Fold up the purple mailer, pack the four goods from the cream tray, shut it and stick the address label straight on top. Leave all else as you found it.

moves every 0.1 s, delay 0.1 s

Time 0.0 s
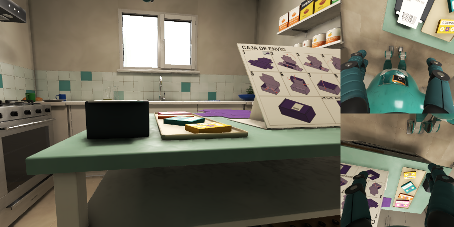C505 R558451304499600500408499462126t500425646i512574647m488574647e613419261 L475464292500600501592499539126t500575645i512426647m488426647e410422259 E477506

hold
R500498500 L500497500
R500492499e498488492 L500491499e500501505
R500484498501500500500e496476487 L501484498501500500500e500498507
R500477498e496470486 L501478499e502491505
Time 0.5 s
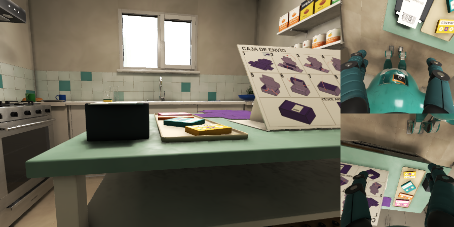C505 R558451304499600500408499462126t500425646i512574647m488574647e613419259 L475463291500600501592499539126t500575645i512426647m488426647e410425260 E477506

R501473499e494469487 L500473499e504486503
R501474499501500501500e495470488 L500473499501500501500e504484500
R500475499e497471489 L501475499e504482498
R500478499e497471491 L501478499e503481497
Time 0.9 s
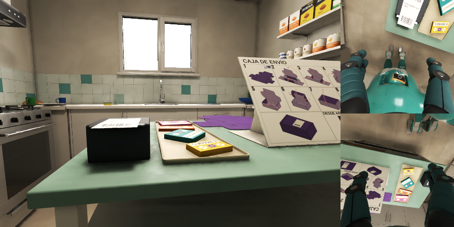C505 R559450302499600501408499462126t500425646i512574647m488574647e611416252 L476462290500600503592499539126t500575645i512426647m488426647e412430260 E477506

R500480499e497471492 L500480500e503481495
R500479499e497471491 L500479500e503481494
R500479499e496470490 L500479499e504481493
R500481500e496470490 L501482499e504482492
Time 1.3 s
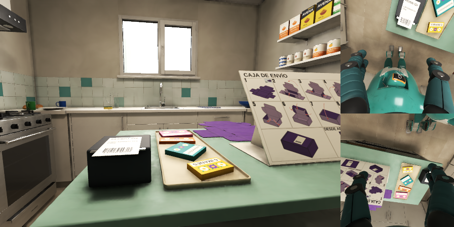C505 R559452300499600501408499462126t500425646i512574647m488574647e609413245 L477464288499600503592499539126t500575645i512426647m488426647e415432255 E477506

R500482501e495470491 L500483500e505483491
R499485502e494471494 L499486502e505485490
R498491503499500500500e494473497 L499492503499500499500e505489490
R498499505498500499500e495484503 L499501504498500499500e503499496
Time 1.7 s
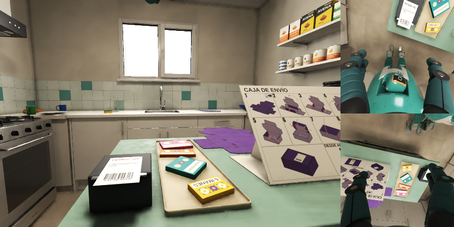C505 R560458299499600501408499462126t500425646i512574647m488574647e607412242 L477470287500600502592499539126t500575645i512426647m488426647e418438250 E477506

R499503504 L499504504e501505501
L499504502
hold
hold
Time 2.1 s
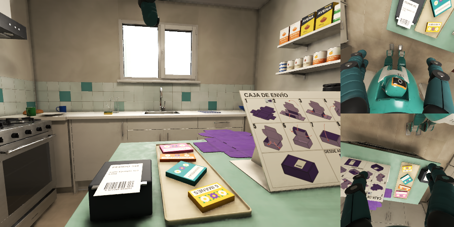C505 R559460301500600499408499462126t500425646i512574647m488574647e606413243 L477473288500600500592499539126t500575645i512426647m488426647e418441250 E477506

E501501
E514512
E541535
R500499500 E568559
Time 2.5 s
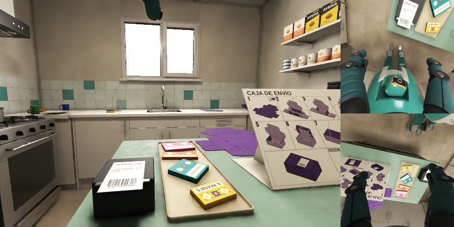C507 R562459298500600500406499465126t500425646i512574647m488574647e607412239 L479472289500600501593499536126t500575645i512426647m488426647e419440253 E479507

E581570
E571562
E545539
hold
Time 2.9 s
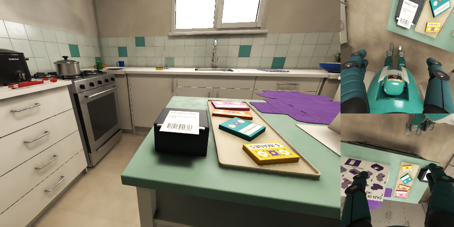C524 R582452274499600500400499497126t500425646i512574647m488574647e605405204 L501465292501600501600499503126t500575645i512426647m488426647e432433278 E498524

hold
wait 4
Lt500501500i500499500m500499500
Lt500506497i500494497m500494497
Lt500515490i500484491m500484491
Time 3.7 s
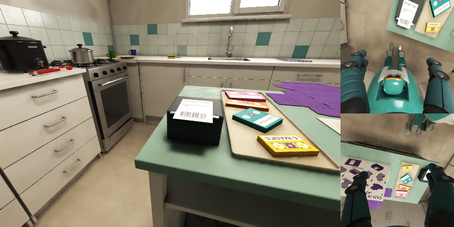C525 R583452272499600500400499500126t500425646i512574647m488574647e605405201 L502464292501600501600499501126t500576645i512425646m488425646e433432280 E500525

L500500500t500523483i500477485m500477485
Lt500522483i500477485m500477485
Lt500514488
Li500492494m500492494
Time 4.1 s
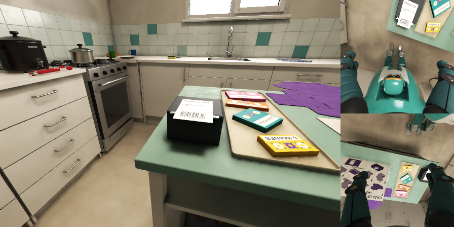C525 R583452272499600500400499500126t500425646i512574647m488574647e605405201 L502465292501600501600499501126t500599629i512402632m488402632e433432280 E500525

hold
hold
Rt500499500i500501500m500501500
Rt500494497i500507497m500507497
Rt500484490i500516491m500516491
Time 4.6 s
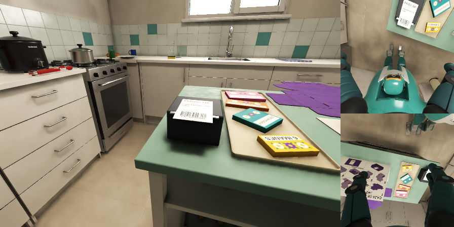C525 R583451272499600500400499500126t500424645i512575646m488575646e605405201 L502465292501600501600499501126t500602626i512397629m488397629e433432280 E500525

Rt500478483i500523485m500523485
Rt500478482i500523484m500523484
Rt500486488
hold
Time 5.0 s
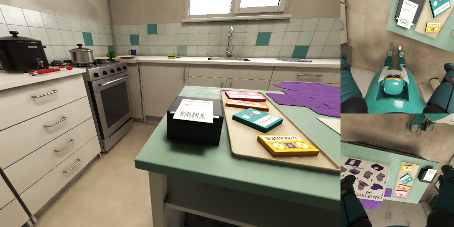C525 R583451272499600500400499500126t500400627i512600631m488600631e605405201 L502465292501600501600499501126t500602626i512397629m488397629e433432280 E500525

hold
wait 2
L501500500499500499500
L501501499498498498500
L502502498497496496500
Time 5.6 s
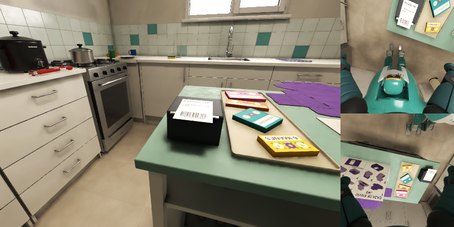C525 R583451272499600500400499500126t500398626i512602629m488602629e605405201 L503465292502600500600498501126t500602626i512397629m488397629e433433280 E500525

L504501496495495494500e494501500
L506501495493493493500e492500499
L507501495491491491500e490503500
L508501495489489490500e488505500
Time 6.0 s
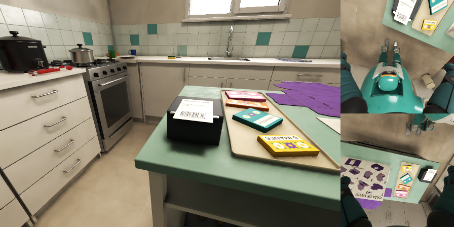C525 R583451272499600500400499500126t500398626i512602629m488602629e605404201 L504465291510599493599491509126t500602626i512397629m488397629e431433280 E500525

L509499494487486488500e486506500
L510496494485484487500e484507499
L511493495482482486500e483508499
L512489498479480485500e481507498
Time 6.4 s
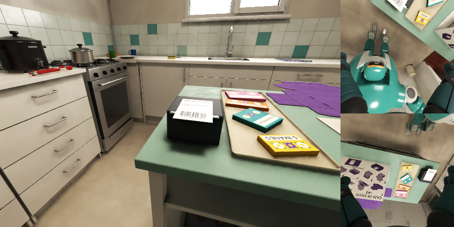C525 R583451272499600500400499500126t500398626i512602629m488602629e605405201 L510464287533591477590477536126t500602626i512397629m488397629e423436280 E500525

L512485501477478484500e480511499
L511480505475476484500e478511497
L510475510471473483500e477510495
L507471518468472483500e476511494
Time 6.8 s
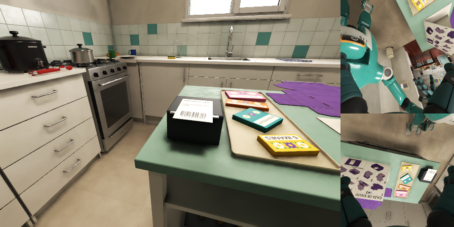C525 R583451272499600500400499500126t500398626i512602629m488602629e605404201 L516456288564568464565478573126t500602626i512397629m488397629e414440278 E500525

L502468527465470483500e475512493
L496467536462469482500e474512492
L488466546459468481500e473512490
L478468556456468480500e473513488
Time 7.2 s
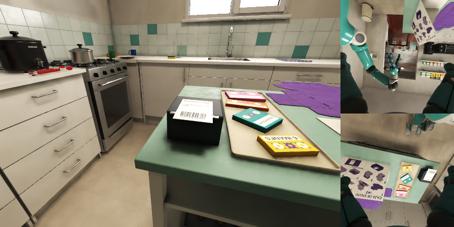C525 R583451272499600500400499500126t500398626i512602629m488602629e605405201 L517442299590534471528508596126t500602626i512397629m488397629e405444276 E500525

L468473565454467479500e473512486
L456481572452467478500e473512485
L443492576451467476500e474512484
L435501576450468473500e476512484
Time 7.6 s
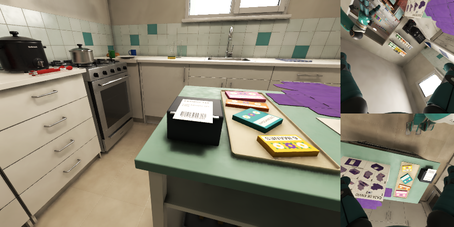C525 R583451272499600500400499500126t500398626i512602629m488602629e605404201 L500429333598491518495576565126t500602626i512397629m488397629e391450268 E500525

L440507567451473471500
L455513558453480468500
L472513547458486467500
L481521541459489467500
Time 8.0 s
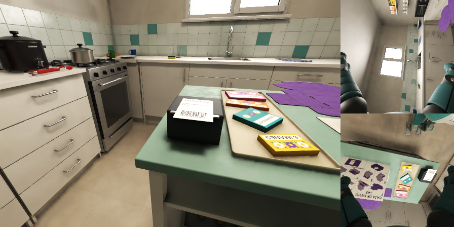C525 R583451272499600500400499500126t500398626i512602629m488602629e605404201 L475432362576481562525597499126t500602626i512397629m488397629e388456267 E500525

L484529536458491467500
L485539532457492467500e509521510
L489545526457493468500e509524509
L494552519456495468500e509524508
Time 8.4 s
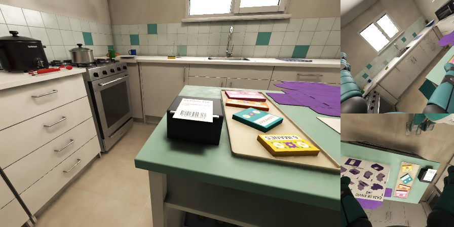C525 R583451272499600500400499500126t500398626i512602629m488602629e605404201 L468447378560493580569555453126t500602626i512397629m488397629e391464271 E500525

L498555511456496469500e508523507
L500553504457496473500e508521506
L497545499462497482500e507515505
L489529497471499495500e505504503
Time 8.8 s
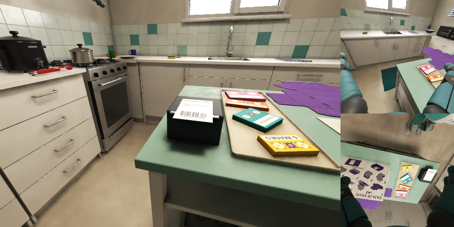C525 R583451272499600500400499500126t500398626i512602629m488602629e605404201 L466471382558521579582484444126t500602626i512397629m488397629e395473273 E500525

L484517494479502504500e504497503
L485508489484505507500e503495502
L486506485485507507500e503495502
L489504482486509505500e503495502
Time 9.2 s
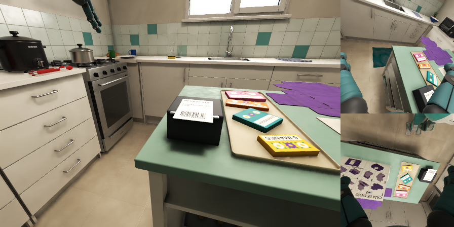C525 R583451272499600500400499500126t500398626i512602629m488602629e605404201 L460479378559547565580470449126t500602626i512397629m488397629e396472274 E500525

L491501480487511504500e503495502
L492499478489512503500e502495502
L494497476490513502500e502496502
L495494476491513500500
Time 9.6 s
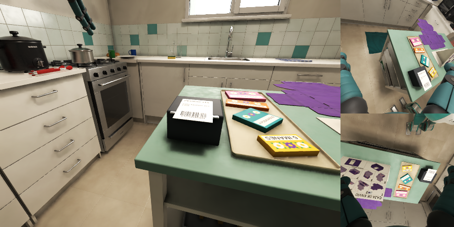C525 R583451272499600500400499500126t500398626i512602629m488602629e605404201 L457480368566560545573463442126t500602626i512397629m488397629e396470275 E500525

L496494476492513500500
L495493478494513499500
L495493479495512499500
L496493480496511499500
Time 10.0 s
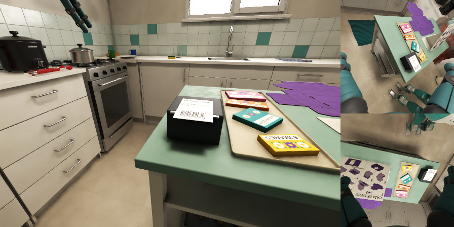C525 R583451272499600500400499500126t500398626i512602629m488602629e605404201 L455477358573563527562457434126t500602626i512397629m488397629e397469275 E500525

L496492483497510498500
L497493485497509498500
L497494487497508499500
L498496490498506499500
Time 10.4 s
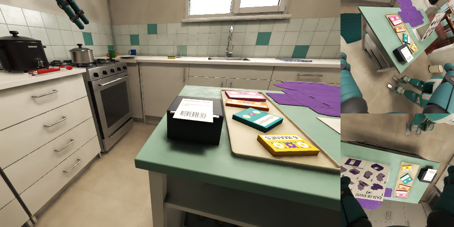C525 R583451272499600500400499500126t500398626i512602629m488602629e605404201 L453474349578562511549452427126t500602626i512397629m488397629e397467275 E500525

L498497493499504499500
L498499496499503499500
L499499498
hold
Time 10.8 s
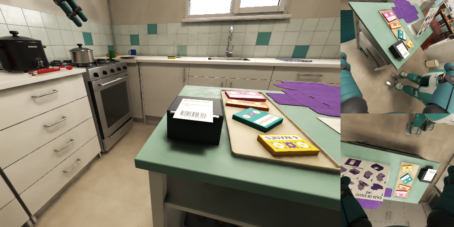C525 R583451272499600500400499500126t500398626i512602629m488602629e605404201 L452473346579561505543450425126t500602626i512397629m488397629e397467276 E500525

hold
L500500500
B501498496
B503494490
B505489483
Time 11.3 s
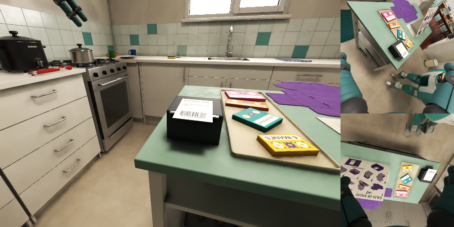C525 R583451272500600500400500500126t500398626i512602629m488602629e606404201 L452473346579561505543450425126t500602626i512397629m488397629e399467277 E500525

B506485476
B508481469
B510477463
B511473457
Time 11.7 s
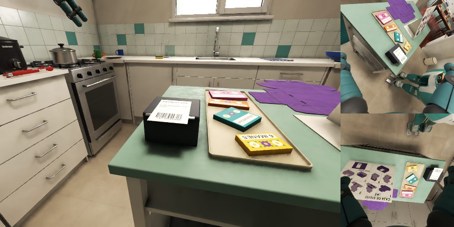C525 R583451272500600500400500500126t500398626i512602629m488602629e607405200 L452472346579561505543450425126t500602626i512397629m488397629e400467278 E500525

B512471452
B513468448
B513466445
B514464442
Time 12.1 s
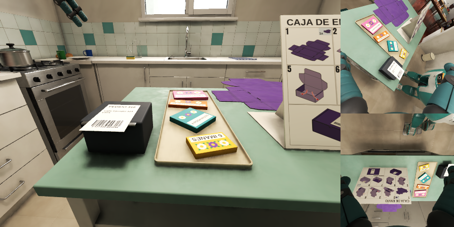C525 R583451272499600500400499500126t500398626i512602629m488602629e607405199 L453473346579561505543450425126t500602626i512397629m488397629e401467279 E500525

B514463439
B514462439
B515462439
L500499499 B515463439
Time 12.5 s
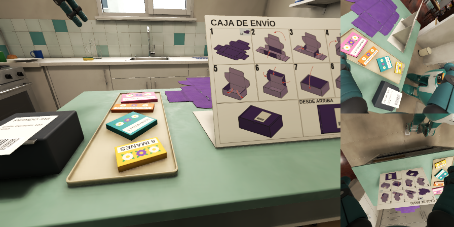C525 R583451272499600500400499500126t500398626i512602629m488602629e607405199 L453473346579561504543450425126t500602626i512397629m488397629e401467279 E500525

B514464441
B514465444
B513467447
B512470450
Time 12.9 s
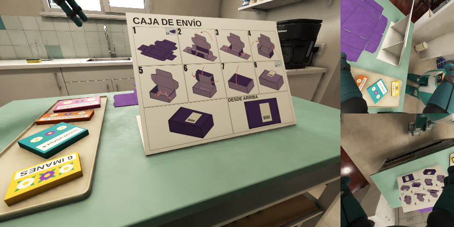C525 R583451272499600500400499500126t500398626i512602629m488602629e607405200 L453472346579561505543450425126t500602626i512397629m488397629e401467278 E500525

B511473455
B510476460
B509480467
B507483472
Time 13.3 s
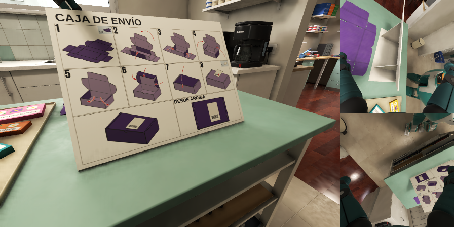C525 R583451272499600500400499500126t500398626i512602629m488602629e606405200 L453472346579561505543450425126t500602626i512397629m488397629e399467277 E500525

B505487479
B504492487
B502496494
hold
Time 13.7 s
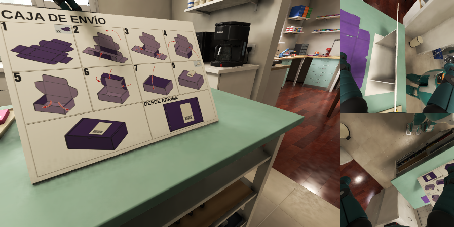C525 R583451272499600500400499500126t500398626i512602629m488602629e605405201 L453472346579561505543450425126t500602626i512397629m488397629e397467276 E500525

hold
hold
hold
hold
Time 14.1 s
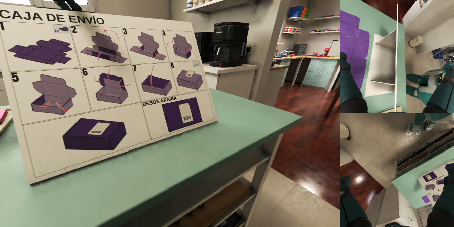C525 R583451272499600500400499500126t500398626i512602629m488602629e605404201 L453472346579561505543450425126t500602626i512397629m488397629e397467276 E500525

hold
hold
L502502500t500495505i500506504m500506504
L505504500
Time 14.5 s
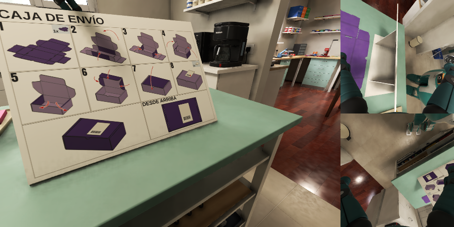C525 R583451272499600500400499500126t500398626i512602629m488602629e605404201 L453473346579561505543450425126t500601626i512398629m488398629e397467276 E500525

L506506500i500505503m500505503
L505505501t500494505i500504502m500504502
L505505501t500493506i500504502m500504502
L506505500500499500500t500493505i500504502m500504502
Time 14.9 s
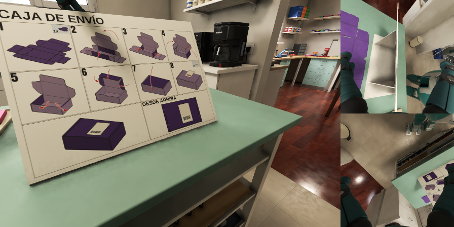C525 R583451272499600500400499500126t500398626i512602629m488602629e605404201 L455475346579561505543450425126t500594633i512405634m488405634e398469276 E500525

L506505500t500493505i500504502m500504502
L505505500t500493505i500504503m500504503
L505505500i500504503m500504503
L505505500t500495503i500506504m500506504
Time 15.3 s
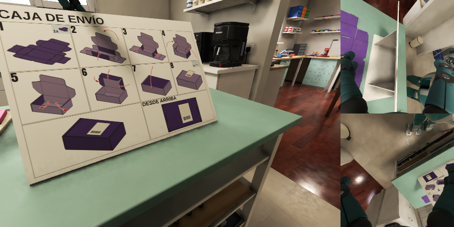C525 R583451272499600500400499500126t500398626i512602629m488602629e605404201 L458477346579561505544450426126t500586639i512410636m488410636e398470276 E500525

L505505501t500495503i500506504m500506504
L505505501t500495503i500506504m500506504
L505505500t500497502i500505503m500505503
L506505500500499500500t500497502i500505503m500505503
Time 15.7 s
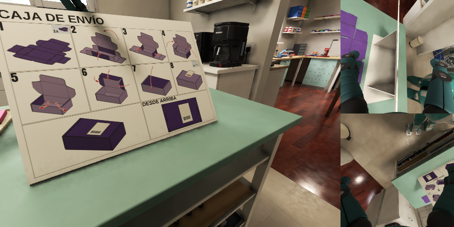C525 R583451272499600500400499500126t500398626i512602629m488602629e605404201 L460480347579561505544450426126t500581642i512416641m488416641e398472276 E500525

L506505500i500505503m500505503
L505505500t500497502
L505505501t500497502i500504503m500504503
L505505501t500497502i500504503m500504503
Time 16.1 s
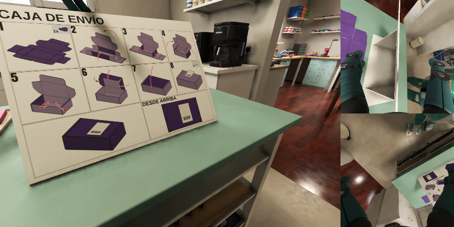C525 R583451272499600500400499500126t500398626i512602629m488602629e605404201 L462482347579561506545450426126t500578644i512421644m488421644e398473276 E500525

L506505500t500497502i500504503m500504503
L506505500t500497501i500506502m500506502
L505505500t500496500i500507501m500507501
L505505500500499500500t500496500i500506500m500506500
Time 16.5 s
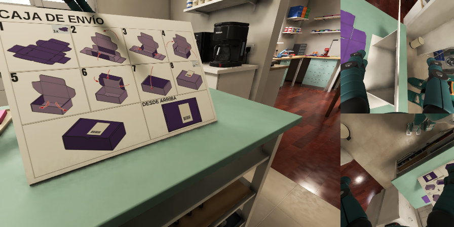C525 R583451272499600500400499500126t500398626i512602629m488602629e605404201 L465484347579561506545450426126t500574646i512428647m488428647e399475276 E500525

L505505500i500505500m500505500
L505505500t500495500i500505500m500505500
L505505501i500505500m500505500
L505505501t500496500i500505500m500505500
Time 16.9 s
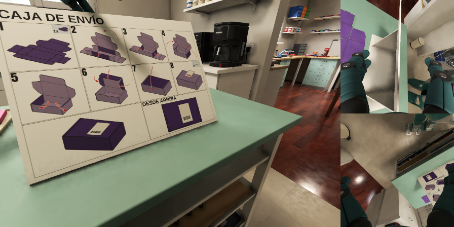C525 R583451272499600500400499500126t500398626i512602629m488602629e605404201 L467486347579561507545450426117t500569646i512435647m488435647e400476277 E500525

L503503500t500496500i500505500m500505500
Li500505500m500505500
Lt500497500i500505500m500505500
Lt500497500i500505500m500505500
Lt500496500i500505500m500505500
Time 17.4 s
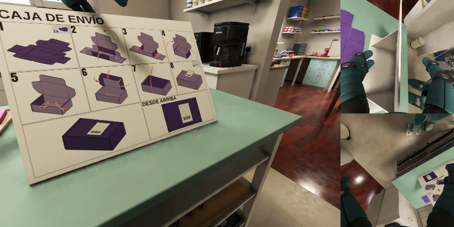C525 R583451272499600500400499500126t500398626i512602629m488602629e605404201 L468487347579561507545450426106t500564646i512441647m488441647e400477277 E500525

Lt500496500i500505500m500505500
Lt500496500i500505500m500505500
Lt500496500i500505500m500505500
Lt500496500i500505500m500505500
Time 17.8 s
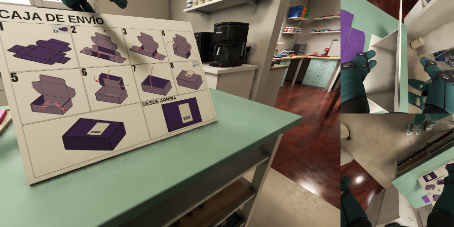C525 R583451272499600500400499500126t500398626i512602629m488602629e605404201 L468487347579561507545450426095t500560646i512447647m488447647e400477277 E500525

Lt500496500i500505500m500505500
Lt500496500i500505500m500505500
Lt500495500i500505500m500505500
Lt500495500i500505500m500505500
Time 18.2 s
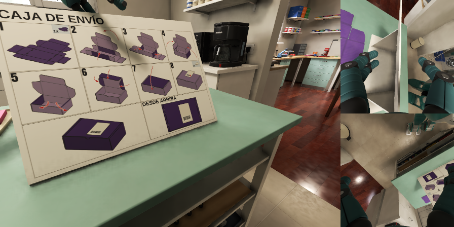C525 R583451272499600500400499500126t500398626i512602629m488602629e605404201 L468487347579561507545450426085t500555646i512452647m488452647e400477277 E500525

Lt500495500i500505500m500505500
Lt500496500i500505500m500505500
Lt500496500i500505500m500505500
Lt500496500i500505500m500505500
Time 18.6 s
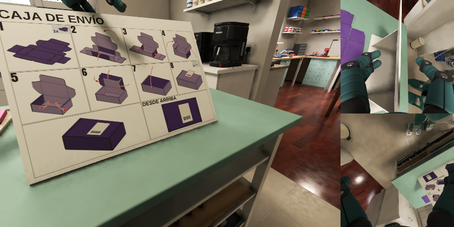C525 R583451272499600500400499500126t500398626i512602629m488602629e605404201 L468487347579561507545450426074t500550646i512458647m488458647e400477277 E500525

Lt500495500i500505500m500505500
Lt500496500i500505500m500505500
L501499500501500500500t500496500i500505500m500505500
L503494497502500501500t500495500i500505500m500505500
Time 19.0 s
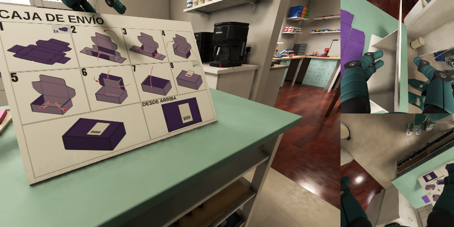C525 R583451272499600500400499500126t500398626i512602629m488602629e605404201 L468487347579561507545450426064t500545646i512463647m488463647e400477277 E500525

L504488493503500502500t500495500i500505500m500505500
L505485491504500502500t500495500i500505500m500505500
L505486491504500503500t500495500i500505500m500505500
L505487492504500503500t500495500i500505500m500505500
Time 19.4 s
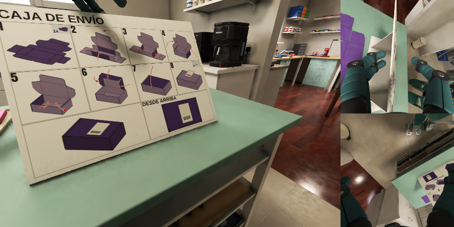C525 R583451272499600500400499500126t500398626i512602629m488602629e605404201 L470482344577563510547455424053t500539646i512469647m488469647e397474275 E500525

L505487491504500502500t500495500i500505500m500505500
L505486491504500502500t500495500i500499500m500499500
L506486491503500502500t500495500m500499500
L506486491503500502500t500495500i500497500
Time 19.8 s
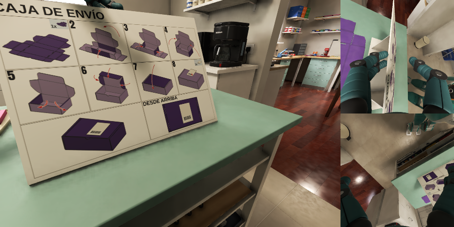C525 R583451272499600500400499500126t500398626i512602629m488602629e605404201 L472476340574565514548462421045t500534646i512472647m488470647e396471274 E500525

L505487492504500502500t500494500e495489497
L503492495t500494500e496492498
Lt500494500e499498499
Lt500494500
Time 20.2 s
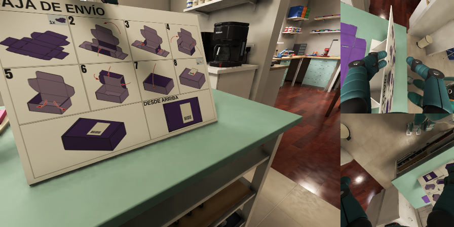C525 R583451272499600500400499500126t500398626i512602629m488602629e605404201 L474472338573566517549466420040t500527646i512470647m488469647e394468274 E500525

Lt500494500
Lt500494500
Lt500494500
Lt500494500
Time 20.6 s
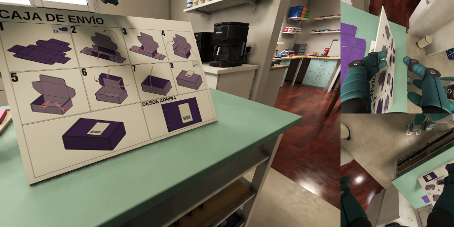C525 R583451272499600500400499500126t500398626i512602629m488602629e605404201 L474472338573566516549466420034t500521646i512470647m488469647e394468274 E500525

Lt500494500
Lt500494500
Lt500494500
Lt500494500
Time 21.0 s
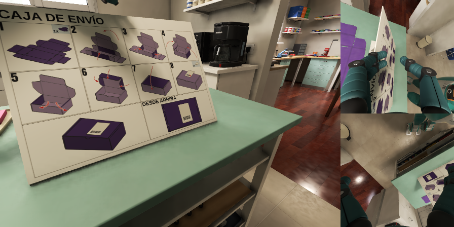C525 R583451272499600500400499500126t500398626i512602629m488602629e605404201 L474472338573566516549466420027t500514646i512470647m488469647e394468274 E500525

Lt500494500
Lt500499500i500501500m500502500
Lt500492496i500508498m500508498
Lt500498500i500503500m500503500
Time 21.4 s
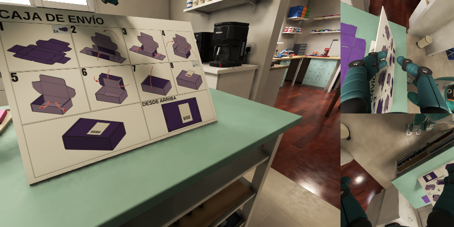C525 R583451272499600500400499500126t500398626i512602629m488602629e605404201 L474472338573566516549466420020t500508646i512470647m488470647e394468274 E500525

Lt500498500i500505500m500505500
Li500503501m500504501
Li500504500m500505500
Li500505500m500505500
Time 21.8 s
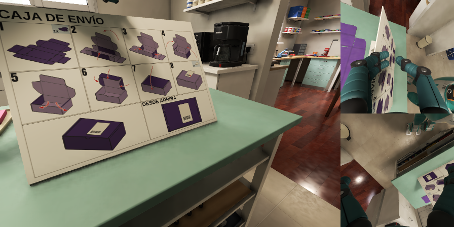C525 R583451272499600500400499500126t500398626i512602629m488602629e605404201 L474472338573566516549466420012t500505645i512476647m488476647e394468274 E500525

Li500505500m500505500
Li500505500m500505500
Li500505500m500505500
Li500505500m500505500
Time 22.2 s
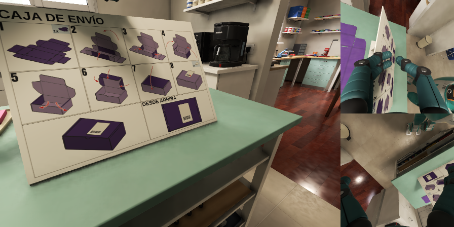C525 R583451272499600500400499500126t500398626i512602629m488602629e605404201 L474472338573566516549466420006t500505645i512481647m488482647e394468274 E500525

Li500505500m500505500
Li500505500m500505500
L497499501t500513500i500498500m500498500
L489496503498500499500t500521500i500488500m500488500
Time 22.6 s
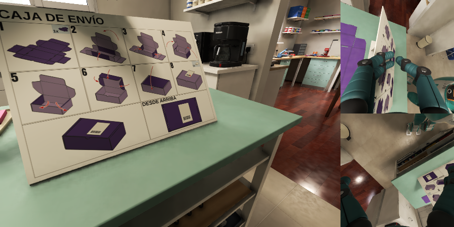C525 R583451272499600500400499500126t500398626i512602629m488602629e605404201 L474472338573566516549466420001t500505645i512487647m488487647e394468274 E500525

L482494505497500498500t500520500m500487500
L480494506497500498500
L480497506496500498500
L482502507496500498500
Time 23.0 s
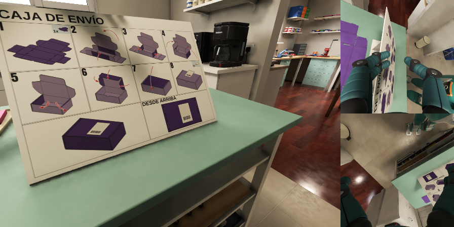C525 R583451272499600500400499500126t500398626i512602629m488602629e605404201 L466469340575565514548461422033t500526645i512475647m488475647e394467273 E500525

L485508508496500498500
L486512509496500498500
L486514510496500497500
L485514510496500497500
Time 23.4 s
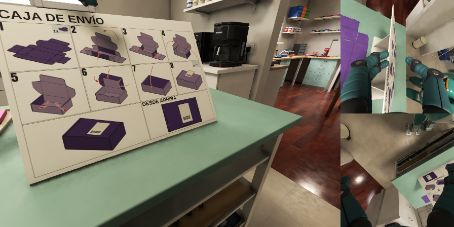C525 R583451272499600500400499500126t500398626i512602629m488602629e605404201 L459473343577563510547454424035t500527645i512474647m488474647e395470274 E500525

L490514508496500498500t500499500i500501500m500502500
L502513505t500493498i500506498m500506498
L512512502t500499500i500501500m500502500
L515511501t500491497i500507498m500507498
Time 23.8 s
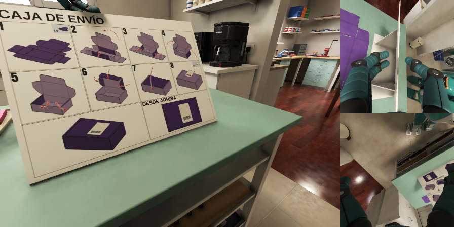C525 R583451272499600500400499500126t500398626i512602629m488602629e605404201 L458479346579561507545450426029t500524645i512477646m488477646e397472275 E500525

L515511501t500500501i500500501m500500501
L514511501t500493499i500505499m500505499
L514511501t500504502i500498501m500497501
L515511501
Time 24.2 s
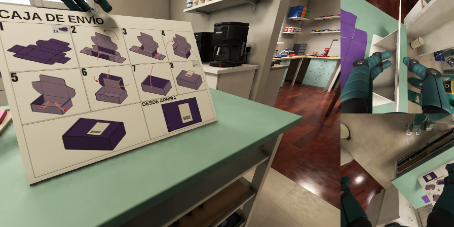C525 R583451272499600500400499500126t500398626i512602629m488602629e605404201 L464484347579561507545450426022t500520644i512480646m488480646e399475276 E500525

L512510501
L506505500
hold
hold
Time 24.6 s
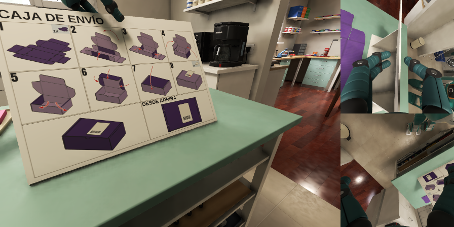C525 R583451272499600500400499500126t500398626i512602629m488602629e605404201 L468487347579561507545450426029t500524646i512478646m488477647e400477277 E500525

Lt500495500i500504500m500505500
hold
Lt500495500i500504500m500505500
Lt500495500i500504500m500505500
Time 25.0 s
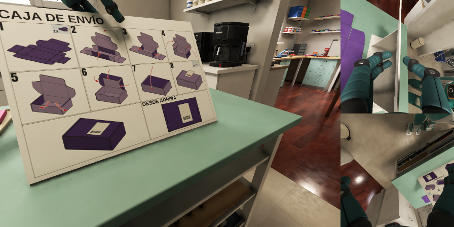C525 R583451272499600500400499500126t500398626i512602629m488602629e605404201 L468487347579561507545450426021t500520646i512481646m488481647e400477277 E500525

Lt500495500i500504500m500505500
Lt500495500i500504500m500505500
Lt500495500i500504500m500505500
Lt500495500i500504500m500505500
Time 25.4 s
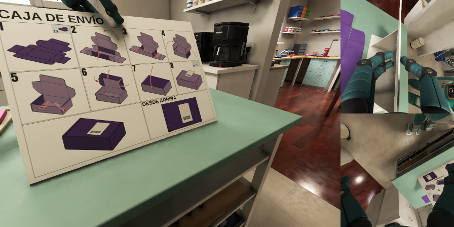C525 R583451272499600500400499500126t500398626i512602629m488602629e605404201 L468487347579561507545450426012t500515646i512485646m488486647e400477277 E500525

Lt500495500i500504500m500505500
Lt500500499i500505500m500505500
Lt500501499i500505500m500505500
Li500505500m500505500
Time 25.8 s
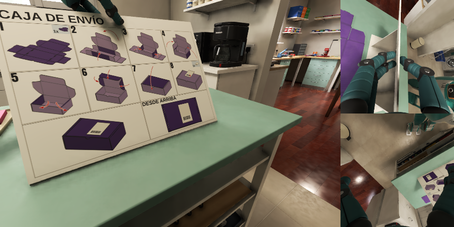C525 R583451272499600500400499500126t500398626i512602629m488602629e605404201 L468487347579561507545450426004t500513646i512490646m488492647e400477277 E500525

L500500501i500505500
Lt500499500i500501500m500501500
Lt500492497i500504498m500505497
Lt500484493i500509495m500511494
Lt500479490i500513493m500515492
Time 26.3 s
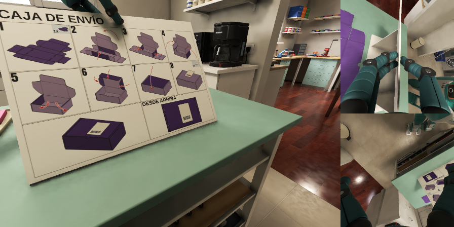C525 R583451272499600500400499500126t500398626i512602629m488602629e605404201 L468487347579561507545450426000t500511645i512495645m488495646e400477277 E500525

L500500500t500482491m500515492
Lt500482491i500513494m500516492
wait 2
L499496502
L498492504
L498490504
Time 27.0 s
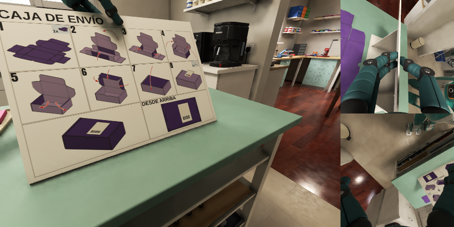C525 R583451272499600500400499500126t500398626i512602629m488602629e605404201 L468486348579561507545450426000t500510645i512496645m488495646e401476277 E500525

L497491504
L498494502
hold
hold
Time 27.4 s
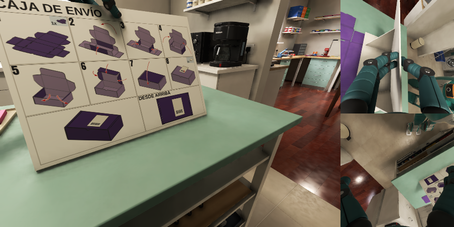C525 R583451272499600500400499500126t500398626i512602629m488602629e605404201 L467483349579561507545450426000t500510645i512496645m488495646e402474278 E500525

L502496496503500502500t500478488i500514493m500520490
L505492492507500504500t500472482i500519489m500524486
L505490490508500505500m500525485
L505490490507500504500t500471481i500520488m500526485
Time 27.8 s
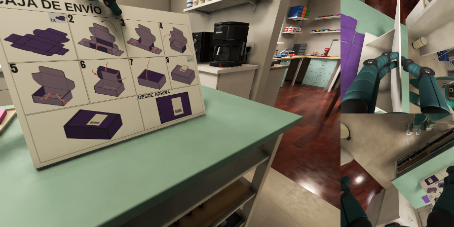C525 R583451272499600500400499500126t500398626i512602629m488602629e605404201 L468481347576564511547457423000t500510645i512496645m488495646e398473276 E500525

L505489489506500504500e490492494
L505488488505500503500e490491494
L505487487505500502500
L504487487504500502500
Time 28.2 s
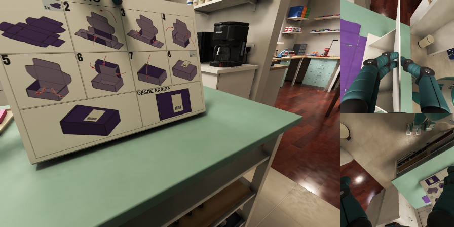C525 R583451272499600500400499500126t500398626i512602629m488602629e605404201 L471476342572567518550468420000t500510644i512496645m488496646e394470273 E500525

L504486487503500502500
L505486486503500502500
L505486486504500502500
L504487487504500502500
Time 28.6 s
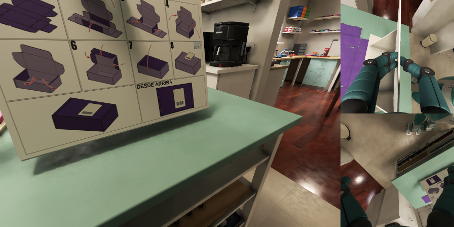C525 R583451272499600500400499500126t500398626i512602629m488602629e605404201 L473471336570568522551474418000t500510644i512496645m488496646e392467272 E500525

L503492492
L501497498
L500499500500501500500
hold
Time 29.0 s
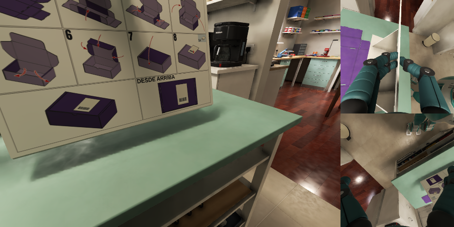C525 R583451272499600500400499500126t500398626i512602629m488602629e605404201 L474468333569569524551477417000t500510644i512496645m488496646e391465271 E500525

hold
L481499502500495500500
L462498505500489500500
L454498505500487500500
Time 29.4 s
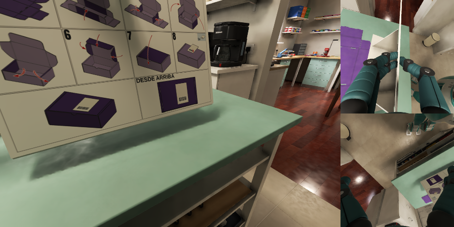C525 R583451272499600500400499500126t500398626i512602629m488602629e605404201 L468468334567569527555477420000t500509644i512496645m488496646e386465267 E500525

L454498505500488500500
L456498506500488500500
L457498506500488500500
L457498506500488500500e484493478
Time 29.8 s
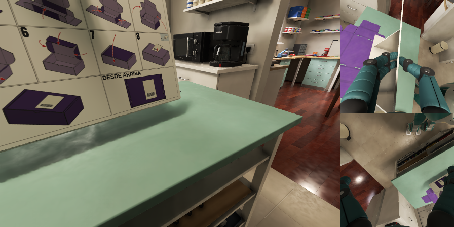C525 R583451272499600500400499500126t500398626i512602629m488602629e605404201 L448467337561569539570477432000t500509644i512496645m488496646e378464258 E500525

L456498505500488500500e485492478
L456498505500488500500t500472483i500522488m500526484
L457499505499488500500
L457497504500488500500
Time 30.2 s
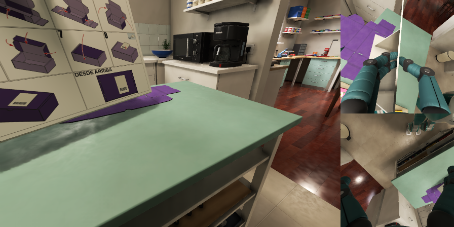C525 R583451272499600500400499500126t500398626i512602629m488602629e605404201 L428467340553569550581477446000t500509644i512496645m488496646e372462249 E500525

L456498502500487501500
L456499498500487501500
L456499495500487500500
L457499494500486500500
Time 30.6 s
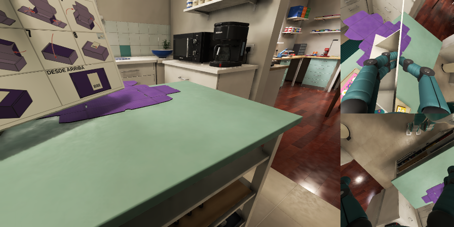C525 R583451272499600500400499500126t500398626i512602629m488602629e605404201 L409466340542569559590478462000t500509644i512496645m488496646e367459239 E500525

L457499493500486500500
L457500493500487500500
L456500493500487500500e495487476
L457499493500487500500
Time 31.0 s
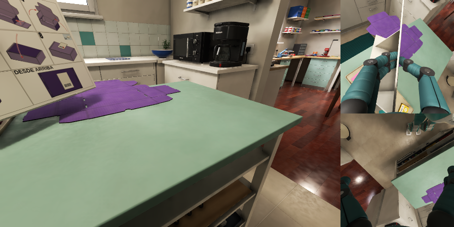C525 R583451272499600500400499500126t500398626i512602629m488602629e605404201 L391466337531569566595478479000t500509644i512496645m488496646e365456231 E500525

L457499492500487500500
L457499492500486500500
L457500492500486500500
L458500490500487500500
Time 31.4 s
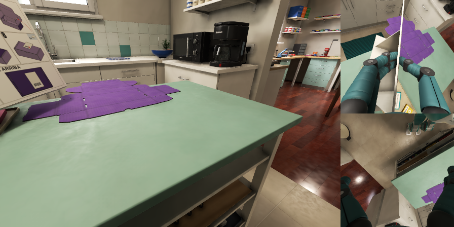C525 R583451272499600500400499500126t500398626i512602629m488602629e605404201 L369466334515569571597477502000t500509644i512496645m488496646e364449221 E500525

L459500487500487500500
L460500483500486501500
L461500479500486501500
L462501478500487500500
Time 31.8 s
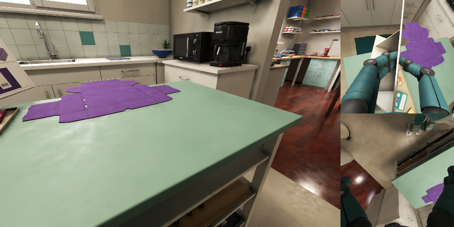C525 R583451272499600500400499500126t500398626i512602629m488602629e605404201 L351466327500569573595478521000t500509644i512496645m488496646e365442213 E500525

L462501478500487500500
L462502478500487500500
L463503478500487500500
L465507476499488500500
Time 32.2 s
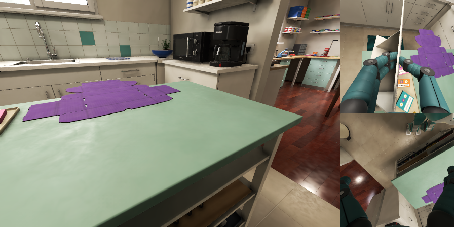C525 R583451272499600500400499500126t500398626i512602629m488602629e605404201 L334467318486569571589477540000t500509644i512496645m488496646e368435206 E500525

L469509477500491500500
L481506485500495500500
hold
hold
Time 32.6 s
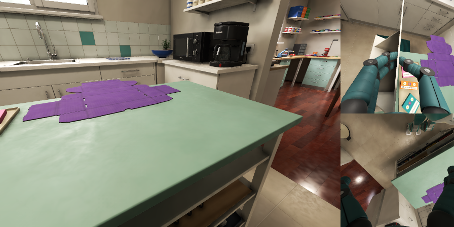C525 R583451272499600500400499500126t500398626i512602629m488602629e605404201 L323470310478569569584477549000t500509644i512496645m488496646e370432204 E500525

hold
hold
L502506499501499500500t500473483i500522486
L503512498501499499500
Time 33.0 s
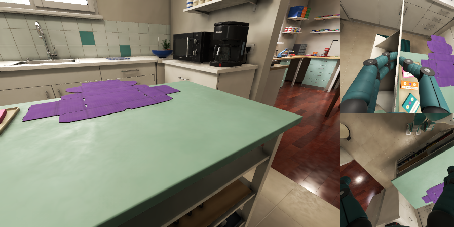C525 R583451272499600500400499500126t500398626i512602629m488602629e605404201 L323471310478569569584478550000t500509644i512496645m488496646e370432203 E500525

L504514497501499498500
L504513498502499498500
L501512496502499497500
L496509495502499497500
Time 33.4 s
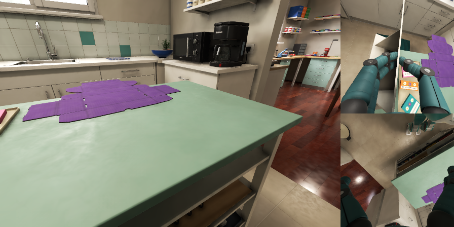C525 R583451272499600500400499500126t500398626i512602629m488602629e605404201 L324477309478568570582474551000t500509644i512496645m488496646e370432202 E500525

L492507494502499496500
L489506493503500495500
L488506492503500495500
L489505492503500495500
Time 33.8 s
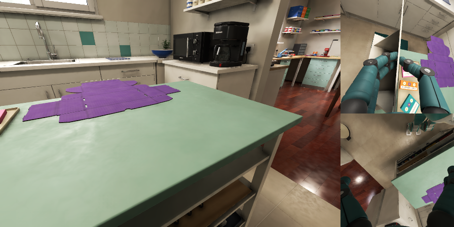C525 R583451272499600500400499500126t500398626i512602629m488602629e605404201 L321480307482567572580468550000t500509644i512496645m488496646e369433201 E500525

L489505492504500495500
L488506493504500495500
L488506493503500494500
L489506493503500494500e494512499
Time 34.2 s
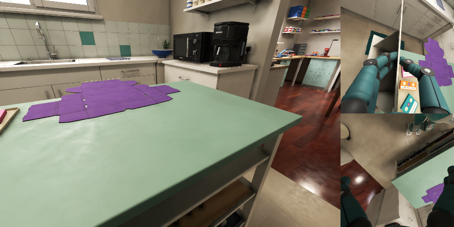C525 R583451272499600500400499500126t500398626i512602629m488602629e605404201 L315483303487564576577458548000t500510644i512496645m488496646e367437201 E500525

L489505492504500495500e494512498
L490505493504500496500e496509499
L493504495502500497500
hold
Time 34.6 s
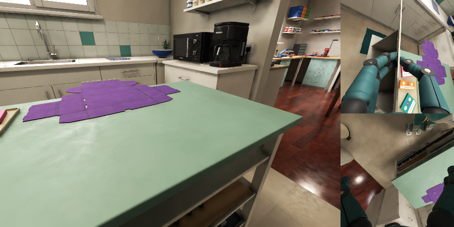C525 R583451272499600500400499500126t500398626i512602629m488602629e605404201 L311486300492561579574450546000t500510644i512496645m488496646e366441200 E500525

hold
hold
Lt500486493i500511494m500514493
L500499500500500500500t500499500i500501500m500501500
Lt500501500i500499500m500499500
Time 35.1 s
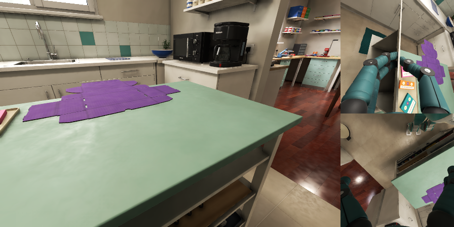C525 R583451272499600500400499500126t500398626i512602629m488602629e605404201 L310486300492561579574450546000t500510644i512496645m488496646e366441200 E500525

Lt500502500i500497500m500497500
L501500500t500503499i500497499m500497499
Lt500508500i500490500m500488500
Lt500513500i500482500m500481499
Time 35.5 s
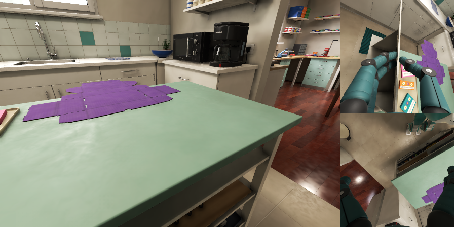C525 R583451272499600500400499500126t500398626i512602629m488602629e605404201 L310486300492561579574450546007t500514644i512491645m488490646e366441200 E500525

Lt500509501i500481501m500481499
Li500490501m500491500
Li500498501m500499501
hold
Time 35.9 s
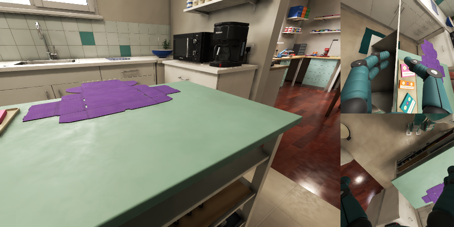C525 R583451272499600500400499500126t500398626i512602629m488602629e605404201 L310486300493561579574450546031t500524645i512475646m488475646e366441200 E500525

hold
L501491490t500506500i500496500m500496500e501500489
L503476471e504499470
L506467460t500508500i500492500m500492500e507501460
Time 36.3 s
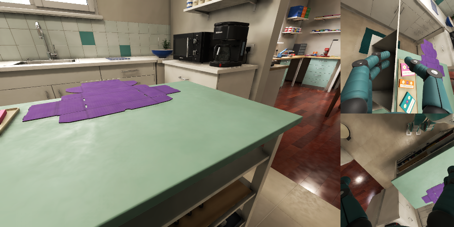C525 R583451272499600500400499500126t500398626i512602629m488602629e605404201 L311481294492561579574450546036t500527645i512474647m488474647e367441194 E500525

L510468462t500513500i500486500m500486500e509501463
L519474480499503501500t500520500i500479500m500480500
L533481501498507504500t500522500i500478500m500478500
L543488518497510505500
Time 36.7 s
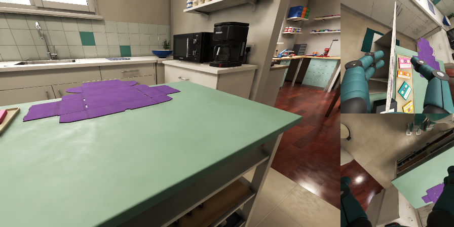C525 R583451272499600500400499500126t500398626i512602629m488602629e605404201 L320470285494562578577453543073t500546646i512455647m488456647e370440182 E500525

L548490525497511505500
L550492527497511505500
L550494527497511505500
L549501527497510504500
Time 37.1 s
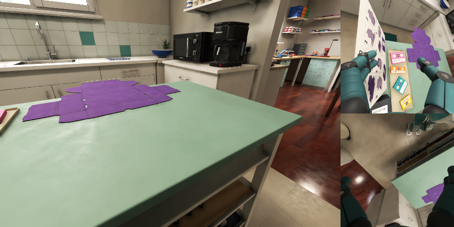C525 R583451272500600500400500500126t500398626i512602629m488602629e605404201 L342466296501566575587462532089t500554645i512448647m488447647e371436185 E500525

L548510527498509504500
L547517526498509504500
L546522525498508504500
L546525525498508504500
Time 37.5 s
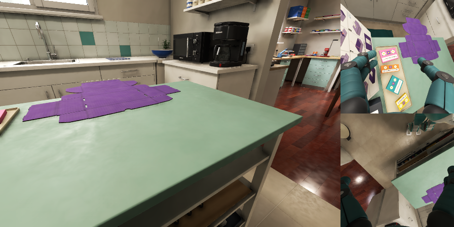C525 R583451272500600500400500500126t500398626i512602629m488602629e605404201 L363473308506569572593469521089t500554645i512447647m488447647e369436193 E500525

L545524525498508504500
L545524525498508504500
L546524525498508504500
L546524526498509504500
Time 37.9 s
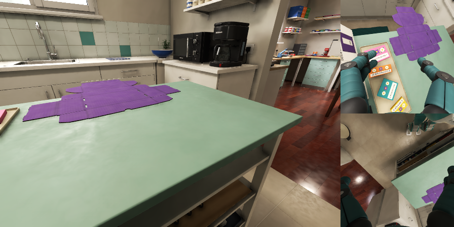C525 R583451272500600500400500500126t500398626i512602629m488602629e605404201 L384484320510572569596476511089t500554645i512447647m488447647e366440206 E500525

L546524526498509504500
L546524525498508504500
L546524525498508504500
L546523525498508504500
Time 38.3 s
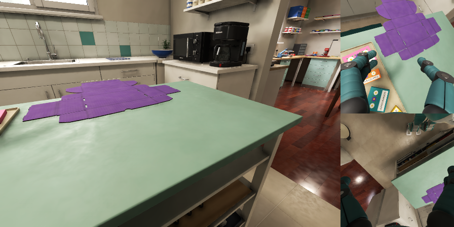C525 R583451272500600500400500500126t500398626i512602629m488602629e605404201 L404495331515575565598482499089t500554645i512447647m488447647e365451226 E500525

L546524525498508504500e511523548
L546524526498508504500
L547523526499508504500
L546525525498508504500
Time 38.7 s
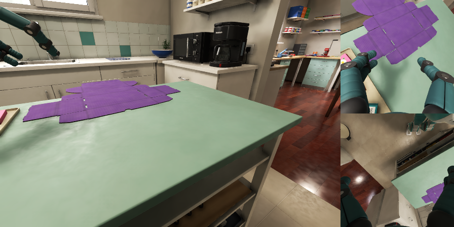C525 R583451272500600500400500500126t500398626i512602629m488602629e605404201 L425506343518578560598488487089t500554645i512447647m488447647e371462247 E500525

L546524525498508505500
L546524525499508505500
L546524525499508504500e535515538
L545523525498508504500
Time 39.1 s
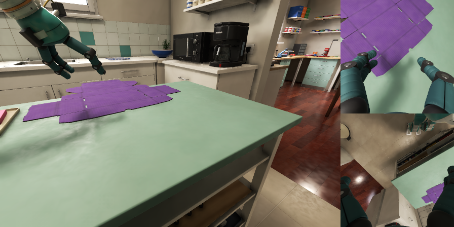C525 R583451272500600500400500500126t500398626i512602629m488602629e605404201 L445517354519581555597494475089t500554645i512447647m488447647e385470266 E500525

L547523526498508504500
L547525526498508504500
L546524526499508504500
L535518519499506504500
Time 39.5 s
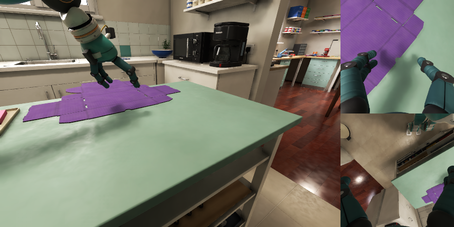C525 R583451272500600500400500500126t500398626i512602629m488602629e605404201 L466528366521584549593499463089t500554645i512447647m488447647e406477280 E500525

L516508508
hold
hold
hold
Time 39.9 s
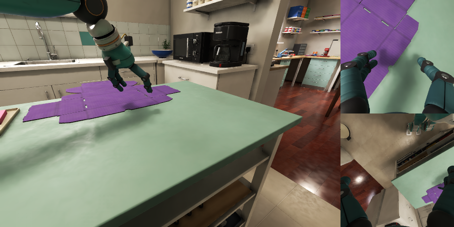C525 R583451272499600500400499500126t500398626i512602629m488602629e605405201 L470530368520585549592500461089t500554645i512447647m488447647e411478282 E500525

hold
L501510501
L501520501500499500500e503507501
L501525501e503509501
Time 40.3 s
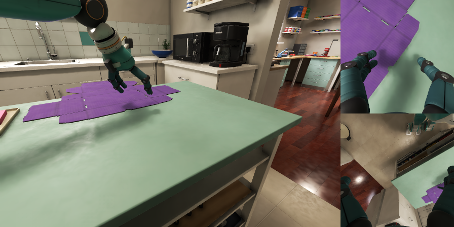C525 R583451272499600500400499500126t500398626i512602629m488602629e605404201 L470534368520585549592500462089t500554645i512447647m488447647e412480282 E500525

L501522501e503510500
L501517500500499500500
L501511500
L500511500
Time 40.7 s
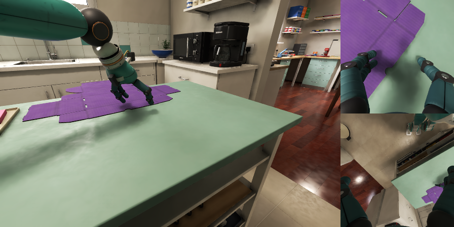C525 R583451272499600500400499500126t500398626i512602629m488602629e605404201 L470542368519585549593500463089t500554645i512447647m488447647e413483282 E500525

L499510500
L500506500
hold
L499505500
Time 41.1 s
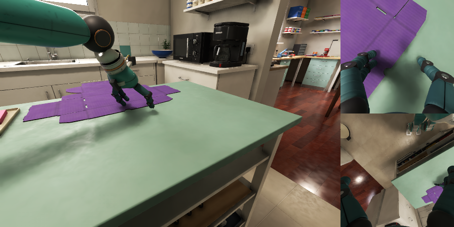C525 R583451272499600500400499500126t500398626i512602629m488602629e605405201 L471543369519585550593501463090t500554645i512447647m488446646e413484282 E500525

hold
L499504499
L503504491499501498500
L507504483499502498500
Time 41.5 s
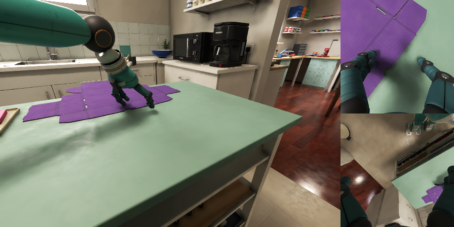C525 R583451272499600500400499500126t500398626i512602629m488602629e605404201 L471543367519585550592501462091t500554645i512447647m488444646e412484282 E500525

L509504479499502499500m500504501
L510503478499502499500m500506501
L511503478499502499500m500508501
L511503478498502498500m500508501
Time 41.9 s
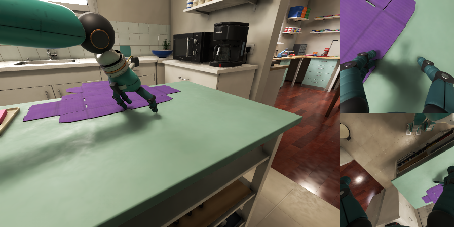C525 R583451272499600500400499500126t500398626i512602629m488602629e605404201 L476544358521585549591502459090t500554645i512447647m488445647e409485280 E500525

L510501479499503498500m500505500e493498497
L510500479499503499500
L510500479499502499500
L510500481499502500500
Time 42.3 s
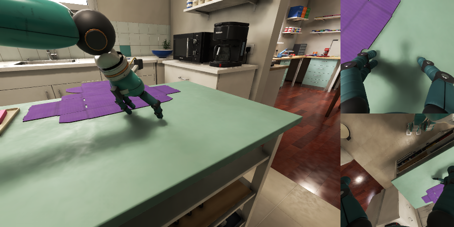C525 R583451272499600500400499500126t500398626i512602629m488602629e605404201 L480544349524585548589500455089t500554645i512447647m488448646e406485279 E500525

L506500489
L502500496
L499501500500500499500m500499500
Lm500498500
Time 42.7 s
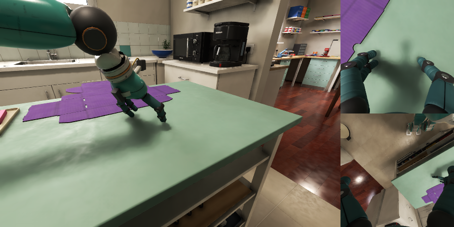C525 R583451272499600500400499500126t500398626i512602629m488602629e605404201 L482544346524585547589500454088t500554645i512447647m488449646e406485279 E500525

L500501500
Lm500497500
hold
Rt500508507i500490506m500490506 L499489500m500497500
Rt500512510i500487508m500487508 L498469501
Rt500512510i500487508m500487508 L494455503502500499500m500499500e492475500
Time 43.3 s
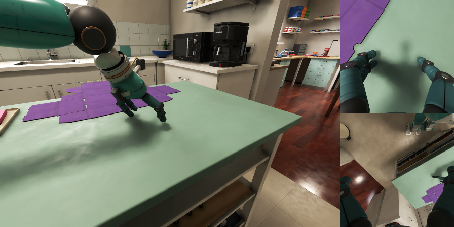C525 R583451272499600500400499500126t500401629i512598632m488598632e605404201 L481540346524585547589500454090t500554645i512447647m488447647e405482279 E500525

Rt500513510i500488508m500488508 L488455505504499498500m500501500e486475495
Rt500512508i500487508m500487508 L481458508506499497500m500501500
Rt500512508i500488508m500488508 L477459510507499496500
Rt500512506i500489507m500489507 L475460510508498496500
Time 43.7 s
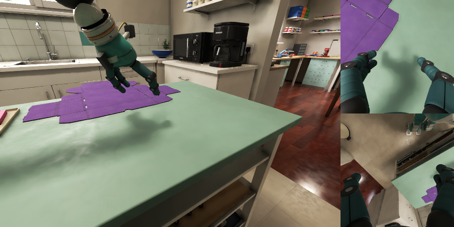C525 R583451272499600500400499500126t500417641i512582641m488582641e605405201 L475521349527580553589500455090t500554645i512447647m488447646e397473275 E500525

Rt500510504i500490504m500490504 L475459510508498496500
Rt500509502i500488502m500488502 L476458511508499496500e481483487
Ri500489501m500489501 L476459511508499496500e483483486
Rt500503500i500488500m500488500 L475460510508498497500e485486486
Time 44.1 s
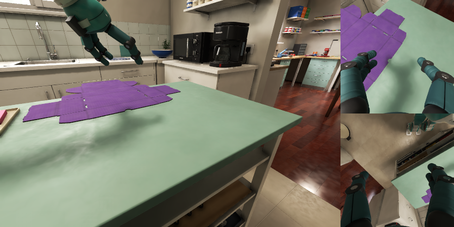C525 R583451272499600500400499500122t500429646i512569647m488569647e605404201 L464502354530571563590500457090t500554645i512447647m488447646e388466269 E500525

Rt500504500i500488500m500488500 L475458511508498496500e486486486
Rt500510500i500489500m500489500 L476461510508498496500
Rt500510500i500496500m500496500 L475459510508498496500
Rt500509500i500497500m500497500 L481468508506499497500
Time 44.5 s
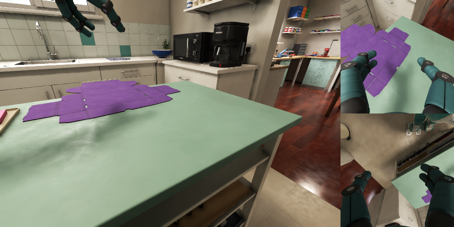C525 R583451272499600500400499500105t500434646i512556647m488556647e605404201 L455486357531563571592500460090t500554645i512447647m488447646e384462264 E500525

Rt500506500i500501500m500501500 L491486504
Rt500504501i500492500m500492500 L498498501501500500500
Rt500500499i500499500m500498500
Rt500502500i500498500m500498500
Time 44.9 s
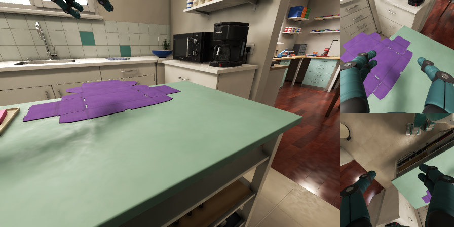C525 R583451272499600500400499500091t500444646i512552647m488552647e605404201 L450477359532557575592500460090t500554645i512447647m488447646e382460262 E500525

Rt500517499i500489500m500489500 L500500500
Rt500502500i500501500m500502500
B501497505
B502492513
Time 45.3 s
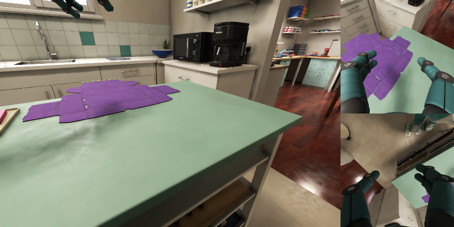C525 R583451272499600500400499500079t500452646i512548647m488548647e605404202 L450477359532557575592500460090t500554645i512447647m488447646e382460262 E500525

B504487521
B506481529
B508476537
B509472544
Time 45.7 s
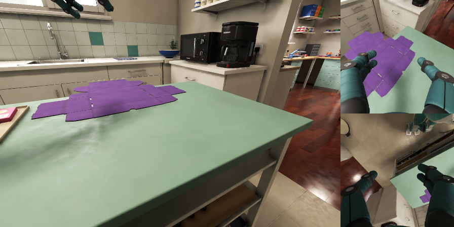C525 R583451272500600500400500500089t500446646i512552647m488553647e605404201 L450477359532557575592500460090t500554645i512447647m488447646e382460262 E500525

B510470548
B511468552
B512467554
B512465556
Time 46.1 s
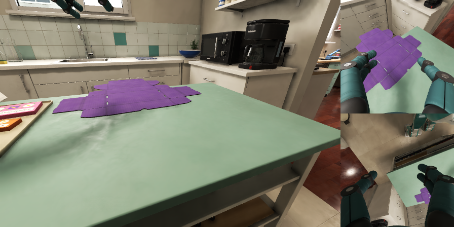C525 R583451272500600500400500500089t500446646i512552647m488553647e607404204 L450477359532557575592500460090t500554645i512447647m488447646e382460260 E500525

B512466555
B511467552
B510470549
B510472545
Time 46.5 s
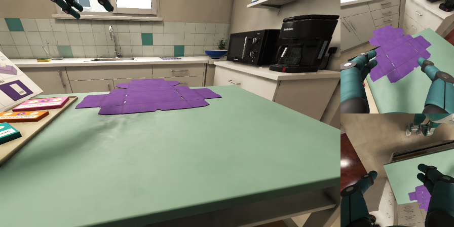C525 R583451272499600500400499500089t500446646i512552647m488553647e606404204 L450477359532557575592500460090t500554645i512447647m488447646e382460260 E500525

B508476539
B506481531
B505485524
B503490515
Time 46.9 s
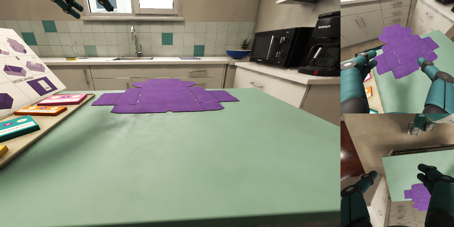C525 R583451272499600500400499500089t500446646i512552647m488553647e605404202 L450477359532557575592500460090t500554645i512447647m488447646e382460261 E500525

hold
hold
hold
hold
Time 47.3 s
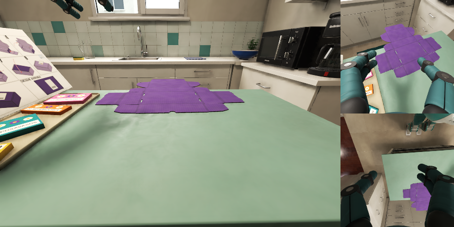C525 R583451272499600500400499500089t500446646i512552647m488553647e605404201 L450477359532557575592500460090t500554645i512447647m488447646e382460262 E500525

hold
hold
hold
hold
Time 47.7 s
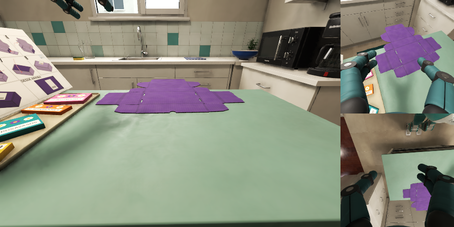C525 R583451272499600500400499500089t500446646i512552647m488553647e605404201 L450477359532557575592500460090t500554645i512447647m488447646e382460262 E500525

L500501500
R500506502499500500500e500503504 L500508501499500500500e500512504
R500514504498500500500e502511508 L500519502498500500500e499528510
R500521505498500500500e504521509 L500528503498500500500e497541513
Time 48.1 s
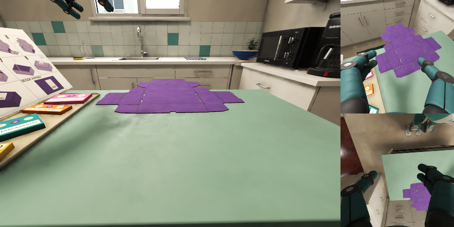C525 R583452273499600499400499500089t500446646i512552647m488553647e605405203 L450479360532558574592500460090t500554645i512447647m488447646e382465264 E500525

R500525503e506527506 L500528502e496545513
R500524500e507529502 L500523500e497542510
R501520497e506528501 L500517499e498536509
R501518497e505527502 L500516499e499532508
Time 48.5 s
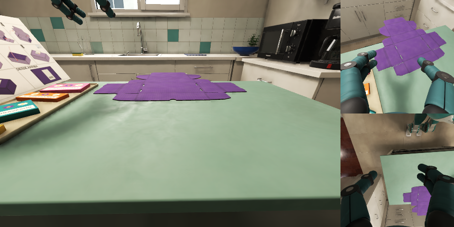C525 R583451275499600498400499500089t500446646i512552647m488553647e608405206 L450480361532559574592499460090t500554645i512447647m488447646e380471270 E500525

R500518499e504527502 L500516500e499530508
R500519499e504528502 L500516500e500531507
R500518498500500500500e504528502 L499516499e500532507
R500517498501500500500e504527501 L500514499501500500500e501531507
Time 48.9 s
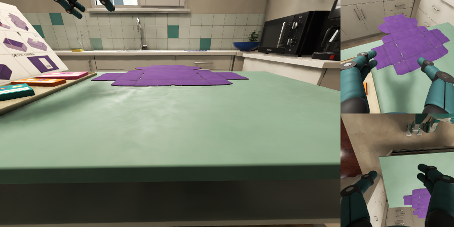C525 R583448276499600498400499500089t500446646i512552647m488553647e610405208 L450476362532559574592499460090t500554645i512447647m488447646e380472273 E500525

R500518498e503526501 L500515499e502531507
R500518499e503525501 L501515499501500500500e503532507
R500515499500500500500e502524501 L501513500e504531508
R500511498501500500500e500521500 L500509500501500500500e506528509
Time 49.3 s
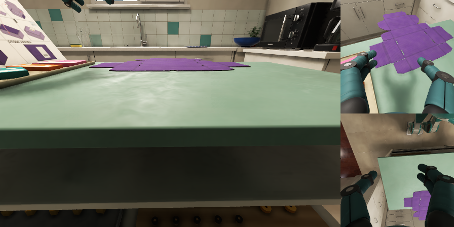C525 R583445276499600499400499500089t500446646i512552647m488553647e611407210 L450472363532558575592500460090t500554645i512447647m488447646e382477279 E500525

Re500512499 L500502499e506519507
R500500499 Le504508503
hold
hold
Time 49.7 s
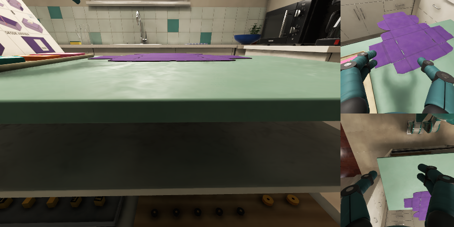C525 R583443276499600500400499500089t500446646i512552647m488553647e611406210 L450469364532557575592500460090t500554645i512447647m488447646e383478281 E500525

hold
hold
R499501501500500501500
R496501503501499503500
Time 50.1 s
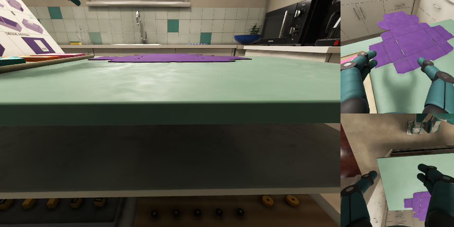C525 R583443277499600500400499500089t500446646i512552647m488553647e612406210 L450469364532558575592500460090t500554645i512447647m488447646e383478281 E500525

R492502506502498506500
R488503509503497509500e505505504
R484504512503496513500e507506505
R480503514504495517500e510508506
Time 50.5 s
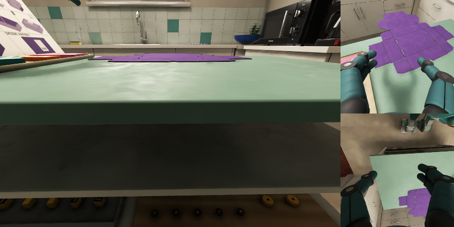C525 R578444280485599503401485495089t500446646i512552647m488553647e614408212 L450469364532558575592500460090t500554645i512447647m488447646e383478281 E500525

R476500517505496520500e512509508
R472497520506496523500e514511510
R469493522507496526500e515513511
R468488524508498529500e516516512
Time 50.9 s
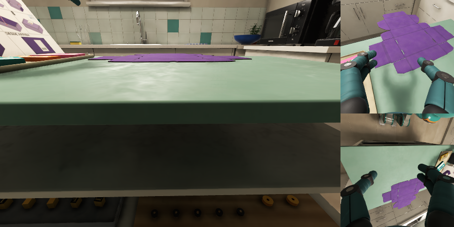C525 R564442289452587510413453487089t500446646i512552647m488553647e620413216 L450469364532558575592500460090t500554645i512447647m488447646e383478281 E500525

R469481527508500531500e516518514
R472475530508501533500e517519516
R476470533507504536500e517521517
R483466537506507537500e516523518
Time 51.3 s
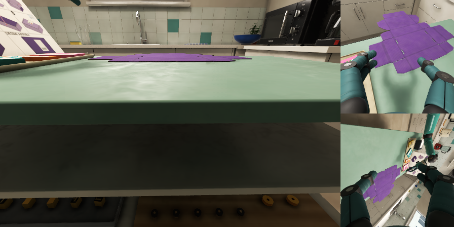C525 R551431302417552519445419482089t500446646i512552647m488553647e627421224 L450469364532558575592500460090t500554645i512447647m488447646e383478281 E500525

R491464542504510537500e515525520
R500465547502513536500e514525522
R509470551498516535500
R517477555494519535500
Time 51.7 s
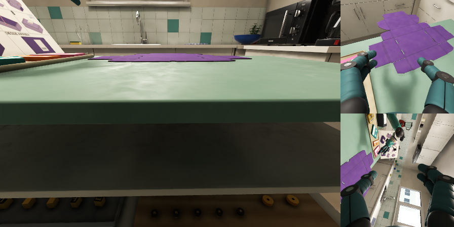C525 R551415323408503538492401486089t500446646i512552647m488553647e633432233 L450469364532558575592500460090t500554645i512447647m488447646e383478281 E500525

R523488557490520532500
R525497557485520530500
R525505555481519528500
R523512551478517527500
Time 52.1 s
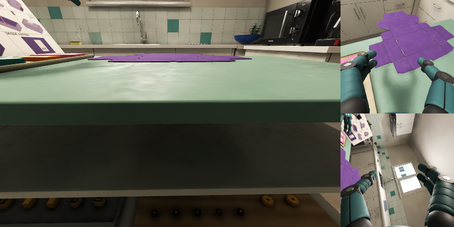C525 R560412345425477563530405501089t500446646i512552647m488553647e635440241 L450469364532558575592500460090t500554645i512447647m488447646e383478281 E500525

R519517546476515526500
R514523541474513524500
R508528535474511522500e496517523
R502533529473510520500e494518525
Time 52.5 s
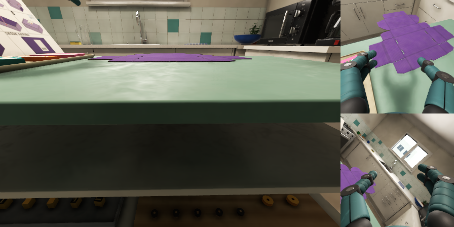C525 R569423367452484586568431526089t500446646i512552647m488553647e634451254 L450469364532558575592500460090t500554645i512447647m488447646e383478281 E500525

R497538523472509518500e493518524
R492539517473507515500
R488541511474505512500
R485539505475504510500
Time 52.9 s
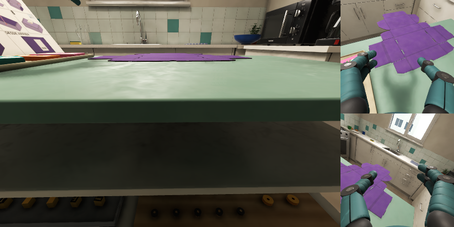C525 R566442374462512592584463540089t500446646i512552647m488553647e631457264 L450469364532558575592500460090t500554645i512447647m488447646e383478281 E500525

R483538501476504508500
R482534498478503506500
R482531495480501505500
R483527492483501503500e492508513
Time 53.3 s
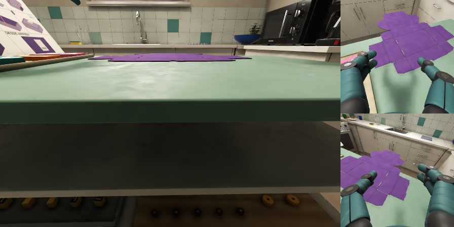C525 R558458373463538585589487544089t500446646i512552647m488553647e627460271 L450469364532558575592500460090t500554645i512447647m488447646e383478281 E500525

R485523491485501502500e491506513
R487519492487500501500e492503511 L500500500
R490515493489500501500e494502508
R492511494492500501500e495504507
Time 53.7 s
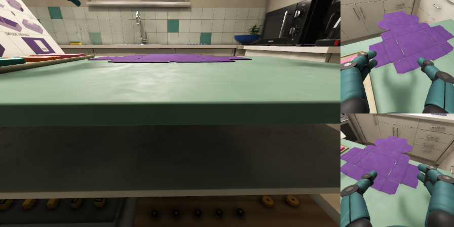C525 R552468369463554576589498545089t500446646i512552647m488553647e624463276 L450470364532558575592500460090t500554645i512447647m488447646e383479281 E500525

R495507496495500500500e497501504
R498504498e498499502
Re500499500
hold
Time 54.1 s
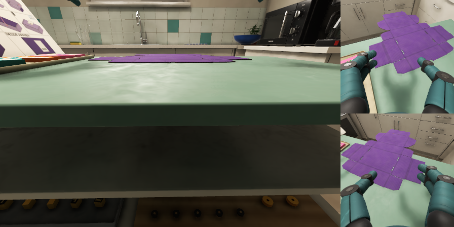C525 R551469368463557573589500545089t500446646i512552647m488553647e623463277 L450470364532558575592500460090t500554645i512447647m488447646e383479281 E500525

hold
R500499500500500500500
Le497496498
Le493486495
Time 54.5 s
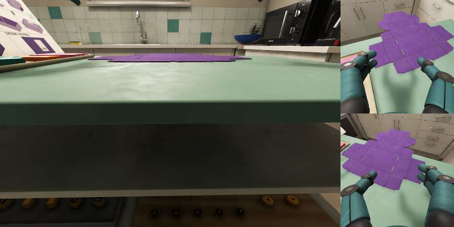C525 R551469368463557573589500545089t500446646i512552647m488553647e623463277 L450469364532558575592500460090t500554645i512447647m488447646e383478281 E500525

Le488477491
Le489475491
Le491475491
Le492476491
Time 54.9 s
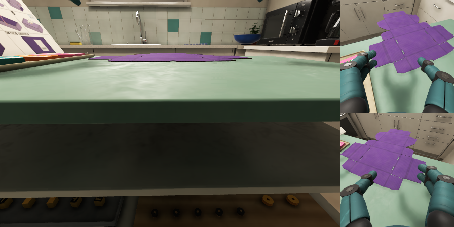C525 R551469368463557573589500545089t500446646i512552647m488553647e623463277 L450469364532558575592500460090t500554645i512447647m488447646e378467277 E500525

Le495479493
hold
hold
hold
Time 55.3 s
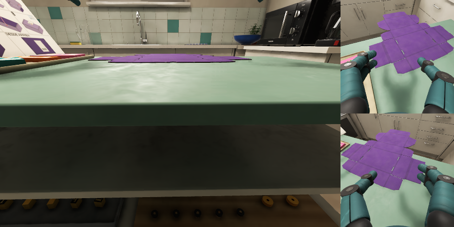C525 R551470368463557573589500545089t500446646i512552647m488553647e623463277 L450470364532558575592500460090t500554645i512447647m488447646e377462275 E500525

hold
R498507519501503500500 L501508519502497500500
R496514538503506501500 L503515539503493499500
R494519547503508501500 L504519548503492499500
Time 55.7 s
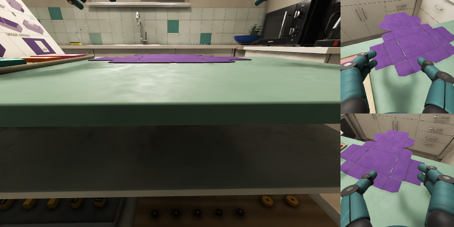C525 R550472373465556575591500543089t500446646i512552647m488553647e621465279 L450472369530556577593501463090t500554645i512447647m488447646e378464278 E500525

R494518546503508501500 L503518547504492499500e523514523
R494516544504508501500 L503517544504492499500e524512522
R495515544504508501500 L503517544504492500500e527512522
R495517545504508501500 L504517546504492500500
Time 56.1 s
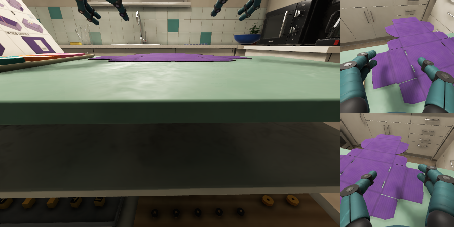C525 R547480396474552581595499530089t500446646i512552647m488553647e606472293 L451480393520552583597501476090t500554645i512447647m488447646e392471291 E500525

R495517545504508501500 L503517546504492499500
R495518545504508501500e464506519 L503518545504492499500
R495516545505508501500e461502518 L503517545505492499500
R495515543504508501500 L503516544505492499500
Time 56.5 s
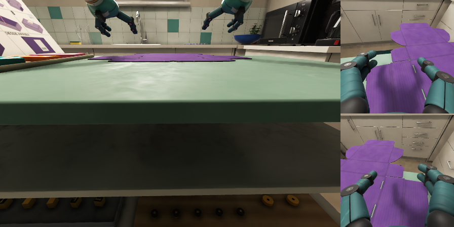C525 R545488416483547587598499519089t500446646i512552647m488553647e590475301 L452488413511547588599500487090t500554645i512447647m488447646e408476299 E500525

R495515541503507501500 L503516541504492500500
R497510527503505501500 L502510527
R499503510 L501503510501498500500
hold
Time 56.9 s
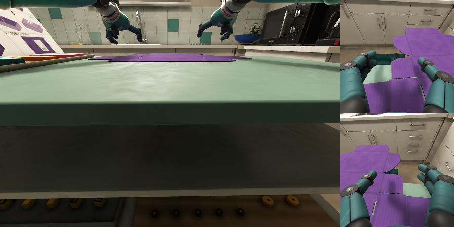C525 R544493427489544589599500512089t500446646i512552647m488553647e576475305 L453493425505544590600500494090t500554645i512447647m488447646e421477304 E500525

hold
R500517496 L499517496
R501533493 L499532493
R501529495 L500528495e494514496
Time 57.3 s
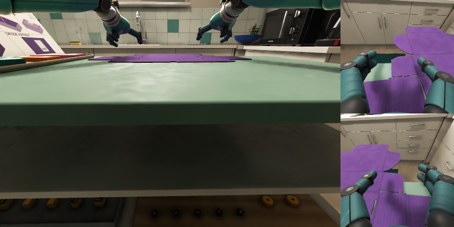C525 R544500426489544589599500512089t500446646i512552647m488553647e578479304 L453500423505544590600500495090t500554645i512447647m488447646e420481303 E500525

R500514498 L501513498
R500511499 L499509499
R500511500 L500508499
R500507500 L500505500
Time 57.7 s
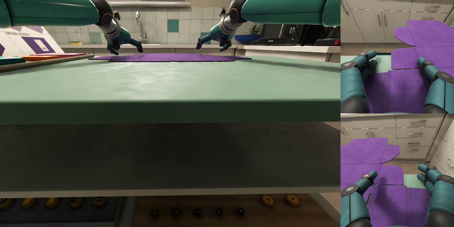C525 R544505425489544589599500512089t500446646i512552647m488553647e578483304 L453504422505544590600500495090t500554645i512447647m488447646e419483302 E500525

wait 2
L500501500
hold
R500502499 L500501499
R500504497 L500501497
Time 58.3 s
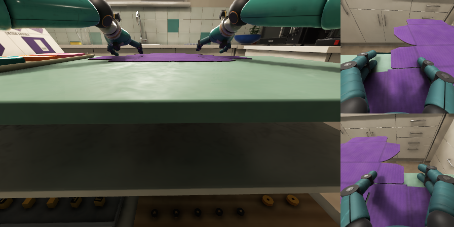C525 R544506425489544589599500512089t500446646i512552647m488553647e578483304 L453504422505544590600501495090t500554645i512447647m488447646e419483302 E500525

R500504491e512503496 L500501490
R500501483 L500501483
R500500479 L500501480
R501501480 L501501479
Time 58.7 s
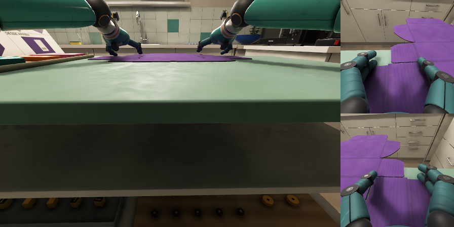C525 R544507418489544589599500512089t500446646i512552647m488553647e586486301 L453504416505544590600501495090t500554645i512447647m488447646e413486299 E500525

R501500481 L500501480
R500500480 L500501480e484503492
R500500480 L500502480e484502491
R501501482 L500502481
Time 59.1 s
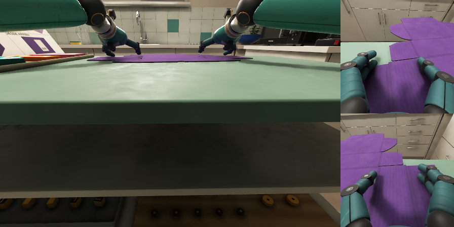C525 R545507409489544589599500512089t500446646i512552647m488553647e593489296 L453505407505543590600501494089t500554645i512447647m488447646e406488296 E500525

R500501489 L500501488
hold
hold
Lm500500501
hold
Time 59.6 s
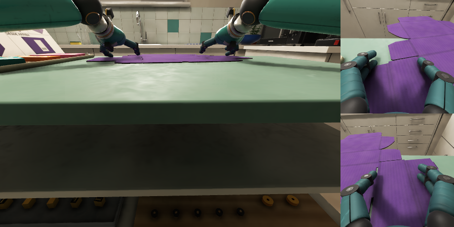C525 R545507407489544589599500512089t500446646i512552647m488553647e595490295 L453505404504544590600501495089t500554645i512447647m488447647e404489294 E500525

hold
R499494505
R497490511500499500500
R495492517
R495498522e482489511
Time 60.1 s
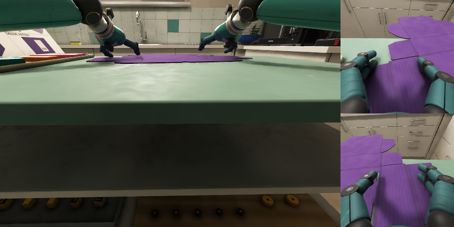C525 R544504411489544589599500513089t500446646i512552647m488553647e592488298 L453505404504544590600501495089t500554645i512447647m488447647e404489294 E500525

R494500524500499500500 Lm500500499
R494499524
R494500524500499500500 Lm500499499
R494501523
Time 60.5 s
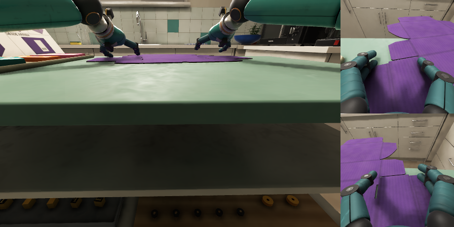C525 R541504422487544589599500514089t500446646i512552647m488553647e581483303 L453505404504544590600501495089t500554645i512447647m488447646e404489294 E500525

R496508516500499500500
R498514508
R500511503
hold
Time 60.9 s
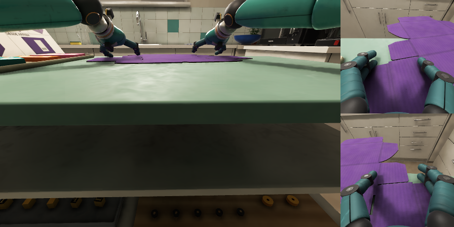C525 R539508426486544589599500515089t500446646i512552647m488553647e574483305 L453505404505544590600501495090t500554645i512447647m488447646e404489294 E500525

hold
hold
R501502497
R502503493
R503502488 L501501499m500500501
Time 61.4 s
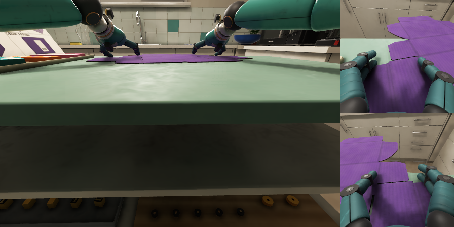C525 R540509425486544589599500515089t500446646i512552647m488553647e576484304 L454505404505544590600501495090t500554645i512447647m488447646e404489294 E500525

R504502484499501500500 L501502499499500499500
R504502482498502500500 L501502499
R504502481498502500500e521504493 L500502499498501500500
R504502481 L500502498
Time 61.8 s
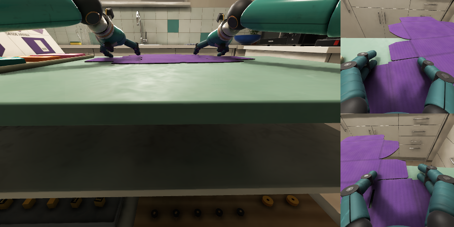C525 R541509418488545589599500514089t500446646i512552647m488553647e585487301 L454505404505544590600500494090t500554645i512447647m488446647e404488294 E500525

R505502481498501500500 L501502498
R505502482498502501500 L501502499498500499500
R504502482498502501500 L501502499
R504503481498501500500 L501502498498500499500
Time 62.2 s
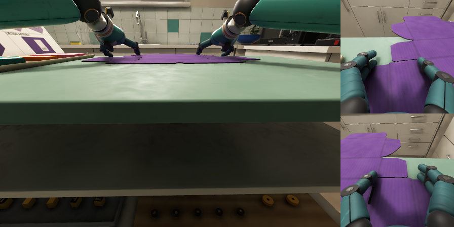C525 R543508410490546588599500512089t500446646i512552647m488553647e592489297 L454504403506546589600501493090t500554645i512447647m488446647e403488294 E500525

R505503481498501500500m500501499 L501502498498501499500m500501499
R505503481498502501500 L501502498
R504503483498502501500e512500493 L501502499498500499500
R503503490 L501502499m500502500
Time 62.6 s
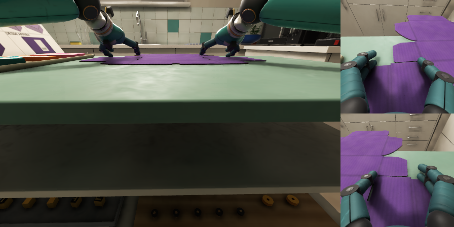C525 R545508403491547588599500510089t500446646i512552647m488553646e597490294 L454504402507547588600501492090t500554645i512447647m488446646e403487294 E500525

hold
hold
Lm500503501
B499500500
B490500500
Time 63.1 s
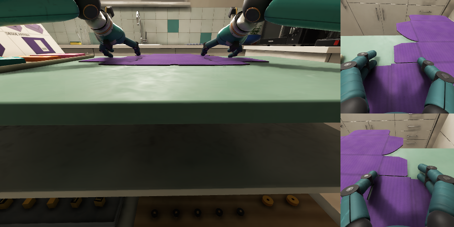C525 R545508400492548587600499510089t500446646i512552647m488553646e599490293 L454505402507548587600501492090t500554645i512447647m488446646e403487294 E500525

R500502499m500501501 B476500501
B461500501
R500502496 B452500501
Lm500502500 B451500502
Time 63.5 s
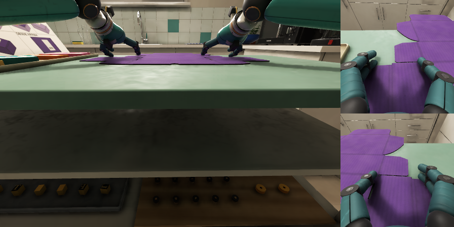C525 R546508400492548587600499510090t500446646i512552647m488555647e599490293 L454505402507548587600501492089t500554645i512447647m488448647e403487294 E500525

Rm500498500 B459500502
B474500501
R500503503 B490500500
Rm500498500 Lm500500499
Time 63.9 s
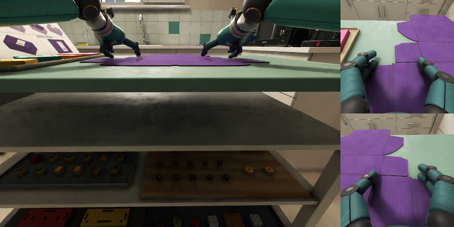C525 R546508400492548587600500510090t500446646i512552647m488554647e599490294 L454505402507548587600500492089t500554645i512447647m488449647e403487295 E500525

Rm500498500
L500503501500500500500
L500502501m500499501
hold
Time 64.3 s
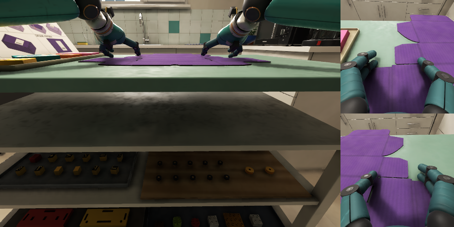C525 R546508400492548587600499509090t500446646i512552647m488553646e599490293 L454505402506548588600501492089t500554645i512447647m488448646e403487294 E500525

hold
R502501488494498499500 L499501489494503501500m500499501
R504501475489495499500 L499501477489506501500
R504501469489493499500 L498501470489508501500m500499500
R502502468490492499500 L499502469490509501500
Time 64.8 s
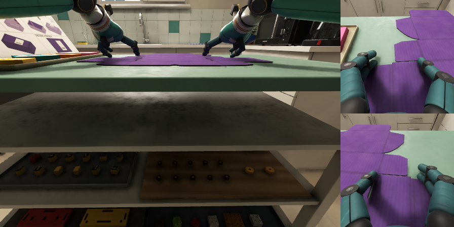C525 R547508393489556582599499514089t500446646i512552647m488552647e605486291 L454504395511556582599501486090t500554645i512447647m488447647e398484292 E500525

R501502469490491498500e519487490 L499502470490509501500e481487490
R501503470490491498500e519485489 L498502469490509502500
R502503470492490499500e519490486 L498502469492511502500
R502503469494488499500e520493483 L498502469494513501500m500502500
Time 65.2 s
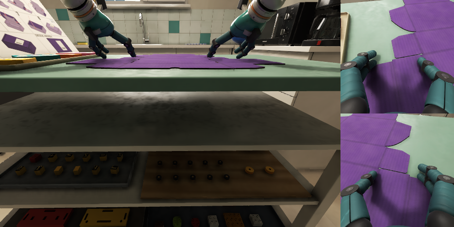C525 R547508379480567572596498528090t500446646i512552647m488553646e613481285 L454505381519567572596502472090t500554645i512447647m488445647e389479287 E500525

R502504468495486499500m500499501e520493482 L497502469495513500500
R503504468496486499500e520491481 L497502468496514500500m500503500
R503504469496486499500 L497502469496514501500
R503504469496486499500 L496502469496514501500
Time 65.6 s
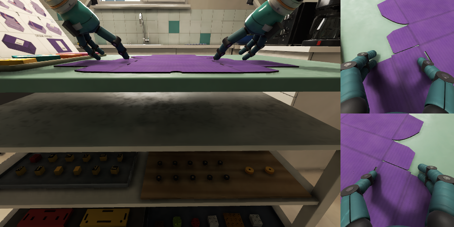C525 R548508365468571563588497548091t500446646i512552647m488555647e622477277 L453505367532571563588502453090t500554645i512447647m488446646e381475279 E500525

R504504469496486500500m500496501 L496502469497514500500m500503501
R504504469497486500500m500495501 L496502469498515500500
R504504469497486500500 L496502469498515499500
R504504469497486500500m500493500 L495502469498514499500
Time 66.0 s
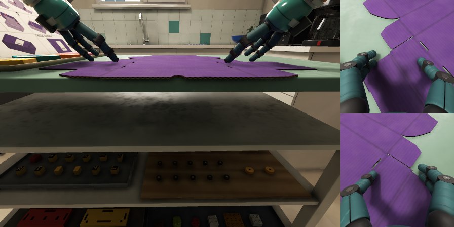C525 R549508351457573553575497566091t500446646i512552647m488556647e629472268 L452505354543573552576502435090t500554645i512447647m488446647e373471270 E500525

R505504469498485501500 L495503469498515500500m500504501
R506504469498485501500m500492500 L495503470498515500500
R506505469498485500500 L494503469498515499500m500505500
R505505472498487500500m500492501 L494502471498514499500m500506500
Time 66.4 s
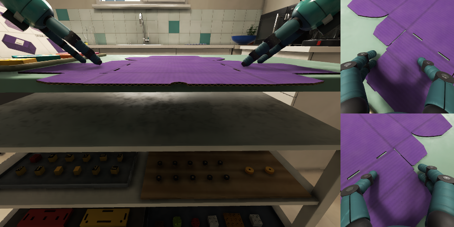C525 R551508338447574541559497581090t500446646i512552647m488555646e634466258 L450505340553574541559502420091t500554645i512447647m488445647e368466260 E500525

R503504482498492500500 L497502482498509499500
R501504493
R500505499498499501500 Lm500505501
Rm500492501
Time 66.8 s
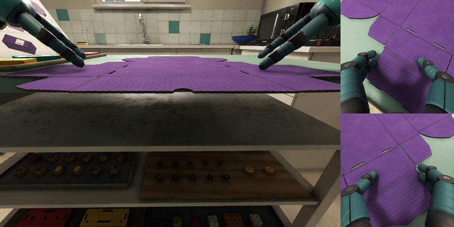C525 R552508331443574536551498586090t500446646i512552647m488554646e636464255 L449505333557574535551502414090t500554645i512447647m488447646e366464257 E500525

L501503500
R499505498498499500500m500492501 L500503499499501500500
R501505494498497500500m500491501 L499503493499504500500
R502504489498494500500 L498503487499506499500m500506501
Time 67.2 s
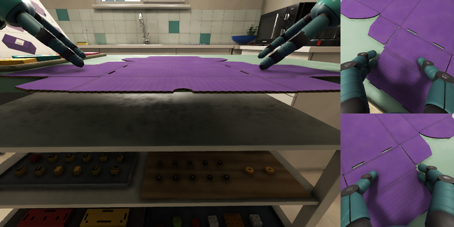C525 R553508331442574535549497587090t500446646i512552647m488555646e636463254 L449505333557575534549502413090t500554645i512447647m488446646e366464256 E500525

R503504485498492500500e503493493 L497502484499507499500
R503504485498492500500m500490501e502492492 L497502484498508500500e498495495
R503504486498492500500 L497503485498508500500e497492491
R502504487498493500500 L497503486499507499500
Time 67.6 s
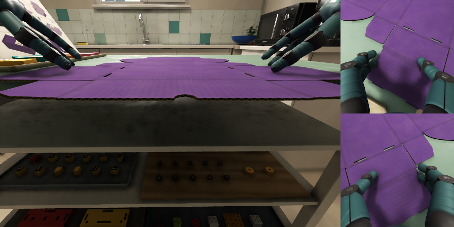C525 R554508325439574528540498592090t500446646i512552647m488553646e637459251 L448505326560575528540502408090t500554645i512447647m488446647e365460252 E500525

R501504491498496500500 L499502490499505499500
R500504497498498501500t500495500i500505500m500496501 L500502496
R500501501t500486499i500513500m500506502 L501498501m500506500
R500497503t500486500i500515500m500510502 L501495504
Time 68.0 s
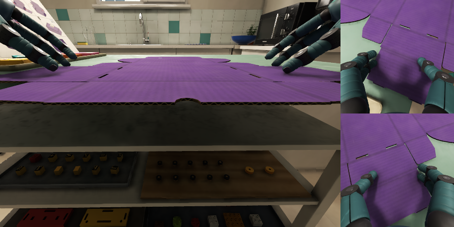C525 R554508322438574524534498594093t500444646i512555647m488553647e637458249 L447505323562574524534502406090t500554645i512447647m488447647e364458250 E500525

R500494505t500489499m500514501 L501492506
R500492506t500495500m500513499 L500491506m500498500
Rm500507499 L500494503m500496500
R500498501t500500501m500502498 Lm500495500
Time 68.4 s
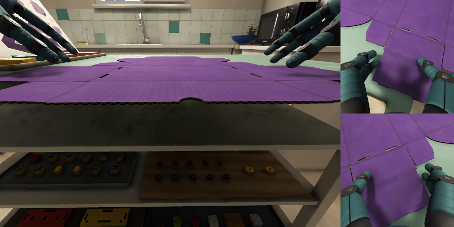C525 R554505323437574523534499594119t500431645i512568647m488566648e637459251 L447502324562574524534501406087t500554645i512447647m488452647e365459252 E500525

Rt500501500m500500499
hold
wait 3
R500501501 L499501501
hold
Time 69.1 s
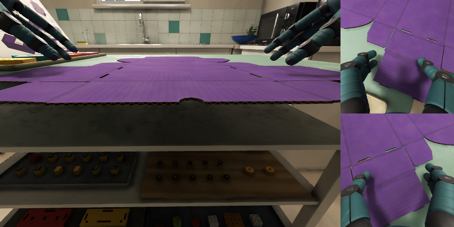C525 R554505324437574523534500594119t500431645i512568647m488568647e637460251 L447501325563574524534501406090t500554645i512447647m488447647e365459252 E500525

L500500500
hold
hold
R500498500 L500498500
R500492500e500499500 L500492500e500500501
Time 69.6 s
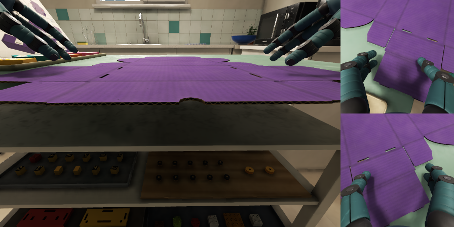C525 R554505324437574523534500594119t500431645i512568647m488568647e637460251 L447501325563574524534501406090t500554645i512447647m488447647e365459252 E500525

R500483500501500500500e501496500 L500484500e500497500
R500477500e500493500 L500477500501500500500e500494500
R500482500e499496500 L500481500e501496500
R500480500e499493500 L500480500e501493500
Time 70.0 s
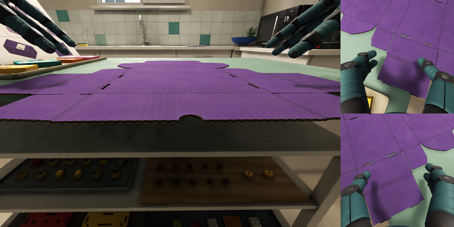C525 R554502323437574524534499594119t500431645i512568647m488568647e637463250 L447498324563574524534502406090t500554645i512447647m488447647e365463251 E500525

R500476500501500500500e499488499 L500477501501500500500e502488499
R500476500e498488499 L500476500e502487499
R500478499e497488499 L500478499e503487499
R500478500e497486499 L500478499e503486499
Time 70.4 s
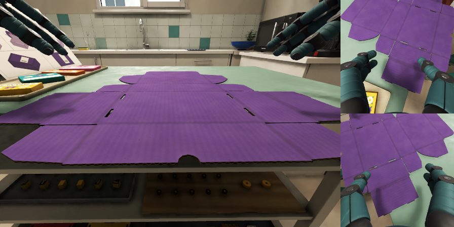C525 R554503322437574525534498594119t500431645i512568647m488568647e636470248 L447499322563574525534503406090t500554645i512447647m488447647e366469249 E500525

R500480500e497488499 L500480500e504488499
R500481500e496490498 L500481500e504490499
R500481500e495489498 L501481500e505489498
R500484499e494491497 L501484500e506491497
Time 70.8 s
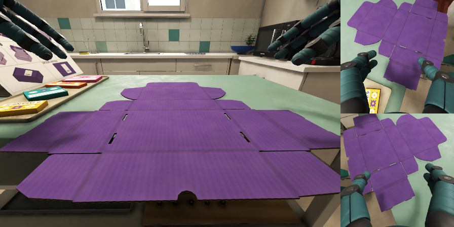C525 R554505320437574525534498594119t500431645i512568647m488568647e634476246 L447502321563574525534502406090t500554645i512447647m488447647e368475248 E500525

R500487500e492493497 L500488500e508494497
R500495501499500499500e491497497 L500495500499500501500e509497497
R500504501498500499500e493504500 L500504501498500501500e507504499
R500506500e497506501 L500506501
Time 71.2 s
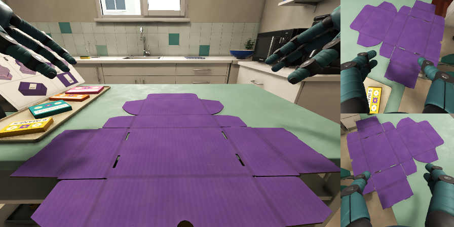C525 R554513320438574524534498594119t500431645i512568647m488568647e630486245 L447510321562574524534502406090t500554645i512447647m488447647e372485246 E500525

hold
hold
L500496499
R500498501499501501500 L502499499
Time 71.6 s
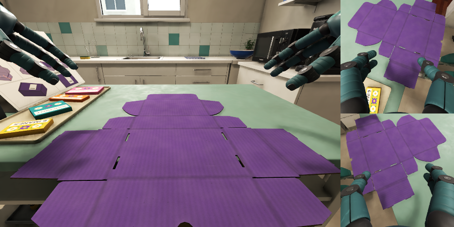C525 R554513320438575523534499594119t500431645i512568647m488568647e630486245 L447510321562575523534501406090t500554645i512447647m488447647e371485246 E500525

R502499506491505508500 L513504499500501501500
R504501511483509515500 L527509497500503503500
R506502515479511518500 L533512496500504504500
R506501515478512519500 L534512496500504504500
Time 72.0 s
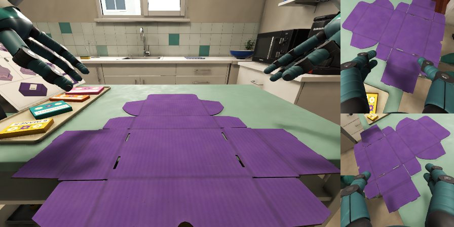C525 R555514323429568517541521589119t500431645i512568647m488568647e629488247 L455513320561577521531502405090t500554645i512447647m488447647e374487249 E500525

R504501514478512518500 L534512495500504504500
R504502514478511518500 L534512495500504505500t500498500i500502500m500502500
R505504514479511518500 L533512496501504505500t500495500
R505507514478512519500 L535513496501505504500t500498500
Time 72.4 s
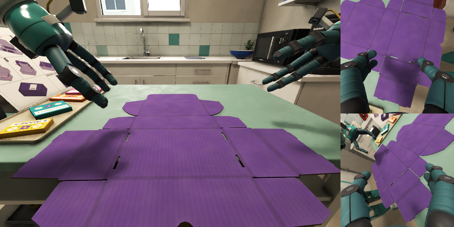C525 R557515330413548510543565563119t500431645i512568647m488568647e623496252 L471520318556581517525504403087t500553645i512448647m488448647e384491261 E500525

R505512515478512519500 L537515495500505504500t500496500i500502500m500503500
R505517516479511518500 L539517494500505505500t500501500i500501500m500501500
R504519516479511518500 L539518494500505505500i500500499
R504520516478512518500 L540519495500504505500i500499500m500499500
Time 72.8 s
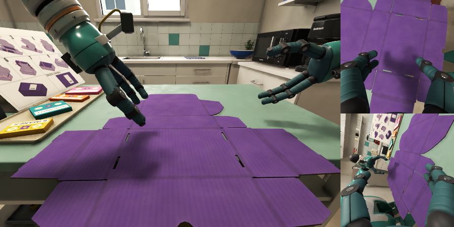C525 R559521337404526513528591529119t500431645i512568647m488568647e617504254 L488528315551585513517505402084t500551645i512450647m488450647e397495270 E500525

R505520515478512518500 L540519495500504505500
R505520514480511517500 L539518495500505505500
R503513509487507511500 L525511496
R501504504 L508503499501501501500
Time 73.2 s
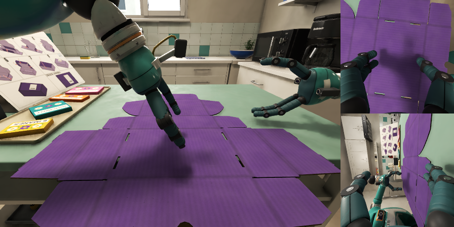C525 R560528342403508523508600498119t500431645i512568647m488568647e611511256 L504535313546588510511505401086t500552645i512449647m488449647e410498277 E500525

R499499501500501500500
hold
hold
hold
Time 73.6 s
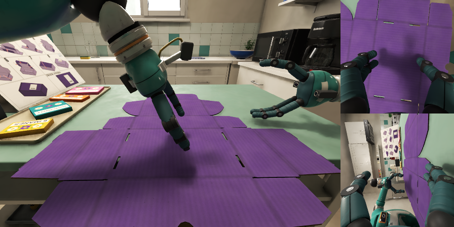C525 R560528343403508524508600498119t500431645i512568647m488568647e611511256 L504535313546588510510506401086t500552645i512448647m488449647e411498277 E500525

hold
L500499500
R500499499
L500499500
R500499500
hold
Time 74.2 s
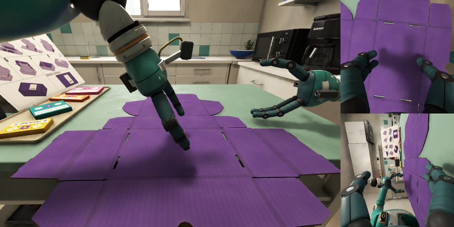C525 R560528343403508524508600498119t500431645i512568647m488568647e611511255 L504535313546588510510506401086t500552645i512448647m488449647e410498277 E500525

hold
R500503500 L500507500
R500506500 L500515500
R499507500500499500500 L500518500
R500507500 L500516500
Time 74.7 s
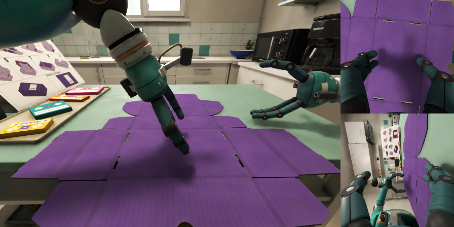C525 R560530342403508523508600498119t500431645i512568647m488568647e610512256 L504539314546588510510506401086t500552645i512448647m488449647e410500276 E500525

R500507500500499499500 L500517499
R500506499 L500517499
R500503500 L500510500
R500502500
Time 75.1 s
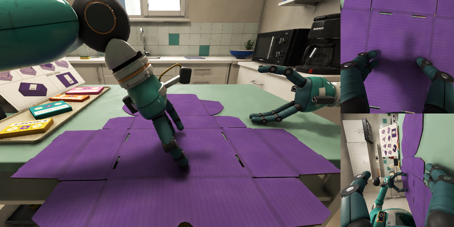C525 R560532342403509522509600498119t500431645i512568647m488568647e609512257 L504545314546588511510506401086t500552645i512449647m488449646e411503275 E500525

L500507500499500501500
hold
hold
hold
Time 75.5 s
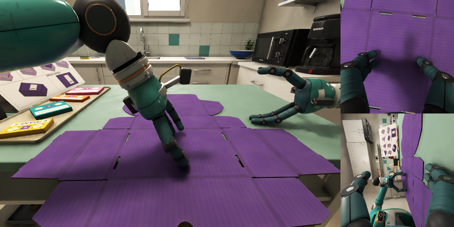C525 R560533342403509522509600498119t500431645i512568647m488568647e609512257 L504545314546588510510506401086t500552645i512449647m488449646e411503275 E500525

R500499502
R501499502
hold
Lt500499501
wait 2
R498500501 L500506498505500501500m500500501
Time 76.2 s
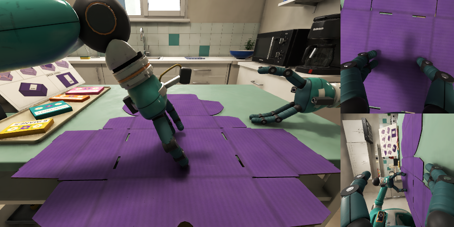C525 R560533343403509522509600498119t500431645i512568647m488568647e609512257 L504545314546588510510506401086t500552646i512449647m488449646e411503275 E500525

R497500501 L500505497510499502500
R496500501 L500505496512499502500e494501496
R496500501 L500505496513500502500m500500501
R496500500 L500506497513500502500
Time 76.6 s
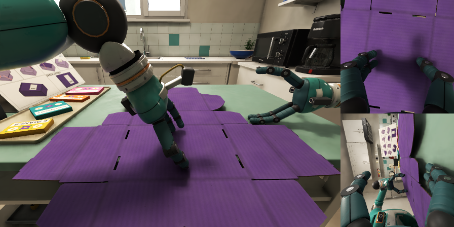C525 R559533343403509522509600498119t500431645i512568647m488568647e609513257 L504544313545587522510519402086t500552646i512449647m488448647e409503274 E500525

R495501500 L500506497512499502500
R488500501e502501498 L500507499508499502500
R480500501e501502498 Li500501500m500499500
R477500500 Lt500497500i500504500m500502499
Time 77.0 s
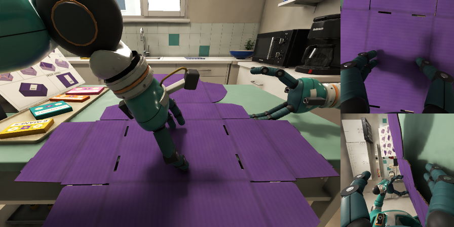C525 R553533342403509522509600498119t500431645i512568647m488568647e609513257 L504543312543584532510531406085t500551646i512449647m488447647e407503273 E500525

R478500500 L499509502500499501500t500493500i500506500m500505500
R486500500501500500500 L499510504494499500500t500491500i500507500m500507500
R494500500502499499500 L499511507488500499500t500494500i500504500m500506500
R499500501503499498500 L499512508485500499500t500497501i500501500
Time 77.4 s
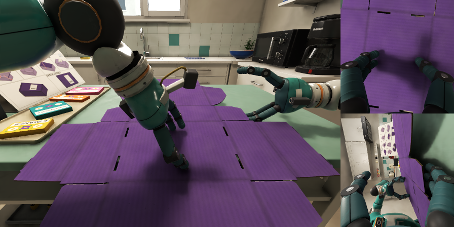C525 R547532342403509522509600500120t500431645i512568647m488568647e608515256 L504544312545587522510520403079t500549645i512455647m488450647e408503274 E500525

R499498502503499498500 L499512508485499499500t500499501i500498500m500503500
R493489504500499498500 L499510505491499500500t500499501i500497500m500501500
R486479505497498497500i500499500 Lt500499500i500497500
R479476504498497496500m500498500 L499508500i500497500m500498501
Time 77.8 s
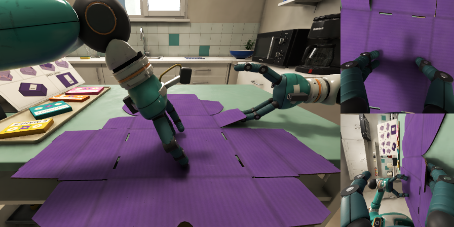C525 R544528343403513520513599500121t500431645i512569647m488570646e608512258 L504545314546588510510506401079t500549646i512453647m488452646e410502275 E500525

R475481502499498496500 Lt500501500
R472489501499498496500m500496501 Li500498500
R470496500499498496500 L499508500499500500500m500497501
R469503498499497498500m500495502
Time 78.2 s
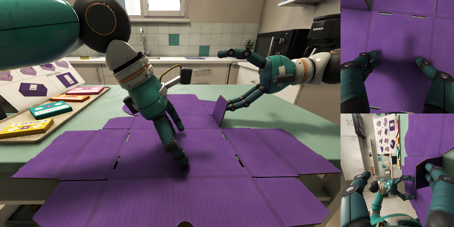C525 R532523343403520516520598500120t500431645i512568647m488570646e607509262 L504545314546588511510506401081t500550645i512451647m488453646e410502275 E500525

R471511497500497499500m500495502 Lt500501500
R476519498500498499500m500495502
R483519498m500497501 L499506500i500499500
R499499501498501501500 L499496500t500503500i500497500m500495500
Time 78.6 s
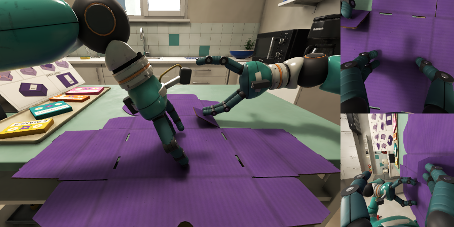C525 R521529341403521513521598500118t500431645i512568647m488565648e601512264 L504545314546588511511507401081t500550645i512450647m488453646e410502275 E500525

R517477503497503501500m500501500e515486498 L499485501499499501500t500507500i500494500m500492500
R531475497499503502500m500503499e524486489 L501483504498493502500t500508500i500492500m500491500
R538488486500502503500t500496500i500505500m500507499 L501492505496486503500t500507500
R535498475500502503500t500493500i500507500m500509499 L501500505495483504500
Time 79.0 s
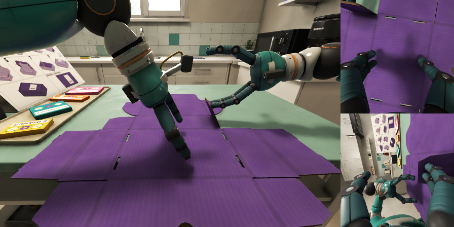C525 R533521339403519516519598497120t500431645i512569647m488567647e610508259 L504540315542590512521504402097t500557645i512443647m488444647e412499277 E500525

R527497468500501503500t500494500 L501499506496483504500
R519500461i500502500m500503500 L500500506497484504500e509493506
R514501456 L500501506496484504500
R511502454 L501500506496483504500
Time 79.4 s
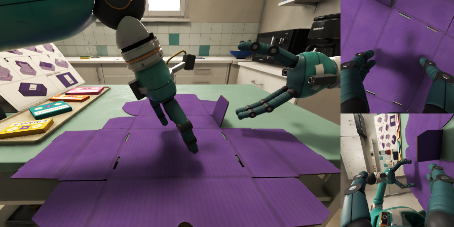C525 R542520323403517518517599497126t500425645i512574647m488574647e623509242 L504540318533593517545500411099t500559645i512442647m488442647e416497279 E500525

R510502454 L501500506496483504500
R507502454500500502500 L500501506496484504500
R502503454501500504500 L500501506496484505500
R496505454501500506500e508505459 L501501507496483505500
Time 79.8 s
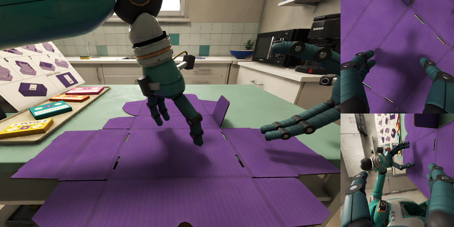C525 R545520305403515518515599497126t500424645i512574647m488574647e630509228 L503540320525595518564498423099t500559645i512442647m488442647e420496281 E500525

R491507454501500507500e503509459 L501501507497483504500
R488507455501500507500e494521457 L501501506497484504500
R487507454501500507500e490523454 L500501506496484504500
R488507454501501507500 L500504505496485504500
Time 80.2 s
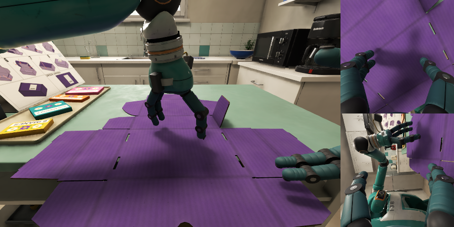C525 R541522282402504520503600499126t500424645i512574647m488574647e630516203 L503540323513598517584499445099t500559645i512442647m488442647e429494284 E500525

R488508456502501508500 L501507505497487503500
R489519463502500510500 L501518503499492502500
R490530472502499511500 L500525501
R491536482502499511500 L499518500500500500500
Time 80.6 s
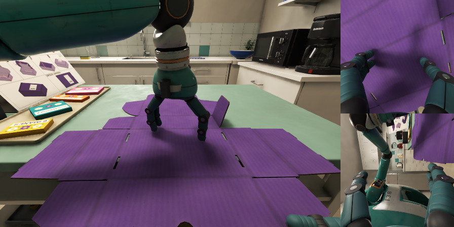C525 R536530265403489521489599503126t500424645i512574647m488574647e621525186 L504545325507598516590501456100t500559645i512442647m488441646e433496284 E500525

R490536494502500509500 L499513500
R487525516501500505500
R485510532 Lm500502502
R490493522500499498500 Lm500503502
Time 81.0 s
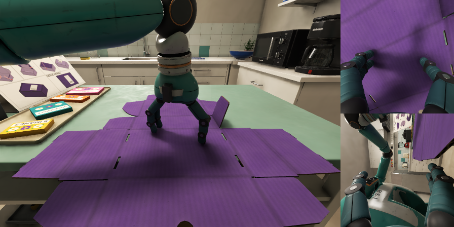C525 R530540270404479521479598505126t500425645i512574647m488574647e611536190 L504545325506598517590502456101t500559645i512442647m488440645e434496284 E500525

R495480505501499496500
R495474499502499492500 Lm500503503
R491475501503498489500 Lm500504503
R486477503505498488500 Lt500500501
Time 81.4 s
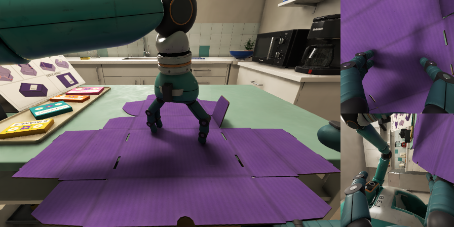C525 R528532271403487518488599506126t500425645i512576646m488574647e615532193 L504545325506598517590502456101t500559645i512442647m488440646e434496284 E500525

R481479504507498489500i500497501
R477482505508497490500i500495502 Lm500505502
R476484507508497490500i500494502
R477486510508497490500i500494503 Lt500499501m500505502
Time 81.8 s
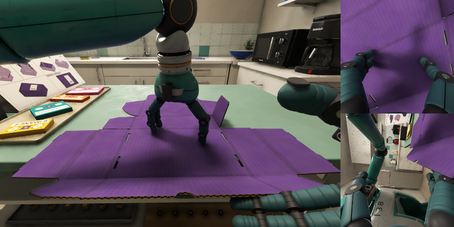C525 R518524272401504514507598517126t500425645i512576645m488574647e624523207 L504545325506598517590502456101t500559646i512442647m488441646e434496284 E500525

R476488511508497491500 Lm500505502
R476490513509498492500i500495503e503483544 Lm500506502
R477491515509499492500i500495502
R482494519511498491500i500494502 Lt500499500
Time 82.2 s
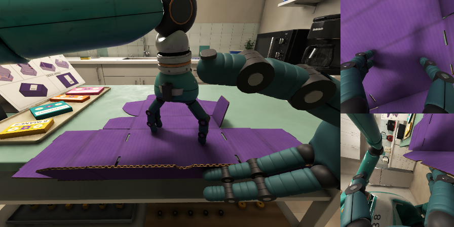C525 R509521276402516512519594528126t500424645i512575646m488574647e626516226 L504545325506598517590502456101t500559646i512442647m488441646e434496284 E500525

R487498524512497490500
R491501527508498491500 Lm500507502
R494504529503499492500
R495509529500500492500i500499501
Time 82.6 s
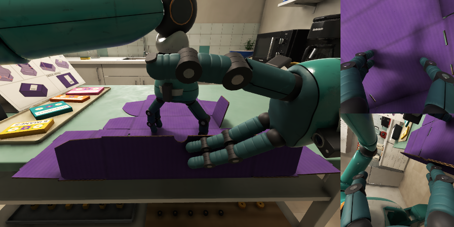C525 R505521286405529511531587538126t500424645i512569648m488574647e623510240 L504545325506598517590502456101t500560646i512442647m488441646e434496284 E500525

R496511525500500494500i500502500
R498509516501500496500i500504499
R499504508i500506498 Lt500498500m500507502
Ri500507497
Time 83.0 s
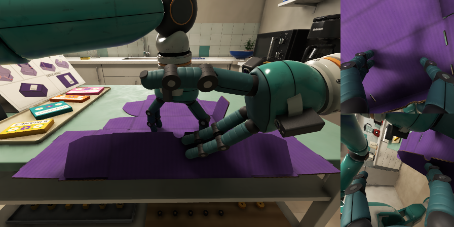C525 R503524291407535511536585538126t500425645i512568649m488574647e621510246 L504545325506598517590502456101t500560645i512442647m488441646e434496284 E500525

R500502504i500508497
R503502503i500509496 Lm500508503
R514499498500500502500i500510496 Lt500497501
R527496493500501504500i500511496
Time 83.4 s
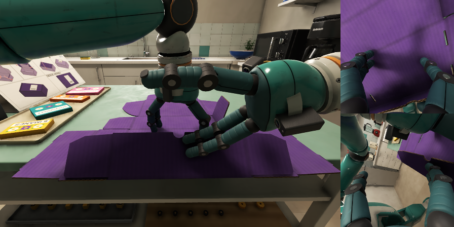C525 R506523291406533511535586538126t500425645i512570648m488574647e622509243 L504545325506598517590502456101t500560645i512442647m488441647e434496284 E500525

R533495491501501504500i500510496 Lm500508502
R533495492500501505500t500504500i500501498m500496500
R532498497491503505500t500505500i500496499m500495500
R530501503483505505500t500505500i500495500 Lm500509502
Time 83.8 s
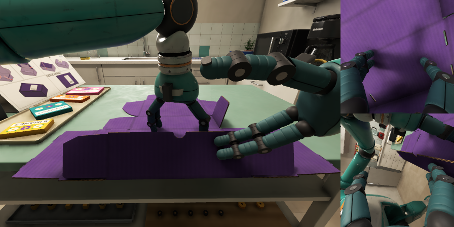C525 R520521287405527513530590533125t500428646i512570647m488571647e630508229 L504545325506598517590502456101t500560645i512442647m488441647e434496284 E500525

R529503508477506506500t500503501i500499501m500499501 Lt500496501
R529505510473507507500t500512503i500493502m500491502
R528506510473507506500t500521504i500486503m500484503
R527505510473507506500t500522503i500484502m500482503
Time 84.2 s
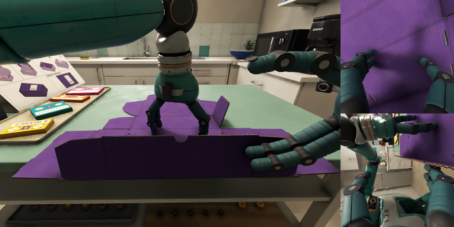C525 R532522290404523513523597494105t500439648i512561649m488562649e633506223 L504545325506598517590502456101t500560645i512442647m488441647e434496284 E500525

R527505510473508506500t500514501i500490501m500489501
R527505511475507505500t500484496i500514496m500512497
R523504519483503503500i500520495 Lm500510502
R516503528492498501500i500521494m500514497 Lt500495501
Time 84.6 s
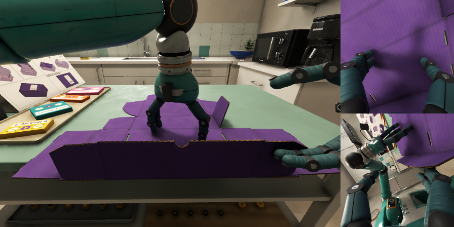C525 R543524295403521513514590459108t500438648i512564648m488562648e634503222 L504545325506598517590502456101t500560646i512442647m488441647e434496284 E500525

R503501531498495501500i500513495
R491499531501494500500t500497499
R481499529502494499500i500502499
R475500524503494499500t500499500i500498501
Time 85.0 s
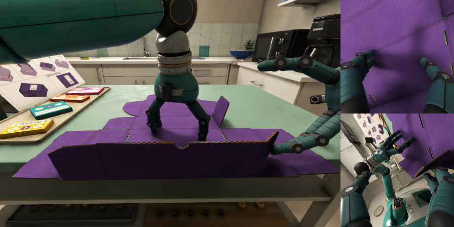C525 R541523307402521504517590459124t500431645i512577643m488568647e627506237 L504545325506598517590502456101t500560646i512442647m488441647e434496284 E500525

R471500511504494500500i500496502 Lm500511502
R469499497505494500500i500493503
R471500485506494500500i500493503
R476502477507495500500m500498500
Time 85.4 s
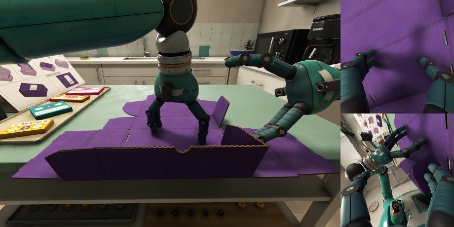C525 R528523306402521496521592468122t500431646i512571645m488569646e622509244 L504545325506598517590502456101t500560646i512442647m488441646e434496284 E500525

R481507472507496500500e504505489
R487509476506498501500e504504488 Lt500494500m500511502
R498500499501500501500e501500498
R509490520497502500500
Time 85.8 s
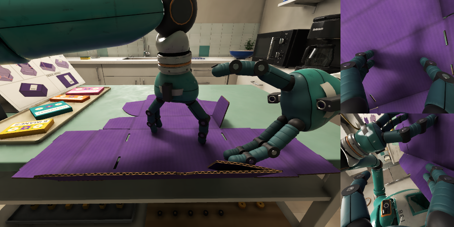C525 R523524298402521495522595476120t500431646i512569647m488567647e623511241 L504545325506598517590502456100t500559645i512442647m488441646e434496284 E500525

R521489521496504500500 Lm500512502
R529491511498505500500m500501500 Lt500494501
R535494502499506500500
R536495500502505499500t500503500i500496500m500496500 L499509500t500498502i500496500m500508503
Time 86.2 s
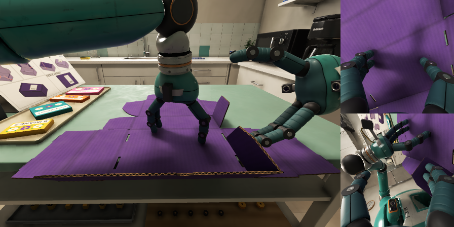C525 R535520304402521501520594471120t500431646i512569647m488568647e627506238 L504545325506598517590502456100t500559645i512442647m488441646e434496284 E500525

R530493504513500495500t500510500i500489500m500495500 L498492500t500506502i500490500m500500504
R521490509525494490500t500512500i500488500m500491500 L496473498499500496500m500499504
R510488511530489487500t500510500i500489500m500488500 L488461492502498488500t500509500m500492501e467491497
R503490511530486486500t500506500i500496500m500488500 L477465482504496481500t500506499m500491498
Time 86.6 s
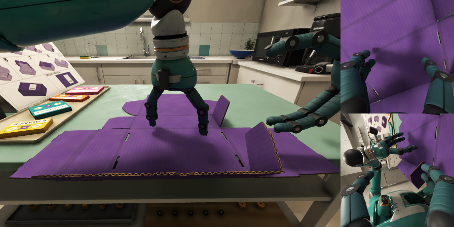C525 R544516306406533503533594504098t500442646i512557647m488559647e630501237 L501535323513597518590496458112t500565647i512433647m488440650e427493283 E500525

R497492510529485485500t500504500i500495500m500495500 L470473477504495477500m500493497
R496491511529485485500t500505500i500495500m500496500 L468475476505495474500m500495497
R496491511529485486500t500502500i500493500m500493500 L468476475505494473500
R493493509528485486500t500498500i500498500m500498500 L468478475504494474500
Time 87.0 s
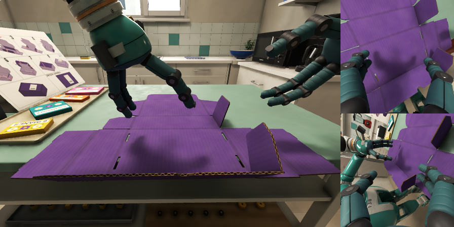C525 R544512311414552501545573552086t500447646i512551647m488551647e627496245 L489522313546584528586466463119t500569646i512432647m488433647e398501269 E500525

R480498505524484486500t500501500i500499500m500499500 L466485478498494475500
R465502501520484486500t500513500i500490500m500492500 L464493481492494476500
R456506499517484486500t500503500i500501500m500501500 L462499484488494477500
R452507498517483486500i500502500 L461501484486494477500
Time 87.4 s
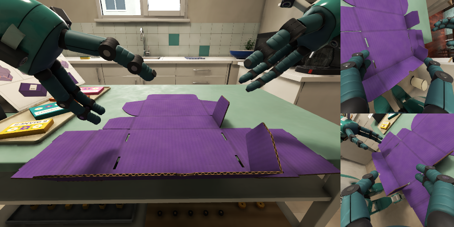C525 R531513312427568501539541582074t500454646i512545647m488545647e620493257 L474517303570565528571434475120t500569646i512432647m488432646e378507244 E500525

R450507497516483486500t500495499m500505500 L461501485486494477500
R451508497515484486500m500503500 L463502485486494477500
R456513497515484486500t500498500m500502500 L465506483485495477500
R465520498514485487500t500499500i500501500 L470511481484495478500
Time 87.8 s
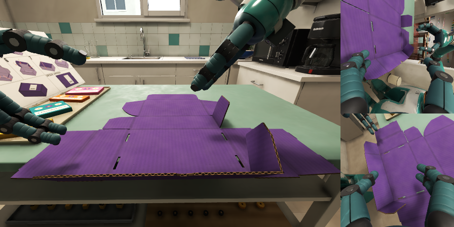C525 R510517311443582502521512597084t500449645i512550647m488550647e604490272 L458517296587543523544410497120t500569646i512432647m488432646e372513219 E500525

R480532499512487489500e481502512 L480519479482496479500
R494544499510490491500 L492525478482497480500
R500550500506494495500 L511522482487498486500
R501548500503497498500 L525513488494500494500
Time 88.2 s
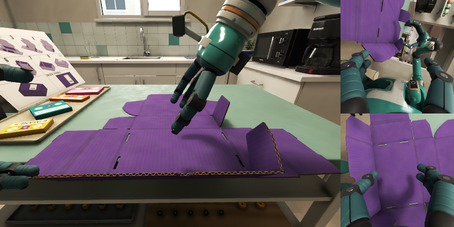C525 R505534311453588507506496600085t500448646i512551647m488551647e598495275 L454526287595522521517404522120t500569646i512432647m488432646e377523204 E500525

R501537500 L520506494498501498500
R500525500 L507502498499500500500
R500519500
R500517500
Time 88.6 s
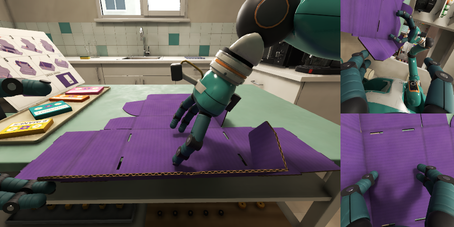C525 R505546311453588507505494600086t500448645i512551647m488551647e598501272 L459527285596521520516404523120t500569646i512432647m488432646e378525204 E500525

R501513500500500499500
R501513499
hold
hold
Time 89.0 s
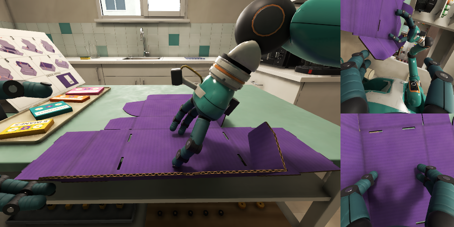C525 R505547311453588506505495600086t500448645i512551647m488551646e598501272 L459528285596521520516404524120t500569646i512432647m488432646e378525204 E500525

hold
hold
L500499502
Rt500501502 L500499503
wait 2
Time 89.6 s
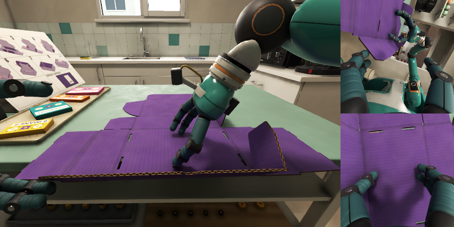C525 R505547311453588506505496600086t500448645i512551647m488551646e598501272 L459527286596521520516404524120t500569646i512432647m488432646e378525205 E500525

hold
R502512500502500499500 L505498502499499499500
R503511500502499499500m500500501 L511497504497498499500
R504510501 L513496504497498499500
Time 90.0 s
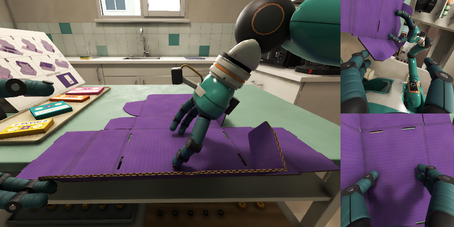C525 R505547311452588505504496600086t500448646i512551647m488551646e598501272 L461527286596520520515404525120t500569646i512432647m488432646e378525206 E500525

R506509501502499498500 L511495506496498499500
Rt500501500 L505492516492498499500
L500488527488499498500
L499490533488500498500
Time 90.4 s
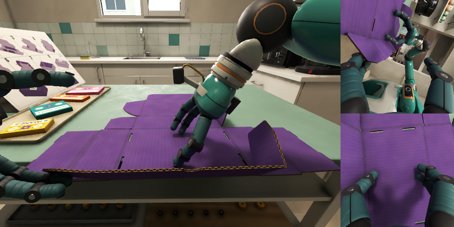C525 R505546311452588506503496600086t500448646i512551647m488551647e598501272 L464524291596521521513407535120t500569646i512431646m488432646e378523214 E500525

L502494534492502498500
Rm500501500 L510496532497504499500
Rt500502500 L517497529501506501500i500503501
L522498526502506501500
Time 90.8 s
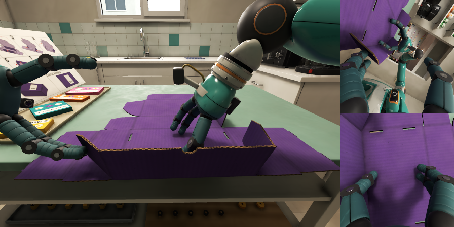C525 R505546311452588506503495600086t500447646i512551647m488550647e598501272 L467521305597520515512411543121t500569646i512430646m488432646e383523231 E500525

L525500521503505501500i500504501
Rt500502500 L528499509504506501500
Rm500501499 L530498496505506500500i500502500
L528500485506505500500i500499500
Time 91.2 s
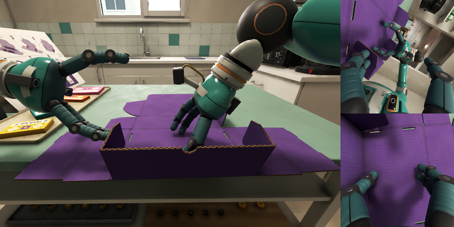C525 R505547311453588506503495600086t500447645i512551647m488551647e598501272 L478520311598521506517409537120t500569646i512433647m488431646e390524242 E500525

Rm500502499 L524502478507505500500
L519506475507504500500m500501501
L514508477505502500500m500502501
Rt500503501m500501501 L501499498501499500500m500501501
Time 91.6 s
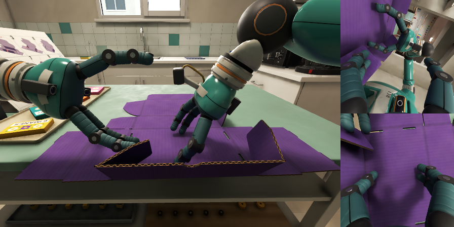C525 R505547311452588506503495600086t500448645i512551647m488551646e598501272 L488521301598521501520406527120t500569646i512432647m488432647e391527239 E500525

L487489520497497500500
L474488520497496500500
L466493508498494500500
L462496503501494499500
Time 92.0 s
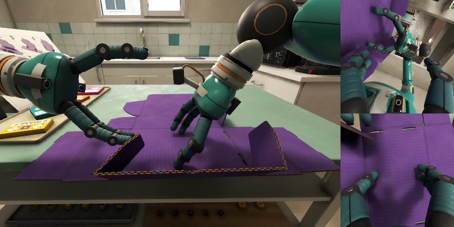C525 R505547311452588506503495600086t500447645i512551647m488551647e598501272 L480518306598521506519406529120t500569646i512432647m488433647e387523238 E500525

L463497507504495499500
L467501519507496499500
L471505529510498499500
L473506534511499499500m500499500
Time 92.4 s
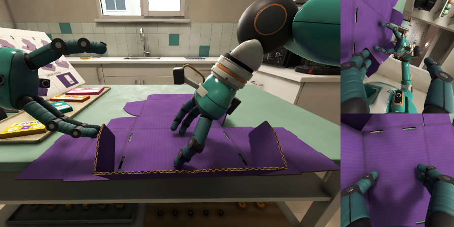C525 R505547311452588506503495600086t500448646i512551647m488551647e598501272 L464517311597519514515404523120t500569646i512432647m488433647e385523235 E500525

L475506535511498499500
L479508536509496499500
L482511537507495498500
L485512538505494498500
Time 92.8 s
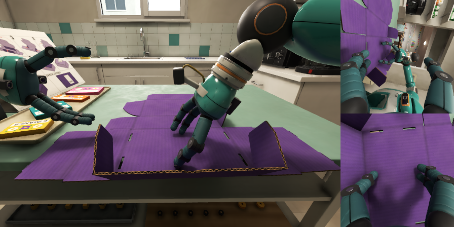C525 R505547311453588506503495600086t500448646i512551647m488551647e598501272 L453520327597514521513401509120t500569646i512432647m488432647e390523242 E500525

L486514538504494498500
L489519532503495498500
R504509501502499498500m500500499 L493523523502496499500
R504507499506499498500 L498516513501497500500
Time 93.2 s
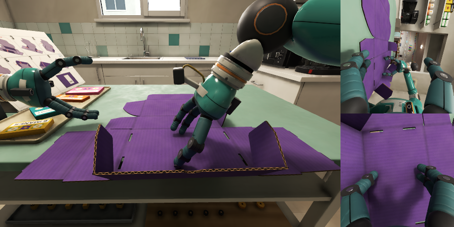C525 R505547311453588506503495600086t500448646i512551647m488551647e598501272 L447527342595509528508400503120t500569646i512432647m488432647e397523251 E500525

R504506498511500498500 L502506505
R504506497513500498500t500503500m500500501 L504501501
R504506497514500497500m500500501 L504501500
R504506497514500497500 L504501501500500500500
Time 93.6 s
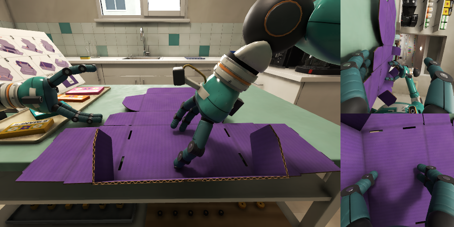C525 R505545310453587518504482598086t500448645i512551647m488552646e601502270 L448529344595509530508400503120t500569646i512432647m488432647e398524251 E500525

R504506498513499498500 L505501501
R504507500508499498500m500498501 L513500501
Rt500501501 L521500502
R505508502502500498500 L524501502
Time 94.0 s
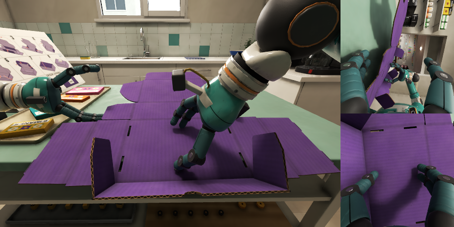C525 R505545309454584529503469595085t500449645i512551647m488553647e603503269 L452529344595509530508400503120t500569646i512432647m488432647e400525252 E500525

R505509502500500498500t500500501m500497500 L523500502
R505511505494500499500 L515501501501500501500
R505512507487500499500m500496500e495494506 L506500501503500502500
R504513508484499499500 L502501501503501502500
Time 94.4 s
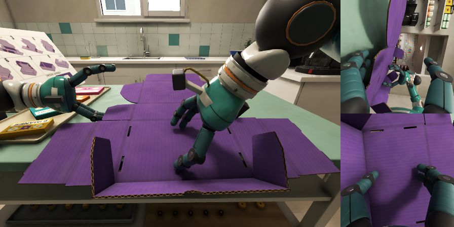C525 R505545310453585523504476597085t500449646i512551647m488552647e602501270 L460529344595509530509400501120t500569646i512432647m488432647e402526252 E500525

R504513507485499499500t500499500 L502499501502501502500
R504512504491500498500 L507489504499502502500
Rt500501500 L514478506497503503500m500502500
L520477506498502504500m500503500
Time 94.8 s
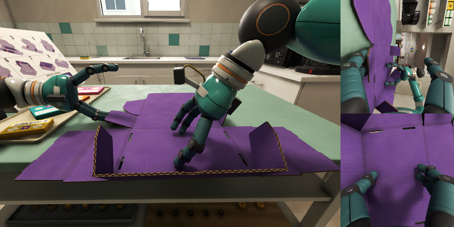C525 R505547311453588506503495600086t500447645i512551647m488550647e599500272 L462528345595511529512401500121t500569646i512432647m488430647e402525253 E500525

Rm500499500 L525482504498502504500m500504500
Rt500502501 L529489502499502504500
L531495502499503504500m500505501
Rm500500501 L530504501499503502500
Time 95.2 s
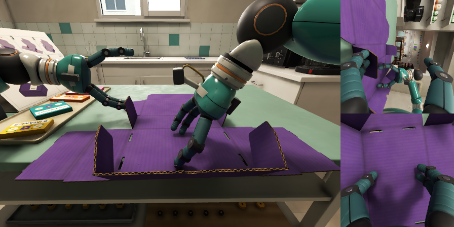C525 R505547311453588506503495600086t500447645i512551647m488550646e599500272 L474520346595519524519402502121t500569646i512432647m488431646e405520260 E500525

Rt500502501 L528511500500502501500m500504501
L525519498500502501500m500503501
R504509501501499499500 L520521498500502500500
L511515499
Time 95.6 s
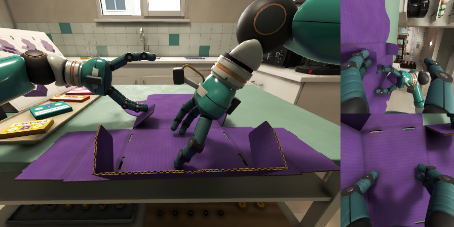C525 R505547311453588506503495600086t500448646i512551647m488550647e599500272 L485525346596521521521402501119t500569646i512432647m488435647e411522262 E500525

Rt500503500m500501500 Lm500498500
L500501501
Lm500498500
Lm500498500
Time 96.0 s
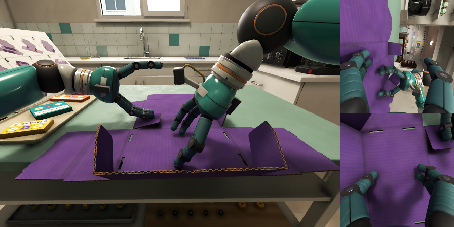C525 R505547312452588506503495600086t500447645i512551647m488550647e599500272 L487527345596520520521402501119t500569646i512433647m488434647e412523262 E500525

Rm500501500
Lm500497499
Rm500502500 L500502501
hold
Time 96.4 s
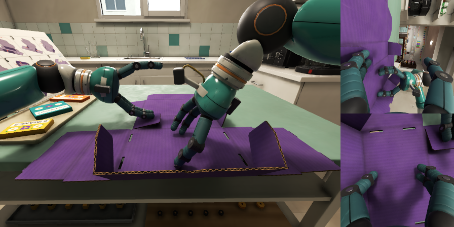C525 R505547311452588506503495600086t500447645i512551647m488550647e599500272 L487528345596520520521402501119t500569646i512432647m488433647e412523262 E500525

hold
Rt500504501
Rm500502500 Lm500497499
L498501507
Rm500502499 L493502517
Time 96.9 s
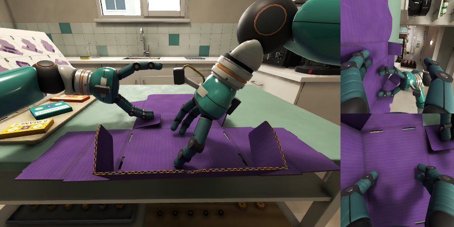C525 R505547311452588505503496600086t500448646i512551647m488550647e599500272 L487528345596520520521402501119t500569646i512432647m488432647e412523262 E500525

L490503524500499500500
Rt500503500 L490504525
Rm500502500 L490504525501499500500
L489503526501498499500
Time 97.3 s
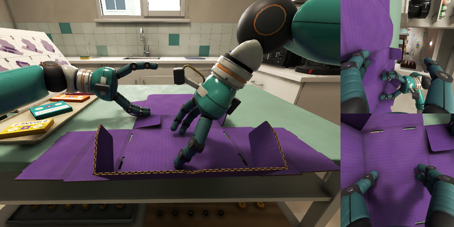C525 R505547311452588505503496600086t500448646i512551647m488551646e599500272 L483529354596520521520402502120t500569646i512432647m488431646e416518268 E500525

L492499519m500500499
L496491509m500501501
Rm500502501 L499488501m500502501
L500491497
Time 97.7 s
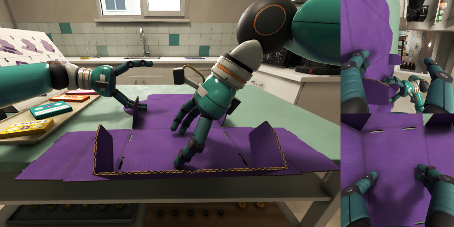C525 R505547311452588505503496600086t500448645i512551647m488551646e599500272 L479526361596519522519402501120t500569646i512432647m488431646e420511274 E500525

L501492490503501501500
Rt500504501 L502488482509503502500
L503484476514506503500
L503484474517507503500
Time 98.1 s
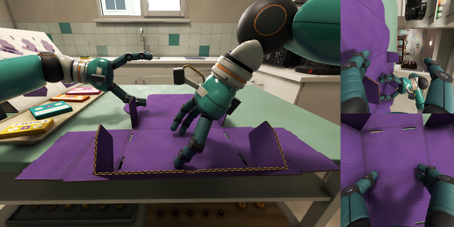C525 R505547311452588505503496600086t500448645i512551647m488551647e599500272 L480521355596519521522403491120t500569646i512432647m488432647e413516268 E500525

L503486473518508503500e483508486
L503489471518508503500
L502492470518508502500m500501500
L501495469518508502500
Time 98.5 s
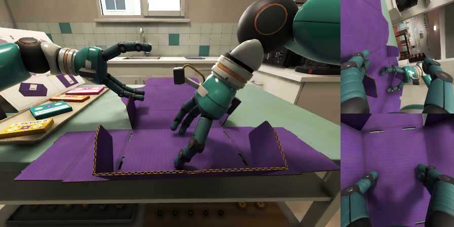C525 R505546311452588505503495600086t500447646i512551647m488551647e599500272 L481515343597519516524411461120t500569646i512432647m488431646e407520262 E500525

L501499468517507502500
L501502467517507502500
L501505468516506501500m500502501
L501508468516505501500
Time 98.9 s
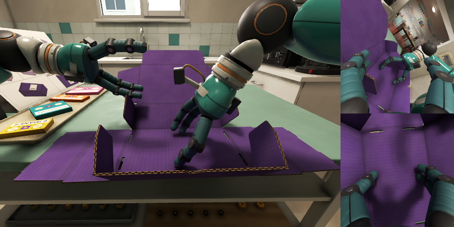C525 R505547311452588505503496600086t500447646i512551647m488551647e599500272 L481513331597519512522426437120t500569646i512432647m488431646e403524256 E500525

L501512469516504502500
L501515470517504502500m500501500
L500517474517505500500t500509498i500491498m500490498
L499518480518506499500t500512496i500487496m500483495
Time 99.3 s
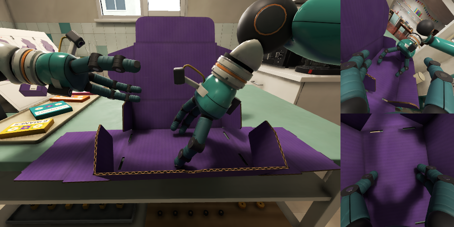C525 R505547311452588505503496600086t500448646i512551647m488551647e599500272 L482517316598519510519451415119t500570646i512432647m488434647e400532243 E500525

L498518485520506499500m500480493
Rm500501500 L497519488520507499500m500483492
L496519492520507499500t500497502i500503502m500493497
L497519496521506499500i500504502m500498499
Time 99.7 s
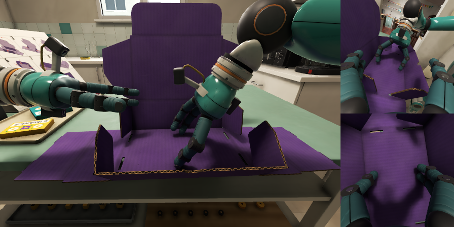C525 R505547311452588505503496600086t500448646i512551647m488552647e599500273 L480523309599516507509483402126t500581642i512420643m488418643e402536237 E500525

L498516500515505499500t500491503i500506503m500508504
L499510505506503499500i500506502m500511505
L501506507t500490501i500511501m500517504
L501505507t500495500i500506500m500514502
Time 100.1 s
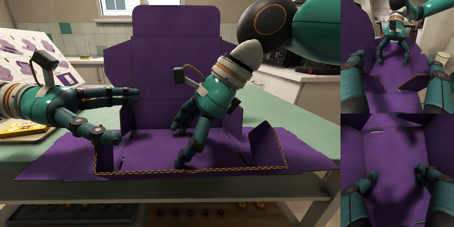C525 R505547311452588505503496600086t500448646i512551647m488552647e599500273 L480526308599514504503505400126t500572645i512427646m488423645e404538237 E500525

L501505507i500511500m500511501
Rm500501500 L500505507t500494500i500504500
Rm500500501 L500506506t500491500i500512500m500511500
Rm500499500 L501506506498500500500t500491500i500510500m500512500
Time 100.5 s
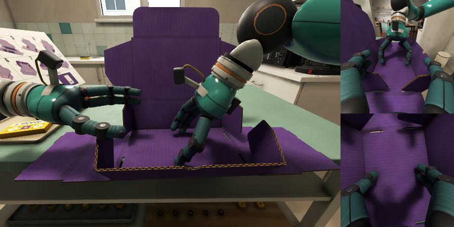C525 R505547311452588505503496600086t500448646i512551647m488552647e599500273 L480526311599514504503505400112t500565646i512437647m488435646e405537238 E500525

Rm500499500 L501507506t500492500i500511500m500513500
Rm500500499 L501507506498500500500t500494500i500505500m500512500
Rm500499500 L501507506499500500500t500494500i500510500m500513501
Rm500499500 L501507506499500500500t500494500i500510500m500511501
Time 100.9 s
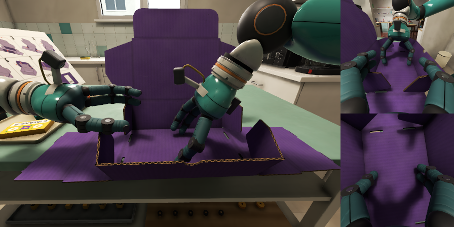C525 R505547311452588505503496600086t500448646i512551647m488551646e599500273 L480526312599514504503507400090t500556646i512448647m488448646e405537240 E500525

Rm500500501 L501508505500500500500t500492500i500512500m500513501
L501508505501500500500t500491500i500510500m500511500
L501508505501500500500t500491500i500512500m500512500
Rt500503500m500499500 L501509505502500500500t500492500i500505500m500511500
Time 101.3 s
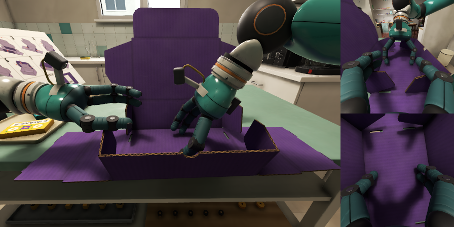C525 R505547311452588505503496600086t500448646i512551647m488551647e599500273 L480527314599514505503512401069t500547646i512461647m488459647e406537241 E500525

L501510504t500493500i500505500m500505500
L502513503t500490500i500503500m500505500
Rt500504501 L504514502t500495500m500505500
L505515501t500495500
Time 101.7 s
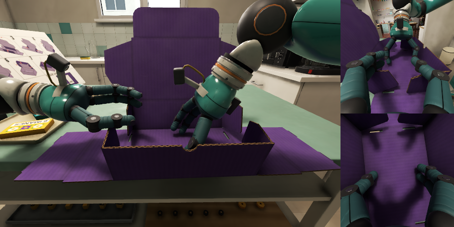C525 R505547312452588505503496600086t500447645i512551647m488551647e599500273 L481527315599514505503516401052t500535646i512467647m488464647e407537242 E500525

L505516501t500489498i500510498m500511498
L505516501t500478494i500518496m500519496
L504516502t500479494i500517496m500519496
Lt500493498i500506499m500508499
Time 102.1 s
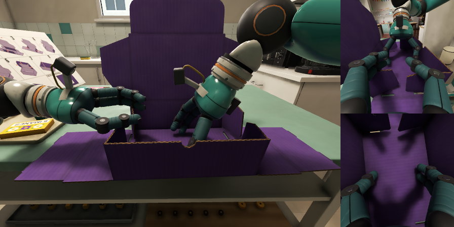C525 R505547312452588505503496600086t500448646i512551647m488551646e598500273 L483529315599514505502516401024t500519642i512479645m488477645e409538242 E500525

Lt500505502i500496501m500497501
Lt500511503i500491502m500491502
L499511503t500511503i500491502m500490502
Lt500509502
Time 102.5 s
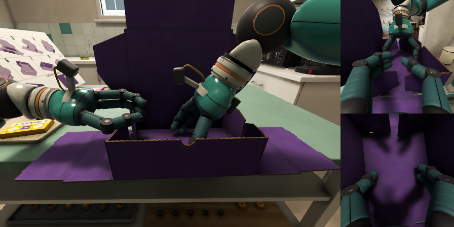C525 R505547312452588505503496600086t500448646i512551647m488551646e598500273 L484529315599514505503516401023t500519643i512478645m488480645e409537242 E500525

Rt500504500 Lt500508502i500496501m500494501
Lt500507502i500497501m500495501
Lt500507502i500497501
Rm500499501 Lt500506501m500496501
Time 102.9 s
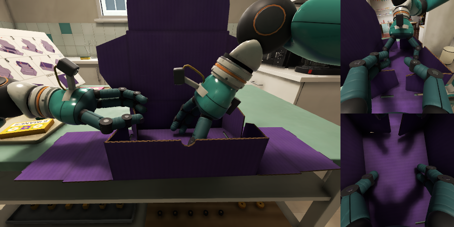C525 R505547312452588505503496600086t500448645i512551647m488551646e598500273 L484529315599514505503516401034t500524644i512473646m488474646e409537242 E500525

Li500498500
Lt500505500
hold
R503503501t500507501i500496500m500495500 Lt500505501i500499500m500498500
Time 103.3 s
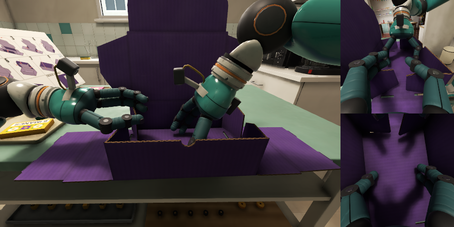C525 R505547312452588505503496600086t500448645i512551647m488551647e598500273 L484529315599514505503516401038t500526645i512471647m488471647e409537242 E500525

R503483501t500513500i500489500m500489500
R504462501i500489500
R507453499503498501500i500488500m500489500
R515460497504496502500t500503500i500488500m500488500 Lt500504500
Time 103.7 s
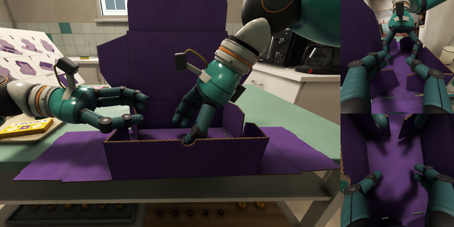C525 R507538311453588506503495600068t500458646i512543647m488543647e599496274 L484529315599514505502516401040t500528645i512470647m488470646e408537242 E500525

R530474495508491506500t500505500i500488500m500488500
R544486492512486509500t500511500i500488500m500488500
R551493490514484510500t500512500i500489500m500488500
R553494490515483510500t500512500i500494500m500494500
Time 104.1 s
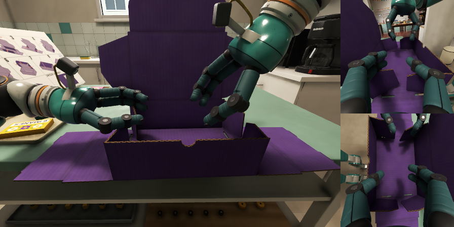C525 R519525309445583510491482598049t500464646i512530647m488531647e614491265 L484529315599514505503516401041t500528645i512470647m488470646e409537242 E500525

R552495491515483510500t500505500i500496500m500495500
R551498491516484510500t500502500i500499500m500499500
R548506488519485509500t500512496i500489497m500489497e527498445
R544513486523487508500t500501500i500499500m500498500e520504444
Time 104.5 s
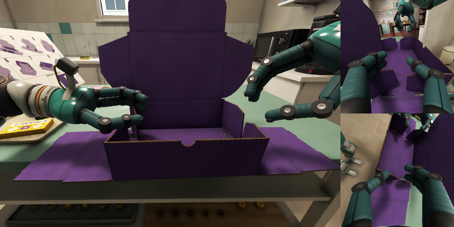C525 R545522303428568514472453584032t500474646i512523647m488523647e634489235 L484529315599514505503516401041t500528645i512470647m488469646e408537242 E500525

R539519485526488508500t500509498i500493498m500493498
R536524484527489507500t500496502i500504501m500504501
R537529482528490508500
R540530481530489508500t500496501
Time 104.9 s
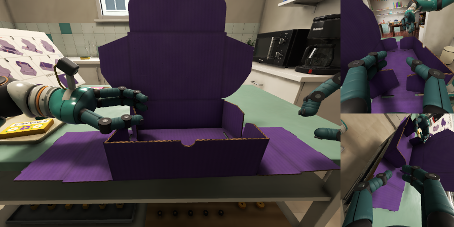C525 R560529297418553523467425557020t500481644i512518646m488518646e638496216 L484529315599514505503516401041t500528645i512470647m488469646e408537242 E500525

R537533481530490509500
R529536484527491510500
R515543489520493512500
R497549495512496514500e468540507
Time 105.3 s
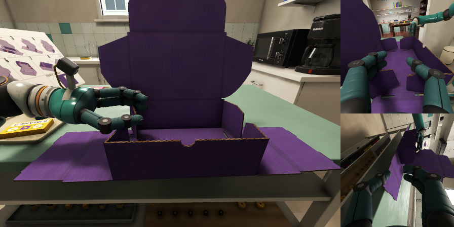C525 R577544288407524529478403511027t500477645i512522646m488522647e625523198 L484529315599514505503516401041t500528645i512470647m488469646e408537242 E500525

R487553501506497514500e468536519
R485552507503496512500e469530530
R486538516502496508500e475520537
R490514527501497503500e487507537
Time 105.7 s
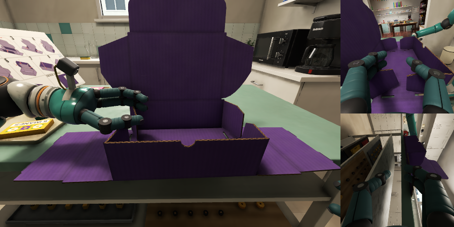C525 R572565289403501526499400500027t500477645i512522646m488522647e611536210 L484529315599514505503516401041t500528645i512470647m488469646e408537242 E500525

R494492524e498498523
R496477512e506494502
R497468505499500498500e512491491
R496467502498500496500
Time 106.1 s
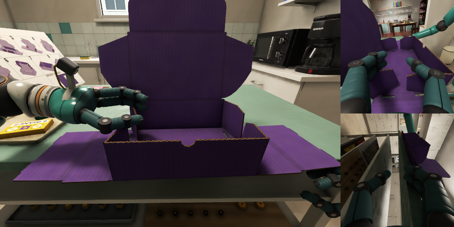C525 R570560297403500524500400500027t500477645i512522646m488522647e613534214 L484529315599514505503516401042t500529645i512470647m488469646e408537242 E500525

R495466504498499491500
R493465508497497486500
R491467511496495481500
R488469514496493478500
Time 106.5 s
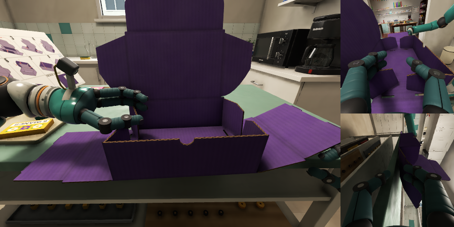C525 R567545299404518520482402503027t500477645i512521646m488521647e623524215 L483529316599514505503516401042t500529645i512470647m488469646e408537242 E500525

R487470516496491476500m500501500
R486471517497490475500
R484475518498489476500i500502500
R480479521498489476500
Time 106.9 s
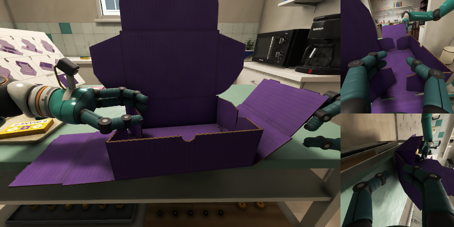C525 R562533305415553505447415502027t500477645i512521646m488522646e628507233 L483529316599514505503515401042t500528645i512470647m488468647e408537242 E500525

R476485519499492481500e489474546
R472490513500496490500i500502501e488487532
R477495507500498497500
R489499502i500502501
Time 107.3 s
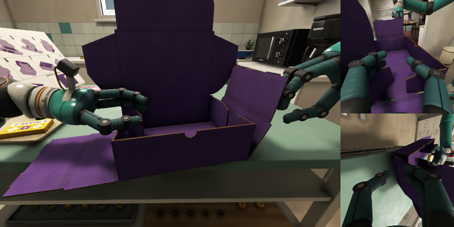C525 R552527312429571496429429496028t500477645i512522647m488522647e623500249 L483529316599514505503515401042t500528645i512470647m488468647e408537242 E500525

R498500501500500500500
hold
Ri500501500 L500510499498500499500
hold
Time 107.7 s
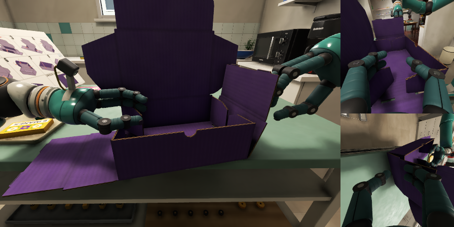C525 R550527312429571496429429496028t500477645i512522647m488522647e623500249 L483529316599514505503515401042t500528645i512470647m488468647e408537242 E500525

R499501500
R499502500
R499502500
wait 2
R488501506500491500500
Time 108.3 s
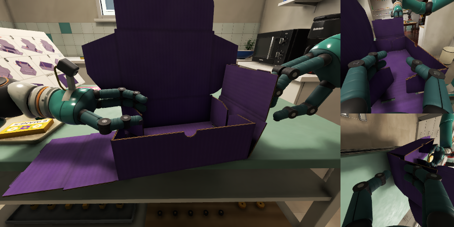C525 R550527312429571496429429496028t500477645i512523647m488522647e623501249 L483529316599514505503515401042t500528645i512470647m488468647e408537242 E500525

R476501511500483499500
R471501509501487496500
R473502504502495492500
R479504501503499485500i500501500
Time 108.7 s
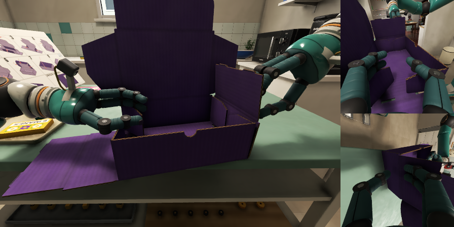C525 R541528315434573485429432483027t500477645i512521646m488521646e614500260 L483529316599514505503515401042t500529645i512470647m488468647e409537242 E500525

R483508501504500479500t500498500i500505501m500504501
R485512503505501476500i500506501m500505501
R487516503506501476500t500497500i500509501m500508501
R490522503505501475500i500508502
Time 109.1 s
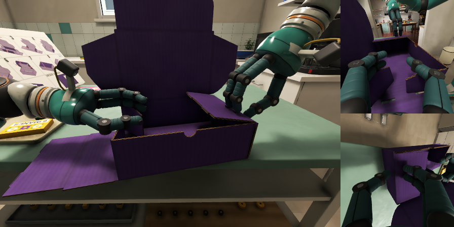C525 R535531316459591490412458479030t500476645i512523645m488523646e607494269 L483529316599514505503515401042t500528645i512470647m488468647e409537242 E500525

R494528504505501476500t500498500i500506502m500505501
R496530506505501481500
R498529506504501486500t500504500i500501500m500502501
R500518504502500490500i500499499m500499500
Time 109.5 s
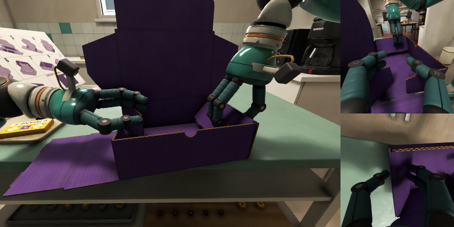C525 R533542318489599497403489477039t500474645i512530647m488530647e598494275 L483529316599514505503515401042t500528645i512470647m488468647e409537242 E500525

R501507502501500493500t500505500i500498499
R501502501501500495500t500505500
R501501501501500496500t500504500i500499500
R501501501501500496500t500504500
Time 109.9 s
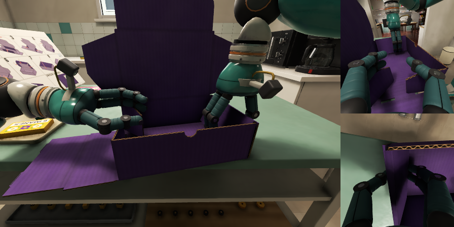C525 R533545318499600499403499477033t500480645i512530647m488530647e595493277 L483529316599514505503515401042t500529645i512470647m488468647e408537242 E500525

R501501501501500496500t500505500
R500501501501500497500
R501501501500500500500t500499500
R502500501499500506500t500511495i500490498m500489497
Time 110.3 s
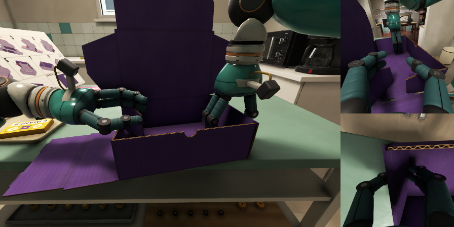C525 R534545318503600501403504477030t500483646i512530647m488530647e594493278 L483529316599514505503515401042t500529645i512470647m488468647e408537242 E500525

R502500501498500511500t500523488i500480494m500479494
R503500501497500513500t500531482i500473491m500473491
R501499501497500513500t500527484i500480493m500480493
R499498501497500514500t500523487i500486495m500485495
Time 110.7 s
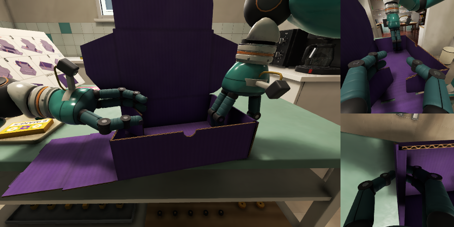C525 R535545318490600498403490478004t500494641i512516643m488515643e599494274 L483529316599514505503514401043t500529645i512470647m488468647e408537242 E500525

R499498501497500514500t500522488
R499498501497500514500i500485495m500484494
R499499501497499514500i500483494m500483493
R499499501497499514500t500519488i500482493m500482492
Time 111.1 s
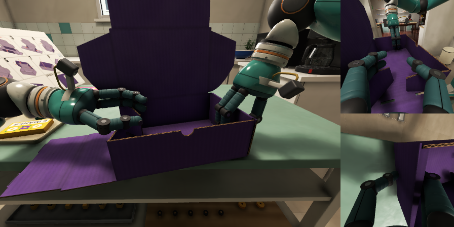C525 R536544319469595493408468479003t500497641i512517644m488517645e605498269 L483529316599514505503514401044t500530645i512470647m488468647e408537242 E500525

R499499501497500514500
R499498501498500509500
hold
hold
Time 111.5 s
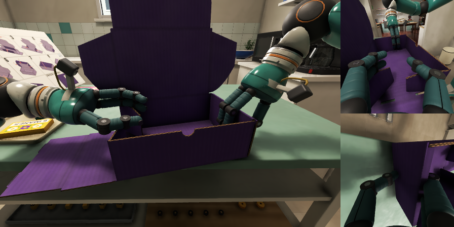C525 R535544318457590490412456480004t500495641i512516645m488516645e606500267 L483529316599514505503514401044t500530645i512470647m488468647e408537242 E500525

hold
R501499496499503505500
R503500490499505505500
R503501488499505504500e514502487
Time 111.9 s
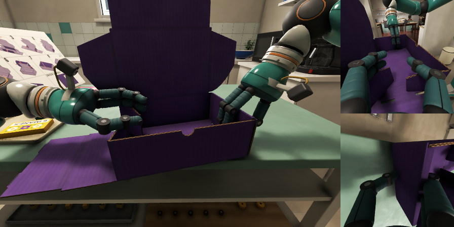C525 R536544317457590492412456482004t500495641i512516645m488516645e609501265 L483529315599514505503514401043t500530645i512470647m488468647e408537241 E500525

R503501487499506504500
R502500487499506505500
R503498487499505504500
R503498488499505504500
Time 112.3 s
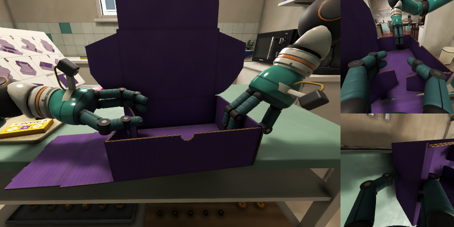C525 R537545312456590495411456490004t500495641i512516645m488516645e613501260 L483529315599514504502515401043t500530645i512470647m488470647e408537242 E500525

R502499489499506504500
R502499493
hold
Rt500520489i500483492m500482492
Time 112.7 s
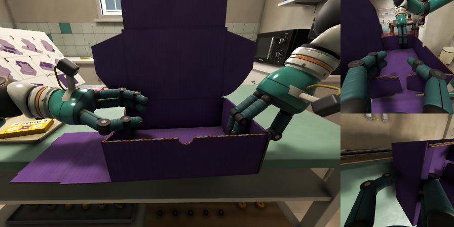C525 R537545308457590498410457496004t500495641i512516645m488516645e616501258 L483529315599514504502514401043t500531645i512470647m488470646e408537242 E500525

hold
Rt500518491i500484493m500484493 L500508501499500500500t500491500i500511500m500508500
R500499502500500503500t500514494i500488495m500487495 L502492501504501501500t500486499i500515499m500512499
R500499503500499501500t500511496i500490496m500490496 L506476503510502503500t500482496i500518497m500515497
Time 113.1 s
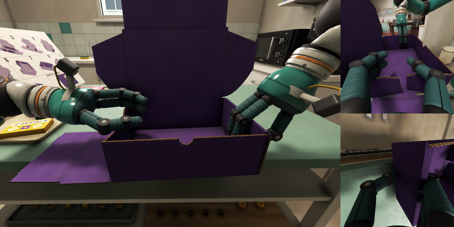C525 R537544308457590498410457496004t500495642i512516645m488516645e616501258 L484528315599516504501517401031t500525645i512477647m488475646e408536242 E500525

R499500503500499499500t500509497i500492496m500491496 L516473505521505507500t500484495i500515496m500514497
R500502503500499498500t500507497m500491496 L525482505530507512500t500488496i500511497m500511497
Rt500506498i500492496m500492496 L529489506534508513500t500492498i500507498
R501502501500500500500t500505499i500492497 L530491507535508514500t500504505i500498503m500499503
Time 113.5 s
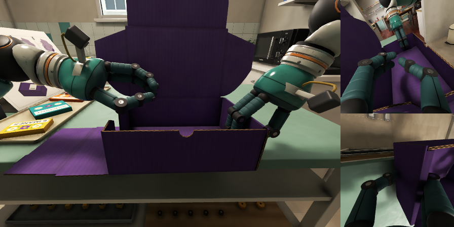C525 R537544309460591498409460495005t500495642i512517645m488517645e614500260 L493519317595530504487554417000t500508640i512492643m488489643e410531252 E500525

Rt500504499i500493497m500492497 L531492506535508514500t500505505i500498503m500498503
R500501499 L531492505535508514500t500504504i500498503m500499503
Rt500503499m500493497 L523494504526506511500t500498501i500502501m500503501
Rt500506498i500490496m500490496 L510497502512503505500t500496500i500503500m500504500
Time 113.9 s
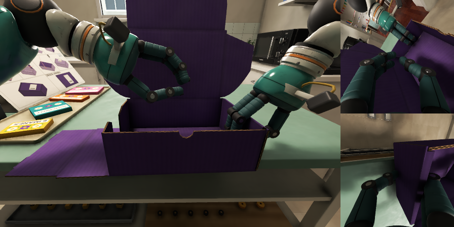C525 R537544309460592498409460495005t500495643i512518645m488517646e614500260 L505516320588545512465581454006t500512645i512490646m488488647e414525261 E500525

Ri500490497 Lt500496500i500504500m500505500
L499502500t500496500i500504500m500505500
Rt500505499 Lt500496500i500504500m500505500
R501498500500500500500 L500500500500500500500t500498499i500501499m500502499
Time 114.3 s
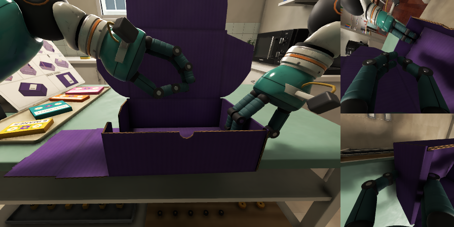C525 R537544309460592498409460495005t500495643i512517645m488517646e614500260 L506516320588546513464582456000t500507645i512494646m488493647e414525261 E500525

Lt500493497i500505498m500506498
Lt500488494i500510496m500509496
Lt500486493i500511495m500510495
Lt500488494i500510496
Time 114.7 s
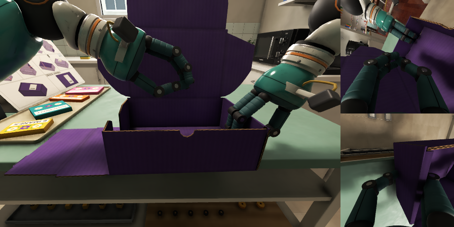C525 R537544309460592498408460495005t500495643i512517645m488517646e615500260 L506515320588546513464582456000t500503644i512497645m488497645e414525261 E500525

L501500500501500500500t500491496i500507497m500507497
R499502500500500501500 L509499501509502504500t500497499i500503499m500502499
R499503500 L519497502519505508500t500501500i500499500m500499500
R500503500500500501500 L529497505521505509500m500499500
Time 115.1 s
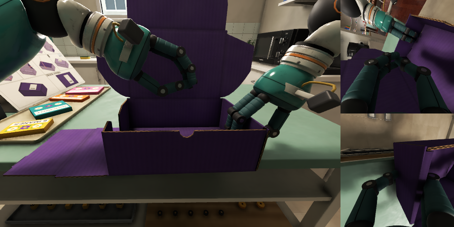C525 R537544309460592498409460495005t500495643i512517645m488517646e615500260 L509515321586548515459584465000t500504644i512497646m488496645e415524262 E500525

L536500508517504507500
L541504512511502504500i500501500
L544508514t500499500m500501500
L546512513i500502500
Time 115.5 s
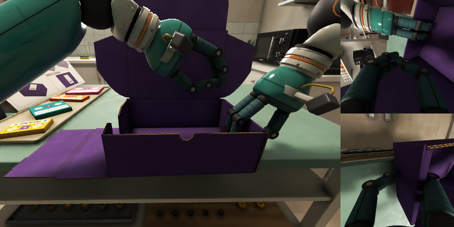C525 R537545309460591498409459495005t500495643i512517646m488517646e614501260 L527516326583552522450586487000t500505644i512496646m488495646e428520270 E500525

L544516511500500500500
L529520507
L510522502
R498501499500500498500 L500520500
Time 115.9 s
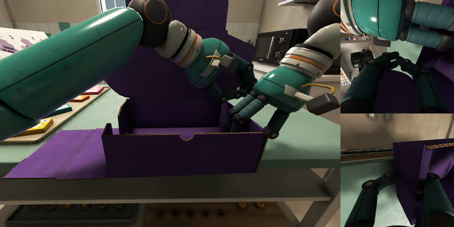C525 R537545309460591498409459495005t500495643i512517646m488517646e614501260 L540524329583552522450586487000t500504644i512496646m488495646e438520271 E500525

R498502498500500494500 L498516500
R498502498500500492500 L498520501t500501500
R499502498500500491500 L498524502t500502501m500503499
R499503498500500494500 L497523502
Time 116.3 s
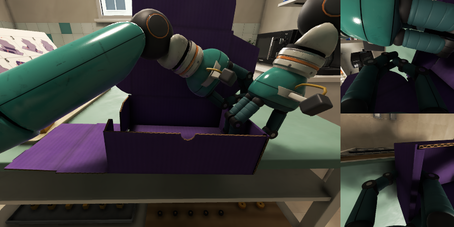C525 R537546309470595499405470495005t500495644i512516645m488516645e612499263 L541527329583551522451586488000t500495640i512493647m488492647e438521270 E500525

L497521502i500505498
Rt500508498i500490496m500490497 Lt500510504i500505498m500505499
R499504499t500506498i500492497m500492497
R499503499t500503499i500496499m500496499
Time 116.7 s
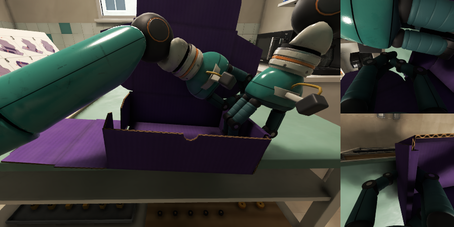C525 R537546309472596499404472495004t500495644i512516645m488516645e611499264 L540527329583551522450586487000t500493640i512492648m488491648e438521270 E500525

R498502499t500499500i500501500m500501500
Rt500498500i500502500m500502500 Li500505499
R497501499t500497500i500503500m500503500 L497516502
R498498500t500496500i500504500m500504500 L495500502m500505499
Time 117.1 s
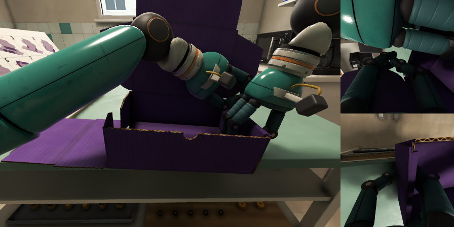C525 R537546309472596499404472495009t500492644i512518646m488518645e611499264 L540527329583552522450586487000t500493640i512491648m488491648e438521270 E500525

R498495501500499499500t500487500i500505500m500505500 L491480501t500511505
R499493501t500485501i500503501m500503501 L481470497t500508503
R499491500500500499500t500490501i500500501m500500501 L468470490
R499484499500501497500t500495501i500500501m500500501 L457482486t500505502i500501499m500501499
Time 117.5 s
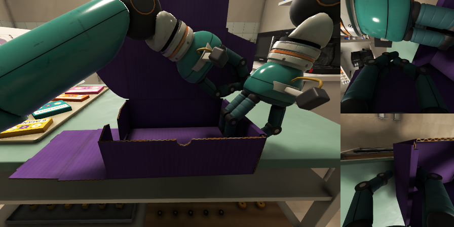C525 R536543309473596499404473494027t500478645i512522646m488522646e610497265 L531517327582552522450585487000t500500642i512495647m488495647e431519271 E500525

R498472500500500495500 L452486485
R499465501500500495500 L450492485t500508503i500497500m500497500
R498465501500500495500t500502500i500497500m500498500 L451497485500500498500t500516503i500489501m500489501
R491471500t500505500i500495500m500495500 L451502484t500523503i500482501m500483501e463511472
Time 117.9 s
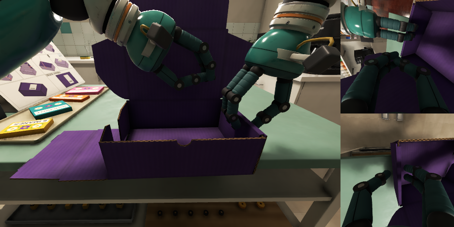C525 R536529309481598500402481495027t500477645i512521647m488522647e608489270 L510513320583551523451586487000t500506644i512493647m488493647e413521264 E500525

R481480500499500500500i500495500 L450505483500501498500t500519501i500484500m500484500e464511469
R473491500499500502500t500505500i500495500m500495500 L450506484500501497500t500511500e465509467
R467501501499500504500t500505500i500495500m500495500 L450507484t500504500m500495499
R467509500500500506500t500505500i500495500m500495500 L451506484500500498500
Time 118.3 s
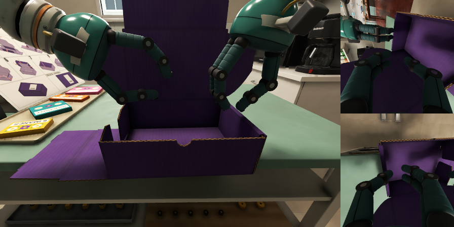C525 R524524309478598499403478495015t500484645i512516647m488516647e600488276 L488515312585548523454588488029t500524645i512478647m488478647e398525249 E500525

R472517500500500508500t500505500i500495500m500495500 L451506483500500497500
R478525500499500510500t500505500i500495500m500495500 L452506483500500497500t500499500i500501499m500501499
R482532501499500511500t500505500i500495500m500495500 L452507483500500497500
R488536501500500508500t500505500i500495500m500495500 L455512479501499496500m500501500
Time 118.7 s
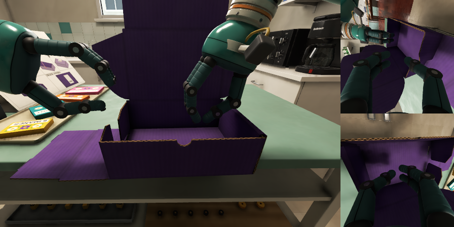C525 R513534309465594498407465495003t500489645i512510647m488510647e597497274 L466517305587544524458590488028t500524645i512478647m488478646e385526231 E500525

R492536500t500505500i500495500m500495500 L458517475502497493500e493513444
R495529500t500501500i500499500m500499500 L460519472503496491500e501516440
R498520500t500505498i500495498m500495498 L462522472502495491500e506514441
R500516500t500510495i500491496m500492496 L466527473502495493500
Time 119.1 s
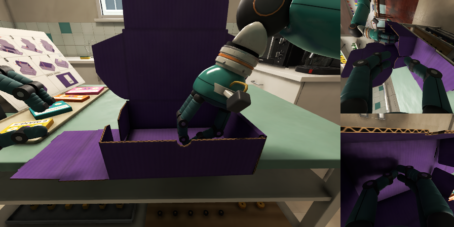C525 R511546309462593498408462495000t500493645i512506647m488506646e596504272 L448525293590532530469595490028t500523645i512478646m488478647e384532206 E500525

R501514500t500515493i500488495m500488495 L469533474502495495500
R501512499t500511494 L475538478501496495500
Rt500509496 L482540482502497494500
L494545490504498490500
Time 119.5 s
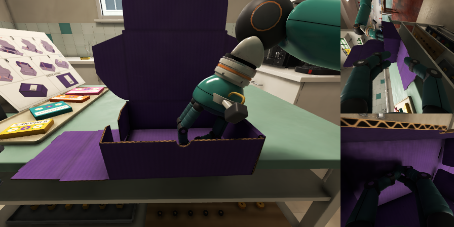C525 R511548310461592498408461495000t500499642i512504645m488504646e596506271 L437541283590523537479597491028t500523645i512478646m488478647e392536187 E500525

L508549497505500486500
L515550504505502486500
L514547510505503489500
L509532508503502494500
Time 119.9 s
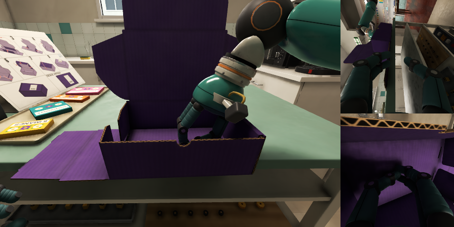C525 R511548310461592498408461495000t500499642i512504645m488504646e596506271 L441562284593501536499600499028t500523645i512478646m488478647e406545192 E500525

hold
L500501501
hold
hold
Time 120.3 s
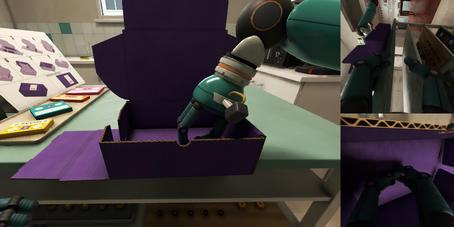C525 R511548310461592498408461495000t500499642i512504645m488504646e596506271 L442565284593500536500600500028t500523645i512478646m488478647e407546193 E500525

hold
hold
L499499501
hold
hold
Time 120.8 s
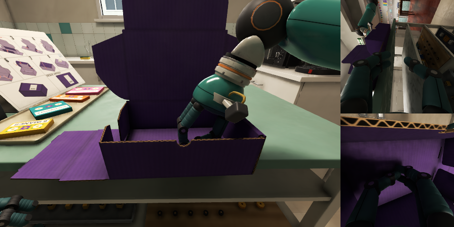C525 R511548310461592498408461495000t500499642i512504645m488504646e596506271 L442564284593500536500600500028t500523645i512478646m488478647e407546193 E500525

L500500514500501500500
L500499528
L500495531500501500500
L500491525500501500500
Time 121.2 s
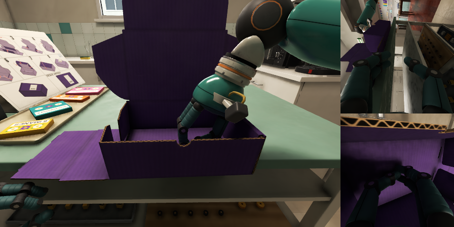C525 R511548310461592498408461495000t500499643i512504645m488504646e596506271 L442563293594500534500600500028t500523645i512478646m488478647e406546203 E500525

L501482515
L502472507499500501500
L502468503499500503500
L502468504498500506500
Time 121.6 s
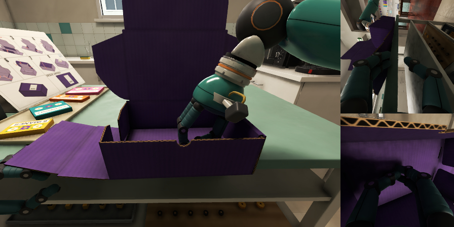C525 R511548310461592498408461495000t500499643i512504645m488504646e596506271 L443552297594502534498600499027t500523645i512479646m488478647e403545205 E500525

L504467506496502511500
L507468508495505517500i500498501e467480515
L509469511494507520500
L510472513494509522500
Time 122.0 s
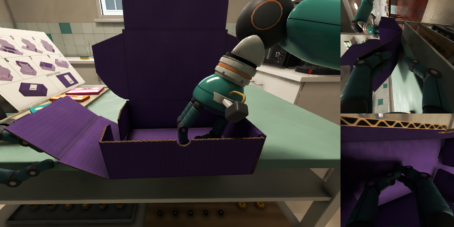C525 R511548310461592498408461495000t500499643i512504645m488504646e596505271 L445539300593527527474596493027t500523645i512479647m488478647e391536211 E500525

L511472514494511523500i500498501
L512475515495511524500i500498500
L515479517496511524500i500498500
L519482517497511522500i500498500
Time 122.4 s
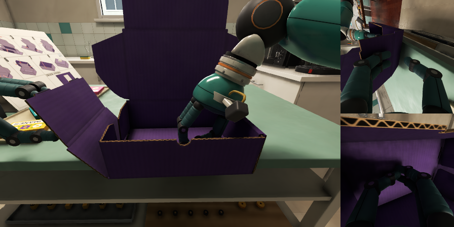C525 R511548310461592498408461495000t500499643i512504645m488504646e596505271 L451528306580560509440580493027t500523645i512479647m488478647e382520235 E500525

L524487515498507515500
L526493511500503507500i500498500
L518497505
L506499502500500500500
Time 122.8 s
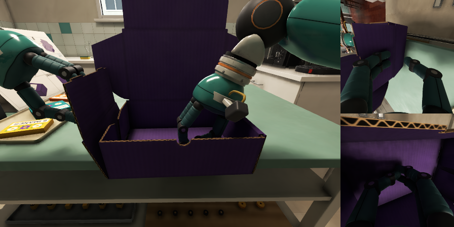C525 R511548310461592498408461495000t500499643i512504645m488504646e596505271 L460524311570571503429570497028t500523645i512478647m488478647e386514249 E500525

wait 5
L501501501
hold
L500501501
hold
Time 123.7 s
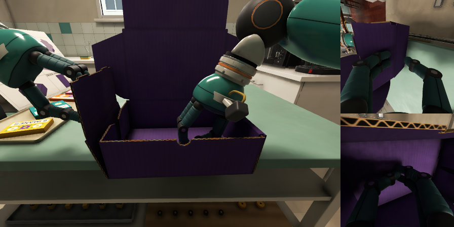C525 R511548310461592498408461495000t500499643i512504645m488504646e596505271 L460524311571571503429571497028t500523645i512477647m488478647e386514249 E500525

Li500500501
L508501501
L522501501500500501500
L529502502500500506500
L527503502499500514500
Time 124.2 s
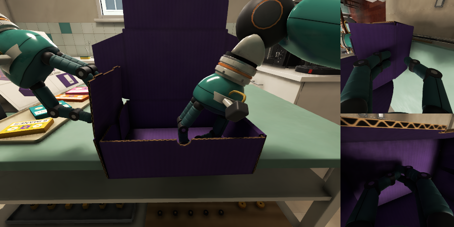C525 R511548310461592498408461495000t500499643i512504645m488504646e596505271 L468525311568573503427568497027t500523645i512479647m488479647e390514253 E500525

L522506502499500521500i500499500
L517511501499501525500m500497501
L513516501499501528500t500503501i500492501m500492501
L509523501498500529500i500491501m500491501
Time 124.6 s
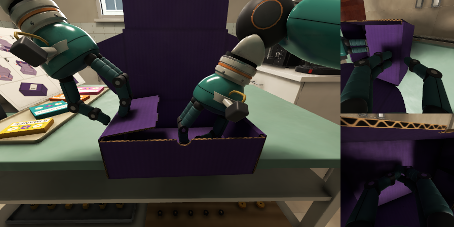C525 R511548310461592498408461495000t500499643i512504645m488504646e596505271 L474529311538592502408538496028t500524645i512479646m488478646e399505268 E500525

L506528501499500526500i500492501m500492501e525482524
L503533500499500521500i500495500e520488516
L500527500499500515500t500494500i500500499m500500499e515494510
L499513500500500509500i500501500e508494507
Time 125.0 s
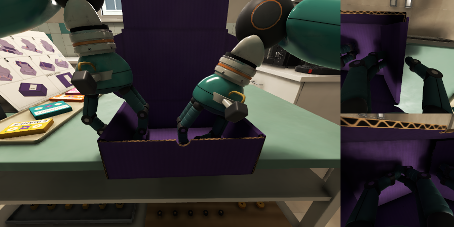C525 R511548310461592498408461495000t500499643i512504645m488504646e596506271 L476541311508600500400508496038t500525646i512470647m488470647e408500275 E500525

L499503500500500506500t500494500i500501500m500501500e504491505
L499501499500500505500t500494499e503490505
L499501499500500504500t500494500e503490505
L499502498499500504500t500498500m500501500e503491505
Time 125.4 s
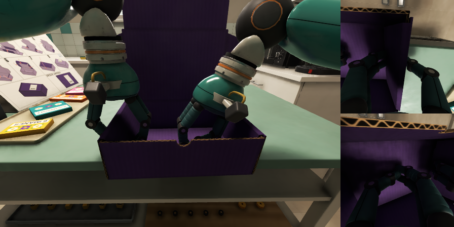C525 R511548310461592498408461495000t500499643i512504645m488504646e596506271 L475542311500600500400500495031t500518646i512470647m488470647e410496278 E500525

L499501499499500503500t500488495i500511497m500512497e502491504
Lt500477488i500522494m500522494e500492503
L499500500500500497500t500470482i500528491m500528491
L498498500501500491500i500523492m500523492
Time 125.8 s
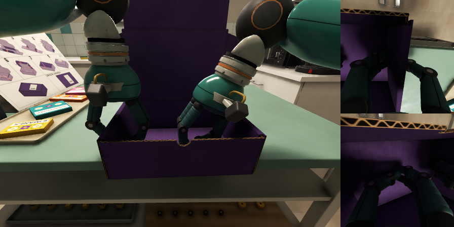C525 R511548310461592498408461495000t500499643i512504645m488504646e596505271 L474542310499600500400498495019t500514644i512477645m488477646e409493278 E500525

L498498501501500488500t500470483i500522492m500523492
L500496501501500486500i500518493
L502495501501500485500t500476486i500514495
L502495501500500485500m500515494
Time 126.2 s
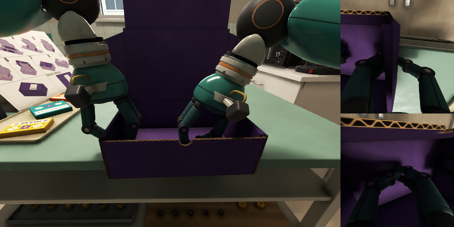C525 R511548310461592498408461495000t500499643i512504645m488504646e596505271 L473543310517599501402517495003t500506641i512486643m488486644e400496272 E500525

L502495501501501485500i500515494e485512484
L502495501501501485500t500477486i500516493m500516493
L501496501501500484500
L501496501501500484500
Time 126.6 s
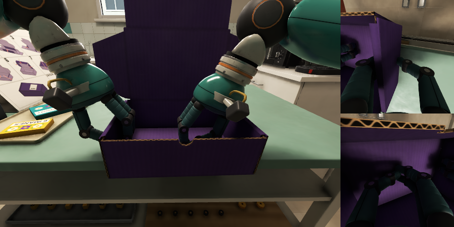C525 R511548310461592498408461495000t500499643i512504645m488504646e596505271 L473542310537593501407537495003t500505641i512485645m488485645e393502265 E500525

L501495501501500488500
L502494502501500493500t500479487i500518491m500518491
hold
hold
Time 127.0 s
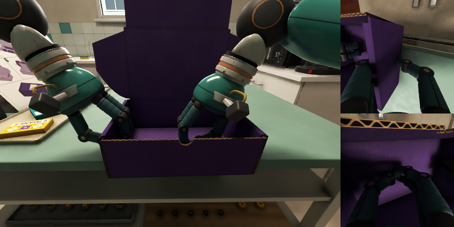C525 R511547310461592498408461495000t500499643i512504645m488504646e596505271 L472542310545589502411545495003t500505641i512484645m488484645e390504261 E500525

L503495501
R499501500 L503495501501500499500t500483492i500515493m500515493
R497484502 L503496501500500501500t500487494i500513494m500513494
R493468505500501502500 L503499501500500502500t500490496i500511495m500511495
R488462507501503508500t500510495 L501502500500500503500t500493497i500511495m500511495
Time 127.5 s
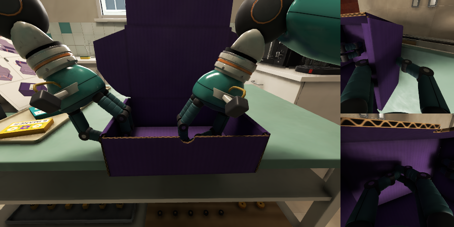C525 R510542310462592498408461495000t500498643i512503646m488504646e595502273 L473541310543590502410544495003t500504641i512483645m488483645e391502263 E500525

R483465509501504513500 L500503500500500503500t500494498i500510496m500510496
R479468511500505516500 Lt500495499m500510496
R476470513500505518500i500490495 Li500509496m500509496
R475473512501505518500 Lt500495499
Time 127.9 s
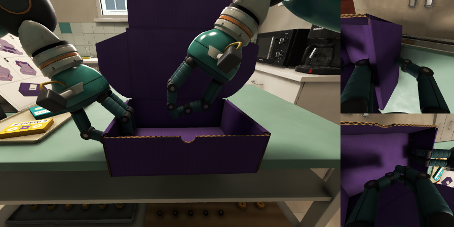C525 R501527315444583502417444501000t500499643i512503646m488504646e593502274 L473542310540592502409540495004t500505642i512483645m488483646e392502264 E500525

R472480511502505518500 Lt500496499i500508497
R466490511501505517500t500505498i500494498m500495498
R462498510501505515500t500499501i500499500m500499500 Lm500508496
R461502510501505515500t500498500i500499500m500499500 Lt500497499
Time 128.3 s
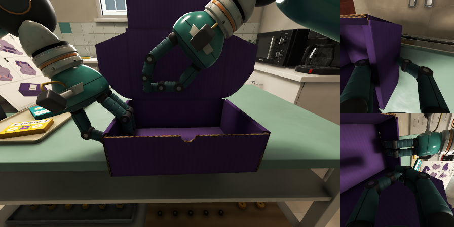C525 R487519320425565508435424506000t500498644i512504646m488504646e586509274 L473542310540592502409540495005t500505643i512482646m488483646e392502264 E500525

R461507508501504513500t500499500i500499500m500499500
R461512506501503509500
R470517504500502505500i500499499
R486522502500501502500 Lt500495499i500511496m500511496
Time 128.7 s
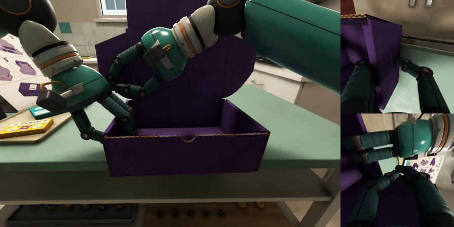C525 R470522323416552513449415508000t500496644i512504647m488504647e574515273 L473542310540591502409540495005t500505643i512482646m488483645e392502263 E500525

R498521500 L501501499500500502500
R501517499 L502502499500500505500
R502519500 L502502499499501508500
R502523502 L501503499499501509500
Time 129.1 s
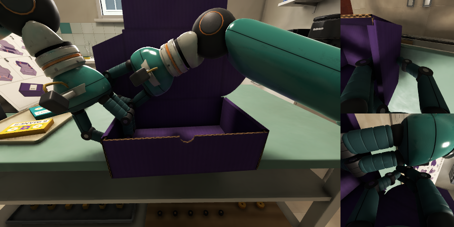C525 R467528323415550514450414508000t500500643i512506647m488506647e574518271 L473543310535594502406535495005t500506644i512484646m488484645e395501266 E500525

R502524503i500497499 L501503499499500507500
Rt500492503m500497499
R502520503i500496499
hold
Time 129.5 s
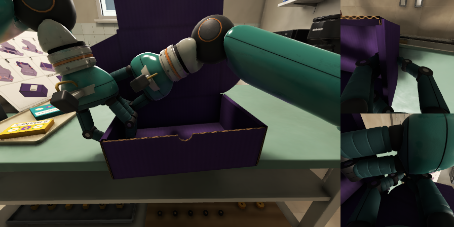C525 R468529324415551514450414508000t500506640i512508647m488508648e574519272 L473543311527596502404527495004t500506643i512484645m488484645e397500269 E500525

Rt500489504 Lt500497499i500505498m500504498
L501501499t500500501i500500501m500501500
Lt500502500i500498500m500498500
L501500499t500503500i500497500m500497500
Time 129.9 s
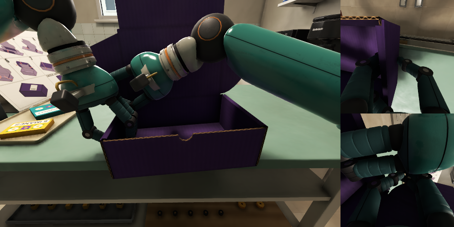C525 R468529324415552514449414508000t500507640i512509648m488508648e574518272 L473543310527596501404527495007t500507644i512483646m488483646e397500269 E500525

R502509503 L500499501t500503499i500496499m500496500
R504490502 L500496502t500510500i500494500m500494500
R511478501 L499494502t500513501i500497501m500497501
R521473499t500495502 L499494500i500500501m500500501
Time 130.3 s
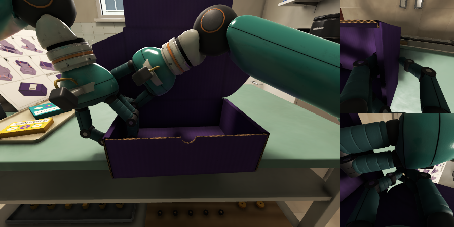C525 R470524323416552514448415509000t500500642i512505647m488505647e576516272 L474541310528596501404528495020t500516644i512478646m488478646e397499268 E500525

R533483497 L500495498t500506501m500501501
R541492497m500499499 L501497498
R539496496498503499500 L501489500t500502501i500499500m500499500
R532500493495509495500t500496501 L500474500i500499500
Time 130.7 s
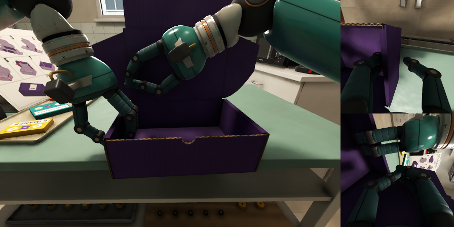C525 R486519322416552515449415510000t500500642i512505647m488505647e588515269 L474538309528596501404528495025t500522645i512479646m488479647e396498269 E500525

R525503489492515491500 L499464499t500507500i500493500m500493500
R520504486490519488500 L497463498
R518505485488522487500t500496502 L490466497500500501500
R518505486488523487500 L480471496499500503500
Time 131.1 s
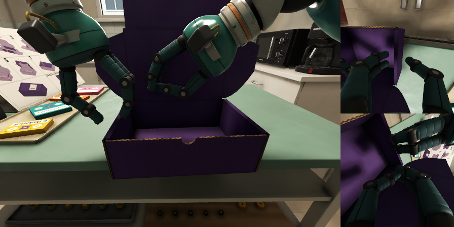C525 R497520317433568528442427537000t500499641i512504647m488505647e596511268 L472522308527596502404527495038t500528645i512473646m488473647e395489271 E500525

R517506486488522487500 L480481496499500503500
R517506487488522486500 L490492498
R513505490491517489500
R505502495496508495500 L500501500
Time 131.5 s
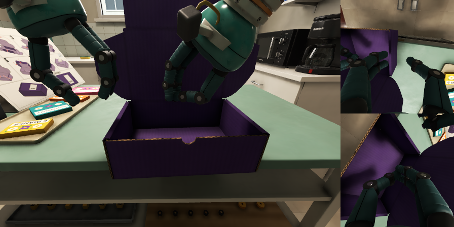C525 R505522312457584534446446564000t500499641i512504647m488505647e594506272 L466516307525597501403525495039t500529645i512472646m488472647e392486270 E500525

R501501499t500496502
R500501500499500500500 L500501500
hold
hold
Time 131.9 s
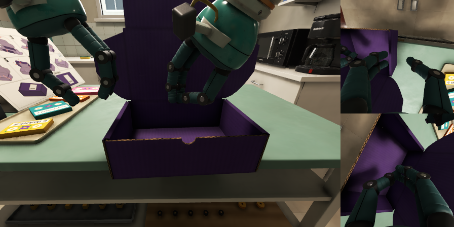C525 R505522312459585534446448566000t500499641i512504647m488504647e593506272 L466516307525597501403525495039t500529645i512472646m488472647e392486270 E500525

hold
Rm500501500
R500501499
Ri500501500 L500501499
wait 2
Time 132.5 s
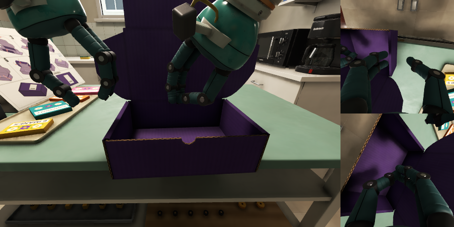C525 R505523311458585533446447566000t500499641i512505647m488505647e593506272 L466517307525597501403525495039t500529645i512472646m488472647e392486270 E500525

hold
R500515508500499500500 L490500499499490501500t500509500i500491500m500491500
R501530516 L481500497497480502500t500517500i500483500m500483500
R501535519500498500500 L478499496497476501500t500524500i500476500m500476500
R500534519m500499500 L478498496497475501500t500527500i500473500m500473500
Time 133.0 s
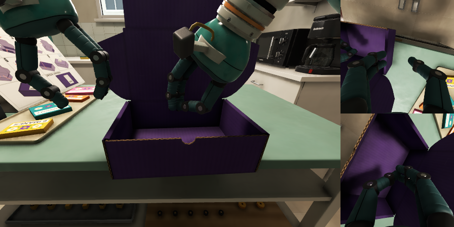C525 R505531316458585533445448566000t500499641i512505647m488505647e594510270 L461517306523597503406523476060t500540645i512462647m488462647e387485266 E500525

R500533518 L478499496497476501500i500478500m500478500
R500531518 L478499496497476501500t500513500
R499519518 L478499496496476502500m500494499
R499506517 L478500496496476502500t500503500
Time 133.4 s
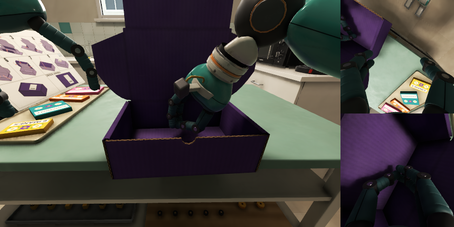C525 R505545324458585532445448565000t500498642i512505647m488505647e591514268 L451516304520598507421520442108t500563646i512437647m488437647e381483260 E500525

R499500519 L476500495497476501500
R498499522 L473500493497477501500
R498499524i500499500 L469499491497477501500
R498500523 L465500490497479501500
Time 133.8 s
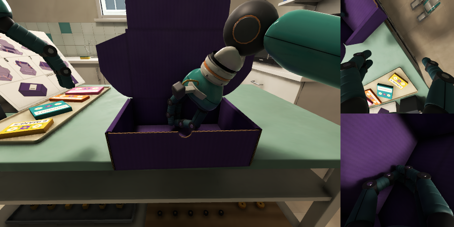C525 R504545333457585532445448565000t500498642i512505647m488504647e587511272 L440516302515598509448515416111t500565646i512437647m488436646e373479251 E500525

R499500523 L461501488497480502500
R498499523 L459500487497480501500
R499499524 L458500487497480501500
R499500524 L458501487497480501500
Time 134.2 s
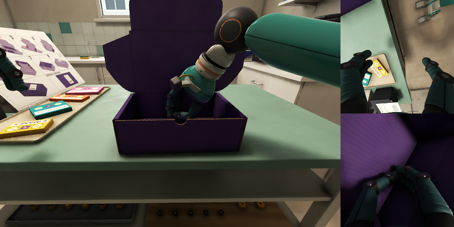C525 R503545343457585532445448565000t500498642i512505647m488504647e582508276 L422515296511599509476511403111t500565646i512437647m488436646e365471236 E500525

R498501524 L458501487497480501500
R498499524 L458500487498480501500
R498500523 L458500487498480502500
R499500524 L457501486497480502500
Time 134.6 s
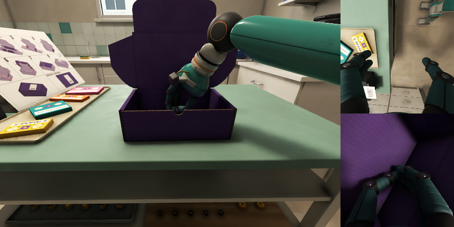C525 R503545354457585532445448565000t500498642i512505647m488504647e575504279 L403516290507599508507507401111t500565646i512437647m488436646e362456219 E500525

R499500523 L458501486497480501500
R499499524 L458500486497479501500e516452481
R499499524 L458500487497479501500
R499498520501501500500i500499499 L458500488498480501500
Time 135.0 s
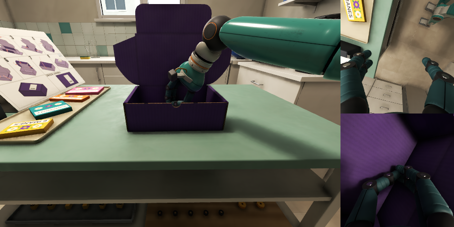C525 R502545364457585531445448565000t500497642i512505647m488504647e565498283 L385516284503600505538503407111t500565646i512437647m488436646e368436211 E500525

R503486500 L460501487498482501500
R509475478 L462501487498482501500
R516467470e540500494 L463500487497482502500
R518461471 L460500487497481502500
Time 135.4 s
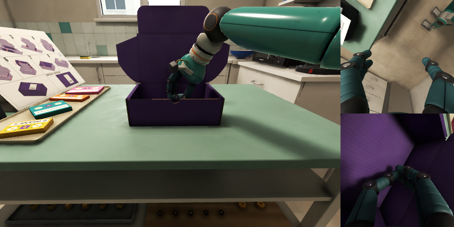C525 R504537362458584533445447565000t500497642i512504647m488504647e575498282 L367516278501600502562501422111t500565646i512437647m488436646e371430208 E500525

R519461473498500500500t500494502i500502500m500503500 L471501491498486501500
R522465472497501501500t500486503i500510501m500511501 L488501496
R527471469494504504500t500479503i500518501m500518501
R532480465490508507500t500482501i500517500m500517500
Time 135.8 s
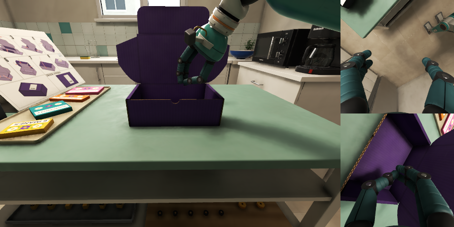C525 R514521350457584532447448567003t500489644i512509647m488509647e590495279 L357516275500600500574500433111t500565646i512437647m488436646e371430208 E500525

R534486463487511508500
R535488461486512509500t500496500m500505499
R535489461486512509500i500502500
R536490460486512509500
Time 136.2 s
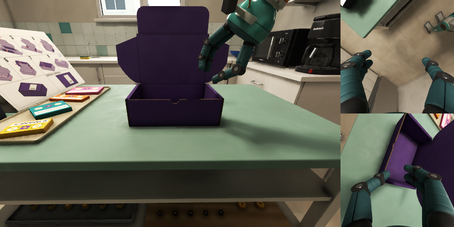C525 R529514333452584525466456583031t500475645i512523647m488523647e605498269 L357516275500600500574500433111t500565646i512437647m488436646e371430208 E500525

R536490460486511509500i500499500 L500500500
R536489461486511508500t500501501m500499500
R535489461487511508500
R536490460487512509500
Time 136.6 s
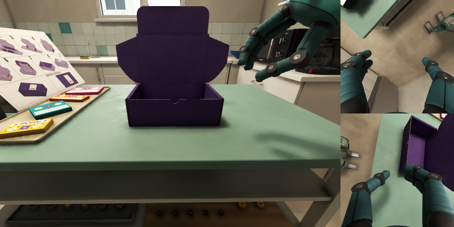C525 R544509316445582518487470594030t500476645i512522647m488523647e620499254 L357516275500600500574500433111t500565646i512437647m488436646e371430208 E500525

R536490460486512509500t500501500
R536489461486511509500
R536489461486511509500
R535490461486512508500
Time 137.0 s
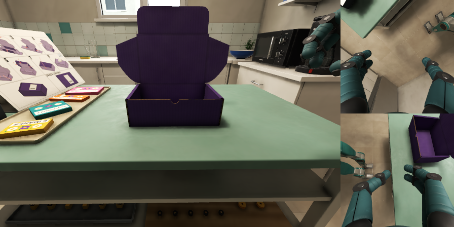C525 R560504299438577514507488599028t500477646i512522647m488522647e632498235 L357516275500600500574500433111t500565646i512437647m488436646e371430208 E500525

R524493472490508506500
R510497489
hold
R500500501
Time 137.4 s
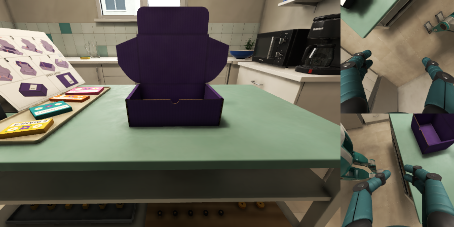C525 R568502289434574512517500599028t500477645i512522647m488522647e635497226 L357516275500600500574500433111t500565646i512437647m488436646e371430208 E500525

hold
hold
hold
R501500500 L500499500
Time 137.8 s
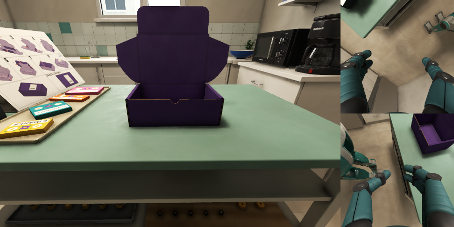C525 R568502289434574511517500599028t500477645i512522647m488522647e635497226 L357516275500600500574500433111t500565646i512437647m488436646e371430208 E500525

hold
hold
hold
B501501496
B503505486
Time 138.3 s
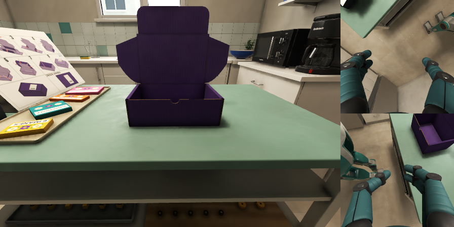C525 R569502289434574511517500599028t500477645i512522647m488522647e635497226 L357516275500600500574500433111t500565646i512437647m488436646e371430208 E500525

B505509474
B507513462
B510516451
B512519442
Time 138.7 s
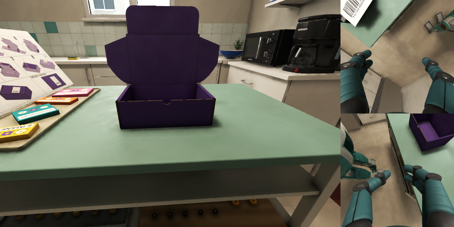C525 R569502289434574511517500599028t500477645i512522647m488522647e635497224 L357516275500600500574500433111t500565646i512437647m488436646e371430211 E500525

B514521435
B515522429
B515523427
L500500500 B516524426
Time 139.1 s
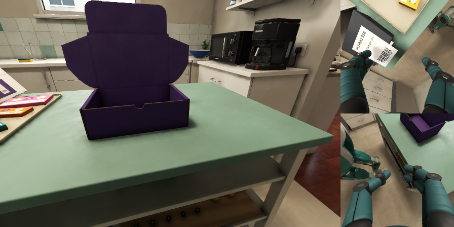C525 R569502289434574511517500599028t500477645i512522647m488522647e635497223 L357516275500600500574500433111t500565646i512437647m488436646e370430212 E500525

B516524426
B515523429
B514521433
B512519440
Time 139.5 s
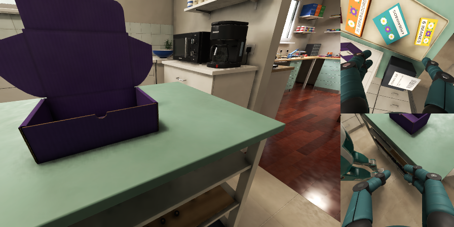C525 R569502289434574511517500599028t500477645i512522647m488522647e635497223 L357516275500600500574500433111t500565646i512437647m488436646e371430211 E500525

B510516449
B508513460
B506509471
B503505482
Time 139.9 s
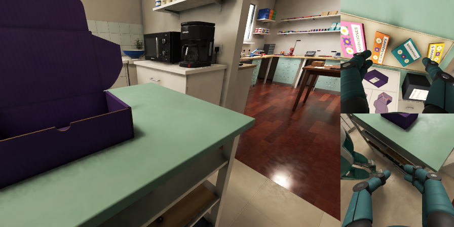C525 R569502289434574511517500599028t500477645i512522647m488522647e635497225 L357516275500600500574500433111t500565646i512437647m488436646e371430209 E500525

B501502494
hold
hold
hold
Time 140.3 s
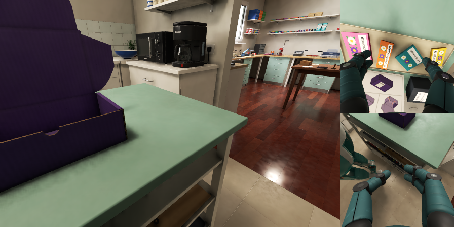C525 R569502289434574511517500599028t500477645i512522647m488522647e635497226 L357516275500600500574500433111t500565646i512437647m488436646e371430208 E500525

hold
E504500
E523500
E554500
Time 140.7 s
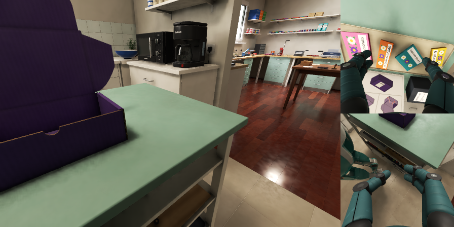C525 R569502288434574512518500598028t500477645i512522647m488522647e635497224 L358516277500600500573500432111t500565646i512437647m488436646e371430209 E501525

E588500
E613500
E624500
E617500
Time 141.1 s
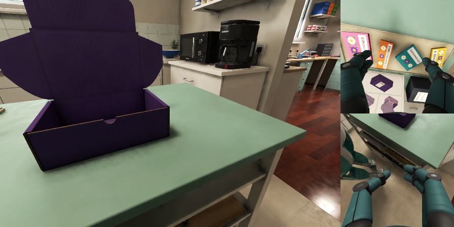C525 R588502258443574536553500585028t500477645i512522647m488522647e625497174 L387516326500600500543500410111t500565646i512437647m488436646e374430258 E522525

E594500
E559500
hold
hold
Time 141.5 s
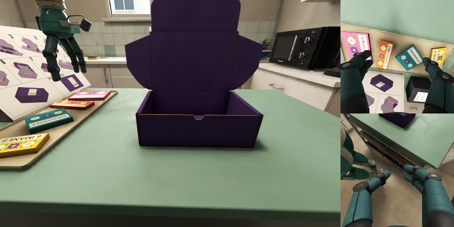C525 R593502223461574555581500558028t500477645i512522647m488522647e596497131 L433516362500600500505500400111t500565646i512437647m488436646e395430304 E545525

hold
hold
hold
hold
L496507518
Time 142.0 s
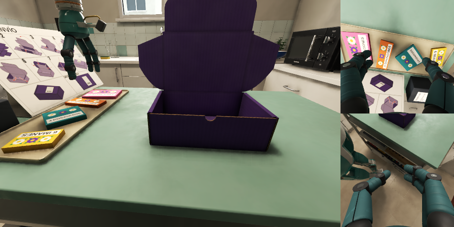C525 R593502221462574555583500556028t500477645i512522647m488522647e594497129 L436516363500600500503500400111t500565646i512437647m488436646e397430306 E546525

L492513537
L490517544
L490516544
L490516543
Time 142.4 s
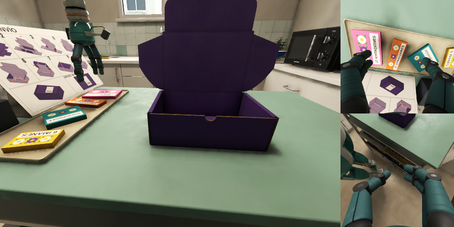C525 R593502221462574555583500556028t500477645i512522647m488522647e594497129 L432522381500600500503500400111t500565646i512437647m488436646e396449317 E546525

L491515542
L492515543
L493514540
L496509524501500501500
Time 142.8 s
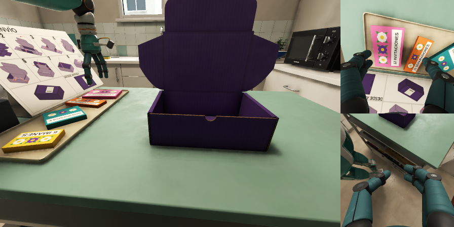C525 R593502221462574555583500556028t500477645i512522647m488522647e594497129 L427529399501600499504499400111t500565646i512437647m488436646e407470327 E546525

hold
hold
hold
L500500501
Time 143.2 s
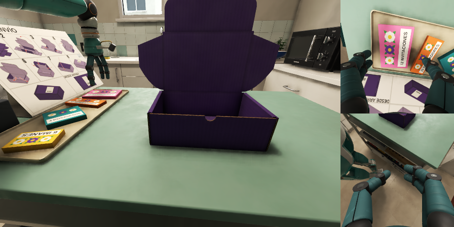C525 R593502221462574555583500556028t500477645i512522647m488522647e594497129 L427529401500600500504500400111t500565646i512437647m488436646e409471328 E546525

hold
L500500501
L500500501
hold
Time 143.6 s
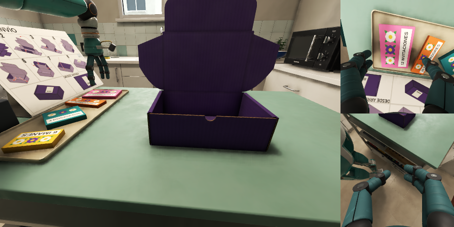C525 R593502221462574555583500556028t500477645i512522647m488522647e594497129 L427529401500600500504500400111t500565646i512437647m488436646e409472328 E546525

hold
L502512503
L503524505500501500500
L504529504
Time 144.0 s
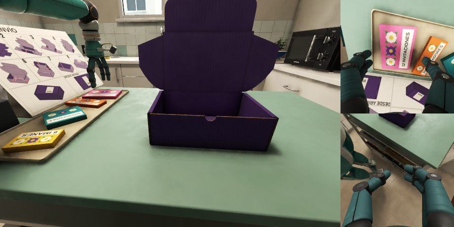C525 R593502221462574555583500556028t500477645i512522647m488522647e594497129 L428535402500600500503500400111t500565646i512437647m488436646e412475329 E546525

L502527503500501500500
L500522501500501500500
L500515501
L500509499t500494500i500504500m500505500
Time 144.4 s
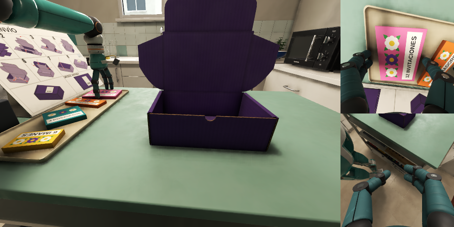C525 R593502221462574556583500556028t500477645i512522647m488522647e594497130 L428543404500600501502501400111t500565646i512437647m488436646e414479330 E546525

L500509499t500493500i500505500m500506500
Li500506500
Lt500502500i500507501m500507501
Li500508501m500508501
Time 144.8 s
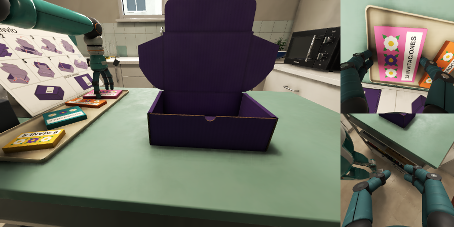C525 R593502221462574555583500556028t500477645i512522647m488522647e594497130 L428543404500600503502503400103t500559646i512439646m488438646e413479330 E546525

Li500508501m500508501
Li500508501m500508501
Li500508501m500508501
Li500509501m500509501
hold
Li500504502m500508501
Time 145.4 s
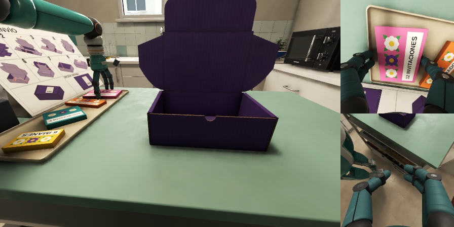C525 R593502221462574555583500556028t500477645i512522647m488522647e594497130 L428543404500600503502503400103t500563646i512439645m488446646e413479330 E546525

Li500505502m500507501
hold
Lt500498500m500501500
Lt500493501i500510502m500503500
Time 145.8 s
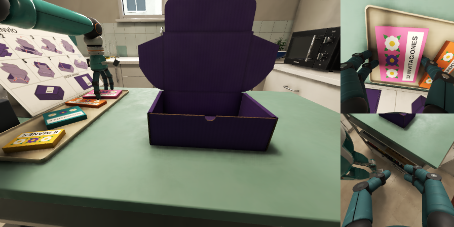C525 R593502221462574556583500556028t500477645i512522647m488522647e594497130 L428543404500600503502503400100t500563646i512438645m488451647e413479330 E546525

Lt500485501i500516503m500508500
Lt500479501i500521503m500514500
Li500522502m500516499
Li500522502m500519499
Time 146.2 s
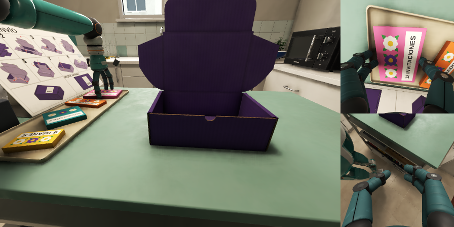C525 R593502221462574555583500556028t500477645i512522647m488522647e594497129 L428543404501600503502503400093t500555646i512441645m488449647e413479330 E546525

Lm500521499
Li500516501m500522499
Lt500484500m500522499
L500504497
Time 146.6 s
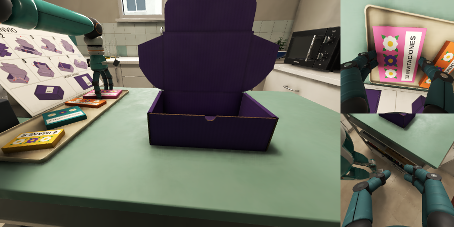C525 R593502221462574555583500556028t500477645i512522647m488522647e594497129 L428543404500600502502502400089t500556646i512449647m488450646e413479330 E546525

L500497497
L500489498
L500482499t500482500i500510500m500520499
L500481500
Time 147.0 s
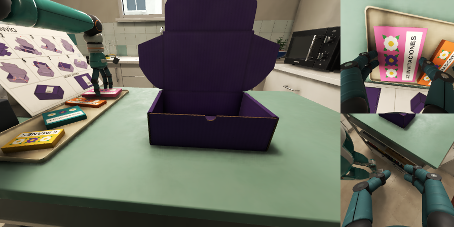C525 R593501221462574555583500556028t500477645i512522647m488522647e594497129 L428540403500600500502500400088t500557646i512451647m488452647e413478330 E546525

L500488500
hold
hold
hold
hold
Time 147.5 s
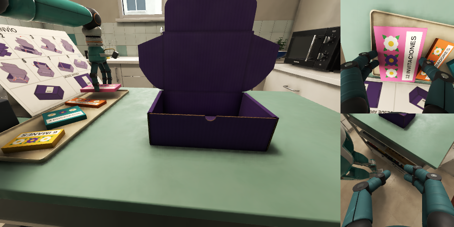C525 R593501221462574555583500556028t500477645i512522647m488522647e594497129 L428536403500600500502500400088t500557646i512451647m488452647e413476330 E546525

hold
L500500499
hold
L500500499
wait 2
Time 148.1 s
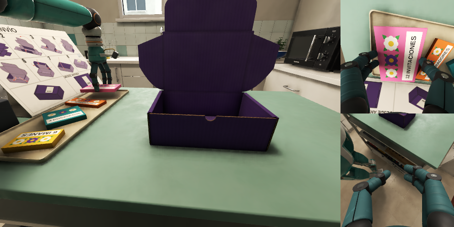C525 R593502221462574555583500556028t500477645i512522647m488522647e594497129 L428536403500600500502500400088t500557646i512451647m488452647e413476330 E546525

hold
Le500496500
Le501492501
Le501491501
Le501491501
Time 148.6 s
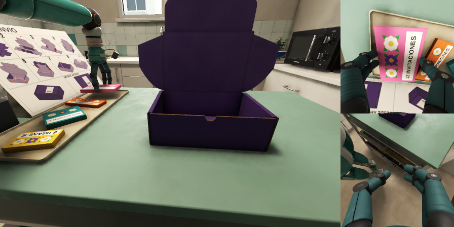C525 R593502221462574556583500556028t500477645i512522647m488522647e594497129 L428536403500600500502500400088t500557646i512451647m488452647e413473330 E546525

hold
Le501491501
hold
L501495493e492487496
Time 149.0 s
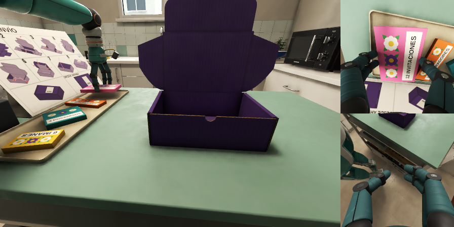C525 R593502221462574555583500556028t500477645i512522647m488522647e594497129 L428536403500600500502500400088t500557646i512451647m488452647e413470330 E546525

L505485479500501500500
L506476466
L507476458500501500500
L508479454
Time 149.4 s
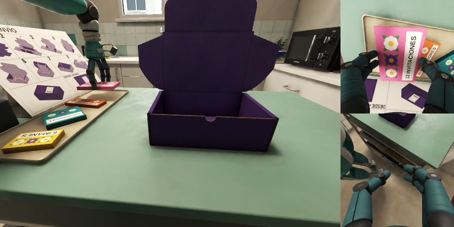C525 R593502221462574555583500556028t500477645i512522647m488522647e594497129 L430530392500600501501501400088t500557646i512451647m488452647e401457322 E546525

L509485450499502499500
L508490448
L506493447499501500500
L507494446499501500500
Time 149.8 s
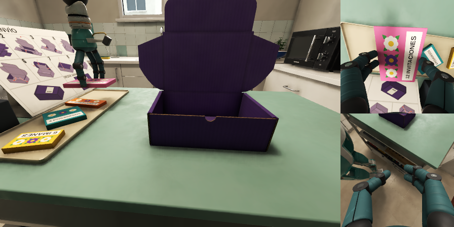C525 R593502221462574555583500556028t500477645i512522647m488522647e594497129 L434524370500600501499501400088t500557646i512451647m488452647e394440310 E546525

L509494447499502499500
L512494450
L522495460499501500500
L534496472499502500500
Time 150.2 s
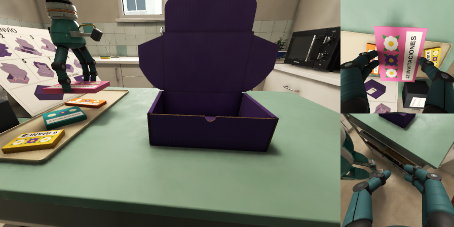C525 R593502221462574555583500556028t500477645i512522647m488522647e594497129 L439522347500600501497501400088t500557646i512451647m488452647e392430301 E546525

L544498481
L551498485500501500500
L553498486500501500500
L552498487
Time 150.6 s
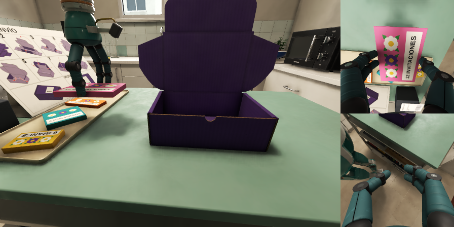C525 R593502221462574555583500556028t500477645i512522647m488522647e594497129 L456521339500600500495500400088t500557646i512451647m488452647e394437308 E546525

L552498487500501500500e527548539
L553499489500502500500e536547537
L555500492e547545534
L554502495e551535527
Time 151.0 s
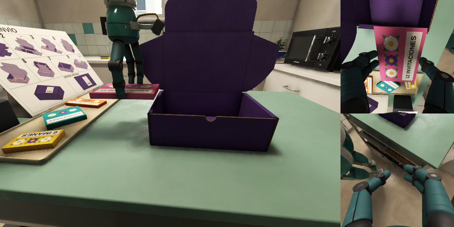C525 R593502221462574555583500556028t500477645i512522647m488522647e594497129 L482520334500600500493500400088t500557646i512451647m488452647e411462329 E546525

L554502496
L553503497500501500500
L553506499
L551508501
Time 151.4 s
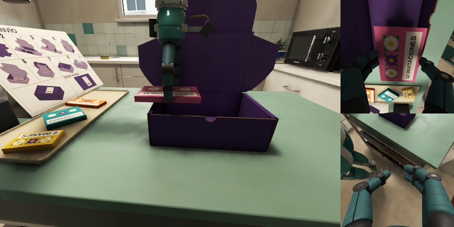C525 R593502221462574555583500556028t500477645i512522647m488522647e594497129 L506521332499600500492500400088t500557646i512451647m488452647e436473336 E546525

L540518502
L527530503
L513542503
L504546502
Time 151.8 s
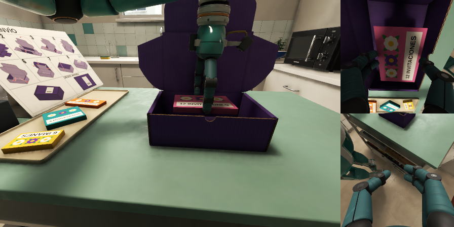C525 R593502221462574555583500556028t500477645i512522647m488522647e594497129 L522531333499600499492499400088t500557646i512451647m488452647e449482336 E546525

L500534501
L499517500
L499509500
L500509499t500486501i500507500m500514500
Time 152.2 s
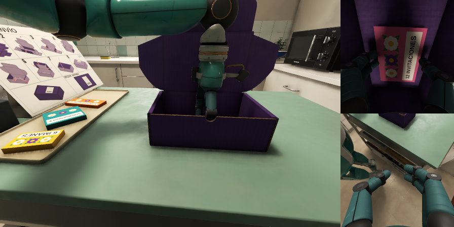C525 R593502221462574555583500556028t500477645i512522647m488522647e594497129 L522544334500600500492500400088t500557646i512451647m488452647e448487335 E546525

Lt500495500i500502500m500505500
Lt500501500i500499500m500499500
L499505500t500502500i500498500m500498500
Lt500503500i500497500m500497500
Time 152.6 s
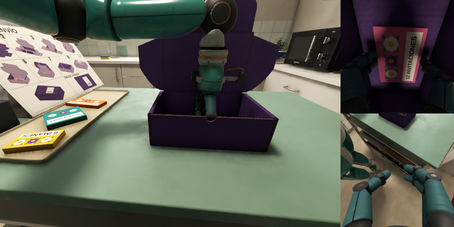C525 R593502221462574555583500556028t500477645i512522647m488522647e594497129 L523545334500600500492500400092t500559645i512449646m488450646e448487335 E546525

Lt500503500i500495500m500496500
Lt500508499i500487500m500486500
Lt500504500i500485500m500485500
Lt500502500i500484499m500485499
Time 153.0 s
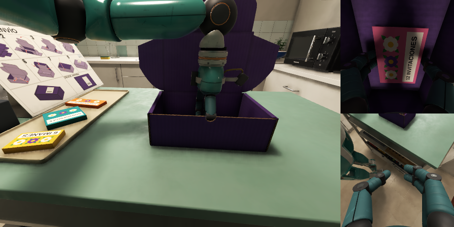C525 R593502221462574555583500556028t500477645i512522647m488522647e594497129 L523545334500600501492501400104t500564645i512444647m488442647e448487335 E546525

Lt500498500i500489499m500496500
Li500493499m500502500
Lt500499500
Li500499500m500505501
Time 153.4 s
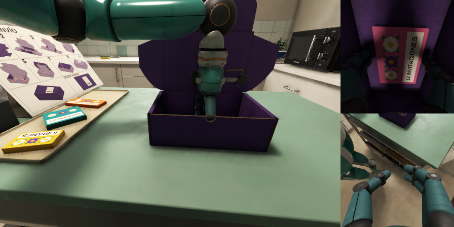C525 R593502221462574555583500556028t500477645i512522647m488522647e594497129 L522546334500600500492500400113t500563645i512432646m488434646e448487335 E546525

Lt500499501m500503501
L500500500t500493502i500506502m500506502
L500492500t500486502i500511503m500511503
L499480500t500482502i500516503m500515503
L499464500t500489501i500511502m500510502e498480504
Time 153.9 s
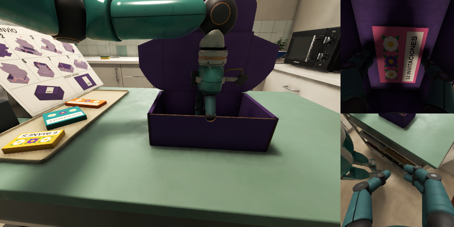C525 R593502221462574555583500556028t500477645i512522647m488522647e594497129 L522543334500600500492500400098t500555647i512439648m488441648e448486335 E546525

L496454498t500512498i500495498m500493498
L486458497
L474468498
L460480498500501500500t500506499
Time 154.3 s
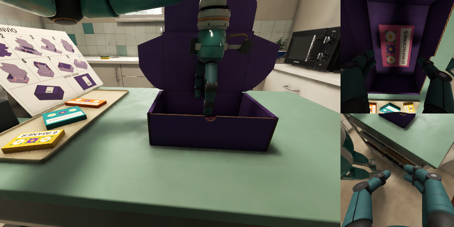C525 R593502221462574556583500556028t500477645i512522647m488522647e594497129 L518525333500600500492500400105t500561646i512439647m488439647e442476336 E546525

L451489499500502500500
L447494501499503500500
L446497502499503500500
L446498504499504501500
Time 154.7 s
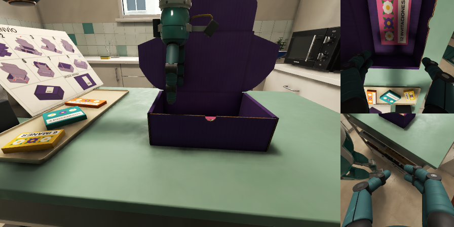C525 R593502221462574556583500556028t500477645i512522647m488522647e594497129 L496520333501600500489500401111t500565646i512437647m488437647e419467332 E546525

L446498506499505501500
L446500509500506500500
L447501512500508500500
L447501514500510500500
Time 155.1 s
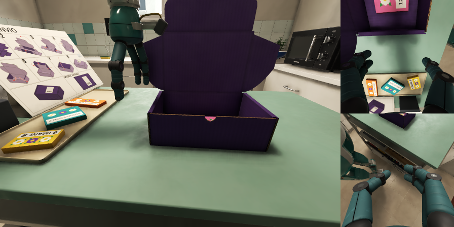C525 R593502221462574556583500556028t500477645i512522647m488522647e594497129 L472520336500600500480500402111t500565646i512437647m488437647e398449318 E546525

L447502515500510500500
L447504515500511500500e487464466
L447505514499513500500
L448507512500517500500
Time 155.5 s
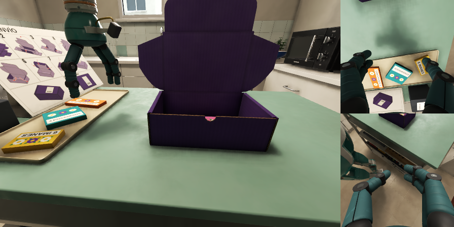C525 R593502221462574556583500556028t500477645i512522647m488522647e594497129 L449522342500600500464500407111t500565646i512437647m488437647e392432303 E546525

L448511509500522500500
L450517509500527500500
L456520510500527500500
L473513506500517500500
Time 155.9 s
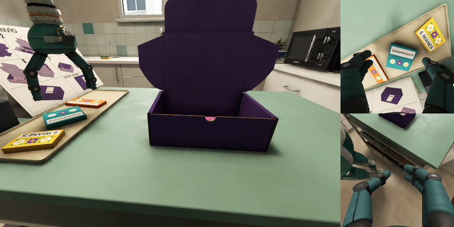C525 R593502221462574556583500556028t500477645i512522647m488522647e594497129 L426528346500600500435500424111t500565646i512437647m488437647e390428297 E546525

L491504502
L500500500500501501500
L501500499500501501500
hold
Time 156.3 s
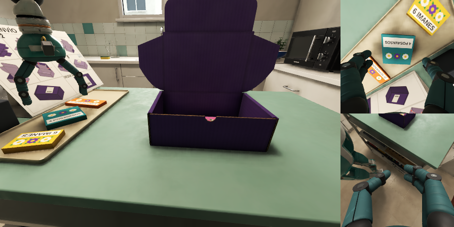C525 R593502221462574555583500556028t500477645i512522647m488522647e594497129 L422530347500600500427500431111t500565646i512437647m488437647e390428297 E546525

L500502500
L501513501
L501524501
L501529501500501500500
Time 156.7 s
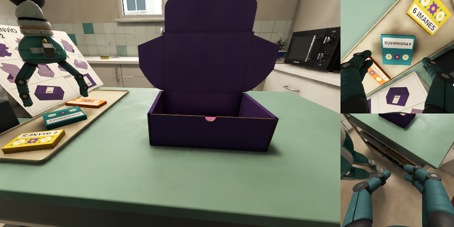C525 R593502221462574555583500556028t500477645i512522647m488522647e594497129 L422534348500600500427500432111t500565646i512437647m488437647e390431300 E546525

L500528500
L500521500
L500515499
hold
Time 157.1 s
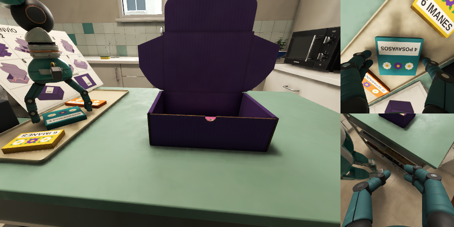C525 R593502221462574555583500556028t500477645i512522647m488522647e594497129 L422544348500600500426500433111t500565646i512437647m488437647e391435304 E546525

L500502500
Lt500494500i500505500m500506500
hold
Li500505500
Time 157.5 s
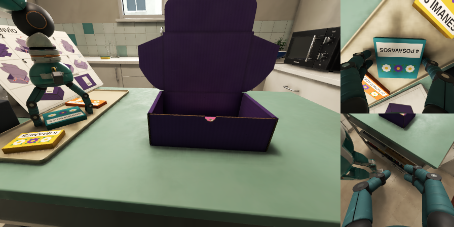C525 R593502221462574555583500556028t500477645i512522647m488522647e594497129 L422545348500600501426501433107t500562646i512437646m488438646e391435304 E546525

Li500506501m500507501
Li500506501m500507501
Lt500502500
Lt500503500i500506500m500506500
Lt500503500m500506500
Li500506500m500506500
Li500506501m500507501
Li500506501m500507501
Li500506501m500507501
hold
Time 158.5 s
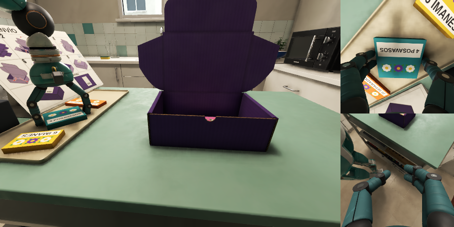C525 R593502221462574555583500556028t500477645i512522647m488522647e594497129 L423545348501600501426501433098t500563646i512447647m488449646e391435304 E546525

Li500505500m500506500
Li500505500
Li500505500m500506500
Li500506501m500506501
Lm500506501
Li500506501m500506501
Li500505500
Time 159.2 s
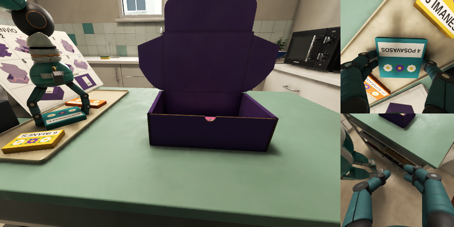C525 R593502221462574555583500556028t500477645i512522647m488522647e594497129 L423545348501600501426501433094t500563646i512452647m488452646e391435304 E546525

Lm500501500
Li500505500
Lt500495500i500501500
Lt500486500i500506500m500506500
Lt500479501i500512500m500512500
Lt500477500i500517499m500518499
Li500518499
Lt500478500i500520499m500520499
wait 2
L499498499
L499490499
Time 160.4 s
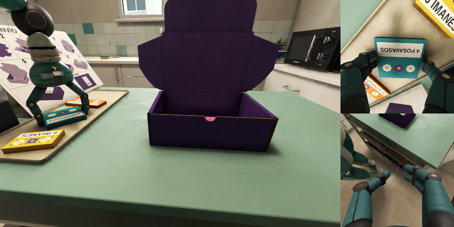C525 R593502221462574555583500556028t500477645i512522647m488522647e594497129 L423545348501600501426501433089t500558645i512451646m488452646e391435304 E546525

L500482501
L500480500
L500485500
L501492500
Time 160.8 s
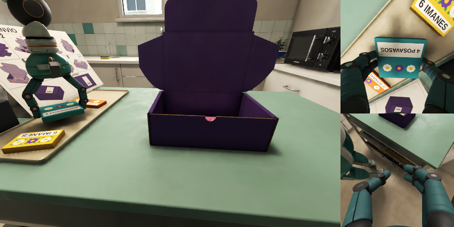C525 R593502221462574556583500556028t500477645i512522647m488522647e594497129 L422538348500600500426500432089t500558645i512452646m488452646e390431301 E546525

hold
L500500500
hold
L505491498500496500500
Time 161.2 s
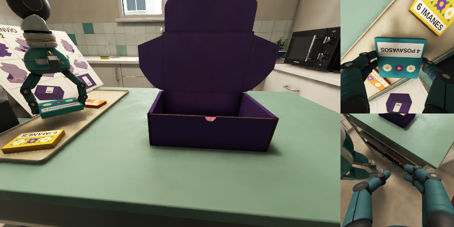C525 R593502221462574555583500556028t500477645i512522647m488522647e594497129 L422537348500600500426500433089t500558645i512452646m488452646e390431300 E546525

L515473495500489500500
L527465493500483500500
L536471493500479500500
L542482493500478500500
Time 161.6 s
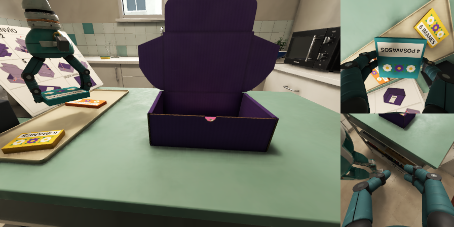C525 R593502221462574555583500556028t500477645i512522647m488522647e594497129 L433525345500600500444500417089t500558645i512452646m488452646e391428298 E546525

L547489493499479501500
L549493491499482500500
L549495488500486500500
L549496486500489500500
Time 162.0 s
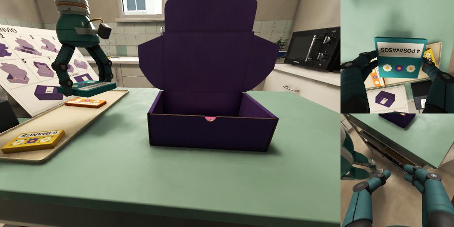C525 R593502221462574555583500556028t500477645i512522647m488522647e594497129 L452521342500600500466500406089t500558645i512452646m488452646e393433304 E546525

L550498485500491500500
L550498486500491500500
L550499487500491500500e530545536
L550500490500492500500e538540532
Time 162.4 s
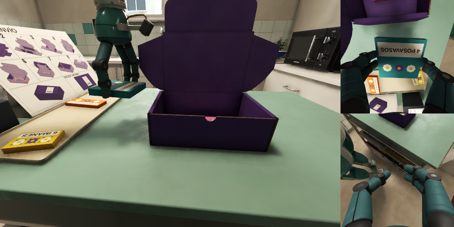C525 R593502221462574555583500556028t500477645i512522647m488522647e594497129 L474520335500600500480500402089t500558645i512452646m488452646e400451320 E546525

L550501493500494500500
L551499496501496499500
L551505496500497500500
L551504498500497500500
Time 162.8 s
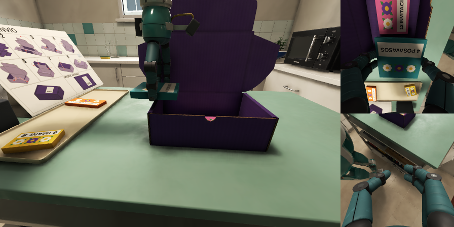C525 R593502221462574555583500556028t500477645i512522647m488522647e594497129 L499520333500600500489500401089t500558645i512452646m488452646e425470334 E546525

L551505499500497500500
L545510500
L537518502
L525529503
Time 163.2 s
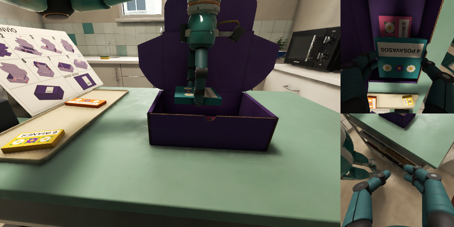C525 R593502221462574555583500556028t500477645i512522647m488522647e594497129 L519525333499600499492499400089t500558645i512452646m488452646e446478336 E546525

L512540503
L503538502
L500524500
L500512500
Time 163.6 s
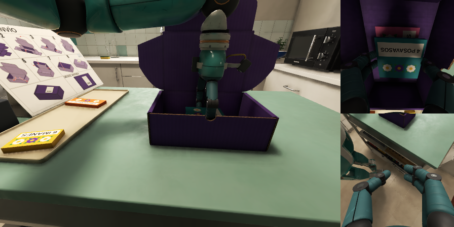C525 R593502221462574555583500556028t500477645i512522647m488522647e594497129 L523539334500600499492499400089t500558645i512452646m488452646e449485335 E546525

L500509500
L500507500t500489501i500509500m500509500
Lt500499500i500500501m500500501
Lt500501500i500498500m500498500
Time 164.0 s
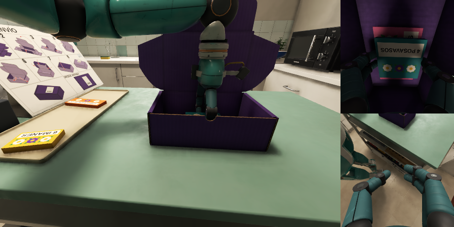C525 R593502221462574555583500556028t500477645i512522647m488522647e594497129 L523542334500600500492500400090t500560645i512452646m488452646e448487335 E546525

Lt500502500i500497500m500497500
Lt500503500i500497500m500497500
Lt500506500i500491500m500490500
Lt500507500i500485500m500485500
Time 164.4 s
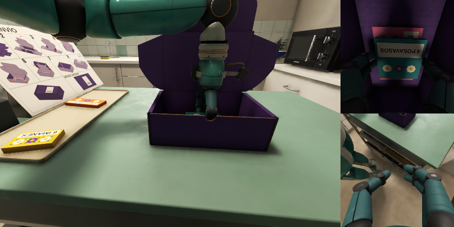C525 R593502221462574555583500556028t500477645i512522647m488522647e594497129 L523542334500600500492500400099t500563645i512447647m488447647e448487335 E546525

Lt500502500i500486499
Lt500498501i500494500m500495500
Li500501500
Li500502500
Lt500499500i500502500m500501500
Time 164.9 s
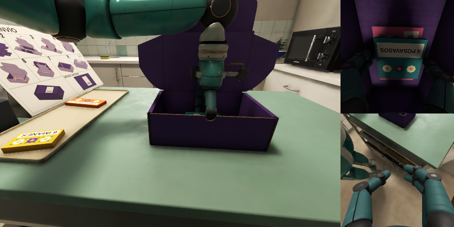C525 R593502221462574555583500556028t500477645i512522647m488522647e594497129 L522543334500600500492500400110t500564646i512437647m488436647e448487335 E546525

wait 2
L500495500
L500485500
L498473500t500493500i500509500m500508500
L495462499t500489500i500512500m500512500
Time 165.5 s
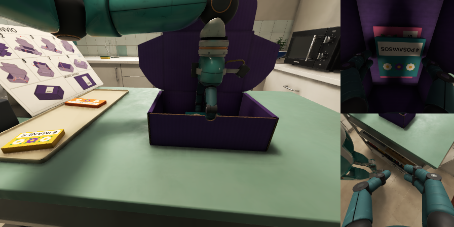C525 R593502221462574555583500556028t500477645i512522647m488522647e594497129 L522538334500600500492500400109t500564646i512438647m488437647e448484335 E546525

L487461497i500512500m500512500
L476468497t500493500i500512500m500512500e479479502
L464479498t500495500i500505500m500511500e466480500
L455488499t500495500i500505500m500505500
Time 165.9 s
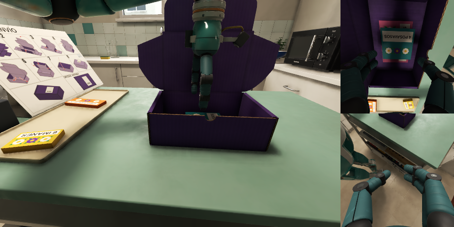C525 R593502221462574556583500556028t500477645i512522647m488522647e594497129 L514523333500600500492500400083t500553646i512452646m488452647e438475336 E546525

L449495500t500493500i500505500m500505500
L447497501t500498500i500501500m500501500
L447497503500501500500t500498500i500505500m500506500
L448498505i500502500m500501500
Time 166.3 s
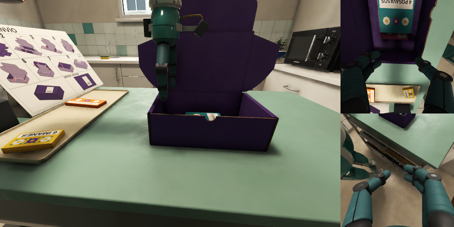C525 R593502221462574556583500556028t500477645i512522647m488522647e594497129 L492520333500600500492500400074t500547646i512456647m488457647e414466330 E546525

L448499507499501501500t500496500
L449500509t500498500i500502500m500501500
L449501511499501500500t500491499i500507499m500507499
L449501512500502500500t500498500i500502500m500501500
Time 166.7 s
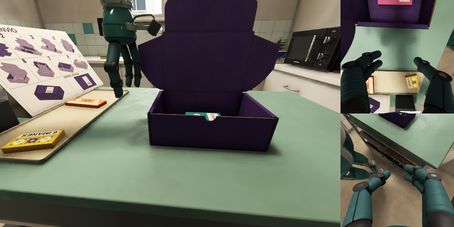C525 R593502221462574556583500556028t500477645i512522647m488522647e594497129 L469520336500600500490500401069t500545646i512458646m488459647e397446316 E546525

L448501513i500498500m500498500
L449501513500501500500e490466466
L452502516
L457503520500502500500
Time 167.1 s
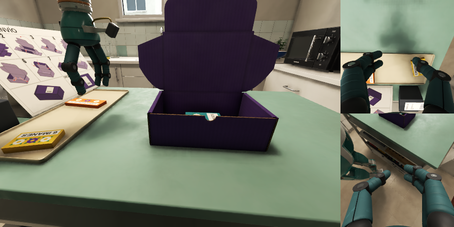C525 R593502221462574555583500556028t500477645i512522647m488522647e594497129 L446521342500600500488500401067t500543646i512459646m488459647e392429301 E546525

L462505527500503500500
L471506536500503500500
L478509542500503501500
L482511546500504501500
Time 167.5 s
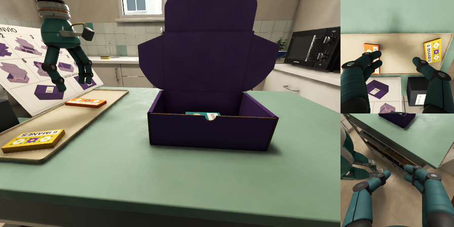C525 R593501221462574556583500556028t500477645i512522647m488522647e594497129 L431523355501600500484500401067t500543646i512458646m488458647e392432303 E546525

L484513547500504500500
L484516547501503500500
L487513535501503501500
L494506516
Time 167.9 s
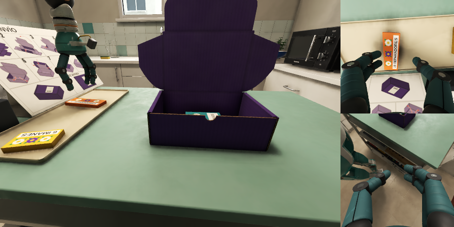C525 R593501221462574555583500556028t500477645i512522647m488522647e594497129 L423529375500600499479499402067t500543646i512458646m488458647e395445313 E546525

L499501503
hold
hold
L501512500500499500500
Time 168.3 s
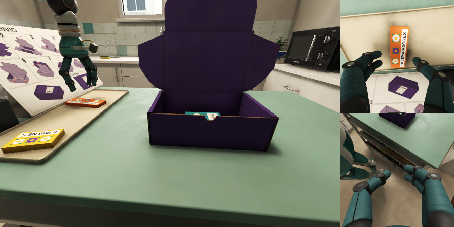C525 R593501221462574555583500556028t500477645i512522647m488522647e594497129 L423529378500600500478500403067t500543646i512458646m488458647e395445314 E546525

L501524499
L501529499500499500500
L501527499
L500521499
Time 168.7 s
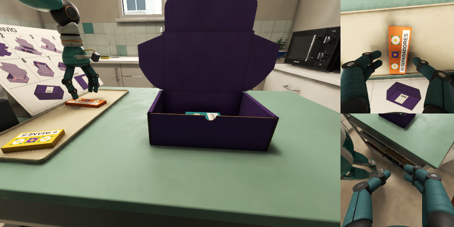C525 R593501221462574555583500556028t500477645i512522647m488522647e594497129 L423539377500600500479500402067t500543646i512458646m488458647e396450317 E546525

L500514499
L500507500
hold
hold
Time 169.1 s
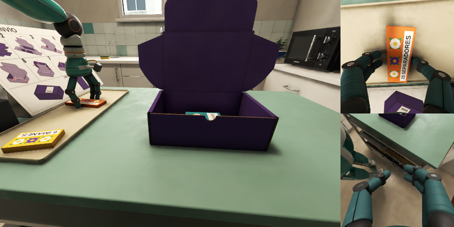C525 R593502221462574555583500556028t500477645i512522647m488522647e594497129 L423544377500600500479500402067t500543646i512458646m488459646e396452317 E546525

Lt500496500i500504500m500504500
Lt500495500i500505500m500505500
hold
Lt500495500i500505501m500505501
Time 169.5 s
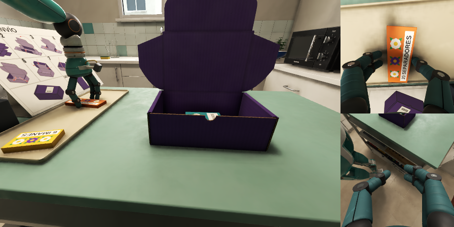C525 R593502221462574555583500556028t500477645i512522647m488522647e594497129 L423544378500600501479501402061t500539646i512461646m488461646e396451317 E546525

Lt500495500i500505501m500505501
Lt500495500i500505500m500505500
Lt500495500i500505500m500505500
Lt500495500i500505500m500505500
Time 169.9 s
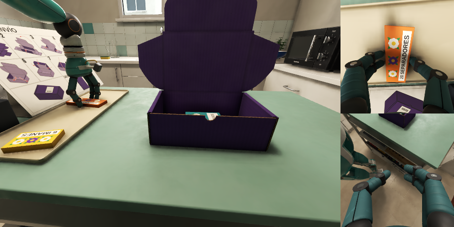C525 R593502221462574555583500556028t500477645i512522647m488522647e594497129 L423544378500600501479501402052t500534646i512465647m488464647e396451317 E546525

Lt500495500i500505500m500505500
Lt500499500i500505500m500505500
Lt500496499i500503500m500503500
Lt500489497i500508499m500508499
Lt500482495i500512498m500512498
Lt500481495i500514497m500514497
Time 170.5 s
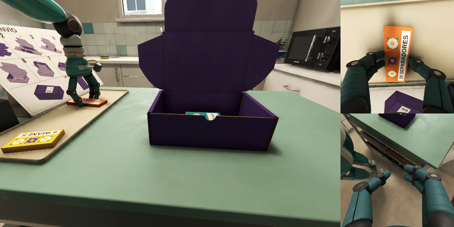C525 R593502221462574555583500556028t500477645i512522647m488522647e594497129 L423544378500600501479501402048t500531645i512466647m488466647e396451317 E546525

Lt500482495i500515497m500515497
Li500516497m500516497
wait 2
L500501499
L500494499
L500486499
L501480500
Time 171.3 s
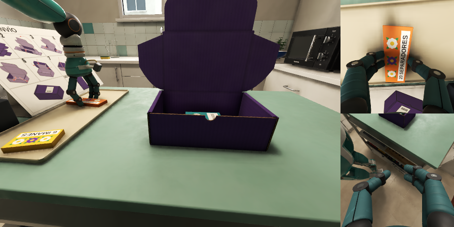C525 R593501221462574555583500556028t500477645i512522647m488522647e594497129 L423542377500600500479500402046t500530645i512466647m488466647e396450316 E546525

L500481500
L500489500
hold
hold
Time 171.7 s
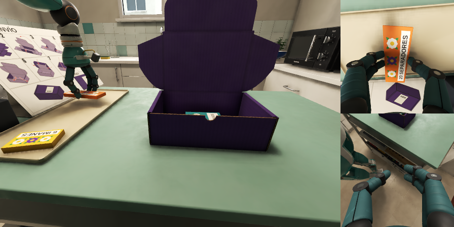C525 R593501221462574555583500556028t500477645i512522647m488522647e594497129 L423536377500600500479500402046t500530645i512466647m488466647e395448315 E546525

L506484485500499500500
L513469470500498500500
L515468461500497500500
L515477457500497500500
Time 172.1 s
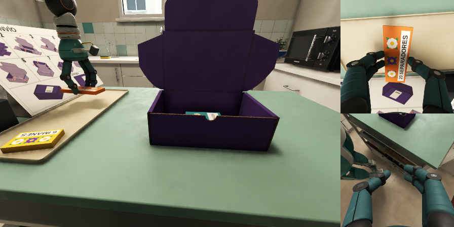C525 R593501221462574555583500556028t500477645i512522647m488522647e594497129 L427528369500600500481500402046t500530645i512466647m488466647e393437308 E546525

L516485455499497500500
L518490454499496500500e495480478
L525493461
L534494470499498499500
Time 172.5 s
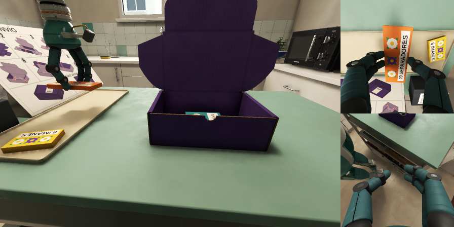C525 R593501221462574555583500556028t500477645i512522647m488522647e594497129 L434522349499600501486500401046t500530645i512467647m488466647e392428299 E546525

L543497478499498500500
L548498485
L551499487500499500500
L551498487500498499500
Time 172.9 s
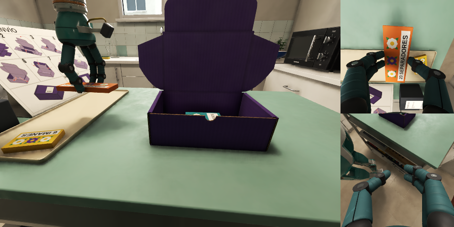C525 R593502221462574555583500556028t500477645i512522647m488522647e594497129 L454520340499600500488500401046t500530645i512467647m488466647e394437309 E546525

L551498487
L551499488500499500500
L552500491
L553501493500499500500
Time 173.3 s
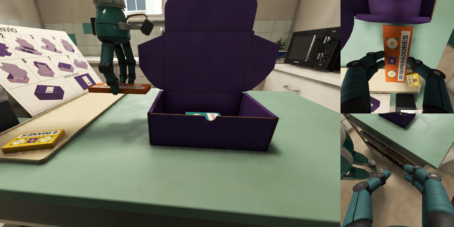C525 R593502221462574555583500556028t500477645i512522647m488522647e594497129 L477520334500600500490500400046t500530645i512467647m488466647e406460326 E546525

L553502494
L552502496
L553503498
L552505499500499500500e553515509
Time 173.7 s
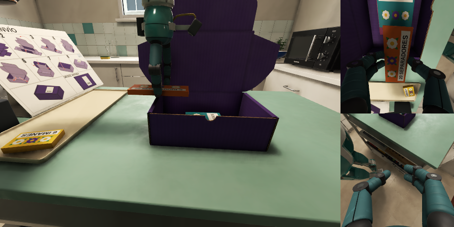C525 R593502221462574555583500556028t500477645i512522647m488522647e594497129 L500520332500600500492500400046t500530645i512467647m488466647e430475335 E546525

L548509501
L541515502
L528528503
L515537503
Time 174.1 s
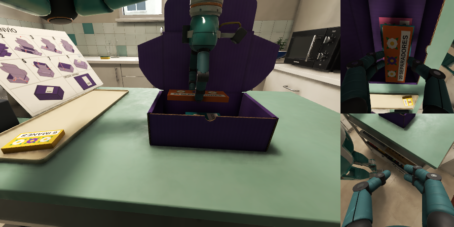C525 R593502221462574555583500556028t500477645i512522647m488522647e594497129 L520526333499600499492499400046t500530645i512467647m488466647e448481336 E546525

L505530502
L500516501
L499509500
L500508499t500487497i500511498m500511498
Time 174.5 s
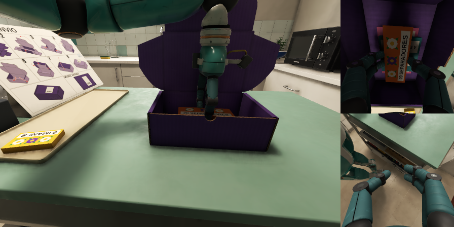C525 R593502221462574555583500556028t500477645i512522647m488522647e594497129 L522537334500600499492499400046t500530645i512467647m488466647e448486335 E546525

L500505500t500496499i500504499m500504499
Lt500501500i500499500m500499500
L500503500t500502500i500497500m500497500
Lt500502500i500496501m500496501
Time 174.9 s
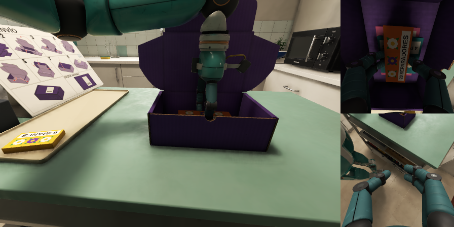C525 R593502221462574555583500556028t500477645i512522647m488522647e594497129 L522538334500600500492500400048t500532646i512467646m488466646e448486335 E546525

Lt500503500i500495501m500495501
Lt500510500i500490501m500490501
Lt500509500i500488500m500488500
Lt500506500i500488500m500488500
Li500490500m500490500
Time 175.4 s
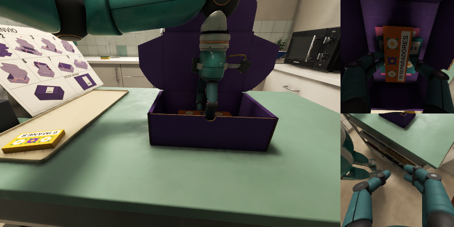C525 R593502221462574555583500556028t500477645i512522647m488522647e594497129 L523538334500600500492500400064t500541646i512459646m488459646e448486335 E546525

Li500492500m500492500
Li500502500m500502500
L499500500t500495500i500505500
L500492500t500488499i500511500m500511500
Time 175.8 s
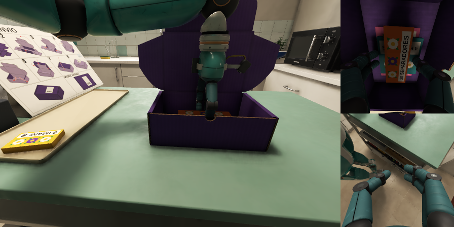C525 R593502221462574555583500556028t500477645i512522647m488522647e594497129 L523538334500600499492499400072t500542645i512453646m488453647e448486335 E546525

L499481500t500486498i500511500m500511500
L494468499t500494499i500506500m500506500
L487463497t500507501i500498500m500498500
L475469496t500515501i500492500m500493500
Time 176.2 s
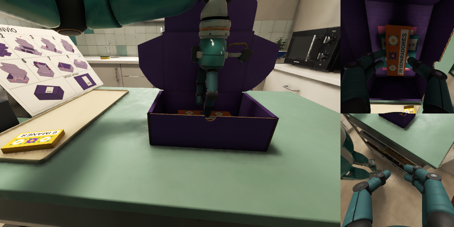C525 R593502221462574555583500556028t500477645i512522647m488522647e594497129 L520528333500600500492500400050t500531644i512463646m488463647e446480336 E546525

L463480497500501500500t500514501m500493500
L454490498500503500500
L449495499500505500500
L446497500499506501500
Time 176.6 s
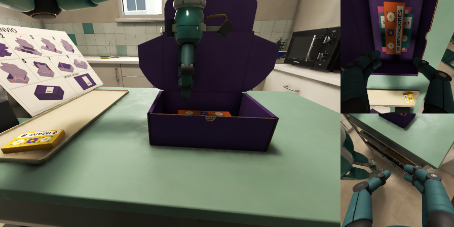C525 R593502221462574555583500556028t500477645i512522647m488522647e594497129 L503520332501600501489501401072t500545646i512456646m488456647e426473334 E546525

L447498501499507501500e445469482
L447500502499510500500
L448502503498514500500
L447504505497518500500
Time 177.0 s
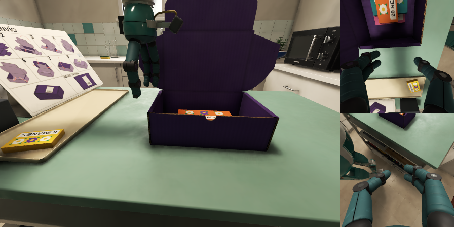C525 R593501221462574556583500556028t500477645i512522647m488522647e594497129 L480520332500600500475500403073t500546646i512455646m488456647e403456323 E546525

L451506505497519500500
L471503503498512500500
L490500502
hold
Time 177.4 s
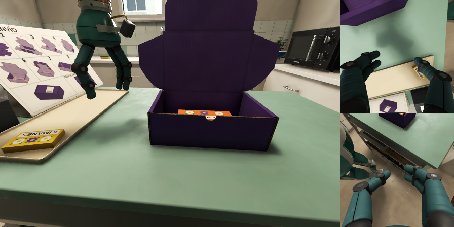C525 R593501221462574556583500556028t500477645i512522647m488522647e594497129 L463521334500600497456497410073t500546646i512455646m488456647e396442313 E546525

hold
B500500501
B500498507
B501495517
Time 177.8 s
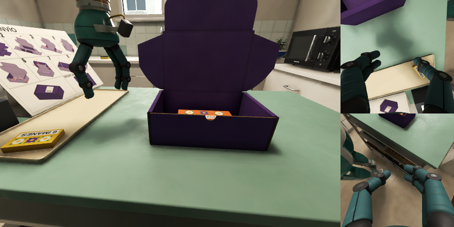C525 R593501221462574555583500556028t500477645i512522647m488522647e595497130 L463521334499600497455497411073t500546646i512455646m488456647e396441312 E546525

B503492529
B504489541
B505486550
B505484558
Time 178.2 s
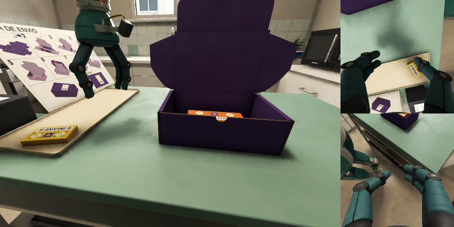C525 R593501221462574555583500556028t500477645i512522647m488522647e594497129 L463521334499600497455497411073t500546646i512455646m488456647e396441313 E546525

B506482566
B507481572
B508481574
B508480575
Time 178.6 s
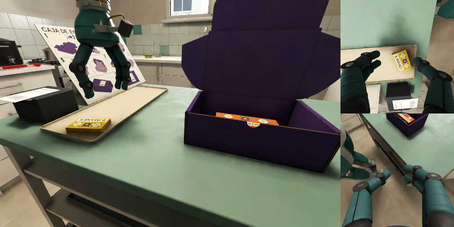C525 R593501221462574555583500556028t500477645i512522647m488522647e597497132 L463521334500600497455497411073t500546646i512455646m488456647e394441310 E546525

B507480574
B506481570
B506483566
B506485559
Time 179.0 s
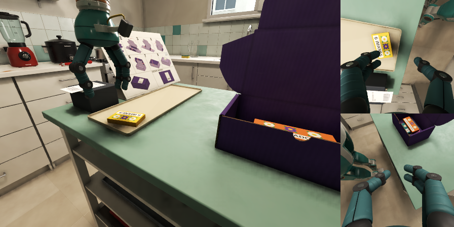C525 R593501221462574555583500557028t500477645i512522647m488522647e597497132 L463521334500600497455497411073t500546646i512455646m488456647e394441311 E546525

L500501501 B505486551
B504489541
B503492529
B501495518
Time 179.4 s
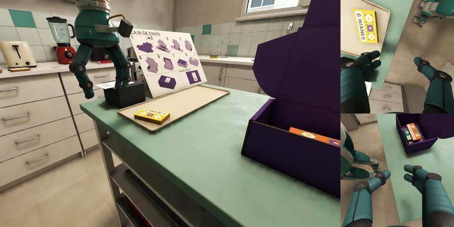C525 R593501221462574555583500556028t500477645i512522647m488522647e595497130 L463521334499600497455497411073t500546646i512455646m488456647e395441312 E546525

hold
hold
hold
hold
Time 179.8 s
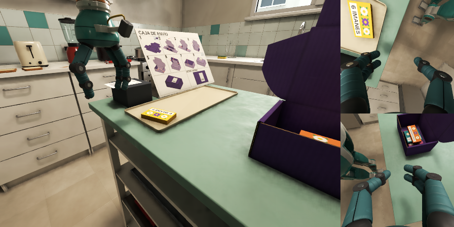C525 R593501221462574555583500556028t500477645i512522647m488522647e594497129 L463521334499600497455497411073t500546646i512455646m488456647e396441313 E546525

hold
hold
hold
E497500
E479500
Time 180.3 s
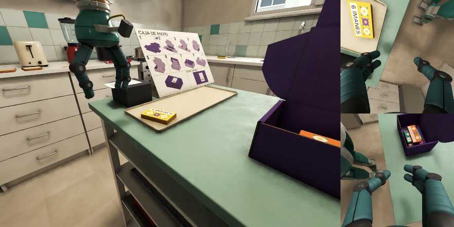C525 R593501221462574555583500556028t500477645i512522647m488522647e594497129 L463521334499600497455497411073t500546646i512455646m488456647e396441313 E546525

E449500
E416500
E389500
E377500
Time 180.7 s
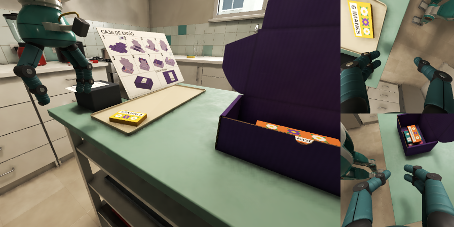C525 R590501249447574541562500579028t500477645i512522647m488522647e619497162 L432521318500600497484497401073t500546646i512455646m488456647e375441277 E528525

E382500
E403500
E437500
hold
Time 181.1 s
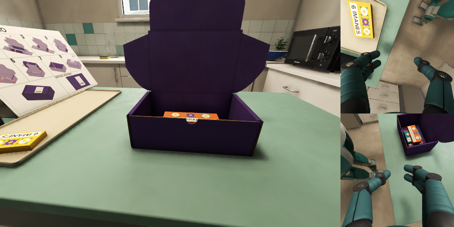C525 R573501284435574516524500597028t500477645i512522647m488522647e635497216 L401521282502600497526497404073t500546646i512455646m488456647e365441221 E504525

hold
hold
hold
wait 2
L505505519
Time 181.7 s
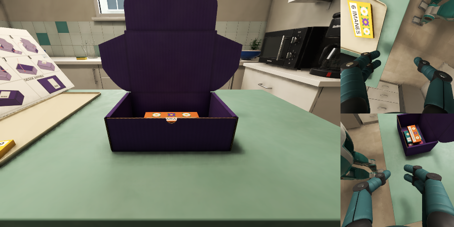C525 R569501289434574511517500599028t500477645i512522647m488522647e635497226 L397521274502600497533497406073t500546646i512455646m488456647e366441211 E500525

L510510539501501501500
L512513546501501501500
L512512546502500501500
L513512545502500501500
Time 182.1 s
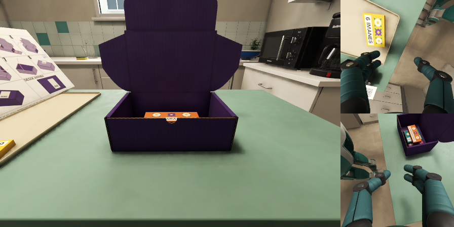C525 R569501289434574511517500599028t500477645i512522647m488522647e635497226 L401525290502600498533498406073t500546646i512455646m488456647e363465229 E500525

L513511541501501502500
L508507526
hold
hold
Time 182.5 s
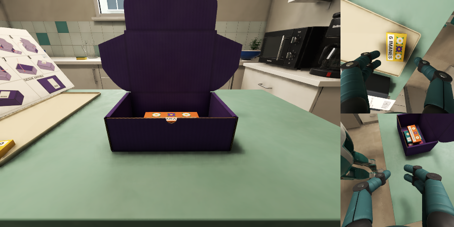C525 R569501289434574511517500599028t500477645i512522647m488522647e635497226 L405529304500600499532499405073t500546646i512455646m488456647e367475241 E500525

L500500499501500500500
L500503500
L502513502500501500500
L504523503500502500500
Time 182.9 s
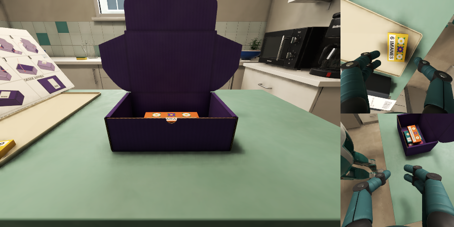C525 R569501289434574511517500599028t500477645i512522647m488522647e635497226 L405530305500600500532500405073t500546646i512455646m488456647e367476241 E500525

L504527503500502500500
L503527502500502500500
L502522501
L501514501
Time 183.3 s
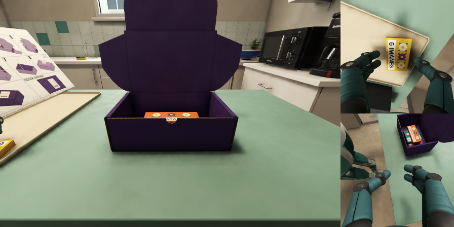C525 R569501289434574511517500599028t500477645i512522647m488522647e635497226 L406541306500600499529499404073t500546646i512455646m488456647e368481242 E500525

L500507500
hold
hold
Lt500496500i500504500m500504500
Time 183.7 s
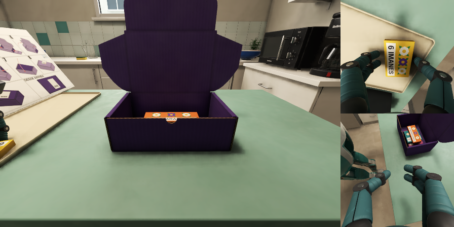C525 R569501289434574511517500599028t500477645i512522647m488522647e635497226 L407544306500600500529500404073t500546646i512455646m488456647e369483242 E500525

Lt500495500i500505500m500505500
Li500505500
Lt500495500i500505500m500505500
Lt500495500i500505500m500505500
Lt500495500i500505500m500505500
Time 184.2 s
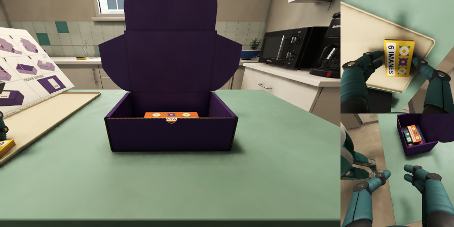C525 R569501289434574511517500599028t500477645i512522647m488522647e635497226 L406544306500600500529500404063t500540646i512460646m488460646e369483242 E500525

Lt500495500i500505500m500505500
Lt500495500i500505500m500505500
Lt500500499i500505500m500505500
Lt500497499i500502500m500502500
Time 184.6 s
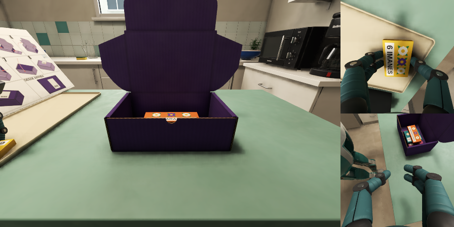C525 R569501289434574511517500599028t500477645i512522647m488522647e635497226 L406544306500600500529500404055t500537646i512464647m488464647e369483242 E500525

Lt500489498i500507499m500507499
Lt500481496i500511498m500511498
Lt500481496i500513498m500513498
Lt500481495i500515497m500515497
Lt500482496
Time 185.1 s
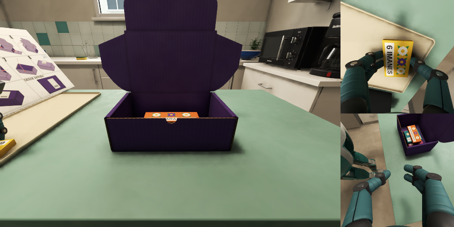C525 R569501289434574511517500599028t500477645i512522647m488522647e635497226 L406544306500600500529500404052t500535645i512465646m488465646e369483242 E500525

hold
L500499500
L500492500
L500484500
L500480500e498487500
L500481500
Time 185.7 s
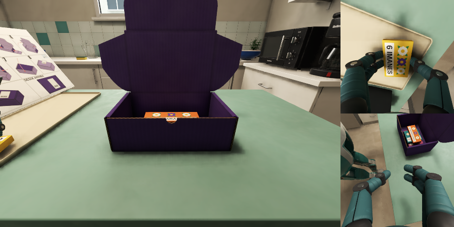C525 R569501289434574511517500599028t500477645i512522647m488522647e635497226 L406540306500600500529500404052t500535645i512465646m488465646e368479242 E500525

L500489500
hold
L500500501
hold
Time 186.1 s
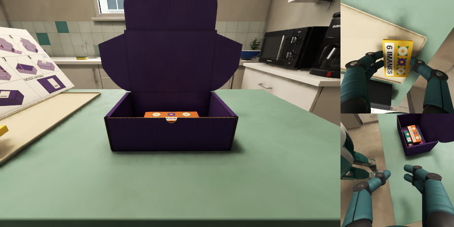C525 R569501289434574511517500599028t500477645i512522647m488522647e635497226 L406536306500600500529500404052t500535645i512465646m488465646e368478242 E500525

L501497502
L508483510500503500500
L518470519500505500500
L529470520500507500500
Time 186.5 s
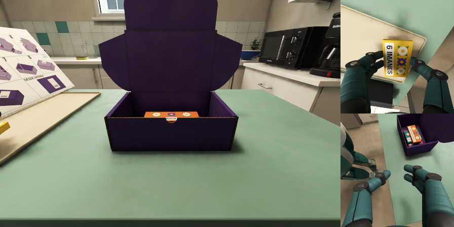C525 R569501289434574511517500599028t500477645i512522647m488522647e635497226 L409530309500600500526500404052t500535645i512465646m488465646e371477248 E500525

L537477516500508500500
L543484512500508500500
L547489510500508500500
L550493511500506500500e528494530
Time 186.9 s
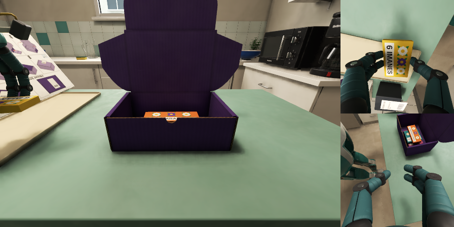C525 R569501289434574511517500599028t500477645i512522647m488522647e635497226 L426521316500600500515500401052t500535645i512465646m488465646e381479261 E500525

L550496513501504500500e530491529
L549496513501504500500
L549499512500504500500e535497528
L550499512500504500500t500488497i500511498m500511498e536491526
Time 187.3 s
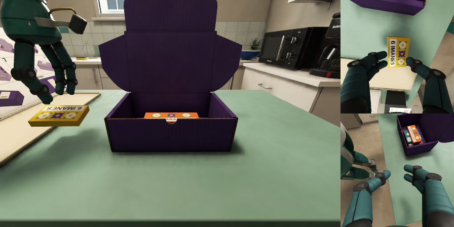C525 R569502289434574511517500599028t500477645i512522647m488522647e635497226 L448520321500600500508500400026t500520642i512477644m488477644e396476274 E500525

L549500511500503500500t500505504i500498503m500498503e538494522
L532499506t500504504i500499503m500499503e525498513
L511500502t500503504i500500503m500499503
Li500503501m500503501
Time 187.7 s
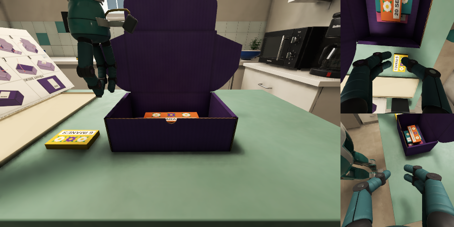C525 R569501289434574511517500599028t500477645i512522647m488522647e635497226 L465519325499600500504500400024t500520645i512478646m488478646e407474281 E500525

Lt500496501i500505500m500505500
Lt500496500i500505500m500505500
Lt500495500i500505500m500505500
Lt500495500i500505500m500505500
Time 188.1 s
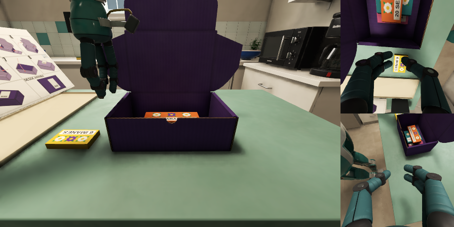C525 R569501289434574511517500599028t500477645i512522647m488522647e635497226 L465519325500600500504500400015t500516645i512483647m488483647e407474281 E500525

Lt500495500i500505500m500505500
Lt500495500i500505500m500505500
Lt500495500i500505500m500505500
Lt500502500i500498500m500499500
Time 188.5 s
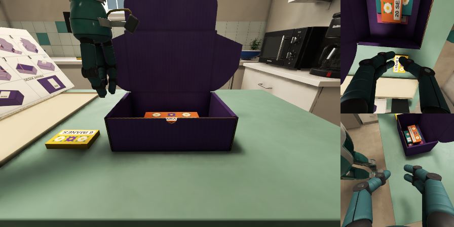C525 R569501289434574511517500599028t500477645i512522647m488522647e635497226 L465519325500600500504500400004t500510645i512489647m488489647e407474281 E500525

L494503499t500514500i500489500m500489500
L487508497t500522500i500480500m500480500
L483510496t500527500i500474500m500474500
L482511495t500526500i500474500m500474500
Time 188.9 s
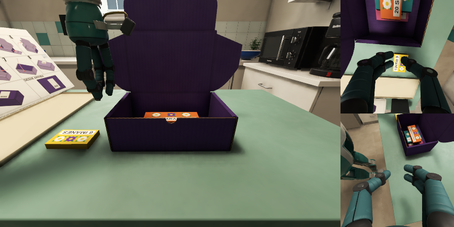C525 R569501289434574511517500599028t500477645i512522647m488522647e635497226 L461522324500600500504500400029t500524646i512478647m488478647e403476278 E500525

L482510496500501500500
L483510496500502500500
L482510496500502500500
L482511496500502500500
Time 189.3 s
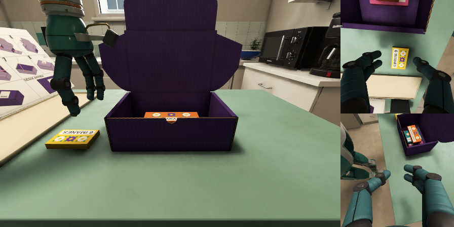C525 R569501289434574511517500599028t500477645i512522647m488522647e635497226 L453526322500600500502500400071t500545646i512456647m488457647e396478274 E500525

L483510496500502500500m500499500
L483510496500502500500
L488507497
hold
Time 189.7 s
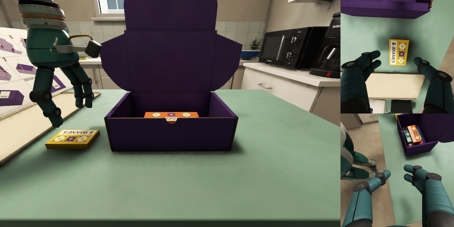C525 R569501289434574511517500599028t500477645i512522647m488522647e635497226 L446530321500600500500500400073t500546646i512456647m488456647e392479271 E500525

hold
hold
hold
hold
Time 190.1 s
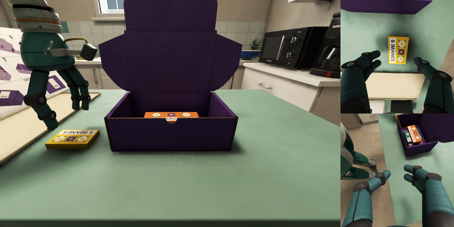C525 R569501289434574511517500599028t500477645i512522647m488522647e635497226 L445531320500600500500500400073t500546646i512456647m488456647e391479270 E500525

hold
hold
L500500501
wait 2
L500511500
L501522499500501500500
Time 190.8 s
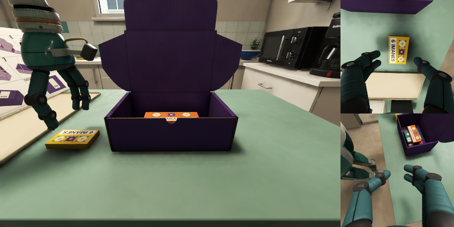C525 R569501289434574511517500599028t500477645i512522647m488522647e635497226 L445531321500600500500500400073t500546646i512456647m488456647e391480270 E500525

L501527499
L500524500
L499520500
L500515500
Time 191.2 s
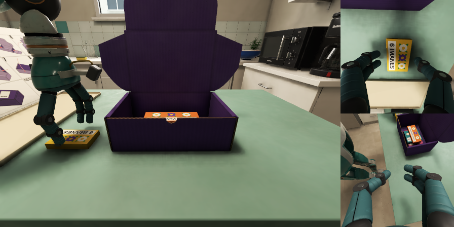C525 R569501289434574511517500599028t500477645i512522647m488522647e635497226 L445542321500600500499500400073t500546646i512456647m488456647e391485270 E500525

hold
L500502500
hold
L500500500t500495500i500505500m500505500
hold
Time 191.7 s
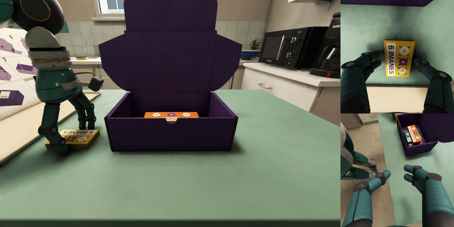C525 R569501289434574511517500599028t500477645i512522647m488522647e635497226 L445545321500600500499500400072t500545646i512456647m488456647e392486269 E500525

hold
Lt500495500i500505500m500505500
Lt500495500i500505500m500505500
Lt500495500i500505500m500505500
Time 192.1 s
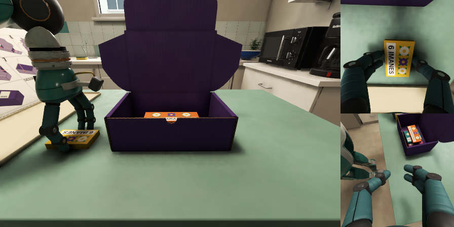C525 R569501289434574511517500599028t500477645i512522647m488522647e635497226 L445545321500600500499500400060t500539646i512462647m488462647e392486269 E500525

Lt500495500i500505500m500505500
Lt500495500i500505500m500505500
Lt500500499i500500499m500501500
Lt500493499i500505499m500505499
Lt500486497i500510498m500510498
Lt500480496i500514498m500514497
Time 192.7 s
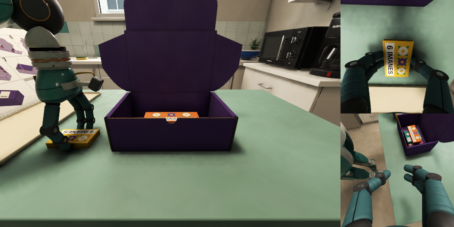C525 R569501289434574511517500599028t500477645i512522647m488522647e635497226 L445545321500600500499500400053t500535645i512465646m488465647e392486269 E500525

hold
Li500515497m500515497
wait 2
L500496500
L500488500
L500481500
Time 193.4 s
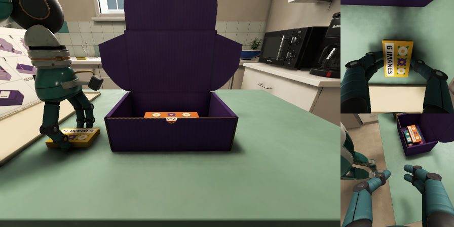C525 R569501289434574511517500599028t500477645i512522647m488522647e635497226 L445543321500600500499500400052t500535645i512465646m488465647e391485269 E500525

L500480500
L500485500e499490501
Le499493501
hold
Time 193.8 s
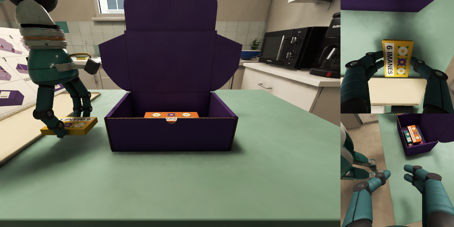C525 R569501289434574511517500599028t500477645i512522647m488522647e635497226 L445537321500600500499500400052t500535645i512465646m488465647e391481270 E500525

hold
hold
hold
L507480505
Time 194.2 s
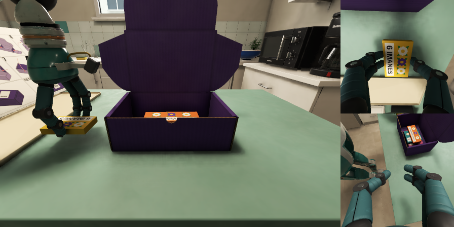C525 R569501289434574511517500599028t500477645i512522647m488522647e635497226 L445537321500600500499500400052t500535645i512465646m488465647e391481270 E500525

L514462510500499500500
L524462511
L531474510499499500500
L533483510500498500500
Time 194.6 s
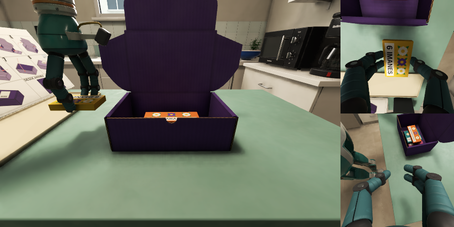C525 R569501289434574511517500599028t500477645i512522647m488522647e635497226 L455522325500600500500500400052t500535645i512465646m488465647e400476277 E500525

L535489510
L541496507500499500500
L547500504
L550502503
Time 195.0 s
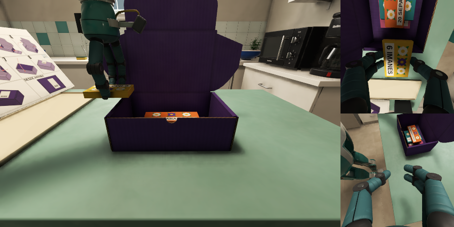C525 R569501289434574511517500599028t500477645i512522647m488522647e635497226 L470519328500600499502499400052t500535645i512465646m488465647e411475282 E500525

L550503504e543497511
L550507505e545497509
L546511506501500500500
L533522506
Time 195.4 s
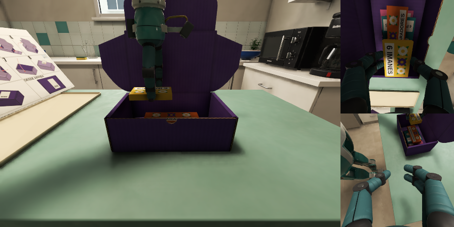C525 R569501289434574511517500599028t500477645i512522647m488522647e635497226 L495523331500600499502499400052t500535645i512465646m488465647e435475288 E500525

L520529506
L509525504
L502514501
L500509500
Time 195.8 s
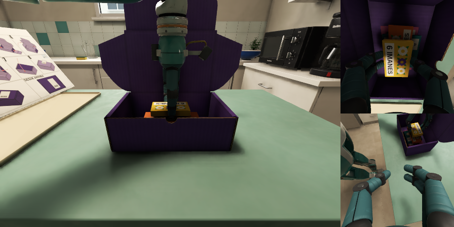C525 R569501289434574511517500599028t500477645i512522647m488522647e635497226 L500533332500600500502500400052t500535645i512465646m488465647e441479288 E500525

L500508500t500486497i500511498m500511498
L500505500t500495500i500504500m500504500
Lt500501500i500499500m500499500
Lt500502500i500498500m500498500
Lt500503500i500497500m500497500
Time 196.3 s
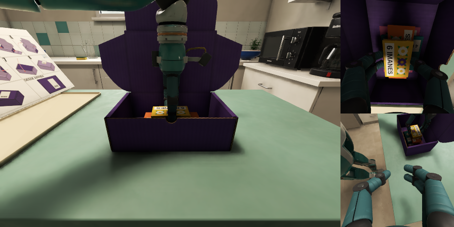C525 R569501289434574511517500599028t500477645i512522647m488522647e635497226 L500535332500600500502500400055t500537646i512464647m488464647e441481288 E500525

Lt500504500i500496500m500496500
Lt500508500i500492500m500492500
Li500494500m500494500
hold
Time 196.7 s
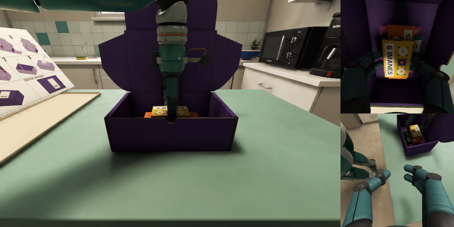C525 R569501289434574511517500599028t500477645i512522647m488522647e635497226 L500535332500600500502500400066t500542646i512458647m488459647e441481288 E500525

hold
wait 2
L500498500
L500490500
L500481500
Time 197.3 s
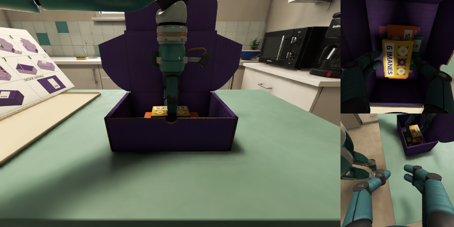C525 R569501289434574511517500599028t500477645i512522647m488522647e635497226 L500534332500600500502500400071t500545646i512456646m488457647e441480288 E500525

L499473499
R499499502t500496500i500504500m500504500 L498469495500500499500t500496500i500504500m500504500
R495492514500499500500t500487500i500513500m500512500 L487472482500500493500t500488500i500512500m500512500
R490485527500497499500t500487500m500513500 L473478471500500488500i500512500e440502493
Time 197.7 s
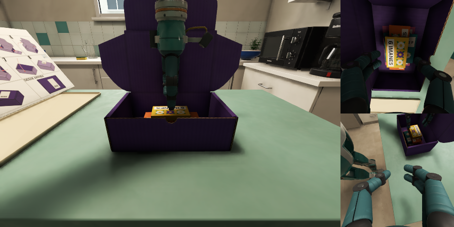C525 R568501290434574511517500599032t500475646i512524647m488524647e635496229 L500522330502600501502501400068t500544646i512458647m488458647e434476288 E500525

R487482533500496499500 L465479473499500484500t500488500i500512500m500512500
R487481533500497499500 L465477481499500482500t500488500i500512500m500512500
R488481533500497499500 L466473497499500480500t500498500i500501500m500502500
R489482533501497499500 L466470512499500478500t500492498i500506499m500506499
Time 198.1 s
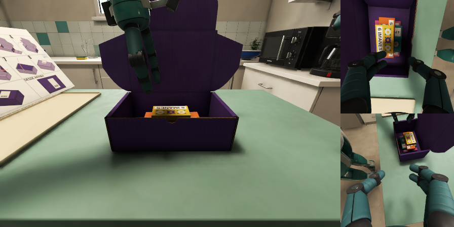C525 R563493305434575507511501599054t500464645i512535647m488535647e629489247 L486512320527596501502501400039t500529646i512472647m488473647e408478281 E500525

R488483533501497500500 L465470521499499476500t500495500i500505500m500505500
R487482533500497500500 L465470524500499476500t500492498i500506499m500506499
R488481533500497499500 L465468524500500476500t500499500i500502500m500502500
R488481533501497499500 L466468524500500477500t500496499i500503499m500503499
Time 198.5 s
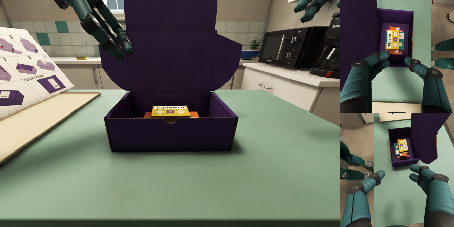C525 R558485319434575503506501600055t500464645i512535647m488535647e618482263 L471497329559581502503500400028t500523645i512477646m488477646e395481273 E500525

R488482533501497499500 L466469525500500477500t500491498i500507499m500507499
R488482533500497499500e474471525 L466469525501499476500t500499500i500501500m500501500
R489482534500497499500e472468523 L466470524501499476500t500495499i500505499m500505499
R490483531501498499500 L469472522500500479500t500506502i500497501m500497501
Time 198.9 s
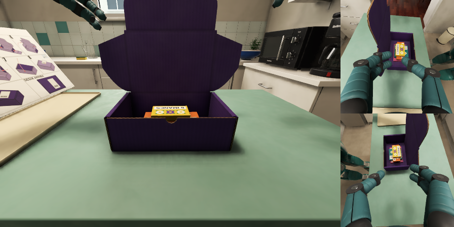C525 R553478332435576500501501600055t500464645i512535647m488535647e609474272 L458484339581559502503500400019t500517644i512481645m488481646e394482272 E500525

R493490518 L482483513500500487500m500497501
R498497506501500500500 L496495504
hold
hold
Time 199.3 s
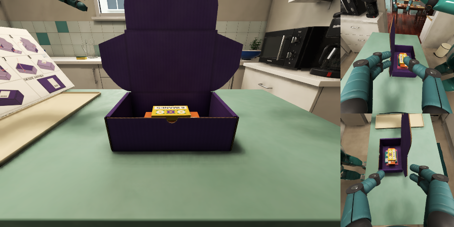C525 R550473341436576499498500600055t500464645i512535647m488535647e600466278 L450476344591541502503500400027t500523645i512479646m488479647e396481274 E500525

R491495504500500498500 L511497507500500498500
R481491509500501496500 L522495514500500496500
R477489512500501495500 L528494516500501496500
R480491510501501496500 L526494514501501496500
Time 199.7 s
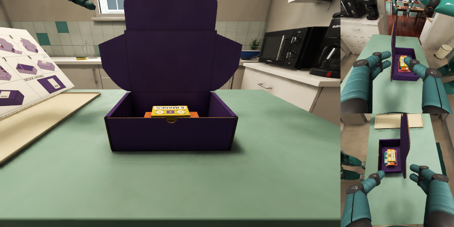C525 R544471343439579499499500600055t500464645i512535647m488535647e593461282 L456474348593537502502500400027t500523645i512478646m488478647e403479278 E500525

R488493505501500497500 L516495508
R497498502
L500500500500499500500
R500500500
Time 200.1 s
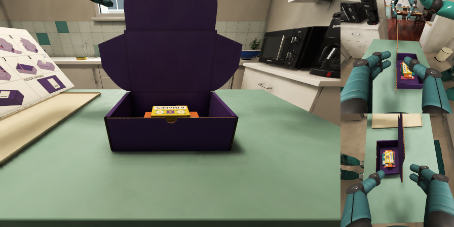C525 R540469345442581500499500600055t500464645i512535647m488535647e590459283 L462473351594534502501501400027t500523645i512478646m488478647e406479280 E500525

hold
hold
hold
L508503501499500500500
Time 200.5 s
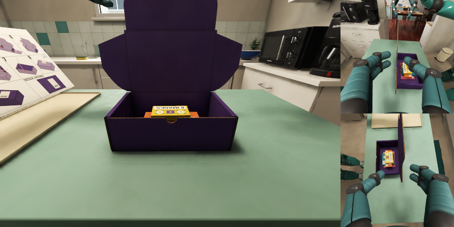C525 R540469345441581500499499600055t500464645i512535647m488535647e590459283 L462473351594534502502501400027t500523645i512478646m488478647e406479280 E500525

L517507503498500500500t500496500i500504500m500504500
L522508503t500495500m500505500
L522507501499500500500t500495500i500504500m500505500
L521508500t500496500i500504500m500504500
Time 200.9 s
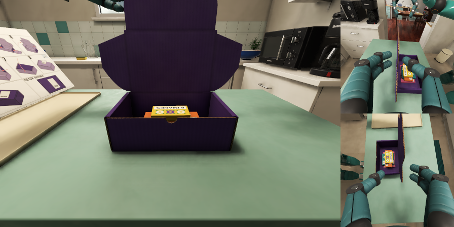C525 R540469345441581500499499600055t500464645i512535647m488535647e590459283 L469475352594534501502499400021t500519645i512481646m488482647e409480281 E500525

L519508500t500497499i500502499m500502499
L511504500504500500500t500497500i500502500m500503500
L504501500508500500500t500495500i500504500m500505500e494504496
L500500500509499500500i500503501
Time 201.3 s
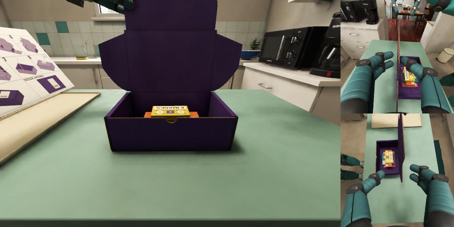C525 R540469345441581500499499600055t500464645i512535647m488535647e590459283 L476478352594535503502504400013t500515645i512484646m488486646e410484281 E500525

L499500499510500500500t500496500i500504500m500505500
L499501497516500500500t500495500i500504500m500505500
L500501494521500500500t500495500i500505500m500505500
L500502493523500500500t500495500m500505500
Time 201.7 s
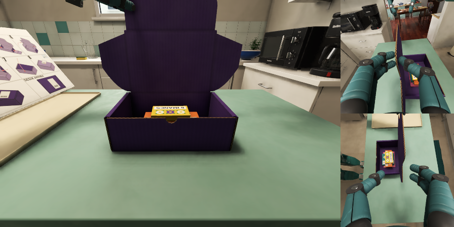C525 R540469345441581500499499600055t500464645i512535647m488535647e590459283 L476478351594533512502527404003t500510646i512488647m488491647e405489278 E500525

L500502492525500500500t500499499i500501499m500501499
L500504492525500500500t500494497i500507497m500504498
L500505492524500500500t500489494i500512495m500507496
L500506493524500500500t500486493i500516494m500509496
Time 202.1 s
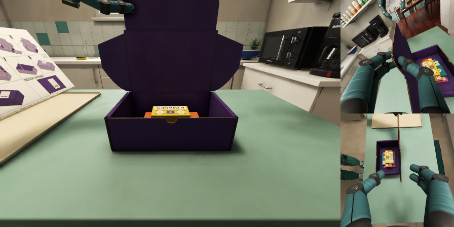C525 R540469345441581500499499600055t500464645i512535647m488535647e590459283 L476479348593528522502558418002t500509645i512486647m488495645e401496273 E500525

L500508494525500500500i500516493
L500510494525500501500i500518493e495521486
L500512495524500501500e497521486
L500514497524500501500t500489495i500519493
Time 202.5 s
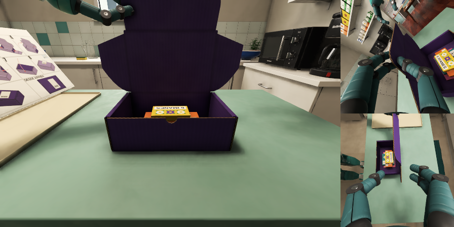C525 R540469345441581500499499600055t500464645i512535647m488535647e590459283 L476481345593517532502586449000t500507644i512484648m488496645e398507265 E500525

R499502502499500500500 L500515498524500501500i500520491
R493509509496500500500 L500516498522500502500
R487516515493500500500 L500516497520500502500
R483521512494500500500 L499516498520500501500
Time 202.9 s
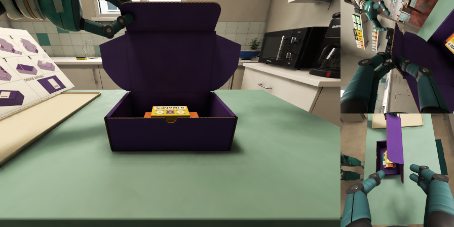C525 R537473348441581495499506600055t500464645i512535647m488535647e583457285 L476485343593506536501598481000t500507644i512487646m488495645e400517260 E500525

R483522506497500500500 L500515500519500500500i500516494m500509496
R484524502t500505499i500496499m500497499 L500515500519500501500
R483523500t500503500i500496500m500497500 L500515500519500501500
R483524499t500503500i500498500 L500515502519500501500
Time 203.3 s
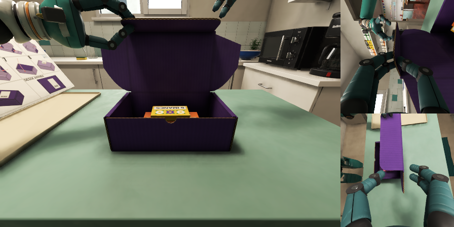C525 R530483349441580492498508600050t500466645i512533646m488534646e580464287 L476490342593496537500599511000t500507644i512489646m488494645e406525256 E500525

R483523499t500508499i500494499m500493499 L500515503518500500500
R483524499t500501500i500499500m500499500 L500515504518500500500i500512495m500511495
R484523499t500507499i500494499m500495499 L500514505516501501500
R491515500499500500500t500498501i500501501m500501501 L500510504510500501500
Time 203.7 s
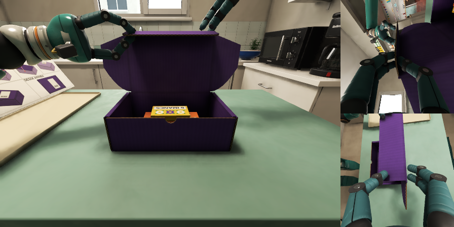C525 R523493348441581493499508600042t500470645i512530646m488530646e580472287 L476495344593487534499592538000t500507645i512490646m488493646e413530255 E500525

R497505500 L500505502503500500500
hold
hold
Li500510496m500513494
hold
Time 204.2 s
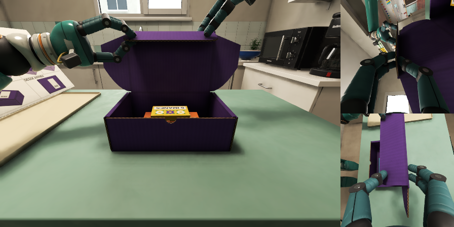C525 R522494348441580492499509600045t500469646i512531647m488531647e579472287 L476495344593486534499591541000t500507645i512491646m488493646e414531254 E500525

R500500501
R499500502
hold
hold
hold
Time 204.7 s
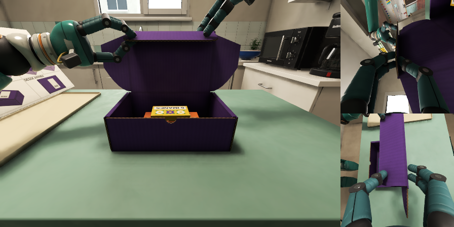C525 R522494349441580492499509600045t500469646i512531647m488531647e579472287 L476495344593486534499591541000t500507645i512491646m488493646e414531254 E500525

R500502501t500501500i500499500m500499500 Lt500495498i500505498m500507497
R500503501t500508498i500494499m500494499 Lt500499500i500500501m500501500
R500503501t500518495i500486497m500487497 Lt500501500i500498500m500498500
R500503502t500527490i500480494m500480494 L499503501i500499500m500500499
Rt500523492 L492502498t500501499i500498499m500499499
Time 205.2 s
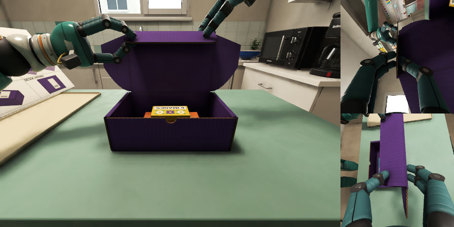C525 R521495349441580492499509600026t500479643i512523645m488522645e579472287 L476497344593486534499591541002t500510646i512490646m488491646e414531254 E500525

Rt500514495i500487496m500488497 L483501495t500501499i500497500m500498500
R501501500t500506499i500494499m500494499 L478501492t500511499i500488500m500488501
Rt500502500i500498500m500498500 L479503492498500500500t500505499i500496501m500494501
R501504501t500501500i500501500m500500499 L484501497491498501500t500512500i500491501m500489501
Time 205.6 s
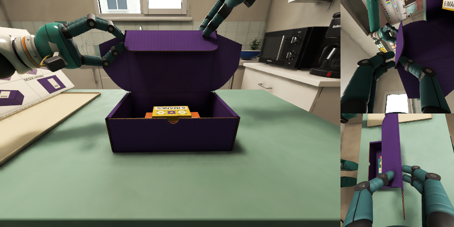C525 R522495349441580492498509600015t500485642i512517644m488518644e579472287 L467497341593487534499592540017t500518645i512482646m488485646e409531251 E500525

R501507502t500500499m500500499 L489498502483496501500t500506500m500493500e478491495
R501509502 L492497503479496501500i500495500
R501510502t500496503i500501502m500502502 L491497503478495501500
R501511503t500498503i500500501m500501502 L491496504479495501500m500498500
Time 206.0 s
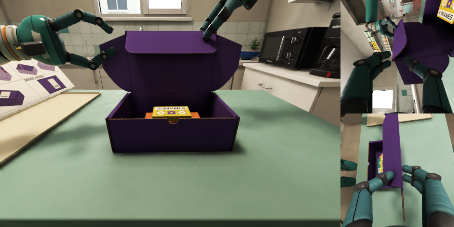C525 R522497349441580492498509600017t500484641i512518644m488518644e579473287 L463497342591497541496599515028t500524645i512478647m488479646e402528249 E500525

R500510504 L491495504479495501500
R499509504 L491495504479495501500
R499509504 L491496503479495501500
R499508504 L491495503479495501500
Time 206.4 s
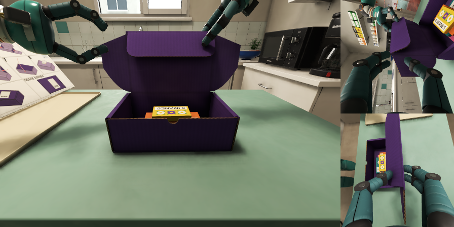C525 R522500350441580492498509600020t500482644i512519645m488519646e578474287 L459495343587513547495598483029t500524645i512477647m488477646e393520250 E500525

R500507505 L491495504478495502500
R500506506 L491495504478495502500
R499506506 L491496504479495501500
L491496504479495501500
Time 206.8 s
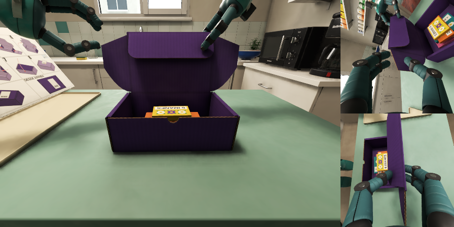C525 R522502353441580492498509600020t500482644i512519645m488519646e575473288 L454493345583531546496586449029t500524645i512477647m488477646e385507254 E500525

L491496504479496501500
Rt500503500i500497500m500498500 L491496504479496501500
Rt500504499m500497499 L491496505479495502500
Rt500505499i500495499m500496499 L491495505479495502500
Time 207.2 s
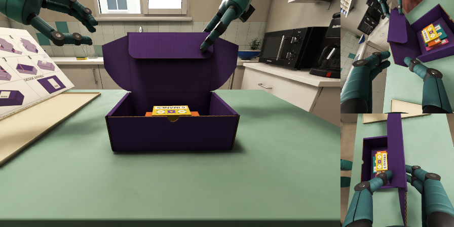C525 R522502353441580492499509600018t500483644i512518646m488518646e575473288 L450491346579547539500565424029t500524645i512477647m488477646e385497259 E500525

Rt500504499i500496499 L491495504479495501500
R500499498t500501500i500499500m500500501 L491496504479495501500
R500495495t500499500i500501500m500502500 L491496505479495502500
R500492494t500498500i500503500m500504500 L492496505479495502500
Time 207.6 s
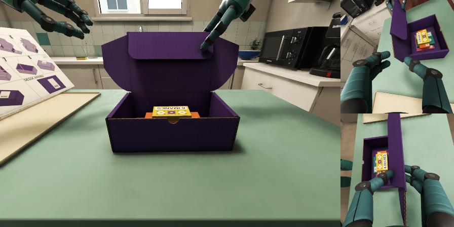C525 R522502352441581492499509600019t500482644i512518646m488518646e576474287 L446489348576559528506537407029t500524645i512477647m488477646e387487265 E500525

R500491495t500497500i500504500m500504500 L492496504479495502500
R499490496t500497500i500504500m500503500 L491496504479495502500
R499490497t500498499m500502499 L492497504479495501500
R500490498t500495500i500504500m500504500e504493499 L497501504481496501500
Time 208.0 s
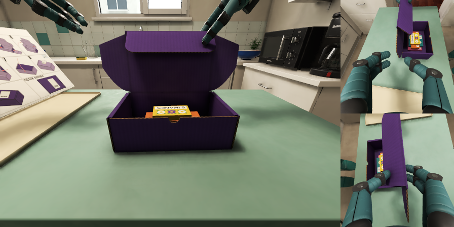C525 R522497350441580492499509600032t500475645i512524647m488525646e578473287 L442488349573567513513506401029t500524645i512477647m488477646e394478273 E500525

R500491498t500495500i500505500m500505500 L503507504485497501500
R500491499t500495501 L513515504492498501500
R500490500i500502500m500502500 L521521503497499501500
R500490500t500498500 L515515501
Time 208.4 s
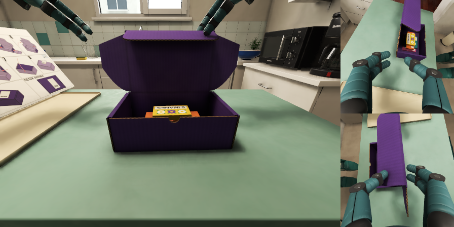C525 R522493349441580492499509600042t500470646i512529647m488529646e578470287 L447493350572569505516491402029t500524645i512477647m488477646e400478277 E500525

R501489500t500499500i500499500m500499500
R510480502
R521473504t500503500i500496500m500497500
R532484502500503503500t500505500i500495500m500496500
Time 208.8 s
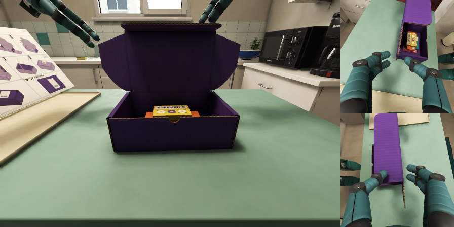C525 R526484350441580492499509600041t500469645i512528647m488528646e578463287 L448494351572569506516491402029t500524645i512477647m488477646e400478277 E500525

R539500500501505505500m500496500
R543512500501506507500t500505500i500497500m500496500
R543514499500506508500t500506499i500495499m500496500
R542516498500506507500t500502500i500499500m500499500
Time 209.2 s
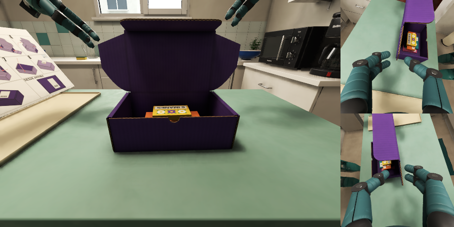C525 R542486350434575497506508600032t500474645i512523647m488524646e588468284 L448495351572569506516491402029t500524645i512477647m488477646e400479277 E500525

R538517498501506507500t500506498i500495499m500496499
R519521499500504505500t500499500i500501500m500501500
R499524501500502503500
R492516501500501501500t500497501m500502501
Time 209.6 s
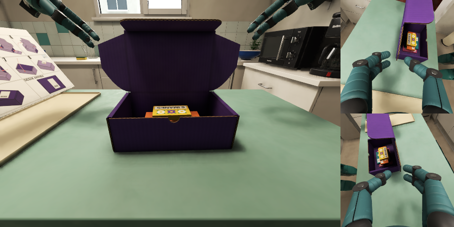C525 R553496350427569503512508599027t500477645i512521646m488522646e600479278 L448494351572569506516491402029t500524645i512477647m488477646e400479277 E500525

hold
hold
hold
hold
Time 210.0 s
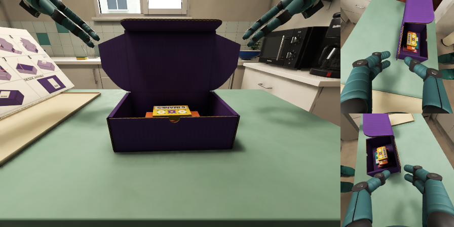C525 R552497350428569504513509599030t500476645i512522646m488523647e600480278 L448494351572569506516491402029t500524645i512477647m488477646e400478277 E500525

hold
hold
L500501500
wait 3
R494506502501497500500 L506506499502501500500e498502498
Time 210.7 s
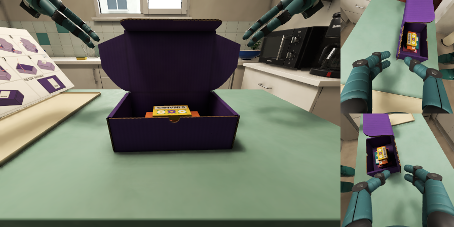C525 R552497350428569503513509599030t500476645i512522646m488523647e600480278 L448495351572569506516491402029t500524645i512477647m488477646e400479277 E500525

R488513504503493500500t500504500i500497500m500496500 L512512498503502500500t500497500i500504500m500504500e498507497
R485515505504493500500i500496500m500495500 L514514498503503499500t500496500i500505500
R485515504503494500500t500504500m500495500 L515515498503503499500t500496500i500505500m500504500
R485514502502496500500t500500501i500501500m500499500 L516514499t500500501i500501500m500500501
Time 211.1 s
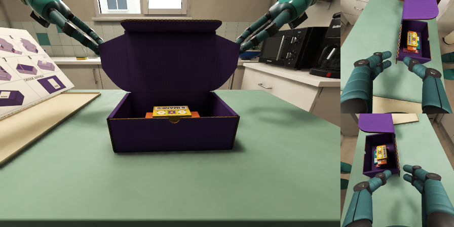C525 R546503352427568499503504600023t500479645i512519646m488519647e594482280 L454501350573568506512496401022t500521645i512481647m488480646e400483276 E500525

R486512501t500505499i500497500m500496499 L514513500501500500500t500496499i500504499m500504499
R491509499500502500500t500503500m500497500 L508508499500498500500t500497500i500503500m500503500
R498503497500505500500t500505500m500495500e512507493 L503502498500495500500t500495500i500505500m500505500
R501500497500506500500t500504500i500496500m500496500 L501500497500494501500t500496500i500504500m500504500
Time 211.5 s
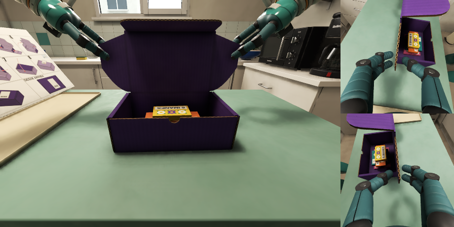C525 R542507351427569501505503600017t500483645i512517646m488516646e595485279 L458504349572568509515496401016t500518645i512484646m488483646e400486275 E500525

R500499496500507500500t500504500i500496500m500495500 L500500496500493501500t500496500i500505500m500504500
R499500493501513500500t500505500m500495500 L501500493501487500500t500495500i500505500m500505500
R497500489502519501500t500504500i500496500m500495500 L503501489502481500500i500505500m500504500
R497500486502522501500t500504500i500496500m500495500 L504500487502478500500t500496500i500505500m500505500
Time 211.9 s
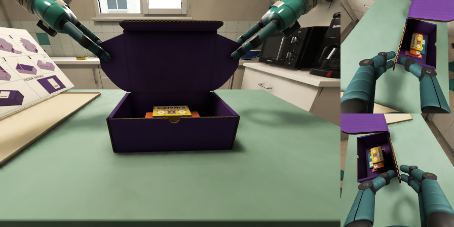C525 R542507349429569517525502597007t500488645i512513646m488511647e605491272 L459505347568569524534498406006t500512645i512490647m488488647e391490268 E500525

R496499485501522501500t500505500i500496500m500501500 L505499487502477500500t500496500i500505500m500499500
R494499487501522501500t500499500i500496500 L506500488501478500500t500496500i500505500m500499500
R493500489501522501500t500499500i500496500m500500499 L508500489500478500500t500495498i500504498m500507497
R492501489500521501500i500496500 L508501490500478500500t500489494i500509495m500517493
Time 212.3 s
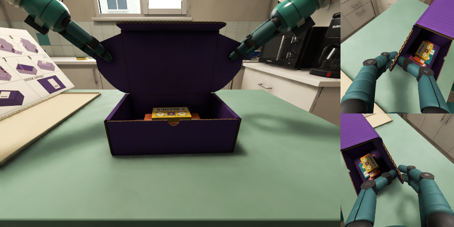C525 R540507344440568542556499583005t500489645i512509646m488515648e614495263 L461505342556568547564500423002t500509645i512494647m488485648e384490261 E500525

R492501489500522501500i500496500 L509501491500478500500t500483490i500513492m500523490
R491502490501522501500t500505498i500498499m500494498 L510501491501477500500
R490502490502522501500t500513494i500493496m500487495 L511501491503477499500i500512494m500522490
R489503490502522501500t500519490i500488493m500480491 L511502492503477499500
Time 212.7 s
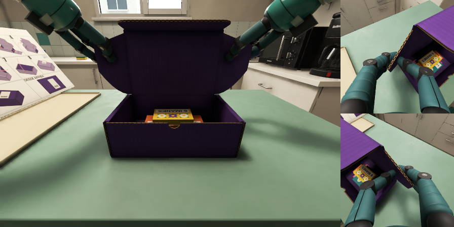C525 R537507340457566561581498559002t500492644i512506646m488516648e616496261 L464505338537567565586502449000t500507644i512495645m488488647e384491261 E500525

R488504490503522502500i500486492m500478490 L512502492503478499500
R487504491504522503500t500514493i500485493 L513503493504478499500e524511517
R487505491505522503500t500513494i500484492m500481492 L513505493505478498500m500518492e528512519
R486507492505521502500i500483492m500484494 L513506494507478498500e532515518
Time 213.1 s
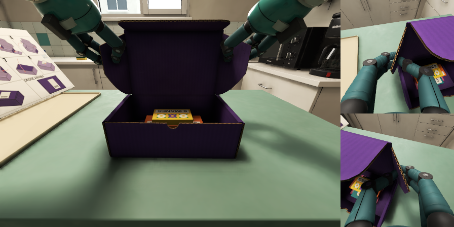C525 R534507336478560577596498529000t500494643i512507646m488511645e609502264 L469505335514561578598502480000t500507644i512495646m488491645e394495268 E500525

R486509492506520503500t500514493 L513508494508478498500i500514493m500516493e536519516
R487512491509519504500 L512509493510480498500e538529509
R489515490512517504500i500481491m500489496e469537496 L510512492512483498500e536540499
R492520488516510503500e478548479 L507516490517489498500e523545486
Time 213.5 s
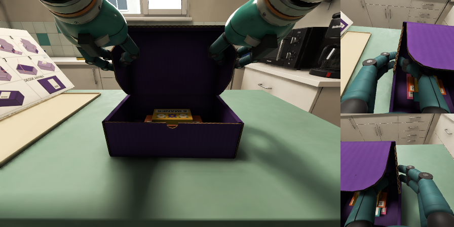C525 R530509332500546589600502499000t500494644i512508646m488509645e596513266 L473508332492547588599498510000t500507644i512494646m488492645e408508271 E500525

R495524488519503501500t500516491i500485493m500487495e492550462 L503520489520496500500e507545474
R498527488520500500500e501546451 L501521488522500502500i500516492m500513494e498542466
R500529490521498499500e503541445 L501521489522501503500e495539460
R501530493521497498500e503536442 L500522491522502503500e494535457
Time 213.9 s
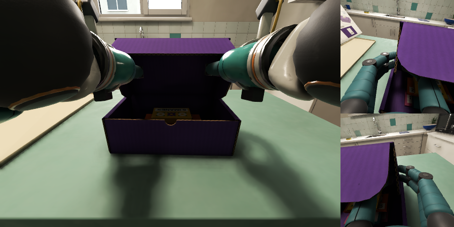C525 R530516326501515599600505498000t500494644i512507645m488509646e596533247 L473516326489517598599495512000t500507644i512494646m488492645e409526257 E500525

R501530494519497497500t500512493i500489495m500490495e499529446 L500521493521503504500e493529459
R500522496511498497500t500504498i500496499m500497499e496518464 L501513496513502504500e496516475
R499514499t500499500i500501500m500501500e495510481 L501505499504501502500
R499509501t500498500i500501500m500502500e495506489
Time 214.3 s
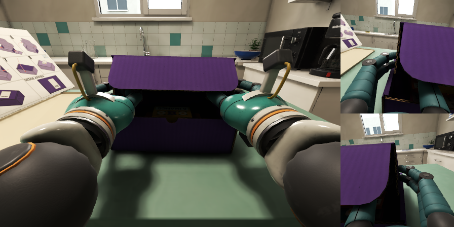C525 R530521324499495600600503502000t500493644i512509646m488510646e595541232 L473521324492496600600497508000t500507644i512494645m488492645e407534246 E500525

R499507499t500497500i500502500m500503500e495506489
R500504489t500496500i500503499m500504499e494509481
R501502480t500494501i500505500m500505500e493511473
R501501476500500500500t500494501i500505500m500505500
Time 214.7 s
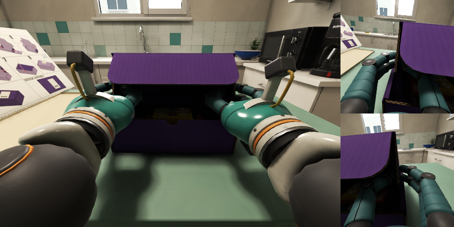C525 R530523320498497600600503502006t500490644i512512646m488514646e593544225 L473520324492496600600497508000t500507644i512494645m488493645e407534245 E500525

R504500477499498500500t500493501i500506500m500505501
R522500486494491498500t500490501i500508501m500507501e533488477
R541498495490484496500t500495500i500503500m500502500e560470478
R541493499488481495500t500490500i500509500m500508500e570452491
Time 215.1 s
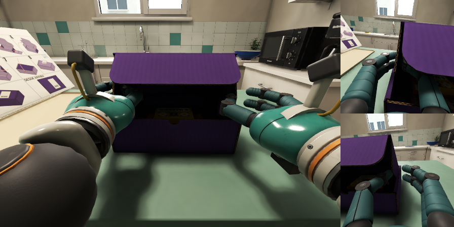C525 R536523312488503599599501512026t500477646i512519646m488520646e598544215 L474520324492496600600497507000t500508644i512494645m488493645e407534246 E500525

R533488501487480494500t500487499i500516500m500515500e569438504 Lt500482491m500511496
R522485503486479493500t500483500i500518500m500518500e560429514
R511483505486480491500e548422524
R503480506487480490500e538410532
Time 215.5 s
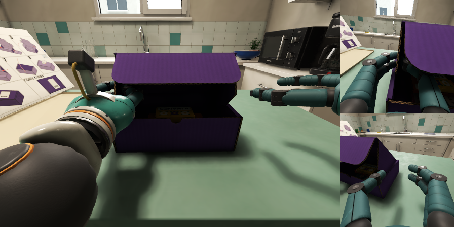C525 R548518313460524588591497542054t500463646i512534647m488534647e627518215 L473520324492496600600497508000t500508644i512495645m488493645e407534246 E500525

R501481506488481491500t500498500i500503500
R502486505489485493500
R502488505491489494500
R502490505492490494500
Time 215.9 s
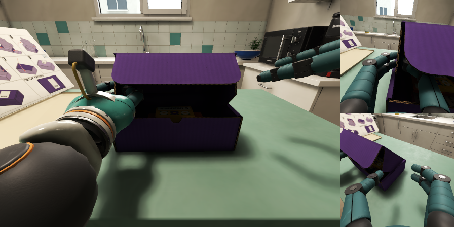C525 R548511315443546568575495566061t500460646i512538647m488539646e639475228 L473520324492497600600497508000t500508644i512495645m488493646e407534246 E500525

R502489505492490494500
R502488506492490494500
R497485507491487491500
R491481506488483487500
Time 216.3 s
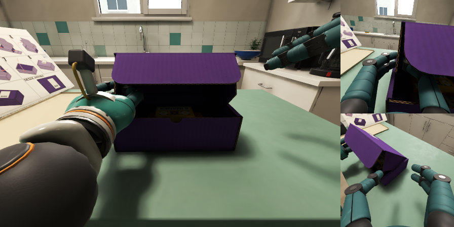C525 R548507317439557555565496576061t500460646i512539647m488539646e637463232 L473520324492497600600497508000t500508644i512495645m488493646e407534246 E500525

R485478505487480484500
R475474505487479478500
R467473505487480473500t500497500i500504500m500504500
R462477506489482472500
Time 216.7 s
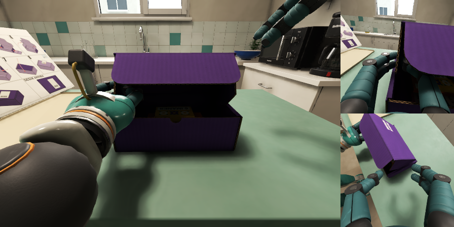C525 R538495318450585519534498594062t500460646i512539647m488539646e622462259 L473520324492497600600497508000t500508644i512495645m488493646e407534246 E500525

R459485506491482472500i500503500m500503500
R455500505494484475500
R450511505497485478500
R449516506498486480500
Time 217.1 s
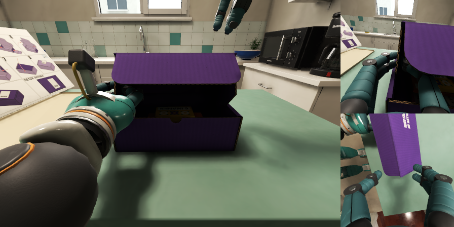C525 R520494320483599501508500600067t500457646i512542647m488542646e591455282 L473520324492497600600497508000t500508644i512495645m488493646e407534246 E500525

R453515506499487482500
R472510503499492489500
R492503501500498497500
hold
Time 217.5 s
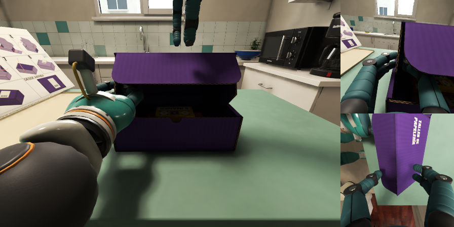C525 R507498321500600498495502600067t500457646i512542647m488542646e572453287 L474520324492497600600497508000t500508644i512495645m488493646e407534246 E500525

hold
R501510499500501500500 Lt500480489i500516492m500513494
R502520498500502500500 Lt500478487i500518491m500514493
R503524498e508509500 Lm500515493
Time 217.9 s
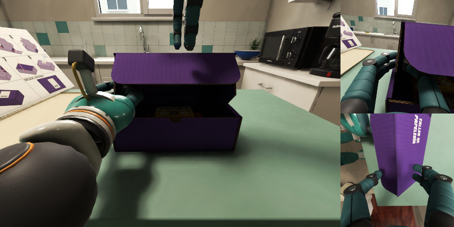C525 R508502321500600499497501600067t500457646i512542647m488542646e573455287 L473520324492497600600497508000t500508644i512495645m488493646e407534246 E500525

R502521498502501500500t500504500i500496500m500496500 Lt500483491i500514494m500511495
R501515498506501500500t500507499i500495500m500495500 L500501500t500494497i500505498m500504498e501502496
R500509500509501501500t500503500i500497500m500497500 L500501499t500501500i500499500m500499500e503505493
R500506501511500501500t500505500i500497500m500496500 Lt500502500i500498500m500498500e503506491
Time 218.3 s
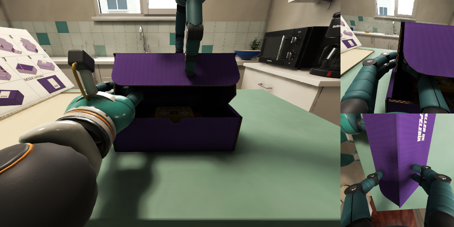C525 R508509320500600507498493600060t500461645i512538647m488538646e577457287 L473521323492497600600497508000t500509645i512494646m488492646e408535244 E500525

R500507501510500500500i500498500 L500502497t500503500i500497500m500497500e503508490
R500505501508500500500t500506500i500495500m500495500 L501500488t500504500i500496500m500496500e504511484
R500505502505500500500t500506500i500495500m500495500 L501499480t500506500i500493500m500494500e506516476
R500504502504500500500t500499500i500499500m500499500 L501499476e507517472
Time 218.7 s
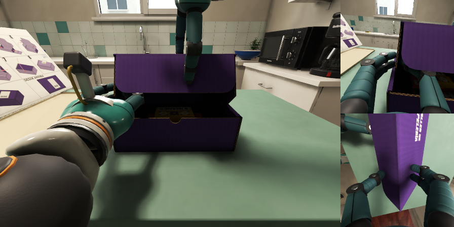C525 R508511321499598519498481598053t500465645i512535647m488535646e580458286 L474521319492497600600498508007t500514645i512489646m488488646e410540237 E500525

R500506502505500500500t500499500i500499500 L499499477500501500500t500505501i500494501m500495501e503514469
R500509501506500500500i500501500 L482496486495508500500t500507501i500494501m500495501e479502465
R500512500507500500500i500499500 L463494494493515501500t500507501e450486462
R500514498507500500500i500499500 L455493498504519502500t500504500i500497500m500497500e431468458
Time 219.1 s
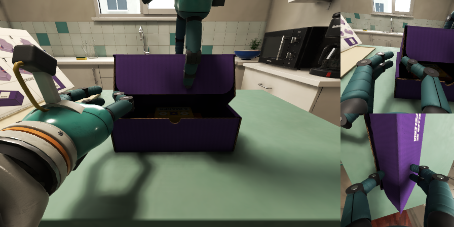C525 R508514322499596528498472596055t500463645i512535647m488535646e581459286 L466520312504503600600499496024t500523646i512482647m488483647e400541222 E500525

R501513497508500500500i500499500 L456490501518520504500e435460454
R501512497508501500500t500503500i500498500m500498500 L462487502520519512500t500497500e456468454
R501514496508501499500t500504500i500497500m500497500 L466486504516515519500t500497500e481485457
R501515494508500499500t500501500i500499500m500499500 L463488503511509520500e491491463
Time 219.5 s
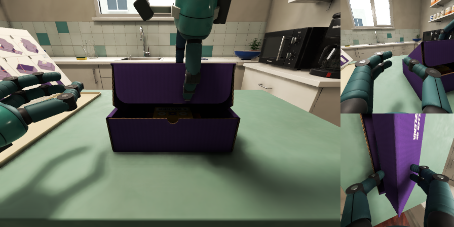C525 R508518320499592540499460592054t500464645i512535646m488535646e583461286 L450513312532483593594520471023t500521646i512481647m488481647e381528203 E500525

R501516491507500500500t500499500i500500501m500501500 L460492498506504519500e492489468
R501515488498500500500t500499500i500499500m500501500 L460495495503501517500e491486472
R501511488488500499500i500499500m500499500 L459496495502499516500e489482475
R501508490480500499500t500501500i500498499m500499500 L458497494500498516500e485474478
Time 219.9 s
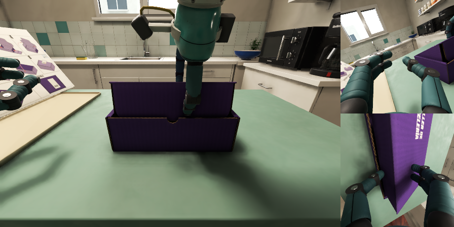C525 R508523316499591541498459591058t500462646i512538647m488538646e584463286 L435511311540486591585544470022t500520646i512481647m488481647e377523193 E500525

R501507491477500500500t500506499i500494499m500495500 L458497494497497517500e480465481
R500508493476500500500t500506499 L457497494496496518500e478457483
R500510495477500500500m500494499 L457496493496496519500e479450486
R499508497485500500500t500497500i500500501m500498500 L458496493495495519500
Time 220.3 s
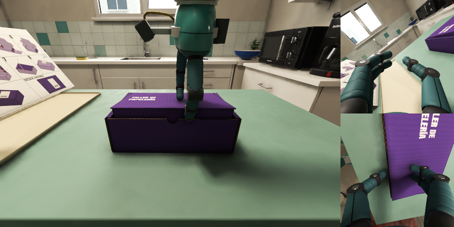C525 R509527312500600505498495600050t500468645i512534646m488536646e580466286 L414509307537503593569566471022t500520646i512481647m488481647e367502183 E500525

R500506499t500496501i500502501 L458496493494494518500
R500506500t500496501 L458497493494494518500
R501506500i500502500 L458496493493494520500
Ri500502500 L459496494492494520500
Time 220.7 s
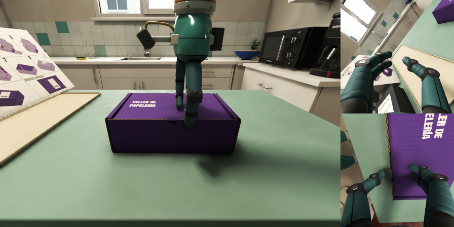C525 R509528311500600500498500600054t500464646i512534647m488536646e580468287 L395508304525521594550580469022t500520646i512481647m488481647e362477179 E500525

L462496495493494519500
Ri500502500 L472497496495496514500
Ri500503500m500499501 L482499498496498508500
L487499499497498506500e502487501
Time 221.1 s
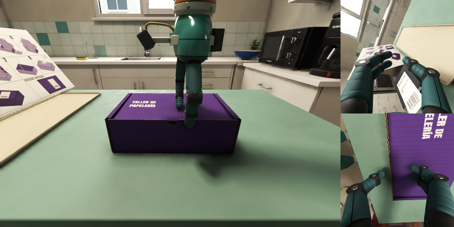C525 R509528311500600501498499600055t500464646i512535646m488536646e580468287 L382507303514534593534587463022t500520646i512481647m488481647e363459180 E500525

L487499498497498506500e502491499
Ri500501500 L487499498497499506500e502494498
L487498498498499506500e501498496
Ri500499500 L487499498498499507500e501501496
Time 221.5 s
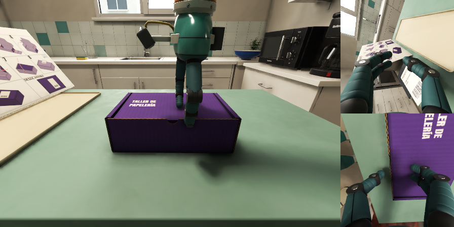C525 R509528311500600501498499600055t500464646i512537646m488535646e580467287 L376507302509539592527588460022t500520646i512481647m488481647e363456179 E500525

L485498498497499507500e501501495
L484500498497499507500e501501496
L484498498497499508500e501501496
L484499497497500508500e501501496
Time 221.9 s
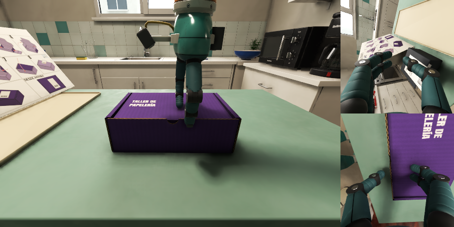C525 R509528311500600501498499600055t500464646i512536646m488535646e580467287 L369506301503543590518589457022t500520646i512481647m488481647e364456177 E500525

L480498497498501509500e501501496
L472498496498502512500e501502495
R502498502499501500500t500506500i500494500m500494500 L471498495499502512500e501502495
R506480508498505502500t500512500i500488500m500488500 L483499497500501507500e500502497
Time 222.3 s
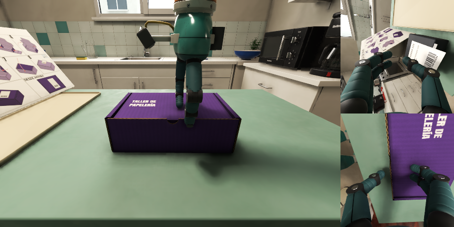C525 R509528312500600500499500600053t500464646i512535646m488534647e580467287 L358506299498545589503589455022t500520646i512481647m488481647e364456175 E500525

R510464515498511505500t500512500i500488500m500488500 Le500501499
R514463521497517508500t500512500i500488500m500488500
R518471526495523511500t500513500i500488500m500488500 L500501500
R520475531495527513500t500512500i500488500m500488500
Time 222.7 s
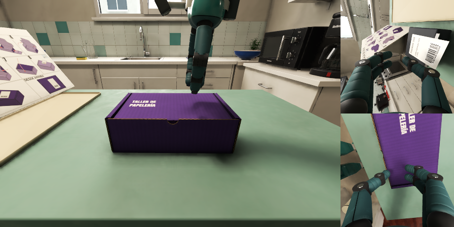C525 R514513320488599497523506597024t500479646i512521647m488520647e586462285 L357505299497545589501589455022t500520646i512481647m488481647e364457175 E500525

R523481533495530513500t500506500i500489500m500493500
R524486535495530513500t500505500i500495500m500494500
R525490537495530513500t500502500i500499500m500499500
R527495540495530513500t500508497i500496498m500494498
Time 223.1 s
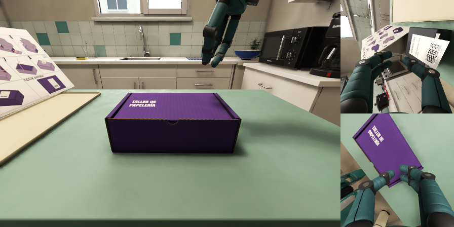C525 R524506336468595499562521576008t500487646i512512647m488512647e593464282 L357506299497545589501589455022t500520646i512481647m488481647e364457175 E500525

R527498540496529513500t500502499i500499499m500498499
R528500541496530514500t500506497i500495498m500494498
R524500536496526512500t500509496i500492497m500493497e504504498
R513501520498515506500t500510496i500492497m500492497
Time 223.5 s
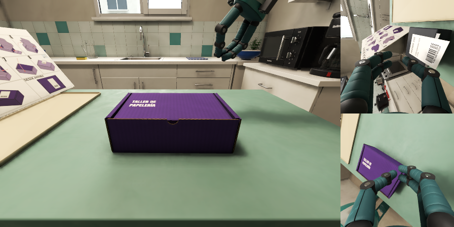C525 R535506353452587510582540542000t500494643i512508645m488507645e595466281 L357505299497545589501589455022t500520646i512481647m488481647e364457175 E500525

Rt500495503i500502502m500503502
R499500500
R500500500
hold
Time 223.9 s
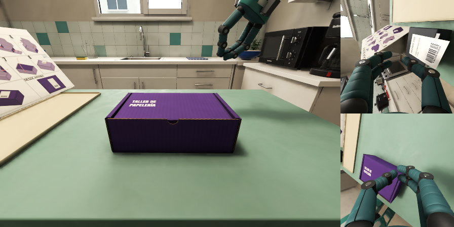C525 R536506355452587512583541538002t500490645i512509646m488509647e596466281 L357505299497545589501589455022t500520646i512481647m488481647e364457175 E500525

B498500500
B487500500
B472501499
B461502498
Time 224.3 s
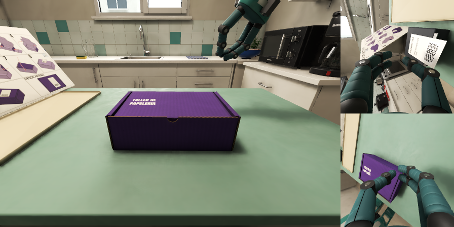C525 R536507355452587511583541538003t500489646i512510647m488510647e596466279 L357506299497546589501589454022t500520646i512481647m488481647e364456173 E500525

B460501498
B468501499
B485500500
hold
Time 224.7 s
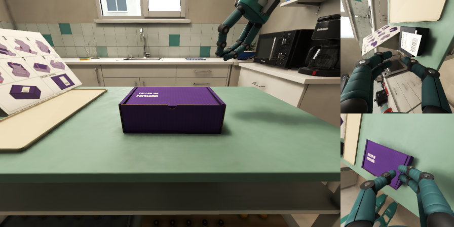C525 R536505355452587513583540539003t500489646i512510647m488510647e596467282 L357505299497545589501589455022t500520646i512481647m488481647e364457176 E500525

hold
hold
hold
hold
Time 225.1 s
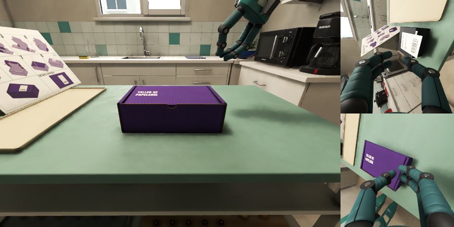C525 R536506355452587512583541539003t500489646i512510647m488510647e596466281 L357505299497545589501589455022t500520646i512481647m488481647e364457175 E500525

hold
hold
hold
hold
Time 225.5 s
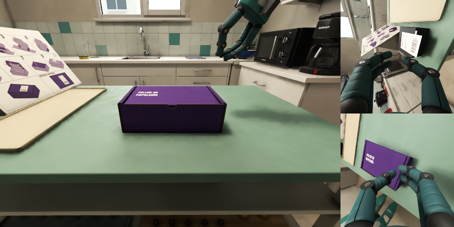C525 R536506355452587512583541539003t500489646i512510647m488510647e596466281 L357506299497545589501589455022t500520646i512481647m488481647e364457175 E500525

L501513500502500500500e498521497
L503526502504501500500e497541495
L504529503505501500500e499544496
L504529502505501500500e501540498
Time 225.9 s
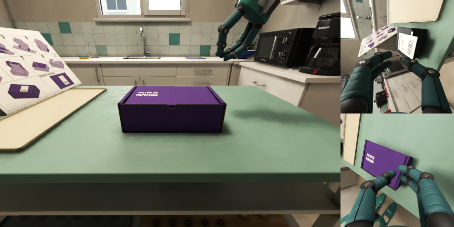C525 R536506355452587512583541539003t500489646i512510647m488510647e596466281 L358514299498541591501591459022t500520646i512481647m488481647e364470173 E500525

L505530502505501500500e502537500
L505528503504501500500e503534502
L503527508502501499500e503532505
L502523514502501499500e501526512
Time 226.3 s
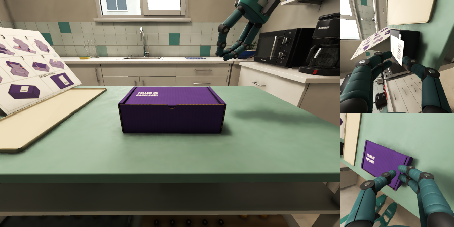C525 R536506355452587512583541538003t500489646i512510647m488510647e596466281 L359527302499535594501594465022t500520646i512481647m488481647e365487174 E500525

L501512515e499515513
L500504512e499509511
L500499511e497503510
L500501510e498502511
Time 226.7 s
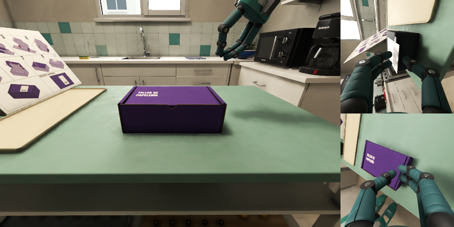C525 R536506355452587512583541539003t500489646i512510647m488510647e596466281 L359529307500534594500594466022t500520646i512481647m488481647e364491180 E500525

L500499507e499502506
Le500501502
hold
Lt500495500i500504500m500504500
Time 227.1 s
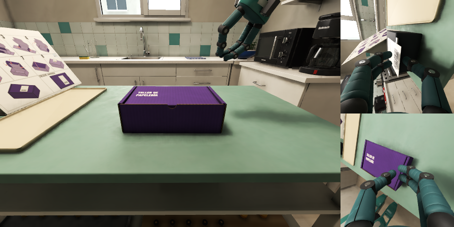C525 R536506355452587512583541539003t500489646i512510647m488510647e596466281 L359530309500534594500594466022t500520646i512481647m488481647e364492181 E500525

Li500505500m500505500
Lt500495500i500505500m500505500
Lt500495500i500505500m500505500
Lt500495500i500505500m500505500
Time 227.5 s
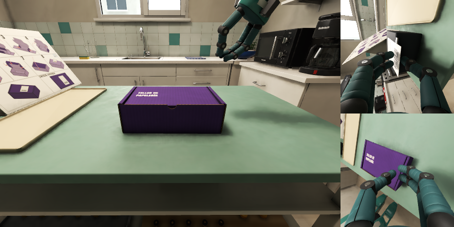C525 R536506355452587512583541539003t500489646i512510647m488510647e596466281 L359530309500534594500594466011t500514646i512486647m488486647e364492181 E500525

Lt500495500i500505500m500505500
Lt500495500i500505500m500505500
Lt500495500i500505500m500505500
Lt500495500i500505500m500505500
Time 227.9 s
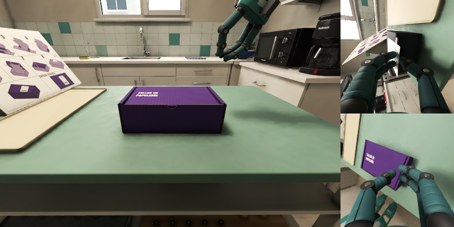C525 R536506355452587512583541539003t500489646i512510647m488510647e596466281 L359530309500534594501594466000t500509646i512491647m488491647e364492181 E500525

Lt500497499i500502499m500502499
Lt500493496i500505497m500505497
Lt500488493i500508495m500509495
Li500509495m500510495
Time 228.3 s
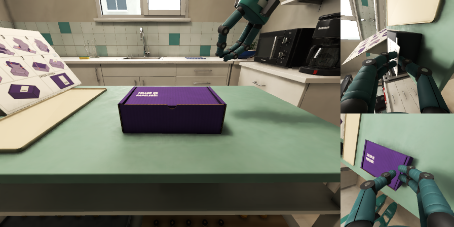C525 R536506355452587512583541539003t500489646i512510647m488510647e596466281 L359530309500534594500594466000t500507645i512493646m488492646e364492181 E500525

Li500510496m500510496
L500500500t500489495
L500494500502500500500
L500487500504500500500
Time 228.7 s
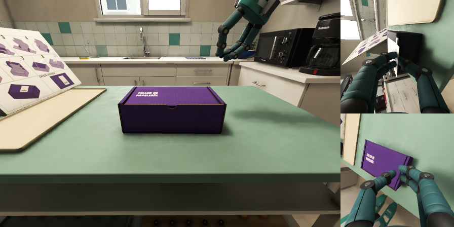C525 R536506355452587512583541539003t500489646i512510647m488510647e596466281 L359528309500533595500595467000t500506645i512493646m488493646e364492181 E500525

L500484500504500500500
L500483499503500500500
L500482500
L500483501501500500500t500494497i500506497m500506497
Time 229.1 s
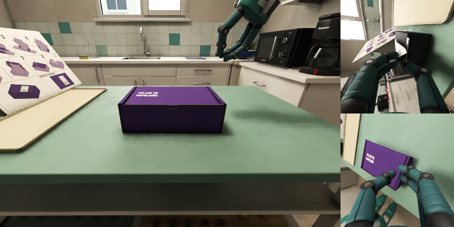C525 R536506355452587512583541539003t500489646i512510647m488510647e596466281 L359521309500529596500596471000t500505644i512494646m488494646e364490179 E500525

L500483501502500500500
L499483500
L500483500501500500500t500494497m500505498
L500484500
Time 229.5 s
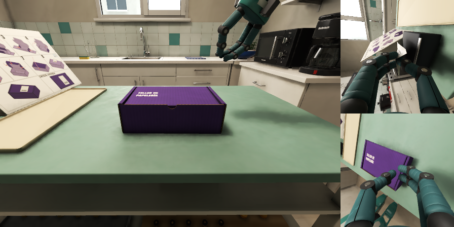C525 R536506355452587512583541539003t500489646i512510647m488510647e596466281 L359514309500527596500596473000t500505645i512494646m488494646e363487179 E500525

L500491500501500500500
hold
hold
R497500501 L522499505
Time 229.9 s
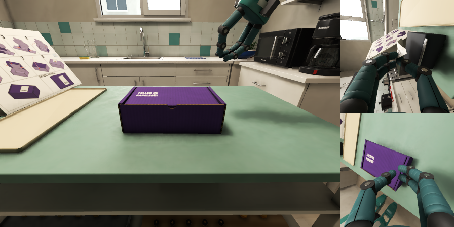C525 R536506355452587512583541539003t500489646i512510647m488510647e596466281 L359511309500526597500597474000t500505645i512494646m488494646e363486178 E500525

R495499502500500499500 L544499510
R494499502 L552498513e516557516
R494499503 L552498513
R495500503499501499500 L551498512
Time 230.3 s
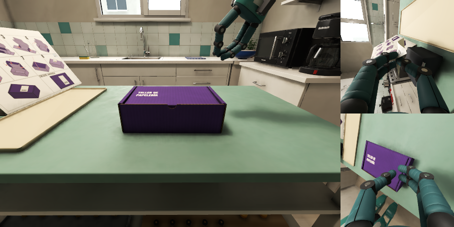C525 R534506356453587512583540538003t500489646i512510647m488510647e593466282 L380510314499526597500597474000t500505645i512494646m488494646e370509184 E500525

R494497502 L552497511500501500500
R494499502 L551498511
R494500502500500499500 L551499512499501500500
R494499502 L552499512
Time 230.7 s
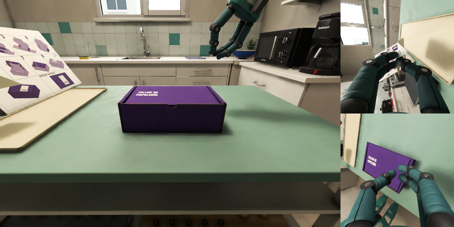C525 R531505357454588512584539538003t500489646i512510647m488510647e590465283 L402510319500526596500596474000t500505645i512494646m488494646e377523198 E500525

R494499502500501499500 L552498511
R495499502 L552498511500501500500
R495498503500500499500 L551498512
R494499503 L550498511
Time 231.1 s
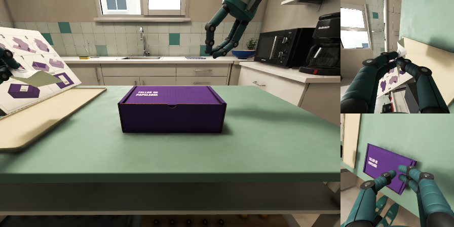C525 R529504358455589512585538537003t500489646i512510647m488510647e587464284 L425509324500526596500596474000t500505644i512494646m488494646e388534216 E500525

R493499502500500499500 L551499511
R494499502 L551499511
R495498502500501499500 L551498511499501500500e535507536
R494499502 L551498511e536504534
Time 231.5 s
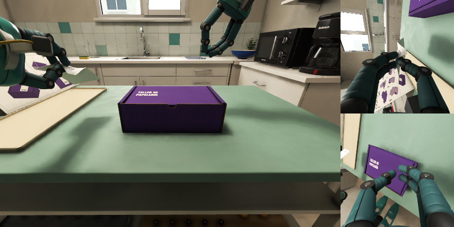C525 R526504359456589512586537536003t500489646i512510647m488510647e584463285 L448508329500527596500596473000t500505644i512494646m488494646e405539233 E500525

R493499503 L550499511e539503530
R493500503499500499500 L550499511
R492499502 L552498511500501500500
R487501503 L551500511
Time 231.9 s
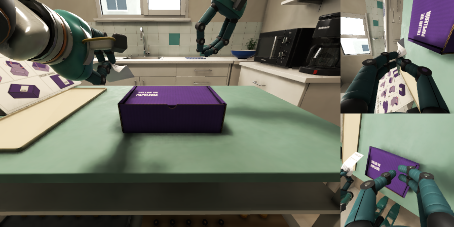C525 R523504360457590511586536536003t500489646i512510647m488510647e580463287 L470508334501527596500596473000t500505644i512494646m488494646e423540245 E500525

R480502504 L550502511
R475503504 L550502511500501500500e536493517
R473504504 L551503511e535491517
R473504505 L550503510i500507497m500506497e536490514
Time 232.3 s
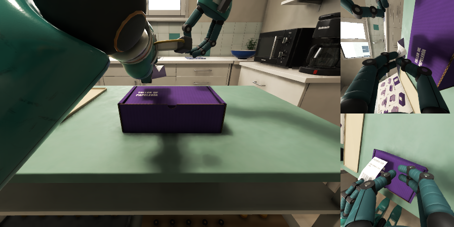C525 R513505362457590511586536536003t500489646i512510647m488510647e570463288 L493509340501527596500596473000t500505644i512494646m488494646e440537253 E500525

R474503505 L547503509
R484501503 L528501506500501500500t500493497
L509501502t500494498m500505498
hold
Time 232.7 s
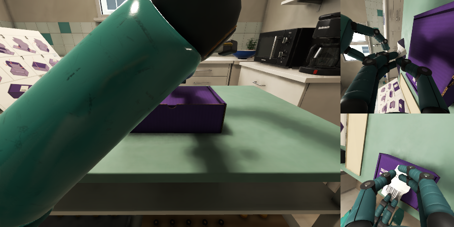C525 R505506363458590511586536536003t500489646i512510647m488510647e562462289 L506510343502527596499596473000t500505645i512494646m488494646e450534256 E500525

Lt500494497
R500502500 L499502500
R500513498 L499508500498500500500
R500525496 L500514499496500500500
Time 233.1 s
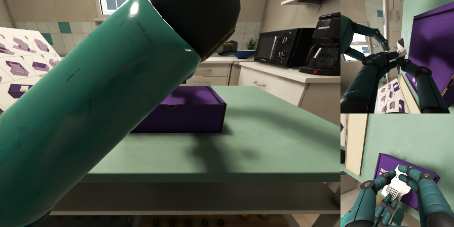C525 R505508362457590511586536536003t500489646i512510647m488510647e563464289 L506511342502528596499596472000t500505645i512494646m488494646e450535256 E500525

R501526497 L500514498494500500500
R500520497 L500511497492500500500
R499516497 L500510496492500500500
R500517496 L500510496492500501500
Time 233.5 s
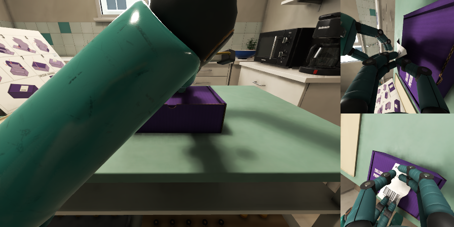C525 R505518361457590511586536536003t500489646i512510647m488510647e567470289 L506517341502538592500592462000t500505645i512494646m488494646e451535255 E500525

R500514498
R500511500e502502500
R500511500e501502500 L500500500
R500510500
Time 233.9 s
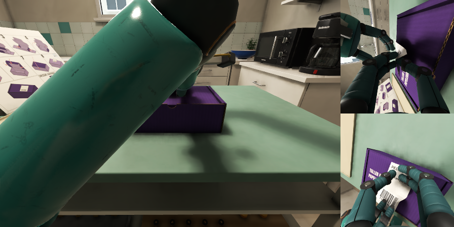C525 R505523360457590511586536536003t500489646i512510647m488510647e568472289 L506518341502542591499591458000t500505645i512494646m488494646e452535255 E500525

R500511500
R500510501
R500506500
R500503500 Li500504498m500507497
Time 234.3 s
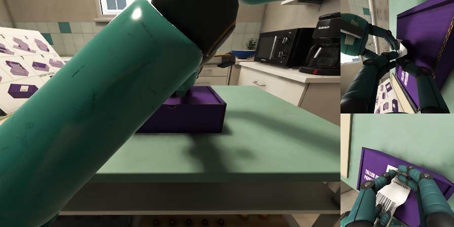C525 R505527360457590511586536536002t500489646i512510647m488507646e567474289 L506518341502542591499591458000t500506645i512495645m488493646e452535255 E500525

Rm500504501
hold
Rm500505502
Rm500506503
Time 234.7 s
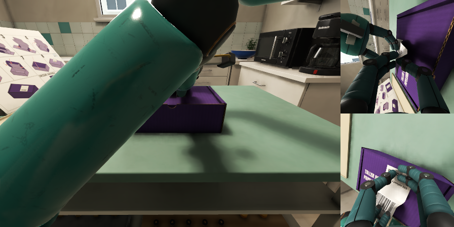C525 R505527360457590511586536536002t500489646i512510647m488507645e567474289 L506518341502542591499591458000t500506645i512495645m488493646e452535255 E500525

L500499500
Rm500507503 L500498499
Rm500507503
Rm500508503 Lt500492496i500505498m500509496
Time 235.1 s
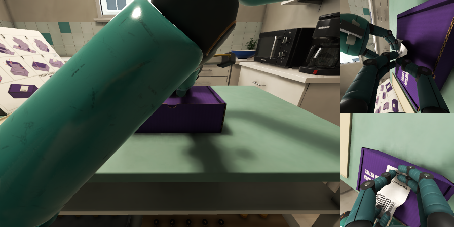C525 R505527360457590511586536536002t500489646i512510647m488507645e567474289 L506518341502542591499591458000t500506645i512495645m488493646e452535255 E500525

Lt500490495i500506497m500510495
Rm500509504
Lt500495498i500503499m500505498
Rm500510504 Lt500501500i500499500m500500501
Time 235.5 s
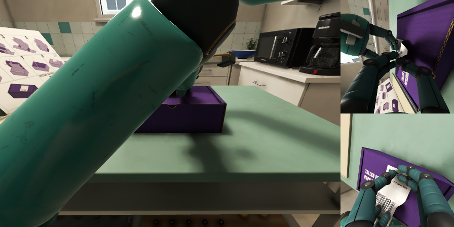C525 R505527360457590511586536536002t500489646i512510647m488508646e567474289 L506518341502542591499591458000t500506645i512495645m488493646e452535255 E500525

R501503500 Lt500502500i500498500m500498500
Rm500510504 Lt500503500i500497500m500497500
Rm500511504 L500500500t500503499i500496500m500496499
Rm500511503 Lt500508500i500491501m500492500
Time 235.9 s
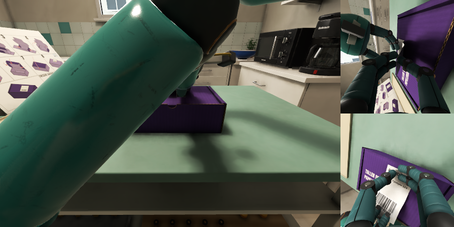C525 R505527360457590511586536536003t500489646i512510647m488509646e567474289 L506518340502542591499591458000t500509645i512493645m488492646e452535255 E500525

Lt500510500i500491501m500492500
Lt500510501
Lt500508500
Rm500511504 Li500498500
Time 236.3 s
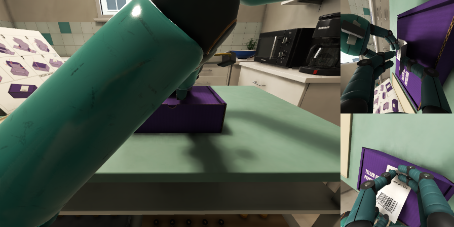C525 R505527360457590511586536536003t500489646i512510647m488509646e567474289 L506518340502542591499591458019t500520645i512484646m488484646e452535255 E500525

hold
Lt500501500
R501504501m500512504 Lt500499500
R501505501 Lt500498500
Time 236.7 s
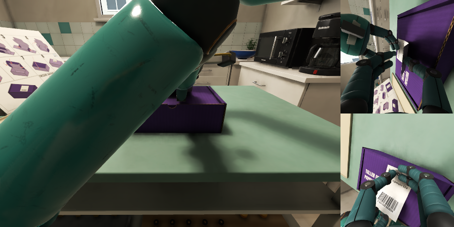C525 R505527360457590511586537536003t500489646i512510647m488509646e567474289 L506518340502542591499591458022t500522645i512483646m488483646e452535255 E500525

L500500494i500502499m500502499
L500500483499500500500t500494498i500505498m500505498
L499500475t500489496i500508497m500508497e498506491
Rm500513505 L499500473498500500500t500491497i500506498m500506498
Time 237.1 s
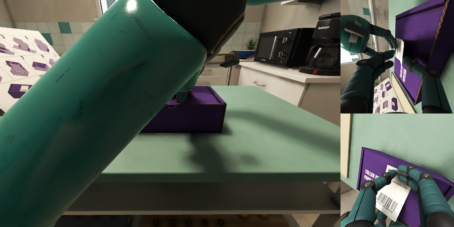C525 R505527360457590511586537536003t500489646i512510647m488509646e567474289 L505518334502543590499590457012t500517644i512487645m488487645e451537252 E500525

R500500500m500514505 L490498479497502499500t500496498i500502499m500502499
R500492500 L475496488495507497500t500504501i500495501m500495501
R501488492 L465494494493509495500t500510503i500489502m500489502
R499490475m500507502 L464494496493509495500t500511504i500488503m500488503
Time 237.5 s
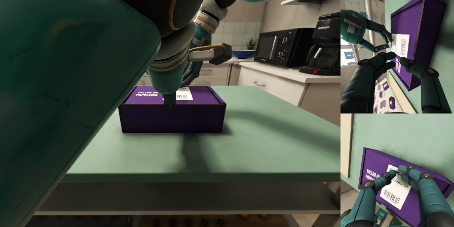C525 R505524359458590511586536536009t500489646i512510647m488520650e570473288 L496516327511549587499587451013t500516643i512486645m488486645e444540248 E500525

R500496468m500493498 L465494495491510497500e473499503
R501504480m500489497 L464493495484511498500t500504501e478490515
R500510494m500489496 L462492497480512498500
R499513500 L462490497485515497500
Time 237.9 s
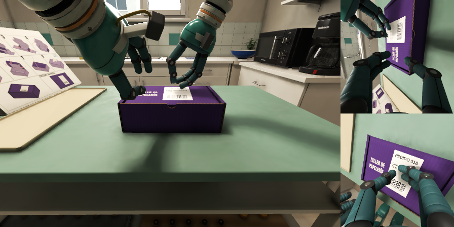C525 R505524350458590512586536536005t500489646i512510647m488513648e579474287 L481513324527565571493575434029t500524646i512478647m488477647e434537253 E500525

R499514501 L462490496491515496500e467489507
R500507500 L462489496496514497500e453487503
R500501499 L462489497497513498500e447483500
R500493500m500503502 L463490497494514498500e448477501
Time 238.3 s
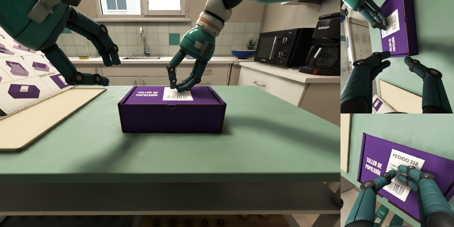C525 R505527350457590512586536536002t500489646i512510647m488508645e579475287 L464509322544569558481570431029t500524646i512477647m488477647e416531255 E500525

R500486495 L468489498493513499500e456475502
R500487478 L482493498496508499500e476484501
R500494468
R501504479
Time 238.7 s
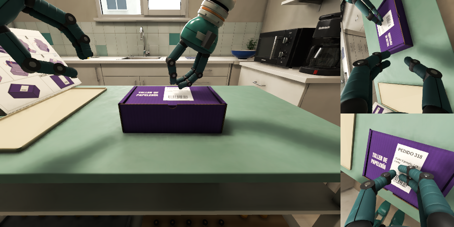C525 R505523342458590512586536536004t500489646i512510647m488510647e585473285 L455506321551572547473566429029t500524646i512477647m488477647e404525255 E500525

R500510494
R499515500e500504500
R499513501
R500507501
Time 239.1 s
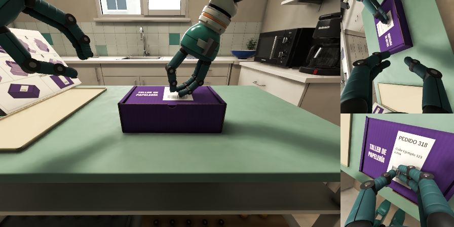C525 R505527341458590512586536536003t500489646i512510647m488508646e586474285 L456506321551572547474566429029t500524646i512477647m488477647e404525255 E500525

R500500500m500502501
R500487499m500503501
R502472500t500495500i500506500m500509501
R508463500t500487500i500513500m500514500 L500499500
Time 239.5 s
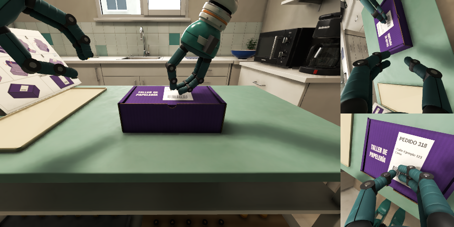C525 R506521341458590512586536536005t500488646i512510647m488511647e587471285 L456506321551572547474566429029t500524646i512477647m488477647e404525255 E500525

R514464499
R520468500i500509500
R525473500
R531477500m500501500
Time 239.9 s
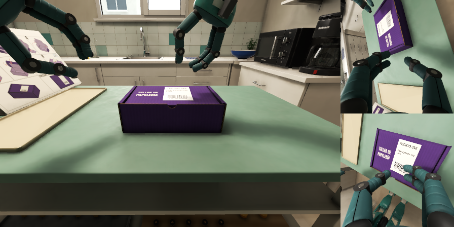C525 R513508341458590512586536536028t500477646i512522647m488522647e590466283 L456506321551572547474566429029t500524646i512477647m488477647e404525255 E500525

R534481500e521488489
R536483500
R532484500
R518492500
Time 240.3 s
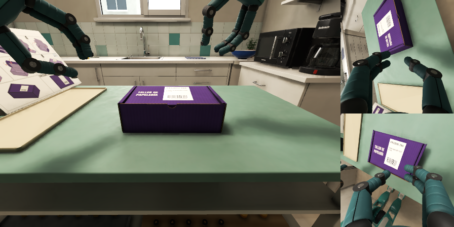C525 R529499341458590512586536536030t500476646i512523647m488523647e601461278 L456505321551572547474566429029t500524646i512477647m488477647e404525255 E500525

hold
hold
hold
B500501499
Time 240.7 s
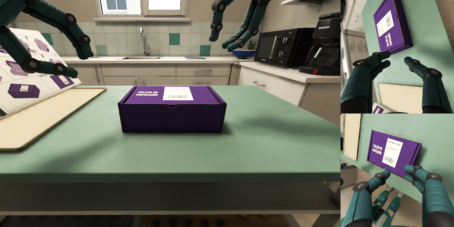C525 R530498341458590512586536536030t500476646i512523647m488523647e602461277 L456506321551572547474566429029t500524646i512477647m488477647e404525255 E500525

R500500500 B501503495
B501508489
B501513481
B502519474
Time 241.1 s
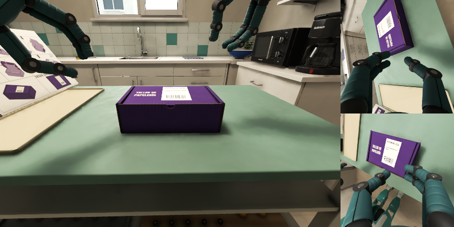C525 R530498341457590512586536536030t500476646i512523647m488523647e601460277 L456505321551572547473566429029t500524646i512477647m488477647e404524255 E500525

B503523468
B504527462
B504529458
B505532454
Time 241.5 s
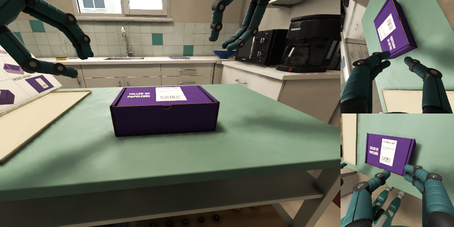C525 R530498341458590512586536536030t500476646i512523647m488523647e601461277 L456506321551572547473566429029t500524646i512477647m488477647e404524255 E500525

B505534452
B505535450
B505535449
B505535450
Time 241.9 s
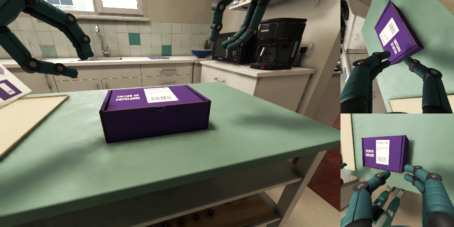C525 R530498341458590512586536536030t500476646i512523647m488523647e602461277 L456506321551572547474566429029t500524646i512477647m488477647e404524255 E500525

B505535451
B505533453
B505530457
B504526462
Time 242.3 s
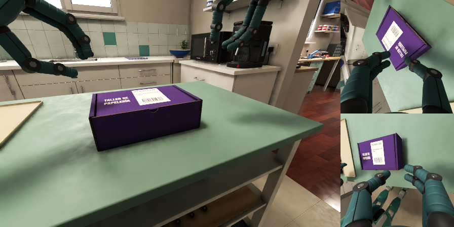C525 R530498341458590512586536536030t500476646i512523647m488523647e602461279 L456506321551572547474566429029t500524646i512477647m488477647e405525254 E500525

B503523467
B502519473
B501514480
B501509487
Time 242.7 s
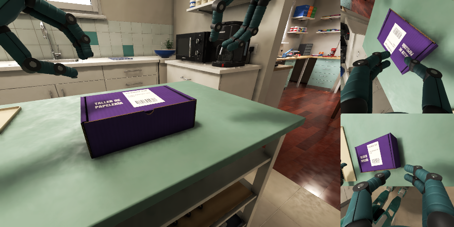C525 R530498341458590512586536536030t500476646i512523647m488523647e602461277 L456506321551572547474566429029t500524646i512477647m488477647e404524255 E500525

B501504494
hold
hold
hold
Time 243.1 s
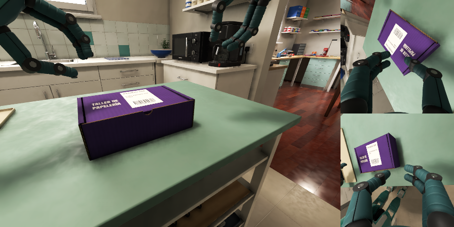C525 R530498341458590512586536536030t500476646i512523647m488523647e601461277 L456506321551572547473566429029t500524646i512477647m488477647e404525255 E500525

hold
hold
hold
hold
Le494497499
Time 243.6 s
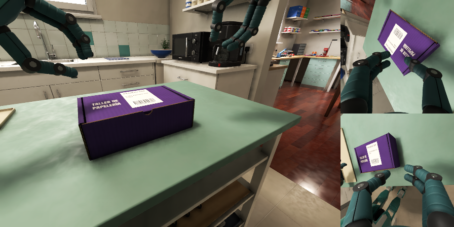C525 R530498341458590512586536536030t500476646i512523647m488523647e601460277 L456506321551572547474566429029t500524646i512477647m488477647e404525255 E500525

Le479488496
Le468480493
Le465475492
Le467472492
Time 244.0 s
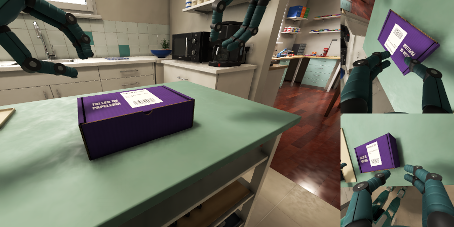C525 R530498341458590512586536536030t500476646i512523647m488523647e601461277 L456505321551572547473566429029t500524646i512477647m488477647e396520254 E500525

Le469470492
Le471467492
Le474466492
Le478465493
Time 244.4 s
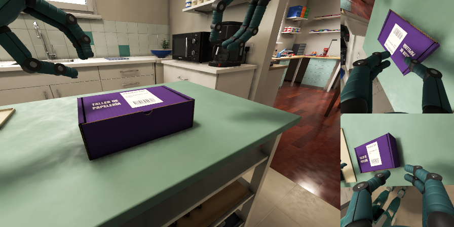C525 R530498341458590512586536536030t500476646i512523647m488523647e601460277 L456505321551572547473566429029t500524646i512477647m488477647e379502249 E500525

Le480464493
Le483464494
Le487465494
L500500500e490465495
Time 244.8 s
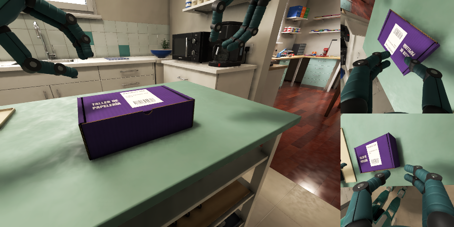C525 R530499341458590511586536536030t500476646i512523647m488523647e601460277 L456505321551572547473566429029t500524646i512477647m488477647e373490248 E500525

L500500500e492466496
Le495474497
L499500500
L499499500
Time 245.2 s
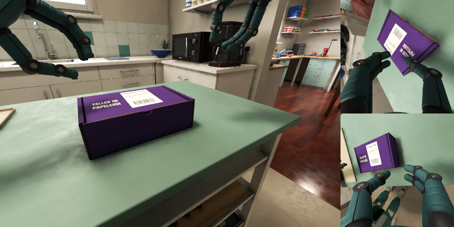C525 R530498341458590512586536536030t500476646i512523647m488523647e601460277 L456505321551571548474566430029t500524646i512477647m488477647e370476245 E500525

hold
hold
hold
R488510486504500499500t500492500i500508500m500508500 L483490494498492494500t500503500i500497500m500497500
R476520472509500498500t500483500i500516500m500516500 L466479488496485489500
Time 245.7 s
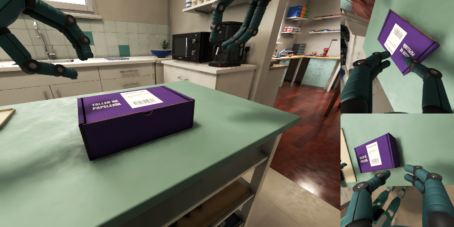C525 R529499340458590513586535536030t500476646i512523647m488523647e602461276 L455505321552571548476566429029t500524646i512477647m488477647e368474242 E500525

R472523466511501497500t500476500i500523500m500524500 L460475485496483487500i500497500e481461449
R472523466510501497500i500519500 L461476486496483486500e488451448
R474523469509500498500 L464478488495484487500e498442450
R476521472508500498500 L468479489496485488500
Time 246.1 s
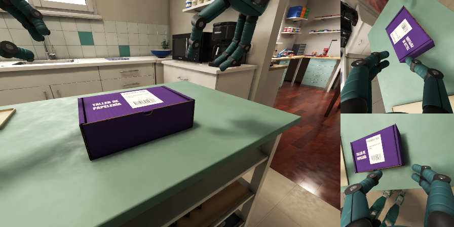C525 R518509326462589527588525540074t500453646i512545647m488545647e606464275 L438495315552564557508563422035t500527646i512474647m488474647e363453220 E500525

R476520472508500498500 L468479489496485489500e519435459
R474522470509500498500 L465478488496484488500e519451460
R473524469510500498500 L462475488496483487500e514473460
R473525469510500497500e476525513 L461475487496483486500e508490460
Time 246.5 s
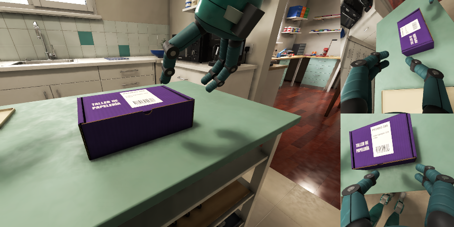C525 R507518314465585539589517543079t500451646i512548647m488548647e600468279 L423485310548558566537554425035t500527646i512474647m488474647e370431201 E500525

R476530476511501496500e473543511 L462476487495483486500e505500463
R481533489513501497500e474554505 L463475487495483487500e504504465
R484537503512501497500e478559497 L463477487495483487500e505507468
R485535517510500498500e481557491 L462478487496483487500e504509471
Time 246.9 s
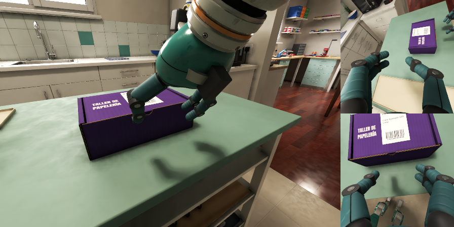C525 R497532306469578554590505544079t500451646i512548647m488548647e589490281 L405473304541553574566538435035t500527646i512474647m488474647e373432186 E500525

R486524522507500499500e484544489 L461480486496483487500e504511473
R489512520e487529492 L460484486495483487500e503513477
R490502518e488518496 L459487485496484488500e502514480
R490499517e488510499 L458491485496484489500e501516482
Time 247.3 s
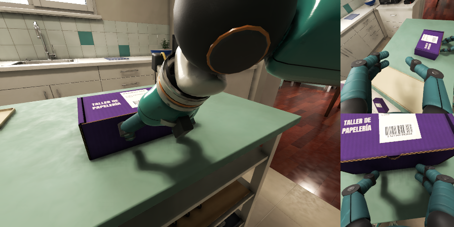C525 R491540315470574560590500544079t500451646i512548647m488548647e582505278 L388465297532550580587519454035t500527646i512474647m488474647e374438175 E500525

R489499520 L457494485496485489500e500518486
R486499525 L456495484496485488500e501514488
R483500528 L456496484496484488500e503505490
R483499527 L457496484496485489500e503503492
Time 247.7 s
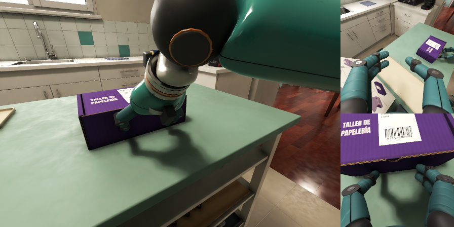C525 R486540324470574560590500544080t500451646i512548647m488548647e576504280 L368462290522550584597499475035t500527646i512474647m488474647e374444170 E500525

R484499526 L456497484496485489500e501504495
R485500526 L456496484496485489500e501501498
R484499528 L456495484496484489500
R484500527 L457496485496484488500e499498503
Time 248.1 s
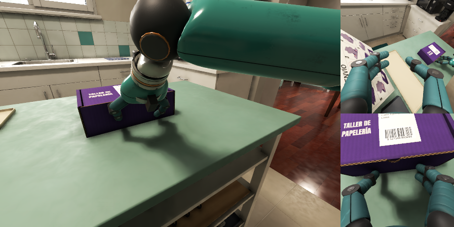C525 R478540336470574560590500544080t500451646i512548647m488548647e567501282 L348460282511552585598481498035t500527646i512474647m488474647e375444168 E500525

R484499527t500500499 L457495485496485488500e496502505
R484499527 L456496484496485489500e496499508
R484499527 L458499487496484489500
R484500527 L462503492496484489500
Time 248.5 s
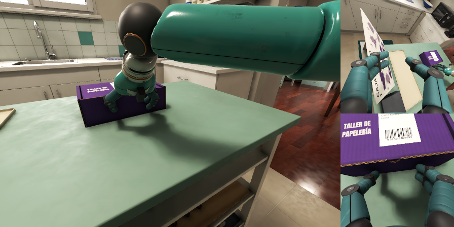C525 R471540348470575560590500544079t500451645i512548647m488548647e556498284 L329459275502556583591464523035t500527646i512474647m488474647e373444172 E500525

R484499527 L466508498497486490500
R484499526t500500501 L471516505497489492500
R485499524501501500500 L476524513498491494500
R489499518 L482531521498492495500
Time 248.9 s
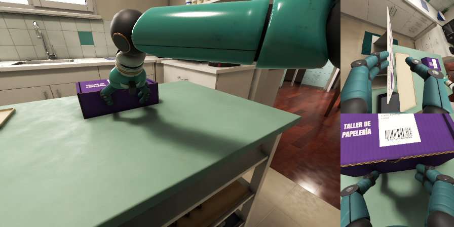C525 R465540358470575559590500545080t500451645i512548647m488548647e545494284 L316463275495560580579454539035t500527646i512474647m488474647e371442178 E500525

R495500510 L489526519499494496500
R499500504 L496513510
hold
hold
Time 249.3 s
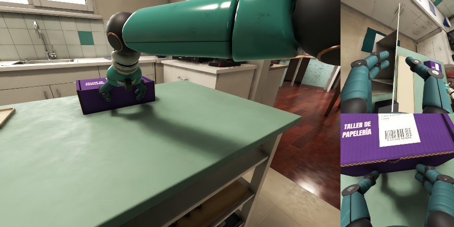C525 R462540363471574560590500544080t500451646i512548647m488548647e538492283 L310473282492561579573450546035t500527646i512474647m488474647e368443184 E500525

hold
hold
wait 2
R500501499
hold
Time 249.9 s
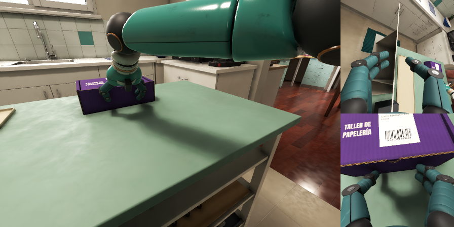C525 R462540363471574560590500544079t500451646i512548647m488548647e538492283 L310473282492561579573450546035t500527646i512474647m488474647e368443184 E500525

R500500500
hold
R501499498 L500501501t500499500i500501500m500501500
R509496486 L499507509t500495499i500505499m500505499
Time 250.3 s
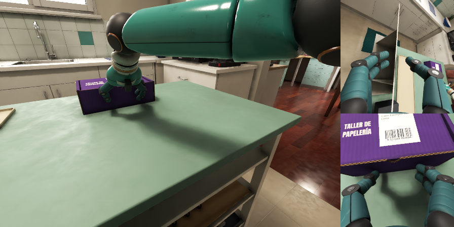C525 R462540363471574560590500544080t500451646i512548647m488548647e539492283 L310473282492561579573450546035t500527646i512474647m488474647e368443184 E500525

R518493473e541507506 L498514518t500497500i500503500m500503500
R525491468500498500500t500504500i500495500m500495500 L499517522t500493498i500506498m500506498
R534489466499494500500t500510500i500490500 L499519525t500497500i500503500m500504500
R542487466499490500500i500495500m500495500 L498519525t500494499i500505499m500505499
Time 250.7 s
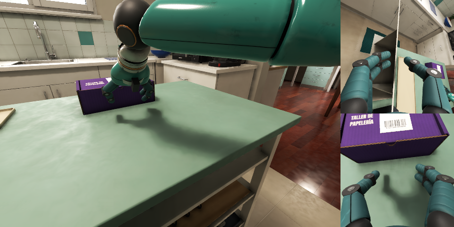C525 R473536350468574559588500547073t500455646i512544647m488545647e560496285 L309480291492561579573450546024t500521644i512479646m488480646e366444192 E500525

R548486468500488500500t500502500i500495500m500495500e567498494 L498514518t500485495i500512497m500512497
R550486470500486499500t500502500i500497500m500495500 L499508510t500499500i500501500m500501500
R551486470499486499500t500502499m500498500 L500506508t500490497i500508498m500509498
R551485471499486500500t500512498i500492499m500493499 L499505507t500503503i500499502m500499502
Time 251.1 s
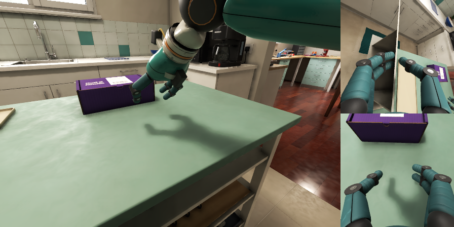C525 R494529336458574552577500563063t500460646i512539647m488540647e588494280 L309485297492561579573450546011t500514643i512485645m488486645e365445198 E500525

R552485471499485500500t500504500i500496500m500496500e561482473 L499504504t500500503i500501502m500501502
R552485471500485500500t500499500i500501500m500499500e558477469 L500501501t500501503i500501502m500501502
R551485471500486500500i500503500 Lt500498501i500503501m500504501
R552486471499486500500t500496500 Lt500495500i500505500m500505500
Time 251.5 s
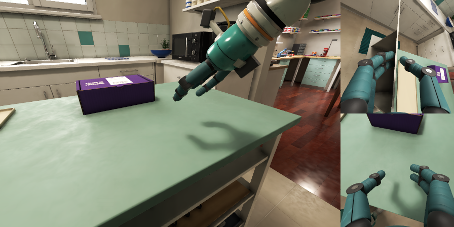C525 R517523323448574542562500578057t500463645i512537647m488537646e614486266 L309486298492561579573450546008t500513646i512487647m488488647e364445199 E500525

R551484472500486500500i500501500 Lt500495500i500505500m500506500
R550485473500486500500 Lt500495500i500505500m500501499
R551485473500486500500 Lt500495500i500506500
R551485473500486500500 Lt500497499i500503499m500504499
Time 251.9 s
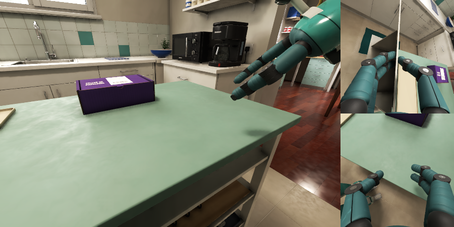C525 R539517310440574530544500590060t500461645i512538646m488538646e632474245 L309486298492561579573450546001t500508646i512491647m488490647e364445199 E500525

R552485473500486499500 Lt500486492i500512494m500515494
R552485473500486499500 Lt500475484i500521488m500524489
R551485472500485500500 Lt500470479i500525485m500527485
R546486475500486500500 Lt500471480m500526486
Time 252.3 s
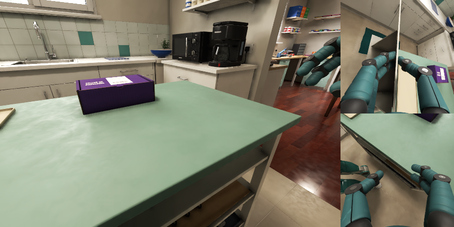C525 R558511299436575518527500596060t500461645i512538646m488538647e638463229 L309486298492561579573450546000t500506645i512493646m488492646e364445199 E500525

R527491486500492500500
R508496496
hold
R501500501
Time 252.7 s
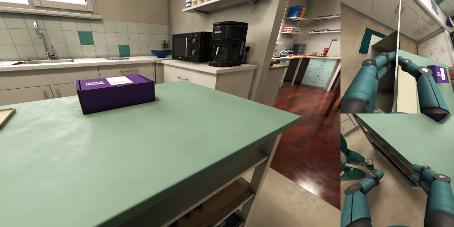C525 R568508293434574512517500598060t500461645i512538646m488538646e638452219 L309486298492561579573450546000t500506645i512493646m488492646e364445199 E500525

L502498500499500501500
L507494504498500503500
L512489507497500505500
L514487509496500506500
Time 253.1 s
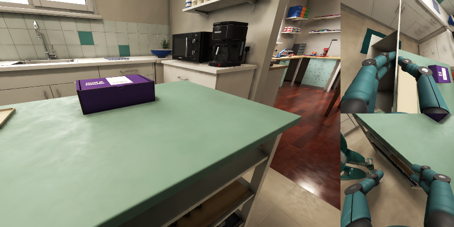C525 R568508293434574512517500598060t500461645i512538646m488538646e638453220 L311483300490563577575455548000t500506645i512493646m488492646e365444198 E500525

L514486509497500506500
L514486509497500506500
L513485508497500506500
L513485507497500505500
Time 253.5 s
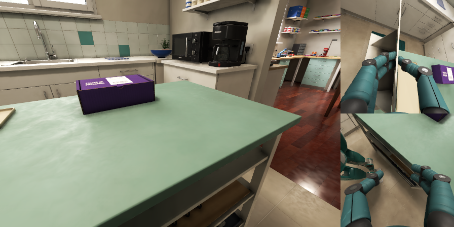C525 R568508293434574512517500598060t500461645i512538646m488538646e638453220 L317477304483566573579465550000t500506645i512493646m488492646e366442198 E500525

L513484507497500504500
L512484507497501504500
L512484508497501505500
L511484507497500505500
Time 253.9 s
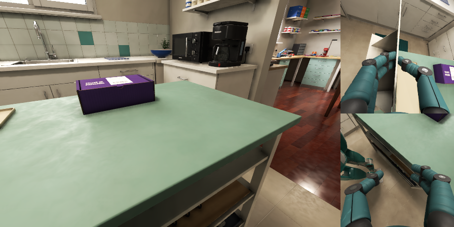C525 R568508293434574512517500598060t500461645i512538646m488538646e638453220 L322470307479568570582473551000t500506645i512493646m488492646e366441199 E500525

L510483506498500504500
L507481505499500502500
L503478504
L500477503500501500500
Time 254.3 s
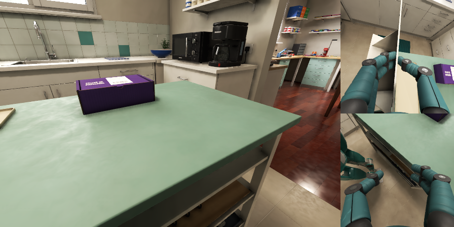C525 R568508293434574512517500598060t500461645i512538646m488538646e638453220 L325462309476569568582477552000t500506645i512493646m488493646e366440202 E500525

L500477503
L503478504500501500500
L506478504500502500500
L507478504500503500500
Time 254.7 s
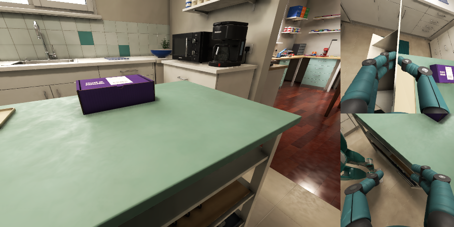C525 R568508293434574512517500598060t500461645i512538646m488538647e638453220 L326453311478569568584477550000t500506645i512493646m488493646e365441207 E500525

L506480503
L503489502
hold
hold
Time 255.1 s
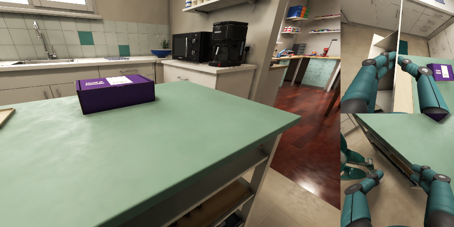C525 R568508293434574512517500598060t500461645i512538646m488538646e638453220 L328447312479569569584477549000t500506645i512493646m488492646e365441210 E500525

L503499501501501500500
L516499508500506500500
L530499516500512500500
L537498520500514500500
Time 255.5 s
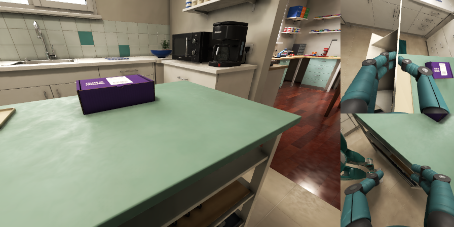C525 R568508293434574512517500598060t500461645i512538646m488538646e638453220 L335448315485569571589478541000t500506645i512493646m488492647e365441212 E500525

R500500500 L538498520500514500500
L537499520500514500500
L538499519501514500500
L537499517501513500500
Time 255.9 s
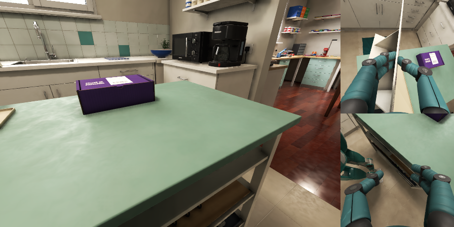C525 R568508293434574512517500598060t500461645i512538646m488538646e638453220 L352447324500569572595478521000t500506644i512493646m488492647e366442218 E500525

L538499516500514499500
L540499513500514499500
L541499510500513500500e503498510
L540499508500512500500
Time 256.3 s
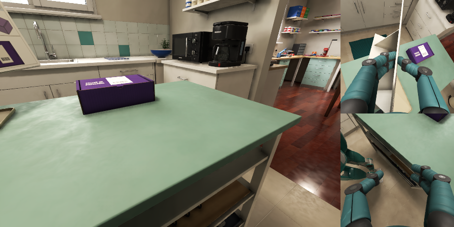C525 R568508293434574512517500598060t500461645i512538646m488538646e638453220 L369447331515569571598478501000t500506644i512493646m488492647e367443224 E500525

L541498507501513499500
L541501507500513499500
L541499507500513500500
L541498507500513500500
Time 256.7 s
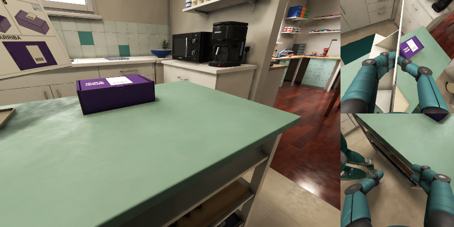C525 R568508293434574512517500598060t500461645i512538646m488538646e639453220 L386447334527569567596477485000t500506644i512493646m488492647e367443228 E500525

L542499507500513499500
L541500507500513499500
L541499507500513500500
L541499505500513500500
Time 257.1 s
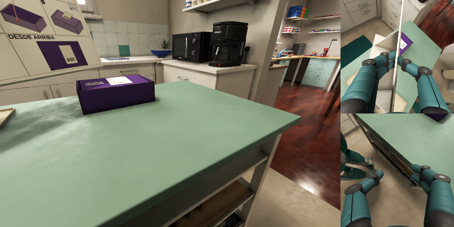C525 R568508293434574512517500598060t500461645i512538646m488538647e638453220 L407447337541569559590477464000t500506644i512493646m488492647e371444239 E500525

L542500503500513499500e509498518
L541500500500512499500
L541500497501511500500
L542500495500511500500
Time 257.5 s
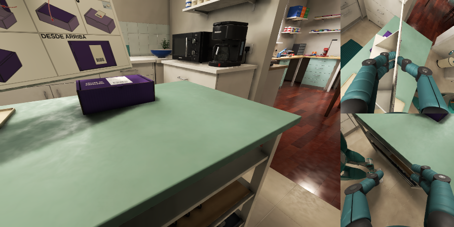C525 R568508293434574512517500598060t500461645i512538646m488538646e638453220 L425447337551569551582478447000t500506644i512493646m488492647e375444246 E500525

L542500494500512499500
L541500495500512499500
L541501495500512500500
L542501494500512500500
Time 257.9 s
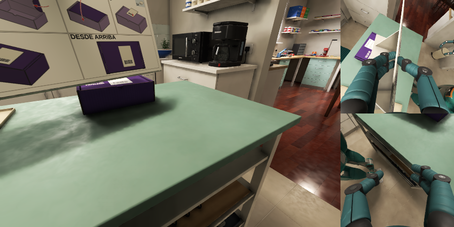C525 R568508293434574512517500598060t500461645i512538646m488538646e638453220 L444448335560569541571477434000t500506644i512493646m488492647e379445254 E500525

L542501494500511499500e514499517
L540503495500511499500e515499517
L539506494500511500500
L536514494500509500500
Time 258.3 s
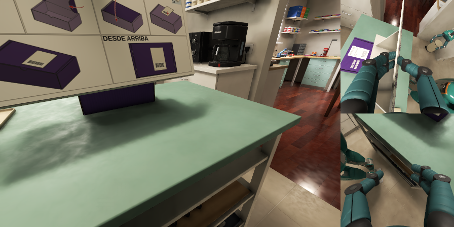C525 R568508293434574512517500598060t500461645i512538646m488538646e639453220 L463450332566569530559477422000t500506644i512493646m488492647e386445262 E500525

L532520494500507499500
L526527494500505499500
L520532494500504500500
L513536495
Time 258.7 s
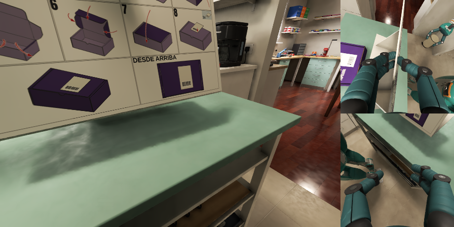C525 R568508293434574512517500598060t500461645i512538646m488538646e638453220 L475462330568569524552477417000t500506644i512493646m488492647e388450266 E500525

L506536497e494513498
L502523498e495507497
L500507499e498502499
Le500499500
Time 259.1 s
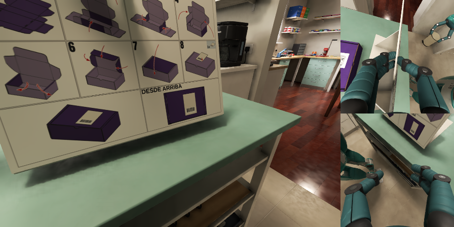C525 R568508293434574512517500598060t500461645i512538646m488538647e639453220 L477472329568569524551477417000t500506644i512493646m488492647e386454265 E500525

hold
L499499500
L496506501500497499500
L493512502499495499500
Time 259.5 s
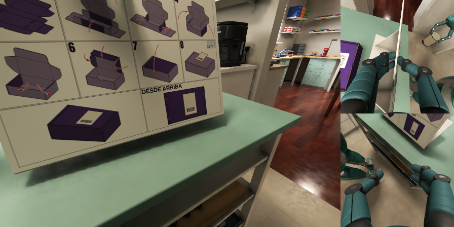C525 R568508293434574512517500598060t500461645i512538646m488538646e638453220 L476473330568569525553477418000t500506644i512493646m488492647e385454265 E500525

L494511502499496499500
L496507503499498499500
L497505503498500499500
L497505504498500499500
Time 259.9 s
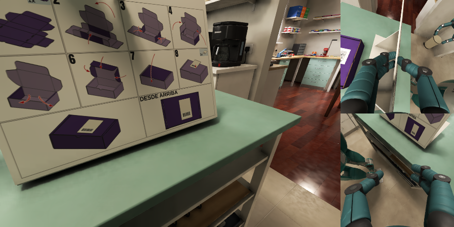C525 R568508293434574512517500598060t500461645i512538646m488538646e638453220 L474477331568568526555475421000t500506644i512493646m488492647e384456264 E500525

L495505508497500498500
L493505511495500496500
L491506513494500496500
L490506513494500496500
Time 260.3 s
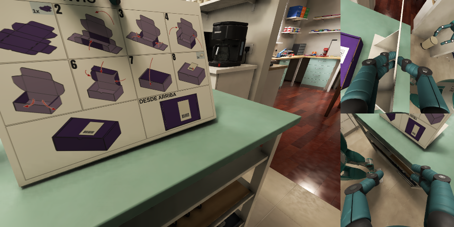C525 R568508293434574512517500598060t500461645i512538646m488538646e638453220 L471480334571567522554468422000t500506644i512493646m488492647e385458265 E500525

L491506513495500496500
L491507512495500496500
L491508512494500496500
L492508513494500496500
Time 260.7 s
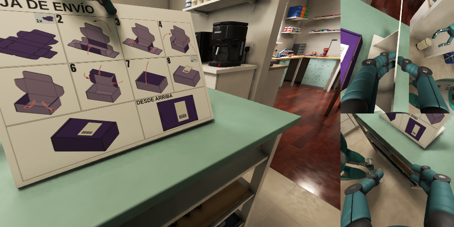C525 R568508293434574512517500598060t500461645i512538646m488538646e638453220 L467483340575564516552458425000t500506644i512493646m488492647e387462268 E500525

L492507513495500496500
L492508511495500497500t500478487i500519490m500520490
L495505506497500498500t500492496i500507497m500507497
Lt500501500i500499500m500499500
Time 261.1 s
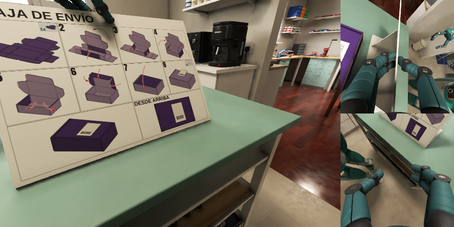C525 R568508293434574512517500598060t500461645i512538646m488538646e638453220 L464486345578561511549450429000t500507645i512493646m488492647e391466271 E500525

Lt500502500i500498500m500498500
Lt500502500i500497500m500497500
Lt500503500i500496500m500496500
Lt500513500i500488500m500488500
Lt500517500i500488500m500488500
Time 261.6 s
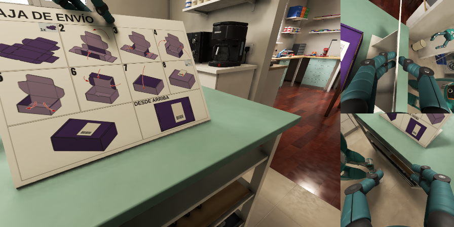C525 R568508293434574512517500598060t500461645i512538646m488538647e638453220 L464486345578561511549450429005t500511645i512489646m488489647e391466271 E500525

Lt500512500i500490500m500490500
Lt500505500
hold
hold
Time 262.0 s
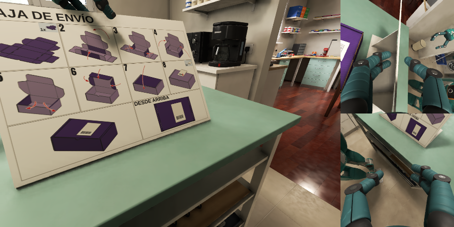C525 R568508293434574512517500598060t500461645i512538646m488538646e638453220 L464486345578561511549450429030t500524645i512477646m488477647e391466271 E500525

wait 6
L486489499t500508500i500491500m500491500
L473478497t500515500i500485500m500485500
L467473496i500486500e490484491
L468475495
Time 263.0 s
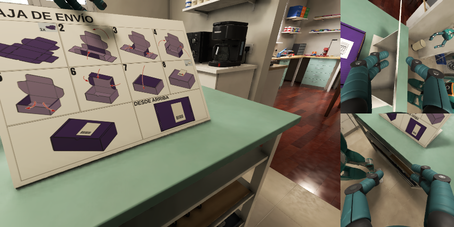C525 R568508293434574512517500598060t500461645i512538646m488538646e638453220 L456480344578561511549450429048t500534646i512468647m488468647e388462269 E500525

L470476493
L474478488
L481482480
L487486472
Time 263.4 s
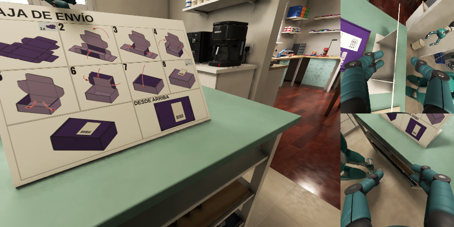C525 R568508293434574512517500598060t500461645i512538646m488538646e638452220 L444469340578561511549450429059t500539645i512463646m488462647e383458263 E500525

L492489465
L495491461
L497491460
L496491461e482488465
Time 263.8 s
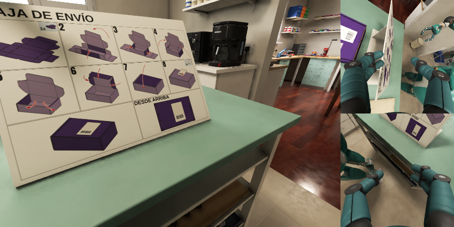C525 R568508293434574512517500598060t500461645i512538646m488538646e638452220 L441465324578562512550451429059t500539645i512462646m488462647e373455249 E500525

L496491461499500499500
L496491460
L496492460
L496491463
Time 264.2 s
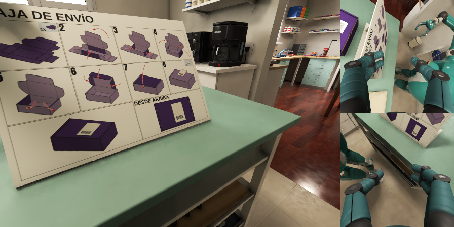C525 R568508293434574512517500598060t500461645i512538646m488538646e638453220 L439462308578561512550450429059t500539645i512462646m488462647e368451237 E500525

L498495478
L500498493
hold
hold
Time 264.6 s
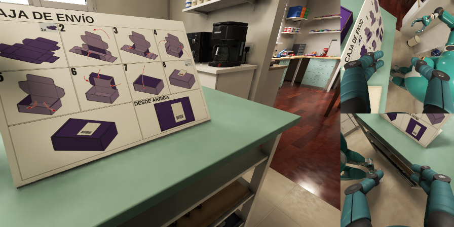C525 R568508293434574512517500598060t500461645i512538646m488538646e638453220 L439459298578561511550450429059t500539645i512462646m488462647e365447226 E500525

hold
hold
hold
hold
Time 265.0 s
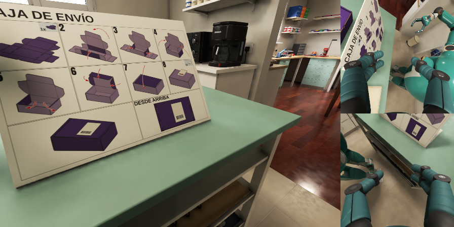C525 R568508293434574512517500598060t500461645i512538646m488538646e638453220 L439459298578561511549450429059t500539645i512462646m488462647e366447227 E500525

hold
hold
hold
hold
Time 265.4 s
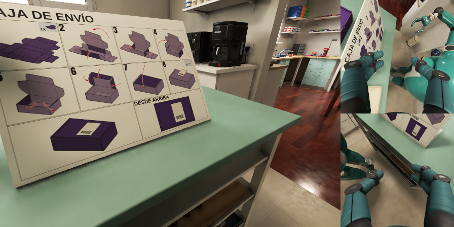C525 R568508293434574512517500598060t500461645i512538646m488538646e638453220 L439459298578561511549450429059t500539645i512462646m488462647e366447227 E500525

done
